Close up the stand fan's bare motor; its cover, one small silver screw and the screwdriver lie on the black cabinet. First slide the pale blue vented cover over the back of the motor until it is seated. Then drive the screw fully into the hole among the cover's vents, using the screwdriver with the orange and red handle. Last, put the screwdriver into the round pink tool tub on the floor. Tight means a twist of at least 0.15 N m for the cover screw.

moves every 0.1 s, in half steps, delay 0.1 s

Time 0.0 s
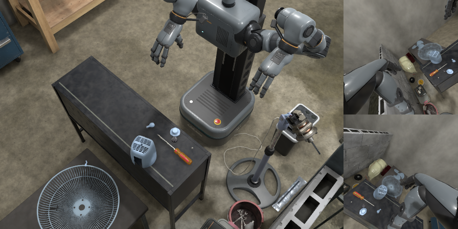C558 R493758481500600500431500427096t517487622i529606624m506607625r482607621e478752571 L576750443501600500570499572096t517513622i529394623m506393625r482393621e641767497

hold
R502504511498496496500
R504510525494492491500
R506518545488488483500
R509526562485482476500
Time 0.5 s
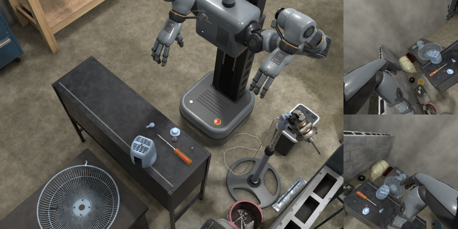C558 R494759484504600497434501425096t517487622i529606623m506607625r482607621e474753573 L576750442501600500570499572096t517513622i529394623m506393625r482393621e641767497

R510532577483478472500
R512538584481476468500
R514540588479474464500
R516540589479472464500
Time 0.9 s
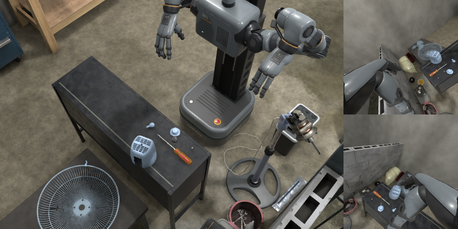C558 R498767500526596486448502415096t517487622i529606623m506607625r482607621e455764589 L576750443501600500570499572096t517513622i529394623m506393625r482393621e641767497

R514542591479472464500
R516542589481472466500
R516542589482472464500
R516542589481472466500
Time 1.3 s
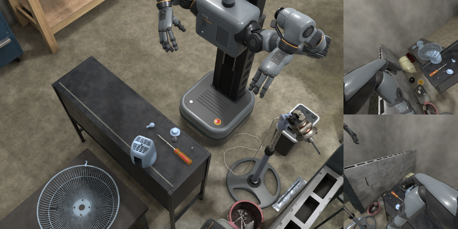C558 R502775519552583480466498406096t517487622i529606623m506607625r482607621e443783611 L576750443501600500570499572096t517513622i529394623m506393625r482393621e641767497

R515542584481474466500e508590619
R514540575481474468500
R514536568484476471500
R513534562485478474500
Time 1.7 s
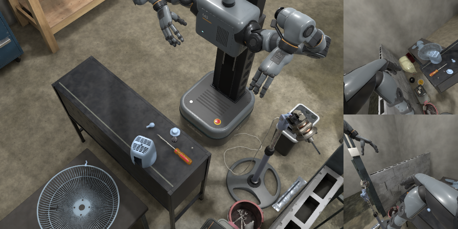C558 R506783536573565481483490402096t517487622i529606623m506607625r482607621e444803635 L576749443501600500570499572096t517513622i529394623m506393625r482393621e641767497

R511530556488480476500
R505522544492486481500
R503514530492490487500
R502506514
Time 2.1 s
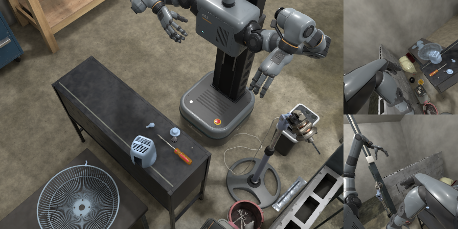C558 R508788547584551485492484402096t517487622i529606623m506607625r482607621e450823644 L576750443501600500570499572096t517513622i529394623m506393625r482393621e641767497

hold
hold
hold
Li500499500
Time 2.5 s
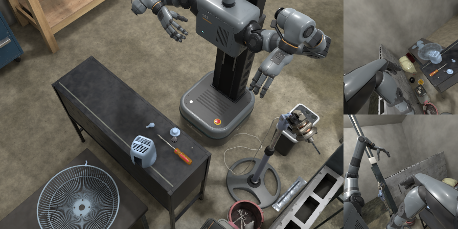C558 R508788548586550486493483402096t517487622i529606623m506607625r482607621e452827645 L576750443501600500570499572096t517513622i529394623m506393625r482393621e641767497

Lt500505498i501494497m500497498r500499500
Lt500513494i501487493m500490494r499494497
R500500500 Lt500519489i502481488m500486491r499490494
Lt500518488i502480485m500480486r498481487
Lt500512491m500486489r499486489
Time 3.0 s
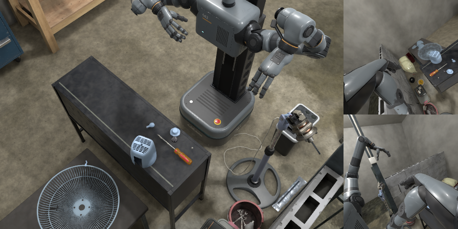C558 R508788548586550486493483402096t517487622i529606623m506607625r482607621e452827645 L576750443501600500570499572096t517524617i530383619m506384619r481387618e641767497

Li501493493m500491493r499492493
Lm500497497r499494494
hold
Lt500502497m500499499
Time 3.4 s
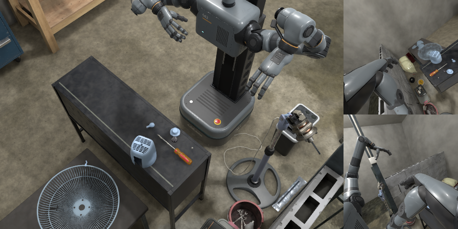C558 R508788548586550486493483402096t517487622i529606623m506607625r482607621e452827645 L576750443501600500570499572096t517535609i532370607m506370608r480373607e641767497

hold
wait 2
L501502496
L500510487500502503500
L501520476502504507500
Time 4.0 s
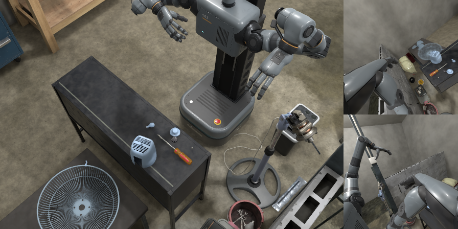C558 R508788548586550486493483402096t517487622i529606623m506607625r482607621e452827645 L576750442501600500570499572096t517537606i532370607m506369607r480370604e641767497

L499530462504506508500
L496540449506506509500
L490550443504508511500
L480562437503512512500e494544468
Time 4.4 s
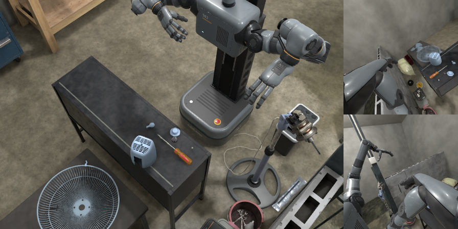C558 R508788548586550486493483402096t517487622i529606623m506607625r482607621e452827645 L575756435495600503572501569096t517537606i532370607m506369607r480370604e641772493

L468574433505514514500e487548460
L449584432505518514500e478546459
L433596432503518512500e471550456
L414600441502522511500e460552453
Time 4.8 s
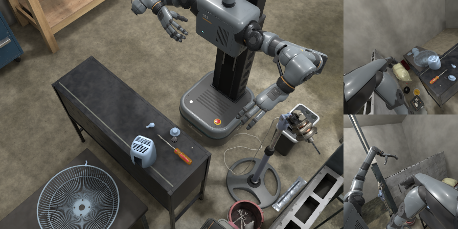C558 R508788548585550486493483402096t517487622i529606623m506607625r482607621e452827645 L569771421486599508579506561096t517537606i532370607m506369607r480370604e638781486

L396606449498524509500e452548454
L376608462496526509500e444542455
L361610478492530507500e436536459
L348606496490532503500e426530465
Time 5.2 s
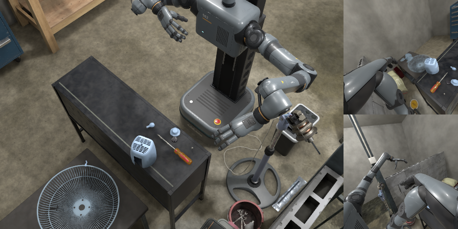C558 R508788548585550486493483402096t517487622i529606623m506607625r482607621e452827645 L550790411481598511587511549096t517537606i532370607m506369607r480370604e627792475

L339600514484532501500e418524466
L337594530481534498500e415516474
L342586544478536499500e413510480
L350576553475536496500e412500487
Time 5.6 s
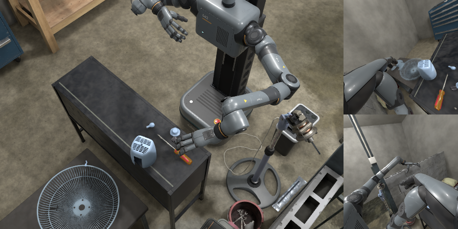C558 R508789548586550486493483402096t517487622i529606623m506607625r482607621e452827645 L513815412483598507596515522096t517537606i532370607m506369607r480370604e609797468

L361568558474534495500e415492494
L374560561471532496500e423488500
L389552562471532496500e426486505
L407544558471530496500e432484507
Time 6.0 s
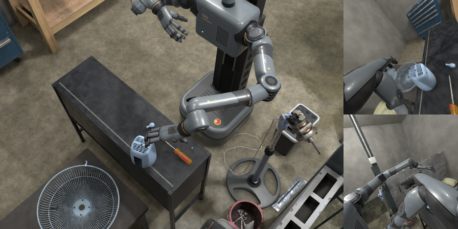C558 R508788548586550486494483402096t517487622i529606623m506607625r482607621e452827645 L486829422487599495599513497096t517537606i532370607m506369607r480370604e590796466

L422536551472528497500e443486510
L435528544475524496500e449484512
L449522534478520496500e456484512
L462514527481516498500e468486509
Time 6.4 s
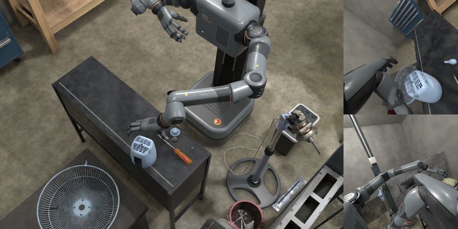C558 R508789548586550486494483402096t517487622i529606623m506607625r482607621e452827645 L465839434488596476596505471096t517537606i532370607m506369607r480370604e577792468

L474510518486510499500e480490507
L486506512493506500500e485494504
hold
hold
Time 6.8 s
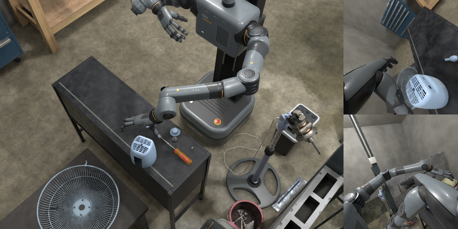C558 R508789548586550486493483402096t517487622i529606623m506607625r482607621e452827645 L459841438487593467593500463096t517537606i532370607m506369607r480370604e571790470

L500500500
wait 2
R500502500 L500498500
R500506500
R500512500e500510500 Le500506500
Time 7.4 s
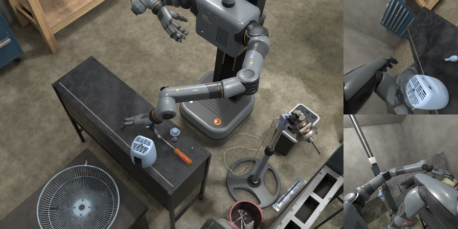C558 R508789548586550486493483402096t517487622i529606623m506607625r482607621e452827645 L459841438487593467593500462096t517537606i532370607m506369607r480370604e571790470

R500516500e498516499 Le502512501
R500520500e498522499 Le502516501
R500524500e500526500 Le500516503
R502530501e500530500 Le500518503
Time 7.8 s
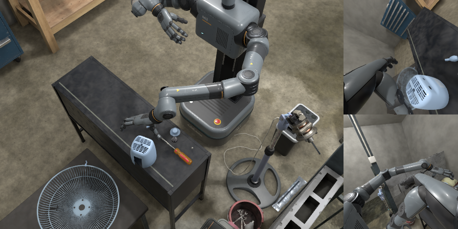C558 R508792548586550486493483402096t517487622i529606623m506607625r482607621e452831645 L459841438486593467593500462096t517537606i532370607m506369607r480370604e571792470

R500534500e500534500 Le499520504
R500536500e498536499 L500496500e498522503
R500538500e498538499 Le498526503
R500542500e500540500 Le496526505
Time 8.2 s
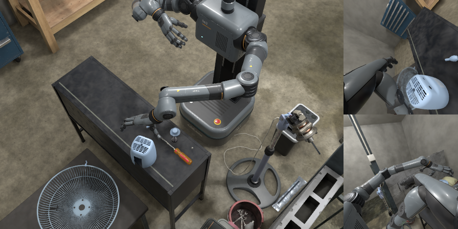C558 R508798548586550486493483402096t517487622i529606623m506607625r482607621e452838645 L459841438486593467593500462096t517537606i532370607m506369607r480370604e571796470

R500544500e500542500 Le496526505
R500544500e500544500 Le496528505
R502544501e500544500 Le495528506
R502544501e500544500 Le492526507
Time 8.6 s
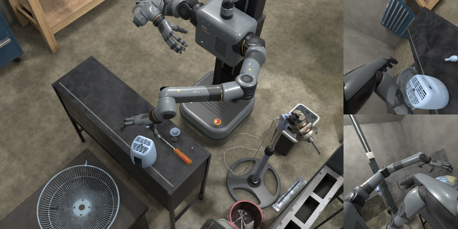C558 R508809548586550486493483402096t517487622i529606623m506607625r482607621e452847645 L459841438486593467593500462096t517537606i532370607m506369607r480370604e570802471

R500542500e498542499 Le492528507
R500540500e498542499 Le492528507
R500538500e498540499 L500502500e492526507
R500536500e500536500 Le492524507
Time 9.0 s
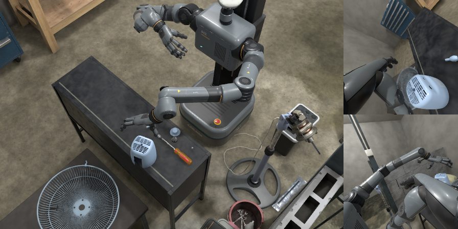C558 R508817548586550486493483402096t517487622i529606623m506607625r482607621e452857645 L459841438486593467593500462096t517537606i532370607m506369607r480370604e569808473

R500532500e500532500 Le492522507
R500528500e500528500 Le494518505
R500524500e500524500 Le495516506
R500520500e500520500 Le496512505
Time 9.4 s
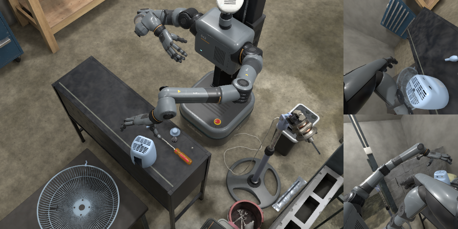C558 R508824548586550486493483402096t517487622i529606623m506607625r482607621e452864645 L459841438486593467593500462096t517537606i532370607m506369607r480370604e567813474

R500514500e500516500 L500502500
R500510500e500510500
hold
hold
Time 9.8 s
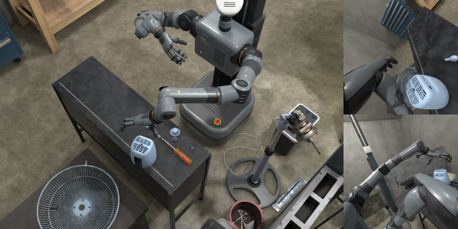C558 R508828548586550486493483402096t517487622i529606623m506607625r482607621e452867645 L459841438486593467593500462096t517537606i532370607m506369607r480370604e566815475

R502500501
hold
hold
hold
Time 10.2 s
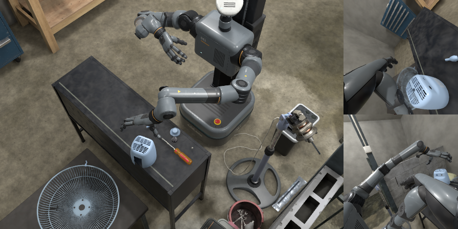C558 R508829548586550486493483402096t517487622i529606623m506607625r482607621e452867645 L459841438486593467593500462096t517537606i532370607m506369607r480370604e566815475

R500500500 Le499518494
L500500503e496538489
Le488550489
L500502500e483552492
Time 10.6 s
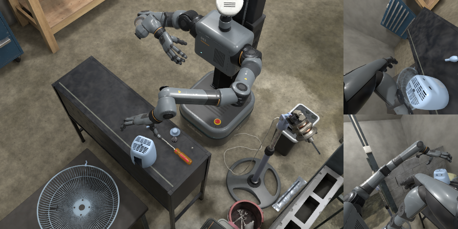C558 R508829548586550486493483402096t517487622i529606623m506607625r482607621e452867645 L459841438486593467593500462096t517537606i532370607m506369607r480370604e566819474

Le482554497
L500502500e480550500
Le476548505
Le468544509
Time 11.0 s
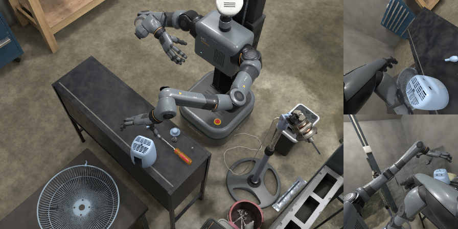C558 R508828548586550486493483402096t517487622i529606623m506607625r482607621e452867645 L459841438486593467593500462096t517537606i532370607m506369607r480370604e562830473

Le468544513
Le461542518
Le461536526
L499502502e461532526
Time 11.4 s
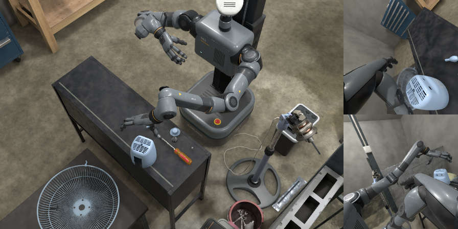C558 R508829548585550486494483402096t517487622i529606623m506607625r482607621e452867645 L459841438486593467593501462096t517537606i532370607m506369607r480370604e555840476

Le461526528
L500500503e457520530
L500502503500500497500e462512531
Le476506522
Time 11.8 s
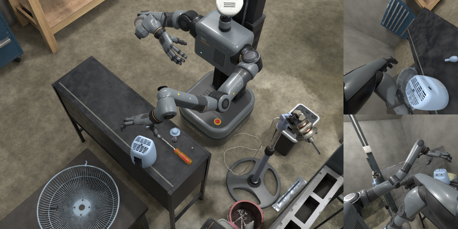C558 R508828548586550486493483402096t517487622i529606623m506607625r482607621e452867645 L459841438486593467593501462096t517537606i532370607m506369607r480370604e547846482

hold
hold
hold
L497520498t500499501i500502502m500502502r500504504
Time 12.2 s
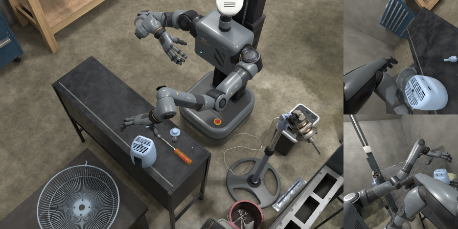C558 R508829548586550486493483402096t517487622i529606623m506607625r482607621e452867645 L459841438487593467593500462096t517537606i532370607m506369607r480370604e544846484

L495544494t500495504i500504503m500502501r501506506
L493562492503502500500t500498502m500502502r500501501
L493564492t500495505i499506505m500507506r500504503
L496558495t500492507m500511509r501505504
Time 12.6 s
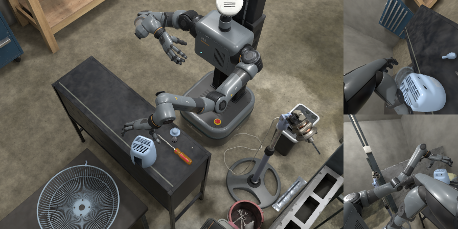C558 R508829548586550486493483402096t517487622i529606623m506607625r482607621e452867645 L458851437487594468592500462096t517534609i531374610m506371609r480373607e545851484

L498550496t500490507i499507505m500512509r501508506
L498544499t500495503i499506504m500505503
L498540499t500498501i499505504m500505503r501505504
L500536500i500504503m500503502r500504503
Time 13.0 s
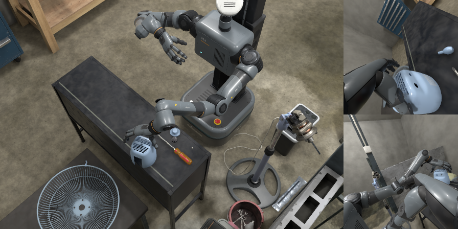C558 R508829548586550486493483402096t517487622i529606623m506607625r482607621e452867645 L457861436487594468592500462096t517526615i531381615m506382618r481380613e546858485

L502532501i499505503r500504503
L499520502m500501501
Lt500499500
L500500500t500497501
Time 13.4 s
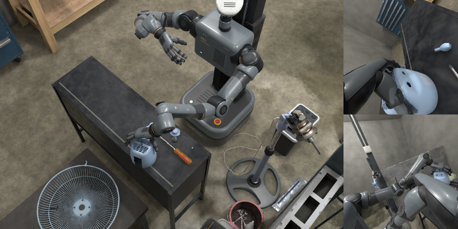C558 R508829548586550486493483402096t517487622i529606623m506607625r482607621e452867645 L457867436487594468592500462096t517524616i530387619m506385620r481385617e547862485

Li500501501m500501501
Lt500491504i500505502m500504501
Lt500501500i500499500m500501500
Lt500493502i500503501m500502500r501506503
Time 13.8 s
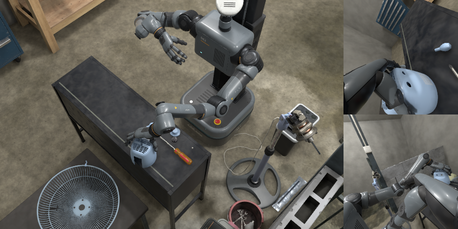C558 R508829548586550486493483402096t517487622i529606623m506607625r482607621e452867645 L457867436487594468592500462096t517519619i530389620m506388621r481385617e547862485

Lt500490503i500504502m500502501
Lt500486503i499509503m500506502r501506504
Lt500489503r500504502
Lt500492502i500506502m500504502r500503501
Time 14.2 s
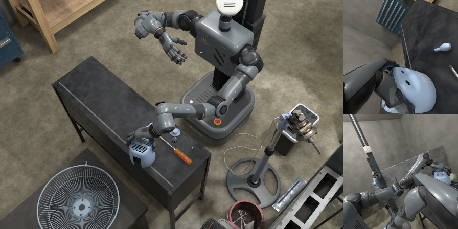C558 R508829548586550486493483402096t517487622i529606623m506607625r482607621e452867645 L457867436487594468592500462096t517510621i529393622m506390622r482391620e547862485

Lt500492502i500506502m500503501r500502500
Lt500490502i500507502m500503501r500502500
Lt500488502i500508502m500504501r500502500
Lt501487503i500509503m500505502
Lt501486502i500510503
Lt501483503i499512504m500507502r500501500
L500496500t501481503i499513504r500502500
L500488500t501480503m500507501r500502500
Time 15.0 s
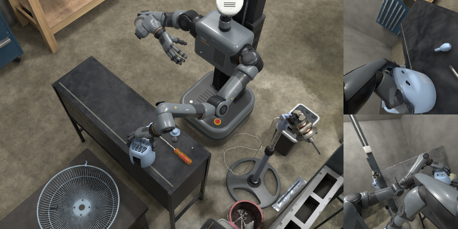C558 R508829548586550486493483402096t517487622i529606623m506607625r482607621e452867645 L457867436487594468592500462096t516508622i529395623m506393624r482396621e547862485

L500478500t502475504i499515504m500509501r500503500
L502470501t502473504i499515504r500503500
L506460505t502472504i499516504
L508444509t503470504r500504501
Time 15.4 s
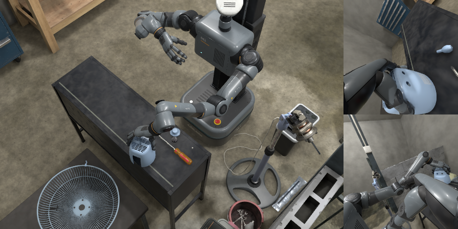C558 R508829548586550486493483402096t517487622i529606623m506607625r482607621e452867645 L457863436487594468592500462096t516510622i529396624m506396625r483399621e547860485

L514430511500496500500t503468504i499517504r500504501
L522422507499488502500
L533426500495478504500t503466504i499518504
L543436490492466507500
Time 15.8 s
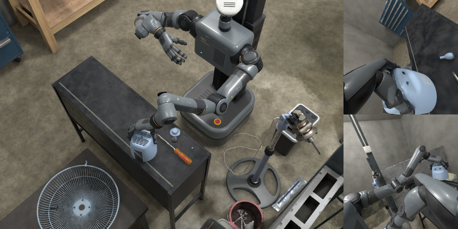C558 R508829548586550486493483402096t517487622i529606623m506607625r482607621e452867645 L460849438487594467594500465096t516511622i529396624m506396625r483400621e546855484

L552444484492454511500t503464503i499519504m500509500
L559446482492448514500
L562446484492446514500t503462503i499520504r500504501
L564446485492446517500t503461503i499521504m500510501r500505501
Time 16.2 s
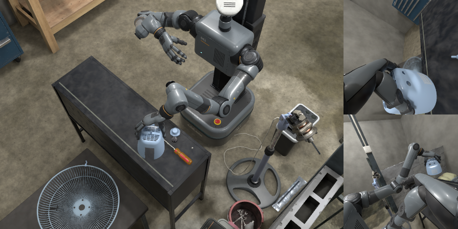C558 R508829548586550486493483402096t517487622i529606623m506607625r482607621e452867645 L471836435492591459600507496096t517510623i529396624m506396625r483400621e550858482

L566446485494446518500
L570450487494446521500
L570452490496448522500
L572454491498448523500
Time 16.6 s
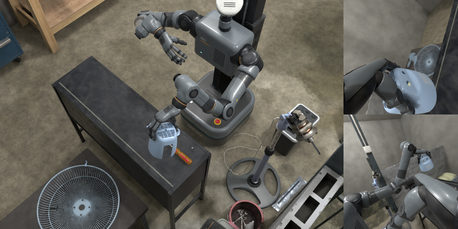C558 R508829548586550486493483402096t517487622i529606623m506607625r482607621e452867645 L486825432497588453591521534096t517509623i529396624m506395625r483400621e554861480

L573456492498448523500
L576458495496448525500
L577460498498448526500
L578464499498450526500
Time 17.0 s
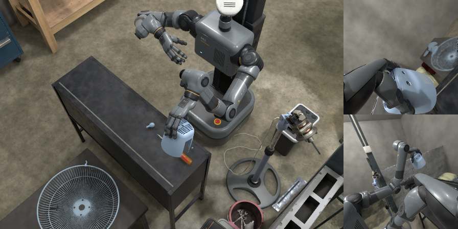C558 R508829548586550486493483402096t517487622i529606623m506607625r482607621e452867645 L502816430499587450566537565096t517509623i529396624m506395625r483400621e557861478

L579466502498450526500
L579470504498450526500
L578472506497450528500e493496502
L580474507498450529500e463502522
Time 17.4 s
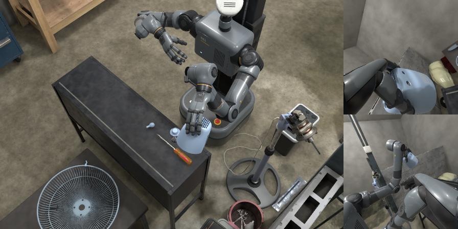C558 R508829548586550486493483402096t517487622i529606623m506607625r482607621e452867645 L519808430500586449530549582096t517509623i529396624m506395625r483400621e559861477

L579476512500450527500e446502535
L579478514499450524500e450496533
L578480516496448525500e464492525
L578484516496448525500e474492518
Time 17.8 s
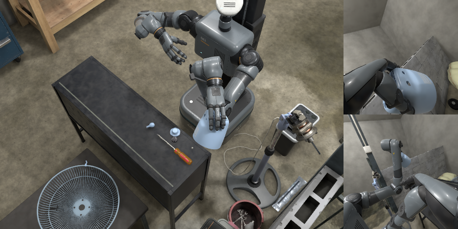C558 R508829548586550486494483402096t517487622i529606623m506607625r482607621e452867645 L536803433500585448487552585096t517509623i529396624m506395625r483400621e550861482

L578486519496448525500e475486516
L576488522498448523500e482488511
L576488525498448523500e483480510
L575488526496448522500e488482506
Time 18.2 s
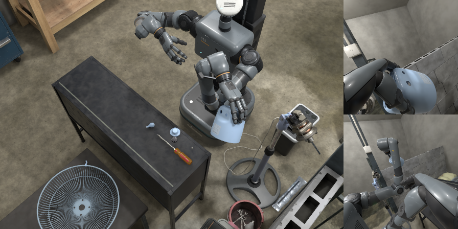C558 R508829548586550486494483402096t517487622i529606623m506607625r482607621e452867645 L553800437503584446447547570096t517509623i529396624m506395625r483400621e545859486

L557492520498460516500e493486502
L527496510500480507500t502462502i499520504r500506501
Li499520504r500506501
Li499520504r500506501
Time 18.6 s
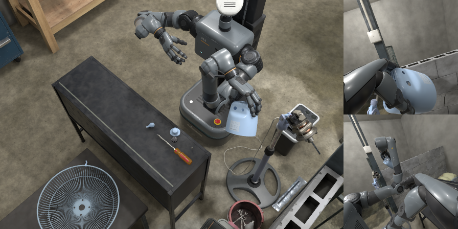C558 R508829548586550486493483402096t517487622i529606623m506607625r482607621e452867645 L565799441507584446424540551096t517509623i529396624m506395625r483400621e544856486

Li499521504r500506501
L517498508500488503500i499520504r500506501e496496502
L544496521497466510500i499520504r500506501e498492499
L564494531495452516500i499520504r500506501e500488497
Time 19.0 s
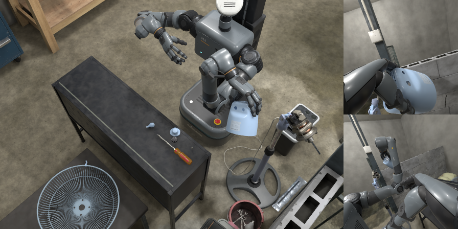C558 R508829548586550486493483402096t517487622i529606623m506607625r482607621e452867645 L566799442508584446422539549096t517509623i529396624m506395625r483400621e544855486

L569494534494446518500i499520504r500506501e496480499
L567494538495444516500i499520504r500506501e494482501
L564494541495444514500i499520504r500506501e493478502
L563492542496444512500i499520504r500506501e500484497
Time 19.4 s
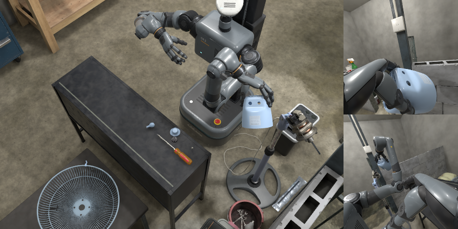C558 R508829548586550486493483402096t517487622i529606623m506607625r482607621e452867645 L581798449518583448405529514096t517509623i529396624m506395625r483400621e543852486

L560494543497442508500i499520504r500506501e498484499
L556492542496442505500i499520504r500506501e492482504
L552492541498446503500i499520504r500506501e500482497
L544492538500450500500i500520504r500506501e511490488
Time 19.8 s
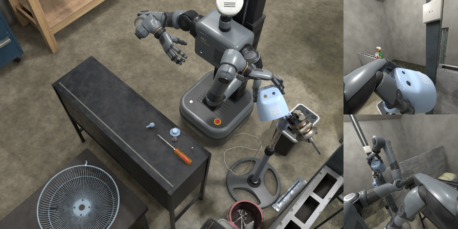C558 R508829548586550486493483402096t517487622i529606623m506607625r482607621e452867645 L594796458532584456406522473096t517509623i529396624m506395625r483400621e542848487

L539494532500458500500i500520504r500506501e509492492
L534502518498468499500i500520504r500506501e500496500
L532510501498480499500i500520504r500506501e500502500
L531516486501490498500i500520504r500507501e506510495
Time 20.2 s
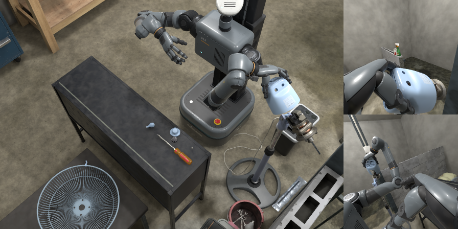C558 R508828548586550486493483402096t517487622i529606623m506607625r482607621e452867645 L603795465544584467419521445096t517509623i529396624m506395625r483400621e543846485

L527522478i500520504r500507501
L519518482i500520504r499507501
L509506492i500520504m500510500r499507501
Lt501462502i500520504r499507501
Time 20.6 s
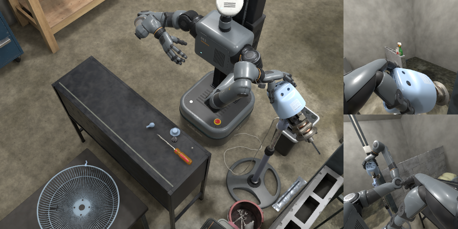C558 R508829548586550486493483402096t517487622i529606623m506607625r482607621e452867645 L608799462546584470422522442096t517509623i529396624m506395625r483400621e545848484

Li500520504r499507501
Li500520504r499507501
L501506498500500503500i500520505r499507501
L506514495502502504500i500520505r499507501
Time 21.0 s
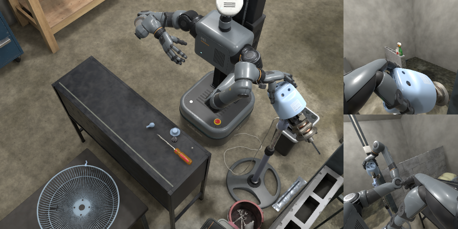C558 R508829548586550486493483402096t517487622i529606623m506607625r482607621e452867645 L609799462546583470422522442096t517509623i529396624m506395624r483400621e545848484

L511518488502504504500i500520505r499507501e498506503
L516518482503502502500t503461503i500520505r499507501e487494510
L520516480505500504500i500520504m499508501r499506501e488490509
L520514477505498504500i500520504r499506501e501494498
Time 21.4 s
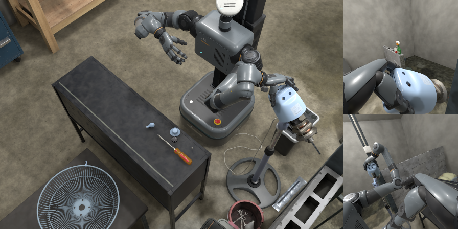C558 R508829548586550486493483402096t517487622i529606623m506607625r482607621e452867645 L611803459543585470420520443096t516510622i529395624m506396624r483401621e544848485

L522514477503498502500t504460503i500520504r499505501
L521516478503500502500i500519504r499505501
L515512484503500502500i500519504m499506500r499505501
Lt505459503i500519504m499506500r499504501
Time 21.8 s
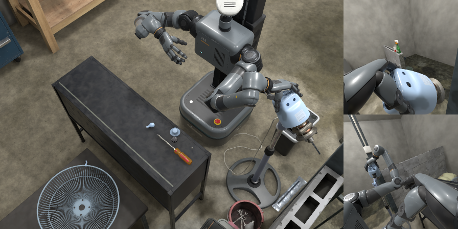C558 R508829548586550486493483402096t517487622i529606623m506607625r482607621e452867645 L615806455541587474420520443096t516512622i529395624m506397624r483402622e545848484

Li500519504m499506500r499504501
Li500519504m499506500r499504501
Li500519504m499506500r499503501
L505500496i500519504m499506500r498503501
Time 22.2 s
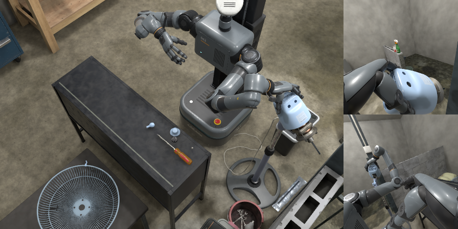C558 R508829548586550486493483402096t517487622i529606623m506607625r482607621e452867645 L616807454541588474420520443096t517512622i529395624m506398624r483402622e545848483

L512504491502498501500i500519504m499506500r498503500
L518508486503496502500i500519504m499506500r498502500
L520512483503498502500i500519504r498502500
L519514482503498502500i500519504r498503501
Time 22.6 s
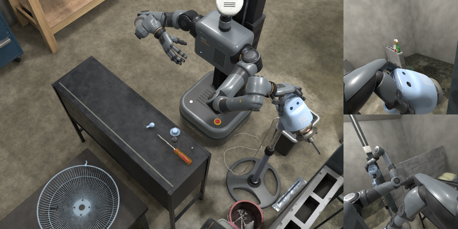C558 R508829548586550486493483402096t517487622i529606623m506607625r482607621e452867645 L619808452540588476421520442096t517511622i529395624m506398624r483402622e547847482

L517514480503498502500i500519504r498504501
L517512480503500502500i500519504r498503501
L515512484i500519504r498503500
L514512488i500519504r498502500
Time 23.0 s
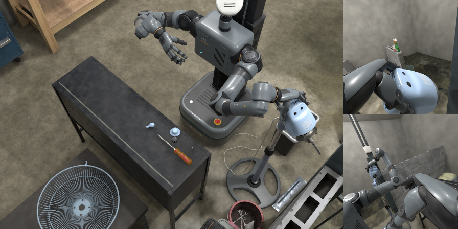C558 R508829548586550486493483402096t517487622i529606623m506607625r482607621e452867645 L623811448539590479421520442096t517511622i529395624m506398624r483402622e550847480

L512510491498500499500i500519504r498503500
L510510490i500519504r498503501
L510512490498500499500i500519504r498504501
L509510492i500519504m499506501r498503501
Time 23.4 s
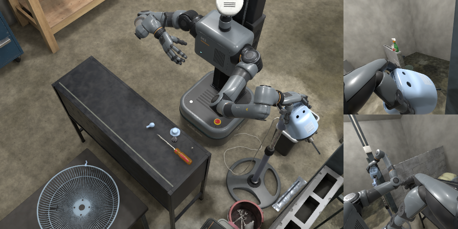C558 R508829548586550486493483402096t517487622i529606623m506607625r482607621e452867645 L625814445539589478421520442096t517511622i529395624m506398624r483402622e551849479

Li500518504r498503500
Li500518504r498502500
Li500518504m499506500r498503500
Li500518504m499506500r498503501
L501502498i500518504m499506500r498504501
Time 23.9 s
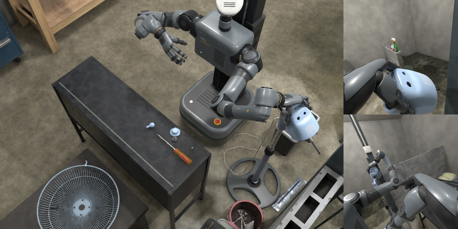C558 R508829548586550486493483402096t517487622i529606623m506607625r482607621e452867645 L626815444539589478421520442096t517511622i529395624m506398624r483402622e551850479

L505506496498502499500i500518504m499506500r498503501
L506510495497502498500i500518504m499506500r498503500
L506512495497500498500i500518504r498503500e492510507
L506512499494502495500t504458503i500518504m499506501r498503500e490516510
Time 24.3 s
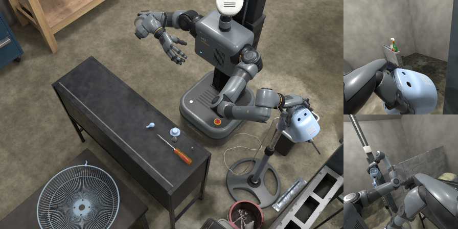C558 R508829548586550486493483402096t517487622i529606623m506607625r482607621e452867645 L627817444540588476421520442096t517511622i529395624m506398624r483402622e552851479

L501512506489504492500i500518504m499506501r498503501e490530513
L497512510486504489500i500518504m499506501r498504501
L496512509487504490500i500518504m499506500r498504501
L498512506489502492500i501518504m499506500r498503500
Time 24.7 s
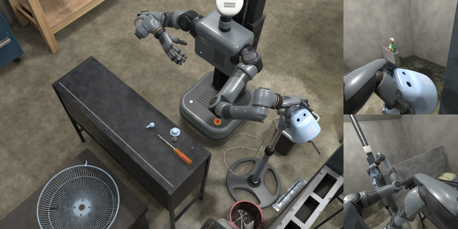C558 R508829548586550486493483402096t517487622i529606623m506607625r482607621e452867645 L627819444545583468421521442096t517511622i529395624m506397624r483402622e549857482

L500514503492500494500i501518504m499506500r498503500
L502512501495500496500i501518504m499506500r498503500
L504510498i501518504r498504501
Li501518504m499506501r498504501
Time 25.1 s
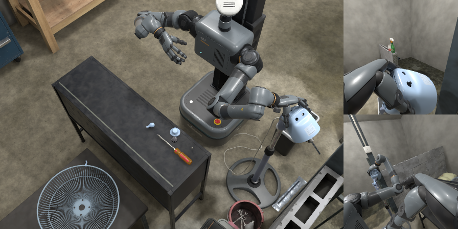C558 R508829548586550486493483402096t517487622i529606623m506607625r482607621e452867645 L627820445548580463421521442096t517512622i529395624m506397624r483402622e548861484

Li501518504m499506501r498504501
Li501518504m499506501r498503501
L504508498i501518504m499506500r498503501
L502504501i501518504m499506500r498503501
L499502502i501518504m499506500r497503500
L496498505i501518504r497502500
L495496506i501518504m499506501r497502500
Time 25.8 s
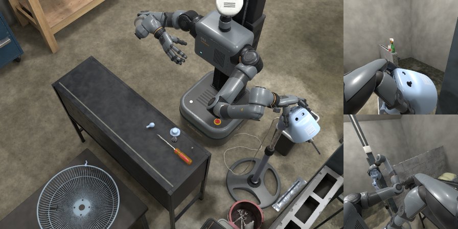C558 R508829548586550486494483402096t517487622i529606623m506607625r482607621e452867645 L627820445548580463421521442096t517511622i529395624m506398624r483402623e548862484

Li501518504m499506501r498503501
Li501518504m499506501r498503501
Li501517504m499506500r497503501
Li501517504m499506500r497502500
L499498504t501479504i501509503m500503500r499501500
L500500503t499500500i500499500m500500501r500501500
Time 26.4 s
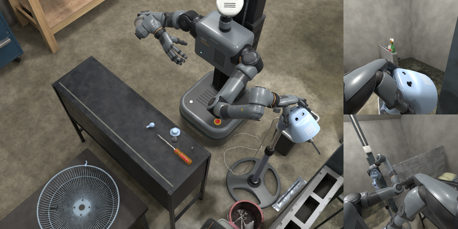C558 R508829548585550486494483402096t517487622i529606623m506607625r482607621e452867645 L626820445548580463421521443096t518511622i529395624m506398624r483401622e548861484

L500500503t500501500m500499500r500499500
Lt500501500i500498499m500499500r500498500
Lt501500500i500498499m500498500
L500500500t500499500i500497499m500497500r500497500
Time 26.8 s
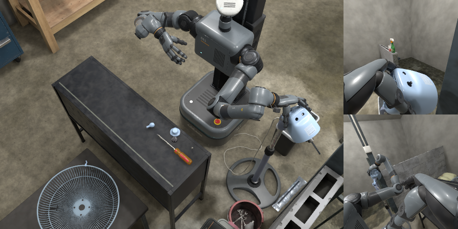C558 R508829548586550486493483402096t517487622i529606623m506607625r482607621e452867645 L626820446548580463421521442096t518517621i529393623m506396624r483400622e548862484

Lt500504498i501489494m500492498r499490496
Lt499509495i502485490m500488494r499486494
Lt499512493i502484487m500488493r498484491
Lt499509495i501490492r499490494
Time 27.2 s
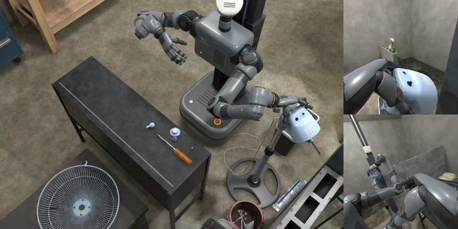C558 R508829548586550486493483402096t517487622i529606623m506607625r482607621e452867645 L626820445548580463421521442096t517524617i530382617m506386621r481388618e548862484

L495494506t500502499i500500499
L483484520t500498501i499506504
L470472530
L462464537t500499500
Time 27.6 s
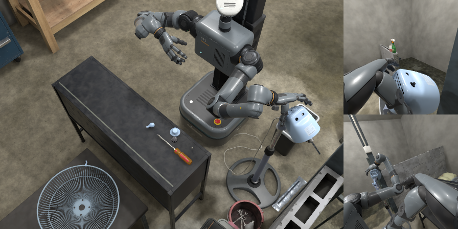C558 R508829548586550486494483402096t517487622i529606623m506607625r482607621e452867645 L624818448548580464421521442096t517526616i531380614m506380617r481381613e548861484

L460462540
L463462540
L466466535e480478513
L474472528
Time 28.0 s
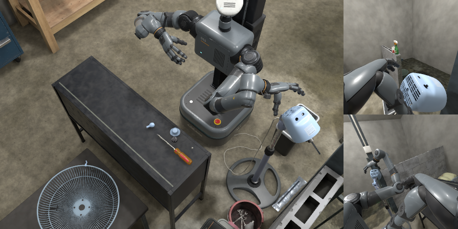C558 R508829548586550486493483402096t517487622i529606623m506607625r482607621e452867645 L616810456548580463421521442096t517523617i530382615m506380617r481381613e544858486

L483484520
hold
hold
L501500498
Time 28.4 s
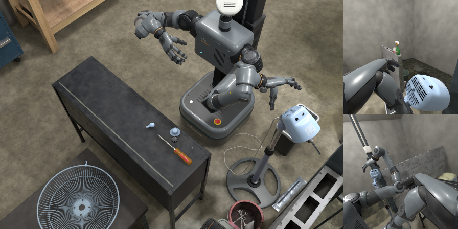C558 R508829548586550486493483402096t517487622i529606623m506607625r482607621e452867645 L613807460548580463421521442096t517523617i530382615m506380617r481381613e542855488

hold
Lt500502499i500500501m500501500
L500500500t500500501i500503504m500517503r501509503
Lt500495503i499508506m500553493r504542503
Lt500490505i499512507m500567472r506571479
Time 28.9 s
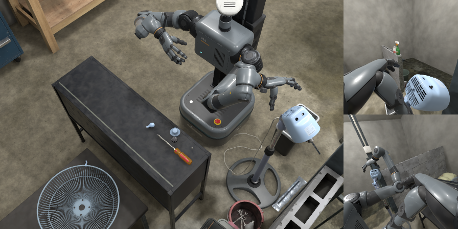C558 R508829548586550486493483402096t517487622i529606623m506607625r482607621e452867645 L613807459548580464421521442096t517524617i530381616m506385618r481383614e542855488

Lt500491504i499511505m500552458r505564454
Lm500523471
Lm500506487
Lm500502493r500502493
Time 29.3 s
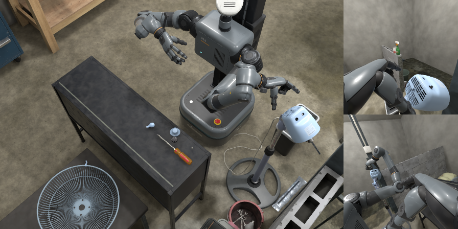C558 R508829548586550486493483402096t517487622i529606623m506607625r482607621e452867645 L613807459548580464421521442074t517514621i529394623m506454582r487459577e542855488

Lr500500494
R496508492499502502500 L494504498500506500500t500498501i500501501
R490522480497506508500 L484512495499516502500
R483532470496508512500 L470522490500526503500t500496501i500504501
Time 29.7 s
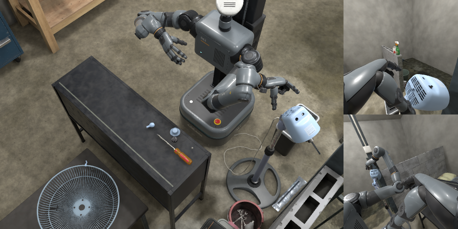C558 R508829547585550485493482402096t517487622i529606623m506607625r482607621e452867645 L612807459547580463420521443071t517513622i529395624m506456575r487460567e541855488

R481536466495510514500 L458532486500536503500t499492502i499511503m500500499r500500499
R480540463495512514500 L449538482502546501500t499494501i500499500m500499500r500500501e475536546
R482540464496512515500 L441544478503554500500i500500499m500500501r500500501e495552534
R482540464495512516500 L438546476504556498500t500489502i500505501m500500499r500500499e510562520
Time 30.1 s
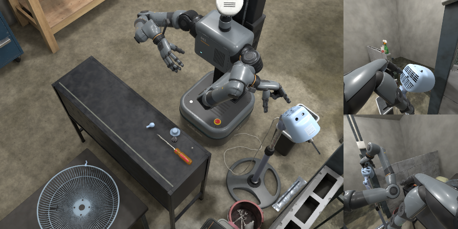C558 R504837540579557477488478403096t517487622i529606623m506607625r482607621e452867645 L604814456535581452408520466059t517506624i528404627m506456574r487460566e536861497

R482540461494512515500 L438546476507558498500t500499500i500498499m500501500r500500499e519562512
R482540461495512514500 L437544478508558496500t500497499i500500498e529560504
R480538463495512514500 L436542479508558493500i500502498m500500501r500500501e537558500
R482540464496512515500 L436544479509558492500t500498499e532554507
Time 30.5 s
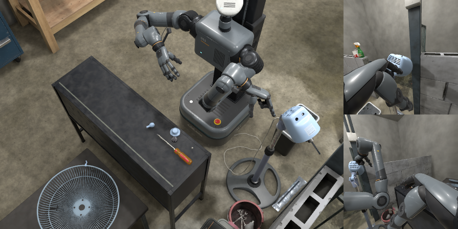C558 R500846531570564469482473405096t517487622i529606623m506607625r482607621e451867644 L589823450515582445403523508054t517501624i528405627m506457575r487460566e540874500

R482540464496512515500 L437544480508558489500t500495497i500504496e529548512
R480538463494512515500 L436542482510556487500t500494495e525542514
R482538461494512515500 L436540482510556487500t500494493i500505493e523536512
R483540462495512514500 L436540482511556486500t500495493i500505493e523534512
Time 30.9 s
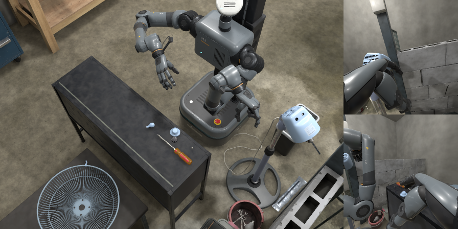C558 R495855523560570461478468408096t517487622i529606623m506607625r482607621e450866642 L575833446499585447418529549045t517495621i527412623m506456575r487460567e547885502

R482540464495512514500 L438540483511556486500t500496493i500505493e524532511
R482540464494510515500 L436542485511556486500t500495493i500504493e520528513
R480540463494510515500 L437542488509554484500t500495494i500504493e518524513
R482538464495512514500 L437540488510554483500t500495496i500504495e524522505
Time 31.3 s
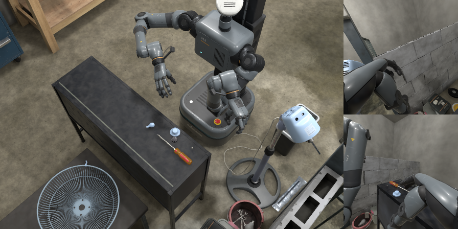C558 R491863514549574453474461412096t517487622i529606623m506607625r482607621e449866639 L560842443489589457449532580035t517489612i527419614m506456575r487460567e552892505

R486532469496510512500 L437540488510554483500t500495498i500505498e526518499
R491522478498506509500 L438542489510556483500t500496499i500505500e515514504
R496510492499504504500 L439542492512556484500t500495500i499505500e503510510
R498502499 L438542493512554484500t500496500i499505500
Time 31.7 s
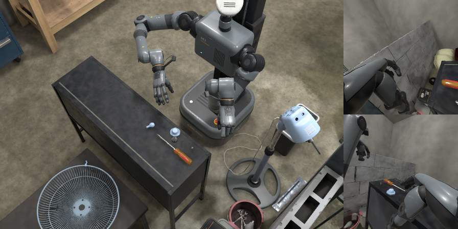C558 R488870507540576448472456414096t517487622i529606623m506607625r482607621e449869635 L546851441487594469489530595026t517482608i527425609m506456575r487460567e556897506

L439542494510554483500i500505500
L440544493512554484500t500498500i500505500e508504496
L442544494511554486500t500498500i500505500e531506476
L444542495511554486500t500497500i500504500e547506460
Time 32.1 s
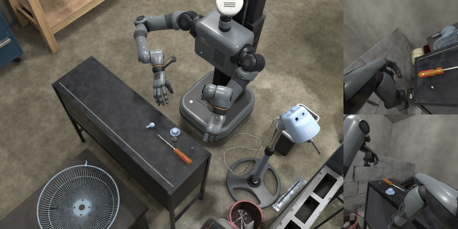C558 R487871507539576448471456415096t517487622i529606623m506607625r482607621e449869635 L535860440489598481527522594019t517479608i526430609m506456575r487460567e557897507

L445542496512554487500t500497500e554502455
L458534499512542491500t500497500e542498464
L481516498505520496500t500496500e520498483
Lt500499499i500503499m500500499r500500499e505498496
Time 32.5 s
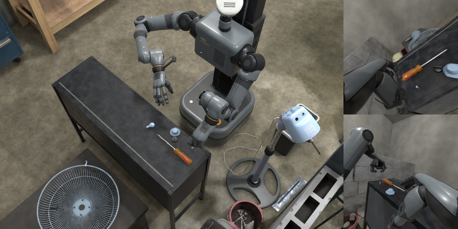C558 R487871507539576448471456415096t517487622i529606623m506607625r482607621e449869635 L523869440495600493563509577013t517475608i526435609m506456575r487460567e567898499

Li500501500r500500499
Lt500499499i500502499
Lt500499500i500499500r500500501
L498502499503502500500m500500501r500500501
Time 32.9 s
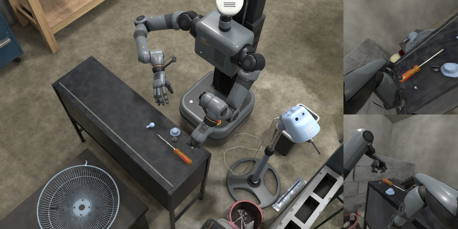C558 R487871507539576448471456415096t517487622i529606623m506607625r482607621e449869635 L521870440496600494567507574010t518473607i525437609m506456574r487460566e567898499

L484512501505516496500e515496484
L472524501508528493500e518494479
L473524500506528492500e508494486
L480516500504520495500e499494494
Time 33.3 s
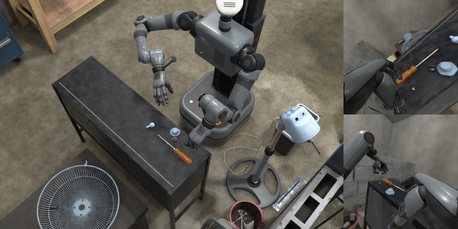C558 R487871507539576448471456415096t517487622i529606623m506607625r482607621e449869635 L518873441498600498574503567010t518472607i526436609m506456575r487460567e569897496

L489508502503510500500
hold
hold
hold
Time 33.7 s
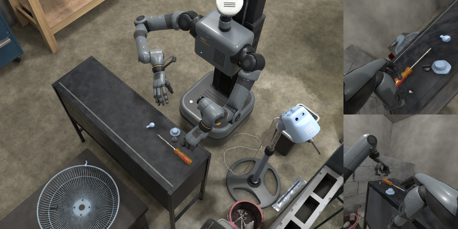C558 R487871507539576448471456415096t517487622i529606623m506607625r482607621e449869635 L515875441500600500580500559010t518472607i526436609m506456575r487460567e569896496

L503514500t500499500i500501500
L504530501t500496499i500503499m500500498r500500498
L506536502t500499500i500501500m500500499r500500499
L506534502t500495498i499504498m500500498r500500499e528518509
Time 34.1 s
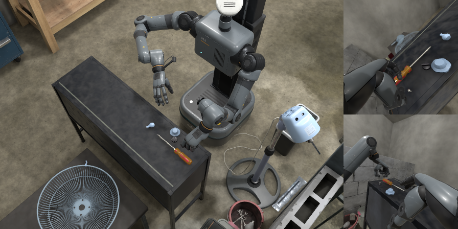C558 R487871507539576448471456415096t517487622i529606623m506607625r482607621e449869635 L516878441500600500580500559008t518471607i525437608m506456575r487460567e570898497

L504526501t500500501i500501501m500500501r500500501e533514500
L504520501t500499500i500502500m500500501e527510498
L502516501t501495498i500505498m500500498r500500498e516506502
L500516500t500500501i500499501m500500501r500500501
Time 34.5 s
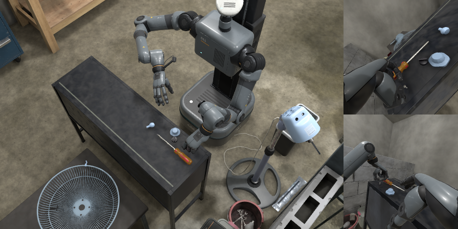C558 R488871507539576448471456415096t517487622i529606623m506607625r482607621e449869635 L517884441500600500580500559005t518469607i525439608m506456575r487460566e576901498

L500516500m500500501r500500501
L500514500
L500508500
Lt500501500
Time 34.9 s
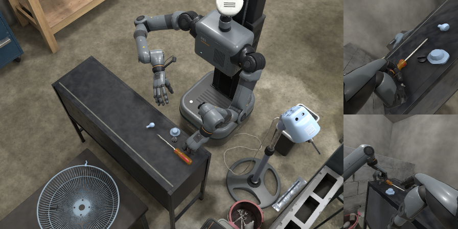C558 R487871507539576448471456415096t517487622i529606623m506607625r482607621e449869635 L517887441500600500580500559004t518468608i525439609m506456575r487460567e578903499

hold
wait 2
L502502501
hold
L500500500
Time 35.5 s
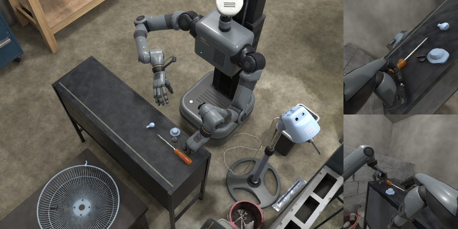C558 R487871507539576448471456415096t517487622i529606623m506607625r482607621e449869635 L517888441500600500580500559005t518469608i525439609m506456575r487460567e578903500

hold
hold
L501498498
L501496498
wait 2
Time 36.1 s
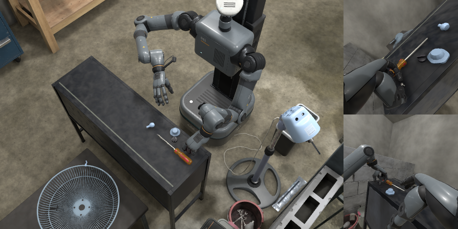C558 R487871507539576448471456415096t517487622i529606623m506607625r482607621e449869635 L517887441500600500580500559005t518469608i525439609m506456575r487460567e578903500

hold
Lt500495500i500505500
hold
Lt500495500i500506500
Lt500497500i500506500
Lt500497500i500506500
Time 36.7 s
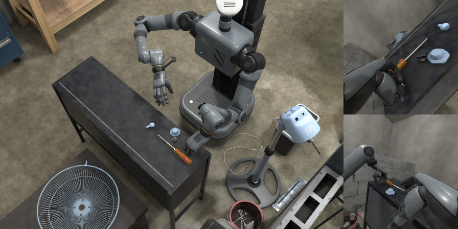C558 R487871507539576448471456415096t517487622i529606623m506607625r482607621e449869635 L517887441500600500580500559000t518464608i525443609m506456575r487460567e578903499

Lt500501500i500502500
Lt500499498i500502498m500500499r500500499
Lm500500497r500500497
Lt501496498i500503498
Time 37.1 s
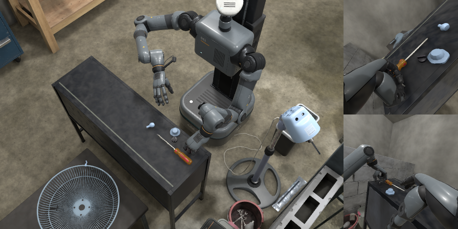C558 R487871507539576448471456415096t517487622i529606623m506607625r482607621e449869635 L517887441500600500580500559000t517465608i524447610m506456575r487460567e578903499

Lm500500497r500500497
Lm500500497r500500497
Lt500497499r500499498
hold
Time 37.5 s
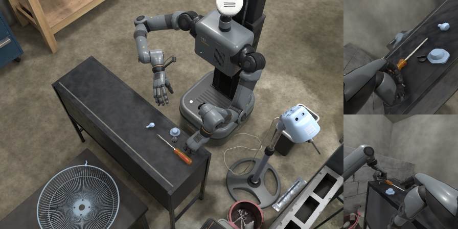C558 R487871507539576448471456415096t517487622i529606623m506607625r482607621e449869635 L517887441500600500580500559000t517464608i525446609m506456571r487460563e578903499

L500498500
L500496500
L500492500
L500488500
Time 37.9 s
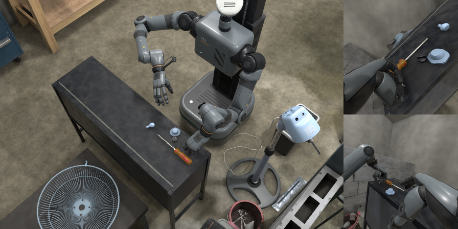C558 R487871507539576448471456415096t517487622i529606623m506607625r482607621e449869635 L517887441500600500580500559000t517464608i524447609m506456570r487459562e578903499

L500484500
L502482501
L502482501
L500484500
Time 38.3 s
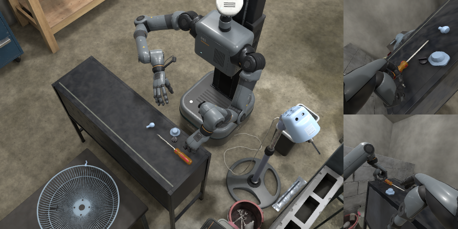C558 R487871507539576448471456415096t517487622i529606623m506607625r482607621e449869635 L517884441500600500580500559000t517464608i524447609m506456570r487459562e577901498

L501486498
L501492498
L500496500
hold
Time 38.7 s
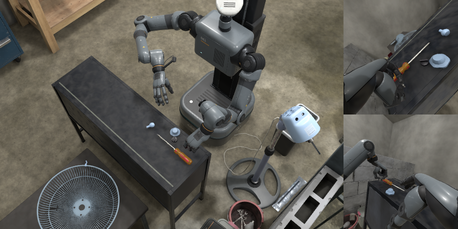C558 R487871507539576448471456415096t517487622i529606623m506607625r482607621e449869635 L517881441500600500580500559000t517464608i524447609m506456570r487459562e576900497

hold
hold
R509480512497494498500
R518458526494490495500
R527438538489486494500
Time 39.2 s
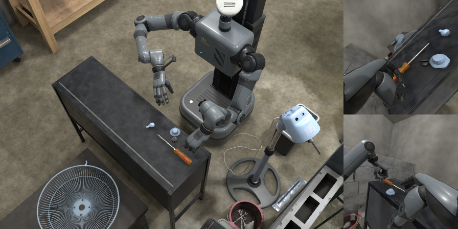C558 R488869508540575448473456415096t517487622i529606623m506607625r482607621e449868635 L517881441500600500580500559000t517464608i524447609m506456570r487459562e576900497

R535424544486482492500
R538418546484478491500
R537416548484478491500
R538414549484478491500
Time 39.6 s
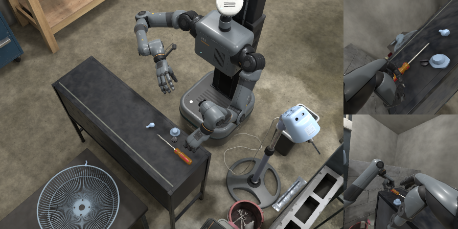C558 R495854517551568447481449416096t517487622i529606623m506607625r482607621e450866642 L517881441500600500580500559000t517464608i524447609m506456570r487459562e576900497

R538414549486478489500
R538414549484478488500e510544477
R538414549483478490500e510556457
R540416547484478491500e506554442
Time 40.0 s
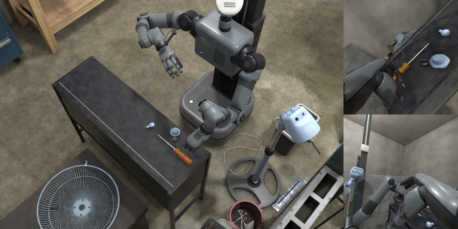C558 R504835528563558449490441420096t517487622i529606623m506607625r482607621e452872641 L517881441500600500580500559000t517464608i524447609m506456570r487459562e576900497

R540416547484478491500e499532442
R538418546486480489500e493512450
R533424542487482490500e493510440
R528440533490484493500e495508444
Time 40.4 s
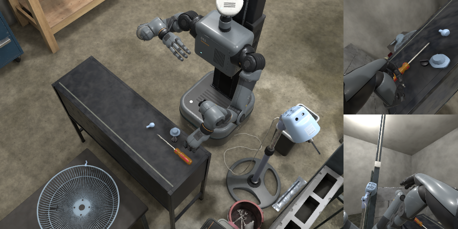C558 R511819537573549453497433426096t517487622i529606623m506607625r482607621e452879630 L517881441500600500580500559000t517464608i524447609m506456570r487459562e576900497

R519458522492488494500
R509478512
hold
hold
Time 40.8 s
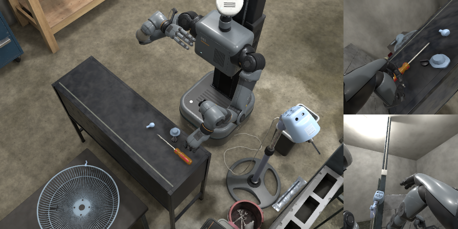C558 R516807544580543457501428430096t517487622i529606623m506607625r482607621e451879622 L517881441500600500580500559000t517464608i524447609m506456570r487459562e576900497

hold
L508488496496492502500
L517474490494482505500
L527460488490472510500
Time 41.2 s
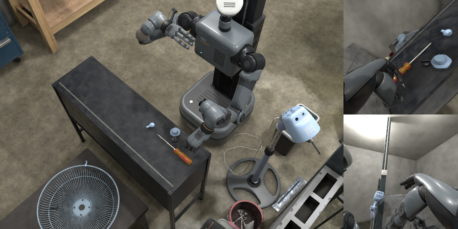C558 R516807544580542457500428430096t517487622i529606623m506607625r482607621e451879622 L518879440499600498578502563000t517464608i524447609m506456570r487459562e576900497

L532450484486464512500
L538444483485460514500
L539442484484460515500
L542442487484460515500
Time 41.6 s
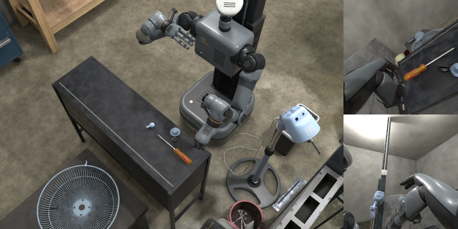C558 R516807544580542457500428430096t517487622i529606623m506607625r482607621e451879622 L525869436491599487558516580000t517464608i524447609m506456570r487459562e577900496

L544442488484458515500t502496499m500500499r500500499
L546442489485458516500
L547442490484460518500
L550440493484460518500
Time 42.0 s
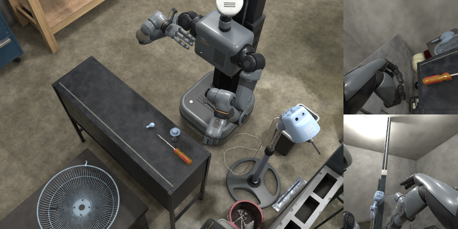C558 R516807544580542457500428430096t517487622i529606623m506607625r482607621e451879622 L535856433485595472528531591000t518464608i524447609m506456569r487459561e577898494

L551440496484460518500
L551442498484460518500
L552444501484460518500
L555444504484460518500
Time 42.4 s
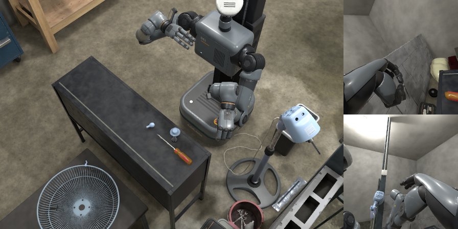C558 R516807544580542457500428430096t517487622i529606623m506607625r482607621e451879622 L546843432482588456496544590000t518464608i524447609m506456569r487459561e578896491

L556444505484460518500e488482486
L555444506483460520500e466482495
L556446509483460520500e453482502
L556446512484460518500e449480504
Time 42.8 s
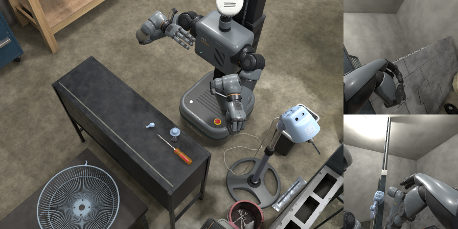C558 R516807544580542457501428430096t517487622i529606623m506607625r482607621e451879622 L558831433485579441463551578000t518464608i524447609m506456569r487459561e574892488

L558446513484460518500e449476504
R502500501 L558448516484460518500e451474506
L558448519482460517500e451472506
L559448522482460517500e454470505
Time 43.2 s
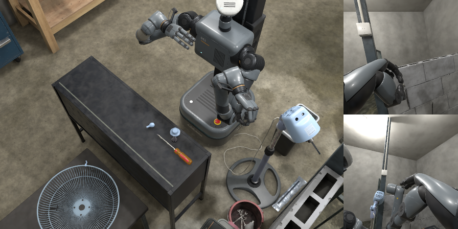C558 R516807544580542457501428430096t517487622i529606623m506607625r482607621e451879622 L569820435492571430439552560000t518464608i524447609m506456569r487459561e564887489

L558450523482458517500e469468494
L558452526484458515500e482466487
L560452527484458515500e481464488
L558450529484458515500e481462488
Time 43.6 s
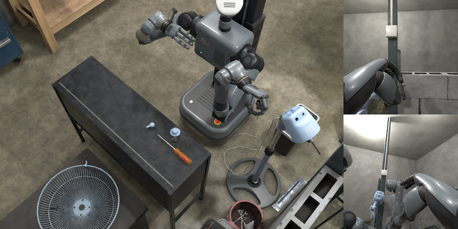C558 R517807544580542457500428430096t517487622i529606623m506607625r482607621e451879622 L584808441508560421416547527000t518464608i524447609m506456569r487459561e556880488

L556450532482458514500e480460490
L556452535483458512500e494460481
L556452535483458512500e509458472
L558452536484456511500
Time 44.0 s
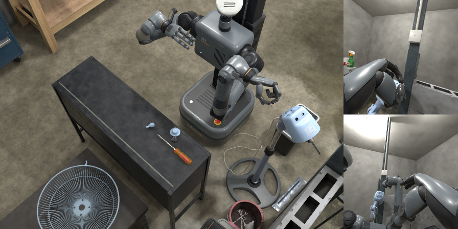C558 R516807544580542457500428430096t517487622i529606623m506607625r482607621e451879622 L595798447524553419408540498000t518464608i524447609m506456569r487459561e553872485

L556452539486458509500
L550454540487460508500
L544458535488464506500
L534468525491472506500
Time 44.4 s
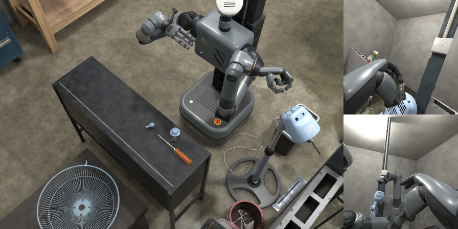C558 R516807544580542457500428430096t517487622i529606623m506607625r482607621e451879622 L609787457548546425412530463000t518464608i524447609m506456569r487459561e557862478

L524478518493480502500
L513490510497488500500
L503496502
hold
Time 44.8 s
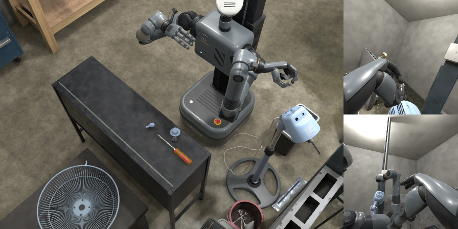C558 R517807544580542457500428430096t517487622i529606623m506607625r482607621e451879622 L614783460556545430417527450000t518464608i524447609m506456569r487459561e561857475

hold
hold
R500508500e498508499 L500508500t500496497i500503499e501508498
R500522500e498522499 L500522500e501522498
R500534500e498536499 L500536500e500536500
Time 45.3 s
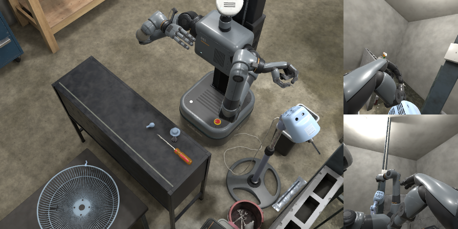C558 R517808544580542457501428430096t517487622i529606623m506607625r482607621e451880622 L614783460556545430417527451000t518464608i524447610m506456569r487459561e561857475

R500546500e503546500 L500546500e500546500
R500556500e508556503 L500556500e502556501
R500554500e506554505 L500554500e502554501
R500544500e502544501 L500546500e500546500
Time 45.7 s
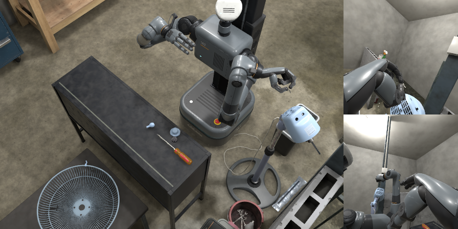C558 R516818544580542457500428430096t517487622i529606623m506607625r482607621e452890622 L614793460556545430417527451000t517463607i525446610m506456569r487459561e561867475

R500542500e500542500 L500542500e500542500
R500540500e498540499 L500540500e500540500
R500540500e498540499 L500540500e500540500
R500542500e500540500 L500540500e500540500
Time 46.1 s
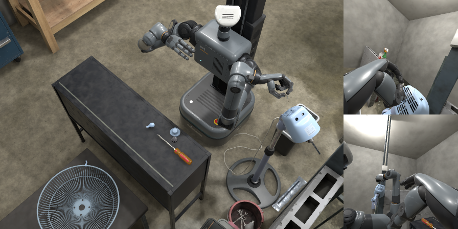C558 R516827544580542457500428430096t517487622i529606623m506607625r482607621e452899622 L614803460556545430417527451000t517463607i525446610m506456569r487459561e561877475

R502542501e500542500 L502540501e500540500
R502536501e497536498 L500536500e498536499
R500524500e492524494 L500524500t501498499i500504497e497524498
L500510500
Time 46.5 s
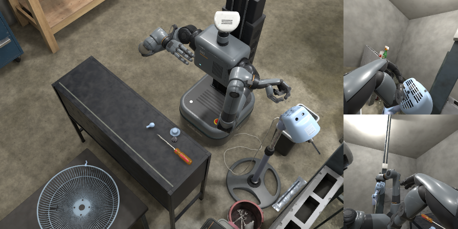C558 R517836544580542457500428430096t517487622i529606623m506607625r482607621e452908622 L614811460556545430417527451000t517463607i525446610m506456569r487459561e561886475

hold
hold
hold
R500502500
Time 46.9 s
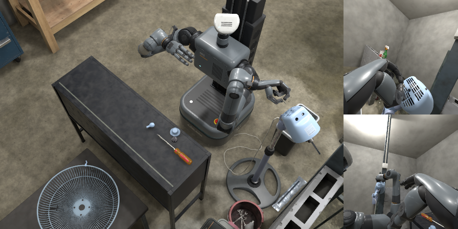C558 R517837544580542457501428430096t517487622i529606623m506607625r482607621e451909622 L614813460556545430417527451000t517464607i524447610m506456569r487459561e561887475

L500502500
L505506496500498497500
L510510490501494496500
L512512487502490494500
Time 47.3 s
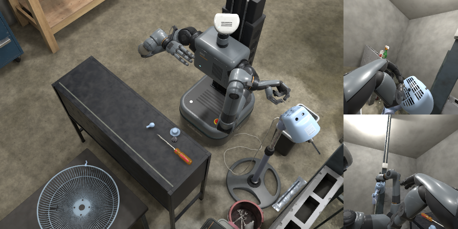C558 R517837544580542457500428430096t517487622i529606623m506607625r482607621e451909622 L614813460557544431418527450000t517464607i524447609m506456569r487459561e562888475

L512512487502490494500
L511512488502492494500
L511512488502492494500
L511512488502492494500
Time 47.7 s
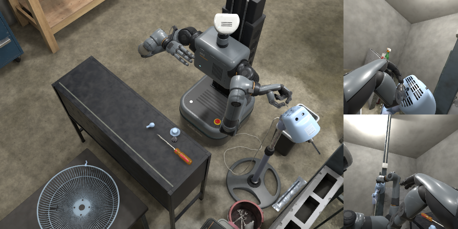C558 R517837544580542457500428430096t517487622i529606623m506607625r482607621e451909622 L617816458563543435422532445000t517464607i524447609m506456569r487459561e566892474

L511510488502492494500
L508506493
hold
hold
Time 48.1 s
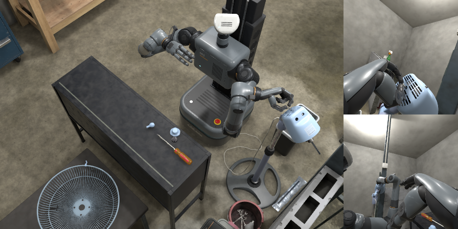C558 R517837544580542457500428430096t517487622i529606623m506607625r482607621e451909622 L619818456568541439427535442000t517464607i524447609m506456569r487459561e569896474

hold
hold
L504502498500502503500
L505504496500506507500
L507504498500508507500
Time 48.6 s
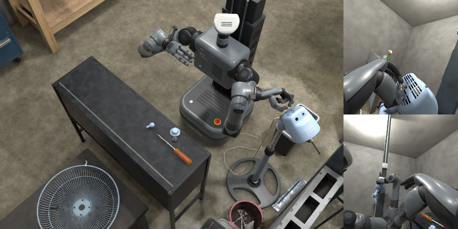C558 R517837544580542457500428430096t517487622i529606623m506607625r482607621e451909622 L619818455567541439426535442000t517464607i524447609m506456569r487459561e569896474

L507502498500508507500
hold
hold
hold
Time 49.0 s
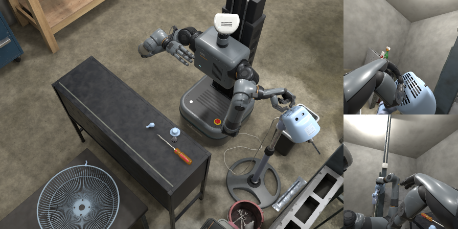C558 R517837544580542457500428430096t517487622i529606623m506607625r482607621e451909622 L620818455562544435422531446000t517464607i524447609m506456569r487459561e567894474

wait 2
L501500498
hold
L501502498
L501502498
L502502497
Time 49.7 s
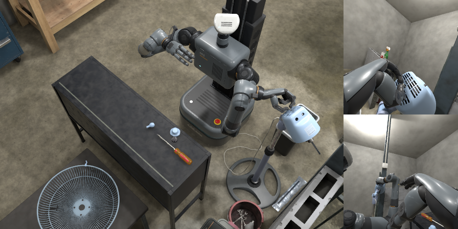C558 R517837544580542457500428430096t517487622i529606623m506607625r482607621e451909622 L621819454562544435422531446000t517464607i524447609m506456569r487459561e567894474

L502502497
L502502497
hold
L501500498
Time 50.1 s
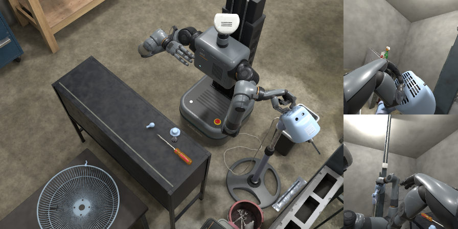C558 R517837544580542457500428430096t517487622i529606623m506607625r482607621e451909622 L621819454562544435422531446000t517464607i524447609m506456569r487459561e567895474

hold
hold
hold
hold
L500502500
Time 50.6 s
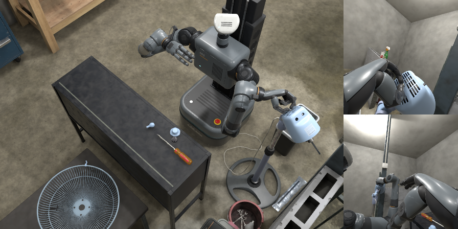C558 R517837544580542457500428430096t517487622i529606623m506607625r482607621e451909622 L621819454562544435422531446000t517464607i524447609m506456569r487459561e567895474

L501502498
L501502498
L501502498
hold
hold
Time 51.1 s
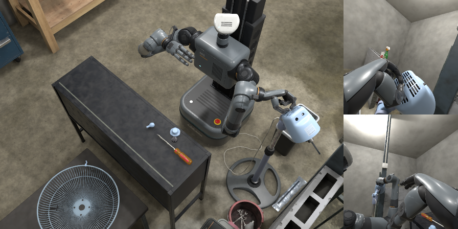C558 R516837544580542457500428430096t517487622i529606623m506607625r482607621e451909622 L621819453562544435422531446000t518464607i524447609m506456569r487459561e568895474

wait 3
L503502500506506495500
L503500500511510488500
L503500500515514484500
L503500500518518479500
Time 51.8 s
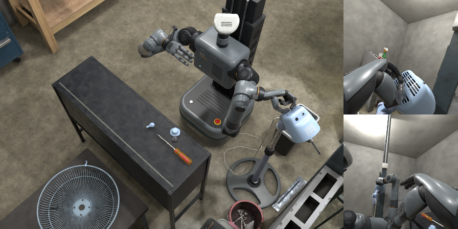C558 R516837544580542457500428430096t517487622i529606623m506607625r482607621e451909622 L621819453561545435421536450000t518465607i524447609m506456569r487459561e568896475

L503500500521520478500
L501500498521518478500
L501500498520518480500
L501500498518520479500
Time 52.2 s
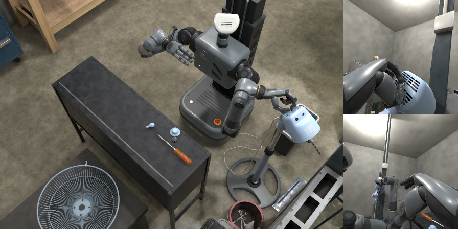C558 R517837544580542457500428430096t517487622i529606623m506607625r482607621e451909622 L622819453559545433422554467000t518465607i524447609m506456569r487459561e568900476

L502498497518520479500
L502498497521518478500
L501500498520518480500
L501500498517518480500
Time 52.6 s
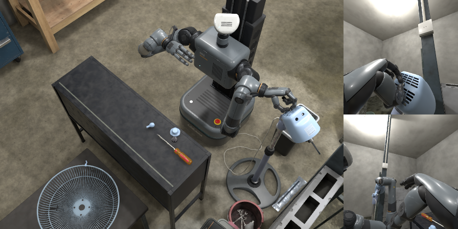C558 R517837544580542457501428430096t517487622i529606623m506607625r482607621e451909622 L622819453557545431428567485000t517465607i524447609m506456569r487459561e567902477

L501500498515514484500
L500500497511510488500
hold
L501502498501502498500
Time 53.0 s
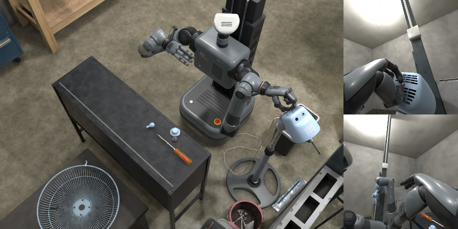C558 R517837544580542457500428430096t517487622i529606623m506607625r482607621e451909622 L622819453555547431437578503000t518464607i524447609m506456569r487459561e566901477

hold
hold
L501502498506504495500t500496499i499505497
L500500497511510488500t500494498i499507496m500500499r500500499e502496497
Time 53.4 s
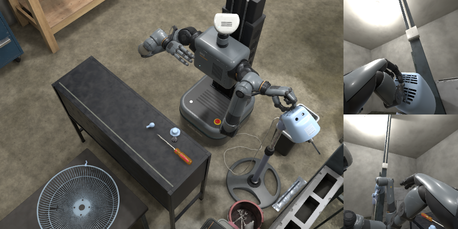C558 R516837544580542457500428430096t517487622i529606623m506607625r482607621e451909622 L622819453555547430438578504000t518464607i524447609m506456569r487459561e566901477

L501500498515516484500t500493498i499508496m500500497r500499498
L501500498519518482500r500499497
L501500498520518480500t501493497m500500497
L501500496520520480500i499508495m500499498r500499498
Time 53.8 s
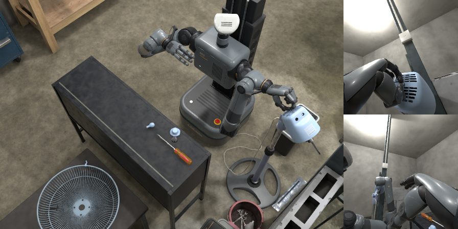C558 R517837544580542457500428430096t517487622i529606623m506607625r482607621e451909622 L622818453553548430448584518000t517464608i524446610m506456566r487458559e566899477

L501500496521520478500
L501502496520520477500
L501502496518520479500
L501502496520520480500
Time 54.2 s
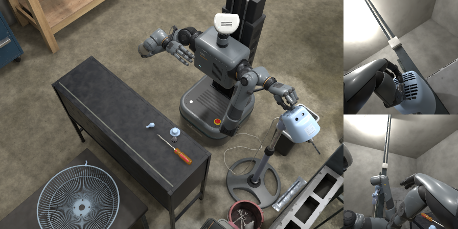C558 R517837544580542457500428430096t517487622i529606623m506607625r482607621e451909622 L622818453551550430466587537000t517464608i524446610m506455564r486457557e565895475

L502502497521518478500e507470488
L501502498521518478500
L501502498520520480500
L502502497520520480500
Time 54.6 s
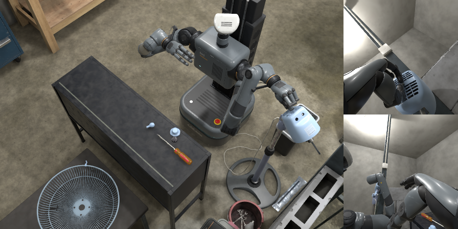C558 R516837544580542457500428430096t517487622i529606623m506607625r482607621e451909622 L622818452549552430486584553000t517464608i525446610m506455564r486457557e566888473

L500502497520518480500e495458496
L501502498519518482500e480450503
L501502498516516485500e480458503
L501502498513510490500e486472502
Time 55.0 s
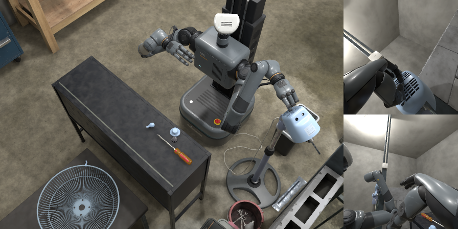C558 R517837544580542457500428430096t517487622i529606623m506607625r482607621e451909622 L622818452548555431504577564000t517464608i525446610m506455564r486457557e564879472

L501502498506504495500
hold
hold
Lt501497499i500504498e488494506
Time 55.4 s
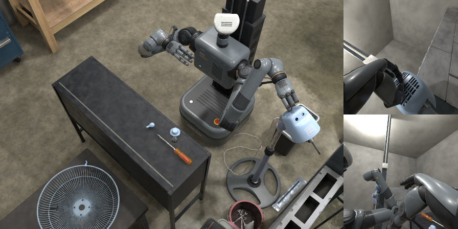C558 R517837544580542457500428430096t517487622i529606623m506607625r482607621e451909622 L621818452547556432514571569000t517464608i525446610m506455564r486457557e563875472

L500500500t500501500i500501500
L499500502i500499500e481492508
L498498503e480488510
L495496506t500501500e480488510
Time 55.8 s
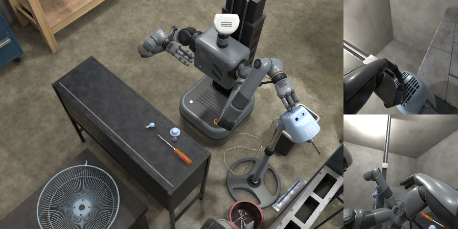C558 R517837544580542457500428430096t517487622i529606623m506607625r482607621e451909622 L621817452547556432514571569000t517465608i524446610m506455564r486457557e560873473

L494494508i500497500m500501502r500501502e480486510
L493490510t500506500i501492500m500501505r500501504e483482510
L488488513t500502499i500497499m500500506r500501505e480480513
L485486516t500506500i501494499m500500506r500501505e480480513
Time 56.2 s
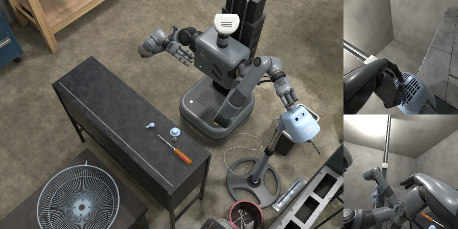C558 R517837544580542457500428430096t517487622i529606623m506607625r482607621e451909622 L620816453547556432513572569001t517467608i525442610m506456567r487458559e556870475

L485486516t500503500i500498500m500500505r500501505e479480514
L486486515t500508501i501492500m500500504r500501504e481478516
L489488512t500507500i501492500e479484514
L494492508t500505500e485484514
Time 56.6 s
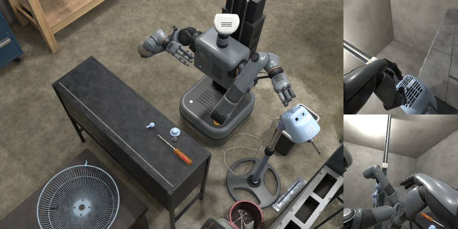C558 R517837544580542457500428430096t517487622i529606623m506607625r482607621e451909622 L617813457547556432513571569010t517472608i525437609m506456574r487459565e551866478

L496496505e484492511
Le491494508
hold
hold
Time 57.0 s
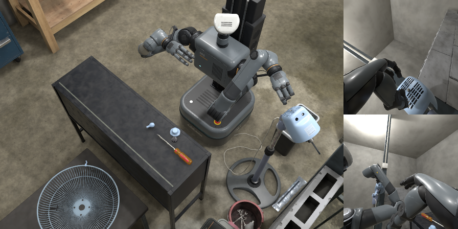C558 R517837544580542457501428430096t517487622i529606623m506607625r482607621e451909622 L616812458547556432513571569018t517477608i526430609m506456574r487460566e548864481

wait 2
Rr500499500
Rr502480501
Rr504449488
Rr505438458
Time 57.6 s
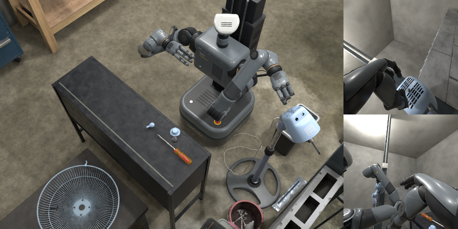C558 R517837544580542457500428430096t517487622i529606623m506607625r482605621e451909622 L616812458547556432513571569018t517477608i526430609m506456574r487460566e548864481

Rr503459448
hold
Rr500498487
Rr500500495
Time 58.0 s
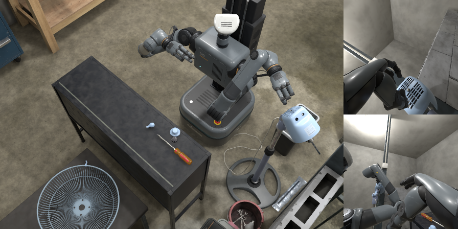C558 R517837544580542457500428430096t517487622i529606623m506607625r487541572e451909622 L616812458547556432513571569018t517477608i526430609m506456574r487460566e548864481

R498500496 L497498500
R486504479505500496500t500505502i500498501m500498501r500500497 L478488503e472492524
R470508457510500493500t500502501m500498500 L456480502500502503500e461488536
R454512435518500489500t500504501m500498500 L440482493506508515500e460484537
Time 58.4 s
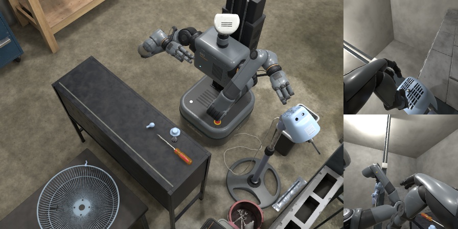C558 R516837543580542457500429430096t517487622i529606623m506607625r487541567e451909621 L616812458547557432513571569018t517477608i526430609m506456574r487460566e546863483

R445516416525500486500t500515503i499492502m500491500r500500498 L438492476514512528500e458472546
R442520401530502487500t500504501i499494501m500497500r500501500 L439504464518518536500e462466547
R440522393534502488500t500502500i500495500m500496500r500500501 L437508460520522540500e475466536
R448524386538504493500i500498499m500496500r500500501 L434512458522524541500e484466531
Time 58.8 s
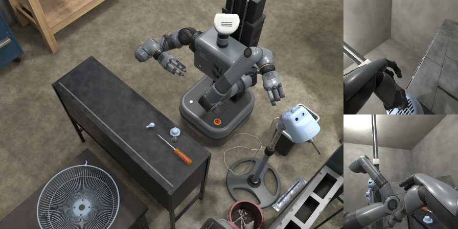C558 R506840528584541464495440420087t517497624i528600625m506601625r487540566e449905614 L603810455533567434508568573018t517477608i526430609m506456574r487460566e538858492

R458526383541508498500t500502499i500497499m500493499 L431514456523526540500
R468528383542512504500t500507500i500496500m500496500 L426512455522528537500
R476530382543514510500t500509499i499495500m500494500 L422510457522530537500
R487532380544520515500t500509499i499494500m500495500 L417510458522532534500
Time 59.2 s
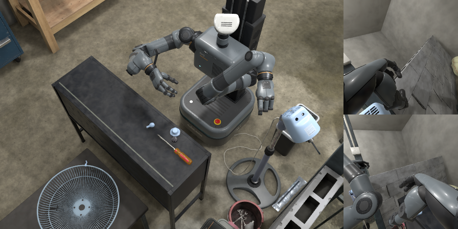C558 R495847501584549475490470405079t517499624i528594625m506594624r487540567e445892600 L585813445495583445504555583018t517477608i526430609m506456574r487460566e535851498

R496532379543524520500t500504500i499493500m500493500 L416508459522532531500
R506532382539530524500t500504500m500495500 L413506462523532530500
R514530385536534529500t500505500i499495500m500495500 L412506464522534527500
R519526392530538533500t500504500i500495500m500495500 L414504471519532522500
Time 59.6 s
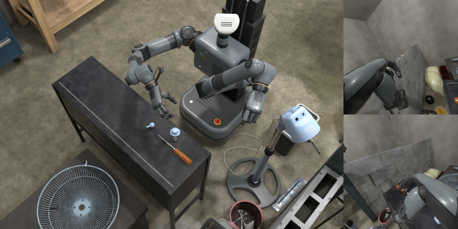C558 R494854476573566482477498403063t517507624i527587625m506588625r487540567e448872582 L565815436464586465513542590018t517477608i526430609m506456574r487460566e534845502

R521524398525542534500t500503500i500495500m500495500 L422502477517530518500
R522520407518544536500t500507500r500500499 L439500484513524512500
R522518414514542535500t500501500i500499500r500500501 L460498490508516509500
R521518426506538532500t500505500i500496500m500496500r500500499 L479498494504508505500
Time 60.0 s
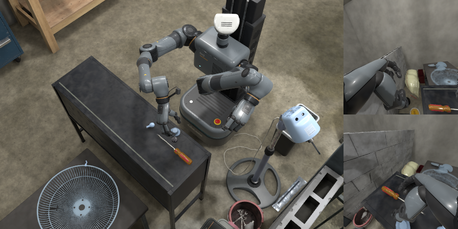C558 R497861454550584479450508414052t517513624i527581625m506582625r487540566e462853565 L548816432447584486528532590018t517477608i526430609m506456574r487460566e535841504

R517526438502532527500t500498500i500501500m500499500r500500501
R511542456501520516500i500501500
R506556469501510508500
R501558478499504504500m500501500
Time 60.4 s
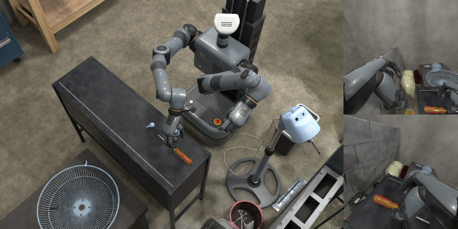C558 R500866441530592475432501426049t517515624i527580625m506580625r487540567e479847554 L545815431445583490530531590018t517477608i526430609m506456574r487460566e535841504

R501546486
R502526494
hold
hold
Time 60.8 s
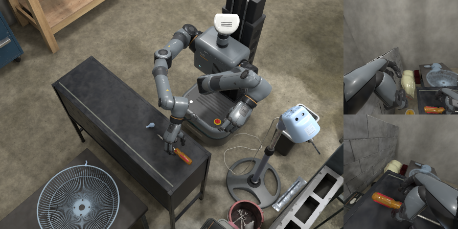C558 R500877437527593474430500428052t517513624i527581625m506581625r487540567e480850552 L545816431445583489530532590018t517477608i526430609m506456574r487460566e535841504

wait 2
Lt500502503i500496505m500500504
Lt499511512i501485514m500495523
Lt500524515i502473515m500472543
Lt500530510i503471507m500448542
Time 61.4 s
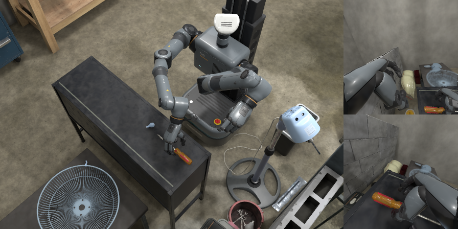C558 R500877437527593474430500428052t517513624i527581625m506581625r487540567e480850552 L545816431445583489530532590021t517479610i526427613m506456578r487460566e535841504

Lt500524502m500448525
Lt500513498m500464506
Li500497500m500483500
hold
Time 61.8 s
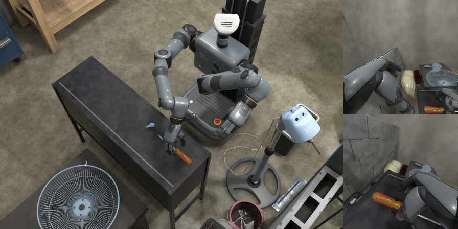C558 R500877437527593474430500428052t517513624i527581625m506581625r487540567e480850552 L545816431445583489530532590096t517511622i529395624m506400625r487460566e535841504

hold
hold
hold
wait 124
R503518500t500502500i500498500m500498500
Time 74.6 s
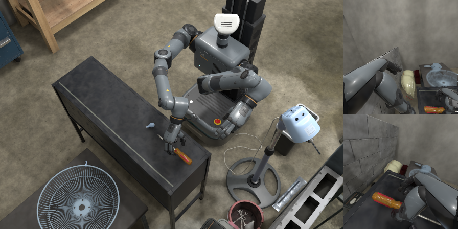C558 R500877437527593474430500428052t517513624i527581625m506581625r487540567e480850552 L545816431445583489530532590096t517513622i529396624m506393625r487460566e535841504

R503536500t500505500r500500499
R501540498t501516498i499492499m500492498r500500497
R500532500t500504500i500496500m500496500r500500499
R502518501t500507499i500495500m500495500
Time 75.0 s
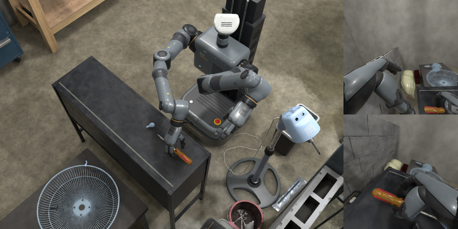C558 R500884436527593474430500428037t518522623i526576624m506576624r487540565e479853552 L545816431445583489530532590096t517513622i529396624m506393625r487460566e535841504

Rt501516496i499491499m500491498r500500498
Rt499496500i500500501m500500501r500500501
R500500500t499494501i500499500m500501501
Ri500496501
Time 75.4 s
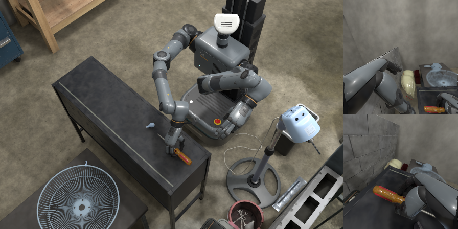C558 R500885437527593474430500428026t518529622i526570624m506572624r487540565e478854552 L545816431445583489530532590096t517513622i529396624m506393625r487460566e535841504

hold
Ri499495500
Rt501507499i500497499m500496499
Rt501508499i500498499r500500498
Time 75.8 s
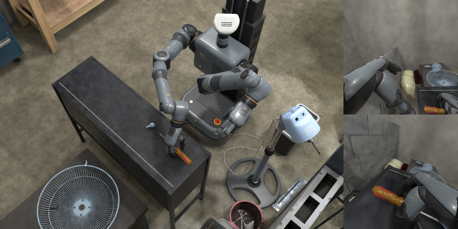C558 R500885436527593474430500428032t517521623i525567625m506573625r487540567e478854552 L545816431445583489530532590096t517513622i529396624m506393625r487460566e535841504

Rt501508499i500497499m500496499
Rt500504500r500500497
Ri500495499m500498500
Rt500504500
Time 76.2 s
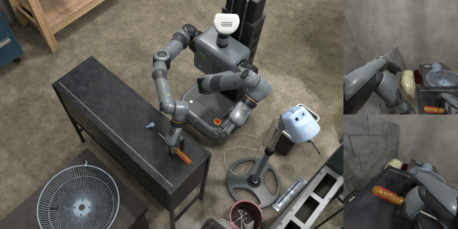C558 R500885436527593474430500428026t517525623i525567625m506569624r487540564e478854552 L545816431445583489530532590096t517513622i529396624m506393625r487460566e535841504

Rt500505499m500498500
Rt500506499i500495499m500498500
hold
Rm500497499
Rt501507499i500494499
Rt501509498m500496499
Rt501510498i499493498r500501499
Rt501511498i499492498m500495499
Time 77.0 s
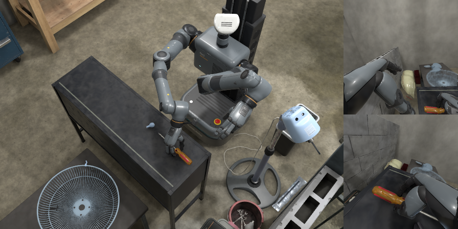C558 R500885436527593474430500428024t517526623i525565625m506568624r487540563e478854552 L545815431445583489530532590096t517513622i529396624m506393625r487460566e535841504

Rt501512497
hold
R500500500t501514497i499491498m500494498r500500499
R500488500t501515496
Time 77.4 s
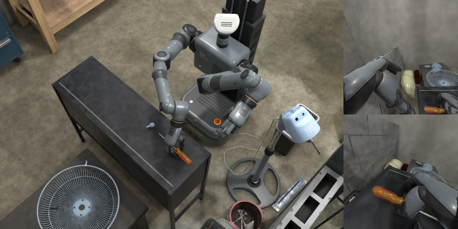C558 R500885436527593474430500428024t517526623i525565625m506567624r487541562e478854552 L545815431445583489530532590096t517513622i529396624m506393625r487460566e535841504

R502470501
R504452501t502517495i499490497m500492497r500500499
R504440501t502518495i499490497m500491497
R510430500494498498500t502518495m500490496
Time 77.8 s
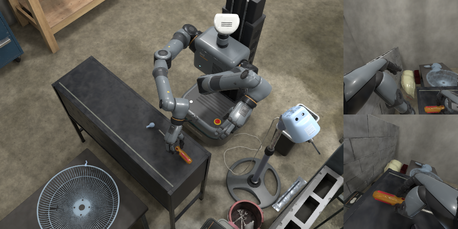C558 R501878437527593474430500428019t517529623i525561624m506567624r487541561e479851552 L545816431445583489530532590096t517513622i529396624m506393625r487460566e535841504

R514420498486496492500t502518495m500489496r500500499
R518424496475492486500t502519494m500487495
R520440497466490482500t502520494i500494498
R521454496463488480500t502521493i499493498m500486495
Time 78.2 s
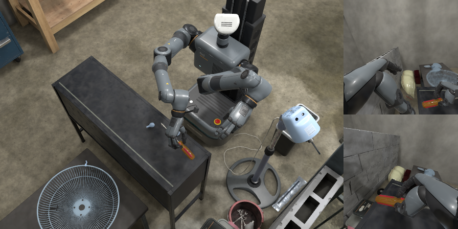C558 R504864436532588466433496426016t517530623i525559624m506567624r487541560e479847553 L545815431445583489530532590096t517513622i529396624m506393625r487460566e535841504

R524460495461488478500t502522492m500485494r500501499
R526466495461488478500t502523492i499492497e460538520
R528472493460488480500t502524491i499491497m500484494
R528476493460488480500
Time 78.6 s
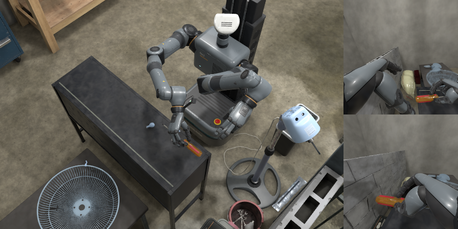C558 R510853434550567445438483423016t517530623i525558624m506567624r487542559e470852558 L545815431445583489530532590096t517513622i529396624m506393625r487460566e535841504

R530478493461486478500t503526490m500483493r500500499
R530480493463486480500
R529484492463488480500t503528489i499490496m500482492
R529484492461488478500
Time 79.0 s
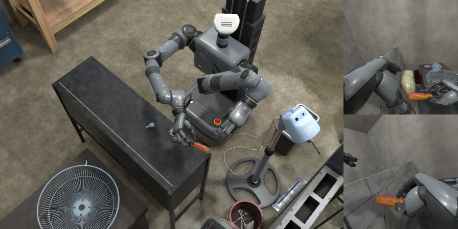C558 R517848432564541435442470424015t517531623i524558624m506567625r487542559e466860559 L545816431445583489530532590096t517513622i529396624m506393625r487460566e535841504

R532484491461488478500t503530488m500481492r500500499
R532486491463488480500
R530486490464488481500t504531487i499489496m500480491
R529480492471492486500t504532486i499489495m500479490
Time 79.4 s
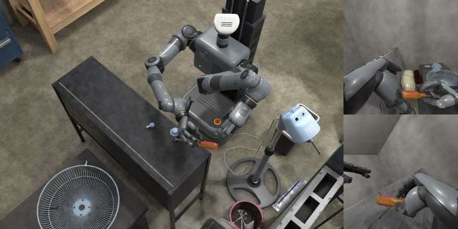C558 R524843430574512434443459429015t516531623i524558624m506567625r487542558e468870557 L545816431445583489530532590096t517513622i529396624m506393625r487460566e535841504

R531468496478494489500t505534485i499487495m500477490r500501499
R530464500488496493500t504519490i499486494m500494498
R528464503t500486506i500506502m500509506r500500502
R516474502t500491506i500501502m500504506r500497510
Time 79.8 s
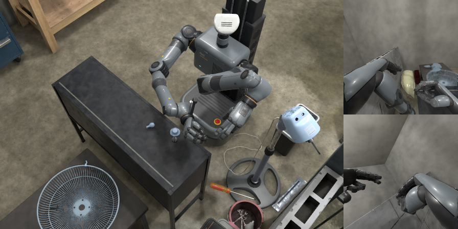C558 R530837430577498437443453432000t517547618i524554623m506552619r486543557e473875553 L545816431445583489530532590096t517513622i529396624m506393625r487460566e535841504

Rt500494504i500500502m500502504
Rt500502501i500497500m500497501
Rt500504500i500495500m500495500
Rt502514495i499493497m500494497r500500499
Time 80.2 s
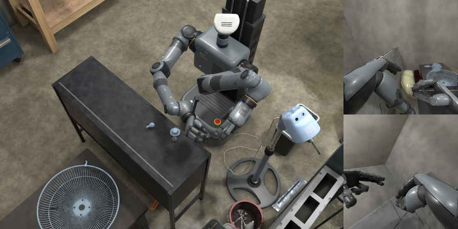C558 R532834430577498437443453432000t517540623i524555625m506555625r487540567e475875552 L545816431445583489530532590096t517513622i529396624m506393625r487460566e535841504

Rt504527488i499486494m500488493r500500497
Rt505534482i499482492m500485491
Rt504525488i499486494m500490495r500500497
Rt502515493i499490496m500494497r500500497
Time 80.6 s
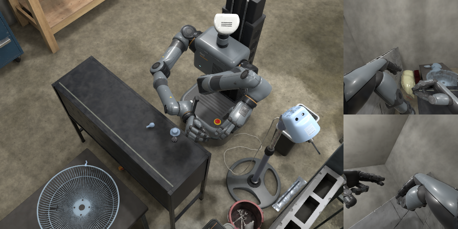C558 R532834430577498437443453432000t516546622i524553625m506550622r487540564e475876552 L545816431445583489530532590096t517513622i529396624m506393625r487460566e535841504

Rt501507497i500494498m500498500r500500497
Rt500499499i500499499m500502501r500500497
Rt500498500i500499500m500502501r500500497
Ri500499500m500502501r500501498
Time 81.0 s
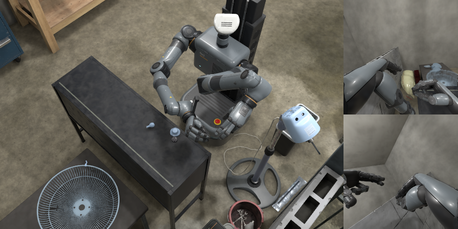C558 R532834430577498437443453432000t516543622i524554625m506551624r487540560e475876552 L545816431445583489530532590096t517513622i529396624m506393625r487460566e535841504

Rr500502500
Rt500501499r500501501
Rr500500502
hold
hold
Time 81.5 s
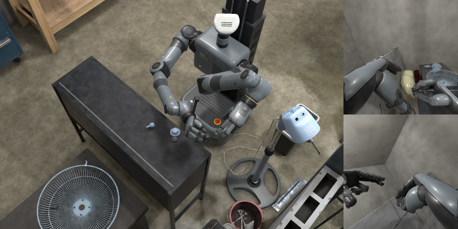C558 R532834430577498437443453432000t516542622i524554625m506553625r487541560e475876552 L545816431445583489530532590096t517513622i529396624m506393625r487460566e535841504

Rt500502500m500499500
hold
Ri500498499m500499499
hold
Rt501503499
hold
hold
hold
Rt501502500
hold
hold
hold
hold
hold
Rt501503499i500497499
hold
hold
hold
Ri500498499
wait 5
Ri500498500
hold
Rt500502499
hold
hold
hold
Rt501503500i500497499
hold
hold
hold
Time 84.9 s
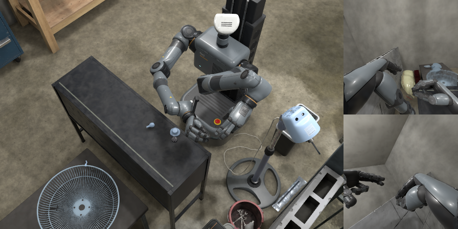C558 R532834430577498437443453432000t516543623i524554625m506552625r487541561e475876552 L545816431445583489530532590096t517513622i529396624m506393625r487460566e535841504

hold
hold
hold
hold
hold
Ri500498499m500498500
hold
hold
hold
hold
hold
Ri500497499
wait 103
Rt500502499
hold
hold
hold
hold
Rm500499499
Rt501503499
hold
hold
hold
hold
hold
hold
hold
hold
hold
hold
hold
hold
hold
hold
hold
hold
hold
hold
hold
hold
hold
hold
hold
hold
hold
hold
hold
hold
hold
Ri500498499
hold
hold
hold
Ri500498500
hold
hold
hold
hold
hold
hold
R499500502
R487498510502498491500
R472496521504496481500
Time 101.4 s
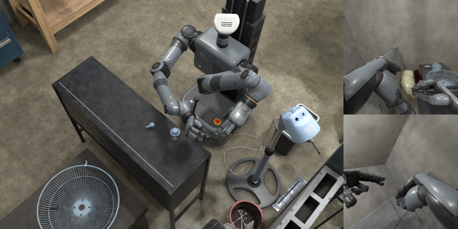C558 R532834430577498437443453432000t516543623i524554625m506552624r487541561e475876552 L545816431445583489530532590096t517513622i529396624m506393625r487460566e535841504

R456496532507492470500t500500499i500499499m500500499r500500502
R446494542509490462500t500497500i500501499m500502500r500499504
R432492554512488451500t500492501i501506500m500507501r500499505
R420492563513486442500t501495501i500503500m500504501r500500504
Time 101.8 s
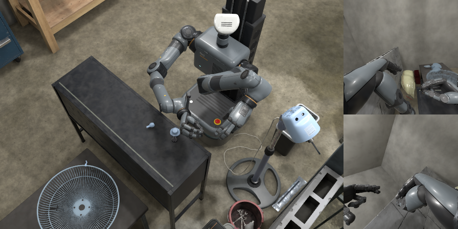C558 R525833435579488439439466428000t516542623i524553625m506552624r487541562e470882557 L545816431445583489530532590096t517513622i529396624m506393625r487460566e535841504

R409492574515484434500t501493500i501507500m500507500
R406494582514480428500t500498500i500502500m500502500r500500501
R404498585515478426500t500494500i501506500m500506500
R405500586516478425500t500497500i500502500m500503500
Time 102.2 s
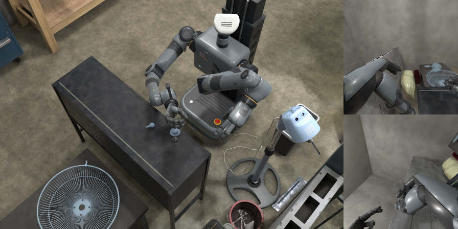C558 R504830452571456446442507419009t517534623i525560625m506560625r487540567e465899568 L545816431445583489530532590096t517513622i529396624m506393625r487460566e535841504

R407502590516478425500t500493500i501506500m500506500
R410506593515478426500t500498500i500502500m500502500
R411512596517478428500t500494500i501506500m500506500e505558564
R414516598518478426500t500498500i500502500m500502500
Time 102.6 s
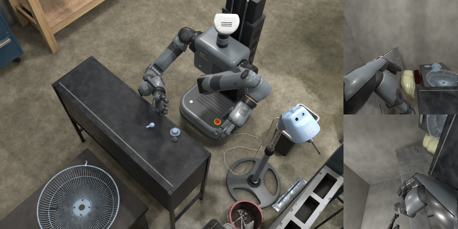C558 R482830471547429447470543415020t517529623i525565625m506565625r487540567e463913581 L545816431445583489530532590096t517513622i529396624m506393625r487460566e535841504

R418520603521480426500t500494500i501506500m500506500
R422522607522486427500t500498500i500502500m500502500
R427526610525492426500t500494500i501506500m500506500
R430530613528496426500t500498500i500502500m500502500
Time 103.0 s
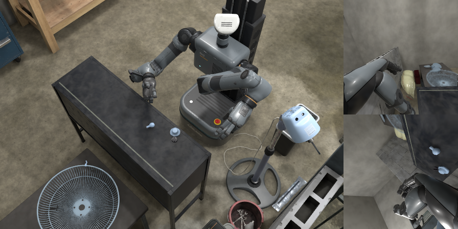C558 R463834492513422439510562422029t517524623i526570625m506570625r487540567e463922597 L545816431445583489530532590096t517513622i529396624m506393625r487460566e535841504

R436532615530502427500t500493500i501506500m500506500e498512583
R442534617530506427500t500497500i500502500m500502500
R450538617530510427500t500493500i501506500m500506500
R457538610528512433500
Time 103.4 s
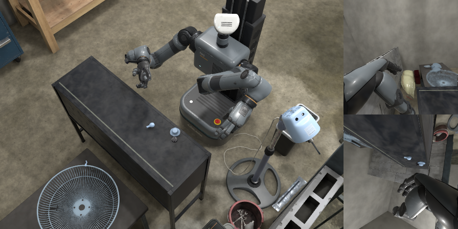C558 R448842516475440424545563436040t517519623i526575625m506575625r487540567e462925615 L545815431445583489530532590096t517513622i529396624m506393625r487460566e535840504

R474524568517508458500
R490508523t500499500
R497500500
R500500500501500498500
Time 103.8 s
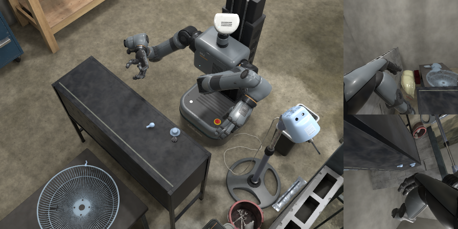C558 R442848531455462419560554441048t517515623i526579625m506579625r487540567e463924626 L545815432445583489530532590096t517513622i529396624m506393625r487460566e535840504

hold
hold
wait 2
R500498500
hold
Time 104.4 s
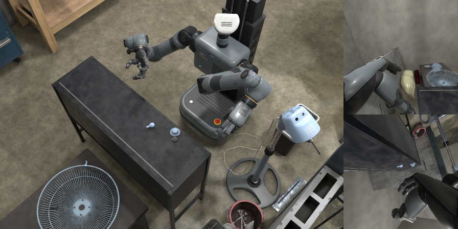C558 R442848531455463419560554441048t517515623i526579625m506579625r487540567e462924626 L545815431445583489530532590096t517513622i529396624m506393625r487460566e535841504

R495506514503502492500t500498500i500502500m500502500
R484526558514510465500
R473546600523518440500e513498560
R474554615524522431500
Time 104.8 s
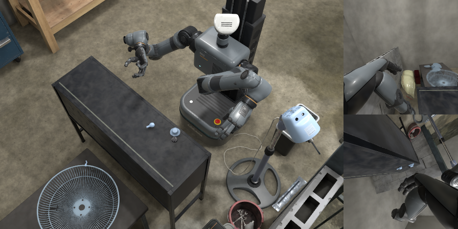C558 R439853539446477419566547442051t517513623i527581625m506581625r487540567e463924630 L545816431445583489530532590096t517513622i529396624m506393625r487460566e535841504

R474562611526526429500
R478570603526528429500
R478576599524532431500
R480584590523534432500
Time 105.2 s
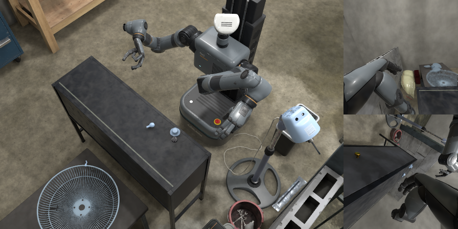C558 R433868563431523431573522435052t517513623i527581625m506581625r487540567e468923644 L545815431445583489530532590096t517513622i529396624m506393625r487460566e535841504

R480592580525538434500e538502549
R480600570524542435500e539504542
R480608560524544438500e541504538
R481616548523544440500e541504536
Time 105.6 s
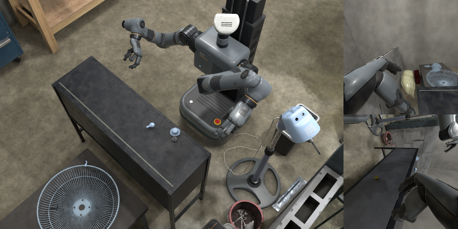C558 R429890580437566458557502418052t517513623i527581625m506581625r487540567e476924655 L545816431445583489530532590096t517513622i529396624m506393625r487460566e535841504

R481622538521544446500e541508526
R484628528519540454500
R488632519515530466500
R494638511509518482500
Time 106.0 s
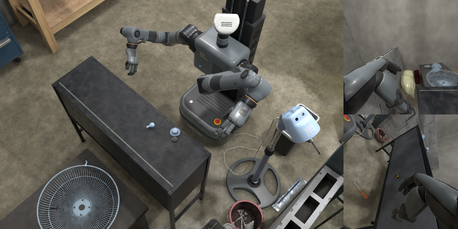C558 R426918588459590486530499405052t517513623i527581625m506581625r487540567e485926660 L545815431445583489530532590096t517513622i529396624m506393625r487460566e535841504

R499642502503508492500
R504644491e568534489
R509642484e562532481
R512640477e554528478
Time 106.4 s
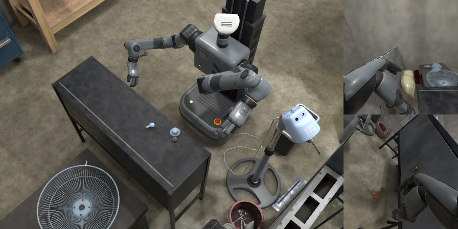C558 R426949588464593491524500403052t517513623i527581625m506581625r487540567e499932660 L545815431445583489530532590096t517513622i529396624m506393625r487460566e535841504

R515632474e544524475
R515616474e532522474
R514594475500498500500e524518475
R510568480
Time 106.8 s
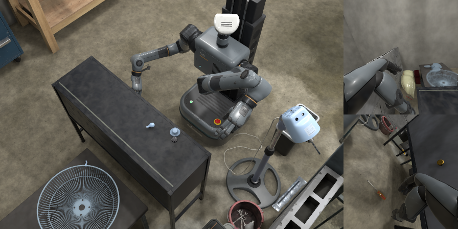C558 R428973583464593491524500403052t517513623i527581625m506581625r487540567e509937655 L545816431445583489530532590096t517513622i529396624m506393625r487460566e535841504

R505544486
R502520494
R501504498
hold
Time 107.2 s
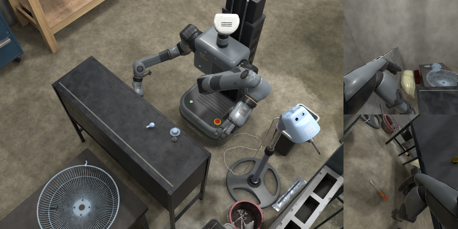C558 R429984580464593491525500403052t517513623i527581625m506581625r487540567e511939652 L545816431445583489530532590096t517513622i529396624m506393625r487460566e535841504

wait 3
R500500500
hold
R500506500 L500506500
R500514500e500516500 L500516500e500516500
R500526500e500530500 L500526500e500528500
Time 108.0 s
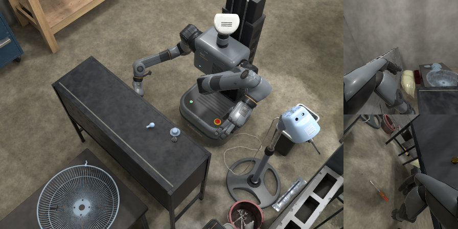C558 R429984580464593490525500403052t517513623i527581625m506581625r487540567e511939652 L545816431445583489530532590096t517513622i529396624m506393625r487460566e535841504

R500536500e500540500 L500536500e503536500
R500544500e500542500 L500544500e500542500
R500554500e501544498 L500554500e497550500
R500552500e501544498 L500552500e497548500
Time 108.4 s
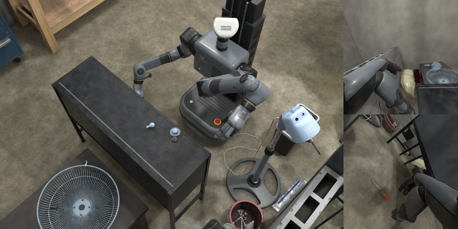C558 R429992580464593490525500403052t517513623i527581625m506581625r487540567e511947652 L545824431445583489530532590096t517513622i529396624m506393625r487460566e535849504

R500544500e500542500 L500544500e500544500
R500540500e500542500 L502540501e501542498
R500542500e500542500 L500542500e501542498
R500544500e500542500 L501544498e500542500
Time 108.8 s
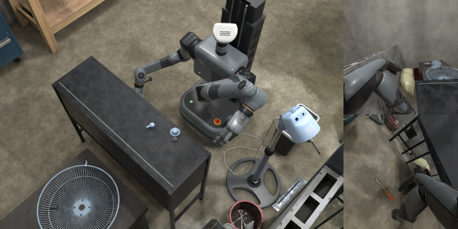C558 R429999580464593490525500403052t517513623i527581625m506581625r487540567e511956652 L545833431445583489530532590096t517513622i529396624m506393625r487460566e534859504

R500540500e500542500 L500540500e500540500
R500540500e500542500 L500540500e500540500
R500542500e500542500 L500542500e500542500
R500544500e500542500 L500544500e500542500
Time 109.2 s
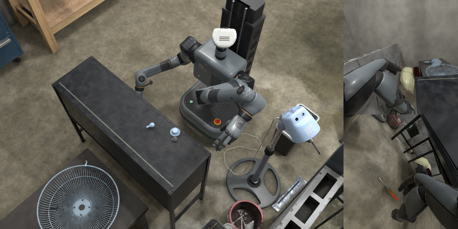C558 R429999580464593490525500403052t517513623i527581625m506581625r487540567e511965652 L545842431445583489530532590096t517513622i529396624m506393625r487460566e534868504

R500542500e500542500 L500542500e500542500
R500540500e500542500 L500540500e501542498
R500538500e500542500 L500538500e501540498
R500540500e500542500 L500540500e500540500
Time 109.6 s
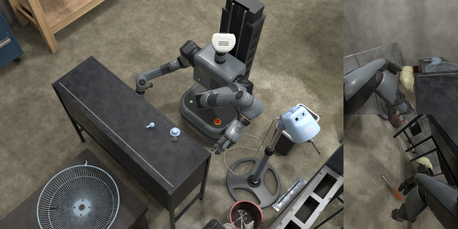C558 R429999580464593490525500403052t517513623i527581625m506581625r487540567e511974652 L545852431445583489530532590096t517513622i529396624m506393625r487460566e534877504

R500542500e500542500 L502542501e500542500
R500540500e500542500 L500542500e500542500
R500538500e500542500 L500540500e500540500
R500534500e499540502 L500534500e503536500
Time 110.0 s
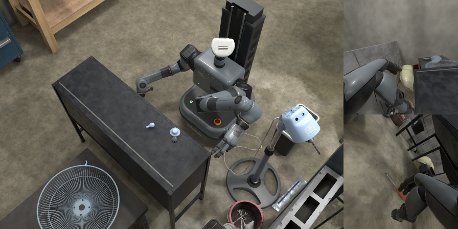C558 R429999580464593490525500403052t517513623i527581625m506581625r487540567e511983652 L545860431445583489530532590096t517513622i529396624m506393625r487460566e534886504

R500526500e498536503 L500524500e506530499
R500514500e499522502 L500514500
L502504501
hold
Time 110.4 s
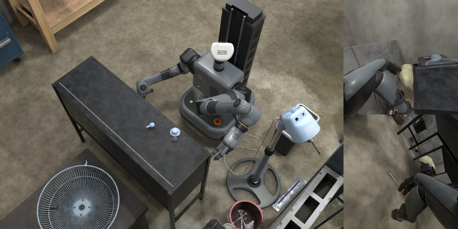C558 R429999580464593490525500403052t517513623i527581625m506581625r487540567e511991652 L545867431445583489530532590096t517513622i529396624m506393625r487460566e535892504

hold
R500502500
hold
hold
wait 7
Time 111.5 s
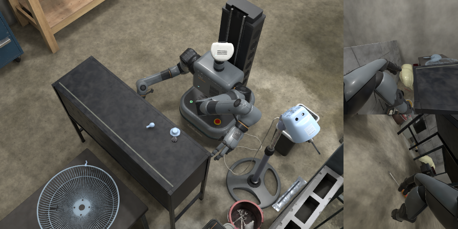C558 R429999580464593490525500403052t517513623i527581625m506581625r487540567e511991652 L545867431445583489530532590096t517513622i529396624m506393625r487460566e535892504

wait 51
R491504478502502497500
R480510453503502492500
R472514431504502488500
R467518420505502484500 L500500500
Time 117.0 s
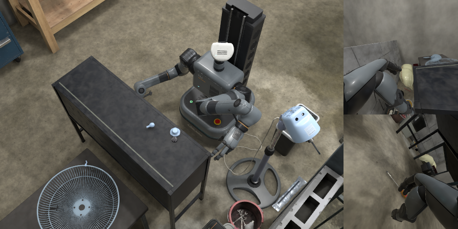C558 R427999575466594492524500403052t517513623i527581625m506581625r487540567e507991649 L545867431445583489530532590096t517513622i529396624m506393625r487460566e535892504

R465518414503502482500
R465520414502502484500
R468520419502502487500
R471522426503502490500
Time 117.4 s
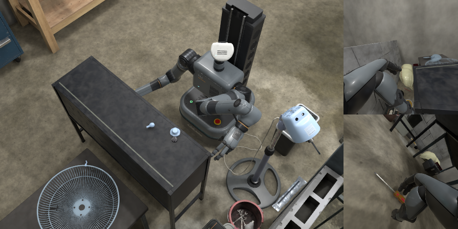C558 R420999555480598495522500403052t517513623i527581625m506581625r487540567e491992635 L545867431445583489530532590096t517513622i529396624m506393625r487460566e535892504

R472524434e464492435
R477526440e473492440
R482522451e479492452
R484518461
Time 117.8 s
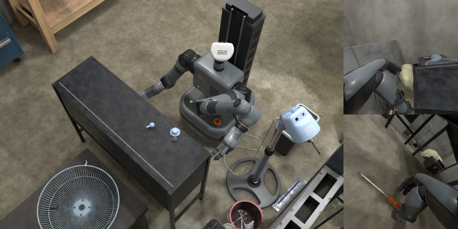C558 R415999541483599497522500402052t517513623i527581625m506581625r487540567e482990621 L545867431445583489530532590096t517513622i529396624m506393625r487460566e535892504

R491510478
hold
R500500500500500500500
hold
hold
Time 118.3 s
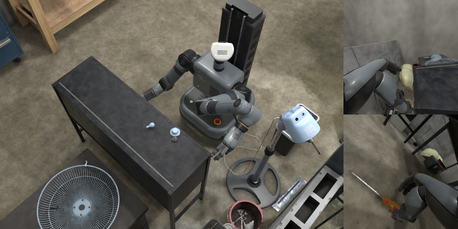C558 R413999538483598497522500402052t517513623i527581625m506581625r487540567e479989616 L545867431445583489530532590096t517513622i529396624m506393625r487460566e535892504

hold
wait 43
R498516499500498497500t500501500i500499500m500499500
R497532498502498494500t500502500i500498500m500498500
R497540498503498492500t500505500
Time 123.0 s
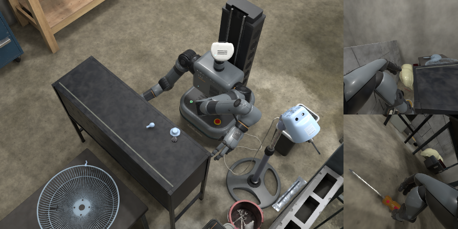C558 R413999537485599497523500403051t517513623i527580625m506581625r487540567e479989615 L545867431445583489530532590096t517513622i529396624m506393625r487460566e535892504

R500538497502498491500t500502500i500498500m500498500
R498530499t500503500i500498500m500498499
R498524499501500498500t501507499i500496500m500496499r500500497
R500520500t500501500i500499500m500499500r500500499
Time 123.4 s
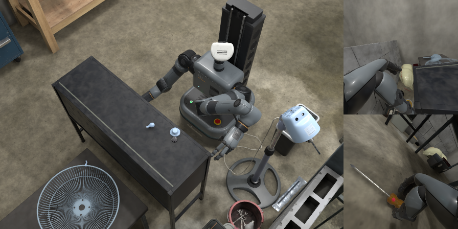C558 R412999537489599498524500403045t517517623i526578625m506578624r487540567e475986610 L545867431445583489530532590096t517513622i529396624m506393625r487460566e535892504

R501516498r500500501
R500510500
Rt500498500r500500501
hold
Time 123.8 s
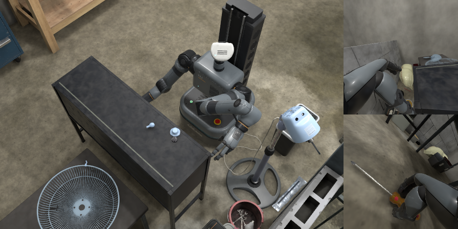C558 R412999537490599498524501403044t517517623i526577625m506577625r487540567e475986609 L545867431445583489530532590096t517513622i529396624m506393625r487460566e535892504

hold
hold
hold
hold
Ri500499500
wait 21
R500504500i500498500
R500508500
R500512500i500498501
R500514503i500499501
hold
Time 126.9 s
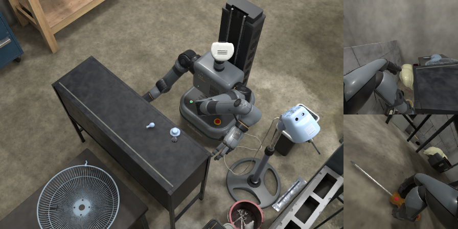C558 R412999536490599497524500403043t517517623i526575624m506577625r487540567e475986608 L545867431445583489530532590096t517513622i529396624m506393625r487460566e535892504

Ri500501500
hold
Ri500501500
Ri500502500
Ri500502501
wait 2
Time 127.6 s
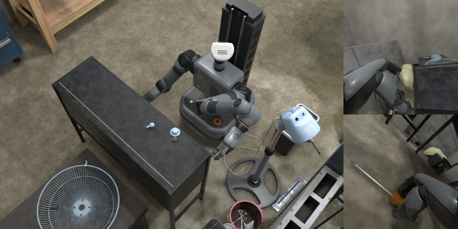C558 R412999537490599497524499403043t517517623i526576625m506577625r487540567e474986608 L545867431445583489530532590096t517513622i529396624m506393625r487460566e535892504

hold
Ri500503500
hold
hold
hold
hold
Ri500503501
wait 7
Ri500504501
hold
hold
hold
hold
R500506503
R499500504t500503500i500499500m500497500
R500500503t500505500i499495500m500495500
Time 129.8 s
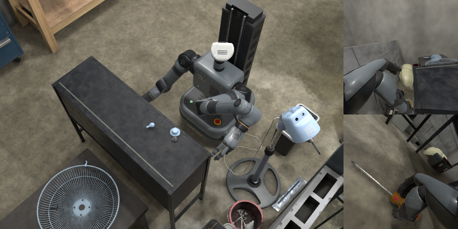C558 R412999537490599497524500403044t517517623i526578625m506577625r487540567e475986608 L545867431445583489530532590096t517513622i529396624m506393625r487460566e535892504

Rm500495500
R500500500500500500500t500504500i499494499m500495500
Rt500503500i499493499m500495500
Rt500503500m500495500
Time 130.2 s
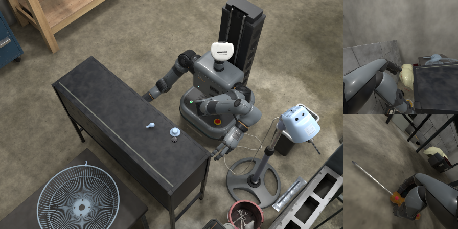C558 R412999537490599498524500403033t517522623i526572625m506571625r487540567e475986609 L545867431445583489530532590096t517513622i529396624m506393625r487460566e535892504

Rt500503500i500496500m500495500
Rt500499500i500497500m500498500
Ri500496500m500501500
Rt500503499i500500501m500498499
Rt501512498i500498499m500494498r500500498
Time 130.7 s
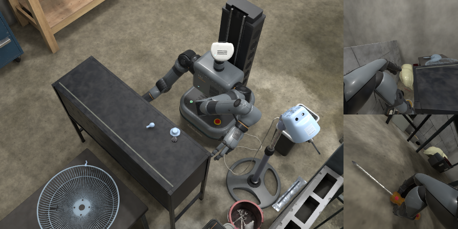C558 R412999537490599498524500403029t517521624i525566624m506567625r487540567e475986609 L545867431445583489530532590096t517513622i529396624m506393625r487460566e535892504

Rt502519496i500494498m500491497r500500497
Rt502520495i499492497m500490496r500500497
Ri499491497m500489496r500500497
Ri499491498r500500497
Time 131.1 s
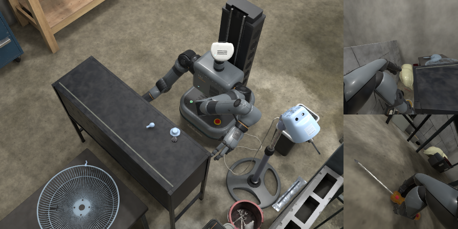C558 R412999537490599498524500403025t517525623i525566624m506567624r487540564e475986609 L545867431445583489530532590096t517513622i529396624m506393625r487460566e535892504

Rt501518495r500500497
Rm500490497r500500497
hold
Rr500501497
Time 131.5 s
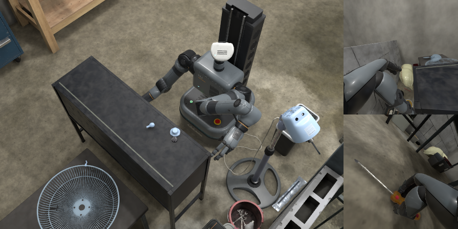C558 R412999537490599498524500403024t517525623i525566624m506566624r487540560e475986609 L545867431445583489530532590096t517513622i529396624m506393625r487460566e535892504

hold
R500498500
R500494500r500501499
R500486500
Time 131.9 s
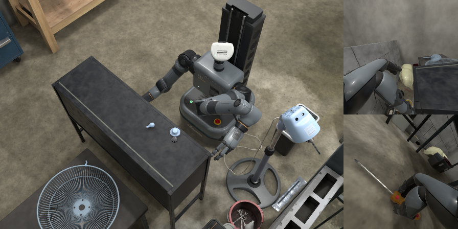C558 R412999537490599498524500403024t517525623i525566624m506566625r487541558e475986609 L545867431445583489530532590096t517513622i529396624m506393625r487460566e535892504

R500480500
R500478500
R498476499
R498476499
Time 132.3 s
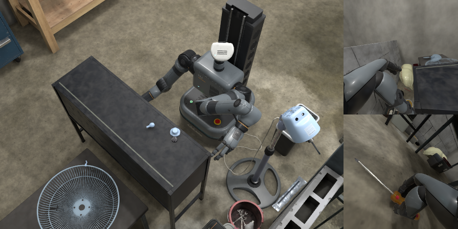C558 R412999537490599498524500403024t517525623i525566624m506566625r487542557e475986611 L545867431445583489530532590096t517513622i529396624m506393625r487460566e535892504

R500482500
R500490500
hold
hold
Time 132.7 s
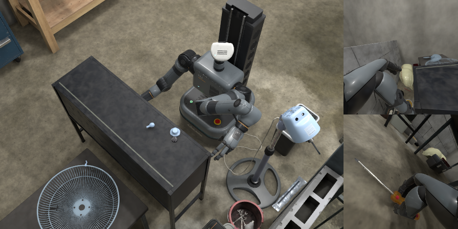C558 R412999537490599498524500403024t517525623i525566624m506566625r487542557e475986612 L545867431445583489530532590096t517513622i529396624m506393625r487460566e535892504

hold
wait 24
Rt500518496m500489496r500501499
hold
hold
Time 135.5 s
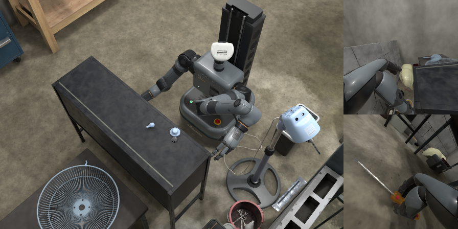C558 R412999537490599498524500403024t516525623i525565624m506566625r486543556e475986612 L545867431445583489530532590096t517513622i529396624m506393625r487460566e535892504

hold
hold
hold
hold
hold
hold
hold
hold
hold
Rt502519495
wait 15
Rt503519495
hold
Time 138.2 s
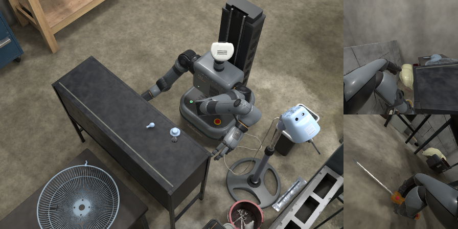C558 R412999537490599498524500403024t516525624i525565624m506566625r486543556e475986612 L545867431445583489530532590096t517513622i529396624m506393625r487460566e535892504

hold
hold
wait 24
Rt501519495m500491497
hold
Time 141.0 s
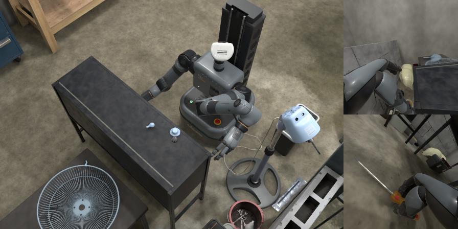C558 R412999537490599498524500403024t517525624i525565624m506566625r486543556e475986612 L545867431445583489530532590096t517513622i529396624m506393625r487460566e535892504

hold
hold
hold
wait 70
R507488518499506502500e523516522
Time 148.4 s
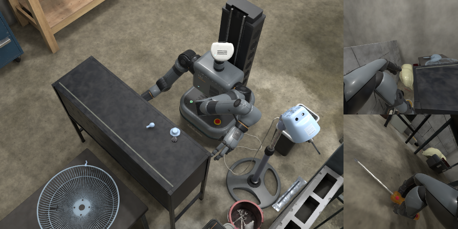C558 R412999537490599498524500403024t517525624i525565624m506566625r486543556e475986612 L545867431445583489530532590096t517513622i529396624m506393625r487460566e535892504

R514478538498512506500e542528547
R520470553497516508500e555530564
R524466558497520508500
R524466561495522506500
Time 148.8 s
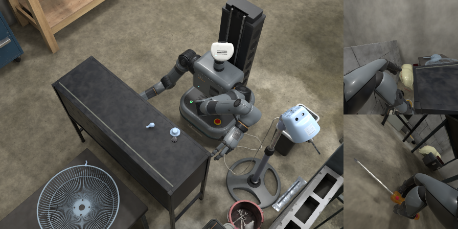C558 R415999546486599497514499401024t517525624i525565624m506566625r486543556e483991620 L545867431445583489530532590096t517513622i529396624m506393625r487460566e535892504

R524466565494522508500
R523466572496524509500
R524464578494528511500
R524464581494530511500
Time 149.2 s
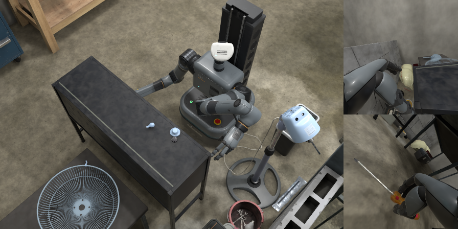C558 R420999560478598497496496400024t517525624i525565624m506566625r486543556e497994635 L545867431445583489530532590096t517513622i529396624m506393625r487460566e535892504

R523464582494530511500t500519495i500493498m500490496e588498546
R522466577494528511500
R520468570496526509500
R515476556497520508500
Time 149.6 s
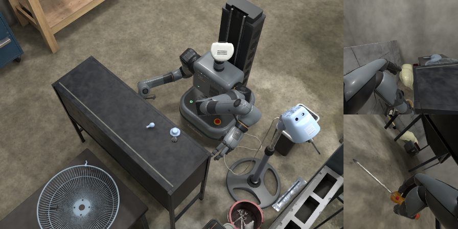C558 R425999578470595498475490404024t516525624i525565624m506566625r486543556e515994646 L545867431445583489530532590096t517513622i529396624m506393625r487460566e535892504

R510484540498514506500e535486526
R506492522498508503500e513488522
hold
hold
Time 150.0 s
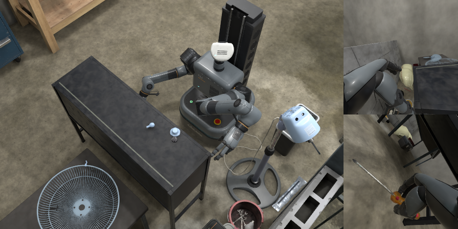C558 R427999585467594499467487406024t516525624i525565624m506566625r486543556e524991651 L545867431445583489530532590096t517513622i529396624m506393625r487460566e535892504

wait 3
Rt502519495
R500496500 L500498500
R500490500e498490499 L500490500e500490500
R500480500e498480499 L500480500e500480500
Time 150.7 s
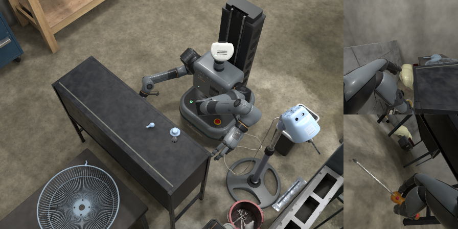C558 R427999585467594499467487407024t516525624i525565624m506566625r486543556e524991651 L545867431445583489530532590096t517513622i529396624m506393625r487460566e535892504

R500468500e498468499 L500470500e499468502
R500460500e500462500 L500462500e500460500
R500450500e497458500 L500450500e503454500
R500448500e497458500 L500448500e504454498
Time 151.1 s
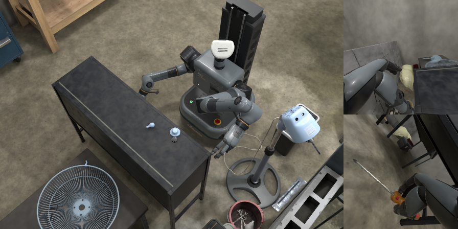C558 R427999585467594499467487407024t516525624i525565624m506566625r486543556e524985652 L545860431445583489530532590096t517513622i529396624m506393625r487460566e535885504

R500454500e498458499 L502454501e501456498
R500456500e500458500 L501456498e500456500
R501458498e500458500 L501460498e500460500
R500458500e500458500 L500460500e500460500
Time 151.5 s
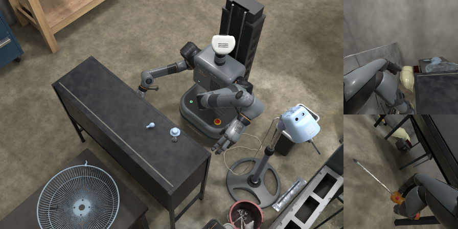C558 R427999585467594499467487407024t516525624i525565624m506566625r486543556e524976652 L545850431445583489530532590096t517513622i529396624m506393625r487460566e535876504

R500458500e500458500 L500458500e500460500
R500460500e500458500 L500458500e500458500
R500458500e500458500 L502460501e500458500
R502456501t503519495e500458500 L500458500e500458500
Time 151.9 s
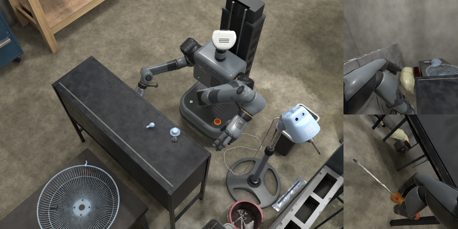C558 R427999585467594499467487407024t516525624i525565624m506566625r486543556e524967652 L545841431445583489530532590096t517513622i529396624m506393625r487460566e535867504

R500458500e500458500 L500460500e500460500
R500460500e500458500 L500460500e500460500
R500460500e498458499 L500460500e500460500
R500456500e500458500 L500458500e500458500
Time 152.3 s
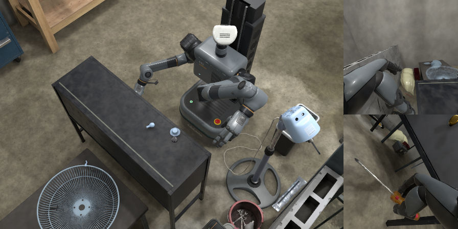C558 R427996585467594499467487407024t517525624i525565624m506566625r486543556e524958652 L545832431445583489530532590096t517513622i529396624m506393625r487460566e535858504

R500456500e500458500 L502458501e500458500
R500456500e500458500 L500456500e500456500
R500458500e500458500 L500456500e500458500
R500460500e500458500 L500460500e500458500
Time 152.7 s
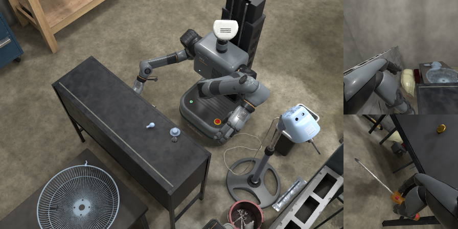C558 R427987585467594499467487407024t517525624i525565624m506566625r486543556e524949652 L545824431445583489530532590096t517513622i529396624m506393625r487460566e535849504

R500466500e501460498 L500468500e497464500
R500476500e501464498 L500476500e494472501
R501488498e501480498 L500488500e497484500
L500496500
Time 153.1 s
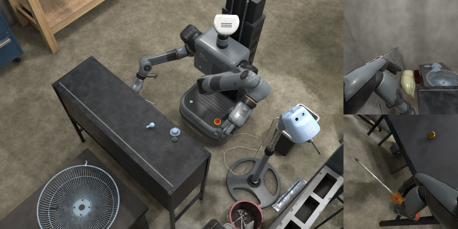C558 R427980585467594499467487407024t517525624i525565624m506566625r486543556e524940651 L545816431445583489530532590096t517513622i529396624m506393625r487460566e535841504

R502498501
hold
hold
hold
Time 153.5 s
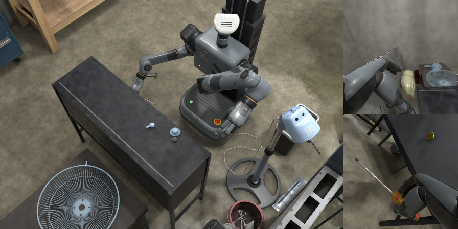C558 R427979585467594499467487407024t517525624i525565624m506566625r486543556e524940651 L545815431445583489530532590096t517513622i529396624m506393625r487460566e535841504

hold
hold
Rt500519494i500493498
hold
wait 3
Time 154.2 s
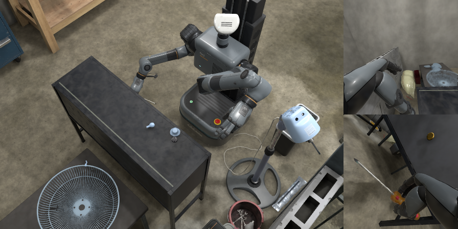C558 R427979585467594499467487407024t516525623i525565624m506566625r486543556e524940651 L545815431445583489530532590096t517513622i529396624m506393625r487460566e535841504

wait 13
Rt502519495i500493498
hold
hold
hold
hold
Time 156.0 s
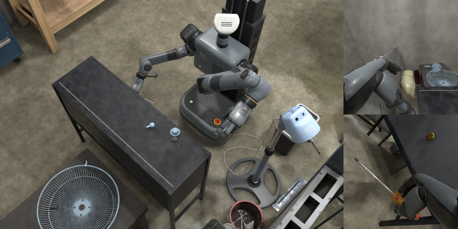C558 R427979585467594499467487407024t517525623i525565624m506566625r486543556e524940651 L545815431445583489530532590096t517513622i529396624m506393625r487460566e535841504

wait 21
R498474503 L488488506495502494500t500498501i500499500m500501500
R495446506 L473476512490504487500i500501500m500502500
R494416511 L464468515485506484500
R493398512 L462466517483506482500t500497501i500502501m500503500
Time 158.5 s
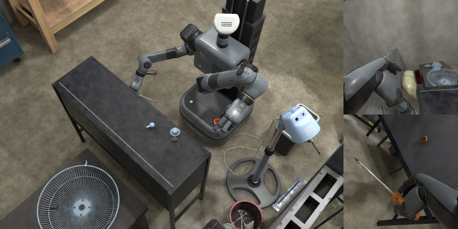C558 R426973585466594499467487407024t517525623i525565624m506566625r486543556e523939652 L543813432449585487533533588096t517512622i529396624m506394625r487460566e534840505

R493382512495498504500 L462466517484506481500
R495376514489494504500 L461466518484506481500i500502501m500502500
R496374512485492506500 L461468518484506481500t500498500i500503500
R497374508483490510500 L461468518483506482500t500493502i500505501m500504501r500500499
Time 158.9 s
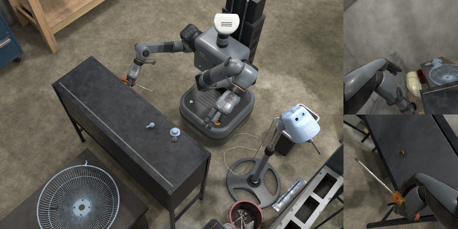C558 R425946589464593493470481406024t517525623i525565624m506566625r486543556e517937656 L534805436462590478543539582095t517509623i529398625m506397625r487460566e533840508

R501374506479490512500 L461468518483506482500t500497501i500501500m500501500r500500501
R503374502476488512500 L462468521483504482500t500491502i500502501m500504500r500500499
R504376498475488514500 L462470521483504482500t500500499i500500499m500501499r500500501
R506376492475488516500 L460472520483504482500t500498500i500501500m500502500
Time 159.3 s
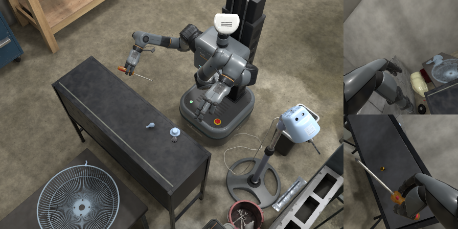C558 R425919589458587475480464409024t517525623i525565624m506566625r486543556e510936657 L526798440474591468552542575085t517502625i528401626m506401625r487460566e532839510

R509376484475488516500 L462472521484504481500t500488501i500506500m500507500r500500498
R512378477475486516500 L462472521484504481500t500500499i500502499m500504500r500500501
R513382470477486518500 L462472521483504482500t500499500i500501500m500502500r500501500
R514386461477488518500 L463474522483504482500t500493500i500504501m500505500r500500498e500498500
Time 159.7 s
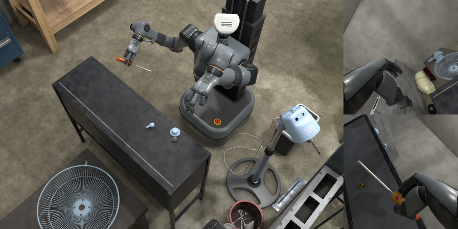C558 R428892585452575456494447416024t517525623i525565624m506566625r486543556e498935655 L518792444486589458560542568075t517497625i528406625m506406625r487460566e531838513

R518388453477488518500 L463474522483504482500t500503499i500501500m500501500r500500501
R519392444477488518500 L463476520484504481500t500497500i500504500m500504500r500499500
R521398436477488520500 L463476522483504482500t500506499i500497499m500499500r500500502
R521404428479488522500 L464476525483502482500t500502500i500498500m500501500e503496500
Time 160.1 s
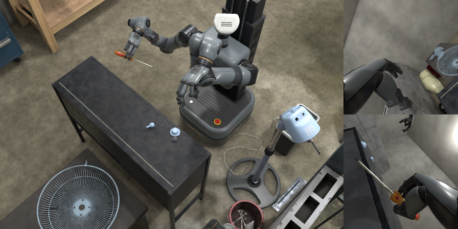C558 R431868574448560440509434426024t517525623i525565624m506566625r486543556e482931650 L510786448497585447568541561072t517496624i528408625m506409625r487459566e532837514

R522410421479488522500 L463478522483502482500t500496500i500501500m500504500r500500499
R522416414480490523500e439476442 L463480520484502481500t500501499i500501499m500501500r500500501
R527422408479490524500e446474439 L462478524484504481500t500498500i500501500m500502500r500500499
R528428403481492526500e453474440 L465478524483502482500t500489500i500506501m500505500r500500498e505490504
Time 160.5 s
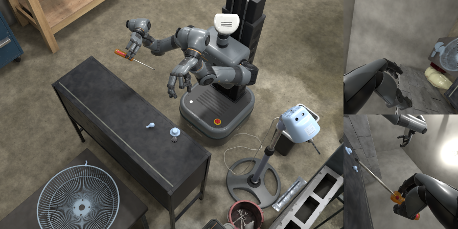C558 R436848556445542428526427437024t517525623i525565624m506566625r486543556e468925640 L502781453508577437574538556071t517497624i528408625m506410625r487460567e532835515

R528438399481492526500 L470482520485502484500t500501500i500501500m500498500r500500501e506492499
R530444393481494526500 L475488514490502487500r500500501e504492501
R533452390481494526500 L487492508495502494500e503496502
R537458388482496527500 L498496503e501500498
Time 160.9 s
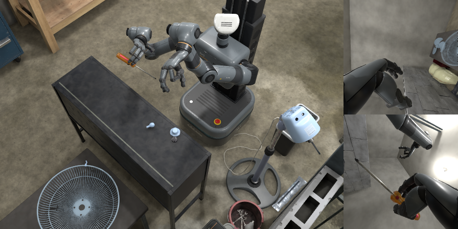C558 R442834534443521421543425449024t517525623i525565624m506566624r486543556e458918626 L496777457515570430579534551071t517496624i528409625m506409625r487460567e533833516

R539466384482498527500
R540472383481498528500
R542478384483498530500
R545482384484500528500e503482420
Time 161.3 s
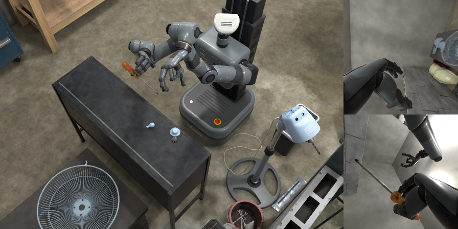C558 R451826509442500418558429459024t517525623i525565624m506566624r486543556e454914609 L496777457515570430579534551073t517498624i528408625m506409625r487460567e533832516

R550484383482502527500e507482420
R553484382481502526500
R556484385482502527500
R561484388482504527500
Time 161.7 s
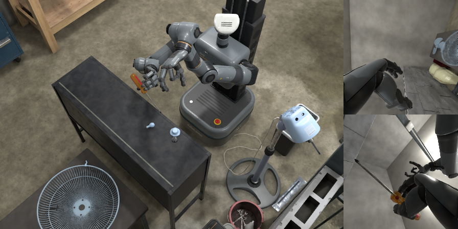C558 R461821484443478421570437467024t517525623i525565624m506566624r486543556e456910591 L496777457515570430579534551073t517498624i528408625m506409625r487460567e533832516

R566480392480504527500
R569478394480504527500
R571474398481504526500
R574470401482506524500e535436424
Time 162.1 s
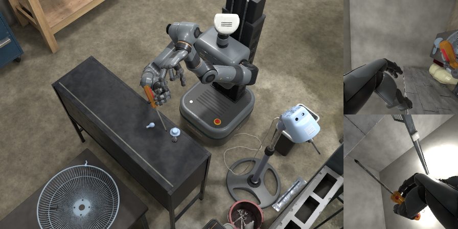C558 R475815462447456427581447473024t517525623i525565624m506566624r486543556e462903574 L496777457515570430579534551073t517498624i528408625m506409625r487460567e533832516

R579466404480506523500e536418425
R580466407482506521500e539404432
R575464416484504518500e546400439
R566462432488504516500e552408447
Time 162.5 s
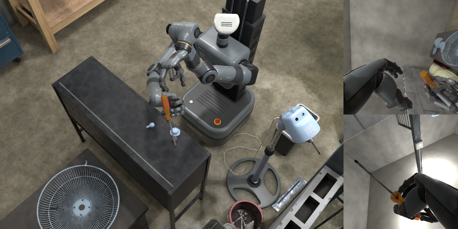C558 R490808444452440436587456476024t517525623i525565624m506566624r486543556e469886558 L496777457515570430579534551073t517498624i528408625m506409625r487460567e533832516

R545458466492504511500e536434469
R523454500496502505500t501518495i500493498m500490496
R504458521499500502500
R497466528
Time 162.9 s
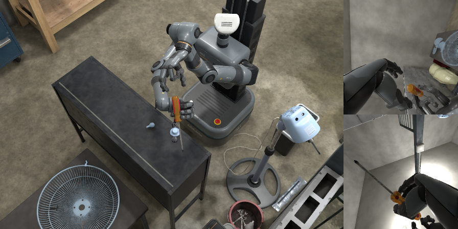C558 R500798437456432442590462477024t517525623i525565624m506565624r486543556e477871551 L496777457515570430579534551073t517498624i528408625m506409625r487460567e533832516

R494482518
hold
hold
hold
L500502500497494508500t500499500i500501500m500501500
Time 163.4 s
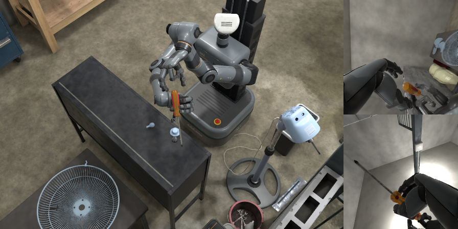C558 R500794440456432441590462477024t517525623i525565624m506565624r486543556e474871552 L496777457515570430579534551073t517498624i528408625m506409625r487460567e533832516

L501504498496486515500t500494500i500503500m500503500r500500499
L501506496495480524500t500500499i500501500m500501500r500500501
L502506494493474530500t500492500i500505500m500505500r500500499
L500510493491470536500t500499500i500502500m500502500r500500501
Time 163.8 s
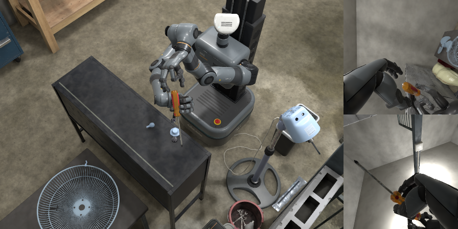C558 R500794440456432441590462477024t517525623i525565624m506565624r486543556e474871552 L496778456514569429570543557068t517494624i527410625m506410625r487460566e531836515

L500512493490466537500t500494500i500503500m500503500r500500499
L500512493490464540500t501485499i499508500m500508499r500500498
L500512493490464543500t500497500i500505500m500505500r500500501
L500512493489464542500t500495500i500504500m500504500r500500501
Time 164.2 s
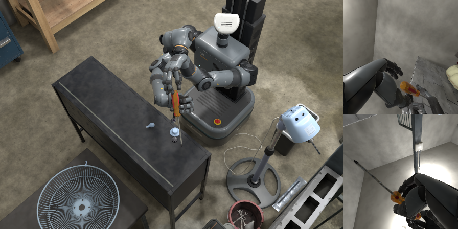C558 R500794440456432441590462477024t517525623i525565624m506565624r486543556e474871552 L496780454512568428540563567056t517487624i527415625m506415624r487460566e529845512

L500512493490464540500t500504500i500501500
L500510493492468537500t500502500
L502508494493472532500t500502500i500502500m500502500
R502498501 L502508494494476525500
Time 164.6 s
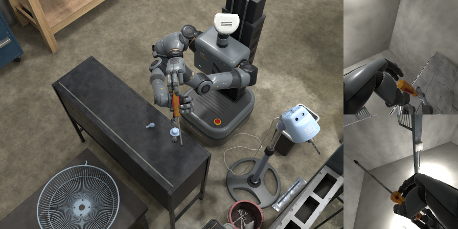C558 R500794440456432441590462477024t517525623i525565624m506565624r486543556e474871552 L496783453511567426501574567051t517486624i527419625m506419624r487460567e528849511

L502510491496482519500t500499500i500502500m500502500
L502514487496490512500t500496500i500502500
L504518481t500498500m500501500
L504520478t500496500i500502500m500502500
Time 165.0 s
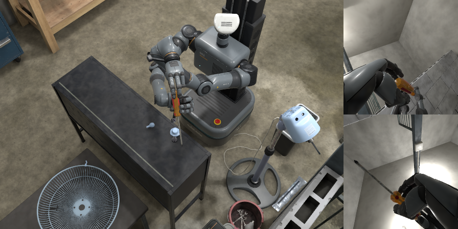C558 R500794440456432441590462477024t517525623i525565624m506565624r486543556e474871552 L497785451511566425481575563048t517485624i526421625m506421624r487460567e528850509

L503518480t500501500i500501500m500501500
L502510487
hold
hold
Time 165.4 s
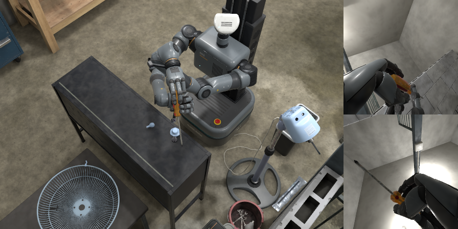C558 R500794440456432441590462477024t517525623i525565624m506565624r486543556e474871552 L497789447511565425481575563045t517484624i526423625m506422624r487460567e528854507

hold
hold
L498500499502500501500t500497500i500503500m500502500
L498500499504500501500t500495500
Lt501483498i499508499m500508499r500500498
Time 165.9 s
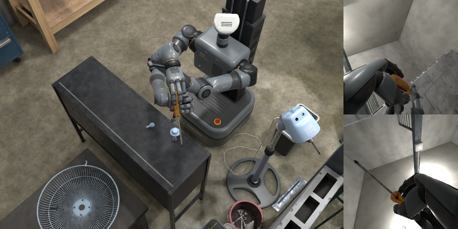C558 R500794440456432441590462477024t517525623i525565624m506565624r486543556e474871552 L497789446511566426480575564043t517483624i526424625m506423624r487460567e528854507

L500498500502500501500t500497500i500504500m500504500r500501500
L500500500t500497500i500505500m500504500r500500501
Lt499499501i500504501m500504501r500500501
Li500505500
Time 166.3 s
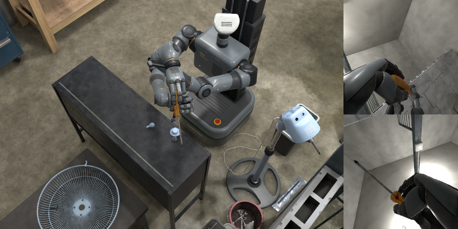C558 R500794440456432441590462477024t517525623i525565624m506565624r486543556e474871552 L497789446510567427480574565030t517476623i526430625m506429624r487460567e528853507

Lt500496500i499506500m500505500
Lt500495500i500502500m500506500
Lt500500499m500503500
Lt501485496i499508497m500506497r500500498
Lt503473490i499515495m500512494r500500497
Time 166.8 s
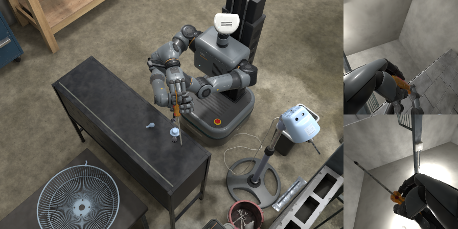C558 R500794440456432441590462477024t517525623i525565624m506565624r486543556e474871552 L497789446510567427480574565024t517473624i525433625m506434625r487460567e528853507

Lr500500497
Rt500516496i500492498m500490496 Lr500500497
Lr500500497
Lr500500497
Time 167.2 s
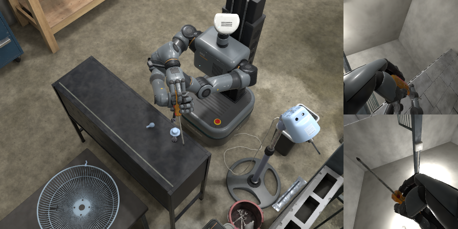C558 R500794440456432441590462477020t517528622i525564624m506565624r486543556e474871552 L497789446510567427480574565019t516471623i525436624m506435624r487460563e528853507

Lm500512495r500500497
hold
Lt504474491r500499497
hold
hold
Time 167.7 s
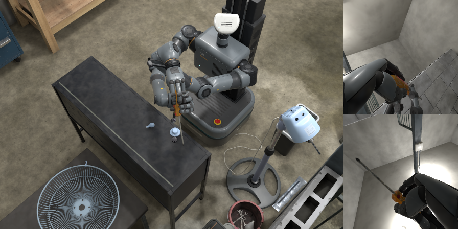C558 R500794440456432441590462477020t516528623i525564624m506565624r486543556e474871552 L497789446510567427480574565019t516471623i525436624m506434624r487459558e528853507

Lr500499499
L500498500
L500496500
hold
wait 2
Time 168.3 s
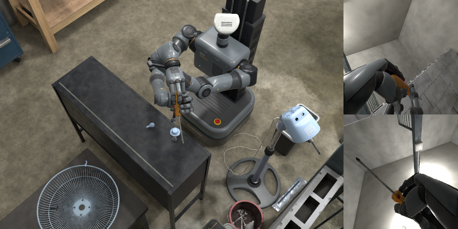C558 R500794440456432441590462477020t516528623i525564624m506565624r486543556e474871552 L497789446510567427480573565019t516471623i525436624m506434624r487458557e528852507

Rt501508498i500496499m500495498
Rt501500500i500499500m500499500
Rt500499500i500501500m500501500 Lt504473490i499513496m500513495r500499499
Rt500499500i500502500m500501500 Lt504472489m500514494
Rt500499500i500502500m500502500 Lt505471489i499514495
Rt500498500i500502500m500502500
Rt500493500i501508500m500508500r500499504 Lt505470488i499515495m500515494
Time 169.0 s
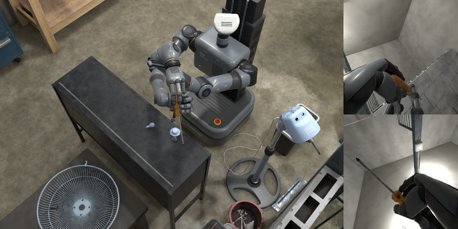C558 R500794440456432441590462477025t516525623i525567624m506567624r486543556e474871552 L497789446510567427480574565019t516470623i525436624m506434624r486457556e529852507

Ri501508500r500497506
Rm500505500r500498507 Lt505469487m500515493
Ri500502500r500499506 Lm500516493
Rt501495500i500504500m500504500r500500504 Lt505468486i499516494
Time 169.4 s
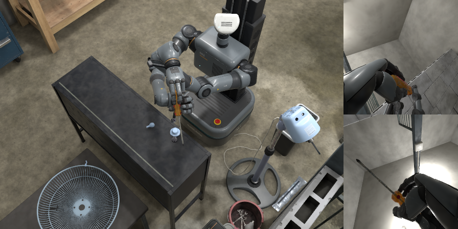C558 R500794440456432441590462477039t516519623i526575624m506575625r487540562e474871552 L497789446510567427480574565019t517470623i525436624m506434624r486457556e529852507

Rt501494500i501506500m500506500r500500503 Li499517494
Lt505467486m500517492
Rm500503500 Lt505467485
hold
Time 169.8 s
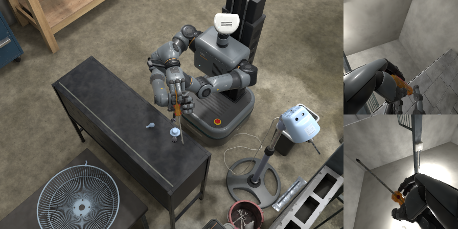C558 R500794440456432441590462477050t517514623i527580624m506580625r487540566e474871552 L497789446510567427480574565018t517470623i525436624m506434624r486457556e529852507

hold
R506512502t500498500i500501500m500501500
R515532504
R521548506t500497500i500502500m500502500
R523554510m500502500
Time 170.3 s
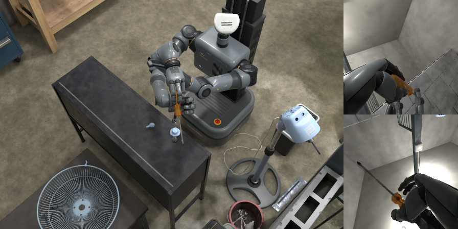C558 R501797441456432441590462477053t517512623i527582624m506581625r487540566e474874552 L497789446510567427480574565018t517470623i525436624m506434624r486457556e529852507

R506552522t500497500i500503500m500503500
R477542540
R450532557t500497500i500504500m500504500
R433526570e443546562
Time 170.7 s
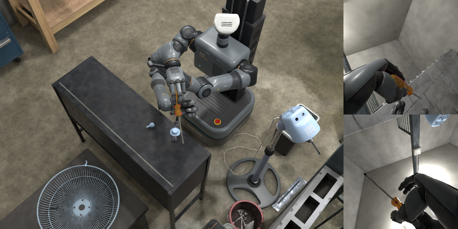C558 R502808445456432441590462477059t517509623i527584624m506584625r487540566e472885556 L497789446510567427480574565018t517470623i525436624m506434624r486457556e529852507

R426524575t500496500i500503500m500504500 L512498507501500496500
R424522575 L532498517502500491500
R424520575t500496500i500503500m500503500 L554496528504502485500
R424518578 L571494536506502479500
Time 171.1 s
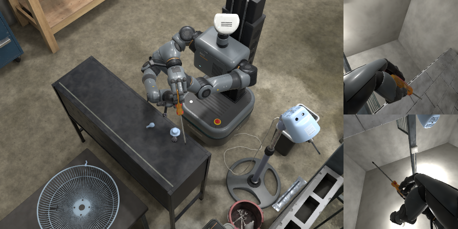C558 R487814461456432441590462477066t517506623i527588624m506589625r487540566e459893571 L500789448512567427482574565018t517470623i525436624m506434624r486457556e528854507

R424514581t500497500i500503500m500502500 L582492541507502478500
R428506583e459500594 L586492542508502476500
R431498586 L586494542508502476500
R434490588 L584494541508502476500
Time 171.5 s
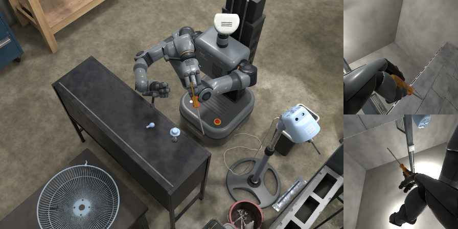C558 R471817477456432441590462477072t517502623i528591624m506591625r487540566e448893591 L517788456521568429496573569018t517470623i525436624m506434624r486457556e529857505

R436484589 L583494542508502476500
R434480591 L585494544508502476500
R437482588e491470598 L586494542508502476500
R442482584 L584494541508502476500
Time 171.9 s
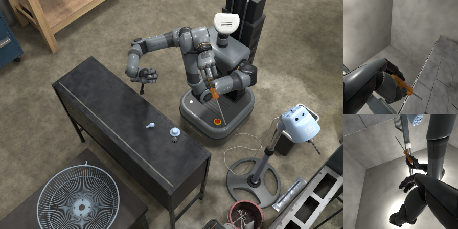C558 R457815496456432441590462477073t517502623i528591624m506591625r487540566e443888612 L535787465531567432510569572018t517470623i525436624m506434624r486457556e530855503

R450484573 L584494541508502476500
R461486556 L586494542508502476500e508472499
R476492535 L584494541508502476500e503472510
R489496514 L583496542506504475500e500470517
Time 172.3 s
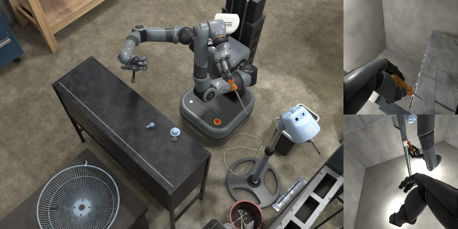C558 R446812511456432441590462477073t517502623i528591624m506591625r487540566e443881630 L554786474541563435524562575018t517470623i525436624m506434624r486457556e533850501

L582496541508504476500e500468520
L583496540508504476500e500464523
L575500534510506477500e502464524
L562506524511508478500e499470524
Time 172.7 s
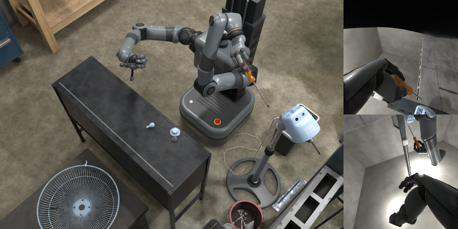C558 R445812513456432441590462477073t517502623i528591624m506591625r487540566e444880632 L572785483550559436537553577018t517470623i525436624m506434624r486457556e533843506

L550512513514510481500e498474526
L544514505516514482500t504467486m500518492e498474529
L538514503515514484500e500476527
L530510503512510487500e500480523
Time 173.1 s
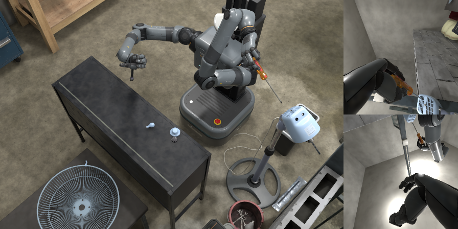C558 R445812513456432442590462477073t517502623i528591624m506591625r487540566e444880632 L583787486553557437548541578018t517470623i525436624m506434624r486457556e532837511

L519508502507506490500e501488516
L507504500504504495500
hold
L500498500
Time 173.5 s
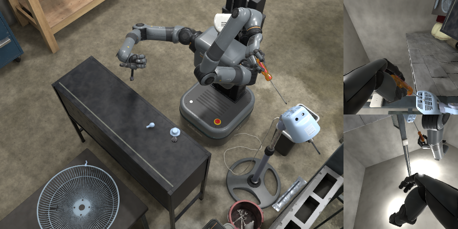C558 R445812513456432442590462477073t517502623i528591624m506591625r487540567e444881632 L588789487553557438557530576018t516470623i525436624m506434624r486457556e533834515

L500498500500498500500
hold
hold
L501500498489490512500
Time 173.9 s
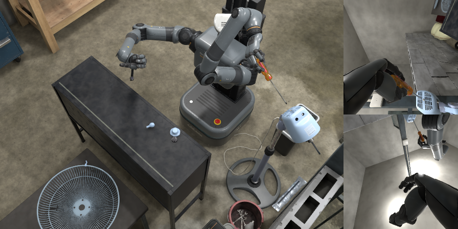C558 R445812513456432442590462477073t517502623i528591624m506591625r487540567e444880632 L588789487554557438557530577018t516470623i525436624m506434624r486457556e533834515

L502502497475478526500
L502504494463464540500
L502504494453454550500
L502504491446450555500
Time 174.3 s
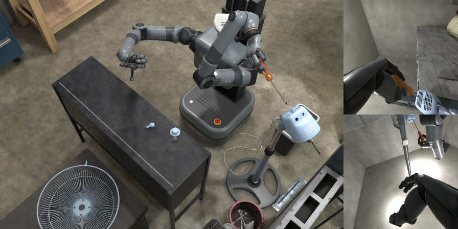C558 R445812513456432441590462477073t517502623i528591624m506591625r487540567e444880632 L589789486553557437538551578018t516470623i525436624m506434624r486457556e531841511

L504506491445448556500e517582428
L504506491445448556500e538576413
L504504491449450554500
L503502492458460546500e528542456
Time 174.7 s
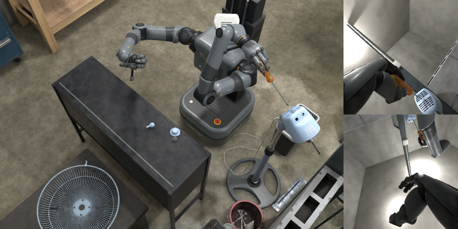C558 R445812513456432441590462477073t517502623i528591624m506591625r487540567e444880632 L589790484555554436482582554018t516470623i525436624m506434624r486457556e534858497

L502500497469470532500e519526474
L500500500482484517500
hold
hold
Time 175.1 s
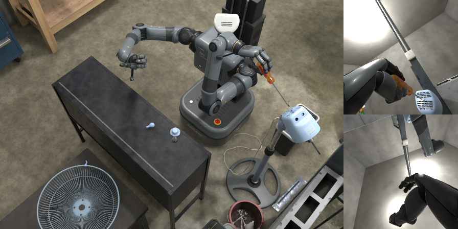C558 R445812513456432441590462477073t517502623i528591624m506591625r487540566e444880632 L590791483556552436452584526018t516470623i525436624m506434624r486457556e539865490

hold
L501500498490488513500
L502500497478476526500
L502498494464466538500
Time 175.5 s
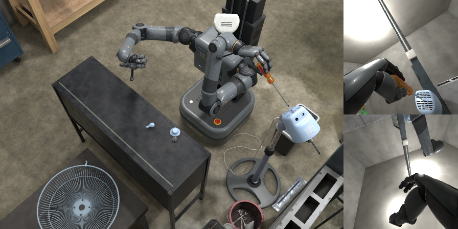C558 R445812513456432442590462477073t517502623i528591624m506591625r487540567e444880632 L590791484556553436448582522018t516470623i525436624m506434624r486457556e539865489

L500498493454456548500
L502498494449450554500e533486472
L502498494446450555500e504484498
L502498497446450555500e479474522
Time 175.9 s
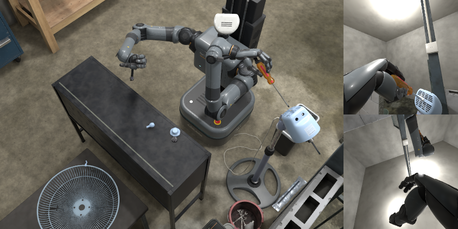C558 R445812513456432441590462477073t517502623i528591624m506591625r487540567e444880632 L590790482558552437423560479018t516470623i525436624m506434624r486457556e546864482

L500496497449452552500e470462533
L501496496458460543500e473462532
L502498497469472532500e478468529
L503500500484486518500
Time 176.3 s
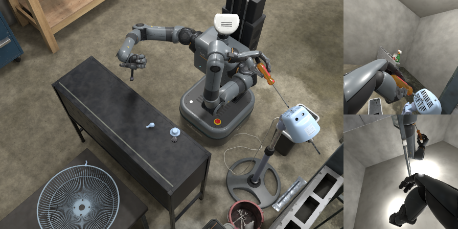C558 R445812513456432442590462477073t517502623i528591624m506591625r487540566e444880632 L591790482560552439422519440018t516470623i525436624m506434624r486457556e541858488

R500500500 L500500500
L500500500500500500500
hold
hold
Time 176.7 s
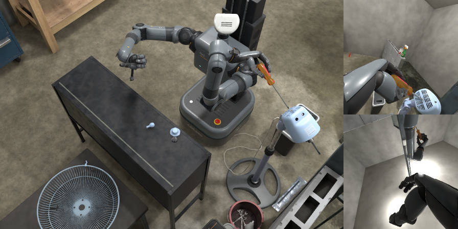C558 R445812513456432441590462477073t517502623i528591624m506591625r487540567e444880631 L591790481560552440427504431018t516470623i525436624m506434624r486457556e540855490

L504498498
L506500495
L508502493
L505504494
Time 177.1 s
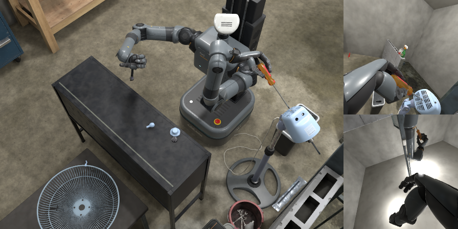C558 R445812513456432441590462477073t517502623i528591624m506591625r487540567e444880632 L591790481560552439427504432018t516470623i525436624m506434624r486457556e541855489

hold
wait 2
L500500500
L501502498
hold
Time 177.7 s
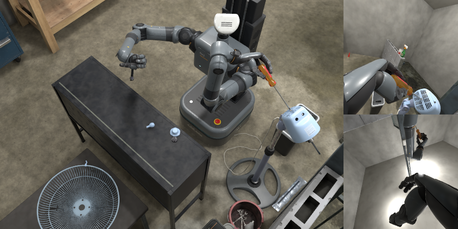C558 R445812513456432441590462477073t517502623i528591624m506591625r487540567e444880632 L592791480560552440427504432018t516470623i525436624m506434624r486457556e541856489

L502502497
L504502498
L504502498
hold
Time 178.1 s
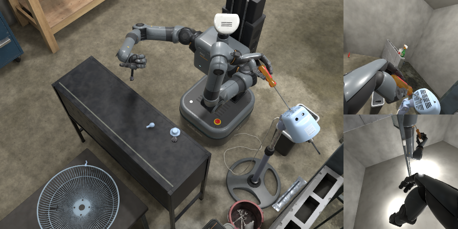C558 R445812513456432442590462477073t517502623i528591624m506591625r487540566e444880632 L592791480560552440427504432018t516470623i525436624m506434624r486457556e541857489

L502502497
hold
Lt506467486i499517493m500518491
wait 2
L502502497508506493500
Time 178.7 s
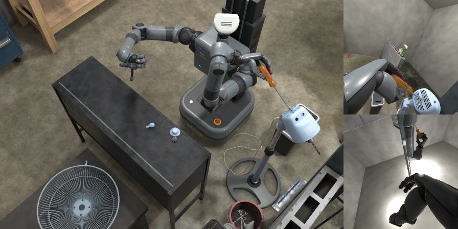C558 R445812513456432442590462477073t517502623i528591624m506591625r487540567e444880632 L592791480560552439427504432018t517470623i525437624m506435624r486457556e541857488

L502502497515514484500
L501504498525524474500e478536516
L501504498532530467500e486540509
L501504498535532464500e497542498
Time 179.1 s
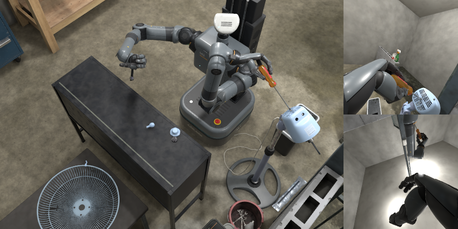C558 R445812513456432442590462477073t517502623i528591624m506591625r487540567e444880632 L592792480559552438421523444018t518470623i525436624m506435624r486457556e539861490

L501504498536532462500e506538489
Re500500500 L501504498536534462500e504532495
L501506498535534464500e505526494
L501506498535534464500t502467486m500517492e506518492
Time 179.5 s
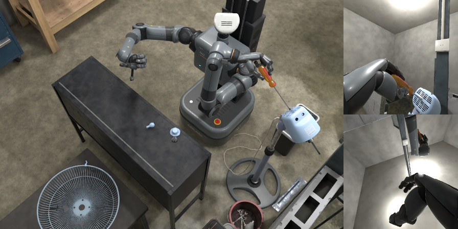C558 R445812513456432442590462477073t517502623i528591624m506591625r487540567e444880632 L592792480558552437422556474018t519470623i525436624m506435624r486457556e538868489

L504504498536532462500e500510497
L504504501536534462500e497504500
L503504500534534465500e496498502
L504504498527526470500
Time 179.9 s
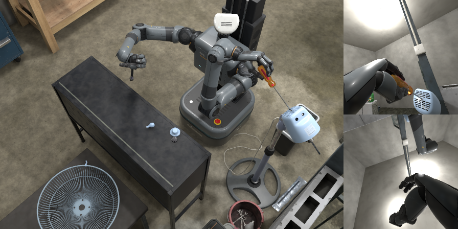C558 R445812513456432442590462477073t517502623i528591624m506591625r487540567e444880632 L592793480557552436439578509018t519470623i525436624m506435624r486457556e539870489

L504504498520520477500e496494505
L502502497511512488500
Lt501467486
hold
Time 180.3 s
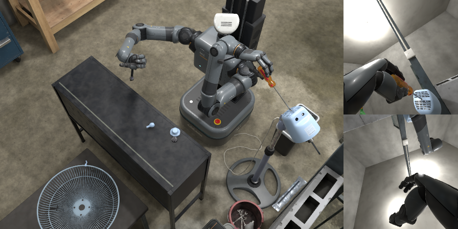C558 R445812513456432442590462477073t517502623i528591624m506591625r487540566e444880632 L591793480556552436452584526018t519470623i525436624m506435624r486457556e538868490

hold
L504502498508506493500
L504504498516514485500e502490497
L506504499525524474500e502476501
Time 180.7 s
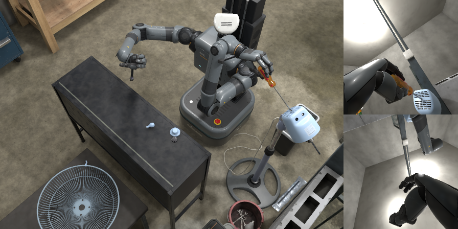C558 R445812513456432442590462477073t517502623i528591624m506591625r487540567e444880632 L591793480556553436456584531018t518470623i525436624m506435624r486457556e537868491

L506504499532532467500
L504502501536536462500
L504502501536536462500e480454533
L506502499536534462500
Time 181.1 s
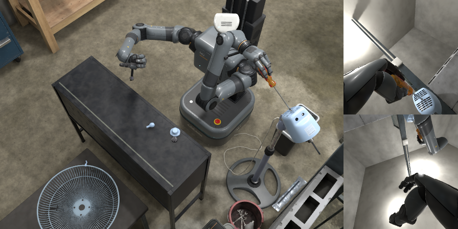C558 R445812513456432442590462477073t517502623i528591624m506591625r487540566e444880632 L592793481555554436487581557018t518470623i525436624m506435624r486457556e535861494

L506502499538534463500
L506502499538536463500
L506502499536536462500e492440544
L506502499536536462500
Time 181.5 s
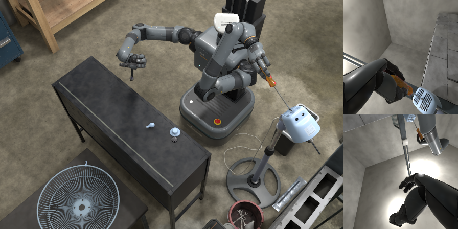C558 R445812513456432442590462477073t517502623i528591624m506591625r487540566e444880632 L592793481554555437524562575018t518470623i525436624m506435624r486457556e533850501

L506502499538534463500t501467486i499517494
L507500498530528470500
L505500496521522478500
L502502497513512490500
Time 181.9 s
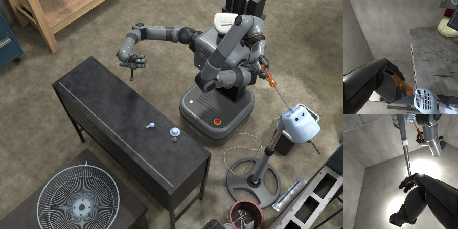C558 R445812513456432442590462477073t517502623i528591624m506591625r487540567e444880632 L593793482554556438553535577018t517470623i525436624m506435624r486457556e534838507

hold
hold
L499498502
L496496505499498502500e496498512
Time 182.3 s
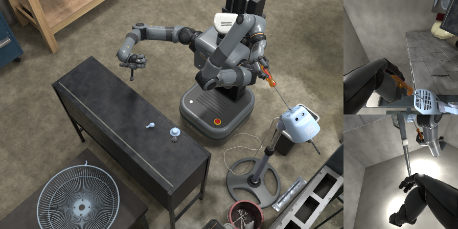C558 R445812513456432442590462477073t517502623i528591624m506591625r487540566e444880632 L593793482554557438557530577018t517470623i525436624m506435624r486457556e534836508

L496496505488490513500
L495498504474476528500
L494500501459460544500
L495500496448448556500
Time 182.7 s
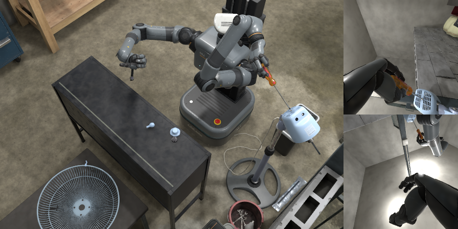C558 R445812513456432442590462477073t517502623i528591624m506591625r487540567e444880632 L592793482553557437541547578018t513470623i525437624m506434624r486457556e533840508

L495500496442444561500t507467486e507592440
L496500495440444563500e532590417
L496500495440442563500
L499498494440442563500e541566438
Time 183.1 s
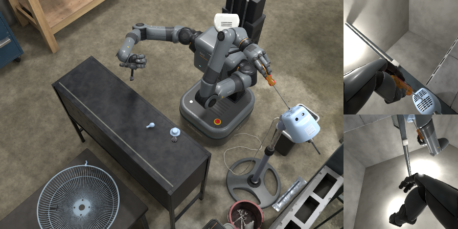C558 R445812513456432441590462477073t517502623i528591624m506591625r487540567e444880632 L591792482554554436481582554018t514470623i525437624m506434624r486457556e534858496

L498496496439442562500
L498496496440442563500
L501496496439442564500t508467486
L504496495439442564500e518482486
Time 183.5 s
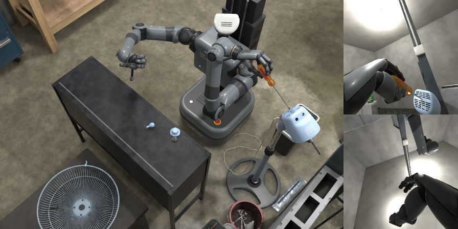C558 R445812513456432441590462477073t517502623i528591624m506591625r487540567e444880632 L591792481557552436432573498018t514470623i525437624m506434624r486457556e544867484

L504494498441442566500e482474517
L503494500442442564500e465454536
L503492500440442563500e466444542
L504494498441446558500e478430539
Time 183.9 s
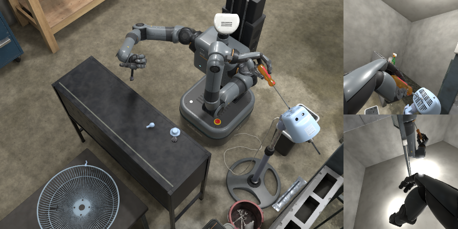C558 R445812513456432442590462477073t517502623i528591624m506591625r487540566e444880632 L592791480559552439421522442018t515470623i525437624m506434624r486457556e543862486

L504494501451456548500e485434536
L505496504465468536500e478446546
L502498501483484520500e478470539
hold
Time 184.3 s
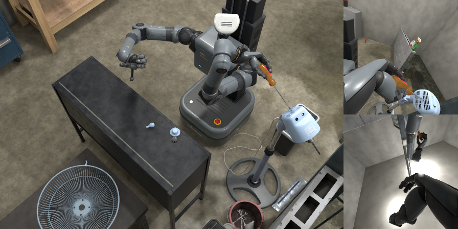C558 R445811513456432442590462477073t517502623i528591624m506591625r487540567e444880631 L592790480560553441443477421018t515470623i525437624m506434624r486457556e538848494

L501500498499500502500
hold
Lt508467486
L499500502
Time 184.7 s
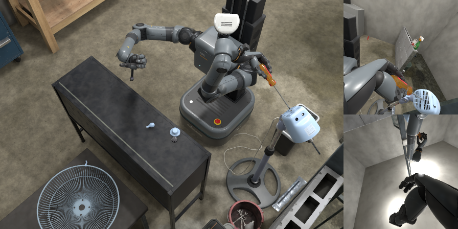C558 R445812513456432442590462477073t517502623i528591624m506591625r487540567e444880632 L592790480560553441444475421018t515470623i525437624m506434624r486457556e537847497

hold
hold
hold
L500500500
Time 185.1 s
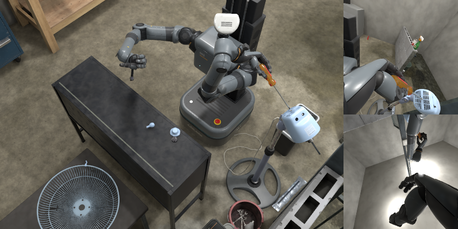C558 R445812513456432441590462477073t517502623i528591624m506591625r487540566e444880632 L592790480560553441444476421018t518471623i525437624m506435624r486457556e537847497

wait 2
L501500498
L501500496
L502500494
L504502495
L505504496t504466485
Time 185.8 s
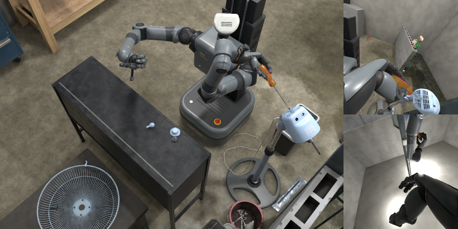C558 R445812513456432441590462477073t517502623i528591624m506591625r487540567e444880632 L592791480560553441444476421018t518471623i525437624m506435624r486457556e537847496

L505504496
L504504495
L505504494
hold
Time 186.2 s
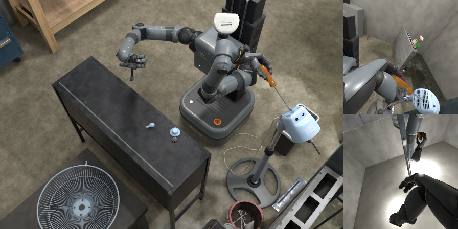C558 R445812513456432442590462477073t517502623i528591624m506591625r487540567e444880632 L593791479560553440444475421018t517470623i525437624m506435624r486457556e537848496

hold
hold
L505504494510508490500
L504504495522520477500
L502506494535532464500e492554491
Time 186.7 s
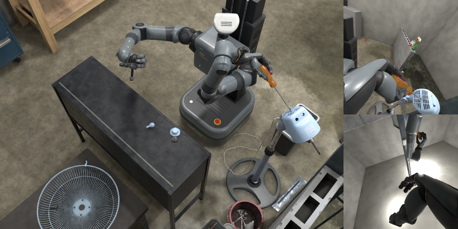C558 R445812513456432442590462477073t517502623i528591624m506591625r487540566e444880632 L593791479560553440441479422018t517470623i525437624m506435624r486457556e537849496

L501508496544542455500e508568469
L502510494547544450500e516574462
L504508495550546447500e514566471
Re500504500 L501508498550546447500e513552482
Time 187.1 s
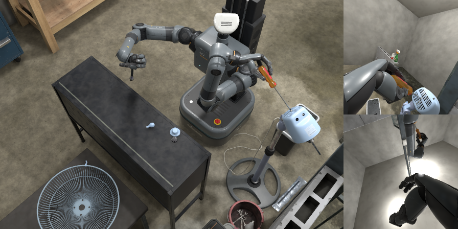C558 R445811513456432442590462477073t517502623i528591624m506591625r487540566e444880632 L592792479559552438420526446018t518470623i525437624m506435624r486457556e537861492

L500508500550546447500e508542489
L501508498550546447500e507528490
L506506499548546449500e506514492
L506508499548546449500e497502500
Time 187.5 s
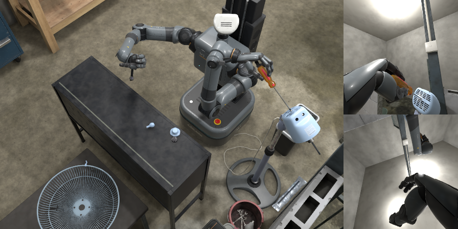C558 R445812513456432442590462477073t517502623i528591624m506591625r487540567e443881631 L592793480557552436428568490018t518470623i525437624m506435624r486457556e539870489

L506506499550546447500e496486505
L506506499550546447500e495474506
L506506499548546449500e487462518
L506506499550548450500e485446524
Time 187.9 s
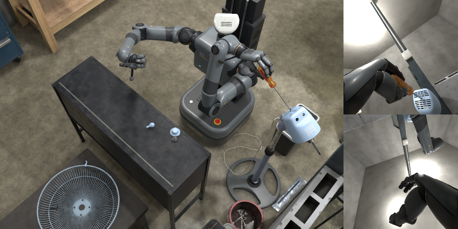C558 R445812513456432442590462477073t517502623i528591624m506591625r487540567e444880631 L592794480556553436462585537018t518470623i525437624m506435624r486457556e538867490

L507504500551548448500t502466485e492432521
L509504502550548447500
L508504499548548449500
L508502499548548449500e491422548
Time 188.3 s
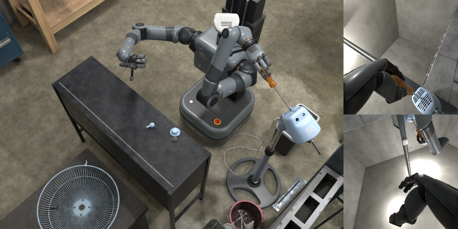C558 R445812513456432442590462477073t517502623i528591624m506591625r487540567e444880632 L592794481555555437505573568018t518470623i525437624m506435624r486457556e536854495

L508500499547546450500
L507500498540538460500e500438543
L505502496530528470500e496456545
L504502495516516482500
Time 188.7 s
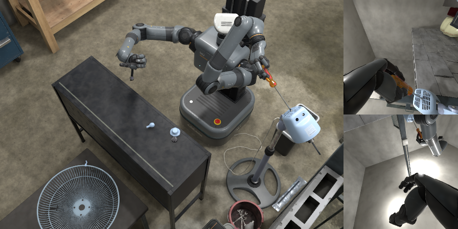C558 R445812513456432442590462477073t517502623i528591624m506591625r487540567e444880632 L593794481554557438551537578018t518470623i525437624m506435624r486457556e535840504

L504502495
L505504494503502500500
hold
hold
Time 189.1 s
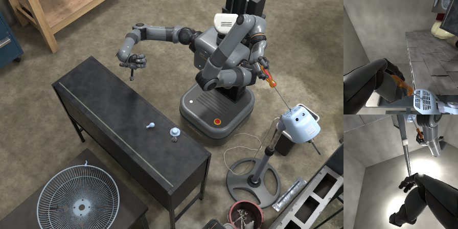C558 R445812513456432442590462477073t517502623i528591624m506591625r487540566e444880631 L593794481554557438557530577018t518470623i525437624m506435624r486457556e535837508

hold
L499498502
L495494506499498502500t501467485e493498512
L495494506489490512500
L495496504474478525500
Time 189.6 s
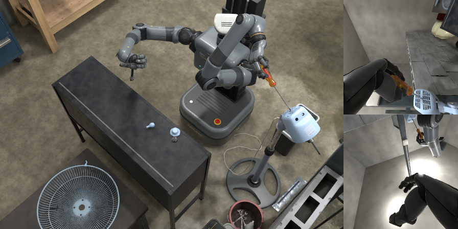C558 R445812513456432441590462477073t517502623i528591624m506591625r487540567e444880631 L592793482554557438555532577018t515470623i525437624m506434624r486457556e534836509

L496500499458460543500
L495502496447448558500t507467486i499515495
L495502496442444561500e504598441
L495500496440442563500e534588418
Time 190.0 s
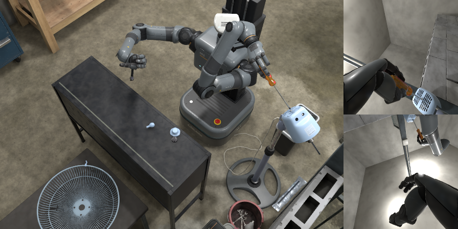C558 R445812513456432441590462477073t517502623i528591624m506591625r487540566e444880632 L591793482553556436513569571018t514470623i525437624m506434624r486457556e531849504

L496500495440442563500
L499498494440442563500e540566440
L499496494440442563500
L499494494440442563500
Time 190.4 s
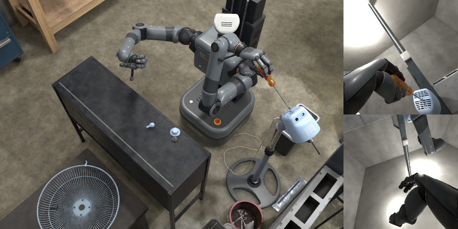C558 R445812513456432441590462477073t517502623i528591624m506591625r487540567e444880632 L591793481555553436459584535018t514470623i525437624m506434624r486457556e539865489

L502496494440442563500
L504496495440442563500e519484484
L504494498439442564500t508467486e488470513
L501492498439444564500e466456535
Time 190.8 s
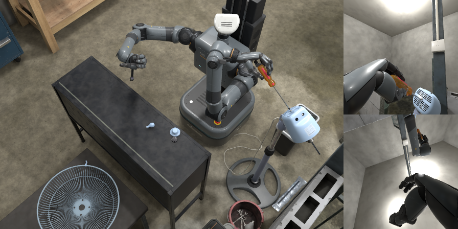C558 R445812513456432441590462477073t517502623i528591624m506591625r487540567e444880632 L591792480559552438420551468018t514470623i525437624m506434624r486457556e546866482

L501492498440444563500e466440542
L504494498443444560500e477428540
L504494501453454550500e484434538
L504496501465468536500e476446549
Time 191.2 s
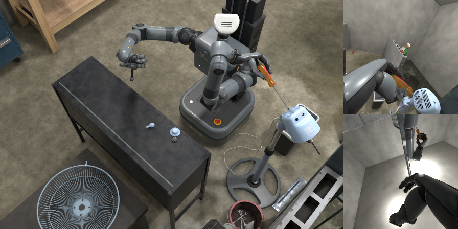C558 R445812513456432442590462477073t517502623i528591624m506591625r487540567e444881631 L592791480560553440433492426018t516470623i525437624m506434624r486457556e540854490

L502498501481484518500e478468539
hold
hold
L501500498500500500500
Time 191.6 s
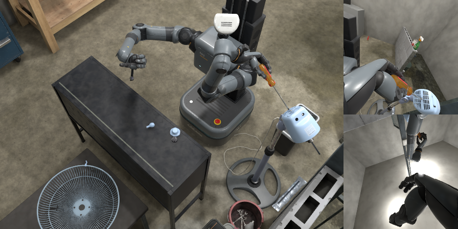C558 R445812513456432441590462477073t517502623i528591624m506591625r487540567e444880632 L592790480561553441444476421018t516470623i525437624m506434624r486457556e537847497

hold
hold
L504496501
L508496503
L508498503
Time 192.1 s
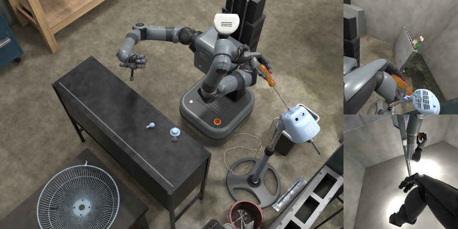C558 R445812513456432441590462477073t517502623i528591624m506591625r487540566e444880632 L592790480561553441444476421018t516470623i525437624m506434624r486457556e537847496

L504500501
L502502497
L504502495
L504504495
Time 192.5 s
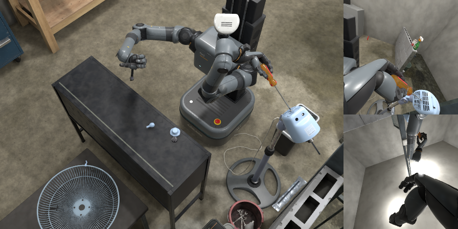C558 R445812513456432441590462477073t517502623i528591624m506591625r487540567e444880632 L593790480561553441444476421018t516470623i525437624m506434624r486457556e537847496

L506504495501502498500
L504504495510510490500
L501506496520520480500e490536497
L499508494534532465500e500554480
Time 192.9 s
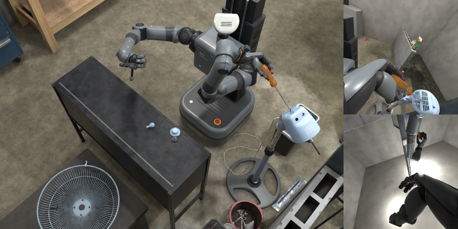C558 R445812513456432442590462477073t517502623i528591624m506591625r487540566e444880632 L594791480561553440441480422018t516470623i525437624m506434624r486457556e537848496

L499508494544540455500e511568466
L499508494548544449500e510572470
L501508496550546447500t504466485i499517494m500516493e508564479
L500510497550546447500e509554484
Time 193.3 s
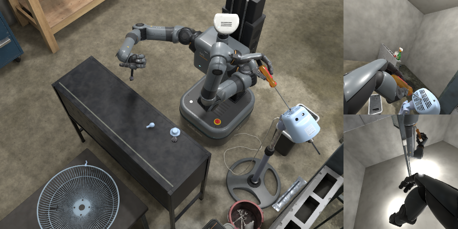C558 R445812513456432442590462477073t517502623i528591624m506591625r487540567e444880632 L593791479559552439422520441018t519470623i525437624m506435624r486457556e538861491

L500508497548546449500e506544489
L501508498548546449500e503530492
L503508500550546447500e506516492
L502508497550546447500e498504499
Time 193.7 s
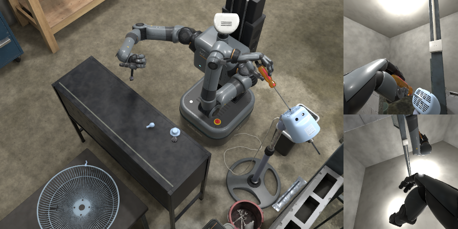C558 R445812513456432442590462477073t517502623i528591624m506591625r487540567e444880632 L592792480558552437425564484018t519470623i525437624m506436624r486457556e539870489

L504506498550546447500t502466485e495486506
L506508499550548450500e498472503
L506506499550548450500e487458518
L506504499548548449500e487446520
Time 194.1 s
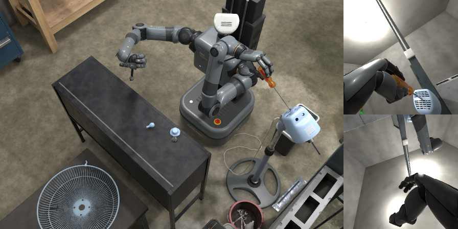C558 R445812513456432442590462477073t517502623i528591624m506591625r487540567e444880631 L592793480556552436452584526018t519470623i525437624m506436624r486457556e539867489

L507504500550548447500t501466485e490438520
L509504502550546447500
L508504499550548450500e484424548
L508502499550548450500
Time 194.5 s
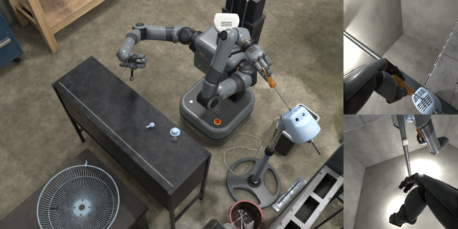C558 R445812513456432442590462477073t517502623i528591624m506591625r487540566e444880632 L592794481555554436505573568018t519470623i525437624m506435624r486457556e536855495

L507500498547546450500
L507500498540538457500e500438543
L507500498530528470500e492454547
L500498503518516483500
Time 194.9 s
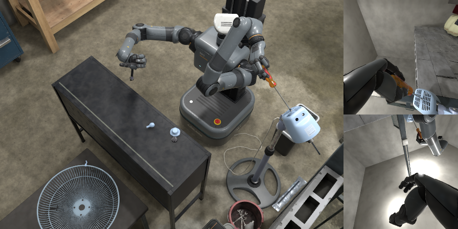C558 R445812513456432442590462477073t517502623i528591624m506591625r487540567e444880631 L593794481554556438549540578018t518470623i525437624m506435624r486457556e535840504

L496496505504504495500t501467485e494490521
L495496504489490512500
L494496505474476528500
L494500501459460544500
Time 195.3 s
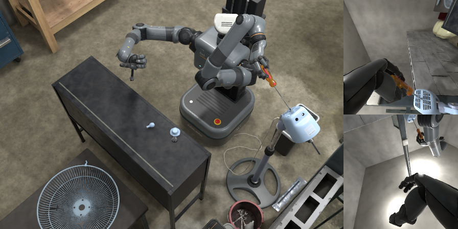C558 R445812513456432441590462477073t517502623i528591624m506591625r487540567e444880631 L593793482554557438555532577018t515470623i525437624m506434624r486457556e533838509

L495502496446448555500e498588446
L495500494442444561500
L496500495440444563500
L498498496440442563500e524580448
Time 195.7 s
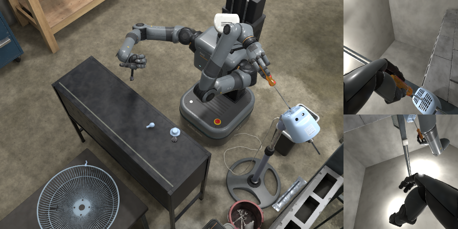C558 R445812513456432441590462477073t517502623i528591624m506591625r487540567e444880632 L591793482554555436505573568018t514470623i525437624m506434624r486457556e533854500

L498496496440442563500t507467486i499516494m500518492
L498496493440442563500
L499496494440442563500
L501496496440442563500
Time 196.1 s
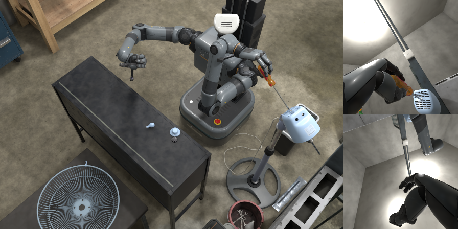C558 R445812513456432441590462477073t517502623i528591624m506591625r487540566e444880632 L591792481556553436447582521018t515470623i525437624m506434624r486457556e540867488

L502494497440442563500e534480471
L505494496439442564500e496470505
L507492498439442564500e468458533
L503492500440444563500e465438544
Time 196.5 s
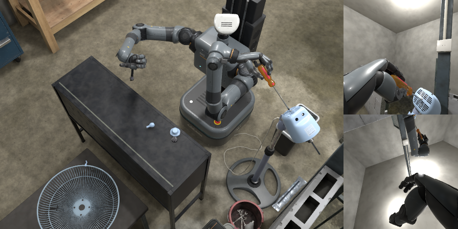C558 R445812513456432441590462477073t517502623i528591624m506591625r487540567e444880632 L592792480559552438419544460018t515470623i525437624m506434624r486457556e545864483

L503492500443446560500e477428540
L504494501453454550500e485432536
L504496501465468536500e479446544
L503498500481484518500t508467486e480468537
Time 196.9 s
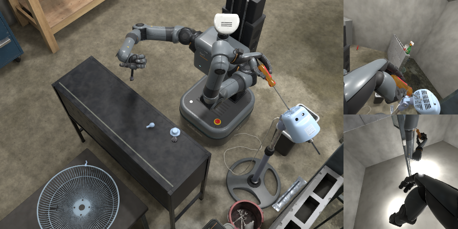C558 R445812513456432442590462477073t517502623i528591624m506591625r487540567e444880631 L592790480560553440433492426018t515470623i525437624m506434624r486457556e540851492

hold
L501500498499500502500
hold
hold
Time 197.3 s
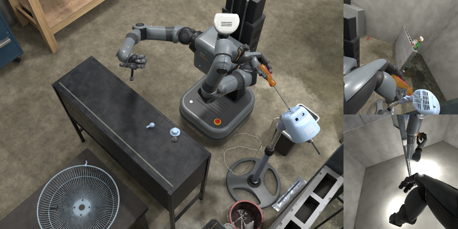C558 R445812513456432442590462477073t517502623i528591624m506591625r487540567e444880632 L592790480561553441444476421018t516470623i525437624m506434624r486457556e537847496

hold
L502500504
L504502505
hold
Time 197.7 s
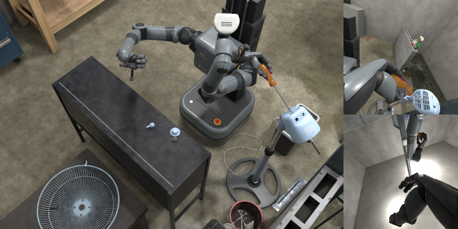C558 R445812513456432441590462477073t517502623i528591624m506591625r487540566e444880632 L593790480560553441444475421018t517470623i525437624m506435624r486457556e537847496

hold
L501502498
L504502498
L506504495
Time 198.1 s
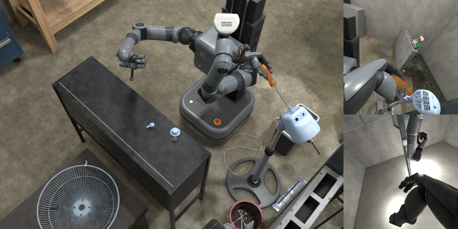C558 R445812513456432441590462477073t517502623i528591624m506591625r487540567e444880632 L593791480560553441444476421018t517470623i525437624m506435624r486457556e537847496

L506506495501502498500
L502504497510510490500
L501504496521520478500
L499506494534530465500e494556488
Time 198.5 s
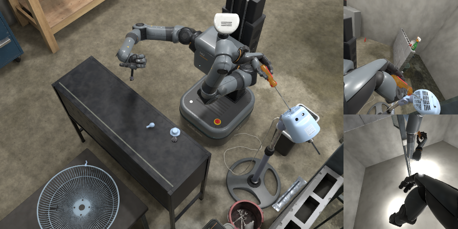C558 R445812513456432442590462477073t517502623i528591624m506591625r487540566e444880632 L594791480560553440439482423018t517470623i525437624m506435624r486457556e537849496

L499506494544540455500e510570467
L499508494548544449500e520568460
L501508496548546449500t502467485m500516493e518562469
L501508496550546447500e510554483
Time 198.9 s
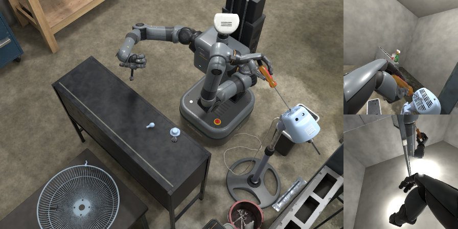C558 R445812513456432442590462477073t517502623i528591624m506591625r487540567e444880632 L593792480559552438420527446018t520470623i525437624m506436624r486457556e537861491

L501506496550546447500e504544491
L501506496548546449500e505528494
Re500504500 L502508497548546449500t500467485e501518498
L504508498548546449500e497502500
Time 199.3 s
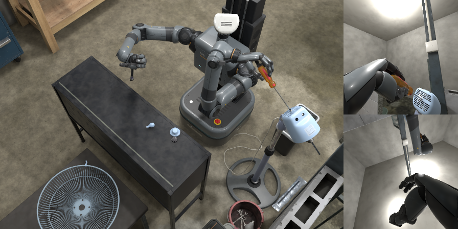C558 R445812513456432442590462477073t517502623i528591624m506591625r487540566e444880631 L592793480558552437428568490018t520470623i525437624m506436624r486457556e539870489

L504506498551548448500e492488507
L506508499551548448500e495470506
L506506499548548449500e490460513
L506506499548548449500e487448520
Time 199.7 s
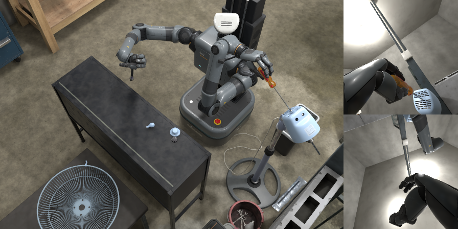C558 R445812513456432442590462477073t517502623i528591624m506591625r487540567e444880632 L592793480556553436457584532018t518470623i525437624m506435624r486457556e538867490

L506504499550548450500
L510504500550546450500
L508504499550546450500
L507502498551548448500
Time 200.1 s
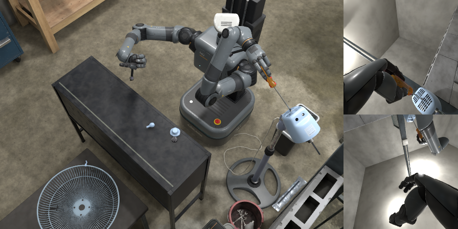C558 R445812513456432442590462477073t517502623i528591624m506591625r487540567e444881631 L592794481554555437511570570018t518470623i525437624m506435624r486457556e535855496

L508502499550546450500t500467486
L508502499540538460500e508438533
L507500498529528472500e498456539
L500498500516516485500
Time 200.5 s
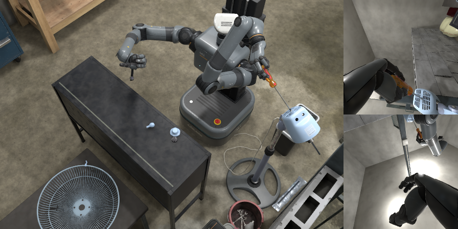C558 R445812513456432442590462477073t517502623i528591624m506591625r487540566e444881631 L593794481554557438552536578018t517470623i525437624m506435624r486457556e535840504

L496494505504504495500e496490519
L496496505489490512500e490512507
L494496505475476526500
L496500499459460544500
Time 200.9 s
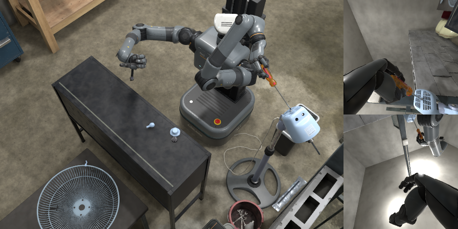C558 R445812513456432442590462477073t517502623i528591624m506591625r487540566e444881631 L592793482553557437550539578018t513470623i525438624m506434624r486457556e533838509

L495502496448448556500t507467486i499515494e498586446
L495502496442444561500
L496500495439442562500e512596447
L496498495439442562500
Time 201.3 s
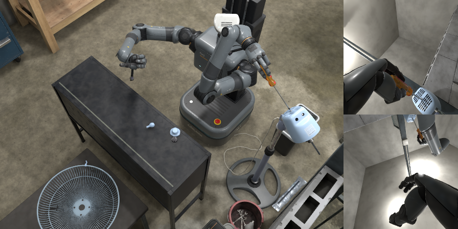C558 R445812513456432441590462477073t517502623i528591624m506591625r487540566e444881631 L591793482554555437505573568018t513470623i525438624m506434624r486457556e533854500

L496496495440442563500t508467486i499515494m500519491
L499496494440442563500
L501496496440442563500
L501496496440442563500
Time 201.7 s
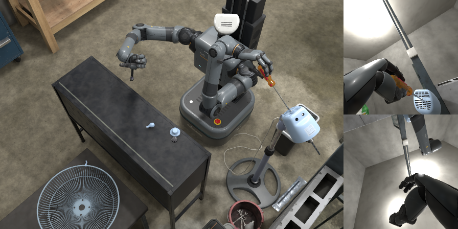C558 R445812513456432441590462477073t517502623i528591624m506591625r487540567e444881631 L591792481557552436441580513018t514470623i525438624m506434624r486457556e540868488

L504494495439442564500e534478471
L505494496439442564500e500466503
L506492499439444564500e468458533
L503492500440444563500e458440549
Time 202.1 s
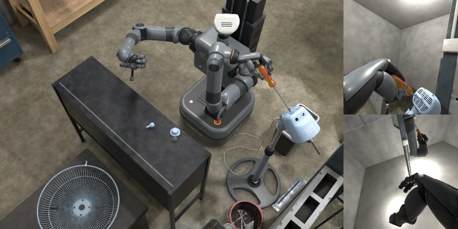C558 R445812513456432441590462477073t517502623i528591624m506591625r487540567e444881631 L592792480559552438419537454018t514470623i525438624m506434624r486457556e546864483

L503492500443444560500e473430542
L504494501453454550500t508467486m500518492e486436535
L504496501465468536500e483444542
L502498501481484518500e484466535
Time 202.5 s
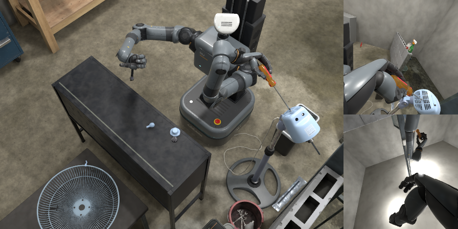C558 R445812513456432442590462477073t517502623i528591624m506591625r487540566e444880631 L592790480561553441437487424018t515470623i525438624m506434624r486457556e540851492

L500498500
hold
hold
hold
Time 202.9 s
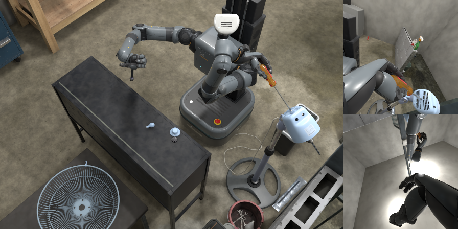C558 R445812513456432441590462477073t517502623i528591624m506591625r487540566e444881631 L593790480561553441444476421018t517470623i525437624m506435624r486457556e537847496

hold
L500502503499500502500
hold
L500502503
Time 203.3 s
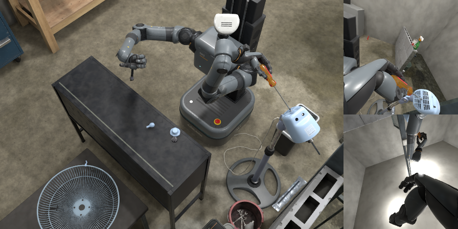C558 R445812513456432441590462477073t517502623i528591624m506591625r487540567e444881631 L593791480560553441444475421018t517470623i525437624m506435624r486457556e537847496

L502502501
L503502500
L502502497
L505504494
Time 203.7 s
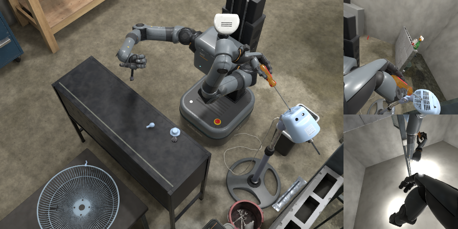C558 R445812513456432441590462477073t517502623i528591624m506591625r487540566e444881631 L593791480560553441444475421018t517470623i525437624m506435624r486457556e537848496

L505504494501502498500
L504504495510508490500
L502504497521520478500
L501506496534532465500e493556490
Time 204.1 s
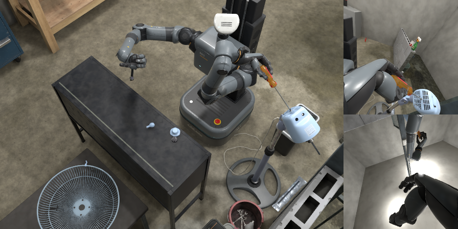C558 R445812513456432442590462477073t517502623i528591624m506591625r487540567e444881631 L593792480560553440439482423018t517470623i525437624m506435624r486457556e537849496

L499508494544540455500e510568467
L499508494548544449500e520568460
L501506496550546447500e517560470
L500506497550546447500e512552481
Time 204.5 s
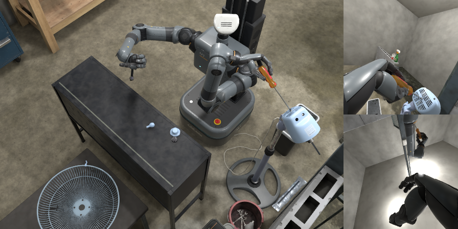C558 R445812513456432441590462477073t517502623i528591624m506591625r487540566e444881631 L593792479559552438420527446018t520470623i525437624m506436624r486457556e538862491

L501506498548546449500t501467485m500515493e504542491
Re500498503 L502508497548546449500e504530495
L502508497548546449500e499520502
L504506498548546449500e498500499
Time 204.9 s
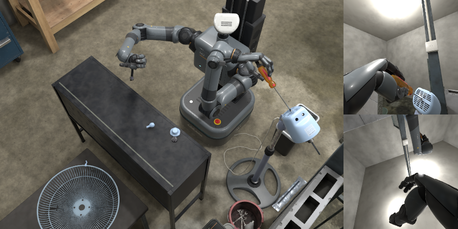C558 R445812513456432442590462477073t517502623i528591624m506591625r487540567e444880632 L592793480558552437425564484018t519470623i525437624m506436624r486457556e539870489

L504506498550548450500e495488504
L506506499550548450500e495468506
L506506499548548449500t500467486m500516493e488460516
L506506499548546449500
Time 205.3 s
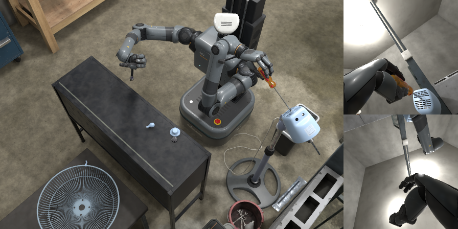C558 R445812513456432442590462477073t517502623i528591624m506591625r487540567e444880631 L592794480556553436463585538018t519470623i525437624m506435624r486457556e538868490

L507504500550546450500
L507502500550548450500
L508504499550548450500
L508504499550548450500
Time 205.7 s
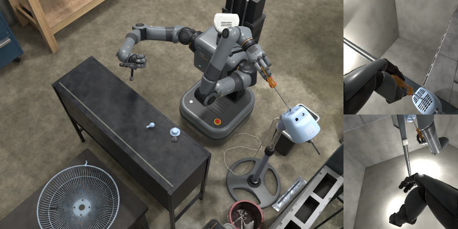C558 R445812513456432442590462477073t517502623i528591624m506591625r487540566e444881631 L592794481555554436505573568018t518470623i525437624m506435624r486457556e534855498

L507502498549546452500e503422542
L507500498540538460500
L507500498529528472500
L502498501516516485500e505472516
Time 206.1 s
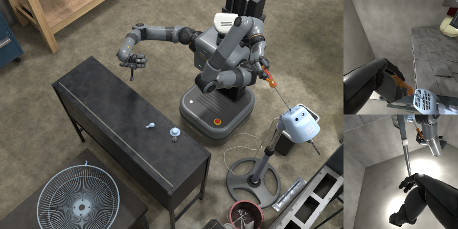C558 R445812513456432442590462477073t517502623i528591624m506591625r487540566e444881631 L593794481554556438552536577018t518470623i525437624m506435624r486457556e534840506

L496496505505504496500
L494496505489490512500
L494496505475476526500
L496500499459460544500
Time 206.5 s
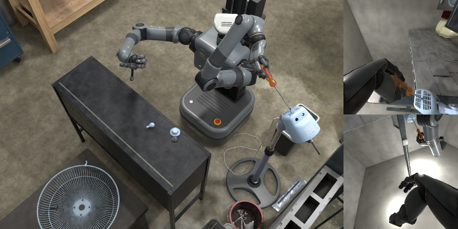C558 R445812513456432442590462477073t517502623i528591624m506591625r487540567e444881631 L592793482554557437553535577018t515470623i525437624m506434624r486457556e534838508

L495502496447448558500e496588449
L494502495442444561500
L496500495440444563500e511594448
L498498496440444563500
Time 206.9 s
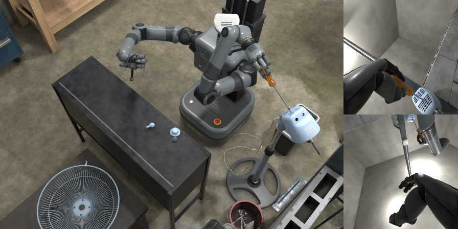C558 R445812513456432441590462477073t517502623i528591624m506591625r487540567e444881632 L591793481554555436497577564018t514470623i525437624m506434624r486457556e533854499

L498498496440442563500
L499496494440440563500i499515494m500518491
L499496494440442563500
L501496496440442563500
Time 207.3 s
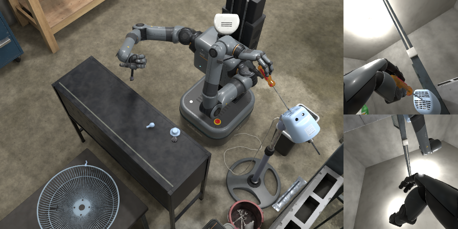C558 R445812513456432441590462477073t517502623i528591624m506591625r487540567e444881632 L591793481556553436447582521018t514470623i525438624m506434624r486457556e540868488

L502494497440442563500e533478472
L505494496439442564500t507468486e495468506
L506492499439442564500e466454535
L503492500440444563500e461442546
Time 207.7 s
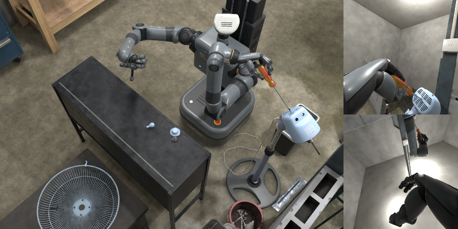C558 R445812513456432441590462477073t517502623i528591624m506591625r487540567e444881631 L592792480559552438419537454018t514470623i525438624m506434624r486457556e545865483

L504492498443446560500e478426539
L506494499453454550500e486434535
L504496501465466536500e480446543
L502496501480484520500e482466537
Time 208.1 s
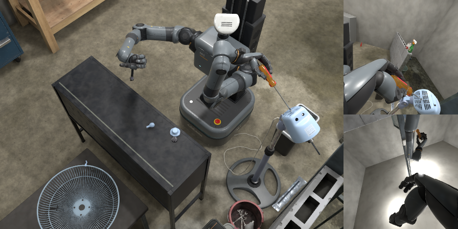C558 R445812513456432442590462477073t517502623i528591624m506591625r487540567e444881631 L593791480561553441439483422018t515470623i525438624m506434624r486457556e540851491

hold
hold
hold
hold
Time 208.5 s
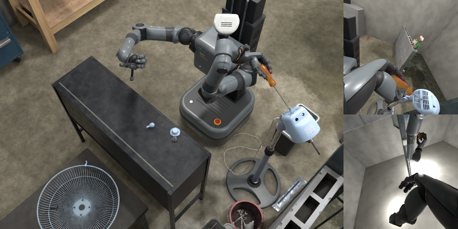C558 R445812513456432441590462477073t517502623i528591624m506591625r487540567e444881631 L593790480560553441444475421018t515470623i525438624m506434624r486457556e538847496

hold
L500502503t507467486m500518492
L502504504
hold
L503502500
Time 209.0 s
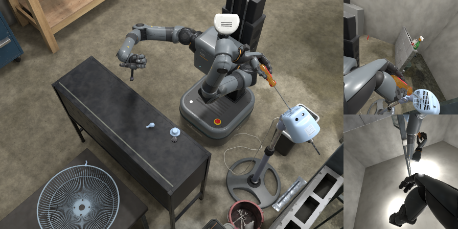C558 R445812513456432441590462477073t517502623i528591624m506591625r487540567e444881631 L593791480560553440444475421018t516470623i525437624m506434624r486457556e537847496

L502502497
L504502495
L504504495
L505506496501500498500
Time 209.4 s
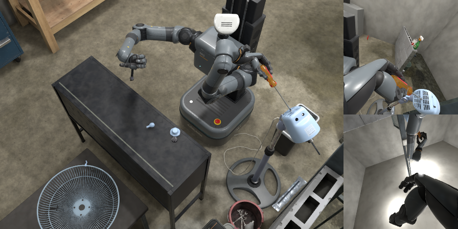C558 R445812513456432441590462477073t517502623i528591624m506591625r487540566e444881631 L593791480560553440444475421018t516470623i525437624m506434624r486457556e537848496

L502504497510508490500
L502504494521520478500
L501506496534532465500e493552490
L501508496544540455500e510568467
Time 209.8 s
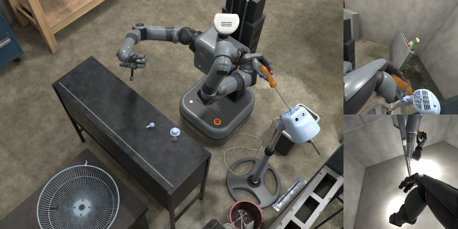C558 R445812513456432442590462477073t517502623i528591624m506591625r487540567e444881631 L594792479560553440437486424018t517470623i525437624m506434624r486457556e536851496

L499508494548544449500e520568460
L499506494550546447500e517562470
L501506496550546447500e510554483
L501506498548546449500e502544494
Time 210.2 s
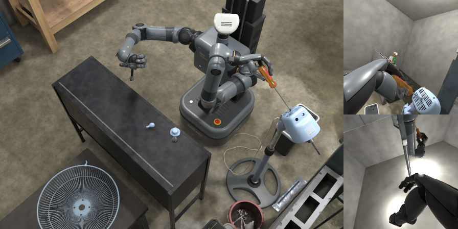C558 R445812513456432441590462477073t517502623i528591624m506591625r487540566e444881631 L593792479559552438419533451018t519470623i525437624m506435624r486457556e538865490

Re500502500 L502508497548546449500e501530498
L502508497548546449500e501520498
L504506498548546449500e504500495
L504506498551548448500e497488500
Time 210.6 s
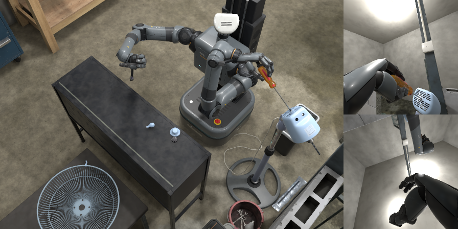C558 R445812513456432442590462477073t517502623i528591624m506591625r487540567e444881631 L592793479557552436431572496018t519470623i525437624m506435624r486457556e539871489

L506506499551548448500t501467485m500516493e491474508
L507506500548548449500e489460514
L506506499548548449500
L506504499550548450500
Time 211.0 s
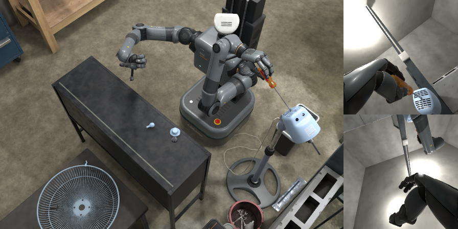C558 R445812513456432442590462477073t517502623i528591624m506591625r487540567e444881631 L592794480556553436468585543018t519470623i525437624m506435624r486457556e538866490

L507502500550548450500
L508502499548548449500
L508502499548548449500e494418548
L508502499547546450500
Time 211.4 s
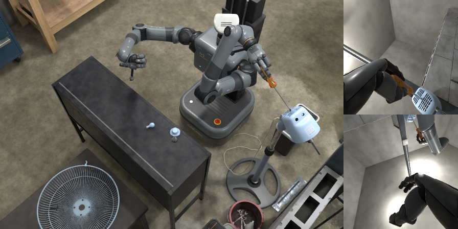C558 R445812513456432442590462477073t517502623i528591624m506591625r487540566e443881631 L593794481554555437518566573018t519470623i525437624m506435624r486457556e533851500

L507502498540538460500
L505502496530528470500t500468486e508456526
L500498500518516483500
L495494506505504496500
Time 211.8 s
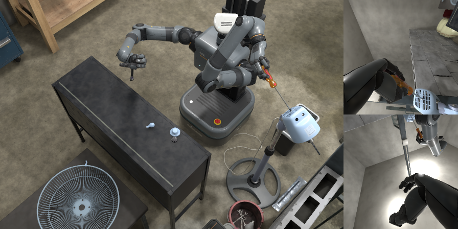C558 R445812513456432442590462477073t517502623i528591624m506591625r487540566e444881631 L593794481554557438552536578018t519470623i525437624m506435624r486457556e534838507

L494496505489490512500
L495496504474476528500i499515495m500519492
L496500499459460544500
L495502496447448558500t506469487i499515495e496584452
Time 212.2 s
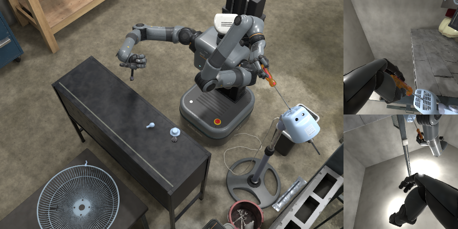C558 R445812513456432442590462477073t517502623i528591624m506591625r487540567e443881631 L592793482554557437546542578018t514469622i525437624m506433624r486457556e533840507

L494502495442444561500
L495500496440442563500e512594447
L498498496439442562500
L498496496439442562500
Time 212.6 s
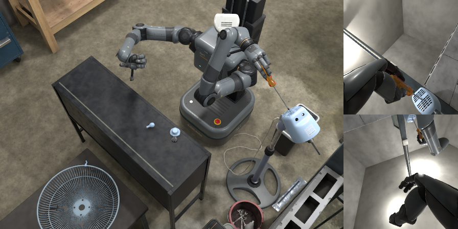C558 R445812513456432441590462477073t517502623i528591624m506591625r487540567e444881631 L591793481554555436489580559018t514469623i525437624m506433624r486457556e534859497

L499496494440442563500t507468486m500520491
L499496494440442563500
L501496496440442563500
L504494495440442563500e532476474
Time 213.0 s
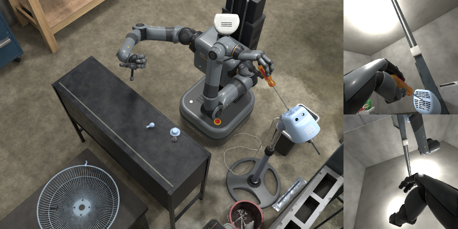C558 R445812513456432441590462477073t517502623i528591624m506591625r487540566e444881631 L591792480557552436436577505018t515469623i525437624m506433624r486457556e543869485

L505494496441442566500e495466506
L504494498439444564500e468454533
L503492500439444562500e460442547
L506492499443444560500e477426540
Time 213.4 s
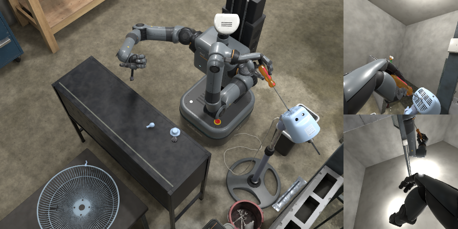C558 R445811513456432442590462477073t517502623i528591624m506591625r487540567e444881631 L592792480559552438420529448018t515469623i525437624m506433624r486457556e543862485

L504494501453454550500e488434533
L504496501465468536500e482446541
L502496501481484518500e481468536
Lt507468486
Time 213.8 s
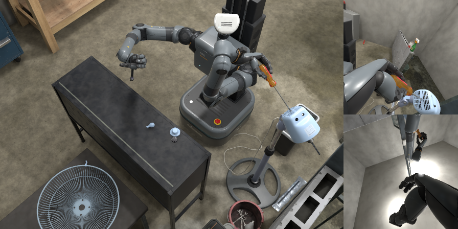C558 R445811513456432442590462477073t517502623i528591624m506591625r487540566e444881631 L593791480561553441442479422018t515469623i525437624m506433624r486457556e539849494

L501500498
hold
hold
hold
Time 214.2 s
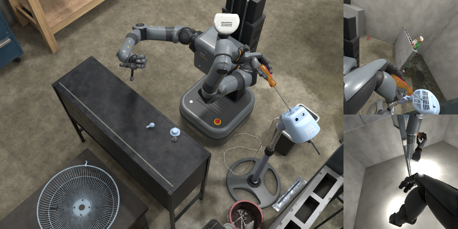C558 R445812513456432441590462477073t517502623i528591624m506591625r487540567e444881631 L593791480561553441444476421018t516469623i525437624m506434624r486457556e537847496

L502504504
L504506508
L502506507
L502504501
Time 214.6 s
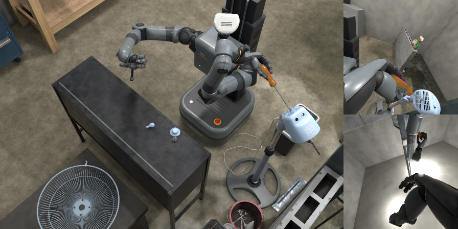C558 R445812513456432441590462477073t517502623i528591624m506591625r487540567e444881631 L593791480561553441444476421018t516469623i525437624m506434624r486457556e537848496

L502502497
L504502495
L505504494
L505506494
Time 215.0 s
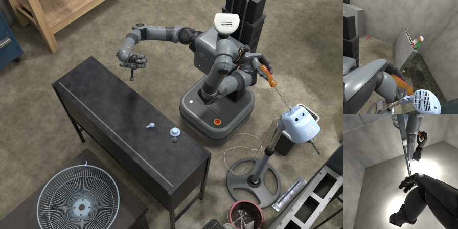C558 R445812513456432441590462477073t517502623i528591624m506591625r487540567e444881631 L594792480561553441444476421018t516469623i525437624m506434624r486457556e537849495

L505506494510510490500
L503504492521520478500
L500504493534532465500e496550489
L500506493544540455500e512564467
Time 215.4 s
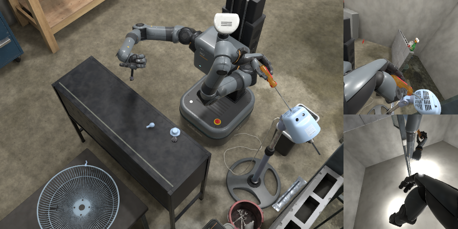C558 R445812513456432442590462477073t517502623i528591624m506591625r487540566e444881632 L594792480560552440437486424018t516469623i525437624m506434624r486457556e536852496

L502508491549544452500e519570462
L503508492548546449500e516562472
L501508496548546449500e512556481
L500506497550546447500e504542491
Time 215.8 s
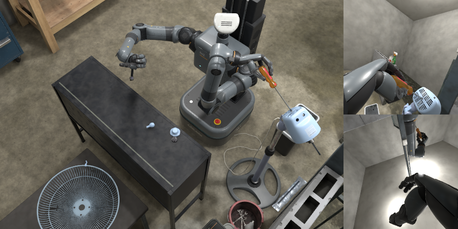C558 R445811513456432442590462477073t517502623i528591624m506591625r487540567e444880632 L593793479559552438420527446018t517470623i525437624m506434624r486457556e538865490

Re500504497 L502506497550546450500e502528497
L504508495550546450500e505514496
L504506495548546449500e499504502
L505506496548548449500e495486506
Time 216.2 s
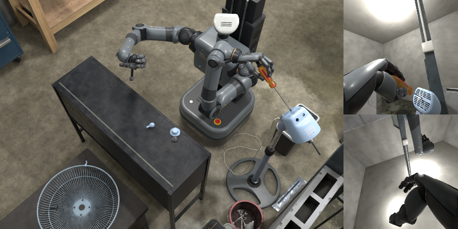C558 R445812513456432442590462477073t517502623i528591624m506591625r487540567e444881631 L592793479557552437431572496018t517470623i525437624m506434624r486457556e539871489

L506506499550548450500
L506504499550546450500e460462550
L506504499548546449500
L507504500548546449500
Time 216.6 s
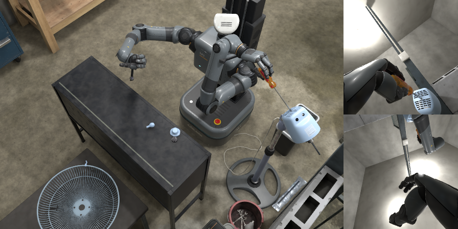C558 R445812513456432442590462477073t517502623i528591624m506591625r487540567e444881631 L592794480555553436468584543018t519470623i525437624m506435624r486457556e535866494

L508504499550548450500
L508504499550548450500
L508502499548548449500
L508502499547546450500t501467486i499516494m500517492
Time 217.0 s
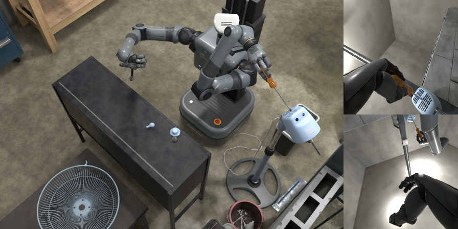C558 R445812513456432442590462477073t517502623i528591624m506591625r487540567e444881631 L593794480554555437518566573018t520470623i525437624m506435624r486457556e530851506

L508502499540538460500
L507502498530528470500
L506502495516516485500
L506502495506506495500t500467486i499516494
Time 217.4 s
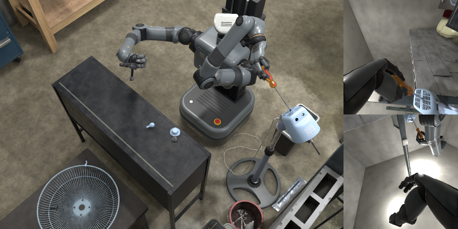C558 R445812513456432442590462477073t517502623i528591624m506591625r487540567e444881631 L593794481554557438554533577018t520470623i525437624m506435624r486457556e532838512

hold
L504504495
hold
hold
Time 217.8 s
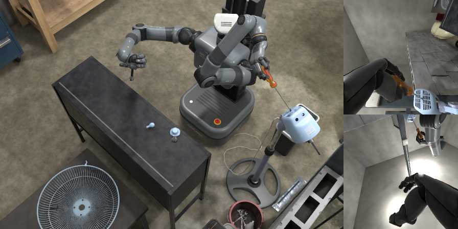C558 R445812513456432442590462477073t517502623i528591624m506591625r487540566e444881631 L593794481554557438557530576018t519470623i525437624m506435624r486457556e533836512

L502498501
L496494505499498502500
L494494505488488513500
L492498504475476526500
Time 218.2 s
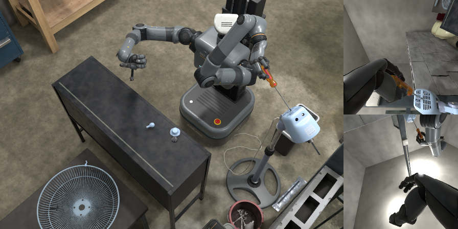C558 R445812513456432441590462477073t517502623i528591624m506591625r487540567e444881631 L593793481554557438555532577018t516470623i525437624m506435624r486457556e533836512

L494500501459460544500
L498502496447448558500i500514495
L496502495442444561500e516596419
L496500495440442563500e541592398
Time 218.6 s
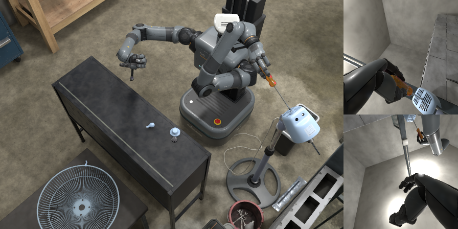C558 R445812513456432441590462477073t517502623i528591624m506591625r487540567e444881631 L592793481553556437513569571018t515470623i525438624m506434624r486457556e530849507

L496500495440442563500
L498498496440442563500
L498496496439442562500
L501496496440442563500e555516446
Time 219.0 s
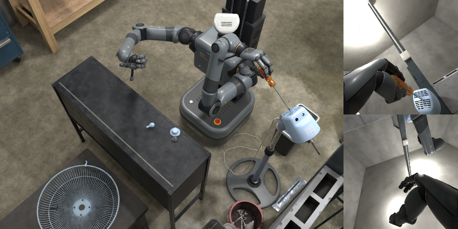C558 R445812513456432441590462477073t517502623i528591624m506591625r487540566e444881631 L591793481556553436453583528018t515470623i525438624m506434624r486457556e538866490

L502496497440442563500
L504494498440442563500e519484484
L504494498439442564500e482472517
L503494500439444564500e461458538
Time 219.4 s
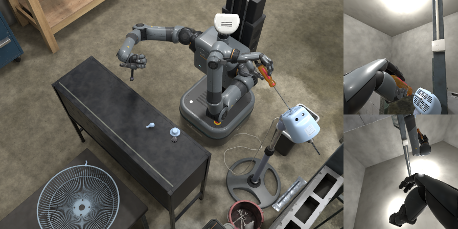C558 R445812513456432441590462477073t517502623i528591624m506591625r487540567e444881631 L592792480559552438420551468018t515470623i525438624m506434624r486457556e547867481

L504494501440444563500e461442546
L504494501443446560500e474430541
L504494501453454550500e489434532
L504496501465466536500e484446538
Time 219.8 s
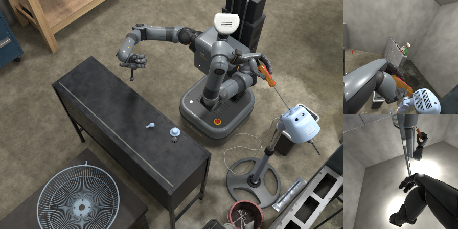C558 R445812513456432442590462477073t517502623i528591624m506591625r487540567e444881631 L593791480560553440433492426018t515470623i525438624m506434624r486457556e540855490

L502498501481484518500e482468534
L500498503494496505500
hold
Lt506467486i500514495
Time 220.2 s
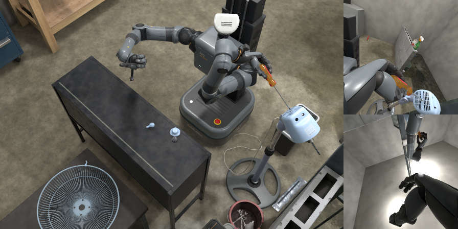C558 R445812513456432442590462477073t517502623i528591624m506591625r487540566e444881631 L593791480561553441444476421018t515470623i525438624m506434624r486457556e538848495

hold
hold
L501500498
L501502496
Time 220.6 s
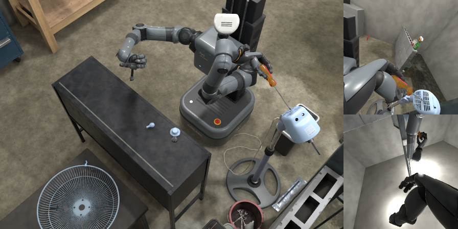C558 R445812513456432442590462477073t517502623i528591624m506591625r487540567e444881631 L593791480561553441444476421018t516470623i525437624m506434624r486457556e538848495

L502504497
L502504497
L504504495
L506504495
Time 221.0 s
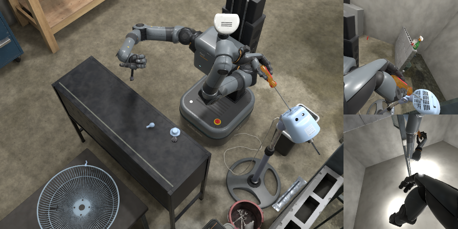C558 R445812513456432441590462477073t517502623i528591624m506591625r487540566e444881631 L593792479561553441443476421018t516470623i525437624m506434624r486457556e538849495

L504504495510508490500
L502504494521520478500
L500504493534532465500e493554490
L499506494544542455500e511564468
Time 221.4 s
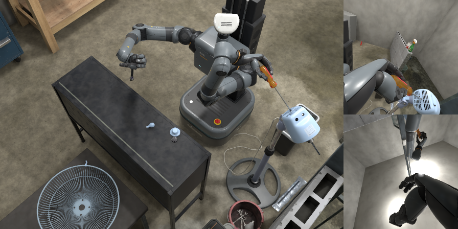C558 R445812513456432442590462477073t517502623i528591624m506591625r487540567e444881631 L593792479560552440434490425018t516470623i525437624m506434624r486457556e537852495

L501508496548546449500e513572470
L501508496550546447500e511560478
L500506497548546449500e509552484
L502506497548546449500e510540487
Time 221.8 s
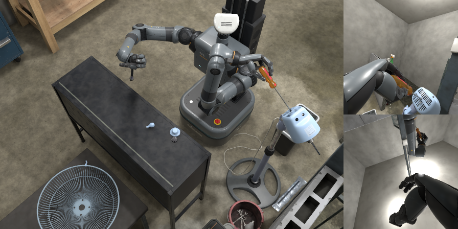C558 R445812513456432442590462477073t517502623i528591624m506591625r487540567e444881631 L593793479559552438419539456018t517470623i525437624m506435624r486457556e538865490

Re500500500 L502506497550546447500e501530498
L502508497550546447500e498520503
L503508500548546449500e500502500
L504506498548546449500e504488495
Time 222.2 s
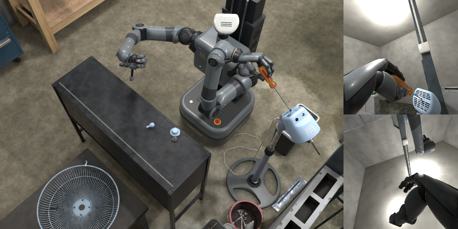C558 R445812513456432442590462477073t517502623i528591624m506591625r487540567e444881631 L592794479557552436434575502018t518470623i525437624m506435624r486457556e539871489

L506504499548548449500
L507504500550548447500
L504506501551548448500
L504504498550548450500
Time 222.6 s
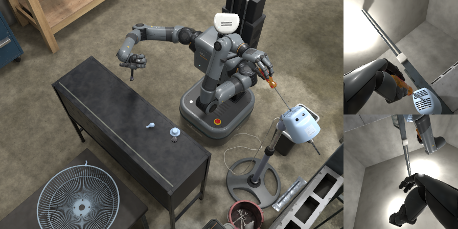C558 R445812513456432442590462477073t517502623i528591624m506591625r487540567e444881631 L592794480555553436474584548018t518470623i525437624m506435624r486457556e535866493

L508504499548548449500
L508502499548548449500
L507502500548548449500
L507502500547546450500
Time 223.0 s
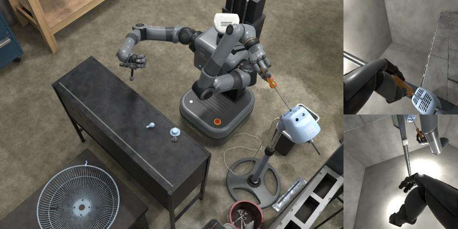C558 R445812513456432442590462477073t517502623i528591624m506591625r487540567e444881631 L593794480554556437524562575018t518470623i525437624m506435624r486457556e531851504

L507502498540538457500
L507500498530528470500
L505502496516516485500
hold
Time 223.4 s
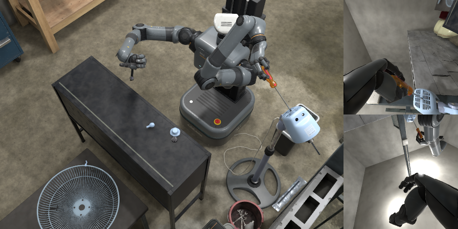C558 R445812513456432442590462477073t517502623i528591624m506591625r487540567e444881631 L593794481554557438555532577018t518470623i525437624m506435624r486457556e533838510

L504502495501502498500t502467485i500515495
hold
hold
hold
L499500502
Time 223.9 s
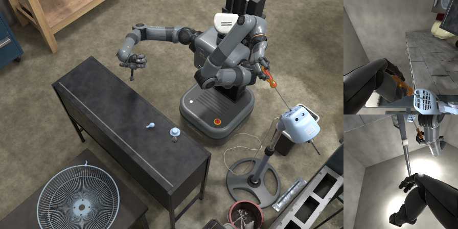C558 R445812513456432442590462477073t517502623i528591624m506591625r487540567e444881631 L593794481554557438557530577018t518470623i525437624m506435624r486457556e533837510

L496496505499498502500
L494494505488488513500
L495496504475476526500
L496500499460462543500
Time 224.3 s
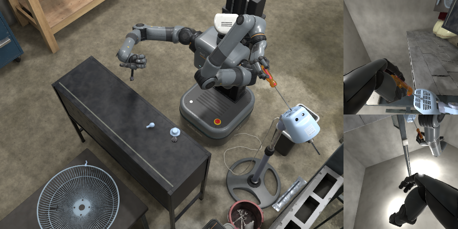C558 R445812513456432441590462477073t517502623i528591624m506591625r487540567e444881631 L593793481554557438553535577018t516469623i525437624m506434624r486457556e533838510

L495502496447450558500
L495500496440444563500e506602432
L495500496440442563500
L496498495440442563500
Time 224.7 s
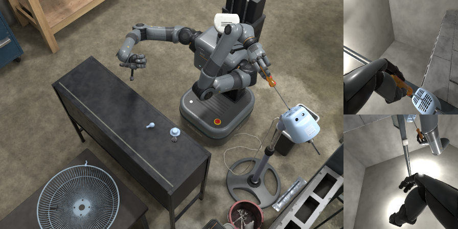C558 R445812513456432441590462477073t517502623i528591624m506591625r487540566e444881631 L592793481553555436505573568018t516469623i525437624m506434624r486457556e531854502

L498498496440442563500
L498496496440440563500
L501496496440440563500
L502496497440442563500
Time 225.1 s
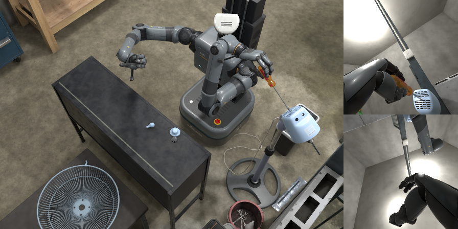C558 R445812513456432441590462477073t517502623i528591624m506591625r487540567e444881631 L591793480556553436446582521018t516469623i525437624m506434624r486457556e540868488

L504496498440442563500e534480471
L504494498440442563500e496470505
L504494498439442564500e468456533
L504492501440444563500e461442546
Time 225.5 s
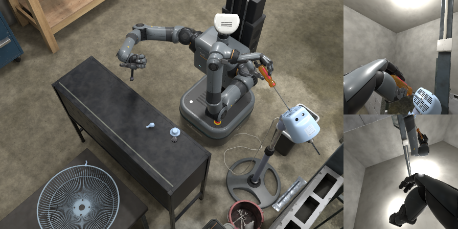C558 R445812513456432441590462477073t517502623i528591624m506591625r487540566e444881631 L592792480559552438420551467018t515469623i525437624m506434624r486457556e545865483

L506494502443446560500e480426537
L504494501453454550500e490434530
L504496501465466536500e484446538
L502498501480484520500t506468486i500514495e482470534
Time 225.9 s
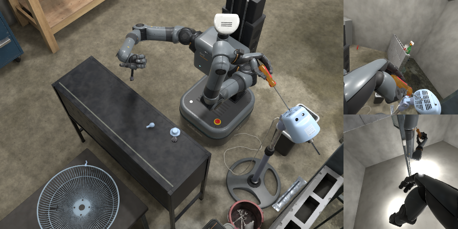C558 R445812513456432442590462477073t517502623i528591624m506591625r487540567e444881631 L593791480561553441436487424018t515469623i525437624m506434624r486457556e540852491

hold
hold
hold
hold
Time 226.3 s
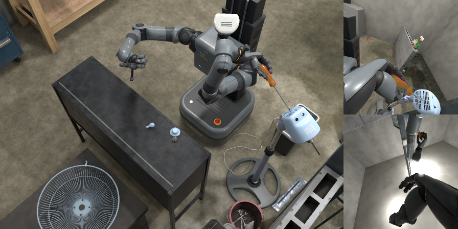C558 R445812513456432441590462477073t517502623i528591624m506591625r487540567e444881631 L593791480560553441444475421018t516469623i525437624m506434624r486457556e538848495

hold
L504500501
hold
L506502499
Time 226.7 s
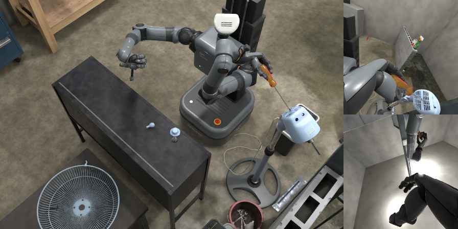C558 R445812513456432441590462477073t517502623i528591624m506591625r487540567e444881631 L593791480560553440444476421018t516469623i525437624m506434624r486457556e538848495

L504504498
L505504494
L505504494501500498500
L504504495510508490500
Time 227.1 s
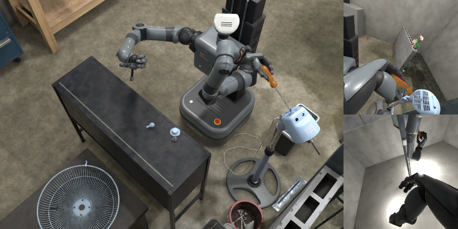C558 R445812513456432441590462477073t517502623i528591624m506591625r487540567e444881631 L594792479560553441444476421018t516469623i525437624m506434624r486457556e538848495

L501504496521520478500
L499506494534532465500e493554490
L499506494544542455500e507570470
L499506494548546449500e514570468
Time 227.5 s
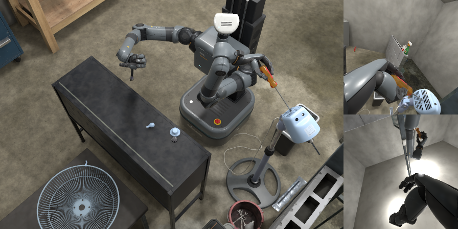C558 R445812513456432442590462477073t517502623i528591624m506591625r487540566e444881631 L594792479560552439428501430018t518469623i525437624m506434624r486457556e537855494

L499508494550546447500e512564477
L498508496550546447500e508556486
L501506496548546449500e510540487
Re500504500 L502506497548546449500e502530497
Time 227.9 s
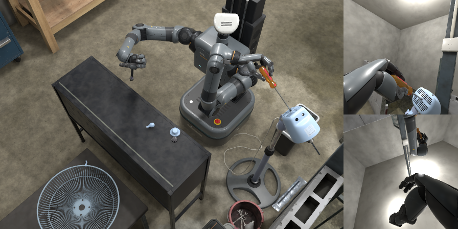C558 R445812513456432442590462477073t517502623i528591624m506591625r487540567e444881631 L593793479559552437420550467018t518470623i525437624m506435624r486457556e539867489

L502508497550546447500e498520503
Re500494503 L501508498550548447500e496502502
L502506497550548450500e499484502
L504504498550546450500t501468486i500515495e486472515
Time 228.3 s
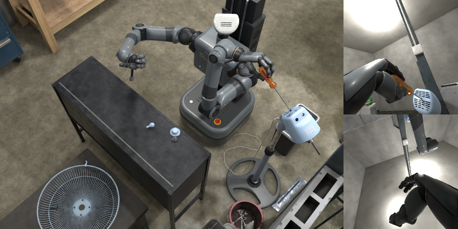C558 R445812513456432442590462477073t517502623i528591624m506591625r487540567e444881631 L592794479557552436442580515018t518470623i525437624m506435624r486457556e539871489

L506506499548548449500
L506506499548548449500
L507506500550548447500
L506504499551548448500
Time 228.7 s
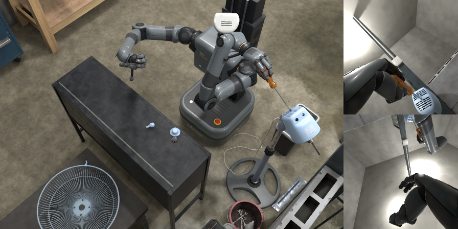C558 R445812513456432442590462477073t517502623i528591624m506591625r487540567e444880632 L593794480555554436480583552018t518470623i525437624m506435624r486457556e534863495

L507502500550548450500
L508502499548548449500
L508502499547546450500
L507502498540538460500
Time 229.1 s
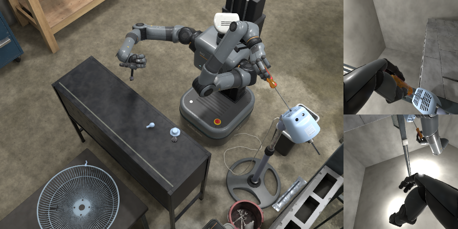C558 R445812513456432442590462477073t517502623i528591624m506591625r487540567e444880632 L593794480554556437536553577018t518470623i525437624m506435624r486457556e531847506

L507502498530528470500
L505502496516516482500
hold
hold
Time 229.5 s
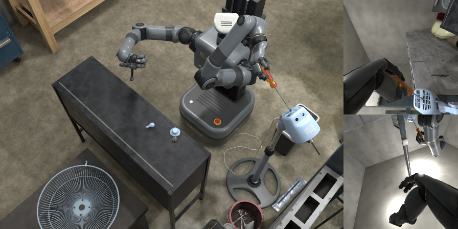C558 R445812513456432442590462477073t517502623i528591624m506591625r487540567e444880632 L593794481554557438557531576018t518470623i525437624m506435624r486457556e533837510

L500498500
L496494505500498503500
L495494506488488513500
L494496505475476526500
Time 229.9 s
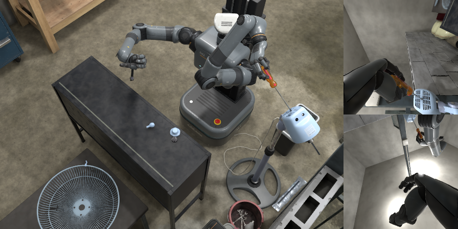C558 R445812513456432441590462477073t517502623i528591624m506591625r487540566e444880632 L593794481554557438555532577018t516469623i525437624m506434624r486457556e533836510

L493500500460462543500
L495502496448448556500
L496500495440444563500e509600434
L496498495439442562500
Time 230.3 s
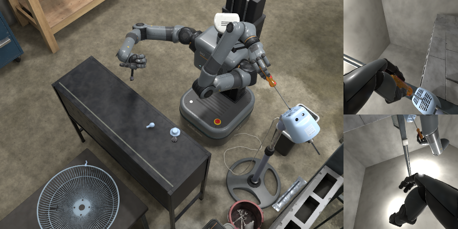C558 R445812513456432441590462477073t517502623i528591624m506591625r487540567e444880632 L592794481554556437513569572018t516469623i525437624m506434624r486457556e531849505

L496498495439442562500
L498498496440442563500
L500498497440442563500
L501496496440442563500
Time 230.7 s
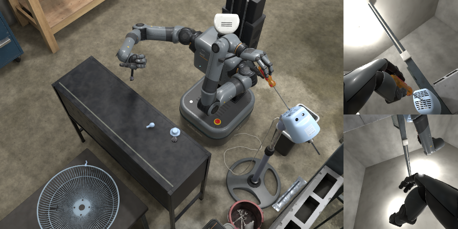C558 R445812513456432441590462477073t517502623i528591624m506591625r487540567e444880631 L591793480555553436459584535018t515469623i525437624m506434624r486457556e537866491

L501496496440442563500
L502496497439442564500e534480471
L504494498439442564500e496470505
L506494499440444563500e468454533
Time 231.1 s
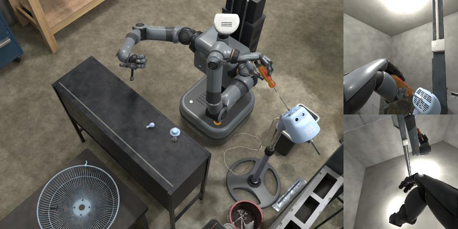C558 R445812513456432441590462477073t517502623i528591624m506591625r487540567e444880632 L592792480559551437420551467018t515469623i525437624m506434624r486457556e547867482

L503492502440444563500e460440547
L504494501442444561500e474430541
L506494502453454550500e490434530
L506496502466468535500e485448536
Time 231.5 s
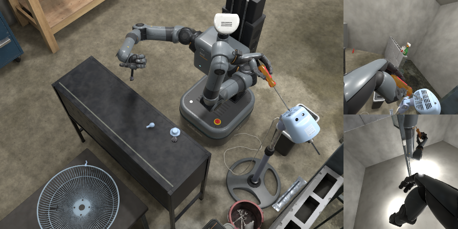C558 R445812513456432442590462477073t517502623i528591624m506591625r487540566e444880631 L593791480560553440433492426018t515469623i525437624m506434624r486457556e540855490

L502498501481484518500e483470532
hold
hold
hold
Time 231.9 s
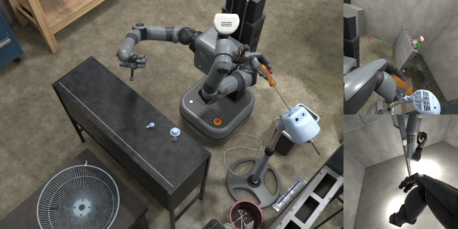C558 R445812513456432442590462477073t517502623i528591624m506591625r487540566e444881631 L593791480561553441444476421018t515469623i525437624m506434624r486457556e538848495

hold
hold
L503500500t506468487i500514495
L506502499
L506502499
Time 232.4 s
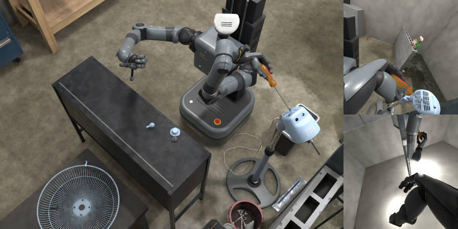C558 R445812513456432441590462477073t517502623i528591624m506591625r487540566e444880631 L594791480561553441444476421018t515469623i525437624m506434624r486457556e538848495

L505504496
L506504495
L505504494
L505506494509510492500
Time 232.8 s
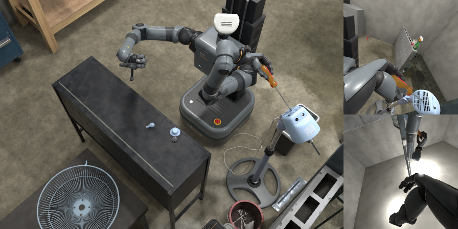C558 R445812513456432442590462477073t517502623i528591624m506591625r487540566e444880631 L594792480561553441444476421018t516469623i525437624m506434624r486457556e538849494

L503506492521520478500
L500506493534532465500e494554488
L499508492544540455500e512566467
L500508493548544449500e513572470
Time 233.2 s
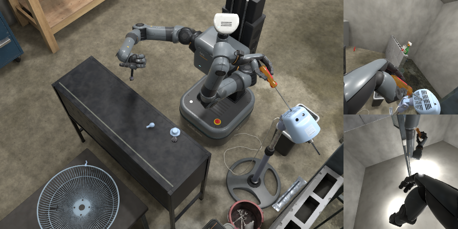C558 R445812513456432442590462477073t517502623i528591624m506591625r487540566e444880632 L594792479560552439431495428018t516469623i525437624m506434624r486457556e537855494

L500508493550546447500e511560478
L500506497550546450500e509552484
L500506497548546449500e510538487
Re500498500 L501508496548546449500e501530498
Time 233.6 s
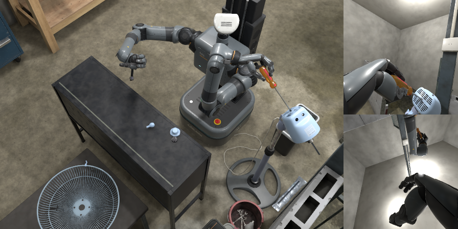C558 R445812513456432442590462477073t517502623i528591624m506591625r487540566e444880631 L593793479559552438420550466018t517470623i525437624m506434624r486457556e539867489

L502508497548546449500e499520502
L503506500548548449500e499502502
L504506498550548447500e496484505
L504506498550546447500e488472516
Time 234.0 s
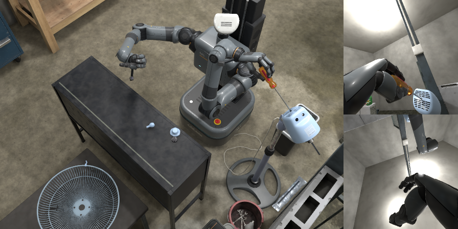C558 R445812513456432442590462477073t517502623i528591624m506591625r487540567e444880632 L593794479556552436442580514018t518470623i525437624m506435624r486457556e539871489

L504504498548546449500e466464542
L506504499550548450500
L506504502550548450500
L507504500548548449500
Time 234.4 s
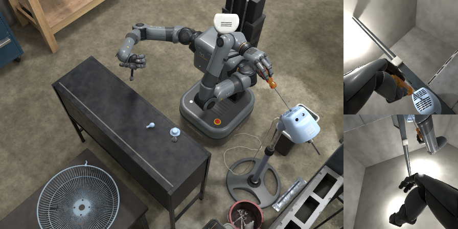C558 R445812513456432442590462477073t517502623i528591624m506591625r487540567e443880631 L593794480555554436486581557018t518470623i525437624m506435624r486457556e533863496

L507502498550548447500
L508502499550548447500t502467486i500515495
L508502499547546450500
L507502498540538460500
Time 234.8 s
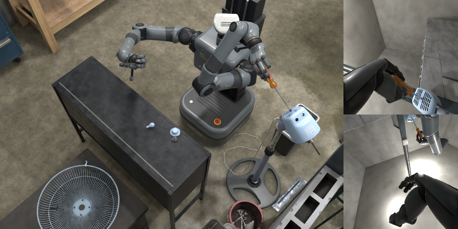C558 R445812513456432442590462477073t517502623i528591624m506591625r487540567e444880631 L593794480554556437536552577018t518470623i525437624m506435624r486457556e531847506

L507502498530528470500
L505502496516516485500
L505502496506506495500
Lt501468486i500515495
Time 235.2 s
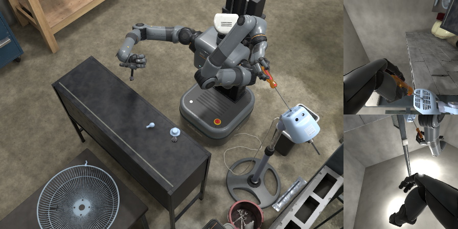C558 R445812513456432442590462477073t517502623i528591624m506591625r487540567e444880632 L594794481554557438556531577018t518470623i525437624m506435624r486457556e533837510

hold
hold
hold
L499498502
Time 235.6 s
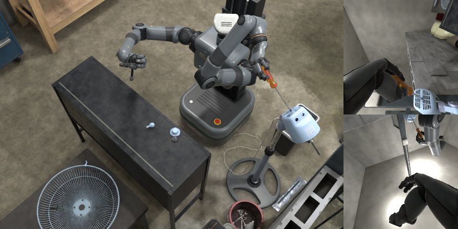C558 R445812513456432442590462477073t517502623i528591624m506591625r487540567e444880632 L594794481554557438557530577018t518470623i525437624m506435624r486457556e533837510

L495494506499498502500
L494494505488488513500
L492496504475476526500
L494500498458462543500
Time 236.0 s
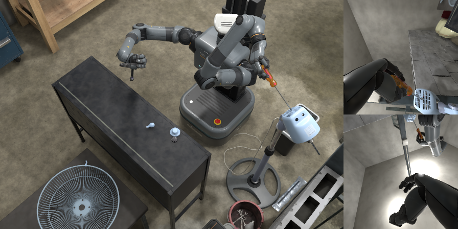C558 R445812513456432442590462477073t517502623i528591624m506591625r487540566e443880631 L593793481554557438550539578018t515469623i525437624m506434624r486457556e533838510

L495500496445450556500
L495500496442444561500e511596428
L495500496440442563500
L499500494440442563500
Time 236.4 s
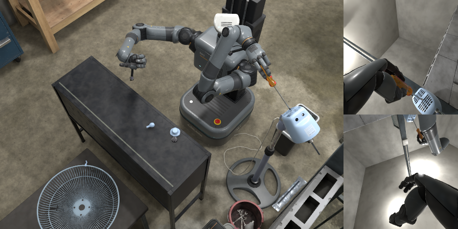C558 R445812513456432441590462477073t517502623i528591624m506591625r487540567e444880632 L592793481554555436497577564018t515469623i525437624m506434624r486457556e532854501

L498498496440442563500
L498496496440442563500
L501496496440442563500
L502496497440442563500
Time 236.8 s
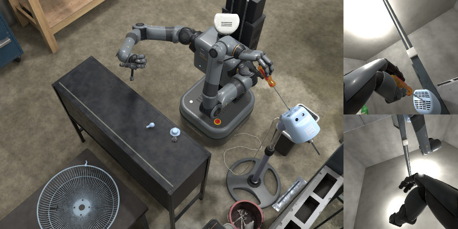C558 R445812513456432441590462477073t517502623i528591624m506591625r487540567e444880632 L591793480556552436441580513018t515469623i525438624m506434624r486457556e540868488

L504496498439442564500e533478472
L504494498439442564500e496470505
L506494499440442563500e469456532
L504492501440444563500e461442546
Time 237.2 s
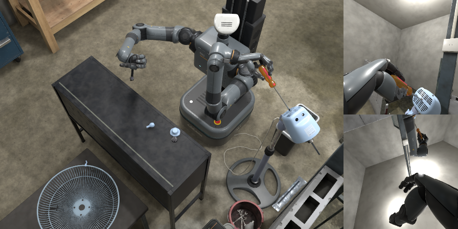C558 R445812513456432441590462477073t517502623i528591624m506591625r487540567e444880632 L592792480559552438419537454018t515469623i525438624m506434624r486457556e545865483

L504494501442446561500t506468486i500514495e474430541
L503496502453456550500e489434532
L505496504465468536500e484446538
L502498501481482518500e483468532
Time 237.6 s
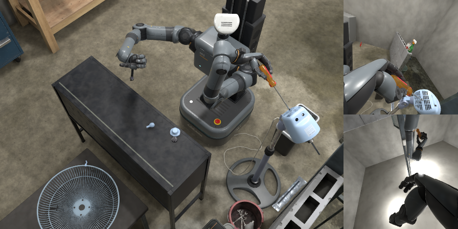C558 R445812513456432442590462477073t517502623i528591624m506591625r487540567e444880632 L593791480560553440436487424018t515469623i525437624m506434624r486457556e540852491

hold
L501500498500500500500
hold
hold
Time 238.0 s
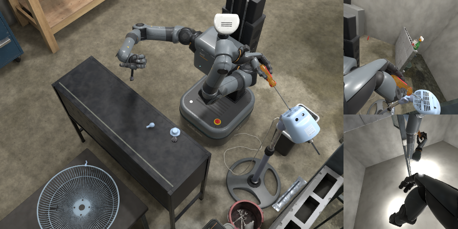C558 R445812513456432441590462477073t517502623i528591624m506591625r487540566e444880632 L593791480561553441444476421018t515469623i525437624m506434624r486457556e538848495

hold
L501500498
L504502495
L505502496
L505504496
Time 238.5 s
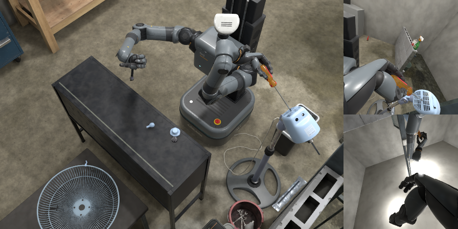C558 R445812513456432441590462477073t517502623i528591624m506591625r487540567e444880632 L594791480561553441444476421018t515469623i525437624m506434624r486457556e538848495

L504504495
L505504494501502498500
L504504495510510490500
L502504494520520480500
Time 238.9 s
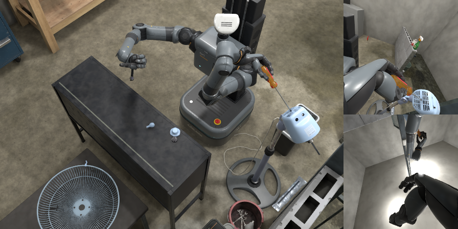C558 R445812513456432442590462477073t517502623i528591624m506591625r487540567e444880632 L594792479561553441443477421017t515469623i525437624m506434624r486457556e538849494

L500506493532532467500e493554490
L499508494544540455500e508570469
L499508494548544449500e514574468
L499508494550546447500e511566478
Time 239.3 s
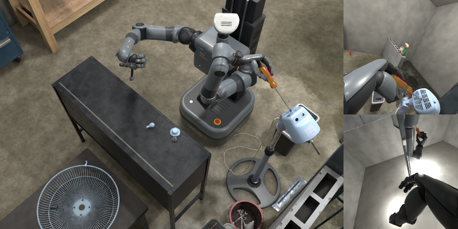C558 R445812513456432442590462477073t517502623i528591624m506591625r487540567e444880632 L594792479560552439426508433018t517469623i525437624m506434624r486457556e537858492

L501506496550548447500e508556486
L502506497548548449500e504540491
Re500506500 L502508497548546449500e504530495
L502508497550546447500e501520498
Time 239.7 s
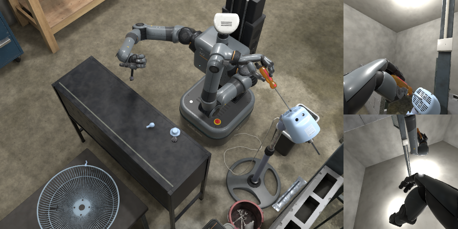C558 R445812513456432442590462477073t517502623i528591624m506591625r487540567e444880632 L593793479558552437421555472018t518469623i525437624m506434624r486457556e539869489

Re501506496 L503506500550546447500e501502498
L504506498550546450500e498484503
Re500492503 L506506499550548450500e488472513
L504506501548548449500e465464544
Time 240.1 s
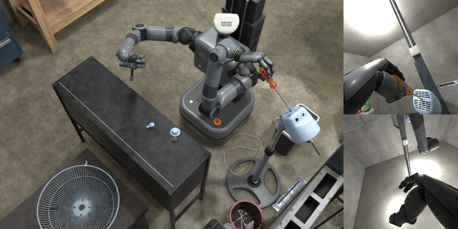C558 R445811513456432442590462478073t517502623i528591624m506591625r487540567e444881631 L593794479557553436447582520018t518469623i525437624m506434624r486457556e539870489

L504504501548548449500
L506504499550548447500
L508504499550548447500
L508504499548546449500
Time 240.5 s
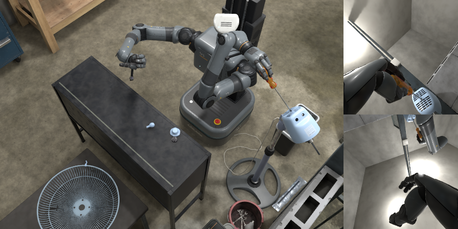C558 R445812513456432442590462477073t517502623i528591624m506591625r487540567e444881631 L593794480555554436493579561018t518469623i525437624m506435624r486457556e532860499

L508502499550546450500
L508502499549546452500
L508500499540540460500
L507502498528528469500
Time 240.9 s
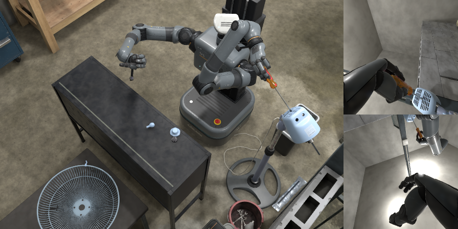C558 R445812513456432442590462477073t517502623i528591624m506591625r487540567e444881631 L593795480554557438541547578018t518469623i525437624m506435624r486457556e532843508

L505502496516516482500
Lt501468486i500515495
hold
hold
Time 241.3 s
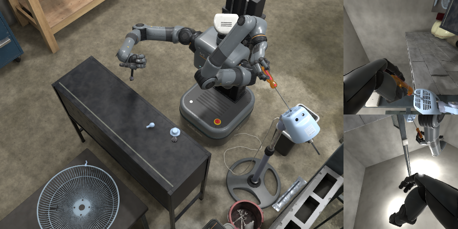C558 R445812513456432442590462477073t517502623i528591624m506591625r487540567e444881631 L594794480554557438557530576018t518469623i525437624m506435624r486457556e533837510

hold
L499498502
L494494508499498502500
L492494507488488513500
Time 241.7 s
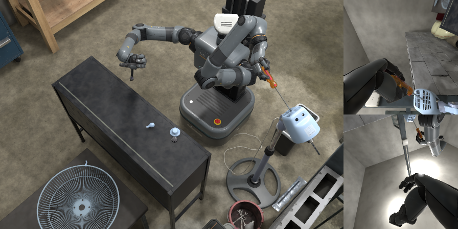C558 R445812513456432442590462477073t517502623i528591624m506591625r487540567e444881631 L594794481554557438557530577018t517469623i525437624m506434624r486457556e533837510

L492496504475476526500
L494500498460462543500
L495500496448450556500
L495500496440444563500e512596427
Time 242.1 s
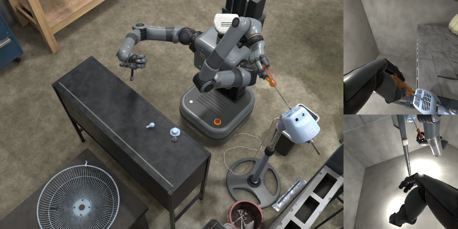C558 R445812513456432441590462477073t517502623i528591624m506591625r487540567e444881631 L592793481553557437535553577017t515469623i525437624m506434624r486457556e531844508

L497500498440442563500
L499500494440442563500
L498498496440442563500t506468486i500514495
L498496496440440563500
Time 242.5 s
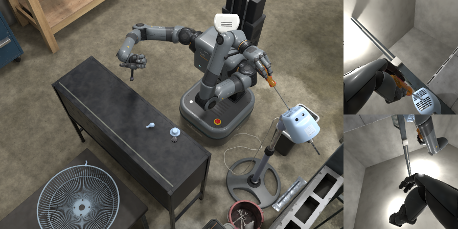C558 R445812513456432441590462477073t517502623i528591624m506591625r487540566e444881632 L592793481554554436474584548017t515469623i525437624m506434624r486457556e535863494

L501496496440440563500
L504496495440442563500
L502494497440442563500e533478472
L504494498439442564500e495468506
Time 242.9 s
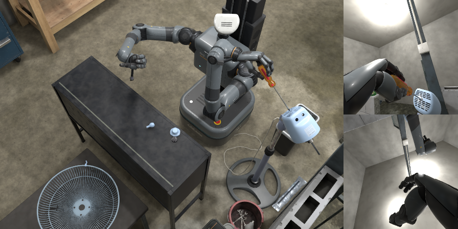C558 R445812513456432441590462477073t517502623i528591624m506591625r487540567e444881632 L592793480557552437428568490017t515469623i525437624m506434624r486457556e545868483

L506494499439442564500e469458532
L503494502440444563500e461442546
L503494502443446560500e474432541
L504494501451454548500e490432530
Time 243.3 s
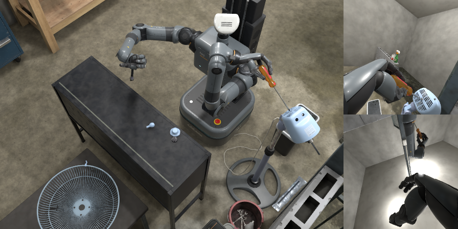C558 R445812513456432442590462477073t517502623i528591624m506591625r487540566e444881631 L592792480559552439421522442017t515469623i525437624m506434624r486457556e541859487

L506496502465466536500e484448538
L504498501481484518500e482468534
L499498502494496505500
hold
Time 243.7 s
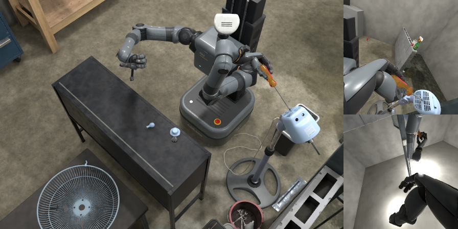C558 R445812513456432442590462477073t517502623i528591624m506591625r487540567e444881631 L593791480561553441444476421017t515469623i525437624m506434624r486457556e538848495

hold
hold
hold
L504502498
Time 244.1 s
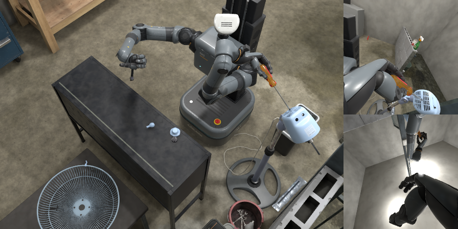C558 R445812513456432441590462477073t517502623i528591624m506591625r487540567e444881631 L593791480561553441444476421017t515469623i525437624m506434624r486457556e538848495

L507506498
L507506498
L505504496
L506504495
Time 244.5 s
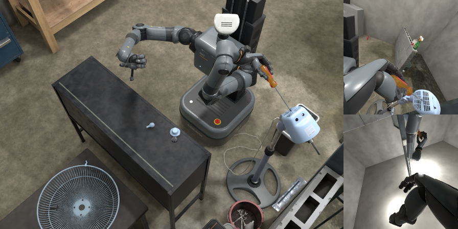C558 R445812513456432441590462477073t517502623i528591624m506591625r487540567e444881631 L594792480561553441444476421017t515469623i525437624m506434624r486457556e538849495

L506506495501502498500t507468486i500514495
L504504495510510490500
L500504493520520480500
L499506492532530467500e493554490
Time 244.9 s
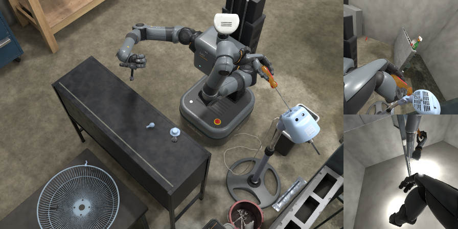C558 R445812513456432442590462477073t517502623i528591624m506591625r487540566e444881631 L595792479561553440441480422017t517469623i525437624m506434624r486457556e538851494

L500506493544540455500e512566467
L500506493548546449500e518568466
L499506494550546447500t501468486i500515495e511564478
L498506496550546447500e507552488
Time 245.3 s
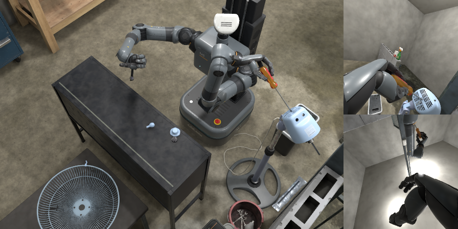C558 R445812513456432442590462477073t517502623i528591624m506591625r487540566e443881631 L594793479560552439423514437017t520469623i525436624m506435624r486457556e538862490

L500508497548546449500e502542494
Re500500500 L501508496548546449500e501532498
Re501496498 L502506497550548447500e501516498
L504506498551548448500e502500497
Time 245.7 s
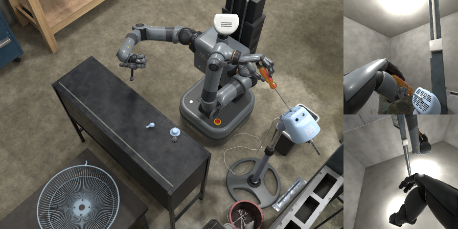C558 R445812513456432442590462477073t517502623i528591624m506591625r487540567e443881631 L593794479558552437425564483017t520469623i525437624m506435624r486457556e539871489

L504508498550546450500e497490500
L504506498548546449500t500468486i500515495e488476513
L504504498550548447500e467462540
L506504499551548448500
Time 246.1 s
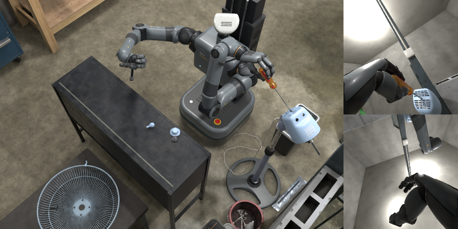C558 R445812513456432442590462477073t517502623i528591624m506591625r487540567e444881631 L593794479556553436457584532017t520469623i525437624m506435624r486457556e538869490

L506504499550548450500
L508504499548548449500
L508504499548548449500t499468486i500515495
L508502499551548448500
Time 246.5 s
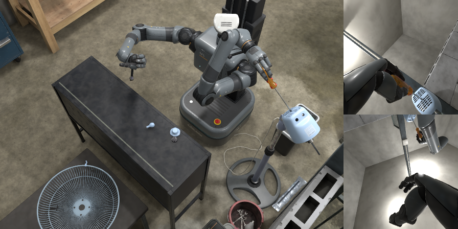C558 R445812513456432442590462477073t517502623i528591624m506591625r487540567e444881631 L593795480555555436505574568017t519469623i525437624m506435624r486457556e531856501

L508502499550546450500
L508502499540538460500
L507502498529528472500
L505502496515516484500
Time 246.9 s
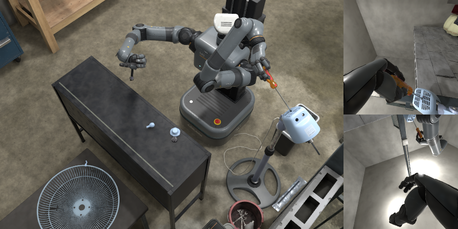C558 R445812513456432442590462477073t517502623i528591624m506591625r487540567e444881631 L594795480554557438549539578017t517469623i525437624m506434624r486457556e533840508

hold
L504502495503502500500
hold
hold
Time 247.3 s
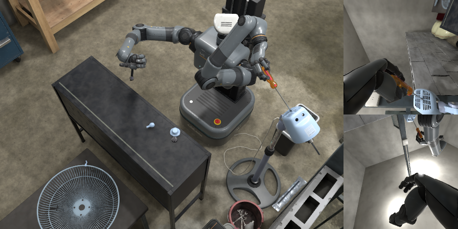C558 R445812513456432442590462477073t517502623i528591624m506591625r487540567e444881631 L594794480553557437557531576017t517469623i525437624m506434624r486457556e534837510

L499498502
L494492508499498502500
L491492508489488512500
L492496507474476525500
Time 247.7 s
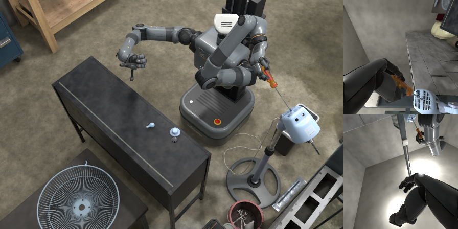C558 R445812513456432441590462477073t517502623i528591624m506591625r487540567e444881631 L593794481553558438556531577017t514469623i525437624m506433624r486457556e534837510

L494500498458460543500
L496502495448448556500
L496502495443444562500e509594434
L495500496440442563500t506469487i500514495m500520491
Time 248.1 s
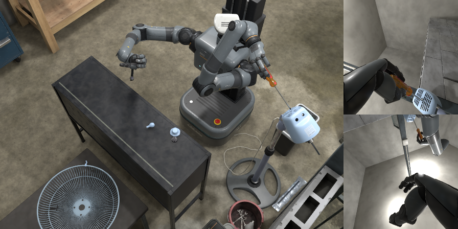C558 R445812513456432441590462477073t517502623i528591624m506591625r487540566e444881631 L592793481554556437521564574017t513469623i525438624m506433624r486457556e531849505

L498498496439442562500
L498498496439442562500
L498496496440442563500
L501496496440442563500t507469487i500514495
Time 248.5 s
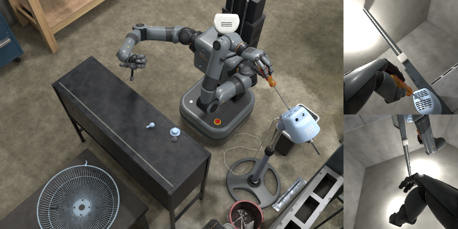C558 R445812513456432441590462477073t517502623i528591624m506591625r487540566e444881631 L592793481555553436459584535017t513469623i525438624m506433624r486457556e537866491

L502496497440442563500
L502494497440442563500e534480471
L504494498439442564500e496468505
L506494499439444564500e469456532
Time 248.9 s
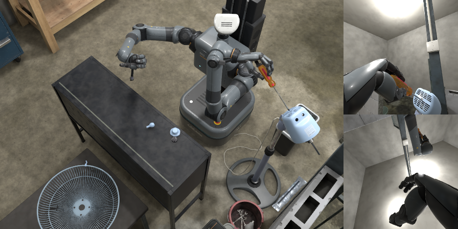C558 R445812513456432441590462477073t517502623i528591624m506591625r487540567e444881631 L592792480558552437422558475017t514469623i525438624m506433624r486457556e547867482

L503494502440444563500e461442546
L504494501443444560500e474432541
L504494501453454550500t507468486i500514495e489434532
L506496502465468536500e484446538
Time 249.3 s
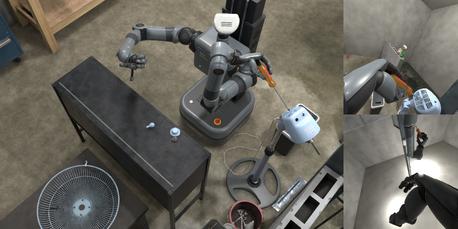C558 R445812513456432442590462477073t517502623i528591624m506591625r487540567e444881631 L593792480560553440430499429017t514469623i525438624m506433624r486457556e540855490

L503498502480484520500e482468534
L499498502
hold
hold
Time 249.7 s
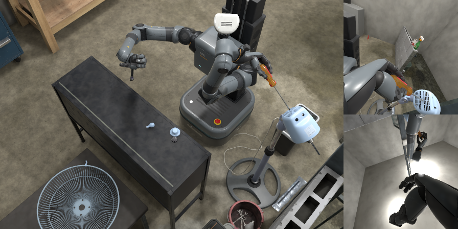C558 R445812513456432442590462477073t517502623i528591624m506591625r487540567e444881631 L593791480560553441444475421017t515469623i525438624m506433624r486457556e538848495

hold
hold
L503500502
L505502504
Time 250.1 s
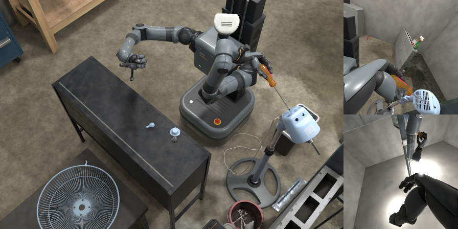C558 R445812513456432441590462477073t517502623i528591624m506591625r487540567e444881631 L593791480560553440444476421017t515469623i525438624m506433624r486457556e538848495

L506504502
L505504496
L505504494t508468486i500514495
L505504496
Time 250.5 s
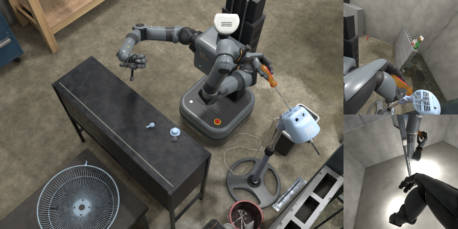C558 R445812513456432441590462477073t517502623i528591624m506591625r487540567e444881631 L594792480560553440444476421017t515469623i525438624m506433624r486457556e538848495

L505504496
L505504494501500498500
L502504494509506492500
L502504494518516483500
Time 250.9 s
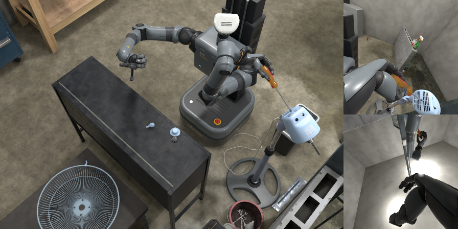C558 R445812513456432442590462477073t517502623i528591624m506591625r487540567e444881631 L595793479561553441443477421017t518469623i525437624m506435624r486457556e538849494

L502506494527526470500t503468486i500515495e494544491
L500506493536534462500e504558478
L499506492541538458500e507560478
L499506494541538458500e504558485
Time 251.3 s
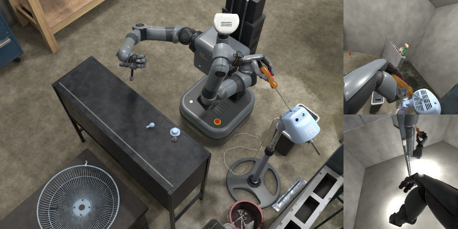C558 R445812513456432442590462477073t517502623i528591624m506591625r487540567e444881631 L594793479560552439426507433017t519469623i525437624m506435624r486457556e537858492

L501506496540538457500e512548481
L499506494540538457500e516544479
L500506493542538457500e503536492
Re500498500 L501506496542538457500t501468486i500515494e499530502
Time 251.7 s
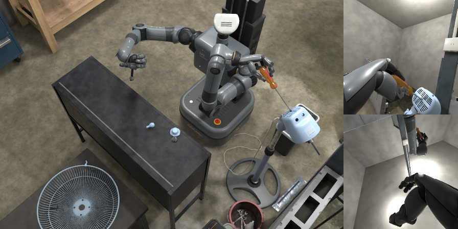C558 R445812513456432441590462477073t517502623i528591624m506591625r487540567e444881631 L593793479559551438420547463017t519469623i525437624m506435624r486457556e539868489

L502508497541540458500e502524497
L502506497538538459500e500512500
L502504497532530467500e502504497
L502504497524522475500e504500495
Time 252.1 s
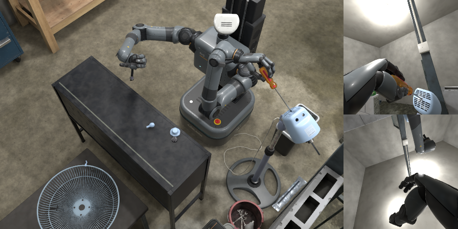C558 R445812513456432442590462477073t517502623i528591624m506591625r487540567e443881631 L593794479557552437431573497017t519469623i525437624m506435624r486457556e539872489

L504504495514514485500t500468486i500515495
hold
hold
hold
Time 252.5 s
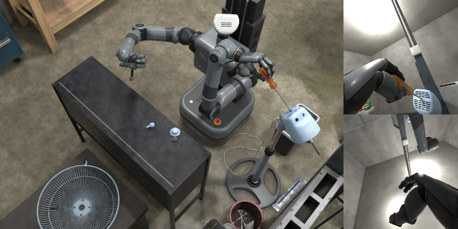C558 R445812513456432442590462477073t517502623i528591624m506591625r487540567e443881631 L593794479557551436441580512017t518469623i525437624m506435624r486457556e539871489

L504504495510508493500
L504504495519518482500e492490507
L504504498530528470500e496480505
L506506499538536463500
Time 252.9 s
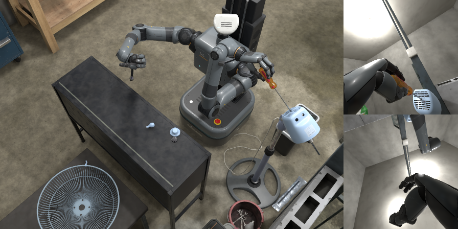C558 R445812513456432442590462477073t517502623i528591624m506591625r487540566e443881631 L593794479557552436447582521017t518469623i525437624m506435624r486457556e538871490

L506506499541540458500
L506504499542540457500
L507504498542540457500t500468486i500515495
L508504499542540457500
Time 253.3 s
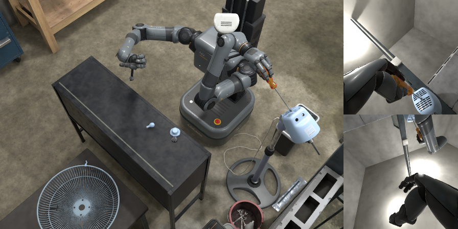C558 R445812513456432442590462477073t517502623i528591624m506591625r487540567e444881631 L593795479555554436487581558017t518469623i525437624m506435624r486457556e534863496

L507502500542540457500
L506502499542540457500
L507502498542540457500
L507502498541540458500
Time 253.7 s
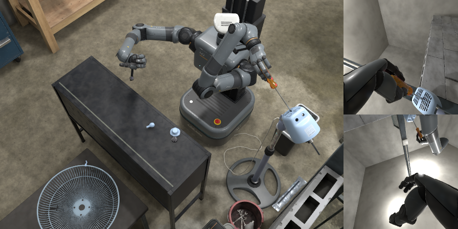C558 R445812513456432442590462477073t517502623i528591624m506591625r487540567e444881631 L593795480554556437530557576017t518469623i525437624m506434624r486457556e531849504

L508502499534532465500
L507502498524524475500
L505502496515514486500t499468486i500515495
hold
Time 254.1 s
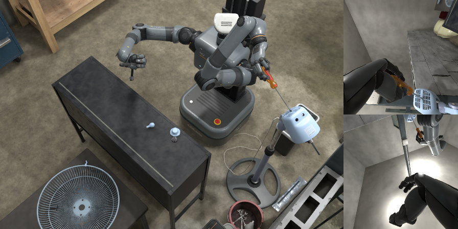C558 R445812513456432442590462477073t517502623i528591624m506591625r487540567e444881631 L594795480554557437556532577017t518469623i525437624m506434624r486457556e533838509

hold
hold
hold
hold
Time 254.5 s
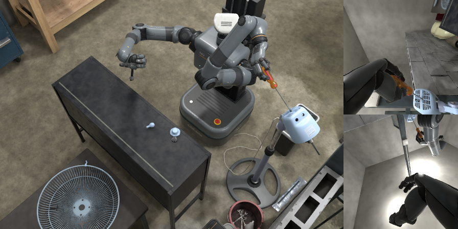C558 R445812513456432442590462477073t517502623i528591624m506591625r487540566e444881631 L594795480553557438557530577017t516469623i525437624m506434624r486457556e534837509

hold
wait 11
L498496503
L493492510499498502500
L491492508488488513500t504468486i500513495
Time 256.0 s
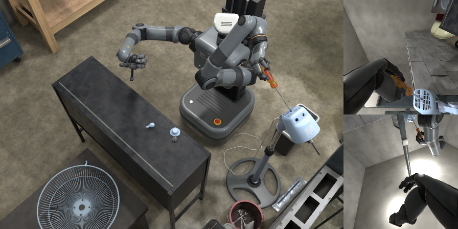C558 R445812513456432441590462477073t517502623i528591624m506591625r487540567e444881631 L593794481553557438557530577017t513469623i525438624m506433624r486457556e534836509

L492494504475476526500
L494500498459460542500t508469487i500512496
L495502496445448556500
L495500496440444563500e509598434
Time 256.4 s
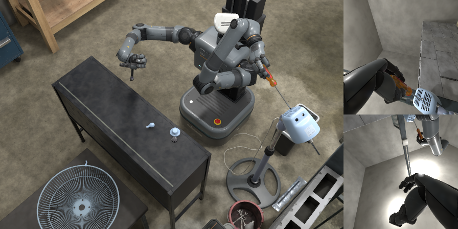C558 R445812513456432442590462477073t517502623i528591624m506591625r487540567e444881631 L592793481554556437528558576017t513469623i525438624m506433624r486457556e531844507

L495500496440442563500
L499500494440442563500
L499498494440442563500
L498496496440442563500t508469486i500513495
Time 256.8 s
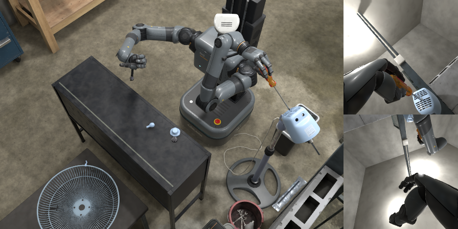C558 R445812513456432441590462477073t517502623i528591624m506591625r487540567e444881631 L592793481555554436466584542017t513469623i525438624m506433624r486457556e535863494

L500496497440442563500
L502496497440442563500
L504494498440442563500e533478472
L504494498440442563500e496470505
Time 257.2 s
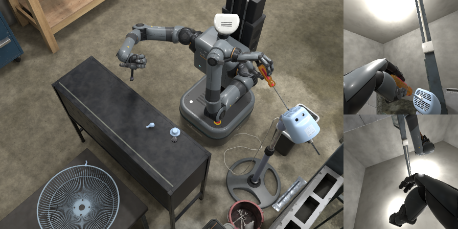C558 R445812513456432441590462477073t517502623i528591624m506591625r487540566e444881631 L592792480558552437424563482017t515469623i525437624m506433624r486457556e545868483

L504494498440442563500e469458532
L503494500440444563500e461444546
L504494501440446560500e474432541
L505494504451454548500e490432530
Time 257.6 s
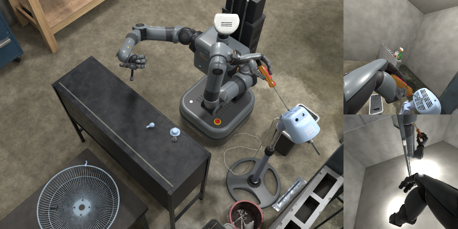C558 R445812513456432442590462477073t517502623i528591624m506591625r487540567e444881631 L593792480560553439426506433017t516469623i525437624m506433624r486457556e541859487

L505496504465468536500e484446538
L503498500480484520500e482468534
hold
L500500500500500500500
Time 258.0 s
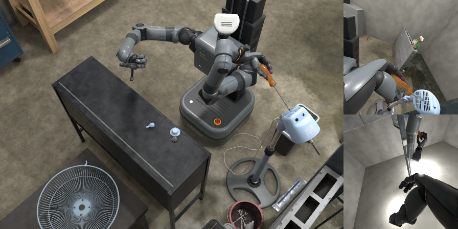C558 R445812513456432442590462477073t517502623i528591624m506591625r487540567e444881631 L593791480561553440444475421017t516469623i525437624m506433624r486457556e538848495

hold
hold
hold
L503500502
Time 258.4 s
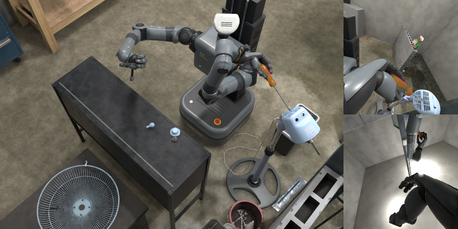C558 R445812513456432442590462477073t517502623i528591624m506591625r487540567e444881631 L593791480560553441444476421017t516469623i525437624m506433624r486457556e538848495

L506504505
L508504503
L507504498
L505504494t507469487i500514495
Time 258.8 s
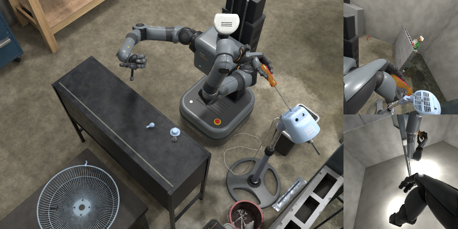C558 R445812513456432441590462477073t517502623i528591624m506591625r487540567e444881631 L594792481560553440444476421017t516469623i525437624m506433624r486457556e538849495

L505506494
L505506496
L506504495
L505504494
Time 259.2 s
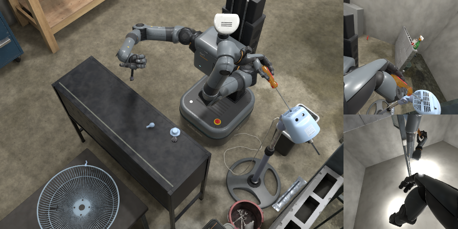C558 R445812513456432441590462477073t517502623i528591624m506591625r487540567e444881631 L595793480561553441444476421017t518469623i525437624m506434624r486457556e538850494

L506506492
hold
hold
hold
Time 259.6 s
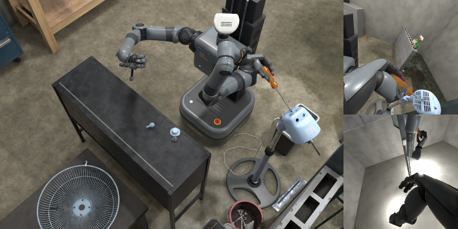C558 R445812513456432442590462477073t517502623i528591624m506591625r487540567e444881631 L595793479561553440444476421017t518469623i525437624m506434624r486457556e538850494

hold
hold
L505504494506504495500
L504502495512512487500t504469486i500514495
L500504493520518480500
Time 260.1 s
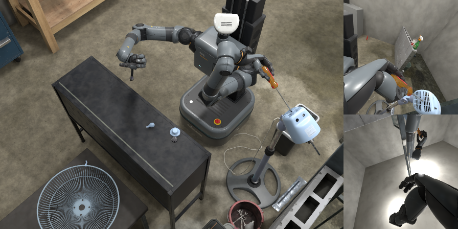C558 R445812513456432442590462477073t517502623i528591624m506591625r487540567e444881631 L595793479561553441443476421017t518469623i525437624m506434624r486457556e538851494

L500504493525522476500e496538492
L502506491528526473500e506546479
L503506492529526472500e507546480
L502506494529526472500t501469487i500515495e506544485
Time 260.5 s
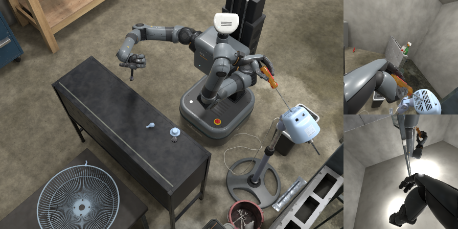C558 R445812513456432442590462477073t517502623i528591624m506591625r487540566e444880631 L595793479560552439429501430017t520469623i525436624m506434624r486457556e537857492

L499504494527526470500e508538486
L502504494527526470500e508538486
L502506494529526472500t499469487i500516495e502534494
L502506494524522478500
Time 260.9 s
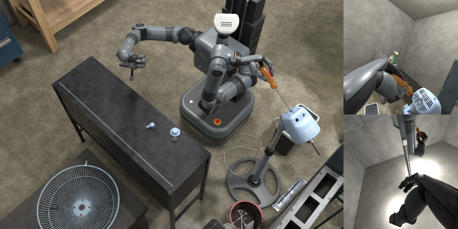C558 R445812513456432442590462477073t517502623i528591624m506591625r487540566e444881631 L594793479560551438420529447017t520469623i525436624m506435624r486457556e539865490

L502506494518516483500e501518498
L504504495510508490500
hold
hold
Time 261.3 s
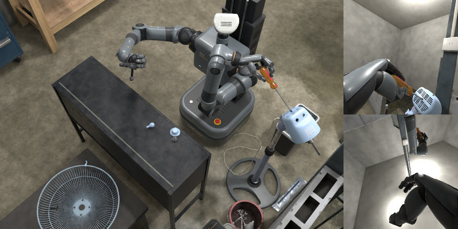C558 R445812513456432442590462477073t517502623i528591624m506591625r487540567e444881631 L594794479559551438420545461017t519469623i525437624m506435624r486457556e539869489

Lt499468486i500515495
hold
hold
L505504494
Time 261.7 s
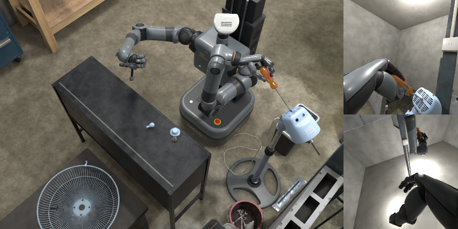C558 R445812513456432442590462477073t517502623i528591624m506591625r487540567e444881631 L594794479559551438420545461017t518469623i525437624m506435624r486457556e539869489

hold
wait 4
Lt499469486i500515495
hold
hold
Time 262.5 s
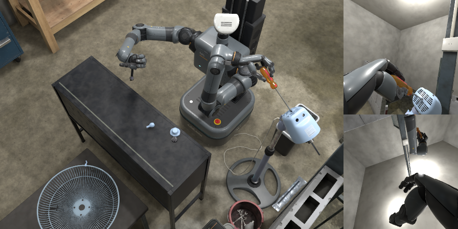C558 R445812513456432442590462477073t517502623i528591624m506591625r487540567e444881631 L594794479559551438420545461017t518469623i525437624m506434624r486457556e539869489

hold
L505504494494496508500
L505504494488490513500
L506502495485486516500
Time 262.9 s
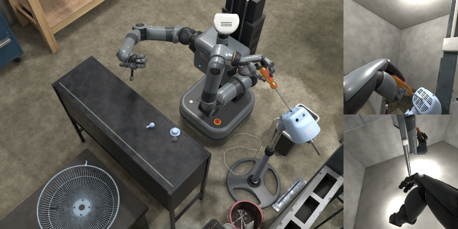C558 R445812513456432442590462477073t517502623i528591624m506591625r487540567e444881631 L594794479559551438420545460017t516470623i525438624m506434624r486457556e539868489

L506502495487486518500
L506502495494494508500i500513496
L504504495503502500500
L504504495506506495500
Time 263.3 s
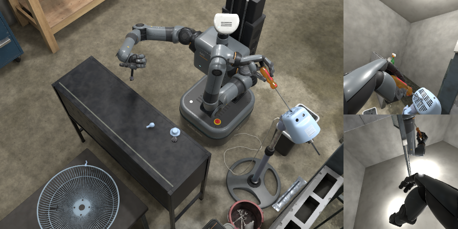C558 R445812513456432442590462477073t517502623i528591624m506591625r487540566e444881631 L594793479560551438420531448017t514470623i525439624m506434624r486457556e541865487

L504504495508508493500t504468486i500512495
L505504494506506495500
hold
hold
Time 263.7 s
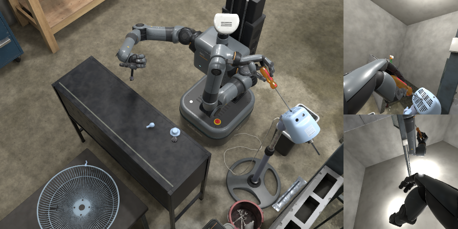C558 R445812513456432442590462477073t517502623i528591624m506591625r487540566e444881631 L594793479559551438420536453017t514470623i525438624m506434624r486457556e540867488

L504504495
hold
hold
L505504494t505468487i500512496
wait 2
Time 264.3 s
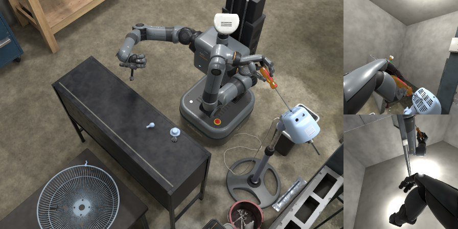C558 R445812513456432442590462477073t517502623i528591624m506591625r487540567e444881631 L594794479559551438420536453017t515470623i525438624m506434624r486457556e540867488

hold
hold
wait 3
L502506494525522476500e497524500
Re500496500 L502508494549546452500e494538505
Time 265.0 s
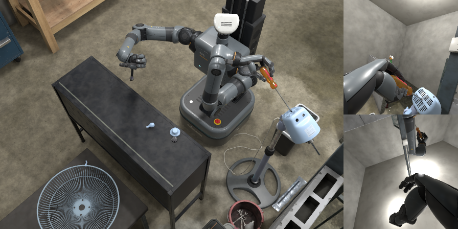C558 R445812513456432442590462477073t517502623i528591624m506591625r487540566e444881631 L594794479559551438419539455017t516470623i525438624m506434624r486457556e540867488

L501508496560558437500e494532508
L501506496560558437500e495518504
L502504497540536457500
L505504496516514482500
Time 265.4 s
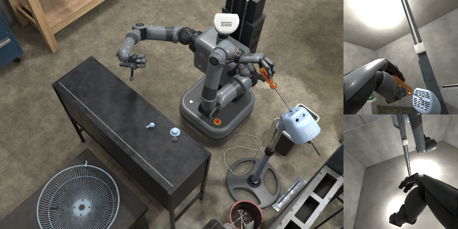C558 R445812513456432442590462477073t517502623i528591624m506591625r487540566e444880632 L593794479557552436438578508017t517470623i525438624m506434624r486457556e539872489

hold
hold
hold
L504506495526524475500e501484498
L505508496550548450500e501466498
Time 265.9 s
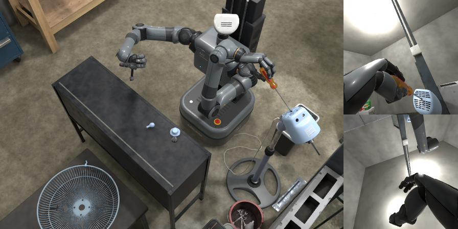C558 R445812513456432442590462477073t517502623i528591624m506591625r487540566e443881631 L593794479557552436441580512017t517470623i525438624m506434624r486457556e538872490

L507506500561558438500e491438516
L507504500558556439500e490426520
L504502498538538459500
L505504496
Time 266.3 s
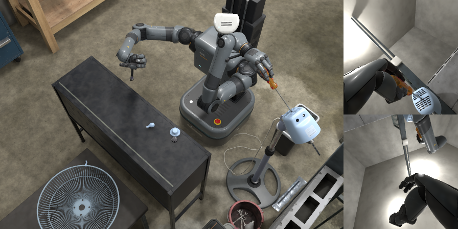C558 R445812513456432442590462477073t517502623i528591624m506591625r487540566e444880632 L593795479555554436488581558017t517470623i525438624m506434623r486457556e537861492

hold
L504504495503502500500
hold
hold
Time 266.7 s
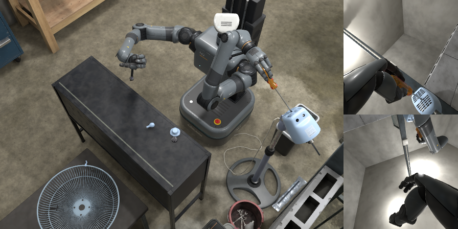C558 R445812513456432442590462477073t517502623i528591624m506591625r487540566e444880632 L593795479554554436498577563017t517470623i525438624m506434623r486457556e537858493

hold
L500500500
L495494506
L492490511
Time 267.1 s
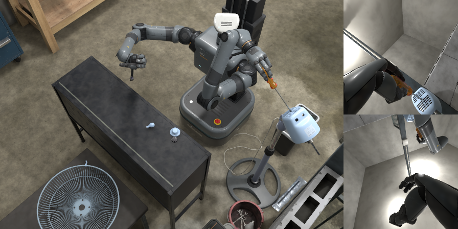C558 R445812513456432442590462477073t517502623i528591624m506591625r487540567e444880632 L593795479554555436498577564017t517470623i525438624m506434624r486457556e537858493

L488486516
L482482521e501482506
L475476524
L459470522505504494500
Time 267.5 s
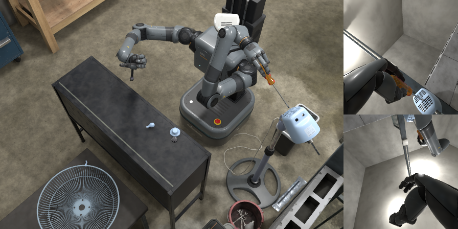C558 R445812513456432441590462477073t517502623i528591624m506591625r487540566e444880632 L590791483554555436498577564017t515470623i525438624m506434624r486457556e536855494

R502500497t500501500i500499500 L441466516510510490500
R512504481502498501500 L423466502511514488500
R526508462503496502500t500503500 L410472487510514493500
R538512443504494505500t500502500i500498500m500498500 L406486469505512504500
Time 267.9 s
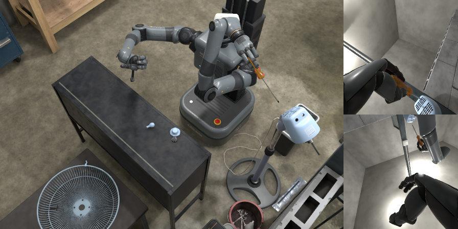C558 R447812510457432441590463478072t517503623i528591624m506591625r487540566e443881630 L576784485553555436508572569017t515470623i525438624m506434624r486457556e533850500

R547516430505492506500t500503500i500497500m500497500 L406500459500508513500
R551516426507490508500 L406506452497506518500
R554516425507490508500t500503500i500498500m500498500 L409506452496506519500
R554516425506492505500m500498500 L410506453496506519500
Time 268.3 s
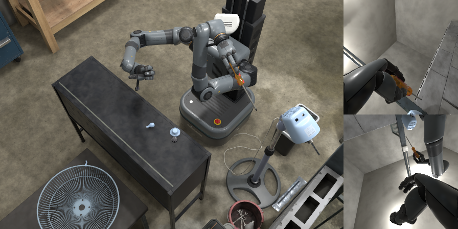C558 R457815495464432436593468482066t517506623i527588624m506588625r487540567e442881617 L555784476544560434505572569017t515470623i525438624m506434624r486457556e530854504

R554514425506492505500t500502500i500497500m500497500e505500426 L408506453496506519500
R554510425505492506500t500505501m500498500e507496430 L408508453497504520500t505468486i500513496
R557504428505492506500t500502500m500498500e511488428 L408508453497504520500
R560496430505494504500t500501500 L409506454496506519500
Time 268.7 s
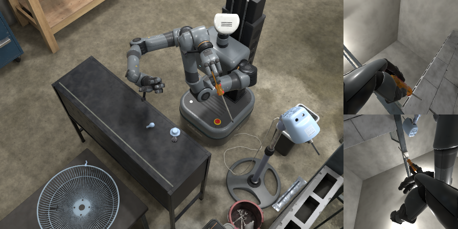C558 R469818479471433432595472487060t517509623i527585624m506586625r487540566e442880602 L535786466533565431496574568017t515470623i525438624m506434624r486457556e528857506

R562490431i500499500m500498500 L409506454496506519500
R563484432 L409506454496506519500
R565480434t500501500m500499500 L409508454496506519500
R565478436i500499500m500499500 L414506455496506519500
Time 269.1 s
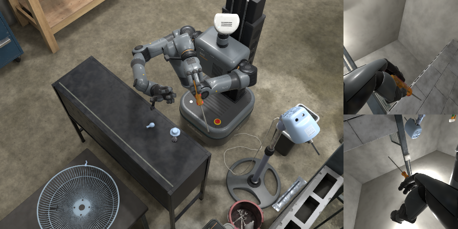C558 R483815464473434430596474488058t517509623i527584624m506584625r487540566e447878585 L515787455521567429488574566017t515470623i525438624m506434624r486457556e527857508

R565478436 L420504460497506518500
R564478438t500501500i500498500m500499500e546490432 L438504469496504515500
R560478440i500499500e547482438 L458502479497502510500
R544474451t500505500i500497500m500498499r500500499e544480448 L478500489498502506500
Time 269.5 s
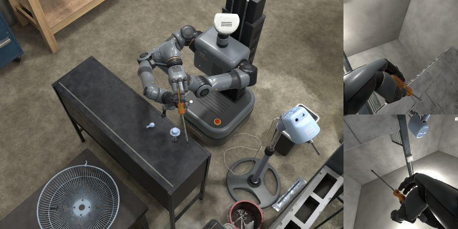C558 R497811450473434430596474488056t517510623i527583624m506583625r487540567e456875569 L499789447512568427481573565017t515470623i525438624m506434624r486457556e527854510

R528470463t500501500i500499500m500499500r500500501
R509468474m500499500
R498468483t500499500r500500501
R490464487 Lt506467486i500513495
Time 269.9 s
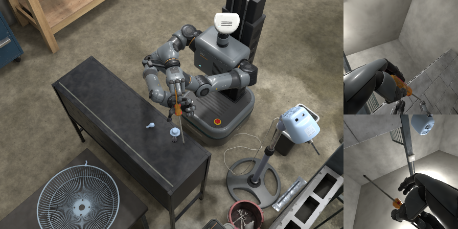C558 R502805443473434430596474488053t517512623i527582624m506582624r487540567e464870560 L497789446510567427480573565017t515470623i525438624m506434624r486457556e527853510

R488462489i500499500m500499500 L502498501
R490464490
R490470493
R494482495
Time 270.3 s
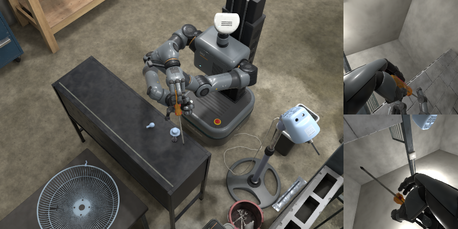C558 R500797440473434430596474488053t517512623i527581624m506581624r487540567e466862559 L497789446510567427480573565017t516470623i525438624m506434624r486457556e527853510

R497492498
hold
hold
hold
R504496508500498497500t500503500i500499500m500499500r500500499
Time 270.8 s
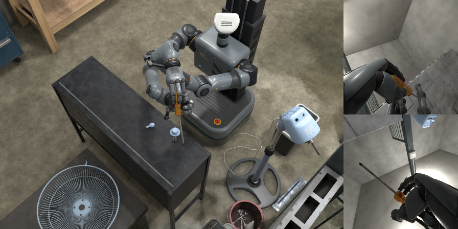C558 R499796440473434430596474488053t517512623i527581624m506581624r487540567e467859559 L497789446510567427480573565017t516470623i525438624m506434624r486457556e527853510

R509492514500496497500t500509500i500496500m500496500r500500498
R507492510t500505500i500495500m500495500r500500499
R502496504498498499500t500504500i500495500m500495500
Rt500510499i500495500m500495499
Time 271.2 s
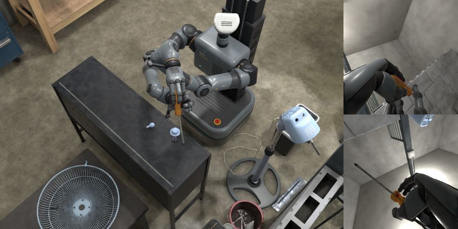C558 R500795441473434430596472490043t517518623i526578624m506578624r487540566e466860559 L497789446510567427480573565017t516470623i525438624m506434624r486457556e527853510

R502500501500500500500t500501500i500499500m500499500r500500501
R502498501t500506499i500496499m500496499r500500499
Rt500496501i500501501m500501501r500500501
Rt500500501i500499501m500499501
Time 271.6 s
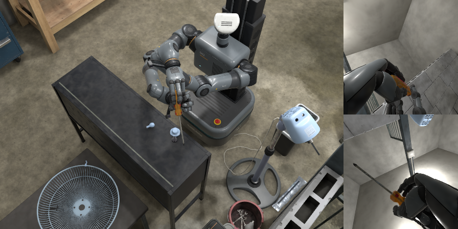C558 R500795442473434430596472490035t517522623i526573624m506574624r487540566e466860559 L497789446510567427480573565017t516470623i525438624m506434624r486457556e527853510

Rt500502501i500497501m500496501r500500501
Rt500505500i499494500m500495500
Rt500506500i499493500m500494500
Rt500505500i499493500m500494500
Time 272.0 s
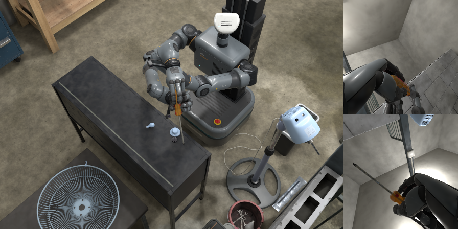C558 R500794442473434430596472490028t517525624i526569625m506569625r487540567e466860559 L497789446510567427480573565017t516470623i525438624m506434624r486457556e527853510

R500500500t500500499i500497500m500499500
Rt501513496i499492497m500494497r500500498
Rt503528490i499486495m500488494r500500497
Rt504537485i498481493m500483492r500500497
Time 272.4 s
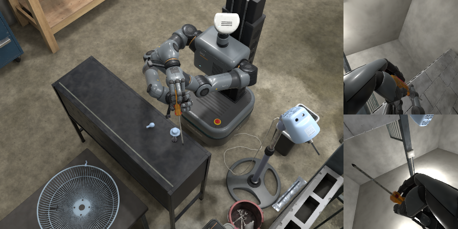C558 R500794441473434430596472490024t517527623i525567625m506567624r487540566e466860559 L497789446510567427480573565017t516470623i525438624m506434624r486457556e527853510

Rt504535485m500484493r500500497
Ri498480493m500483493r500500497
Rr500500497
Rr500500497
hold
Rr500501497 L500498500498500499500
Re500504500 Le502500501
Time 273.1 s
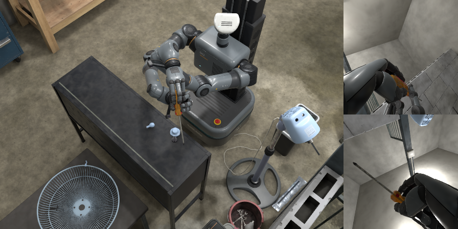C558 R500794441473434430595472490021t517529623i525566625m506567624r487540560e466860559 L497789446510568427480573565017t516470623i525438624m506434624r486457556e527853510

R502494501e500498500 L500492500e502492501
R502482501r500501499e500484500 L500480500e502480501
R502468504e500470500 L502466501e500468500
R502458504e500462500 L502456501e502458501
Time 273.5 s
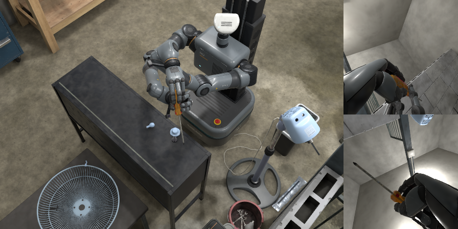C558 R500793441473434430595472490021t517529623i525566625m506567624r487542557e467858559 L497787446511567427480574565017t516470623i525438624m506434624r486457556e527851510

R502456501e500460500 L500454500e502454501
R502458501e500460500 L500456500e500456500
R502462501e499460502 L500458500e500460500
R500464503e499462502 L500462500e500464500
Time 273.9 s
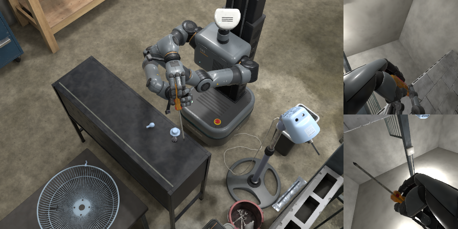C558 R500783441473434430595472490021t517529623i525566625m506567624r487542557e467850559 L497778446510567427480573565017t516470623i525438624m506434624r486457556e528841510

R500470503e499470502 L500468500t506467485i500513495m499518492e498470499
R502470501e497470500 L500468500e498468499
R500464500e500464500 L500462500e498462499
R502460501e500460500 L500456500e500458500
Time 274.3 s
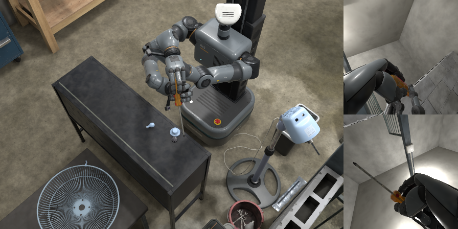C558 R500776441473434430595472490021t517529623i525566625m506567624r487542557e467842559 L497771446510567427480573565017t517470623i525438624m506434624r486457556e528834511

R503458502e500460500 L500456500e500458500
R502460501e499460502 L500458500e500458500
R502464501e497466500 L500462500e500464500
R500464503e497466500 L500462500e498462499
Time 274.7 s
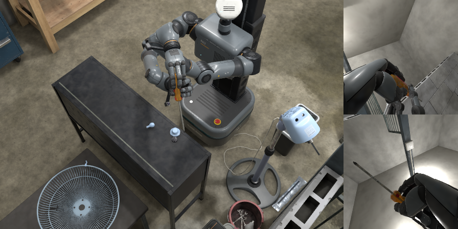C558 R500767441473434430595472490021t517529623i525566625m506567624r487542557e467833559 L497762446510567427480574565017t517469623i525438624m506434624r486457556e528825511

R500462503e499462502 L500458500e501460498
R502464501e499464502 L500462500e501464498
R502466501e500466500 L500464500e498466499
R502472501e497470500 L500468500e498470499
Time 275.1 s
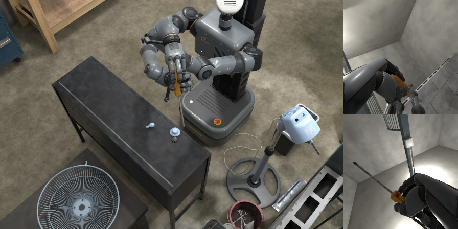C558 R500759441473434430596472490021t517529623i525566625m506567624r487542557e467825559 L497753446510567427480574565017t517469623i525438624m506434624r486457556e528817510

R500480503e496478502 L500478500e497480498
hold
hold
hold
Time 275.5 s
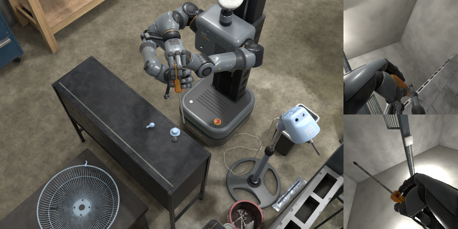C558 R500754442473434430596472490021t517529623i525566625m506567624r487542557e466820559 L497749447510567427480574565017t517469623i525438624m506434624r486457556e527813510

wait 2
Lt503476492i500509497m500513495
Lt501493498i500503499m500504499
Lt500501500i500499500m500499500
Lt500501500i500499500m500499500
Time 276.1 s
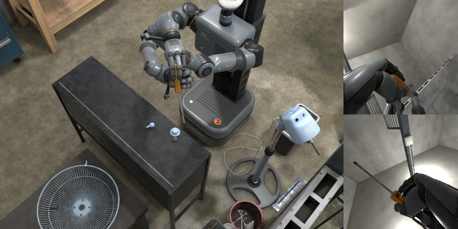C558 R500755441473434430596472490021t517529623i525566625m506566624r487542557e466820559 L497749446510567427480574565018t517470623i525438624m506434624r486457556e527813510

Rt504529488i499482494m500483493r500501499 Lt500500499i500497500m500498500
Lt500500499i500497500m500498499
Rt503522492i499487496m500487495 Lt500505500i501493501m500494500r500501502
Rt503520493i499489496m500489495 Lt500509500i501491500m500492500r500502506
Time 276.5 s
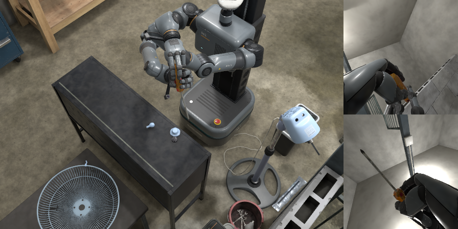C558 R501755441474434430596472490012t517534622i525561624m506563624r486543556e466820559 L497749446510567427480574565024t517474623i525435624m506432624r486457556e527813510

Rm500489496 Lt500509500i501492500m500495500r500503507
Rm500490496 Lt500505500m500498500r500502506
Rt501512495i499493498m500495499 Li500496500m500498500r500500505
Rt501510496m500498500 Lt500502501i500496501m500496501
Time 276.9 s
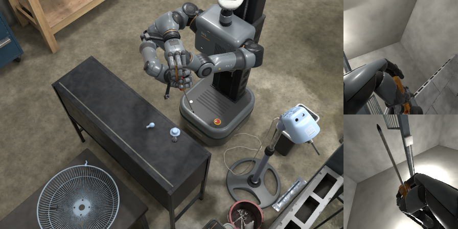C558 R500755442473434430596472490000t519545619i524555622m506554620r486543556e466820559 L497749446510567427480574565041t517483623i526426624m506425624r487460563e527813510

Rt501511496i499491498m500497500 Li500496500
Rt502512495m500496499 Li500498500r500500501
R501500498t502514495i499491497 L499496504t500501500i500499500m500499500
R502504494t502515494i499490496m500495498 L494480521
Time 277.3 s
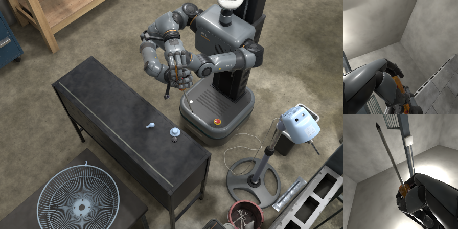C558 R500755442473434430596472490000t518544619i524555623m506554621r486543556e466820559 L497749446510567427480574565047t517485624i526422625m506422625r487459566e527813510

R504508491 L491464538t500501500i500499500m500499500
R504512488i499489496 L492452551
R506518482 L497452548500500503500t500501500i500499500
R505522476t503519491i499488495m500494497 L518462523502496507500
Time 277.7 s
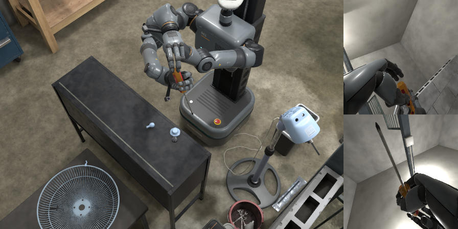C558 R501756440473434430596472490000t518544620i524554623m506553621r486543556e468821558 L495742453511567427480574564049t517486624i526421625m506421625r487460567e528806514

R507522478t504522489i499486494m500493496 L544474491503494510500
R504518485t504525487i499484493m500491496 L576490455505490516500
R500514497m500492496 L599506432504486521500t500501500i500499500m500499500
R493510510m500492496 L610520423506484519500
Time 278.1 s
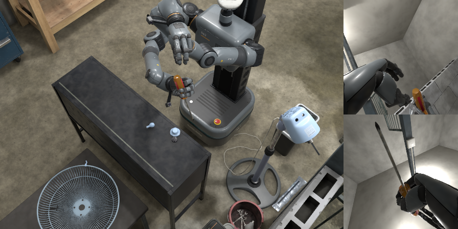C558 R502761436474434430596472490000t518545620i524554623m506552621r486543556e471822555 L504737453509569429472570565050t517486624i527420625m506420625r487460567e530801513

R490508520i499484493 L614530425507482518500t500502500i500498500m500498500
R488508529t505526486m500492496 L613538432505480516500m500498500
R489510532 L612546437503478512500t500503500i500497500m500497500
R486510532 L610556443504476508500i500498500e520554450
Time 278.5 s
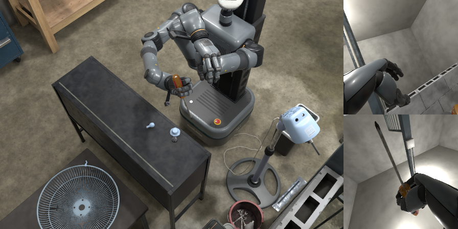C558 R500763439473434430595472490000t517545620i524554623m506551621r486543556e466825558 L528743437507573432454563563053t516488624i527419625m506419625r487460567e534808500

R485510534 L610566447506474505500t500503500i500497500m500497500e522560454
R486510535 L605574456507474500500
R488510533 L602582464505474496500t500503500i500497500m500497500
R490508527 L598592473506474489500
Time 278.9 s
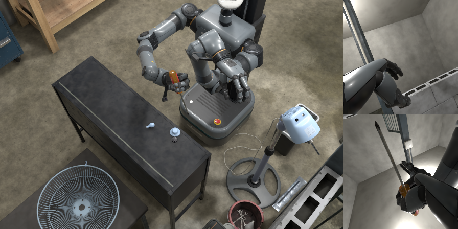C558 R497766446473434430596472490000t517545620i524554623m506551621r486543556e460830564 L552757426516576437441558556059t516491624i527416625m506415625r487460567e539820490

R490508523 L590600480509474484500t500503500i500497500m500497500
R492504517t506526486i499483492 L583608490511474478500
R494502511 L571616498512476471500t500504500i500497500m500497500
L557622508515478464500i500497500m500497500
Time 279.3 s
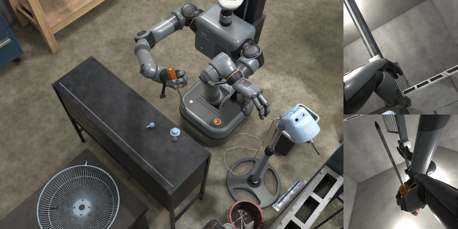C558 R495768451473434430595472490000t518545620i524554623m506551621r486543556e457832568 L572778422535576446437562547065t516493624i527413625m506412625r487460567e547842483

L545628514520482460500t500504500i500497500m500497500
L533632520524486455500t500503500i500497500m500497500
R506500502 L524634525526490455500
R526502509498494503500 L516632529529496454500
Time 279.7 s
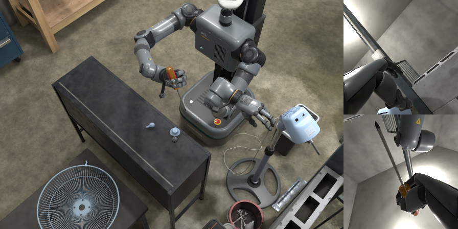C558 R495768452473434430596472490000t518545620i524554623m506551621r486543556e456832569 L584805425562568461451573548072t516498624i528409625m506409625r487460567e560870486

R548506513494488508500e504504495 L510628530532498457500e579602572
R567506518490484510500 L509626534534500458500e594586568
R578508519490482510500 L510626537537502460500e592574577
R584508521490480513500 L513626540538502463500e589560582
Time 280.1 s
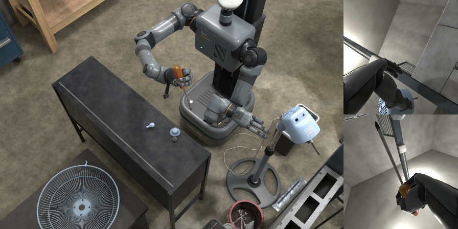C558 R504769454482430431597476498000t518545620i524554623m506551621r486543556e457833568 L587832432583551475475573564074t516498624i528408625m506408625r487460567e577894501

R586504522490480513500 L513622542539502464500e595544576
R587506520492480511500 L515620546541504466500e591534578
R586506519490478510500 L518618549541504466500
R584508521490478510500 L520616553541504468500
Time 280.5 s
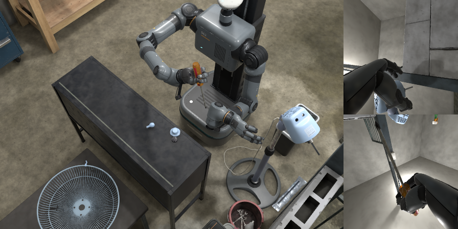C558 R523770459498424435598485514000t518545620i524554623m506551621r486543556e460832564 L591857442594531484496555583074t516498624i528408625m506408625r487460567e598904518

R583508522490478510500e520472480 L522614557543504470500e570504590
R586508525490478510500 L526610559543506470500e576494579
R586510525491478508500 L531606558542506471500e568488576
R585516526493478510500 L533592552537504478500e553486570
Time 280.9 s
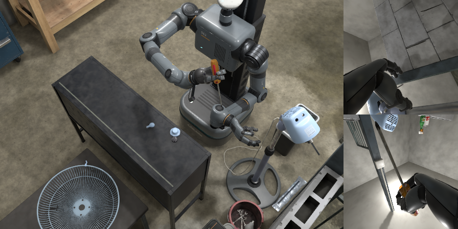C558 R541772464514420442595494531000t518545620i524554623m506551621r486543556e465827560 L595881454598512487510526596074t516498624i528408625m506408625r487460567e614905538

R583516530491478508500 L533572542530502483500
R580518533492476507500 L540546527520502487500
R582522534492476507500e532480477 L549526512512502494500
R581526538494476505500e530474483 L554512498
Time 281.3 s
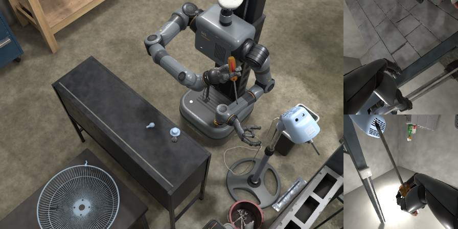C558 R560776471527418450589501546000t518545620i524554623m506551621r486543556e471826555 L603897463599500485515503599074t516498624i528408625m506408625r487460567e625902551

R579530542494476505500e533474482 L555504494
R573534542495476506500 L550500493
R569534544496478505500e530490483 L542498494
R560536537496480502500e532492484 L522498497
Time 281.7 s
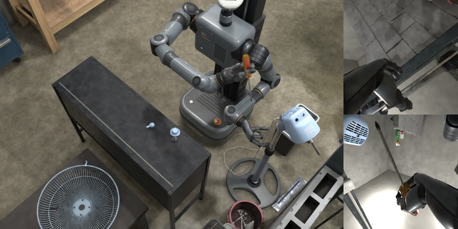C558 R577782480539417460579507561000t518545620i524554623m506551621r486543556e478822551 L614898462599500485515500599074t516498624i528408625m506408625r487460567e632898555

R550532523496486502500t506526486i499482492m500493497
R539530502499492502500
R531526486
R526524479 L500500500
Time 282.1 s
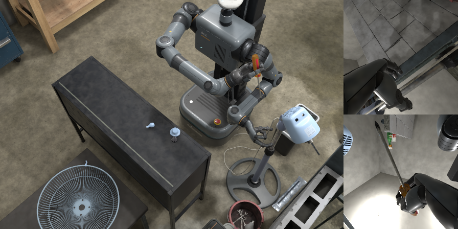C558 R588790485544417466572509569000t518545620i524553623m506551622r486543556e485822547 L617898462599501485515501599074t516498624i528408625m506408625r487460567e634897556

R520518480
R511510488
hold
hold
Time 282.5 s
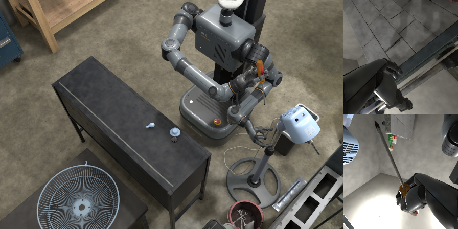C558 R593793481544417466571509570000t518545620i524553623m506551622r486543556e491824545 L617898461599501485515501599074t516498624i528408625m506408625r487460567e634897556

hold
hold
R480492493500508497500
R459484484499516494500t507527485i498481491
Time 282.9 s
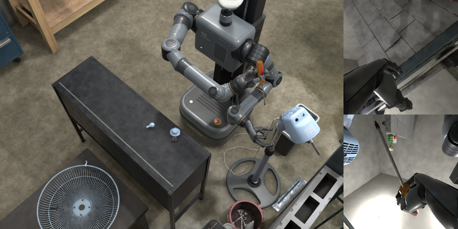C558 R592794481544417465572509569000t518545620i524553623m506551622r486543556e491824545 L617898462599501485515501599074t516498624i528408625m506408625r487460567e634897556

R447478480499520494500
R447478478499522494500
R447478478500524493500
R447478478500524493500
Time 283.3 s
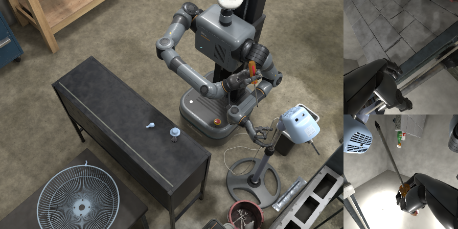C558 R581789476534415460582506557000t518544620i524553623m506551622r486543556e484824547 L617898462599500485515501599074t516498624i528408625m506408625r487460567e634897556

R446478479499522494500
R444478478499522494500
R444478478502524494500
R445478476502524494500
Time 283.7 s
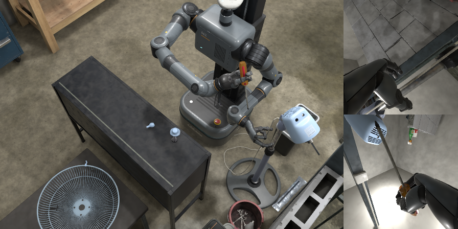C558 R569784471523414455591502542000t518544620i524553623m506551622r486543556e478826550 L617898462599500485515501599074t516498624i528408625m506408625r487460567e634897556

R445478476501522496500
R444478475501522496500e479510514 L496500502
R444478475501524496500e482514511 L475500504
R444478475502524494500 L450498507
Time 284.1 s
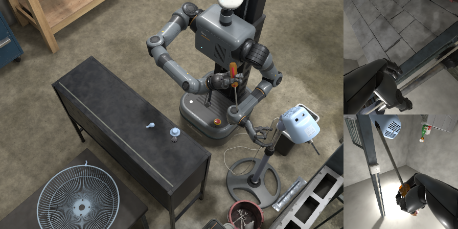C558 R557780466512414451597498526000t518544620i524553623m506551622r486543556e473827553 L617898462599500485515501599074t516498624i528408625m506408625r487460567e634897556

R443480472504524495500 L432490504497498500500
R442480471504524495500 L428476496492498504500
R443478472504524495500 L442448471482496511500
R444478471502522497500 L462420447473494520500t501501500i500499500
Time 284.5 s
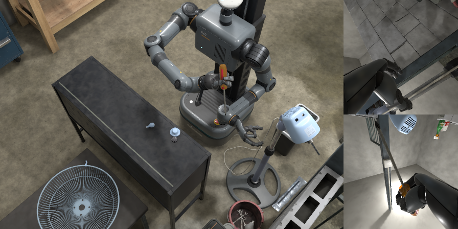C558 R544775459500414448600495508000t518544620i524553623m506551622r486543556e470829556 L603895461599502486514505599074t516498624i528408625m506408625r487460567e625901551

R444478471504522498500 L474402431468492523500t501497500i500501500m500502500r500500499
R446480469505524496500 L480394427466492525500t500499500m500501500r500500501e438514399
R444480468505524496500 L481388428464490528500t500497500m500502500r500501500e434502391
R445480466505524496500 L486388429464490531500t500491500i500505500m500505499r500500498
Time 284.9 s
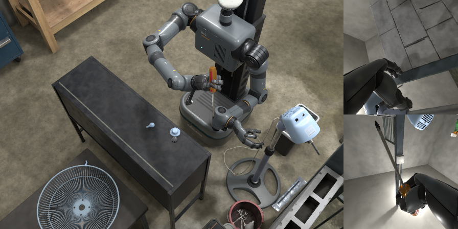C558 R532771453489416447599493491000t518544620i524553623m506551622r486543556e468829557 L597874447598517490505530595072t517497624i528409625m506409625r487460567e612905533

R444478468505524496500 L487388428468490533500t500499500i500501500m500501500r500500499
R444480468507522498500 L488388429469490534500t500495500i500503500m500503500
R444480465507522498500 L489386432472490537500t500503500i500500499m500500501r500500502
R444478465507522498500 L490384433476492539500t500501500i500502500m500501500r500500501
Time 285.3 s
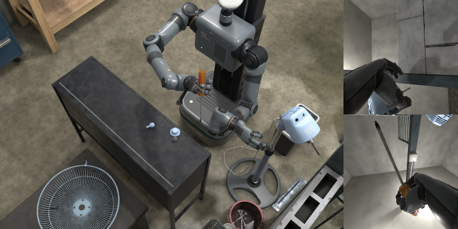C558 R519767445478419446596492474000t518544620i524553623m506551622r486543556e469828556 L594851432592539492486551585064t517492624i527412625m506412625r487460566e594900509

R445478464507522498500 L490384433478494543500
R446480465507522498500 L488384436479496544500t500499500i500502501m500502500e424398408
R453482470507520498500 L486382439482500547500t500497500i500503500m500502500e428384419
R461486476507516498500 L482380444484502548500t500500499i500501500m500502500e430372433
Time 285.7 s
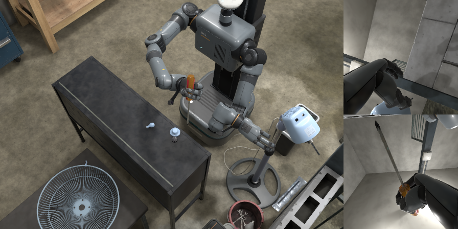C558 R507762437468421447590492458000t518544620i524553623m506550622r486543556e471825554 L591827417575565489464555575064t517493624i527414625m506413625r487460567e576882488

R480492487 L473380450487508548500t500498500m500502500e436364449
R494496498 L465382456490512547500t500490500i500504500m500507499r500500497
L458382466492516544500t500497500i500501500m500501500r500499500
R499498502500502500500 L450384477492520541500t500492500i500504500m500503500r500500499
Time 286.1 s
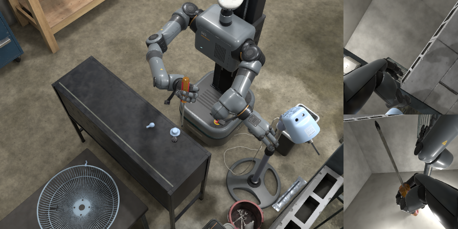C558 R503761435465423447588492453000t518544620i524553623m506550622r486543556e473824553 L584803407546586480449545574054t517487624i527416625m506418624r487460565e562852476

L441386488492522537500t500504500i500499500m500498501r500500502
L434390498496526532500m500499500
Rt506527486i498480490m500494497 L428394509495528526500i500499500m500498500
L424398518496528522500
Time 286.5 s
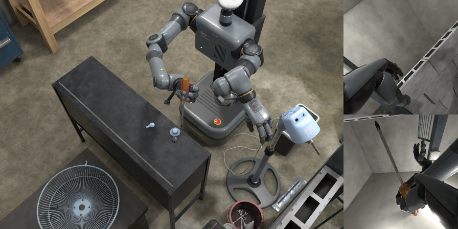C558 R503761435465423447588492453000t518544620i524553623m506550622r486543556e473824553 L571779404518594472452534581056t517489624i527416625m506417625r487460567e554823477

L420404527495528516500
L417410538495528514500
L415416546496528509500
L412422554495528506500
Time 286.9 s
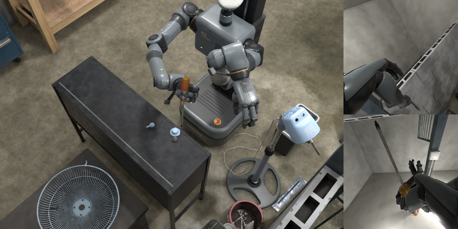C558 R503761435465423447588492453000t518544621i524553623m506551622r486543556e473824553 L553759411501595468465531589058t517490624i527416625m506416625r487460567e551802485

L412428561496528505500
L411436568497528500500
L412444574498528496500
L411452578496528495500
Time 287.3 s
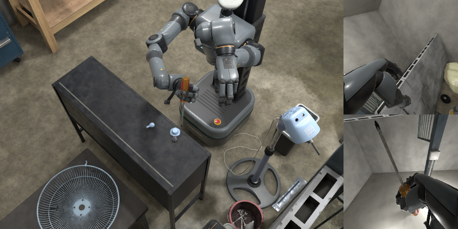C558 R503761435465423447588492453000t518544621i524553623m506551622r486543556e473824553 L536745422493594467481532593058t517490624i527416625m506416625r487460567e549787497

R500500500 L412462581496526492500
L416472582497524490500
L426482572498520489500
L442490557499516492500
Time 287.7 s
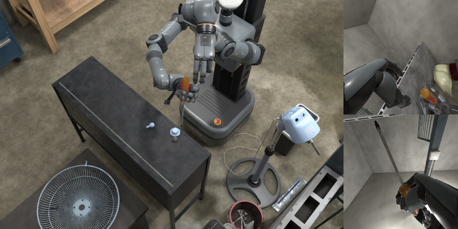C558 R503761435465423447588492453000t518544621i524553623m506551622r486543556e473824553 L517737439493594466502534594058t517490624i527416625m506416625r487460567e547778510

L467510528500510497500
L485526504
L494524491
L499508494501500498500
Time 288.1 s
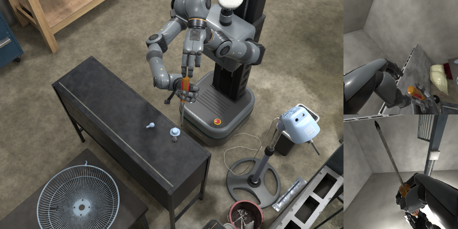C558 R503761435465423447588492453000t518544621i524553623m506551622r486543556e473824553 L509738447494594466510535593058t517490624i527416625m506416625r487460567e544780513

L502498504
hold
hold
L500502497
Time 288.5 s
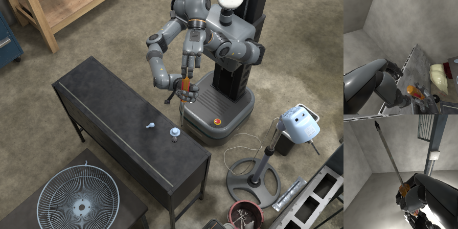C558 R503761435465423447588492453000t518544621i524553623m506551622r486543556e473824553 L509739446494594466510534593058t517490624i527416625m506416625r487460567e543781512

R500500500
hold
hold
R502498501 L502498501
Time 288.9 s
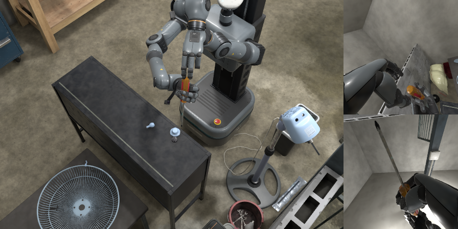C558 R503761435465423447588492453000t518544621i524553623m506551622r486543556e473824553 L509739446494594466510534593058t517490624i527416625m506416625r487460567e543781512

R502498501
hold
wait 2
L496518499t500498500m500501500
L491536496t500492500i500503500m500504500r500500498
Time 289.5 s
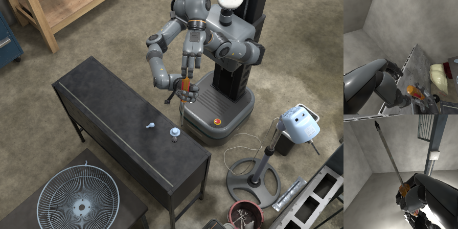C558 R503761435465423447588492453000t518544621i524553623m506551622r486543556e473824553 L509739446494594466510534593058t517490624i527416625m506416625r487460567e543781512

L488544493t500499500i500500499m500501500r500500499
L493536492503500500500t500492499i500505499m500505499r500500499
L498530493t500500499i500502500m500502500r500500501
L500526493t500496500i500502501m500503500
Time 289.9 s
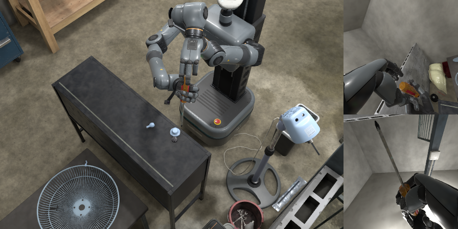C558 R503761435464423447588492453000t518544621i524553623m506551622r486543556e473824553 L507748445494594467510534594048t517484623i527420624m506420624r487460566e538791509

L499528492t500492499i500505500m500505499r500500498e485530496
L499528492t500501500i500502500m500501500r500500501
L499516494r500500501
hold
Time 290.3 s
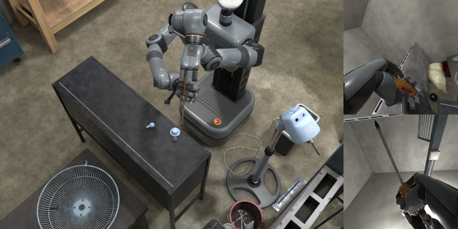C558 R503761435465423447588492453000t518544621i524553623m506551622r486543556e473824553 L507754443494594467510533594041t517481623i526423625m506423624r487460566e535797507

Li500499500m500499500
Ri498479489m500495498 Lt500497500i500503500m500503500
Lt500496500i500502500m500502500
Lt501488499i500506499m500505499r500500498
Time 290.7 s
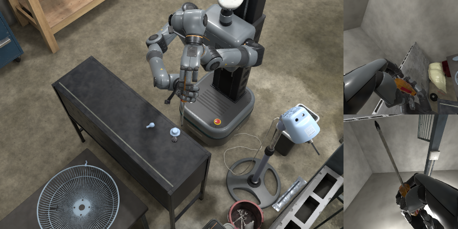C558 R503761435465423447588492453000t518544621i524553623m506551622r486543556e473824553 L507754443494594467510533594043t517483623i526423625m506424624r487460567e534797507

Lt500499500i500501500m500501500r500500499
Lt500492499i500505499m500505499r500500498
Lt499501501i500501501m500501501r500500501
Lt500498501i500504501m500504501
Lt500499501i500504501m500504501
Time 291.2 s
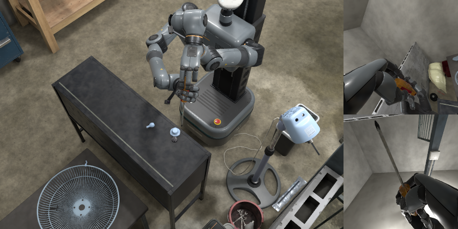C558 R503761435465423447588492453000t518544621i524553623m506551623r486543556e473824553 L507754443494594467510533594032t517476623i526428625m506428624r487460566e534797507

Lt500496500i499506500m500505500
Lt500495500i499507500m500506500
Li499507500m500506500
Lt500501500i500501500m500506500
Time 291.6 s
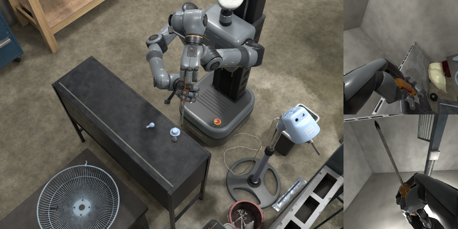C558 R503761435465423447588492453000t518544621i524553623m506551623r486543556e473824553 L507754443494594467510533594024t517473624i525434626m506434625r487460567e534797507

Lt501487496i499509497m500506497r500500499
Lt503472490i499515494m500511494r500500497
Lt504467487i499517494m500513493
Lt504474491i499514495m500510495r500500497
Lr500500497
Lr500500497
Li499515495r500500497
hold
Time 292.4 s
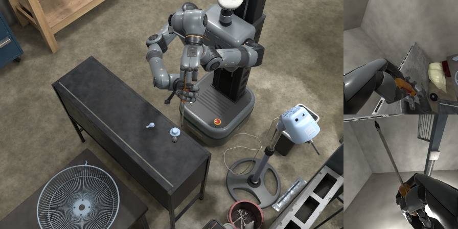C558 R503761435465423447588492453000t518544621i524553623m506551623r486543556e473824553 L507754443494594467510533594020t516471623i525435625m506436624r487460561e534797507

Lr500499497
Rt505521490i499484493m500496498
Rt502507497i500495498m500498499
Rt500499500i500501500m500501500 Lr500499499
Rt500499500i500501500
Rt500499500i500501500m500502500 L500500500
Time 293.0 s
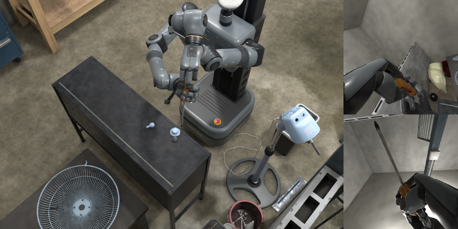C558 R503761435465423447588492453000t518542621i524555624m506552623r486543556e473824553 L507754443494594467510533594020t516471623i525435625m506436624r487458557e534797507

Rt500498500i500502500m500503500
Rt500494500i501506500m500508500r500499502
Rt499483502i501514501m500517501r500496504
Rt499480502i502518501m500520501r500499506
Ri501513501m500514502r500497508
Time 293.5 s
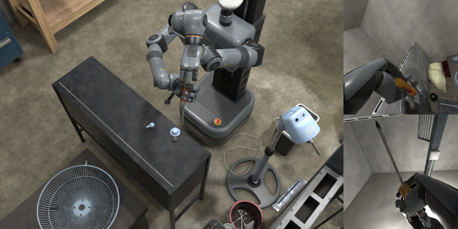C558 R503761435465423447588492453010t518535622i525562624m506561623r487542558e473824553 L507754443494594467510533594020t516471623i525435625m506436624r487458557e534797507

Rm500506501r500500510
Rt500496501r500500509
Lt504473490i499516495m500511496r500499499
Rr500501504 Lt505470488i499518494m500513495
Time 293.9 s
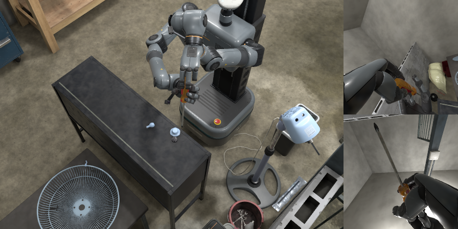C558 R503761435465423447588492453038t517520623i526575625m506574625r487540568e473824553 L507754442494594467510534594020t516471623i525435625m506436624r487458557e534797507

Rt500499500i500501500m500502500 Lt506467486i498520493m500515494
Rt500493500i501507500m500507500 Lt506466485i498521492m500516493
Rt500491500i501509500m500509500r500501501
Rt500493500r500501500
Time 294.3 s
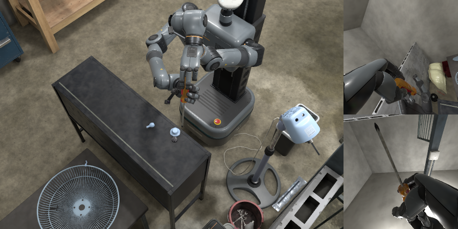C558 R503761435465423447588492453044t517517624i526577625m506577625r487540571e473824553 L507754442494594467510534594019t516470623i525435625m506436624r486457556e534797507

hold
hold
R500500500t500498500i500502500m500502500r500500499
R506510505
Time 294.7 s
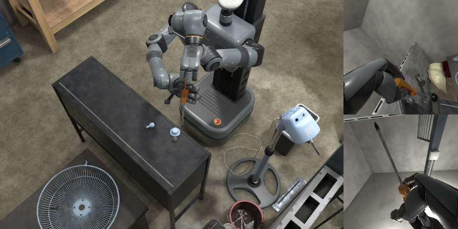C558 R503761435465423447588492453057t517510624i527584625m506584625r487541570e473824553 L507754442494594467510534594019t516470623i525434625m506436624r486457556e534797507

R512522511t500498500m500502500r500500499
R518538519t500498500i500502500m500502500r500499498 L500500503t505473490i499518494m500512495
R522546524503498500500t500497500i500503500m500503500 L500502503498500499500t505476492i499516495m500510496
R522546524504494498500 L500506503496500499500
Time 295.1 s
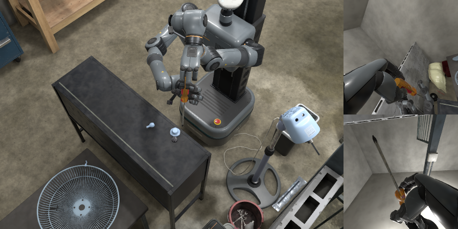C558 R506766437465423447588492453061t517508624i527586625m506586625r487541568e472831554 L507754443494594467510533594019t516471623i525435625m506436624r486457556e534798507

R517540520505492496500t500496500i500503500m500503500r500500499e490544513 L500510503494500498500
R509534514508490496500 L500516503492500497500
R506526509511486496500t500496500i500503500m500503500 L499522504490500497500
R504524508512482494500 L496526505488500496500
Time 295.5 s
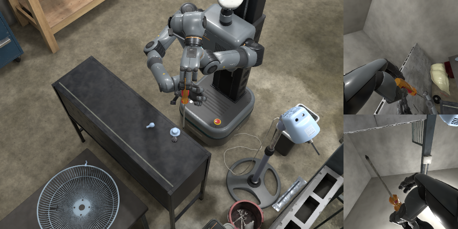C558 R509775442466427440591493458069t517504624i527589625m506589625r487540567e469840557 L507757443496592462511538592020t518471623i525435625m506436624r486457556e532803507

R503524510512480494500 L498526506488500496500
R503526510515480494500 L500528507488500496500
R503528510516480495500 L500530507486500495500
R504528508514480495500 L498528506486500495500
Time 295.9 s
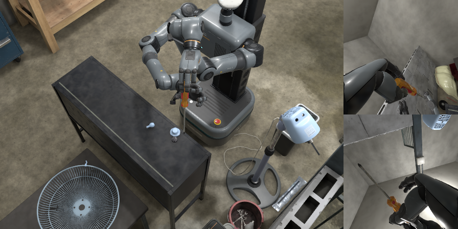C558 R510781443472434430595492469073t517502624i528591625m506591625r487540567e463835562 L506762444498589455512545588020t518471623i525435625m506436624r486457556e529814506

R502526507512480497500 L498526506488500496500
R502522507511482498500 L499524504490500497500t502475491
R502518507510486497500 L501520506492500497500
R502514504507490498500 L499514504494500498500e504526491
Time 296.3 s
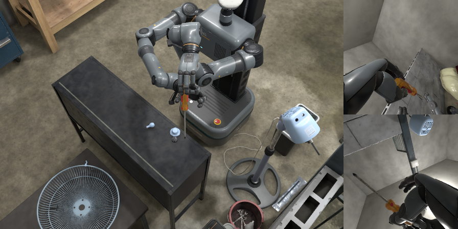C558 R511787444482443420598492483073t517502624i528591625m506591625r487540567e458826566 L506768445500584446514554583019t517471623i525435625m506436624r486457556e527824506

R500508503506494499500 L499508502496500499500e509514482
R500502500 L501504498498500499500e504506491
Le500502500
hold
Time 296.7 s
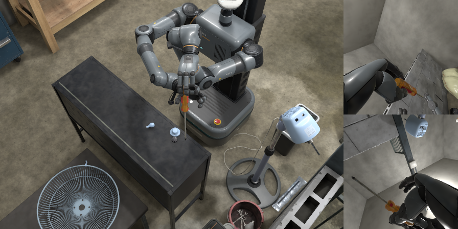C558 R511789444484446418599491487073t517502624i528591625m506591625r487540567e458823568 L506770445501582443515556582019t517471623i525435625m506436624r486457556e528828504

hold
hold
hold
Rt505503500i500503499m500501500
Rt532521499i502517496m500511501r500499506
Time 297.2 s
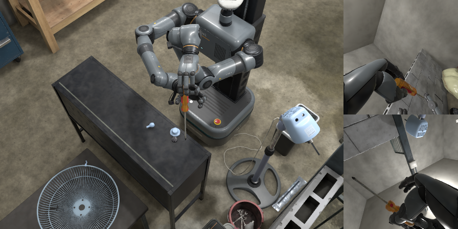C558 R511789444484446418599491487073t517502624i528591625m506591625r487540567e458823568 L506770445501582443515556582019t517471623i525435625m506436624r486457556e528828504

Rt553546487i503532488m500530497r500509533
Rt550568468i505541478m500543489r497550552
Rt516576455i504533477m500543482r492593530
Rt486559462m500531481r492592495
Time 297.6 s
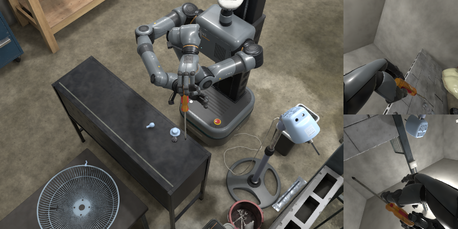C558 R511789444484446418599491487062t571544612i531623613m506621622r487551603e458823568 L506770445501582443515556582019t517471623i525435625m506436624r486457556e528828504

Rt479533480i501507492m500514489r495555477
Rt488510495i500499500r498518486
Rt497502500i498484511m500492506r500501499
Rt503497502i496461514m500467515r502481512
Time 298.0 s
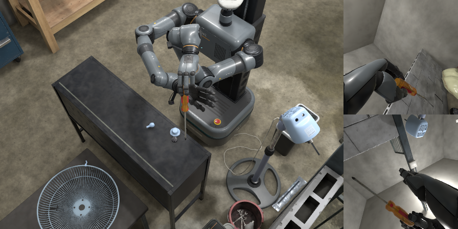C558 R511789444484446418599491487028t561601575i533641598m506650605r478642599e458823568 L506770445501582443515556582019t517471623i525435625m506436624r486457556e528828504

Rt507495502i496455506m500447510r504456514
Rt505495503i496462497m500451500r505447504
Rt503496503i498480495m500471494r504459493
Rt501498502i499490497
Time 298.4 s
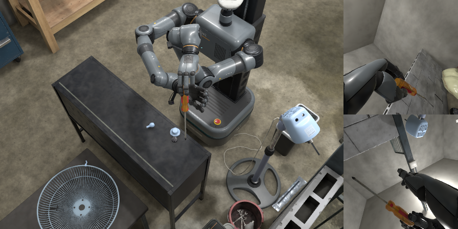C558 R511789444484446418599491487000t566597578i528592609m506598617r483599613e458823568 L506770445501582443515556582019t517471623i525435625m506436624r486457556e528828504

Ri500495498m500494496
Ri500497498m500497497
R496494492498498499500
R489484474500496497500
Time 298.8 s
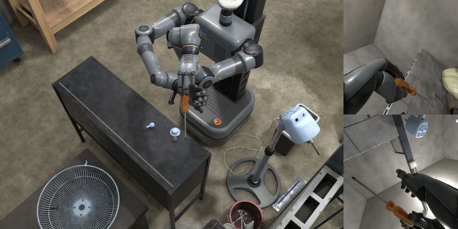C558 R511789444484446418599491487000t567595580i527582605m506586612r484579605e458823568 L506770445501582443515556582019t517471623i525435625m506436624r486457556e528828504

R483474460498496496500
R479468452498496496500
R479470454498498496500
R480474463500498497500
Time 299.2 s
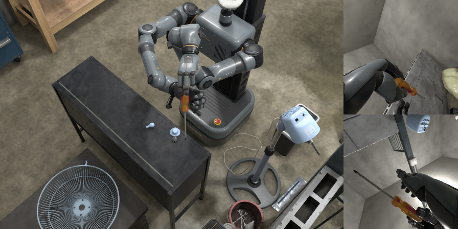C558 R508784437485445418599489490000t567595580i527581605m506585611r484579605e463816563 L506770445501582443515556582019t517471623i525435625m506436624r486457556e528828504

R483482472
R486484479500500497500
R486488482
R486490482
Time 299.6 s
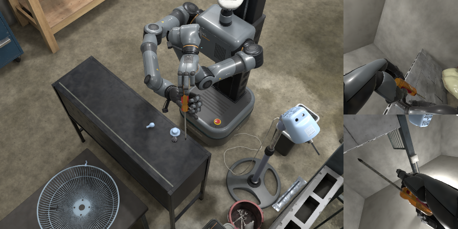C558 R505780430486445418599487491000t567595580i527581605m506585611r484579605e469812559 L506770445501582443515556582019t517471623i525435625m506436624r486457556e528828504

R490492487
hold
hold
hold
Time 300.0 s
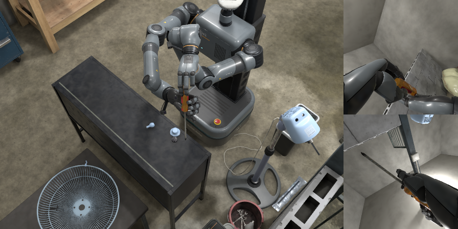C558 R502778427485445418599486491000t567595580i527581605m506585611r484579605e473811557 L506770445501583444515556582019t517471623i525435625m506436624r486457556e528828504

hold
hold
R498500499
hold
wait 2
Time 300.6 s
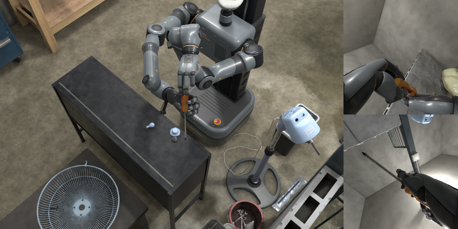C558 R502778427485445418599486491000t567595580i527581605m506585611r484579605e473811556 L506770445501583444515556582019t517471623i525435625m506436624r486457556e528828504

R498496499i500494496m500494496r500494496
R495492496m500493495
Rt499500500i500494496m500493496r500494496
Ri500495497m500494497r500495497
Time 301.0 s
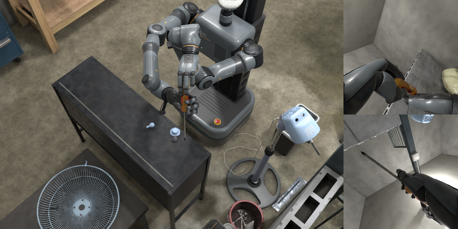C558 R501778426485445418599486491000t567595580i527575601m506579606r485573601e473810556 L506770445501582443515556582019t517471623i525435625m506436624r486457556e528828504

Rt499501500i500494497m500493496r500494497
Rt498501499i499493496m500493496r500494496
Ri500494496m500493495r500494496
Rt500499500i500495496m500494496r500495496
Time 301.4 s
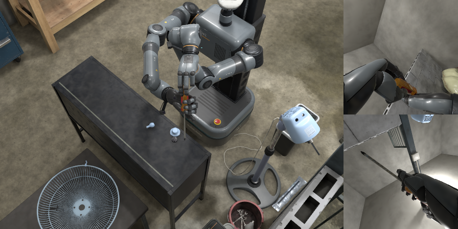C558 R501778426485445418599486491000t565596579i526568596m506571602r485566597e473810556 L506770445501582443515556582019t517471623i525435625m506436624r486457556e528828504

Rt499500500i500496497m500496497
Ri500497497m500496497r500497498
Rt499500500i500497498r500498498
Ri500497497m500496496r500496497
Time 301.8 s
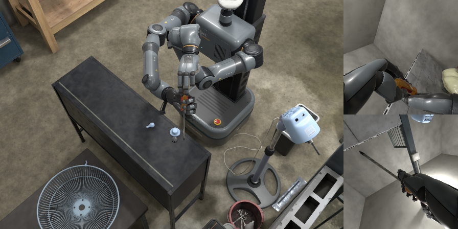C558 R501778426485445418599486491000t564596579i526563592m506565597r486562593e473810556 L506770445501582443515556582019t517471623i525435625m506436624r486457556e528828504

Ri500496496m500496495r500496496
Rt501500500i500496496m500496495r500496496
Rt504499501m500497496
Ri500497497m500497496r500497497
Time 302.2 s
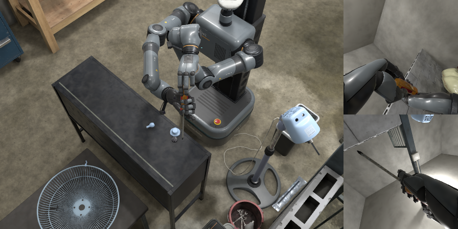C558 R501777426485445418599486491000t564596579i526559589m506560591r486557589e474810556 L506770445501583444515556582019t517471623i525435625m506436624r486457556e528828504

Ri500497497m500497496r500498497
Ri500497497m500497496r500498497
Ri500497497m500498496r500498497 Lt503472489i499518493m500511495
Ri500498496m500498496r500498497 Lt504469487i498520492m500513494
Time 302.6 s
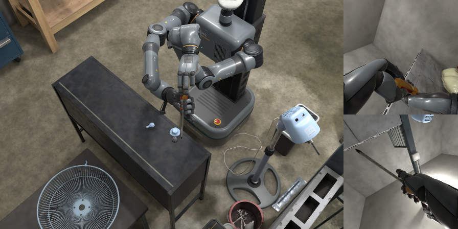C558 R501777426484445418599486491000t567595580i525556587m506556587r486555587e474810556 L506770445501583444515555582019t516471623i525435625m506436624r486457556e528828504

Ri500498496m500498496r500498497 Lt503475491i499516495m500510496
Ri500498496m500498496r500498497 Lt502491498i500505499m500503499
Rm500498496r500498497 Lt501500500i500499500m500499500
Ri500498496m500498496r500498497 Lt501501500i500498500m500498500
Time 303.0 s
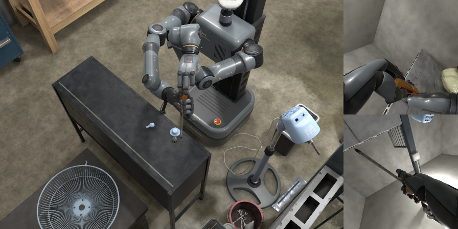C558 R501777426484445418599486490000t567595579i525554585m506554585r486553584e474810556 L506770445501583444515555582021t516472623i525435625m506436625r486457556e528828504

Ri500498496m500498496r500498497 Lt501501500i500497500m500498500
Rm500498496r500498497 Lt500500499i500497500m500497500
Ri500498496m500498496r500498497 Lt500500499i500497500
Ri500498497 Lm500498500
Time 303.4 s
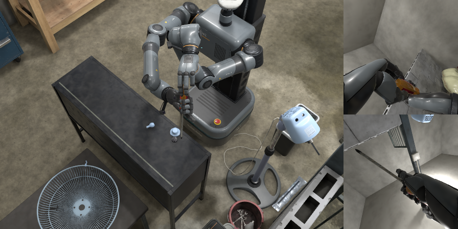C558 R501777426485445418599486491000t568595579i525552583m506552583r486551582e474810556 L506770445501583444515556582028t516477623i525432625m506433624r486457556e528828504

Rt499500500 Lt500498500
Rm500499497r500499498 Lt500497500
Ri500499497 Lt500496500
Rm500499497r500499498 Lt501495499
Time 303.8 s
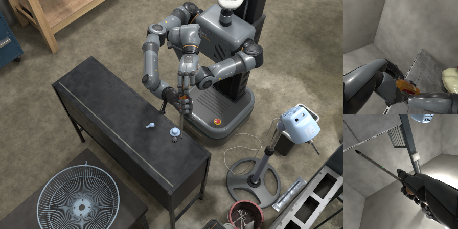C558 R501777426485445418599486491000t566596579i525551583m506551582r486550581e474810556 L506770445501582443515556582031t516478623i526430625m506432625r486457556e528828504

Ri500499497m500499497r500499498
Rr500499497 Lt501494499
Ri500499496m500499497
Ri500499496m500499496r500499497 Lt501498499i500496500m500496500r500501502
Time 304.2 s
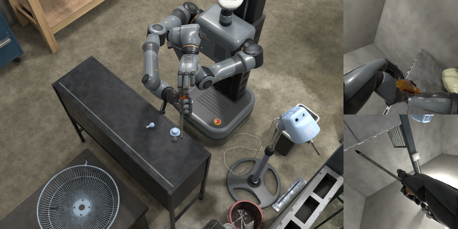C558 R501777426485445418599486491000t566596579i525550582m506549581r486548579e474810556 L506770445501582443515556582030t516478623i526430625m506432625r486457556e528828504

Ri500499496r500499497 Lt501505500i501491500m500490500r500501505
Ri500498496m500499496r500499497 Lt501506500r500501505
Rm500499496r500499497 Lt501505500r500501505
Ri500499497m500499497 Lr500501505
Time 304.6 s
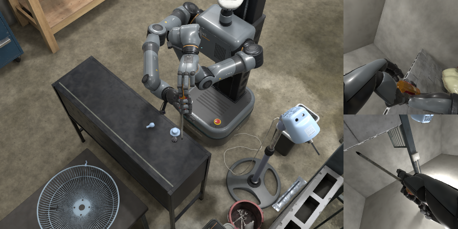C558 R501778426485445418599486491000t567596579i525549581m506548580r487547577e474810556 L506770445501582443515556582043t517483623i526423625m506424625r487458560e528828504

Ri500499497m500499497r500499498 Lt500501500r500501504
Rr500499498 Lt500503500i500498500m500498500r500501503
Rm500499497 Lt500506500i500495500m500494500
Ri500499497r500499498 Lt500505500m500495500
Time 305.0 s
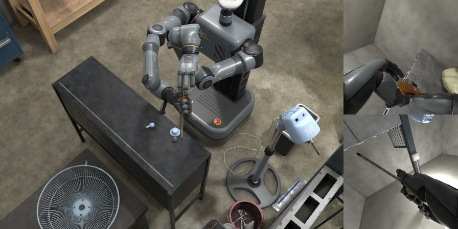C558 R501778426485445418599486491000t567595579i525548581m506547579r487545576e473810556 L506770445501582443515556582050t517487623i527420625m506421625r487460566e528828504

Rm500499497r500499498 Lt500502500
hold
Ri500499497r500499498
Rm500499497
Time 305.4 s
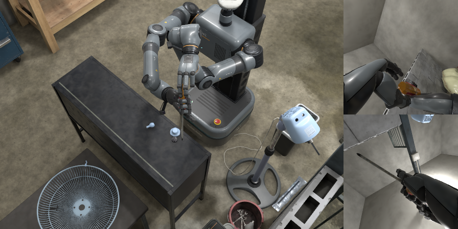C558 R501778426485444418599486491000t568595579i525547580m506546578r487544575e473810556 L506770445501582443515556582057t517490623i527417625m506417625r487460566e528828504

Rr500499498
Ri500499497r500499498
Rm500499497
Rr500500498
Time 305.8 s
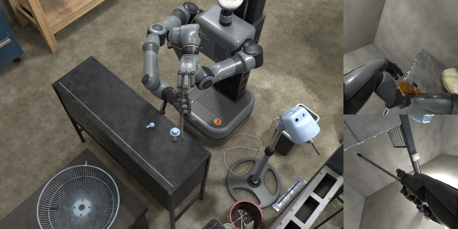C558 R501778426485445418599486491000t568595579i525547580m506545577r487543574e473810556 L506770445501582443515556582057t517490623i527417625m506417625r487460566e528828504

Ri500499497r500500497 Lt500498500
Rm500500496 L499500504497500500500i500501500m500501500
L497502508494500501500t500497500i500502500m500503500
Ri500499497r500500498 L494504511492502501500t500496500i500501500m500502500
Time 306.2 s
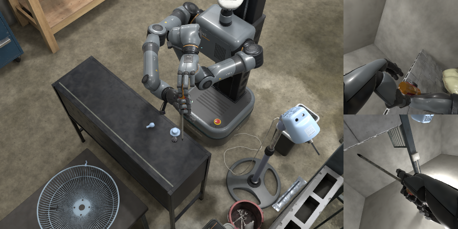C558 R501778426485445418599486491000t568595579i525546580m506545577r487542573e473810556 L506770445501582442514557581055t517489623i527417625m506417625r487460566e528829504

Rm500499497 L493504512492502501500t500489499i500505499m500505499r500500498e504522495
L493504512492502501500t500497500i500505500m500504500r500500501e505522494
Ri500499496 L496506512490502503500t500494500m500504500r500499500e501520498
Ri500500497m500500498 L496504512493502502500t501486498i500506500m500507499r500500498e499520504
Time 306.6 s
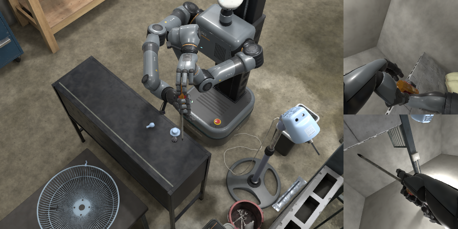C558 R501777426485445418599486491000t568595579i525545580m506544576r487542573e473810556 L505771447500578438515561577045t517482623i526421624m506422624r487460565e529833503

L496504509494500501500t502476495i499512498m500512497e499514504
Ri500499496m500500496r500500498 Lt500504501i500501500m500500501r500501501e500504500
Ri500500497m500500497 L499498502t500510501
Lt500513502m500494502
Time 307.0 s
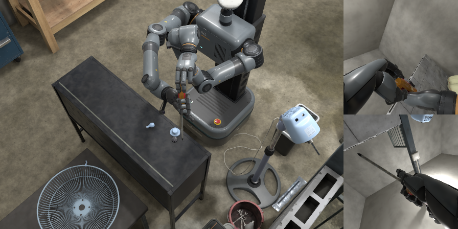C558 R501777426485445418599486491000t568595579i525545579m506544576r487542573e474809556 L504772449499575434515565574031t517476623i526428624m506428624r487460565e528836504

Lt500506500
Ri500499496m500500496r500500497 Lt500501500i500499500
Lt500498500
Lt500495500i500503500m500504500
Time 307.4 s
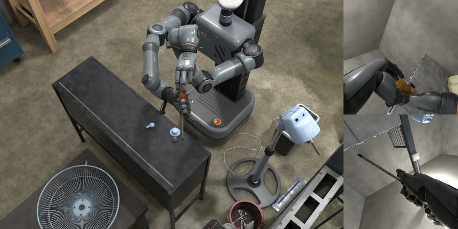C558 R501778426485445418599486491000t568595579i525545579m506544576r487542572e473810556 L504771449499576434515565575043t517484624i526425625m506425625r487460566e528836504

Rr500500498 Lt500494500i500505500m500506500
Lt500494500i500505500
Rm500500496 Lt500495500i500505500m500506500
Lt500499500i500505500m500506500
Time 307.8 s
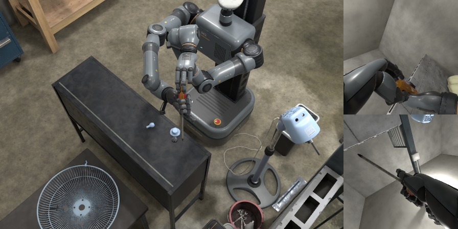C558 R501778426485445418599486491000t568595579i525545579m506543576r487541572e473810556 L504771449499576435515565575032t517478624i526429625m506430625r487460566e528836504

Lt500501500i500505500m500506500
Li500505500m500506500
Rr500500497 Li500505500m500506500
Li499505500m500506500
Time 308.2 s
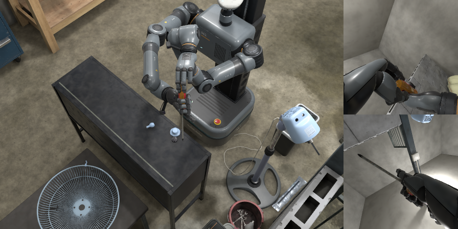C558 R501778426485445418599486491000t568595579i525544579m506543576r487541572e473810556 L504771449499576435515565575027t517479624i525435625m506437625r487460566e528836504

Li499506500m500501500
Lt501489498i500503499m500504498
Rr500500498 Lt502475493i499509496m500510494r500499498
Rm500500496 Lt503470491i499512495m500513493r500500497
Ri500500497m500500498 Lt502472492r500500497
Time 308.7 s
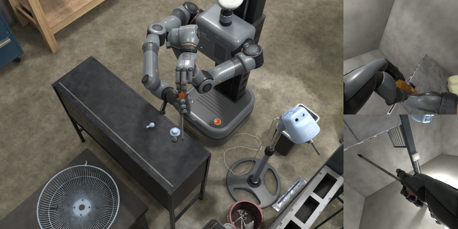C558 R501777426485444418599486491000t568595579i525544579m506543575r487541571e473810556 L504771449499576435515565575021t517477623i525438625m506440625r487460565e528836504

Rm500500497 Li499513496m500514494r500500497
Lr500500497
Ri500500496 Li499513495r500500497
Ri500499495m500500495r500500496
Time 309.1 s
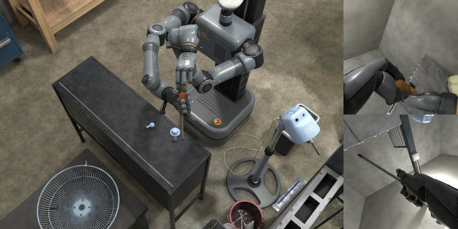C558 R501778426485445418599486491000t568595579i525544579m506543576r487541571e473810556 L504771449499576435515565575021t517476624i525438625m506440625r487460561e528836504

Lr500499497
Ri500499496m500500496r500500497
Ri500503503m500503505r500503506
Ri501511513m500515519r499512519 Lr500499498
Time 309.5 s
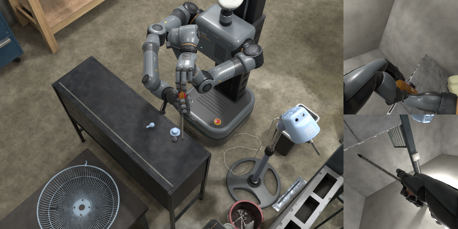C558 R501778426484445418599486491000t568595579i524544578m506543575r487541571e473810556 L504771449499576435515565575020t517476624i525439624m506440625r487459558e528836504

Ri501521518m500524526r498524526
Ri502522514m500526522r498522521 Lt503469489i499515494m500516492r500499499
Ri501516509m500517511r499513509 Lt502473491i499513495m500514493
Ri501508504m500509504r499507503 Lr500499500
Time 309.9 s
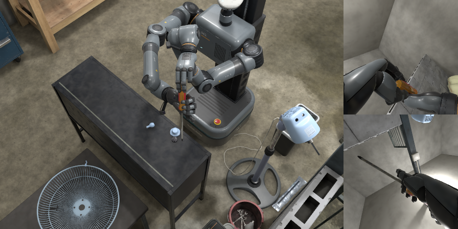C558 R501778426485444418599486491000t568595579i526565597m506568603r485563598e473810556 L504771449499575434515565575020t517476624i525439624m506440625r487458557e528836504

Rt498501500 Li499513496
Rm500501501
hold
hold
R508504506i500504502m500504503r500504503
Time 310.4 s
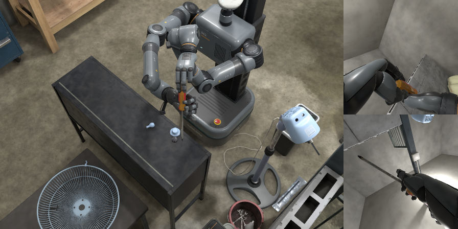C558 R501778426485444418599486491000t567595579i526570600m506573605r485568599e473810556 L504771449499575434515565574020t517476623i525438625m506440625r486457557e528836504

R515508514i501507504m500508504r499508505
R518510519t499500500i501507503m500508504
R517510520i501506503m500507503r499507503
R522516524t501500500
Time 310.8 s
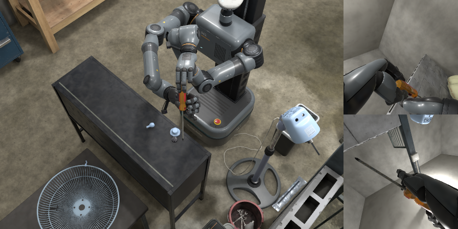C558 R504779429484445418599486491000t566595579i527577603m506580609r485574604e471811558 L504771449499576435515565575020t517476623i525439625m506440625r486457557e528836504

R524520531i500503501m500503501
R524526541t501500500
R520532547
R509544552500502503500
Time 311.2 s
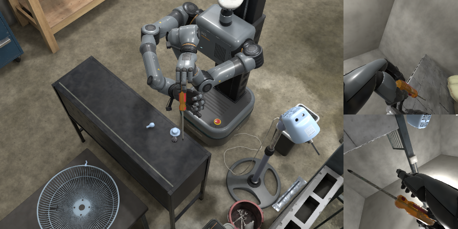C558 R508783435484445418599486491000t567595579i527581605m506584611r484578605e464816562 L504771449499576435515565575020t517476623i525439625m506440625r486457557e528836504

R496556549504508505500e457558540
R472568537506514509500
R451572526507518510500
R436570522506524512500
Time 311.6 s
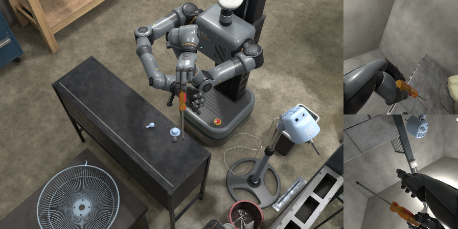C558 R507795445482446418598490485000t567595579i527581605m506585611r484578605e456827570 L504771449499576435515565575020t517476623i525439625m506440625r486457557e528836504

R434566525508526513500
R433560532509528514500
R434554538511530516500 L501502498497500500500
R442552544512528517500 L500512483490500500500
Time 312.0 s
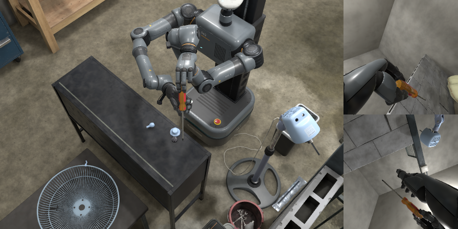C558 R493809451471449419594501466000t567595579i527581605m506585611r484578605e450839580 L504771449499576435515565575020t517476623i525439625m506440625r486457557e528836504

R453552550517526518500e531652546 L501524466481502498500e524550471
R466556555520524517500e563672540 L503534452475502496500e544568451
R473560560521524518500e566640542 L506540449471502496500e554578451
R480560563524522518500 L506542452469504494500
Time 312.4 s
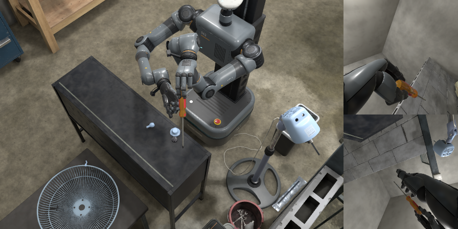C558 R482821462462454419585518450000t567595579i527581605m506585611r484578605e455868590 L504776442499567426516573566020t517476623i525439625m506440625r486457557e533845498

R486562565526518515500 L507544458470504493500
R489558562528516513500 L509546464470504493500
R489552554526514515500 L511548468470506490500
R490540543523510512500 L513550472471506488500
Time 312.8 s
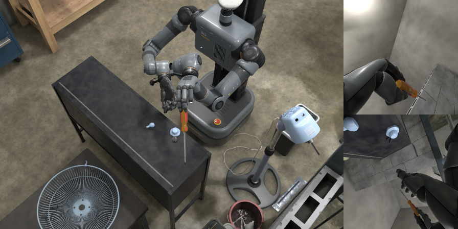C558 R478835475457464417574539445000t567595579i527581605m506585611r484578605e462882601 L505784433500549413522585548020t516476623i525439625m506440625r486457557e545862493

R490528530517508508500e490494527 L517552478471508488500t503471491i499514495m500515493
R494514515509504504500e492494514 L518554483471508488500t503473492i499513495m500514493
Re496498505 L520554487474508488500t503471491i499514495m500515493
R500500500 L522556491475508486500t503473491i499513495m500514493
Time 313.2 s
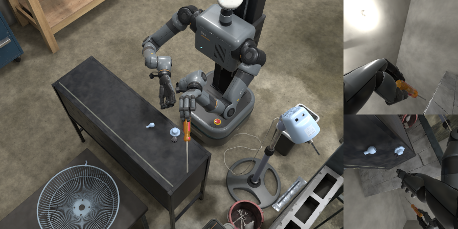C558 R476841482454472416567550446000t567595579i527581605m506585611r484578605e461882608 L508793428499532405530590530020t516476623i525439625m506440625r486457557e561878492

L522558497475510484500
L523560502476510482500t503471491i499514495m500515493
L522560507479512482500t504468489i499516494m500517492
L522560511479512482500t504464487i499517493m500518491
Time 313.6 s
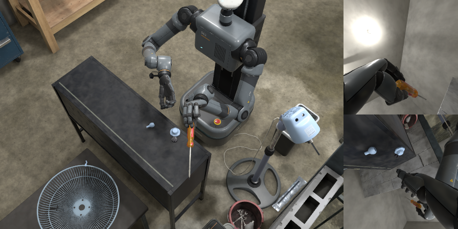C558 R476842482454472416567551446000t567595579i527581605m506585611r484578605e460882608 L513806427494511401544590508020t516476623i525439625m506440625r486457557e581890495

L521562516480512480500t504463485i499518492m500519490
L520564520481514478500e591524536
L520566523483514480500t505463485e583520542
L519568524486516479500e569520554
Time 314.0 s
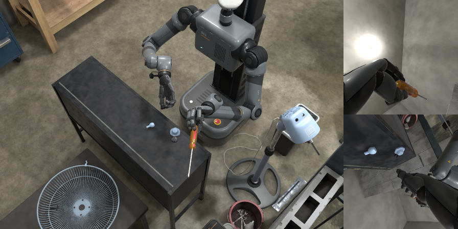C558 R476842482454472416567551446000t567595579i527581605m506585611r484578605e460882608 L517819431485498401557582490020t516476623i525439624m506440625r486457557e600896502

L517570528486516479500e551524568
L513572532487518478500e518534593
L512578534491520476500e480542620
L512578537494520478500e475532616
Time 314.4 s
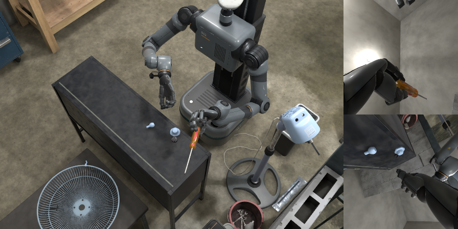C558 R476841482454472416567551446000t567595579i527581605m506585611r484578605e460882608 L520834437472491404566570474020t516475623i525439624m506440625r486457557e611902517

L512576541494520481500e509514584
L512576541496520482500e546498552
L513576540500520483500e558490539
L510574540502518484500e548488539
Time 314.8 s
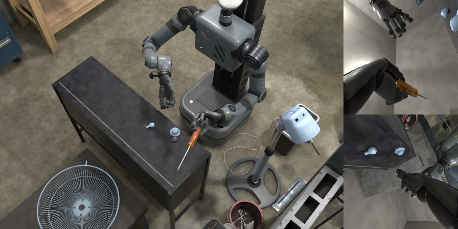C558 R476842482454472416567551446000t567595579i527581605m506585611r484578605e460882608 L521851446457493410572557461020t516475623i525439624m506440625r486457557e613906536

L508568539502516487500
L510558530502512491500
L512548521502508494500e522490527
L511542516t505466488i499516494m500518491e523490522
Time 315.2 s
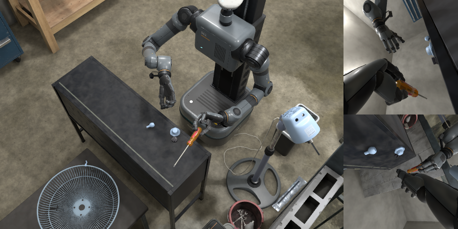C558 R476841482454472416567551446000t567595579i527581605m506585611r484578605e460882608 L523866455446498416572551453020t516475623i525439624m506440625r486457557e620904545

L512540514t504473492i499513496m500515493r500500499e515492526
L512538514e510494527
L510534513t503473492e510494523
L505520506e506496512
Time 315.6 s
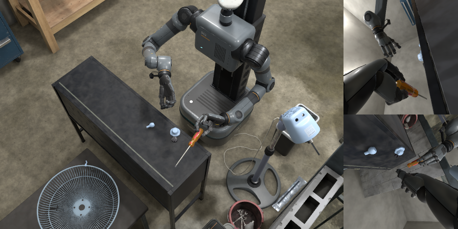C558 R476842482454472416567551446000t567595579i527581605m506585611r484578605e460882608 L526875458444500417572550452020t517476624i525439625m506440625r486457556e624902551

L502506501
hold
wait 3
L498500499
hold
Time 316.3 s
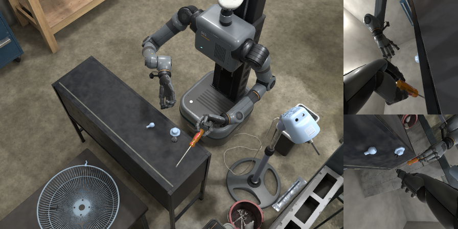C558 R476841482454472416567551446000t567595579i527581605m506585611r484578605e460882608 L526877459445500417572550452020t517476624i525439625m506440625r486457556e625901553

hold
hold
L498512499497500500500e500500500
L497526498e499500502
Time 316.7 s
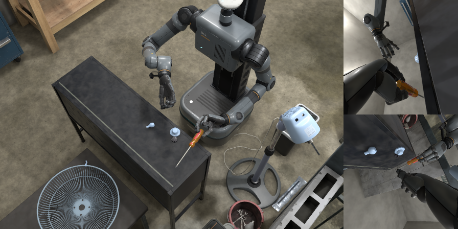C558 R476841482454472416567551446000t567595579i527581605m506585611r484578605e460882608 L526878458445500417572550452020t517476624i525439625m506440625r486457556e625902552

L496532495499500502500e497500500
L496530495499500502500e500500497
L497522498497500500500e502500497
L500516500e502500497
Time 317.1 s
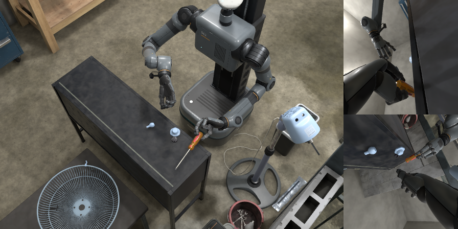C558 R476841482454472416567551446000t567595579i527581605m506585611r484578605e461882608 L525884457445498417572550451020t517476624i525439625m506440625r486457556e624901552

L500512500e504500498
L500512500e504498498
Le504498498
Lt502479494i499510496m500511495r500500501
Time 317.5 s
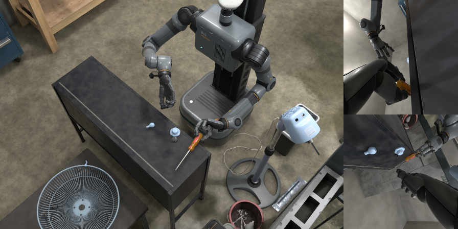C558 R476841482454472416567551446000t567595579i527581605m506585611r484578605e460882608 L525886458445497417571550451020t517476624i525439625m506440625r486457556e625901552

Lt501493499i500503499m500504499r500500501
Lt500501500i500499500m500499500r500500499
Lt500501500i500499500m500499500r500500499
Lt501502500i500498500m500499500
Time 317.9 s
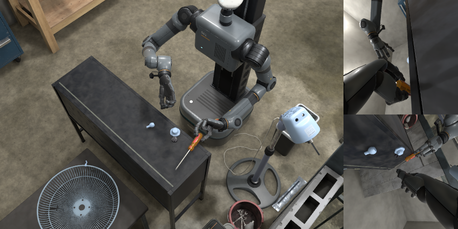C558 R476841482454472416567551446000t567595579i527581605m506585611r484578605e461882608 L525887458445497417571550451023t516477624i525438625m506439626r486457556e625901552

Lt501502500i500498500m500499500
Lt500505500i501493500m500494499r500501502
Lt500508500i501488500m500485499r500502506
Lt500508500i501487500m500485499r500503507
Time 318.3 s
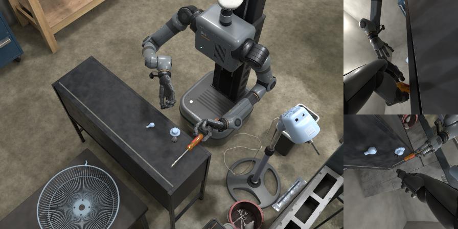C558 R476841482454472416567551446000t567595579i527581605m506585611r484578605e461882608 L525887457445498417572550451032t517481624i525432625m506434625r487458556e625901552

Lt500504500r500502506
Lt500500499m500497500r500500505
Lt500498500r500500504
hold
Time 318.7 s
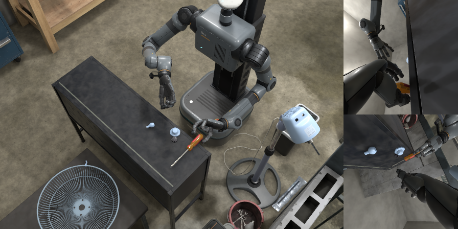C558 R476841482454472416567551446000t567595579i527581605m506585611r484578605e461882608 L525887457445498417572550451048t517486624i526422625m506421625r487460564e625901552

hold
Rt502497501i500501502
Rt510479514i500506511m500503503r500496499
Rt506447533i501515518m500507507r502482495
Rt478420542i502522515m500517512r502468480
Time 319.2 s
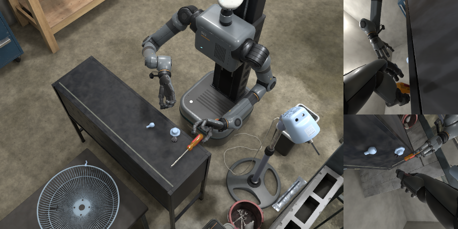C558 R476841482454472416567551446000t570590583i527584609m506585612r484578605e461882608 L525887457445498417572550451047t517485624i526421625m506422625r487460566e625901552

Rt444414529i501515507m500517510r502469468
Rt451443512i500505501m500510505r501481472
Rt466469498i500501499m500506501
Rr500499494
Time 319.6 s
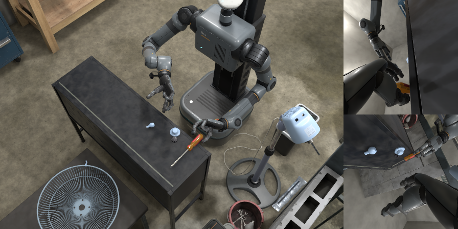C558 R476841482454472416567551446090t531498625i529605624m506604624r487542575e460882608 L525887457445498417572550451047t517485624i526421625m506422625r487460566e625901552

Rt493495498r500499495
hold
Rt499503501i500501500m500498501 L507500508t500503500i500498500m500497500
Rt499502500i500502499m500498500 L520502517
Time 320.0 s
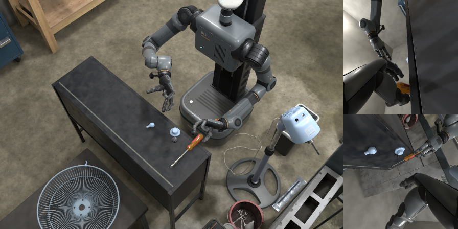C558 R476841482454472416567551446096t518487622i529602625m506607624r487541568e460882608 L525887457445498417572550451047t517485624i526421625m506422625r487460566e625901552

Rt499503501i500501500m500496500 L528502526t500505500i500495500m500495500
L530500527e530480527
Rt500504501i500497500m500496500 L530506523501498498500t500504500i500496500m500496500e534478525
Rt500505501i500496501m500498500 L532516517504494495500m500498500e527480528
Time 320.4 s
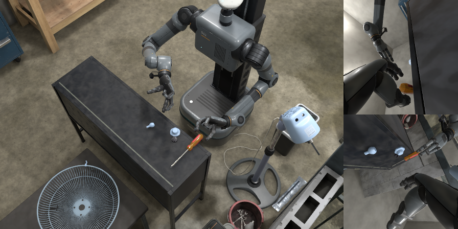C558 R476841482454472416567551446096t517490623i529603624m506604625r487540567e461882608 L530887461445498417572550451054t517488624i527418625m506418625r487460566e630898557

Rt500501500i500498500m500498500 L531528508507490488500e520482530
Rt500505501i500498500m500497500 L530538497510484480500
Rt500513502i500494501m500493500r500500498 L532546487512478474500t500501500i500499500m500499500
Rt500503500i500497500m500496500r500501500 L533548482514476475500
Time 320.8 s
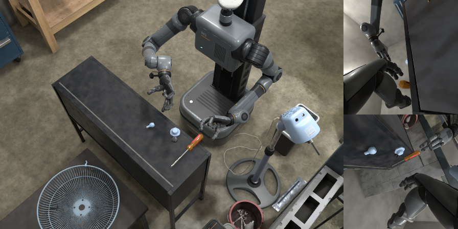C558 R476841482454472416567551446089t517494624i528599625m506600624r487540567e460882608 L537893464451507413579545459060t517491624i527415625m506415625r487460566e635894563

Rt500507501i500496501m500496501r500500499 L533546480514474475500t500501500i500499500m500499500
Rt500495498i500501499m500498500r500500501 L531540476512472474500i500499500m500499500
Rt500500499i500498499m500497500 L532536474511470476500t500502500i500498500m500498500
L530532473508468479500i500499500
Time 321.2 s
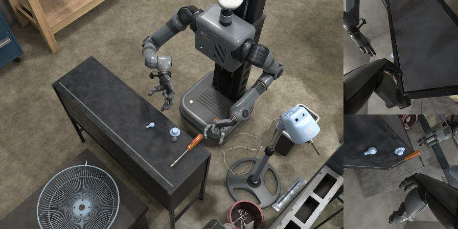C558 R476841482454472416567551446077t517502625i528595626m506595625r487540566e460882608 L545904459471523407593532479062t517492624i527414625m506414625r487460566e636892566

Rt500503500i500496500m500496500 L530530473507468480500i500499500
Rt500507501i500496501m500496500r500500499 L532526474507466480500i500499500
Rt501517500i499492501m500491499r500500497 L534520475506466482500t500502500i500498500m500499500
Rt500502500i500497500m500498500r500500501 L534516478505466484500
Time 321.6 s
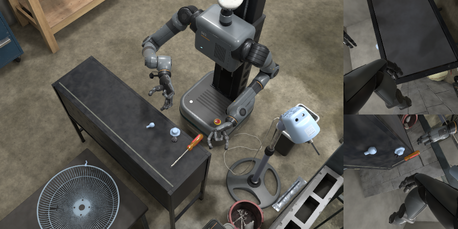C558 R476841482454472416567551446072t517503624i528591625m506591625r487540566e460882608 L553910453498531405598517504065t517494624i527413625m506413625r487460566e630895569

Rt500505500i500497500m500496500r500500501 L536516482505464484500m500498500e450512517
Rt499494499i500500499m500501500r500500502 L538514486504462485500i500499500e460510510
L541510488501464486500t500501500i500499500m500498500e473508502
L543508492501464486500i500499500e486508495
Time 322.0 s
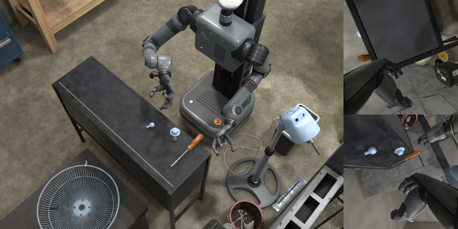C558 R476841482454472416567551446060t517510624i527587625m506586624r487540566e461882608 L562914449527532409595505530068t517495624i527411625m506411625r487460566e620897572

L545506496500464487500t500502500i500498500e498506486
L546504502497462488500m500499500e509504482
L548504506497462488500t500502500m500499500e515504476
L548502509497464488500m500499500e519504472
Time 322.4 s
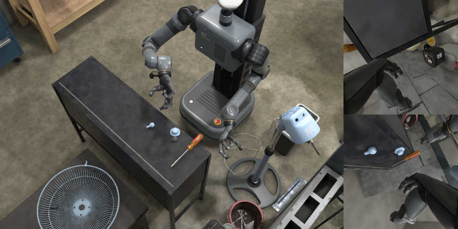C558 R476841482454472416567551446065t516506623i527587624m506587624r487540567e461882608 L573915449553528420584497555071t516497624i528409625m506410625r487460566e619899570

L549500514495464486500t500502500i500499500m500498500e520504470
L550498520494462488500e520504470
L549496522492462487500m500499500e518502469
L548494523492464487500e517502468
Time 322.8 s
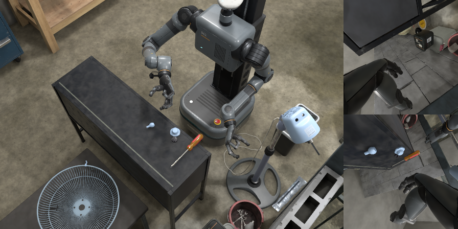C558 R476842482454472416567551446065t516506623i527587624m506587624r487540567e460882608 L584915452575520437565492576074t516499624i528408625m506408625r487460566e624899564

L546492525491464488500e518502466
L544492528488464489500e511504468
L543490530487464490500e502504477
L541488528487466490500e495506486
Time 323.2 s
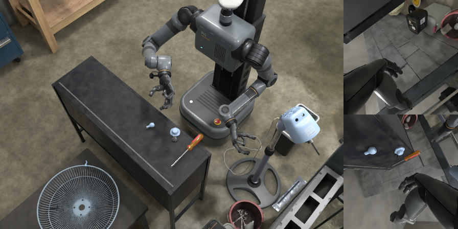C558 R476841482454472416567551446065t516506623i527587624m506587624r487540567e460882608 L595913459591509458542494590075t516499624i528408625m506408625r487460566e628899557

L543490522489472492500e495502496
L547494510492480494500
L552496501495488496500
L555498494498494499500
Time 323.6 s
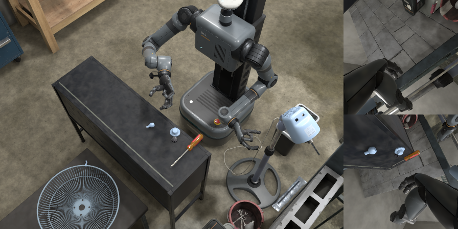C558 R476841482454472416567551446065t516506623i527587624m506587624r487540567e460882608 L605911464597501477523500597075t516499624i528408625m506408625r487460566e628899556

L552500491
L547500490
L535500494
L517500498
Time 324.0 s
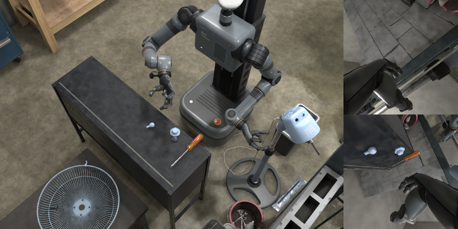C558 R476841482454472416567551446065t516506623i527587624m506587624r487540567e460882608 L616910462598500480520501598075t516499624i528408625m506408625r487460566e633896558

hold
hold
hold
R508498499498498499500
R526494495496492499500
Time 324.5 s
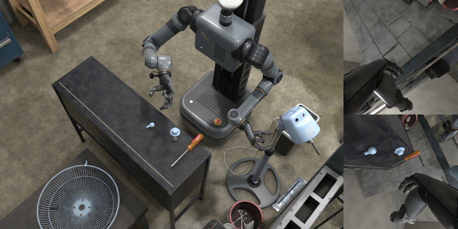C558 R476841482454472416567551446065t516506623i527587624m506587624r487540567e460882608 L618910462598500480520501598075t516499624i528408625m506408625r487460566e635895559

R551486488492482497500
R575478484488474493500
R598472483483466490500
R615462486478462486500
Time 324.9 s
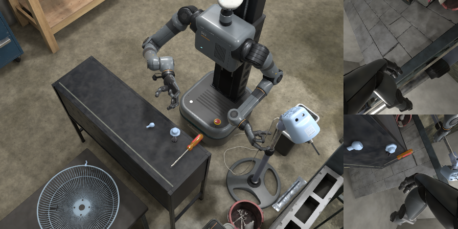C558 R486839480463468413575546452065t516506623i527587624m506587624r487540567e461882605 L618910462598500480520501598075t516499624i528408625m506408625r487460566e635895559

R622454491474460481500
R622448497471460476500
R613448500471464468500
R600452500475472464500e506484452
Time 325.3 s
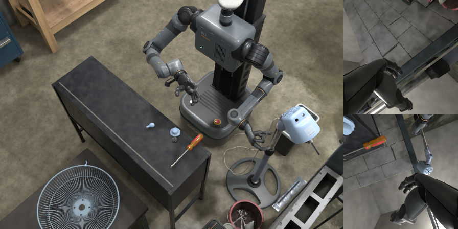C558 R512829478483456412591527469065t516506623i527587624m506587624r487540567e462881597 L618910462598500480520501598075t516499624i528408625m506408625r487460566e635895559

R580464493482482461500e511486448
R562480484490492457500e510480447
R548504473500502460500e510474447
R537534460511512466500e515476446
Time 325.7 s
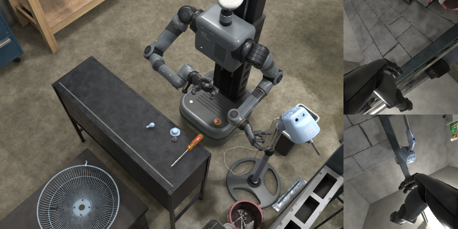C558 R530821476482449416598495482065t516506623i527587624m506587624r487540567e464878586 L618910462598500480520501598075t516499624i528408625m506408625r487460566e635895559

R529564454522520474500e521480448
R526592452534526485500e522480451
R524614458541530496500e523478452
R521630468545532506500e524478455
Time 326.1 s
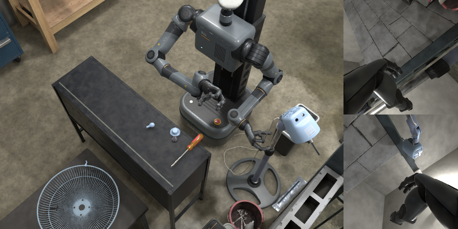C558 R535831468465464414593480470065t516506623i527587624m506587624r487540567e468873575 L618910462598500480520501598075t516499624i528408625m506408625r487460566e635895559

R516636482548530516500e522480461
R509634494548528523500e521480466
R502626507546524529500e518482469
R496610515541520528500e516484475
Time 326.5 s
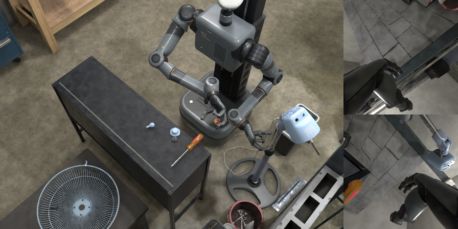C558 R539859462447489416585500447065t516506623i527587624m506587624r487540567e473869566 L618910462598500480520501598075t516499624i528408625m506408625r487460566e635895559

R492592517535518526500e516488479
R490570517528514523500e512488484
R492548514520510517500e508492489
R494528508513506510500
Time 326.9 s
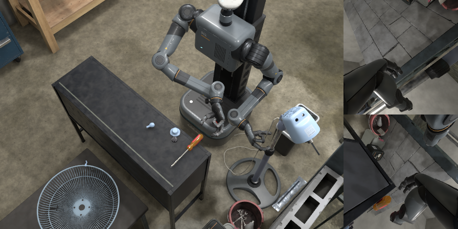C558 R537882465436498423572533439065t516506623i527587624m506587624r487540567e476866562 L618910462598500480520501598075t516499624i528408625m506408625r487460566e635895559

hold
hold
hold
R490504487501500498500t500503500i500498500m500499500
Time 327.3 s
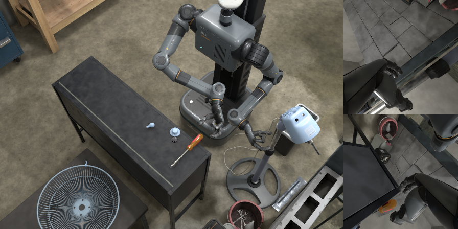C558 R536887467434500425568542440065t516506623i527587624m506587624r487540567e477866561 L618910462598500480520501598075t516499624i528408625m506408625r487460566e635895559

R478508473502500497500t501509500i500496500m500497500r500500499
R471508468t500503500i500497500m500498500r500500499
R476504472t500505500i499494500m500495500r500501500
R478502476m500495500r500500501 L500500500
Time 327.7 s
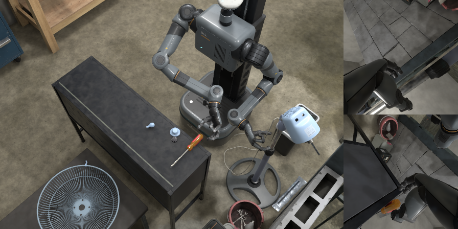C558 R533888463434501425568542440058t517511623i527584624m506586624r487540566e476865561 L618910462598500480520501598075t516499624i528408625m506408625r487460566e635895559

R481500478t500504500i500495500m500495500
R482500481t500504500i500497500m500495500
R485500484t500506500i500497500m500497500r500500499
R490500490t501515498i499493499m500493499r500500497
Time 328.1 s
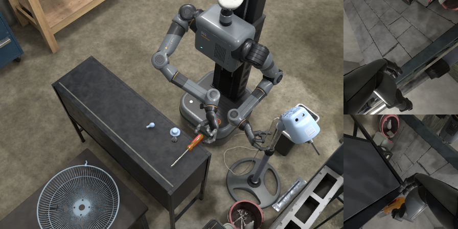C558 R528889458434501425568542440048t517515623i526578624m506579624r487540567e476864561 L618910462598500480520501598075t516499624i528408625m506408625r487460566e635895559

Rt500501500i500499500m500499500r500500499
R500500500t500496500r500500501
Rt499494501i500502501m500501501
hold
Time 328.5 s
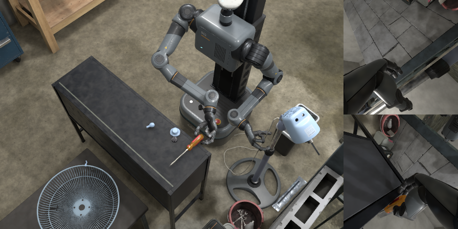C558 R527889456434501425568542440039t517520623i526575624m506576624r487540566e476864561 L618910462598500480520501598075t516499624i528408625m506408625r487460566e635895559

Rt500502500i500498500m500498500
Rt500505500i499495500m500495500
Rt500505500i499495500m500495500
Rt500504500i500495500m500495500
Rt500504500i499494500m500495500
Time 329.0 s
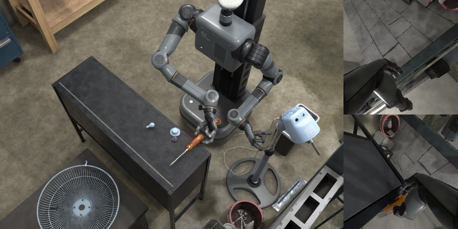C558 R527889456434501425568542440033t517522623i526571625m506571625r487540567e476864561 L618910462598500480520501598075t516499624i528408625m506408625r487460566e635895559

Ri499494500m500495500
Rt500504500i499494500m500495500
Rt500501500i499494500m500495500
Rt500499500i499494500m500500499
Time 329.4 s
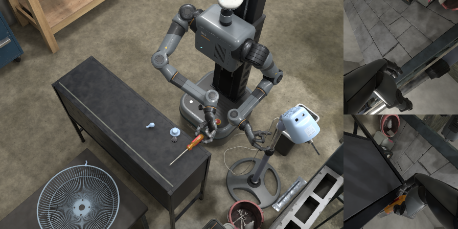C558 R527889456434501425568542440024t517525624i525564625m506567625r487540567e476864561 L618910462598500480520501598075t516499624i528408625m506408625r487460566e635895559

Ri499494500
Rt501508499i500497499m500496499
Rt502522494i499491496m500489497r500500497
Rt502523493i499491495m500488496
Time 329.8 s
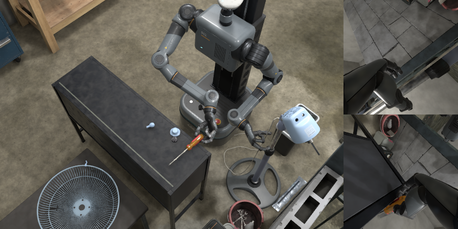C558 R527889456434501425568542440020t517526624i525559625m506565624r487540567e476864561 L618910462598500480520501598075t516499624i528408625m506408625r487460566e635895559

Rt502523493i499490496m500487495r500500497
Rt502524492i499490496m500486494r500500497
Rm500485494r500500497
Rt502525491i499490496r500500497
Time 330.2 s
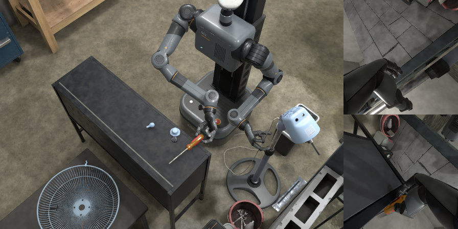C558 R527889456434501425568542440016t517528623i524557623m506565625r487540562e476864561 L618910462598500480520501598075t516499624i528408625m506408625r487460566e635895559

Rt501519494i499492497m500488495
Rt500506498i500497499m500496498r500500501
Rt500499500i500501500m500501500
Rt500499500
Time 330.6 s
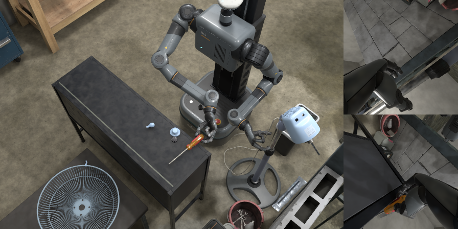C558 R527889456434501425568542440017t517528623i524558624m506565625r487540561e476864561 L618910462598500480520501598075t516499624i528408625m506408625r487460566e635895559

Rt500499500i500502500m500502500
Rt500498500i500502500m500502500
Rt500495500i501508500m500505500r500500501
Rt500493501i501514501m500506500r500500503
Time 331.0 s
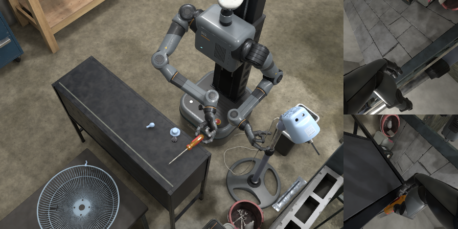C558 R527889456434501425568542440023t517525623i525561624m506568625r487540562e476864561 L618910462598500480520501598075t516499624i528408625m506408625r487460566e635895559

Rt500496500i501511501r500500504
Rm500501500
Rt500499500i500502500m500501500r500500502
R501498498503502500500t500498500i500502500m500501500
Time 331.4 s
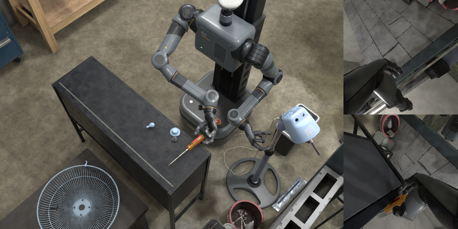C558 R527889456434501425568542440036t517521623i526573625m506573625r487540566e476864561 L618910462598500480520501598075t516499624i528408625m506408625r487460566e635895559

R503496500503506500500i500503500m500502500
R504496498500510500500t500498500m500502500
R502496497500510500500
hold
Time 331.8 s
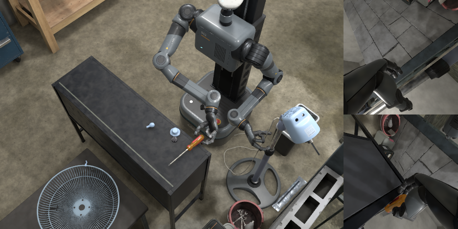C558 R528888456431502428566542438040t517519623i526575625m506575625r487540566e478864560 L618910462598500480520501598075t516499624i528408625m506408625r487460566e635895559

hold
hold
R502498497499502502500
R504496495499504502500t500501500m500499500
R505496496499504502500i500499500
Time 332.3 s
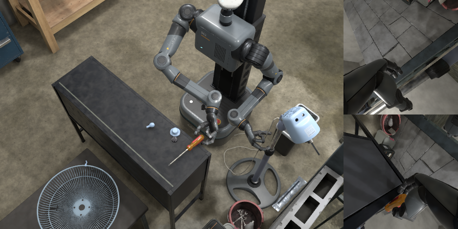C558 R528888456429502430564543436041t517518623i526576625m506576625r487540566e479864559 L618910462598500480520501598075t516499624i528408625m506408625r487460566e635895559

hold
R501500498
hold
Rt500505500i500495500m500495500
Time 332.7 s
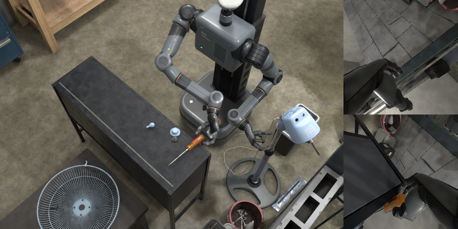C558 R528887455427501431562543435040t517519623i526575625m506575625r487540566e481865558 L618910462598500480520501598075t516499624i528408625m506408625r487460566e635895559

hold
Ri500495500m500495500
Rt500504500i500495500m500494500
Ri500495500m500495500
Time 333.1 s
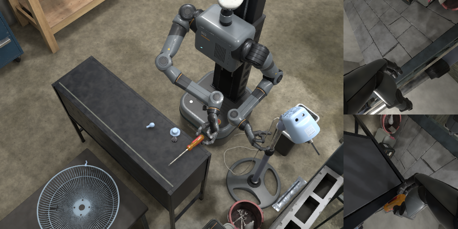C558 R528887455427501431563543435031t517523624i526570625m506570625r487540566e481865558 L618910462598500480520501598075t516499624i528408625m506408625r487460566e635895559

Rt500504500i500495500m500494500
Rt500504500i500495500m500494500
Rt500505499i500497499m500497499
Rt501520494i499491497m500492496r500500498
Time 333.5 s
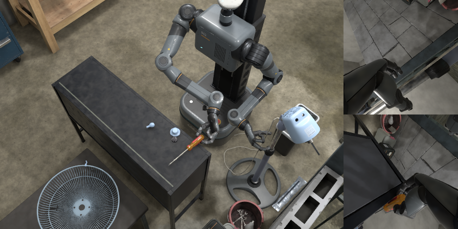C558 R528887455427501431563543435023t517525624i525565625m506564625r487540566e481865558 L618910462598500480520501598075t516499624i528408625m506408625r487460566e635895559

Rt503533487i499485494m500486492r500500497
Rt504536485i499483494m500484492
Rt505535485i498481493m500483492r500500497
Rr500500497
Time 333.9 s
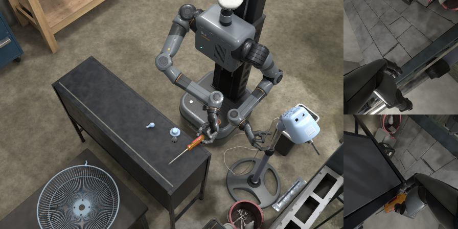C558 R528887455427501431563543435019t516528623i525564624m506563624r487540564e481864558 L618910462598500480520501598075t516499624i528408625m506408625r487460566e635895559

hold
Rr500500497
R500494500
R500484500
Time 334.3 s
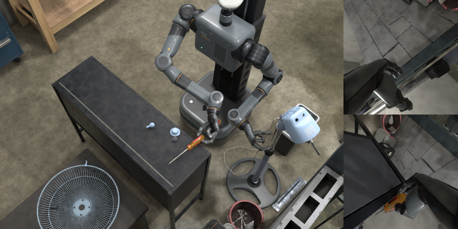C558 R528887455427501431563543435019t515529623i525564624m506563624r487540561e481864558 L618910462598500480520501598075t516499624i528408625m506408625r487460566e635895559

R500468503t507534486r500501498e495484494
R504456505e493480492
R510446503497498498500e495480494
R516438495495494494500i498480493r500501499
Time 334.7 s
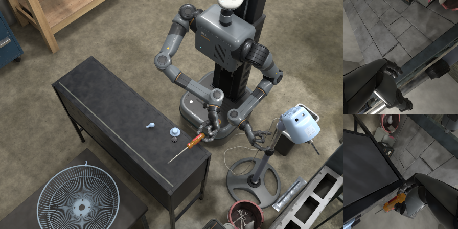C558 R529882455428501431563543435018t516529623i525565624m506562624r487541558e480862557 L618910462598500480520501598075t516499624i528408625m506408625r487460566e635896559

R521438486492488491500
R524446478488482489500
R526450475488480486500
R528454476489478484500
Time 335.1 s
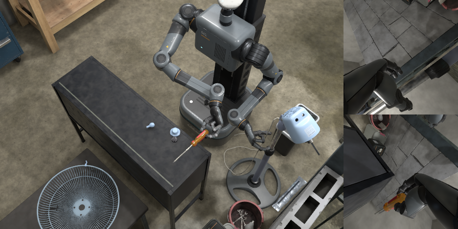C558 R533869453434502425570535438018t517529623i525565625m506562624r487542557e479858556 L618911462598500480520501598075t516499624i528408625m506408625r487460566e635895559

R530454477490476487500
R532454481490476487500
R533454482492476487500
R534452485492476487500
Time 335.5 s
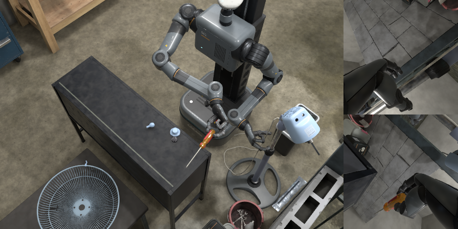C558 R540859448447502415583522449018t517529623i525565625m506562624r487542557e478856556 L618910462598500480520501598075t516499624i528408625m506408625r487460566e635895559

R534452488493476490500
R536452492493474490500
R536452495496474489500
R535450496496474489500 L500500500500498500500
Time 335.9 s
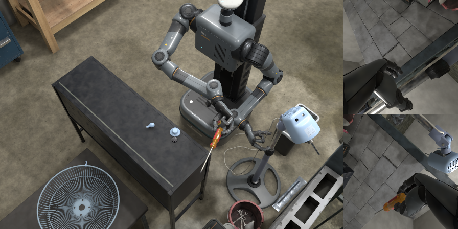C558 R549849445464502407593512464018t517529623i525565625m506562624r487542557e478854555 L618910462598500480520501598075t516499624i528408625m506408625r487460566e635895559

R534448498497474490500 L500500500500496500500
R534448501499472492500 L498500499500496500500
R534444505499472492500 L498500499500494500500
R532442507500472493500 L500498500500492500500
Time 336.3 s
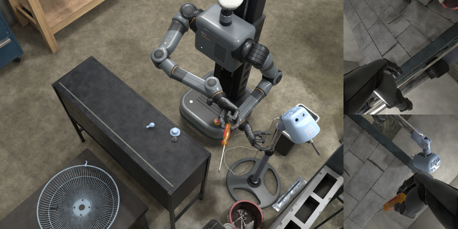C558 R557838444483503402598505483018t517529623i525565625m506562624r487542557e477849554 L618911462598500482518501598075t516499624i528408625m506408625r487460566e633896558

R530440510502472494500 L500498500500492500500
R528438513501472496500 L501500498500492500500
R527436518502472497500 L502500497500492500500
R523432520504472498500 L507500498500490500500
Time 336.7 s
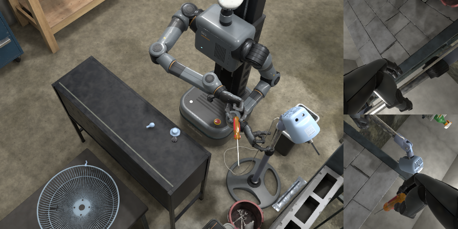C558 R564827446501504400600501501018t517529623i525565625m506562624r487542557e475837553 L618910462599500487513501599075t516499624i528408625m506408625r487460566e631898557

R520428523504472498500 L508500499500492500500
R520426527506472499500i498479492m500485493r500501499 L508500499500494500500
R518424533508474503500 L510500497500494500500m500501500
R516422539508474503500 L510500497t501495500i500502500m500503500r500499499
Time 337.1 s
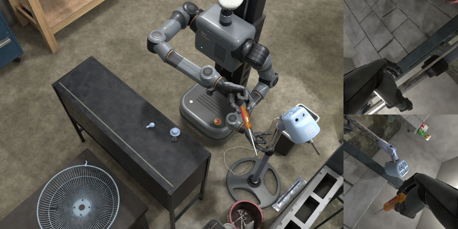C558 R569813451522506403598499521018t517529623i525565625m506562624r487542557e473816555 L619911462600500493507501600075t516499624i528408625m506408625r487460566e629899556

R515422544509474504500 L511500498500498500500t500497500m500502500r500500501
R515426546510474507500 L511500498t501493500i500503500m500504500r500500499
R514428551511476508500 L511500498t500500499i500501500m500502500r500500501
R515436554513476510500 L511500498t500496500i500502500m500503500
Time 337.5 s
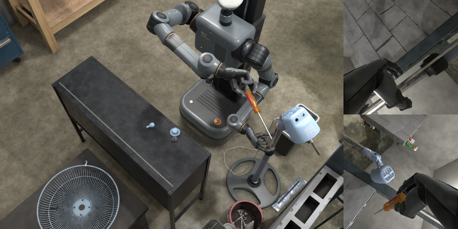C558 R574795461542514410591500542018t517529623i525565625m506562624r486543556e477793562 L622911461600500495505501600069t517495624i527410625m506410625r487460566e629899555

R515442556513478512500 L510500500t500486500i499508500m500508499r500500498
R517452558515480514500 L508500499t500498500i500504500m500503500r500500501
R517462558515480514500 L507500498t500499500i500504500m500503500r500500501
R518472556514482515500
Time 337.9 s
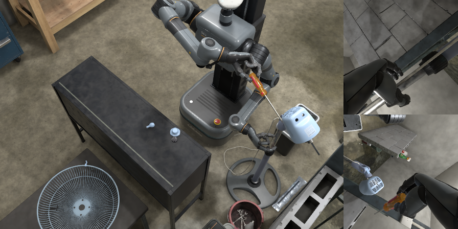C558 R578783473554527420583503556018t517529623i525565625m506562624r486543556e484778570 L624911461600500495505501600053t517486624i527416625m506417624r487460565e630898556

R519482552515484516500 L503500500t500501500i500499500m500500501
R519490552517484518500 L502500501t500493500i500503500m500504500r500500499
R520496547517486518500 Lt500499500i500502500m500502500r500500499
R520502543517488518500 Lt500497500i500504500m500504500r500500499
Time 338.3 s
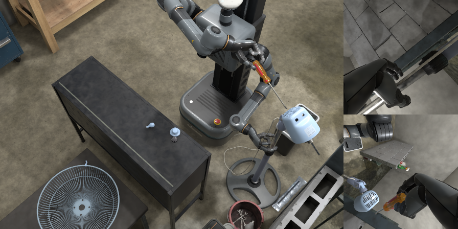C558 R581780486559542431574505567018t517529623i525565625m506562624r486543556e490771574 L625911461600500495505501600055t517488624i527417625m506417625r487460567e630898556

R523508530514490515500 Lt500498500i500501500m500502500
R527516508508492509500 Lt501489499i500505500m500506499r500500499
R526522489505496504500 Lt500498500i500502500m500502500r500500501
R523522480 Lt500502500
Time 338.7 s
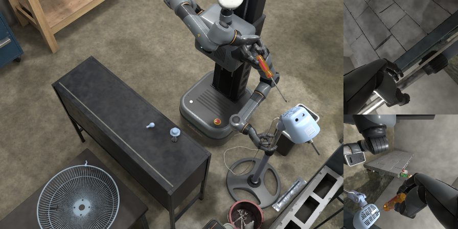C558 R585781492559554440569506572018t517529623i525565625m506562624r486543556e497769573 L625911461600500495505501600048t517485624i527420625m506421625r487460566e630898556

R515514484
R508506493 Lm500499500
hold
hold
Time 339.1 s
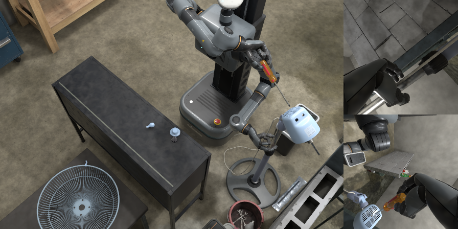C558 R590785489559556441568506573018t517529623i525565625m506562624r486543556e500771570 L625911461600500495505500600046t517484624i526422625m506423625r487460567e630898556

hold
hold
R500502497498498503500 Lt500495500i499505500m500505500
R498506493495496506500 L500500503t500492499i500504499m500504499r500500499
R502508491495496506500 Lt500498500i500502500m500502500r500500499
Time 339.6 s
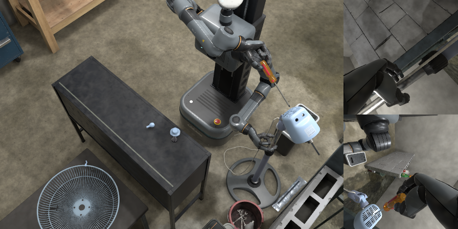C558 R590785488558556441567508574018t517529623i525565625m506562624r486543556e500771569 L625911461600500495505501600042t517482624i526424625m506425625r487460567e630898556

R502506491496496505500 Lt500496500i500505500m500505500r500501500
R502504494 Lr500500501
R504504495499498502500 Lt500496500i499506500m500505500
R504504495 Lt500496500i499506500m500505500
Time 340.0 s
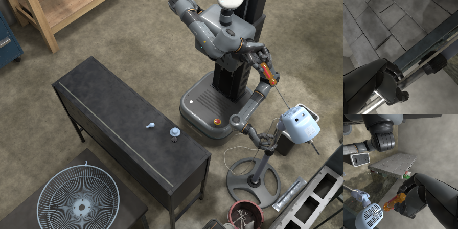C558 R590787487558556441565511575018t517529623i525565625m506562624r486543556e503772568 L625911461600500495505501600033t517478624i526429625m506429625r487460567e630898556

R505504496499500502500 Lt500496500i499506500m500505500
Lt500496500i500503500m500505500
Lt500496500i500500499m500499500
Lt500496500
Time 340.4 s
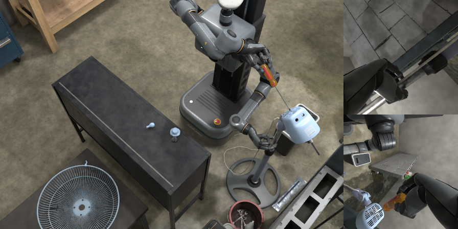C558 R591788486558557441565512575018t517529623i525565625m506562624r486543556e504772567 L625911461600500495505501600024t517474624i525433625m506433625r487460567e630898556

Lt500498500
Lt501487496i499509498m500509497r500500498
Lt502475490i499516495m500516494r500500497
Lt504466485i498521494m500520492r500500497
Lm500518492r500500497
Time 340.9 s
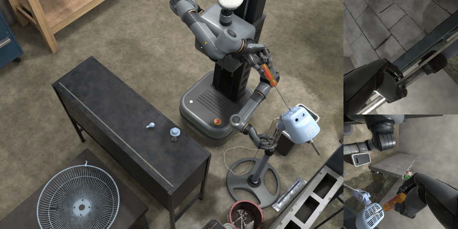C558 R591788486558557441565512575018t517529623i525565625m506562624r486543556e504772567 L625911461600500495505500600020t517470623i525434624m506434624r487460565e630898556

Lr500500497
R500500500 Lr500500497
R503502500 Lr500500497
R504502498
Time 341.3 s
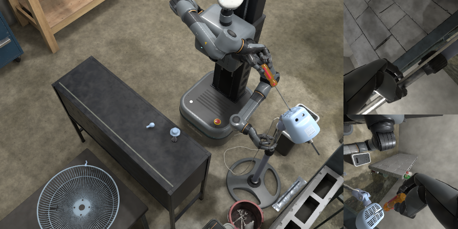C558 R591788486558557441565512575018t517529623i525565625m506562624r486543556e504772567 L625911461600500495505501600019t517470623i525435625m506435624r487460562e630898556

R504502498 Lt505467485i498519493r500499497
R504502498
R502504497
R502504497 Lr500499498
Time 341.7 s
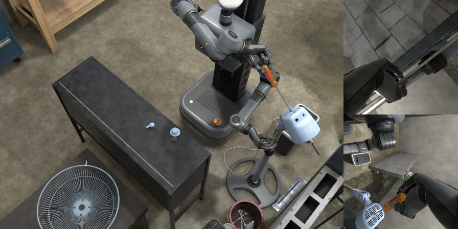C558 R592788485558557441565512575018t517529623i525565625m506562624r486543556e505773566 L625911461600500495505500600018t517469623i525435625m506435624r487459558e630898556

R502502497
R503502500
R503502500
hold
hold
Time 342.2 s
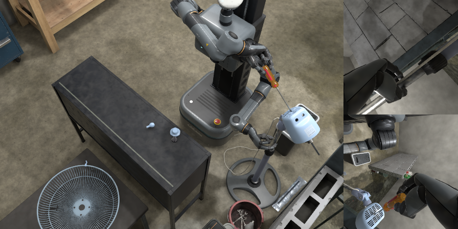C558 R592789485558556441565512575018t517529623i525565625m506562624r486543556e505773566 L625911461600500495505500600018t517469623i525435625m506435624r487458556e630898556

hold
R502504497 L498498503
R504504495m500486494
R506506495 L495500504
R506508495
R508510493 L494500505
R507510490
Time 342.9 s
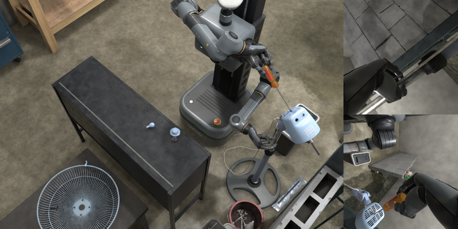C558 R593789485558556441565512575018t517529623i525565625m506562624r486543556e505773565 L625911461600500495505500600019t517469623i525434625m506434625r487458556e630898556

R508512489 L492500507
hold
R510514490 L491500506t504470486i498522492m500520491r500499500
R510514490499500502500
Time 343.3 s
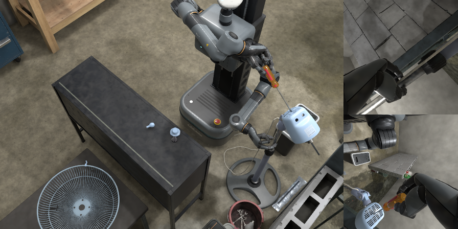C558 R593789484558556441565512575018t517529623i525565625m506562624r486543556e506773565 L624911461600500495505500600019t517467623i525433625m506432625r487458556e630898557

Rt504534485i498481493m500484492 Lt504469486i498521493m500520491
hold
hold
R508514489502502497500
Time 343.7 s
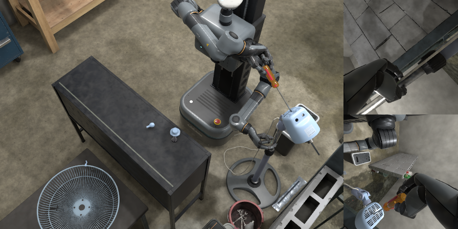C558 R593789485558556441565513575018t516529623i525565624m506562624r486543556e506773565 L624911462600500495505500600018t517467622i525432625m506432625r486457556e630898556

R508514489505504496500
R508516489508508493500
R511516488510510490500
R510516487513512490500e494504498
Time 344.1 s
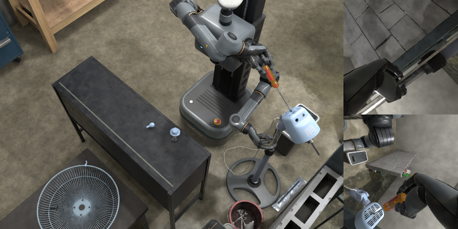C558 R593789485558555441568506573018t516529623i525565624m506562624r486543556e504774565 L624911462600500495505500600018t517467622i525432625m506432625r486457556e630898557

R508516486514512488500e494504498
R510516487512512487500
R508518489511510488500 L492500504
R508518489506508495500
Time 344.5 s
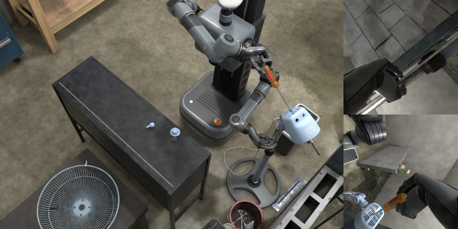C558 R593789484559555441574493567018t514530622i525564624m506563624r486543556e501774566 L624911462600500495505500600018t517466622i525432625m506432626r486457556e630898557

R510516487503504500500
R511514488
hold
hold
R511516488504504498500
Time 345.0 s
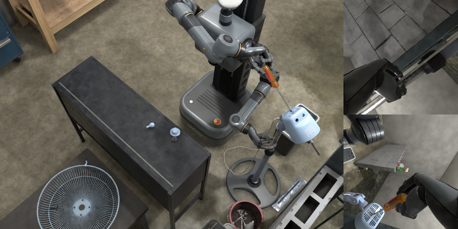C558 R593789484559555441575491566018t513530622i525564624m506563624r486543556e499774566 L624911462600500495505500600018t517466622i525432625m506432626r486457556e630898557

R511516488508508493500
R508516489512510491500
R507518488512510491500
R508518489513510490500
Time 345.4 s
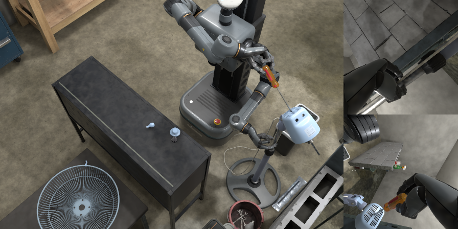C558 R593789484559556441577483561018t512530622i525564624m506563624r486543556e498774567 L624911462600500495505500600018t517466622i525432625m506431626r486457556e630898557

R510516487511512488500
R510516487511512488500
R508516489512510491500
R508516489508508496500
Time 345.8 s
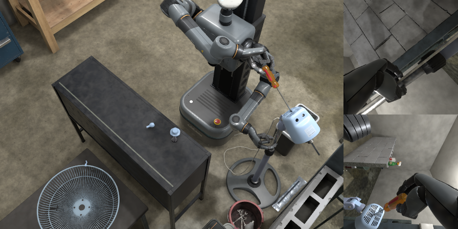C558 R593789484559555441580472554017t511530622i525564624m506564624r486543556e494775567 L624911462600500495505500600018t517466622i525432625m506431626r486457556e630898557

R510516490504504498500
hold
hold
R510516487504504498500
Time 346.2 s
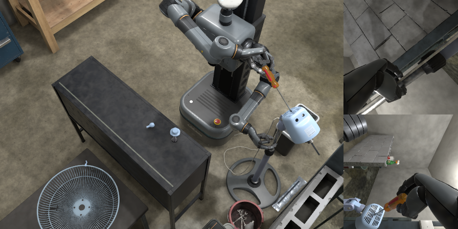C558 R593789484559555441580470551017t510530622i525563624m506564624r486543556e492776567 L624911462600500495505500600018t517466622i525432625m506431626r486457556e630898557

R511516488508508493500
R511516488512510491500
R508516489513510490500
R508518489513512490500
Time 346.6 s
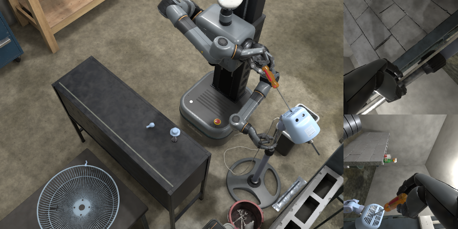C558 R593789484559555441581463546017t509530622i525563624m506564624r486543556e491776567 L624911462600500495505500600018t517466622i525432625m506431626r486457556e630898557

R508516489513512490500
R508516489512510491500
R510516487509510492500e495510494
R510516487506506495500
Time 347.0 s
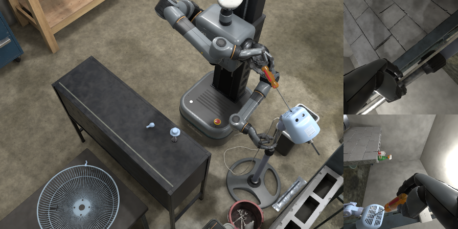C558 R592790484559555441581454537017t508530622i525562624m506564624r486543556e487778567 L624911462600500495505500600018t517466622i525432625m506431626r486457556e630898557

hold
R510516487503502500500
hold
hold
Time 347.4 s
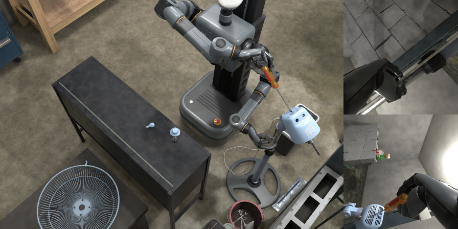C558 R593790484559555440580452535017t507530622i525562624m506564624r486543556e487778568 L624911462600500495505500600018t517466622i525431625m506431626r486457556e630898557

R508514489497496508500
R510514490489488514500
R510512490486484519500
R510512490484484521500 L493500502
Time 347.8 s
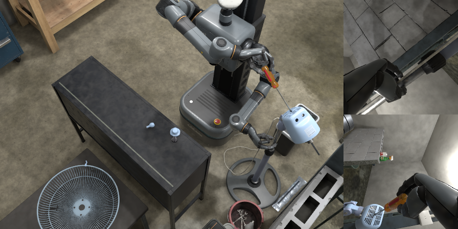C558 R593790484559555441581460543017t508530622i525562624m506563624r486543556e489777568 L624911462600500495505500600018t517466622i525432625m506431626r486457556e630898557

R509510492484484518500 L494500501
R505510494484484518500
R504508495488486516500 L497500500
R504504498490490513500 L498498499
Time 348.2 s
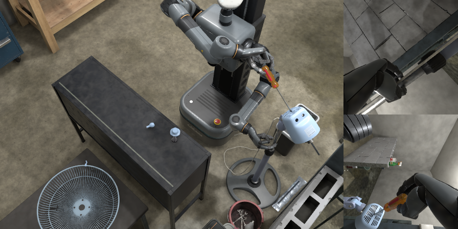C558 R592789484559555441579477557017t509529622i525562624m506563624r486543556e494775567 L624911462600500495505500600019t517467623i525432625m506432625r486457556e630898557

R500502500493494510500
R498498503496496505500t510533486 L500498497t503476490i499516495m500515494
R494492508499498502500 Lt501491498i500505499m500505499
R489488512 L501498498t500499500i500499500m500499500
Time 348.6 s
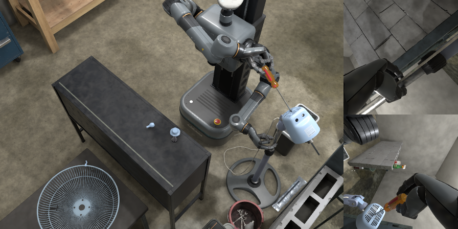C558 R592789485558556441578483561017t511529622i525563624m506563624r486543556e496774568 L624911461600500495505500600019t517468623i525433625m506433625r486457556e630898556

R485484516 Lt500500499i500498500m500498500
R484484518t507534486 Lt500498499i500499500m500499500
R485486516 L501500498t500499499i500499500m500499500
R488486513 Lt500502500i500496500m500496500
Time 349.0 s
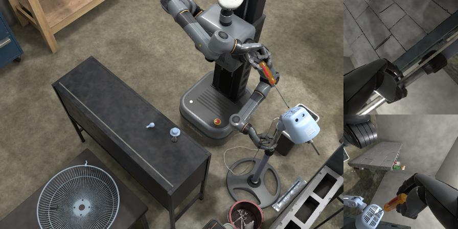C558 R589786488558556441578484561017t510529622i525563624m506563624r486543556e494773570 L625911461600500495505501600023t517470623i526431625m506431626r486457556e630898556

R491490508 Lt500512500i501492499m500491499r500502504
R495496506 Lt500508500i500498499m500497499r500502506
Lt500510501i500496500m500495500r500502507
Lt500510501i501492500m500492500r500501505
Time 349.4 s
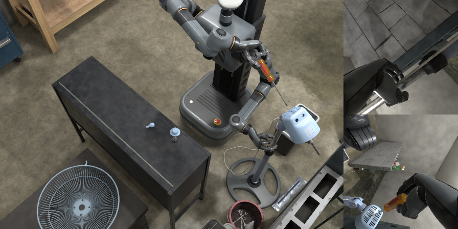C558 R587785490558556441578484561017t510529622i525563624m506563624r486543556e492772572 L625911461600500495505501600037t517478623i526425625m506424625r487459560e630898556

R498498499 Lt500513500i501487500m500487500r500500504
Rt507533486 Li501491500m500491500
Lm500497500r500500502
Lt500502500
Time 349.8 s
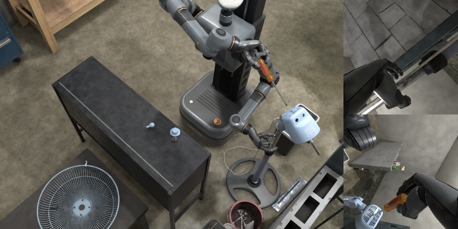C558 R587784490558556441578484561017t510529622i525563624m506563624r486543556e492772572 L625911461600500495505501600060t517491623i527415625m506414625r487459566e630898556

hold
hold
hold
R486488515e494490518 L476500502t500501500i500499500m500499500
R470478523497502500500 L453500502t500502500i500498500m500498500
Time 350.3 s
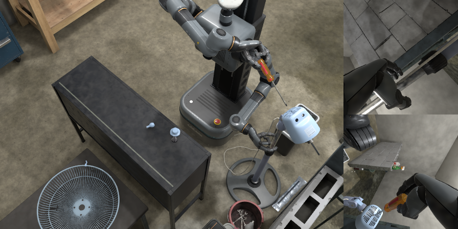C558 R587785490558556441578484561017t509530622i525563624m506563624r486543556e492772572 L625911461600500495505501600063t517493623i527414625m506414625r487460567e630898556

R454482501490510497500 L438498503
R450502467484516498500 L435498504t500502500i500498500m500498500e476514469
R450520443481520498500 L436500502t500502500i500498500m500498500e477512468
R455530436478522499500 L440502497502504501500t500500501i500500499m500500499e474512475
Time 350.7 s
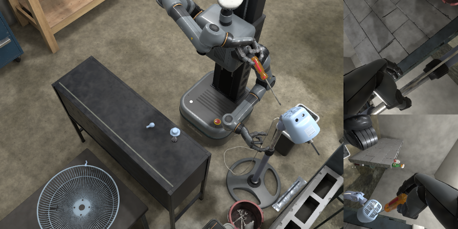C558 R579782489555551434581487557017t509530622i525563624m506563624r486543556e486771577 L613911462600500495505501600066t517495623i527412625m506412625r487460567e625902552

R457544438480522500500 L444506491504512505500t500499500i500501500m500501500
R457558438479522502500 L452508481507522508500t500497500i500502500m500502500
R464572438480522503500 L461512476508526509500i500502500
R472580441484524505500 L468516473508528509500t500491500i500505500m500505499r500500498
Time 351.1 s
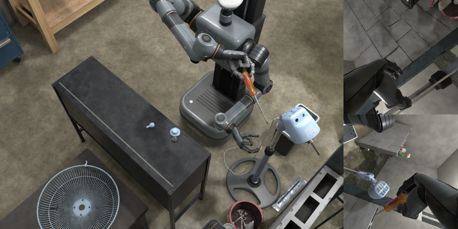C558 R569791474543540419589494545017t509530622i525563624m506563624r486543556e480777575 L601912459599503487514498599065t517494624i527412625m506412625r487460567e621903548

R477586448485522506500 L474518475508528509500t500499500i500501500m500501500r500501500
R479592454484522508500 L478518479511530508500t500502500r500500501
R478596459484522508500 L480518483511530508500t500504500r500500501
R478596463484524508500 L482520484511528508500
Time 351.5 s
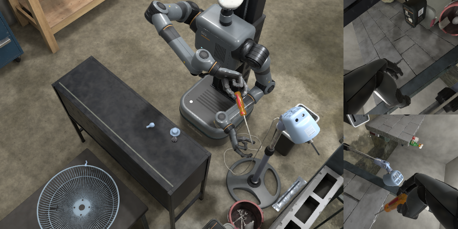C558 R563809462527531409596503529017t508530622i525563624m506563624r486543556e474789568 L594916453594511467534493594060t517491624i527415625m506414625r487460566e624902548

R477596470486524509500 L485522486511528508500
R475592474486524512500 L488524489510530507500
R471586478486526512500 L489522492508530509500
R469582482489526512500 L489522494511528508500
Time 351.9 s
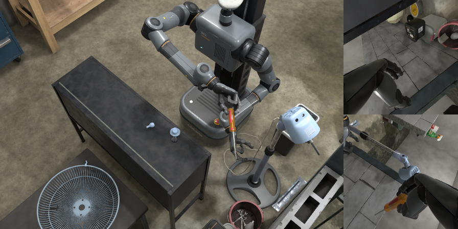C558 R557829455509522403599512511017t508530622i525563624m506563624r486543556e468807561 L591921449584519449554488584062t517493624i527414625m506414625r487460567e631899549

R464576488490526513500 L490522497511528508500
R462572491490526513500 L488520499510528510500
R459568494490526513500t507532487 L489520502509528512500
R457564498493528512500 L486518505509530512500
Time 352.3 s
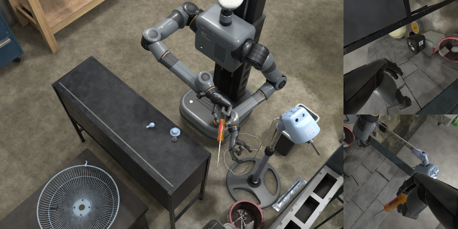C558 R549845451488514402597521491017t508530622i525563624m506563624r486543556e466822559 L587926448570529435571486569062t517493624i527414625m506414625r487460567e639894549

R456560502495528514500 L487516508507530510500
R460560507496526515500 L488512509507528510500
R460558510498526513500 L490510507506522509500
R460556513499528514500 L492508507505516506500
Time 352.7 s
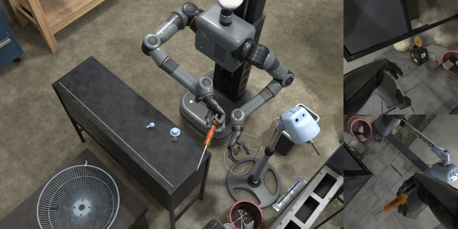C558 R539859451468507406591530471016t506530621i525562624m506564624r486543556e466830559 L584930449552537423585489552062t517493624i527414625m506414625r487460567e647888550

R461556518502528514500 L495504504504510505500
R468554523502526514500 L499502502
R473554520502522511500t511532488
R479554514501518508500
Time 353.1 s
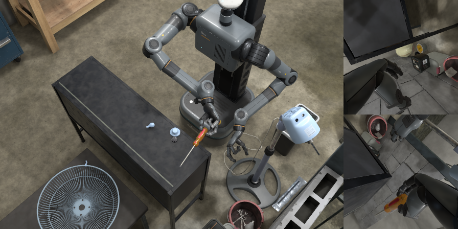C558 R530870455449503414580539454016t506530621i525562624m506564624r486543556e467835558 L582931450544542420589491545062t517493624i527414625m506414625r487460567e650885550

R488554506
R494550501500504503500
R496540499
R498530499
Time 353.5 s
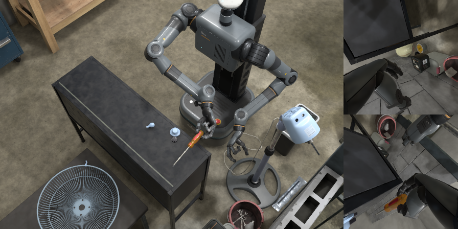C558 R526882457442501419574542448017t508529622i525562624m506563624r486543556e469842557 L582931450544541420589491545062t517493624i527414625m506414625r487460567e650885550

R498522499
R500516500
R500508500
hold
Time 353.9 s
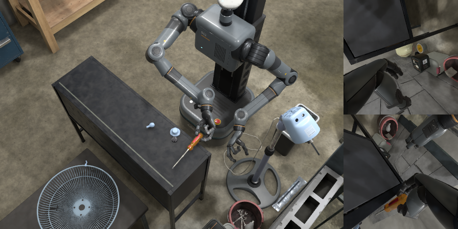C558 R526887457442501419574542448017t508529622i525562624m506563624r486543556e470845557 L582931450544541420589491545062t517493624i527414625m506414625r487460567e650885550

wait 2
R500500500
R500502500t507525492i499488496m500487495
Rt502509498i500496499m500495498
Rt500499500i500501500m500501500
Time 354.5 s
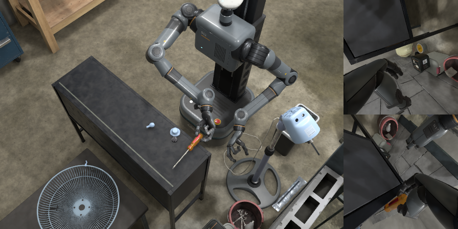C558 R526888457442501419574542448017t507529622i525562624m506563624r486543556e470846557 L582931450544541420589491545062t517493624i527414625m506414625r487460567e650885550

Rt500499500i500501500m500501500
Rt500499500i500502500m500502500
Rt500499500i500502500m500502500
Rt502495500i501506500m500506500r500499502
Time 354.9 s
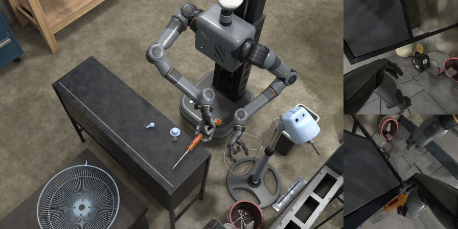C558 R526888457442501419574542448022t507527622i525564624m506565625r486543556e470846557 L582931450544541420589491545062t517493624i527414625m506414625r487460567e650885550

Rt507489501i501512501m500511500r500499505
Rt508486501i501515501m500514500r500499505
Rt506490501i501510500m500510500r500499505
Rr500499505
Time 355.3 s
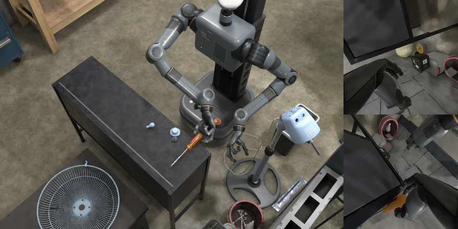C558 R526888457442501419574542448043t513517623i526576625m506576625r487542560e470846557 L582931450544541420589491545062t517493624i527414625m506414625r487460567e650885550

Rt502499500i500502500r500499504
Ri500501500r500499503
hold
hold
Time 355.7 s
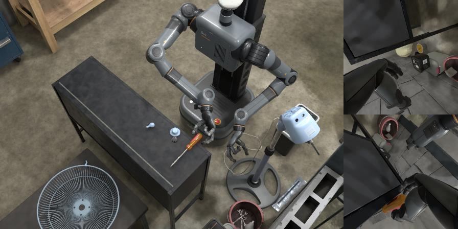C558 R526888457442501419574542448052t516512623i527581625m506581625r487540566e470846557 L582931450544541420589491545062t517493624i527414625m506414625r487460567e650885550

Rr500500501
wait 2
R512500517e502496497
R528500533e501498498
R536500542e505502496
R535504544503500500500
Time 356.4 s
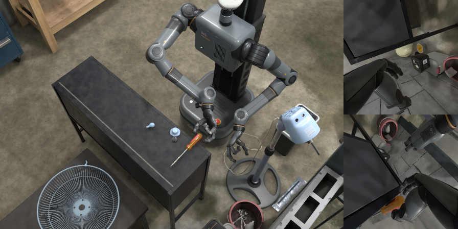C558 R528888459442501419574542448052t516512623i527581625m506581625r487540567e470845557 L582931450544541420589491545062t517493624i527414625m506414625r487460567e650885550

R527516548506500499500
R516534552510498500500
R498552556515498504500
R480564557519502504500 L497498500500502500500
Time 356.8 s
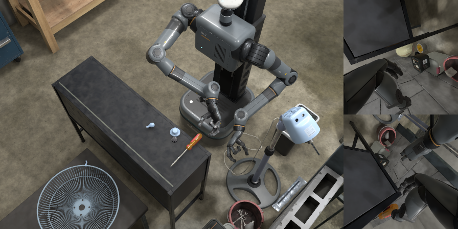C558 R535892470443505418575544450052t516512623i527581625m506581625r487540567e470847558 L582931450544541420589491545062t517493624i527414625m506414625r487460567e650885550

R465566554521504506500e480508520 L485496504500508503500
R453568552521506506500e476502522 L471492506502516507500
R450566553521508506500 L458486509503524512500
R452564557521508506500 L450484510504530515500
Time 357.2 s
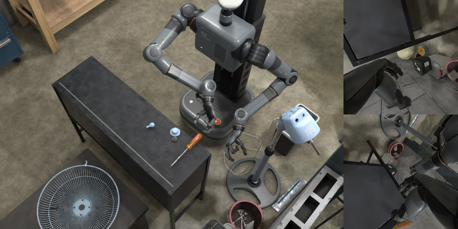C558 R528906482441514421572554456052t516512623i527581625m506581625r487540567e465849562 L579930450538543418592493539062t517493624i527414625m506414625r487460567e651884549

R456560559521506506500 L447480510502532517500
R459558562522506504500 L447476510501532518500
R462554561520506503500e483502522 L449474514501530518500
R465550556518506503500 L451472518498530519500
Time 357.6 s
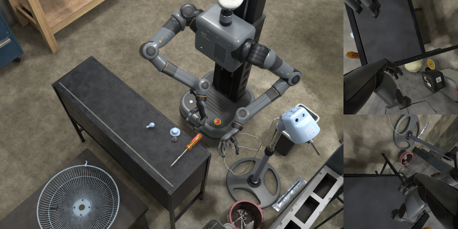C558 R518919495436524427567563462052t516512623i527581625m506581625r487540567e460851569 L567926452513547413598504517062t517493624i527414625m506414625r487460567e654882547

R470538543515506504500 L454470521496530519500
R480526530510504503500 L459470524496530519500
R490512517506502502500 L463468530494530521500
L467466530494530521500
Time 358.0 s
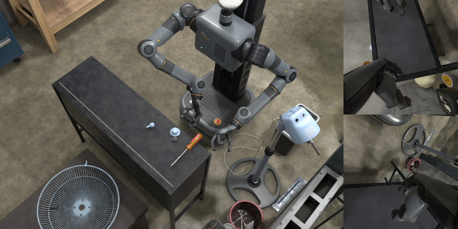C558 R511928505433530432565569467052t517512623i527581625m506581625r487540567e458852572 L556920457487546412598518495062t517493624i527414625m506414625r487460567e649885555

R500500500 L470462530493528522500
L468458529490526523500
L468454526488524523500e476512515
L469450522486524525500t500499500i500501500m500501500e492508497
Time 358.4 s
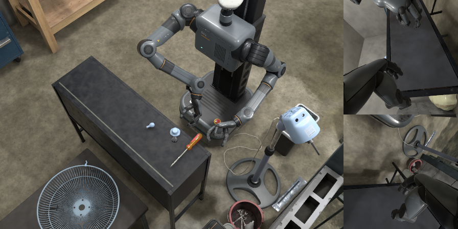C558 R511929506433530432564569467052t517512623i527581625m506581625r487540567e457852572 L548911464463537415591532474062t517493624i527414625m506414625r487460567e638890567

L469448514485522526500e498508483
L467444508484518525500t500497500i500503500m500503500e490514480
L463442502482516527500t500497500i500502500m500502500e477522478
L462442497484514525500t501489499i500506500m500505499r500500498e475524474
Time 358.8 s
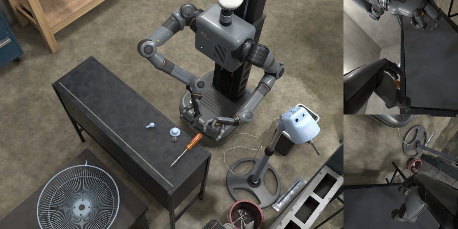C558 R511929506433530432564569467052t517512623i527581625m506581625r487540567e457852572 L541899467444519419578544456060t517492624i527415625m506415625r487460567e636892565

L469452494486510519500t500497500i500503500m500503500r500499500e478522473
L478464496489508514500t500491500i500505500m500505500r500500499e483516480
L488480499494504508500t500503500i500499500m500500501r500500501e488510489
L496492499t500503500i500499500m500499500e495504496
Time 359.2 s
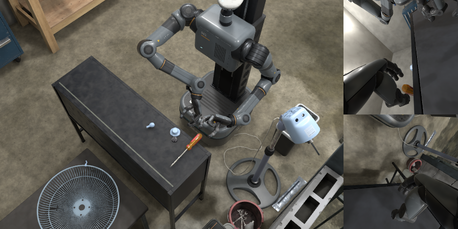C558 R511929506433530432564569467052t517512623i527581625m506581625r487540567e457852572 L535889467437503423568549446050t517485623i527420625m506419624r487459566e632897560

hold
hold
L489502484t500499500i500502500m500502500
L477502470t500495500
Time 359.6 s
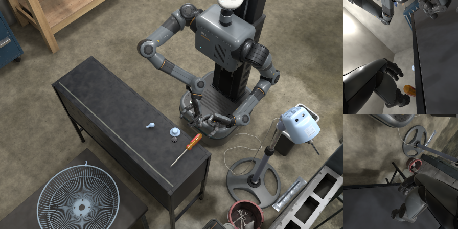C558 R511929506433530432564569467052t517512623i527581625m506581625r487540567e457852572 L533887466436500423566550444052t517487624i527419625m506419625r487460567e631897559

L474500468500502500500t500498500
L478500473t500495500i500502500m500502500
L480500477t501490499i500506500m500506499r500500497
L483498480t500498500i500501500m500501500r500501500
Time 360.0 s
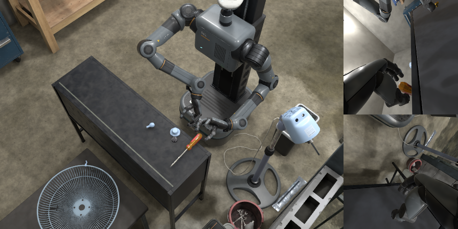C558 R511929506433530432564569467052t517512623i527581625m506581625r487540567e457852572 L529888460435500424566550443046t517484624i526421625m506421625r487460567e628900551

L490500487t500503500i500501500m500501500r500500501
Li500499500m500499500
hold
Lt500497500i500503500m500502500
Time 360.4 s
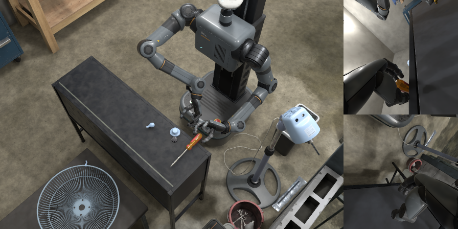C558 R511929506433530432564569467052t517512623i527581625m506581625r487540567e457852572 L526888457435500424566550443043t517483623i526424625m506424624r487460567e626901548

Lt500495500i500505500m500504500
Lt500495500m500504500
Lt500496500i500505500m500504500
Lt500496500i500505500m500504500
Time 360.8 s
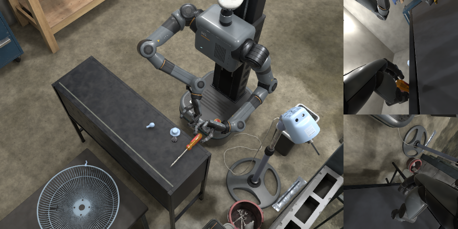C558 R511929506433530432564569467052t517512623i527581625m506581625r487540567e457852572 L526888457435500424566550444035t517479623i526428625m506427624r487460567e627901548

Lt500496500i500505500m500504500
Lt500496500i500505500m500504500
Lt500496500i500505500m500504500
Lt500496500i500505500m500504500
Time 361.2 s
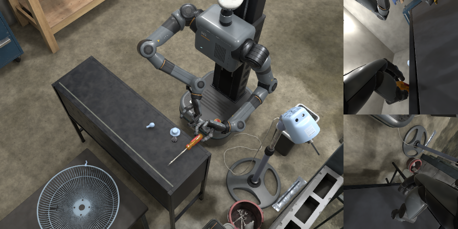C558 R511929506433530432564569467052t517512623i527581625m506581625r487540567e457852572 L526888458435500424566550444025t517475624i525434625m506432624r487460567e627901548

Lt499500500i500501500m500499500
Lt501487496i500506498m500505498r500500498
Lt503473490i499512495m500512495r500500497
Lt504465485i499517493m500517492r500500497
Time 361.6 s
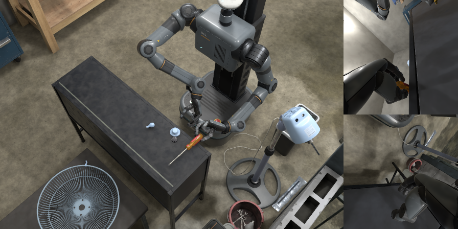C558 R511929506433530432564569467052t517512623i527581625m506581625r487540567e457852572 L526888458435500424566550444022t517473623i525437625m506433624r487460567e627901548

Lt503468486m500518492r500500497
Lt503469487i499516494r500500497
Lm500519492r500500497
Lr500500497
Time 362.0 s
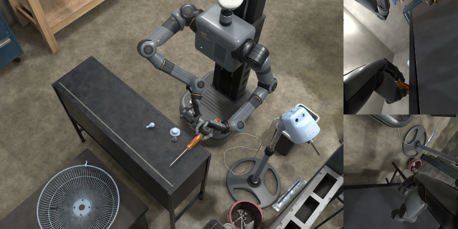C558 R511929506433530432564569467052t517512623i527581625m506581625r487540567e457852572 L526888457435500424566550444017t517469622i525439624m506433624r487460562e627901548

hold
Lr500499497
Lt503476491i499511496m500514494
Lt501491498i500504499m500505499r500500501
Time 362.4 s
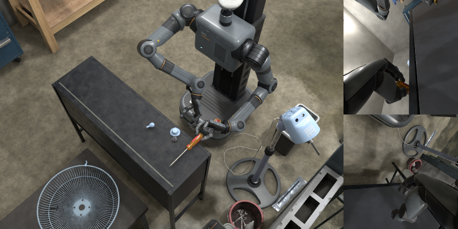C558 R511929506433530432564569467052t517512623i527581625m506581625r487540567e457852572 L526888457435500424566550444017t517469622i525439624m506434624r487459558e627901548

Lt500501500i500499500m500499500
Lt500501500i500499500m500499500
Lt500501500i500498500m500498500
Lt500501500i500498500m500498500
Lt500506500i501493500m500494500r500500501
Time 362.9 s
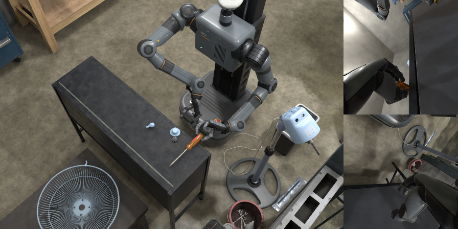C558 R511929506433530432564569467052t517512623i527581625m506581625r487540567e457852572 L526888457435500424566550444022t517472623i525437624m506432624r487459560e627901548

Lt500508500i501492500r500501504
Lt500506500m500497500r500501505
Li500496501m500501500r500500504
Lt500500501m500501500r500500503
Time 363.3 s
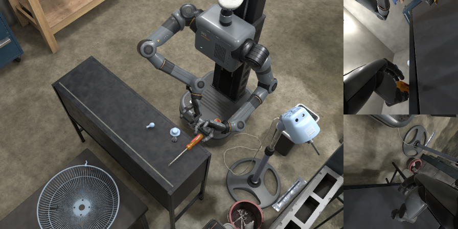C558 R511929506433530432564569467052t517512623i527581625m506581625r487540567e457852572 L526888458435500424566550444035t517479623i526429624m506426625r487460563e627901548

L500498500
L500496500r500500501
L503496500
hold
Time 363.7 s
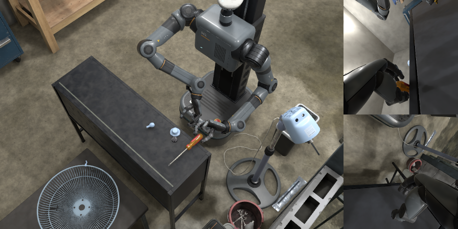C558 R511929506433530432564569467052t517512623i527581625m506581625r487540567e457852572 L526887457435500424566550444036t517479624i526427625m506427624r487460566e627901548

hold
L500498500t500496500i500504500m500503500
Lt500494500i499506500m500505500
Lt500494500i499506500m500505500
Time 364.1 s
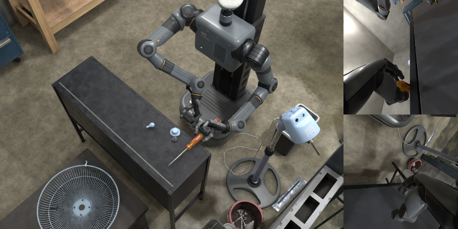C558 R511929506433530432564569467052t517512623i527581625m506581625r487540567e457852572 L527887457435500424566550444032t517477624i526429625m506429624r487460566e627901548

Lt500495500i499506500m500505500
Lt499500500i500502500m500505500
Lm500505500
Lt501490498i500506499m500503499
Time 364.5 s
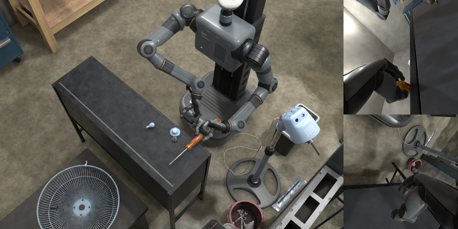C558 R511929506433530432564569467052t517512623i527581625m506581625r487540567e457852572 L527887457435500424566550444025t517475624i525434625m506434625r487460566e627901548

Lt502475492i499512496m500507496r500499498
Lt503470489i499514495m500510495r500500497
Lt503472490i499515495m500511495r500500497
L500500500t504473490i499516495m500513495r500500497
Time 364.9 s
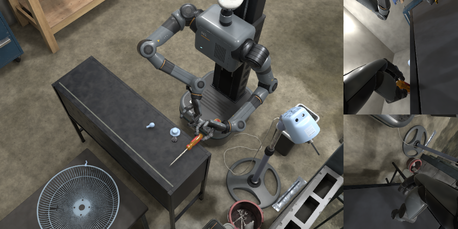C558 R511929506433530432564569467052t517512623i527581625m506581625r487540567e457852572 L527887457435500424566550444021t516472623i525434625m506434624r487459565e627901548

Lt504472490i499517495r500500497
Lm500514494r500500497
Lt504471489i499518494r500500497
Lt504470488
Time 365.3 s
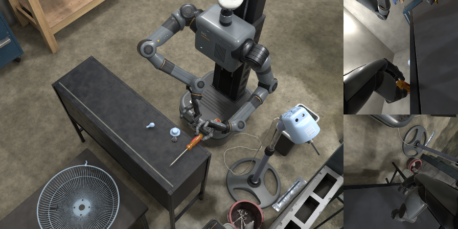C558 R511929506433530432564569467052t517512623i527581625m506581625r487540567e457852572 L527887457435500424566550444021t516471623i525434625m506434624r487460560e627901548

Lt505469488r500499497
Li498518494m500515494
L500498500t505468487i498519493
L502488501t505467486m500516493r500499499
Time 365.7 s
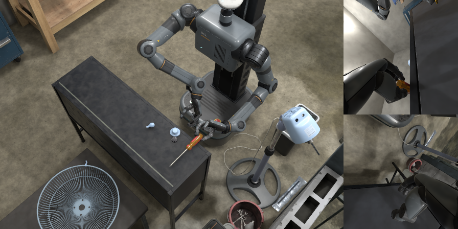C558 R511929506433530432564569467052t517512623i527581625m506581625r487540567e457852572 L527887457435500424566550444021t517471623i525434625m506435624r487459557e627901548

L503476502i498520493
L511470506t505466486r500499499
L514472508t505465485
L510482507t505464484i498521492m500517492
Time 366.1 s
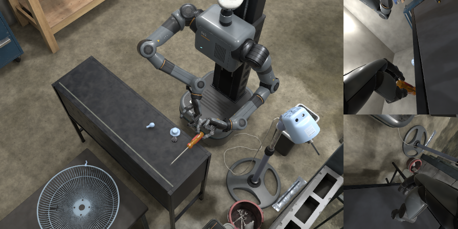C558 R511929506433530432564569467052t517512623i527581625m506581625r487540567e457852572 L528882458435500424566550444020t517471623i525435625m506435624r486458556e629900547

hold
hold
hold
L505490496503500510500
L511482496507500520500
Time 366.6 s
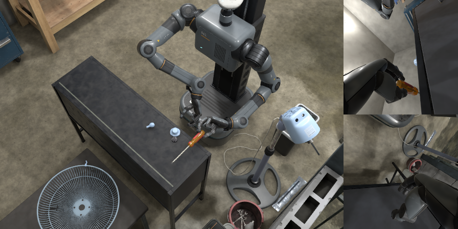C558 R511929506433530432564569467052t517512623i527581625m506581625r487540567e457852572 L529881459435500424566550444020t516471623i525435625m506434624r486457556e630900548

L516476495511502528500
L520474493513502532500e478506519
L524474491515500534500e488502513
L526478489514498535500e494502511
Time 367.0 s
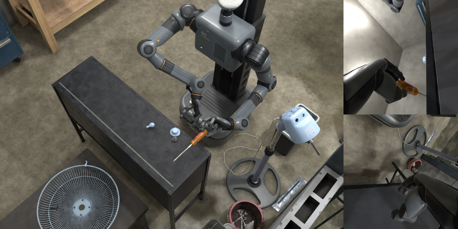C558 R511929506433530432564569467052t517512623i527581625m506581625r487540567e457852572 L532876457435493425554565447020t516471623i525435625m506434624r486457556e626901551

L528480486514496535500e496502509
L532484484514496535500e496500509
L535488484514496535500e496500509
L536492482515494534500t507464484e495500506
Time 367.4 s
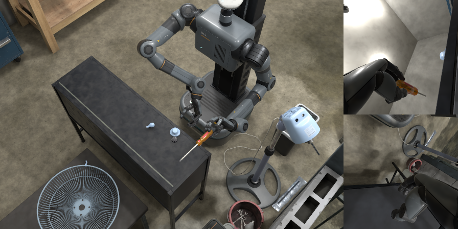C558 R511929506433530432564569467052t517512623i527581625m506581625r487540567e457852572 L538872455438486423538580455020t516471623i525435625m506434624r486457556e625901553

L536496479515492534500e495502506
L538498479515492534500e496502505
L540502477515490534500e496500505
L540504477513490532500e496500502
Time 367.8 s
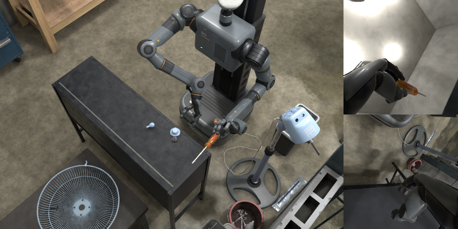C558 R511929506433530432564569467052t517512623i527581625m506581625r487540567e457852572 L546870451445480419518592465020t517471623i525434625m506435624r486457556e625901554

L540506477513488532500e496502502
L542510477516488532500e497502500
L542512477516488532500e500500500
L542514477516486532500e500500497
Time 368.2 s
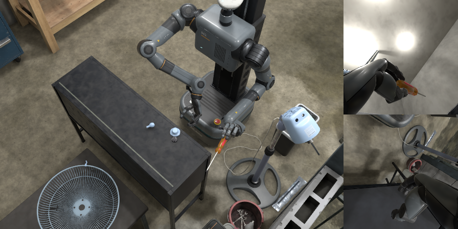C558 R511929506433530432564569467052t517512623i527581625m506581625r487540567e457852572 L556872445458477412494597478020t517471623i525434625m506435624r486457556e624902554

L540516477516486532500e499502494
L540518477516486532500e500502493
L541520478517486530500e502500491
L541522478517486530500e503500490
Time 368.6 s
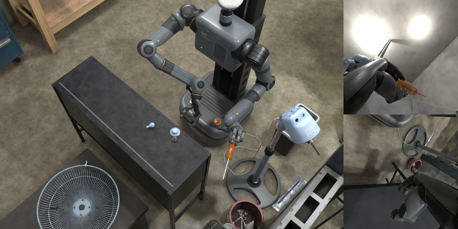C558 R511929506433530432564569467052t517512623i527581625m506581625r487540567e457852572 L566876440472480406472595488020t517471623i525434625m506435624r486457556e625902553

L540524480517486530500e505500486
L537526480517484530500e496502492
L534526481517484530500e493504492
L533528482518486529500e501502486
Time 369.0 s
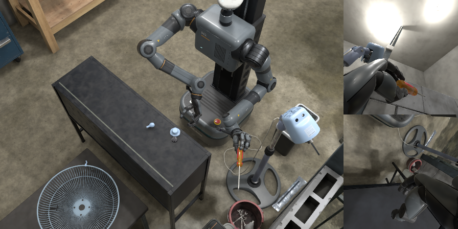C558 R511929506433530432564569467052t517512623i527581625m506581625r487540567e457852572 L575881435486487402452587495020t517471623i525434625m506435624r486457556e625902550

L533530482518486529500e500502487
L532530484518486529500e486504495
L528532486518486529500e489504492
L525532486521486528500e493504490
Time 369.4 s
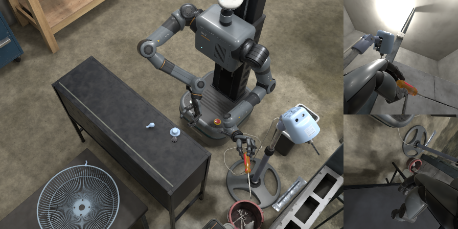C558 R511929506433530432564569467052t517512623i527581625m506581625r487540567e457852572 L581887431496497400436577500020t517471623i525434625m506435624r486457556e624902548

L525534486521486528500e498502483
L522534487521486528500e492504487
L520534487522488527500e489504492
L517536490524490528500e495502486
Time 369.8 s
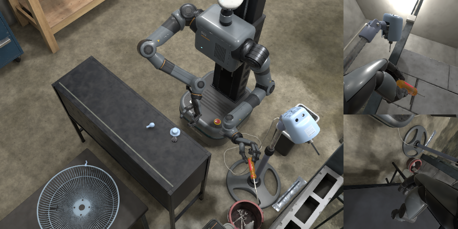C558 R511929506433530432564569467052t517512623i527581625m506581625r487540567e457852572 L587895428505512401421561503020t517471623i525434625m506435624r486457556e623903545

L516536492524490528500e494504488
L513536492526490525500e485506494
L510538493528490523500e494502485
L509538494528492523500e497500480
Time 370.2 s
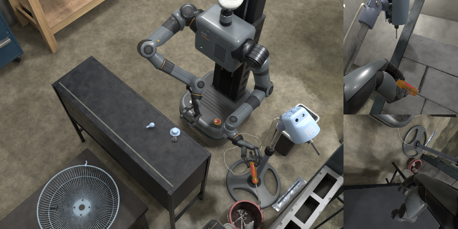C558 R511929506433530432564569467052t517512623i527581625m506581625r487540567e457852572 L591905426509533406409541506020t517471623i525434625m506435624r486457556e621904543

L508540496529494524500e491502488
L507540498530494523500t505465485i498522492e485504494
L507540500533496520500e492502487
L507542500532498517500e495502486
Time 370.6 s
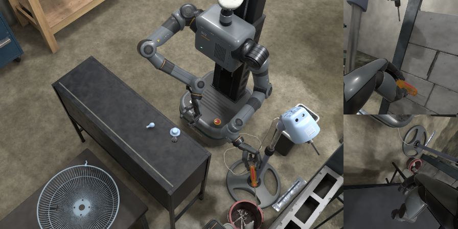C558 R511929506433530432564569467052t517512623i527581625m506581625r487540567e457852572 L593915425506553416403523508020t517471623i525435625m506435624r486457556e619904540

L510542503534498515500e493502490
L509540504533500512500
L509532504526502509500
L508524503518502506500
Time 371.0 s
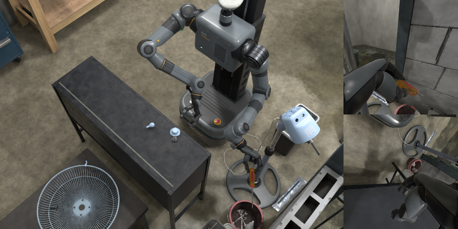C558 R511929506433530432564569467052t517512623i527581625m506581625r487540567e457852572 L594923426500571429401510510020t517471623i525435625m506435624r486457556e617905538

L503512502510500503500
L502504501
hold
L500498500500500500500
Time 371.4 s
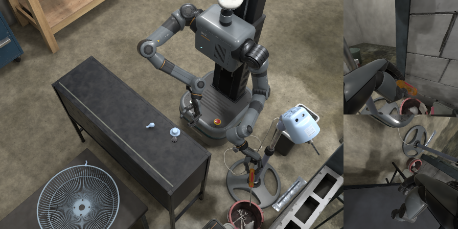C558 R511929506433530432564569467052t517512623i527581625m506581625r487540567e457852572 L595928427497578438401505511020t517471623i525435625m506435624r486457556e617905537

L500498500
R500506500 L500504500
R500516500e501514498 L500514500e501514498
R500526500e500526497 L500526500e501530498
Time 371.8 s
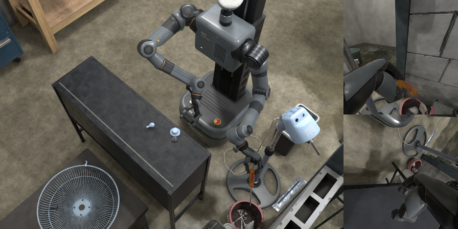C558 R511929505433530432564569467052t517512623i527581625m506581625r487540567e458852572 L595928427497578438401505511020t517471623i525435625m506435624r486457556e617905537

R500536500e498536499 L500536500e501540498
R500544500e500544500 L500544500e500542500
R500554500e503550500 L500552500e499542502
R500550500e502546501 L500548500e499542502
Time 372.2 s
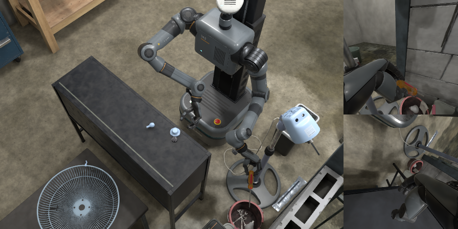C558 R511937505433530432564569467052t517512623i527581625m506581625r487540567e458860572 L595936427497578438401505511020t517471623i525435625m506435624r486457556e617912537

R499542502e500542500 L500542500e500542500
R499542502e500542500 L499542502e500542500
R500542500e500542500 L500540500e500542500
R502542501e500542500 L502540501e500542500
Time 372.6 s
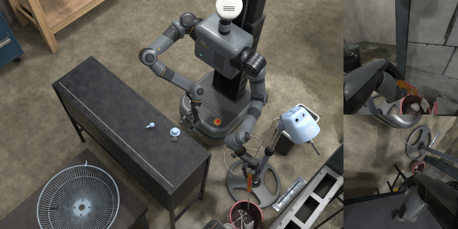C558 R511947505433530432564569467052t517512623i527581625m506581625r487540567e458869572 L595946427497578438401505511020t517471623i525435625m506435624r486457556e617921537

R502542501e500542500 L500542500e500542500
R500540500e500540500 L500540500e500542500
R500540500e500542500 L500540500e500542500
R500540500e499542502 L500540500e500542500
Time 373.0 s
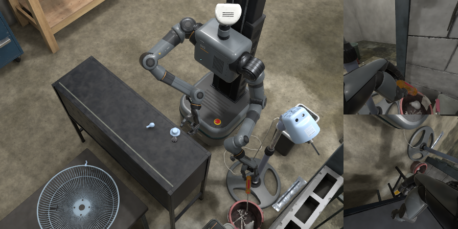C558 R511956506433530432564569467052t517512623i527581625m506581625r487540567e458878572 L595955427497578438401505511020t517471623i525435625m506435624r486457556e617930537

R500542500e500542500 L500542500e500542500
R500540500e500540500 L500540500e500542500
R500542500e500542500 L500540500e500542500
R500542500e500542500 L500540500e500542500
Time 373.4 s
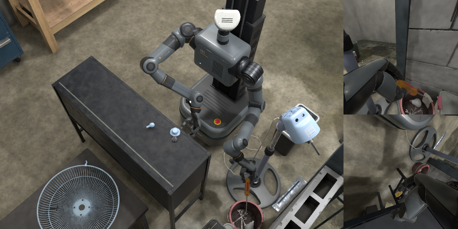C558 R511965505433530432564569467052t517512623i527581625m506581625r487540567e458887572 L595965427497578438401505511020t517471623i525435625m506435624r486457556e617940537

R500542500e500542500 L500540500e500542500
R500540500e499540502 L499540502e500542500
R499536502e499538502 L499536502e500542500
R499530502e497534500 L502530501e501542498
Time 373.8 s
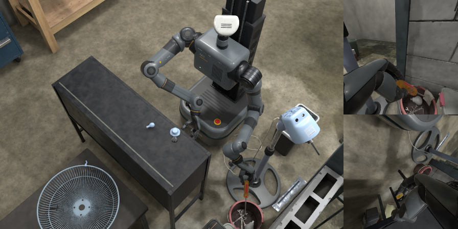C558 R511974505433530432564569467052t517512623i527581625m506581625r487540567e458896572 L595973427497578438401505511020t517471623i525435625m506435624r486457556e617949537

R500520500e497524500 L502520501e501530498
L500508500
hold
hold
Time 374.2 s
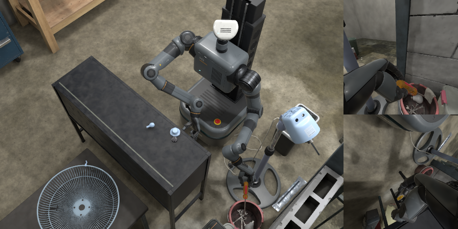C558 R511979506433530432564569467052t517512623i527581625m506581625r487540567e457902572 L595978427497578438401505511020t517471623i525435625m506435624r486457556e617955537

hold
hold
L502526501497502500500
L503552502496504502500
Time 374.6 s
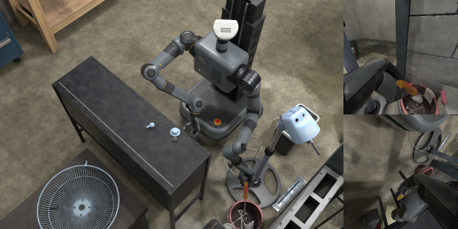C558 R511979506433530432564569467052t517512623i527581625m506581625r487540567e457901572 L595978427497578438401505512020t517471623i525435625m506435624r486457556e617955537

L505568504494504501500t504465485e514498515
L504570505493504502500e518496509
L503572502493504502500e511498508
L504572501493504502500e502500507
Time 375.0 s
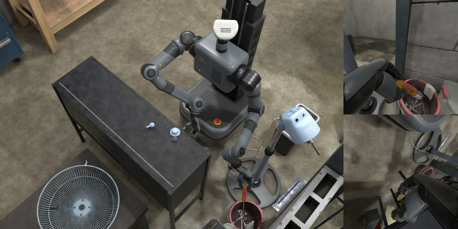C558 R511979506433530432564569467052t517512623i527581625m506581625r487540567e457902572 L596993427494576435401505514020t517471623i525435625m506435624r486457556e619954540

L501566498493504502500
L502556494494504501500
L502548491496504502500
L501544488496504502500
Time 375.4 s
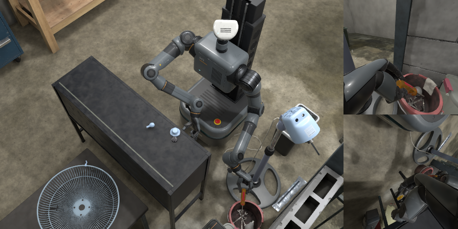C558 R511979506433530432564569467052t517512623i527581625m506581625r487540567e457902572 L596999426492573432401504517020t517471623i525435625m506435624r486457556e619954540

L502542484496504502500
L500540483496504502500
L501536486496502502500
L501532488497502500500
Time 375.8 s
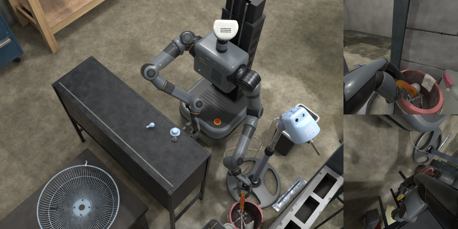C558 R511979506433530432564569467052t517512623i527581625m506581625r487540567e457902572 L597999422488570430402503519020t517471623i525435625m506435624r486457556e617955537

L501526488497502500500
L500522490
L500520490
L502518491497502500500
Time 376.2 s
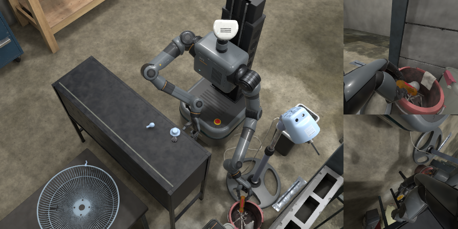C558 R511979506433530432564569467052t517512623i527581625m506581625r487540567e457902572 L597999420487569429402503520020t517471623i525435625m506435624r486457556e615955534

L501512496
hold
hold
hold
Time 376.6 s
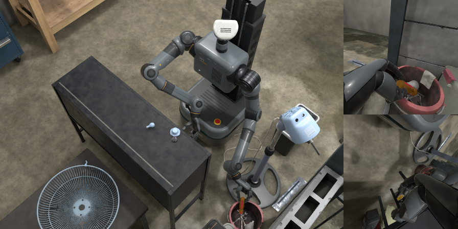C558 R511979506433530432564569467052t517512623i527581625m506581625r487540567e457902572 L597999419487568428402503521020t517471623i525435625m506435624r486457556e614955532

L502504501
L500508500
L500510500
L500508500
L500508500
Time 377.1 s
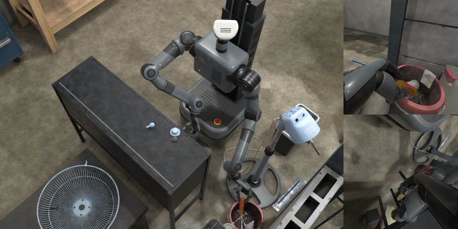C558 R511979506433530432564569467052t517512623i527581625m506581625r487540567e457902572 L597999419487568428402503521020t517471623i525435625m506435624r486457556e613955531

L500508500
L500506500
hold
hold
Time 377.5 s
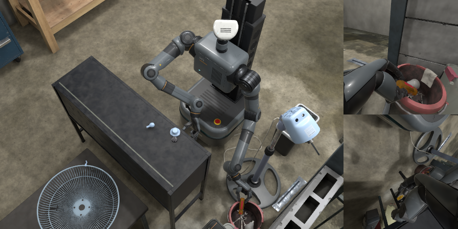C558 R511979506433530432564569467052t517512623i527581625m506581625r487540567e457902572 L597999419487568428402503521020t517471623i525435625m506435624r486457556e613955531

L500500500t503481495i499511497m500509497
Lt500499500i500501500m500501500
Lt500501500i500499500m500499500
Lt500501500i500498500m500498500
Lt500501500i500498500m500498500
Lt500502500i500497500m500498500
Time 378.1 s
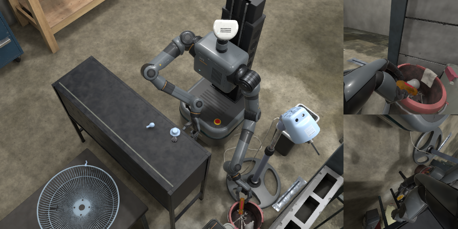C558 R511979506433530432564569467052t517512623i527581625m506581625r487540567e457902572 L597999419487568428402503521025t516474624i525433625m506433625r486457556e613955531

Lt501508499i501493499m500491499r500501504
Lt501510500i501491500m500490500r500501505
Lt500507500i501493500m500493500r500501505
Lt500503500i500497500m500498500r500501506
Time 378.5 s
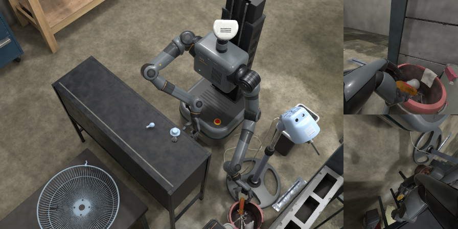C558 R511979506433530432564569467052t517512623i527581625m506581625r487540567e457902572 L597999419487568428402503521042t517482624i526425625m506424624r487459560e613955531

Lr500501505
Lr500501504
hold
Lr500500501
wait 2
L501488506t500501500i500499500m500499500
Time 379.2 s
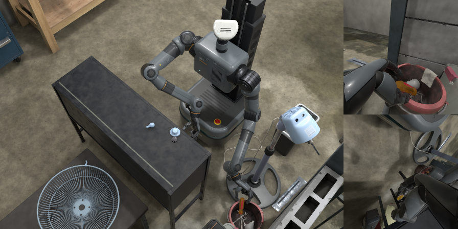C558 R511979506433530432564569467052t517512623i527581625m506581625r487540567e457902572 L597999419487568428402503521044t517483624i526423625m506423624r487460566e613955531

L502474511t500502500i500498500m500498500
R500500500 L503468512
L503470510t500502500i500498500m500498500
L502470511
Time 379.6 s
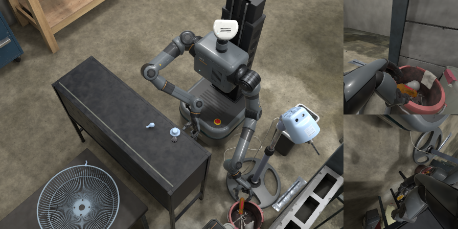C558 R511979506433530432564569467052t517512623i527581625m506581625r487540567e457902572 L597999421487568428402503521047t517485624i526422625m506421624r487460566e615955534

L500468510500498500500t500503500i500498500m500498500
L497462510503498500500i500498500m500498500
L492452511503498500500i500498500e514496511
L488440513504498498500t500504500i500496500m500496500
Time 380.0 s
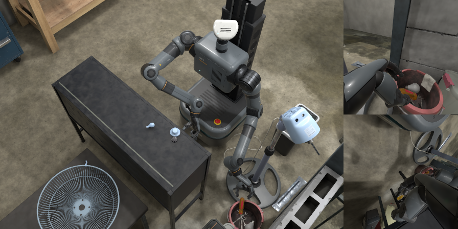C558 R511979506433530432564569467052t517512623i527581625m506581625r487540567e457902572 L597999423488569429402503520051t517487624i527420625m506419624r487460566e617955538

L480430513504496498500t500502500i500497500m500498500
L479424514506496499500t500506500i501495500m500495500
L480422513506496499500t500502500i500498500m500498500
L482424514507496498500t500506500i501494500m500494500
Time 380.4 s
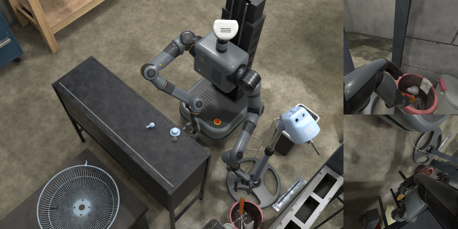C558 R511979506433530432564569467052t517512623i527581625m506581625r487540567e457902572 L593999426490571431402504518058t517491624i527416625m506416624r487460566e619954541

L480428513507496498500t500502500i500498500m500498500
L483440510t500505500i500495500m500495500
L488458506503498500500
L495478504
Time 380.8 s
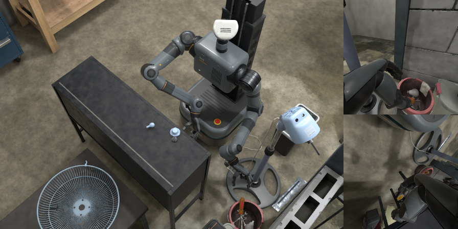C558 R511979506433530432564569467052t517512623i527581625m506581625r487540567e457902572 L590986429492574434401504516067t517495624i527411625m506411624r487460566e618955541

hold
hold
hold
hold
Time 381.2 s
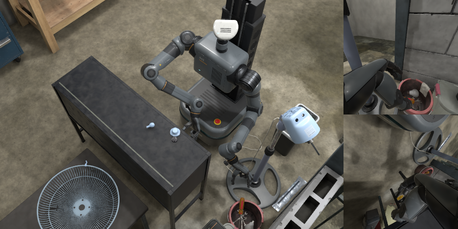C558 R511979506433530432564569467052t517512623i527581625m506581625r487540567e457902572 L589983430493575434401504515072t517497624i528409625m506409624r487460566e617955541

hold
hold
hold
hold
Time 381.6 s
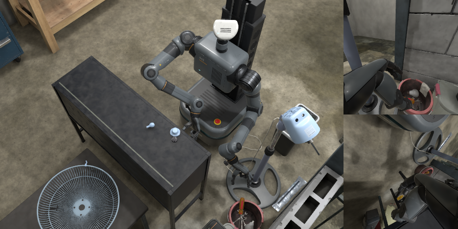C558 R511979506433530432564569467052t517512623i527581625m506581625r487540567e457902572 L589983430493575434401504515072t517497624i528409625m506409624r487460566e617955541

hold
hold
hold
hold
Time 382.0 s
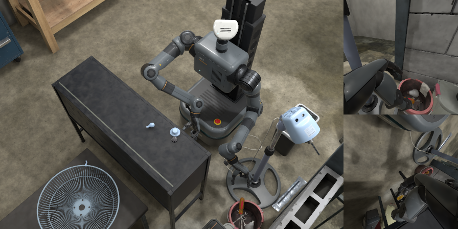C558 R511979506433530432564569467052t517512623i527581625m506581625r487540567e457902572 L589983430493575434401504515072t517497624i528409625m506409624r487460566e617955541

done
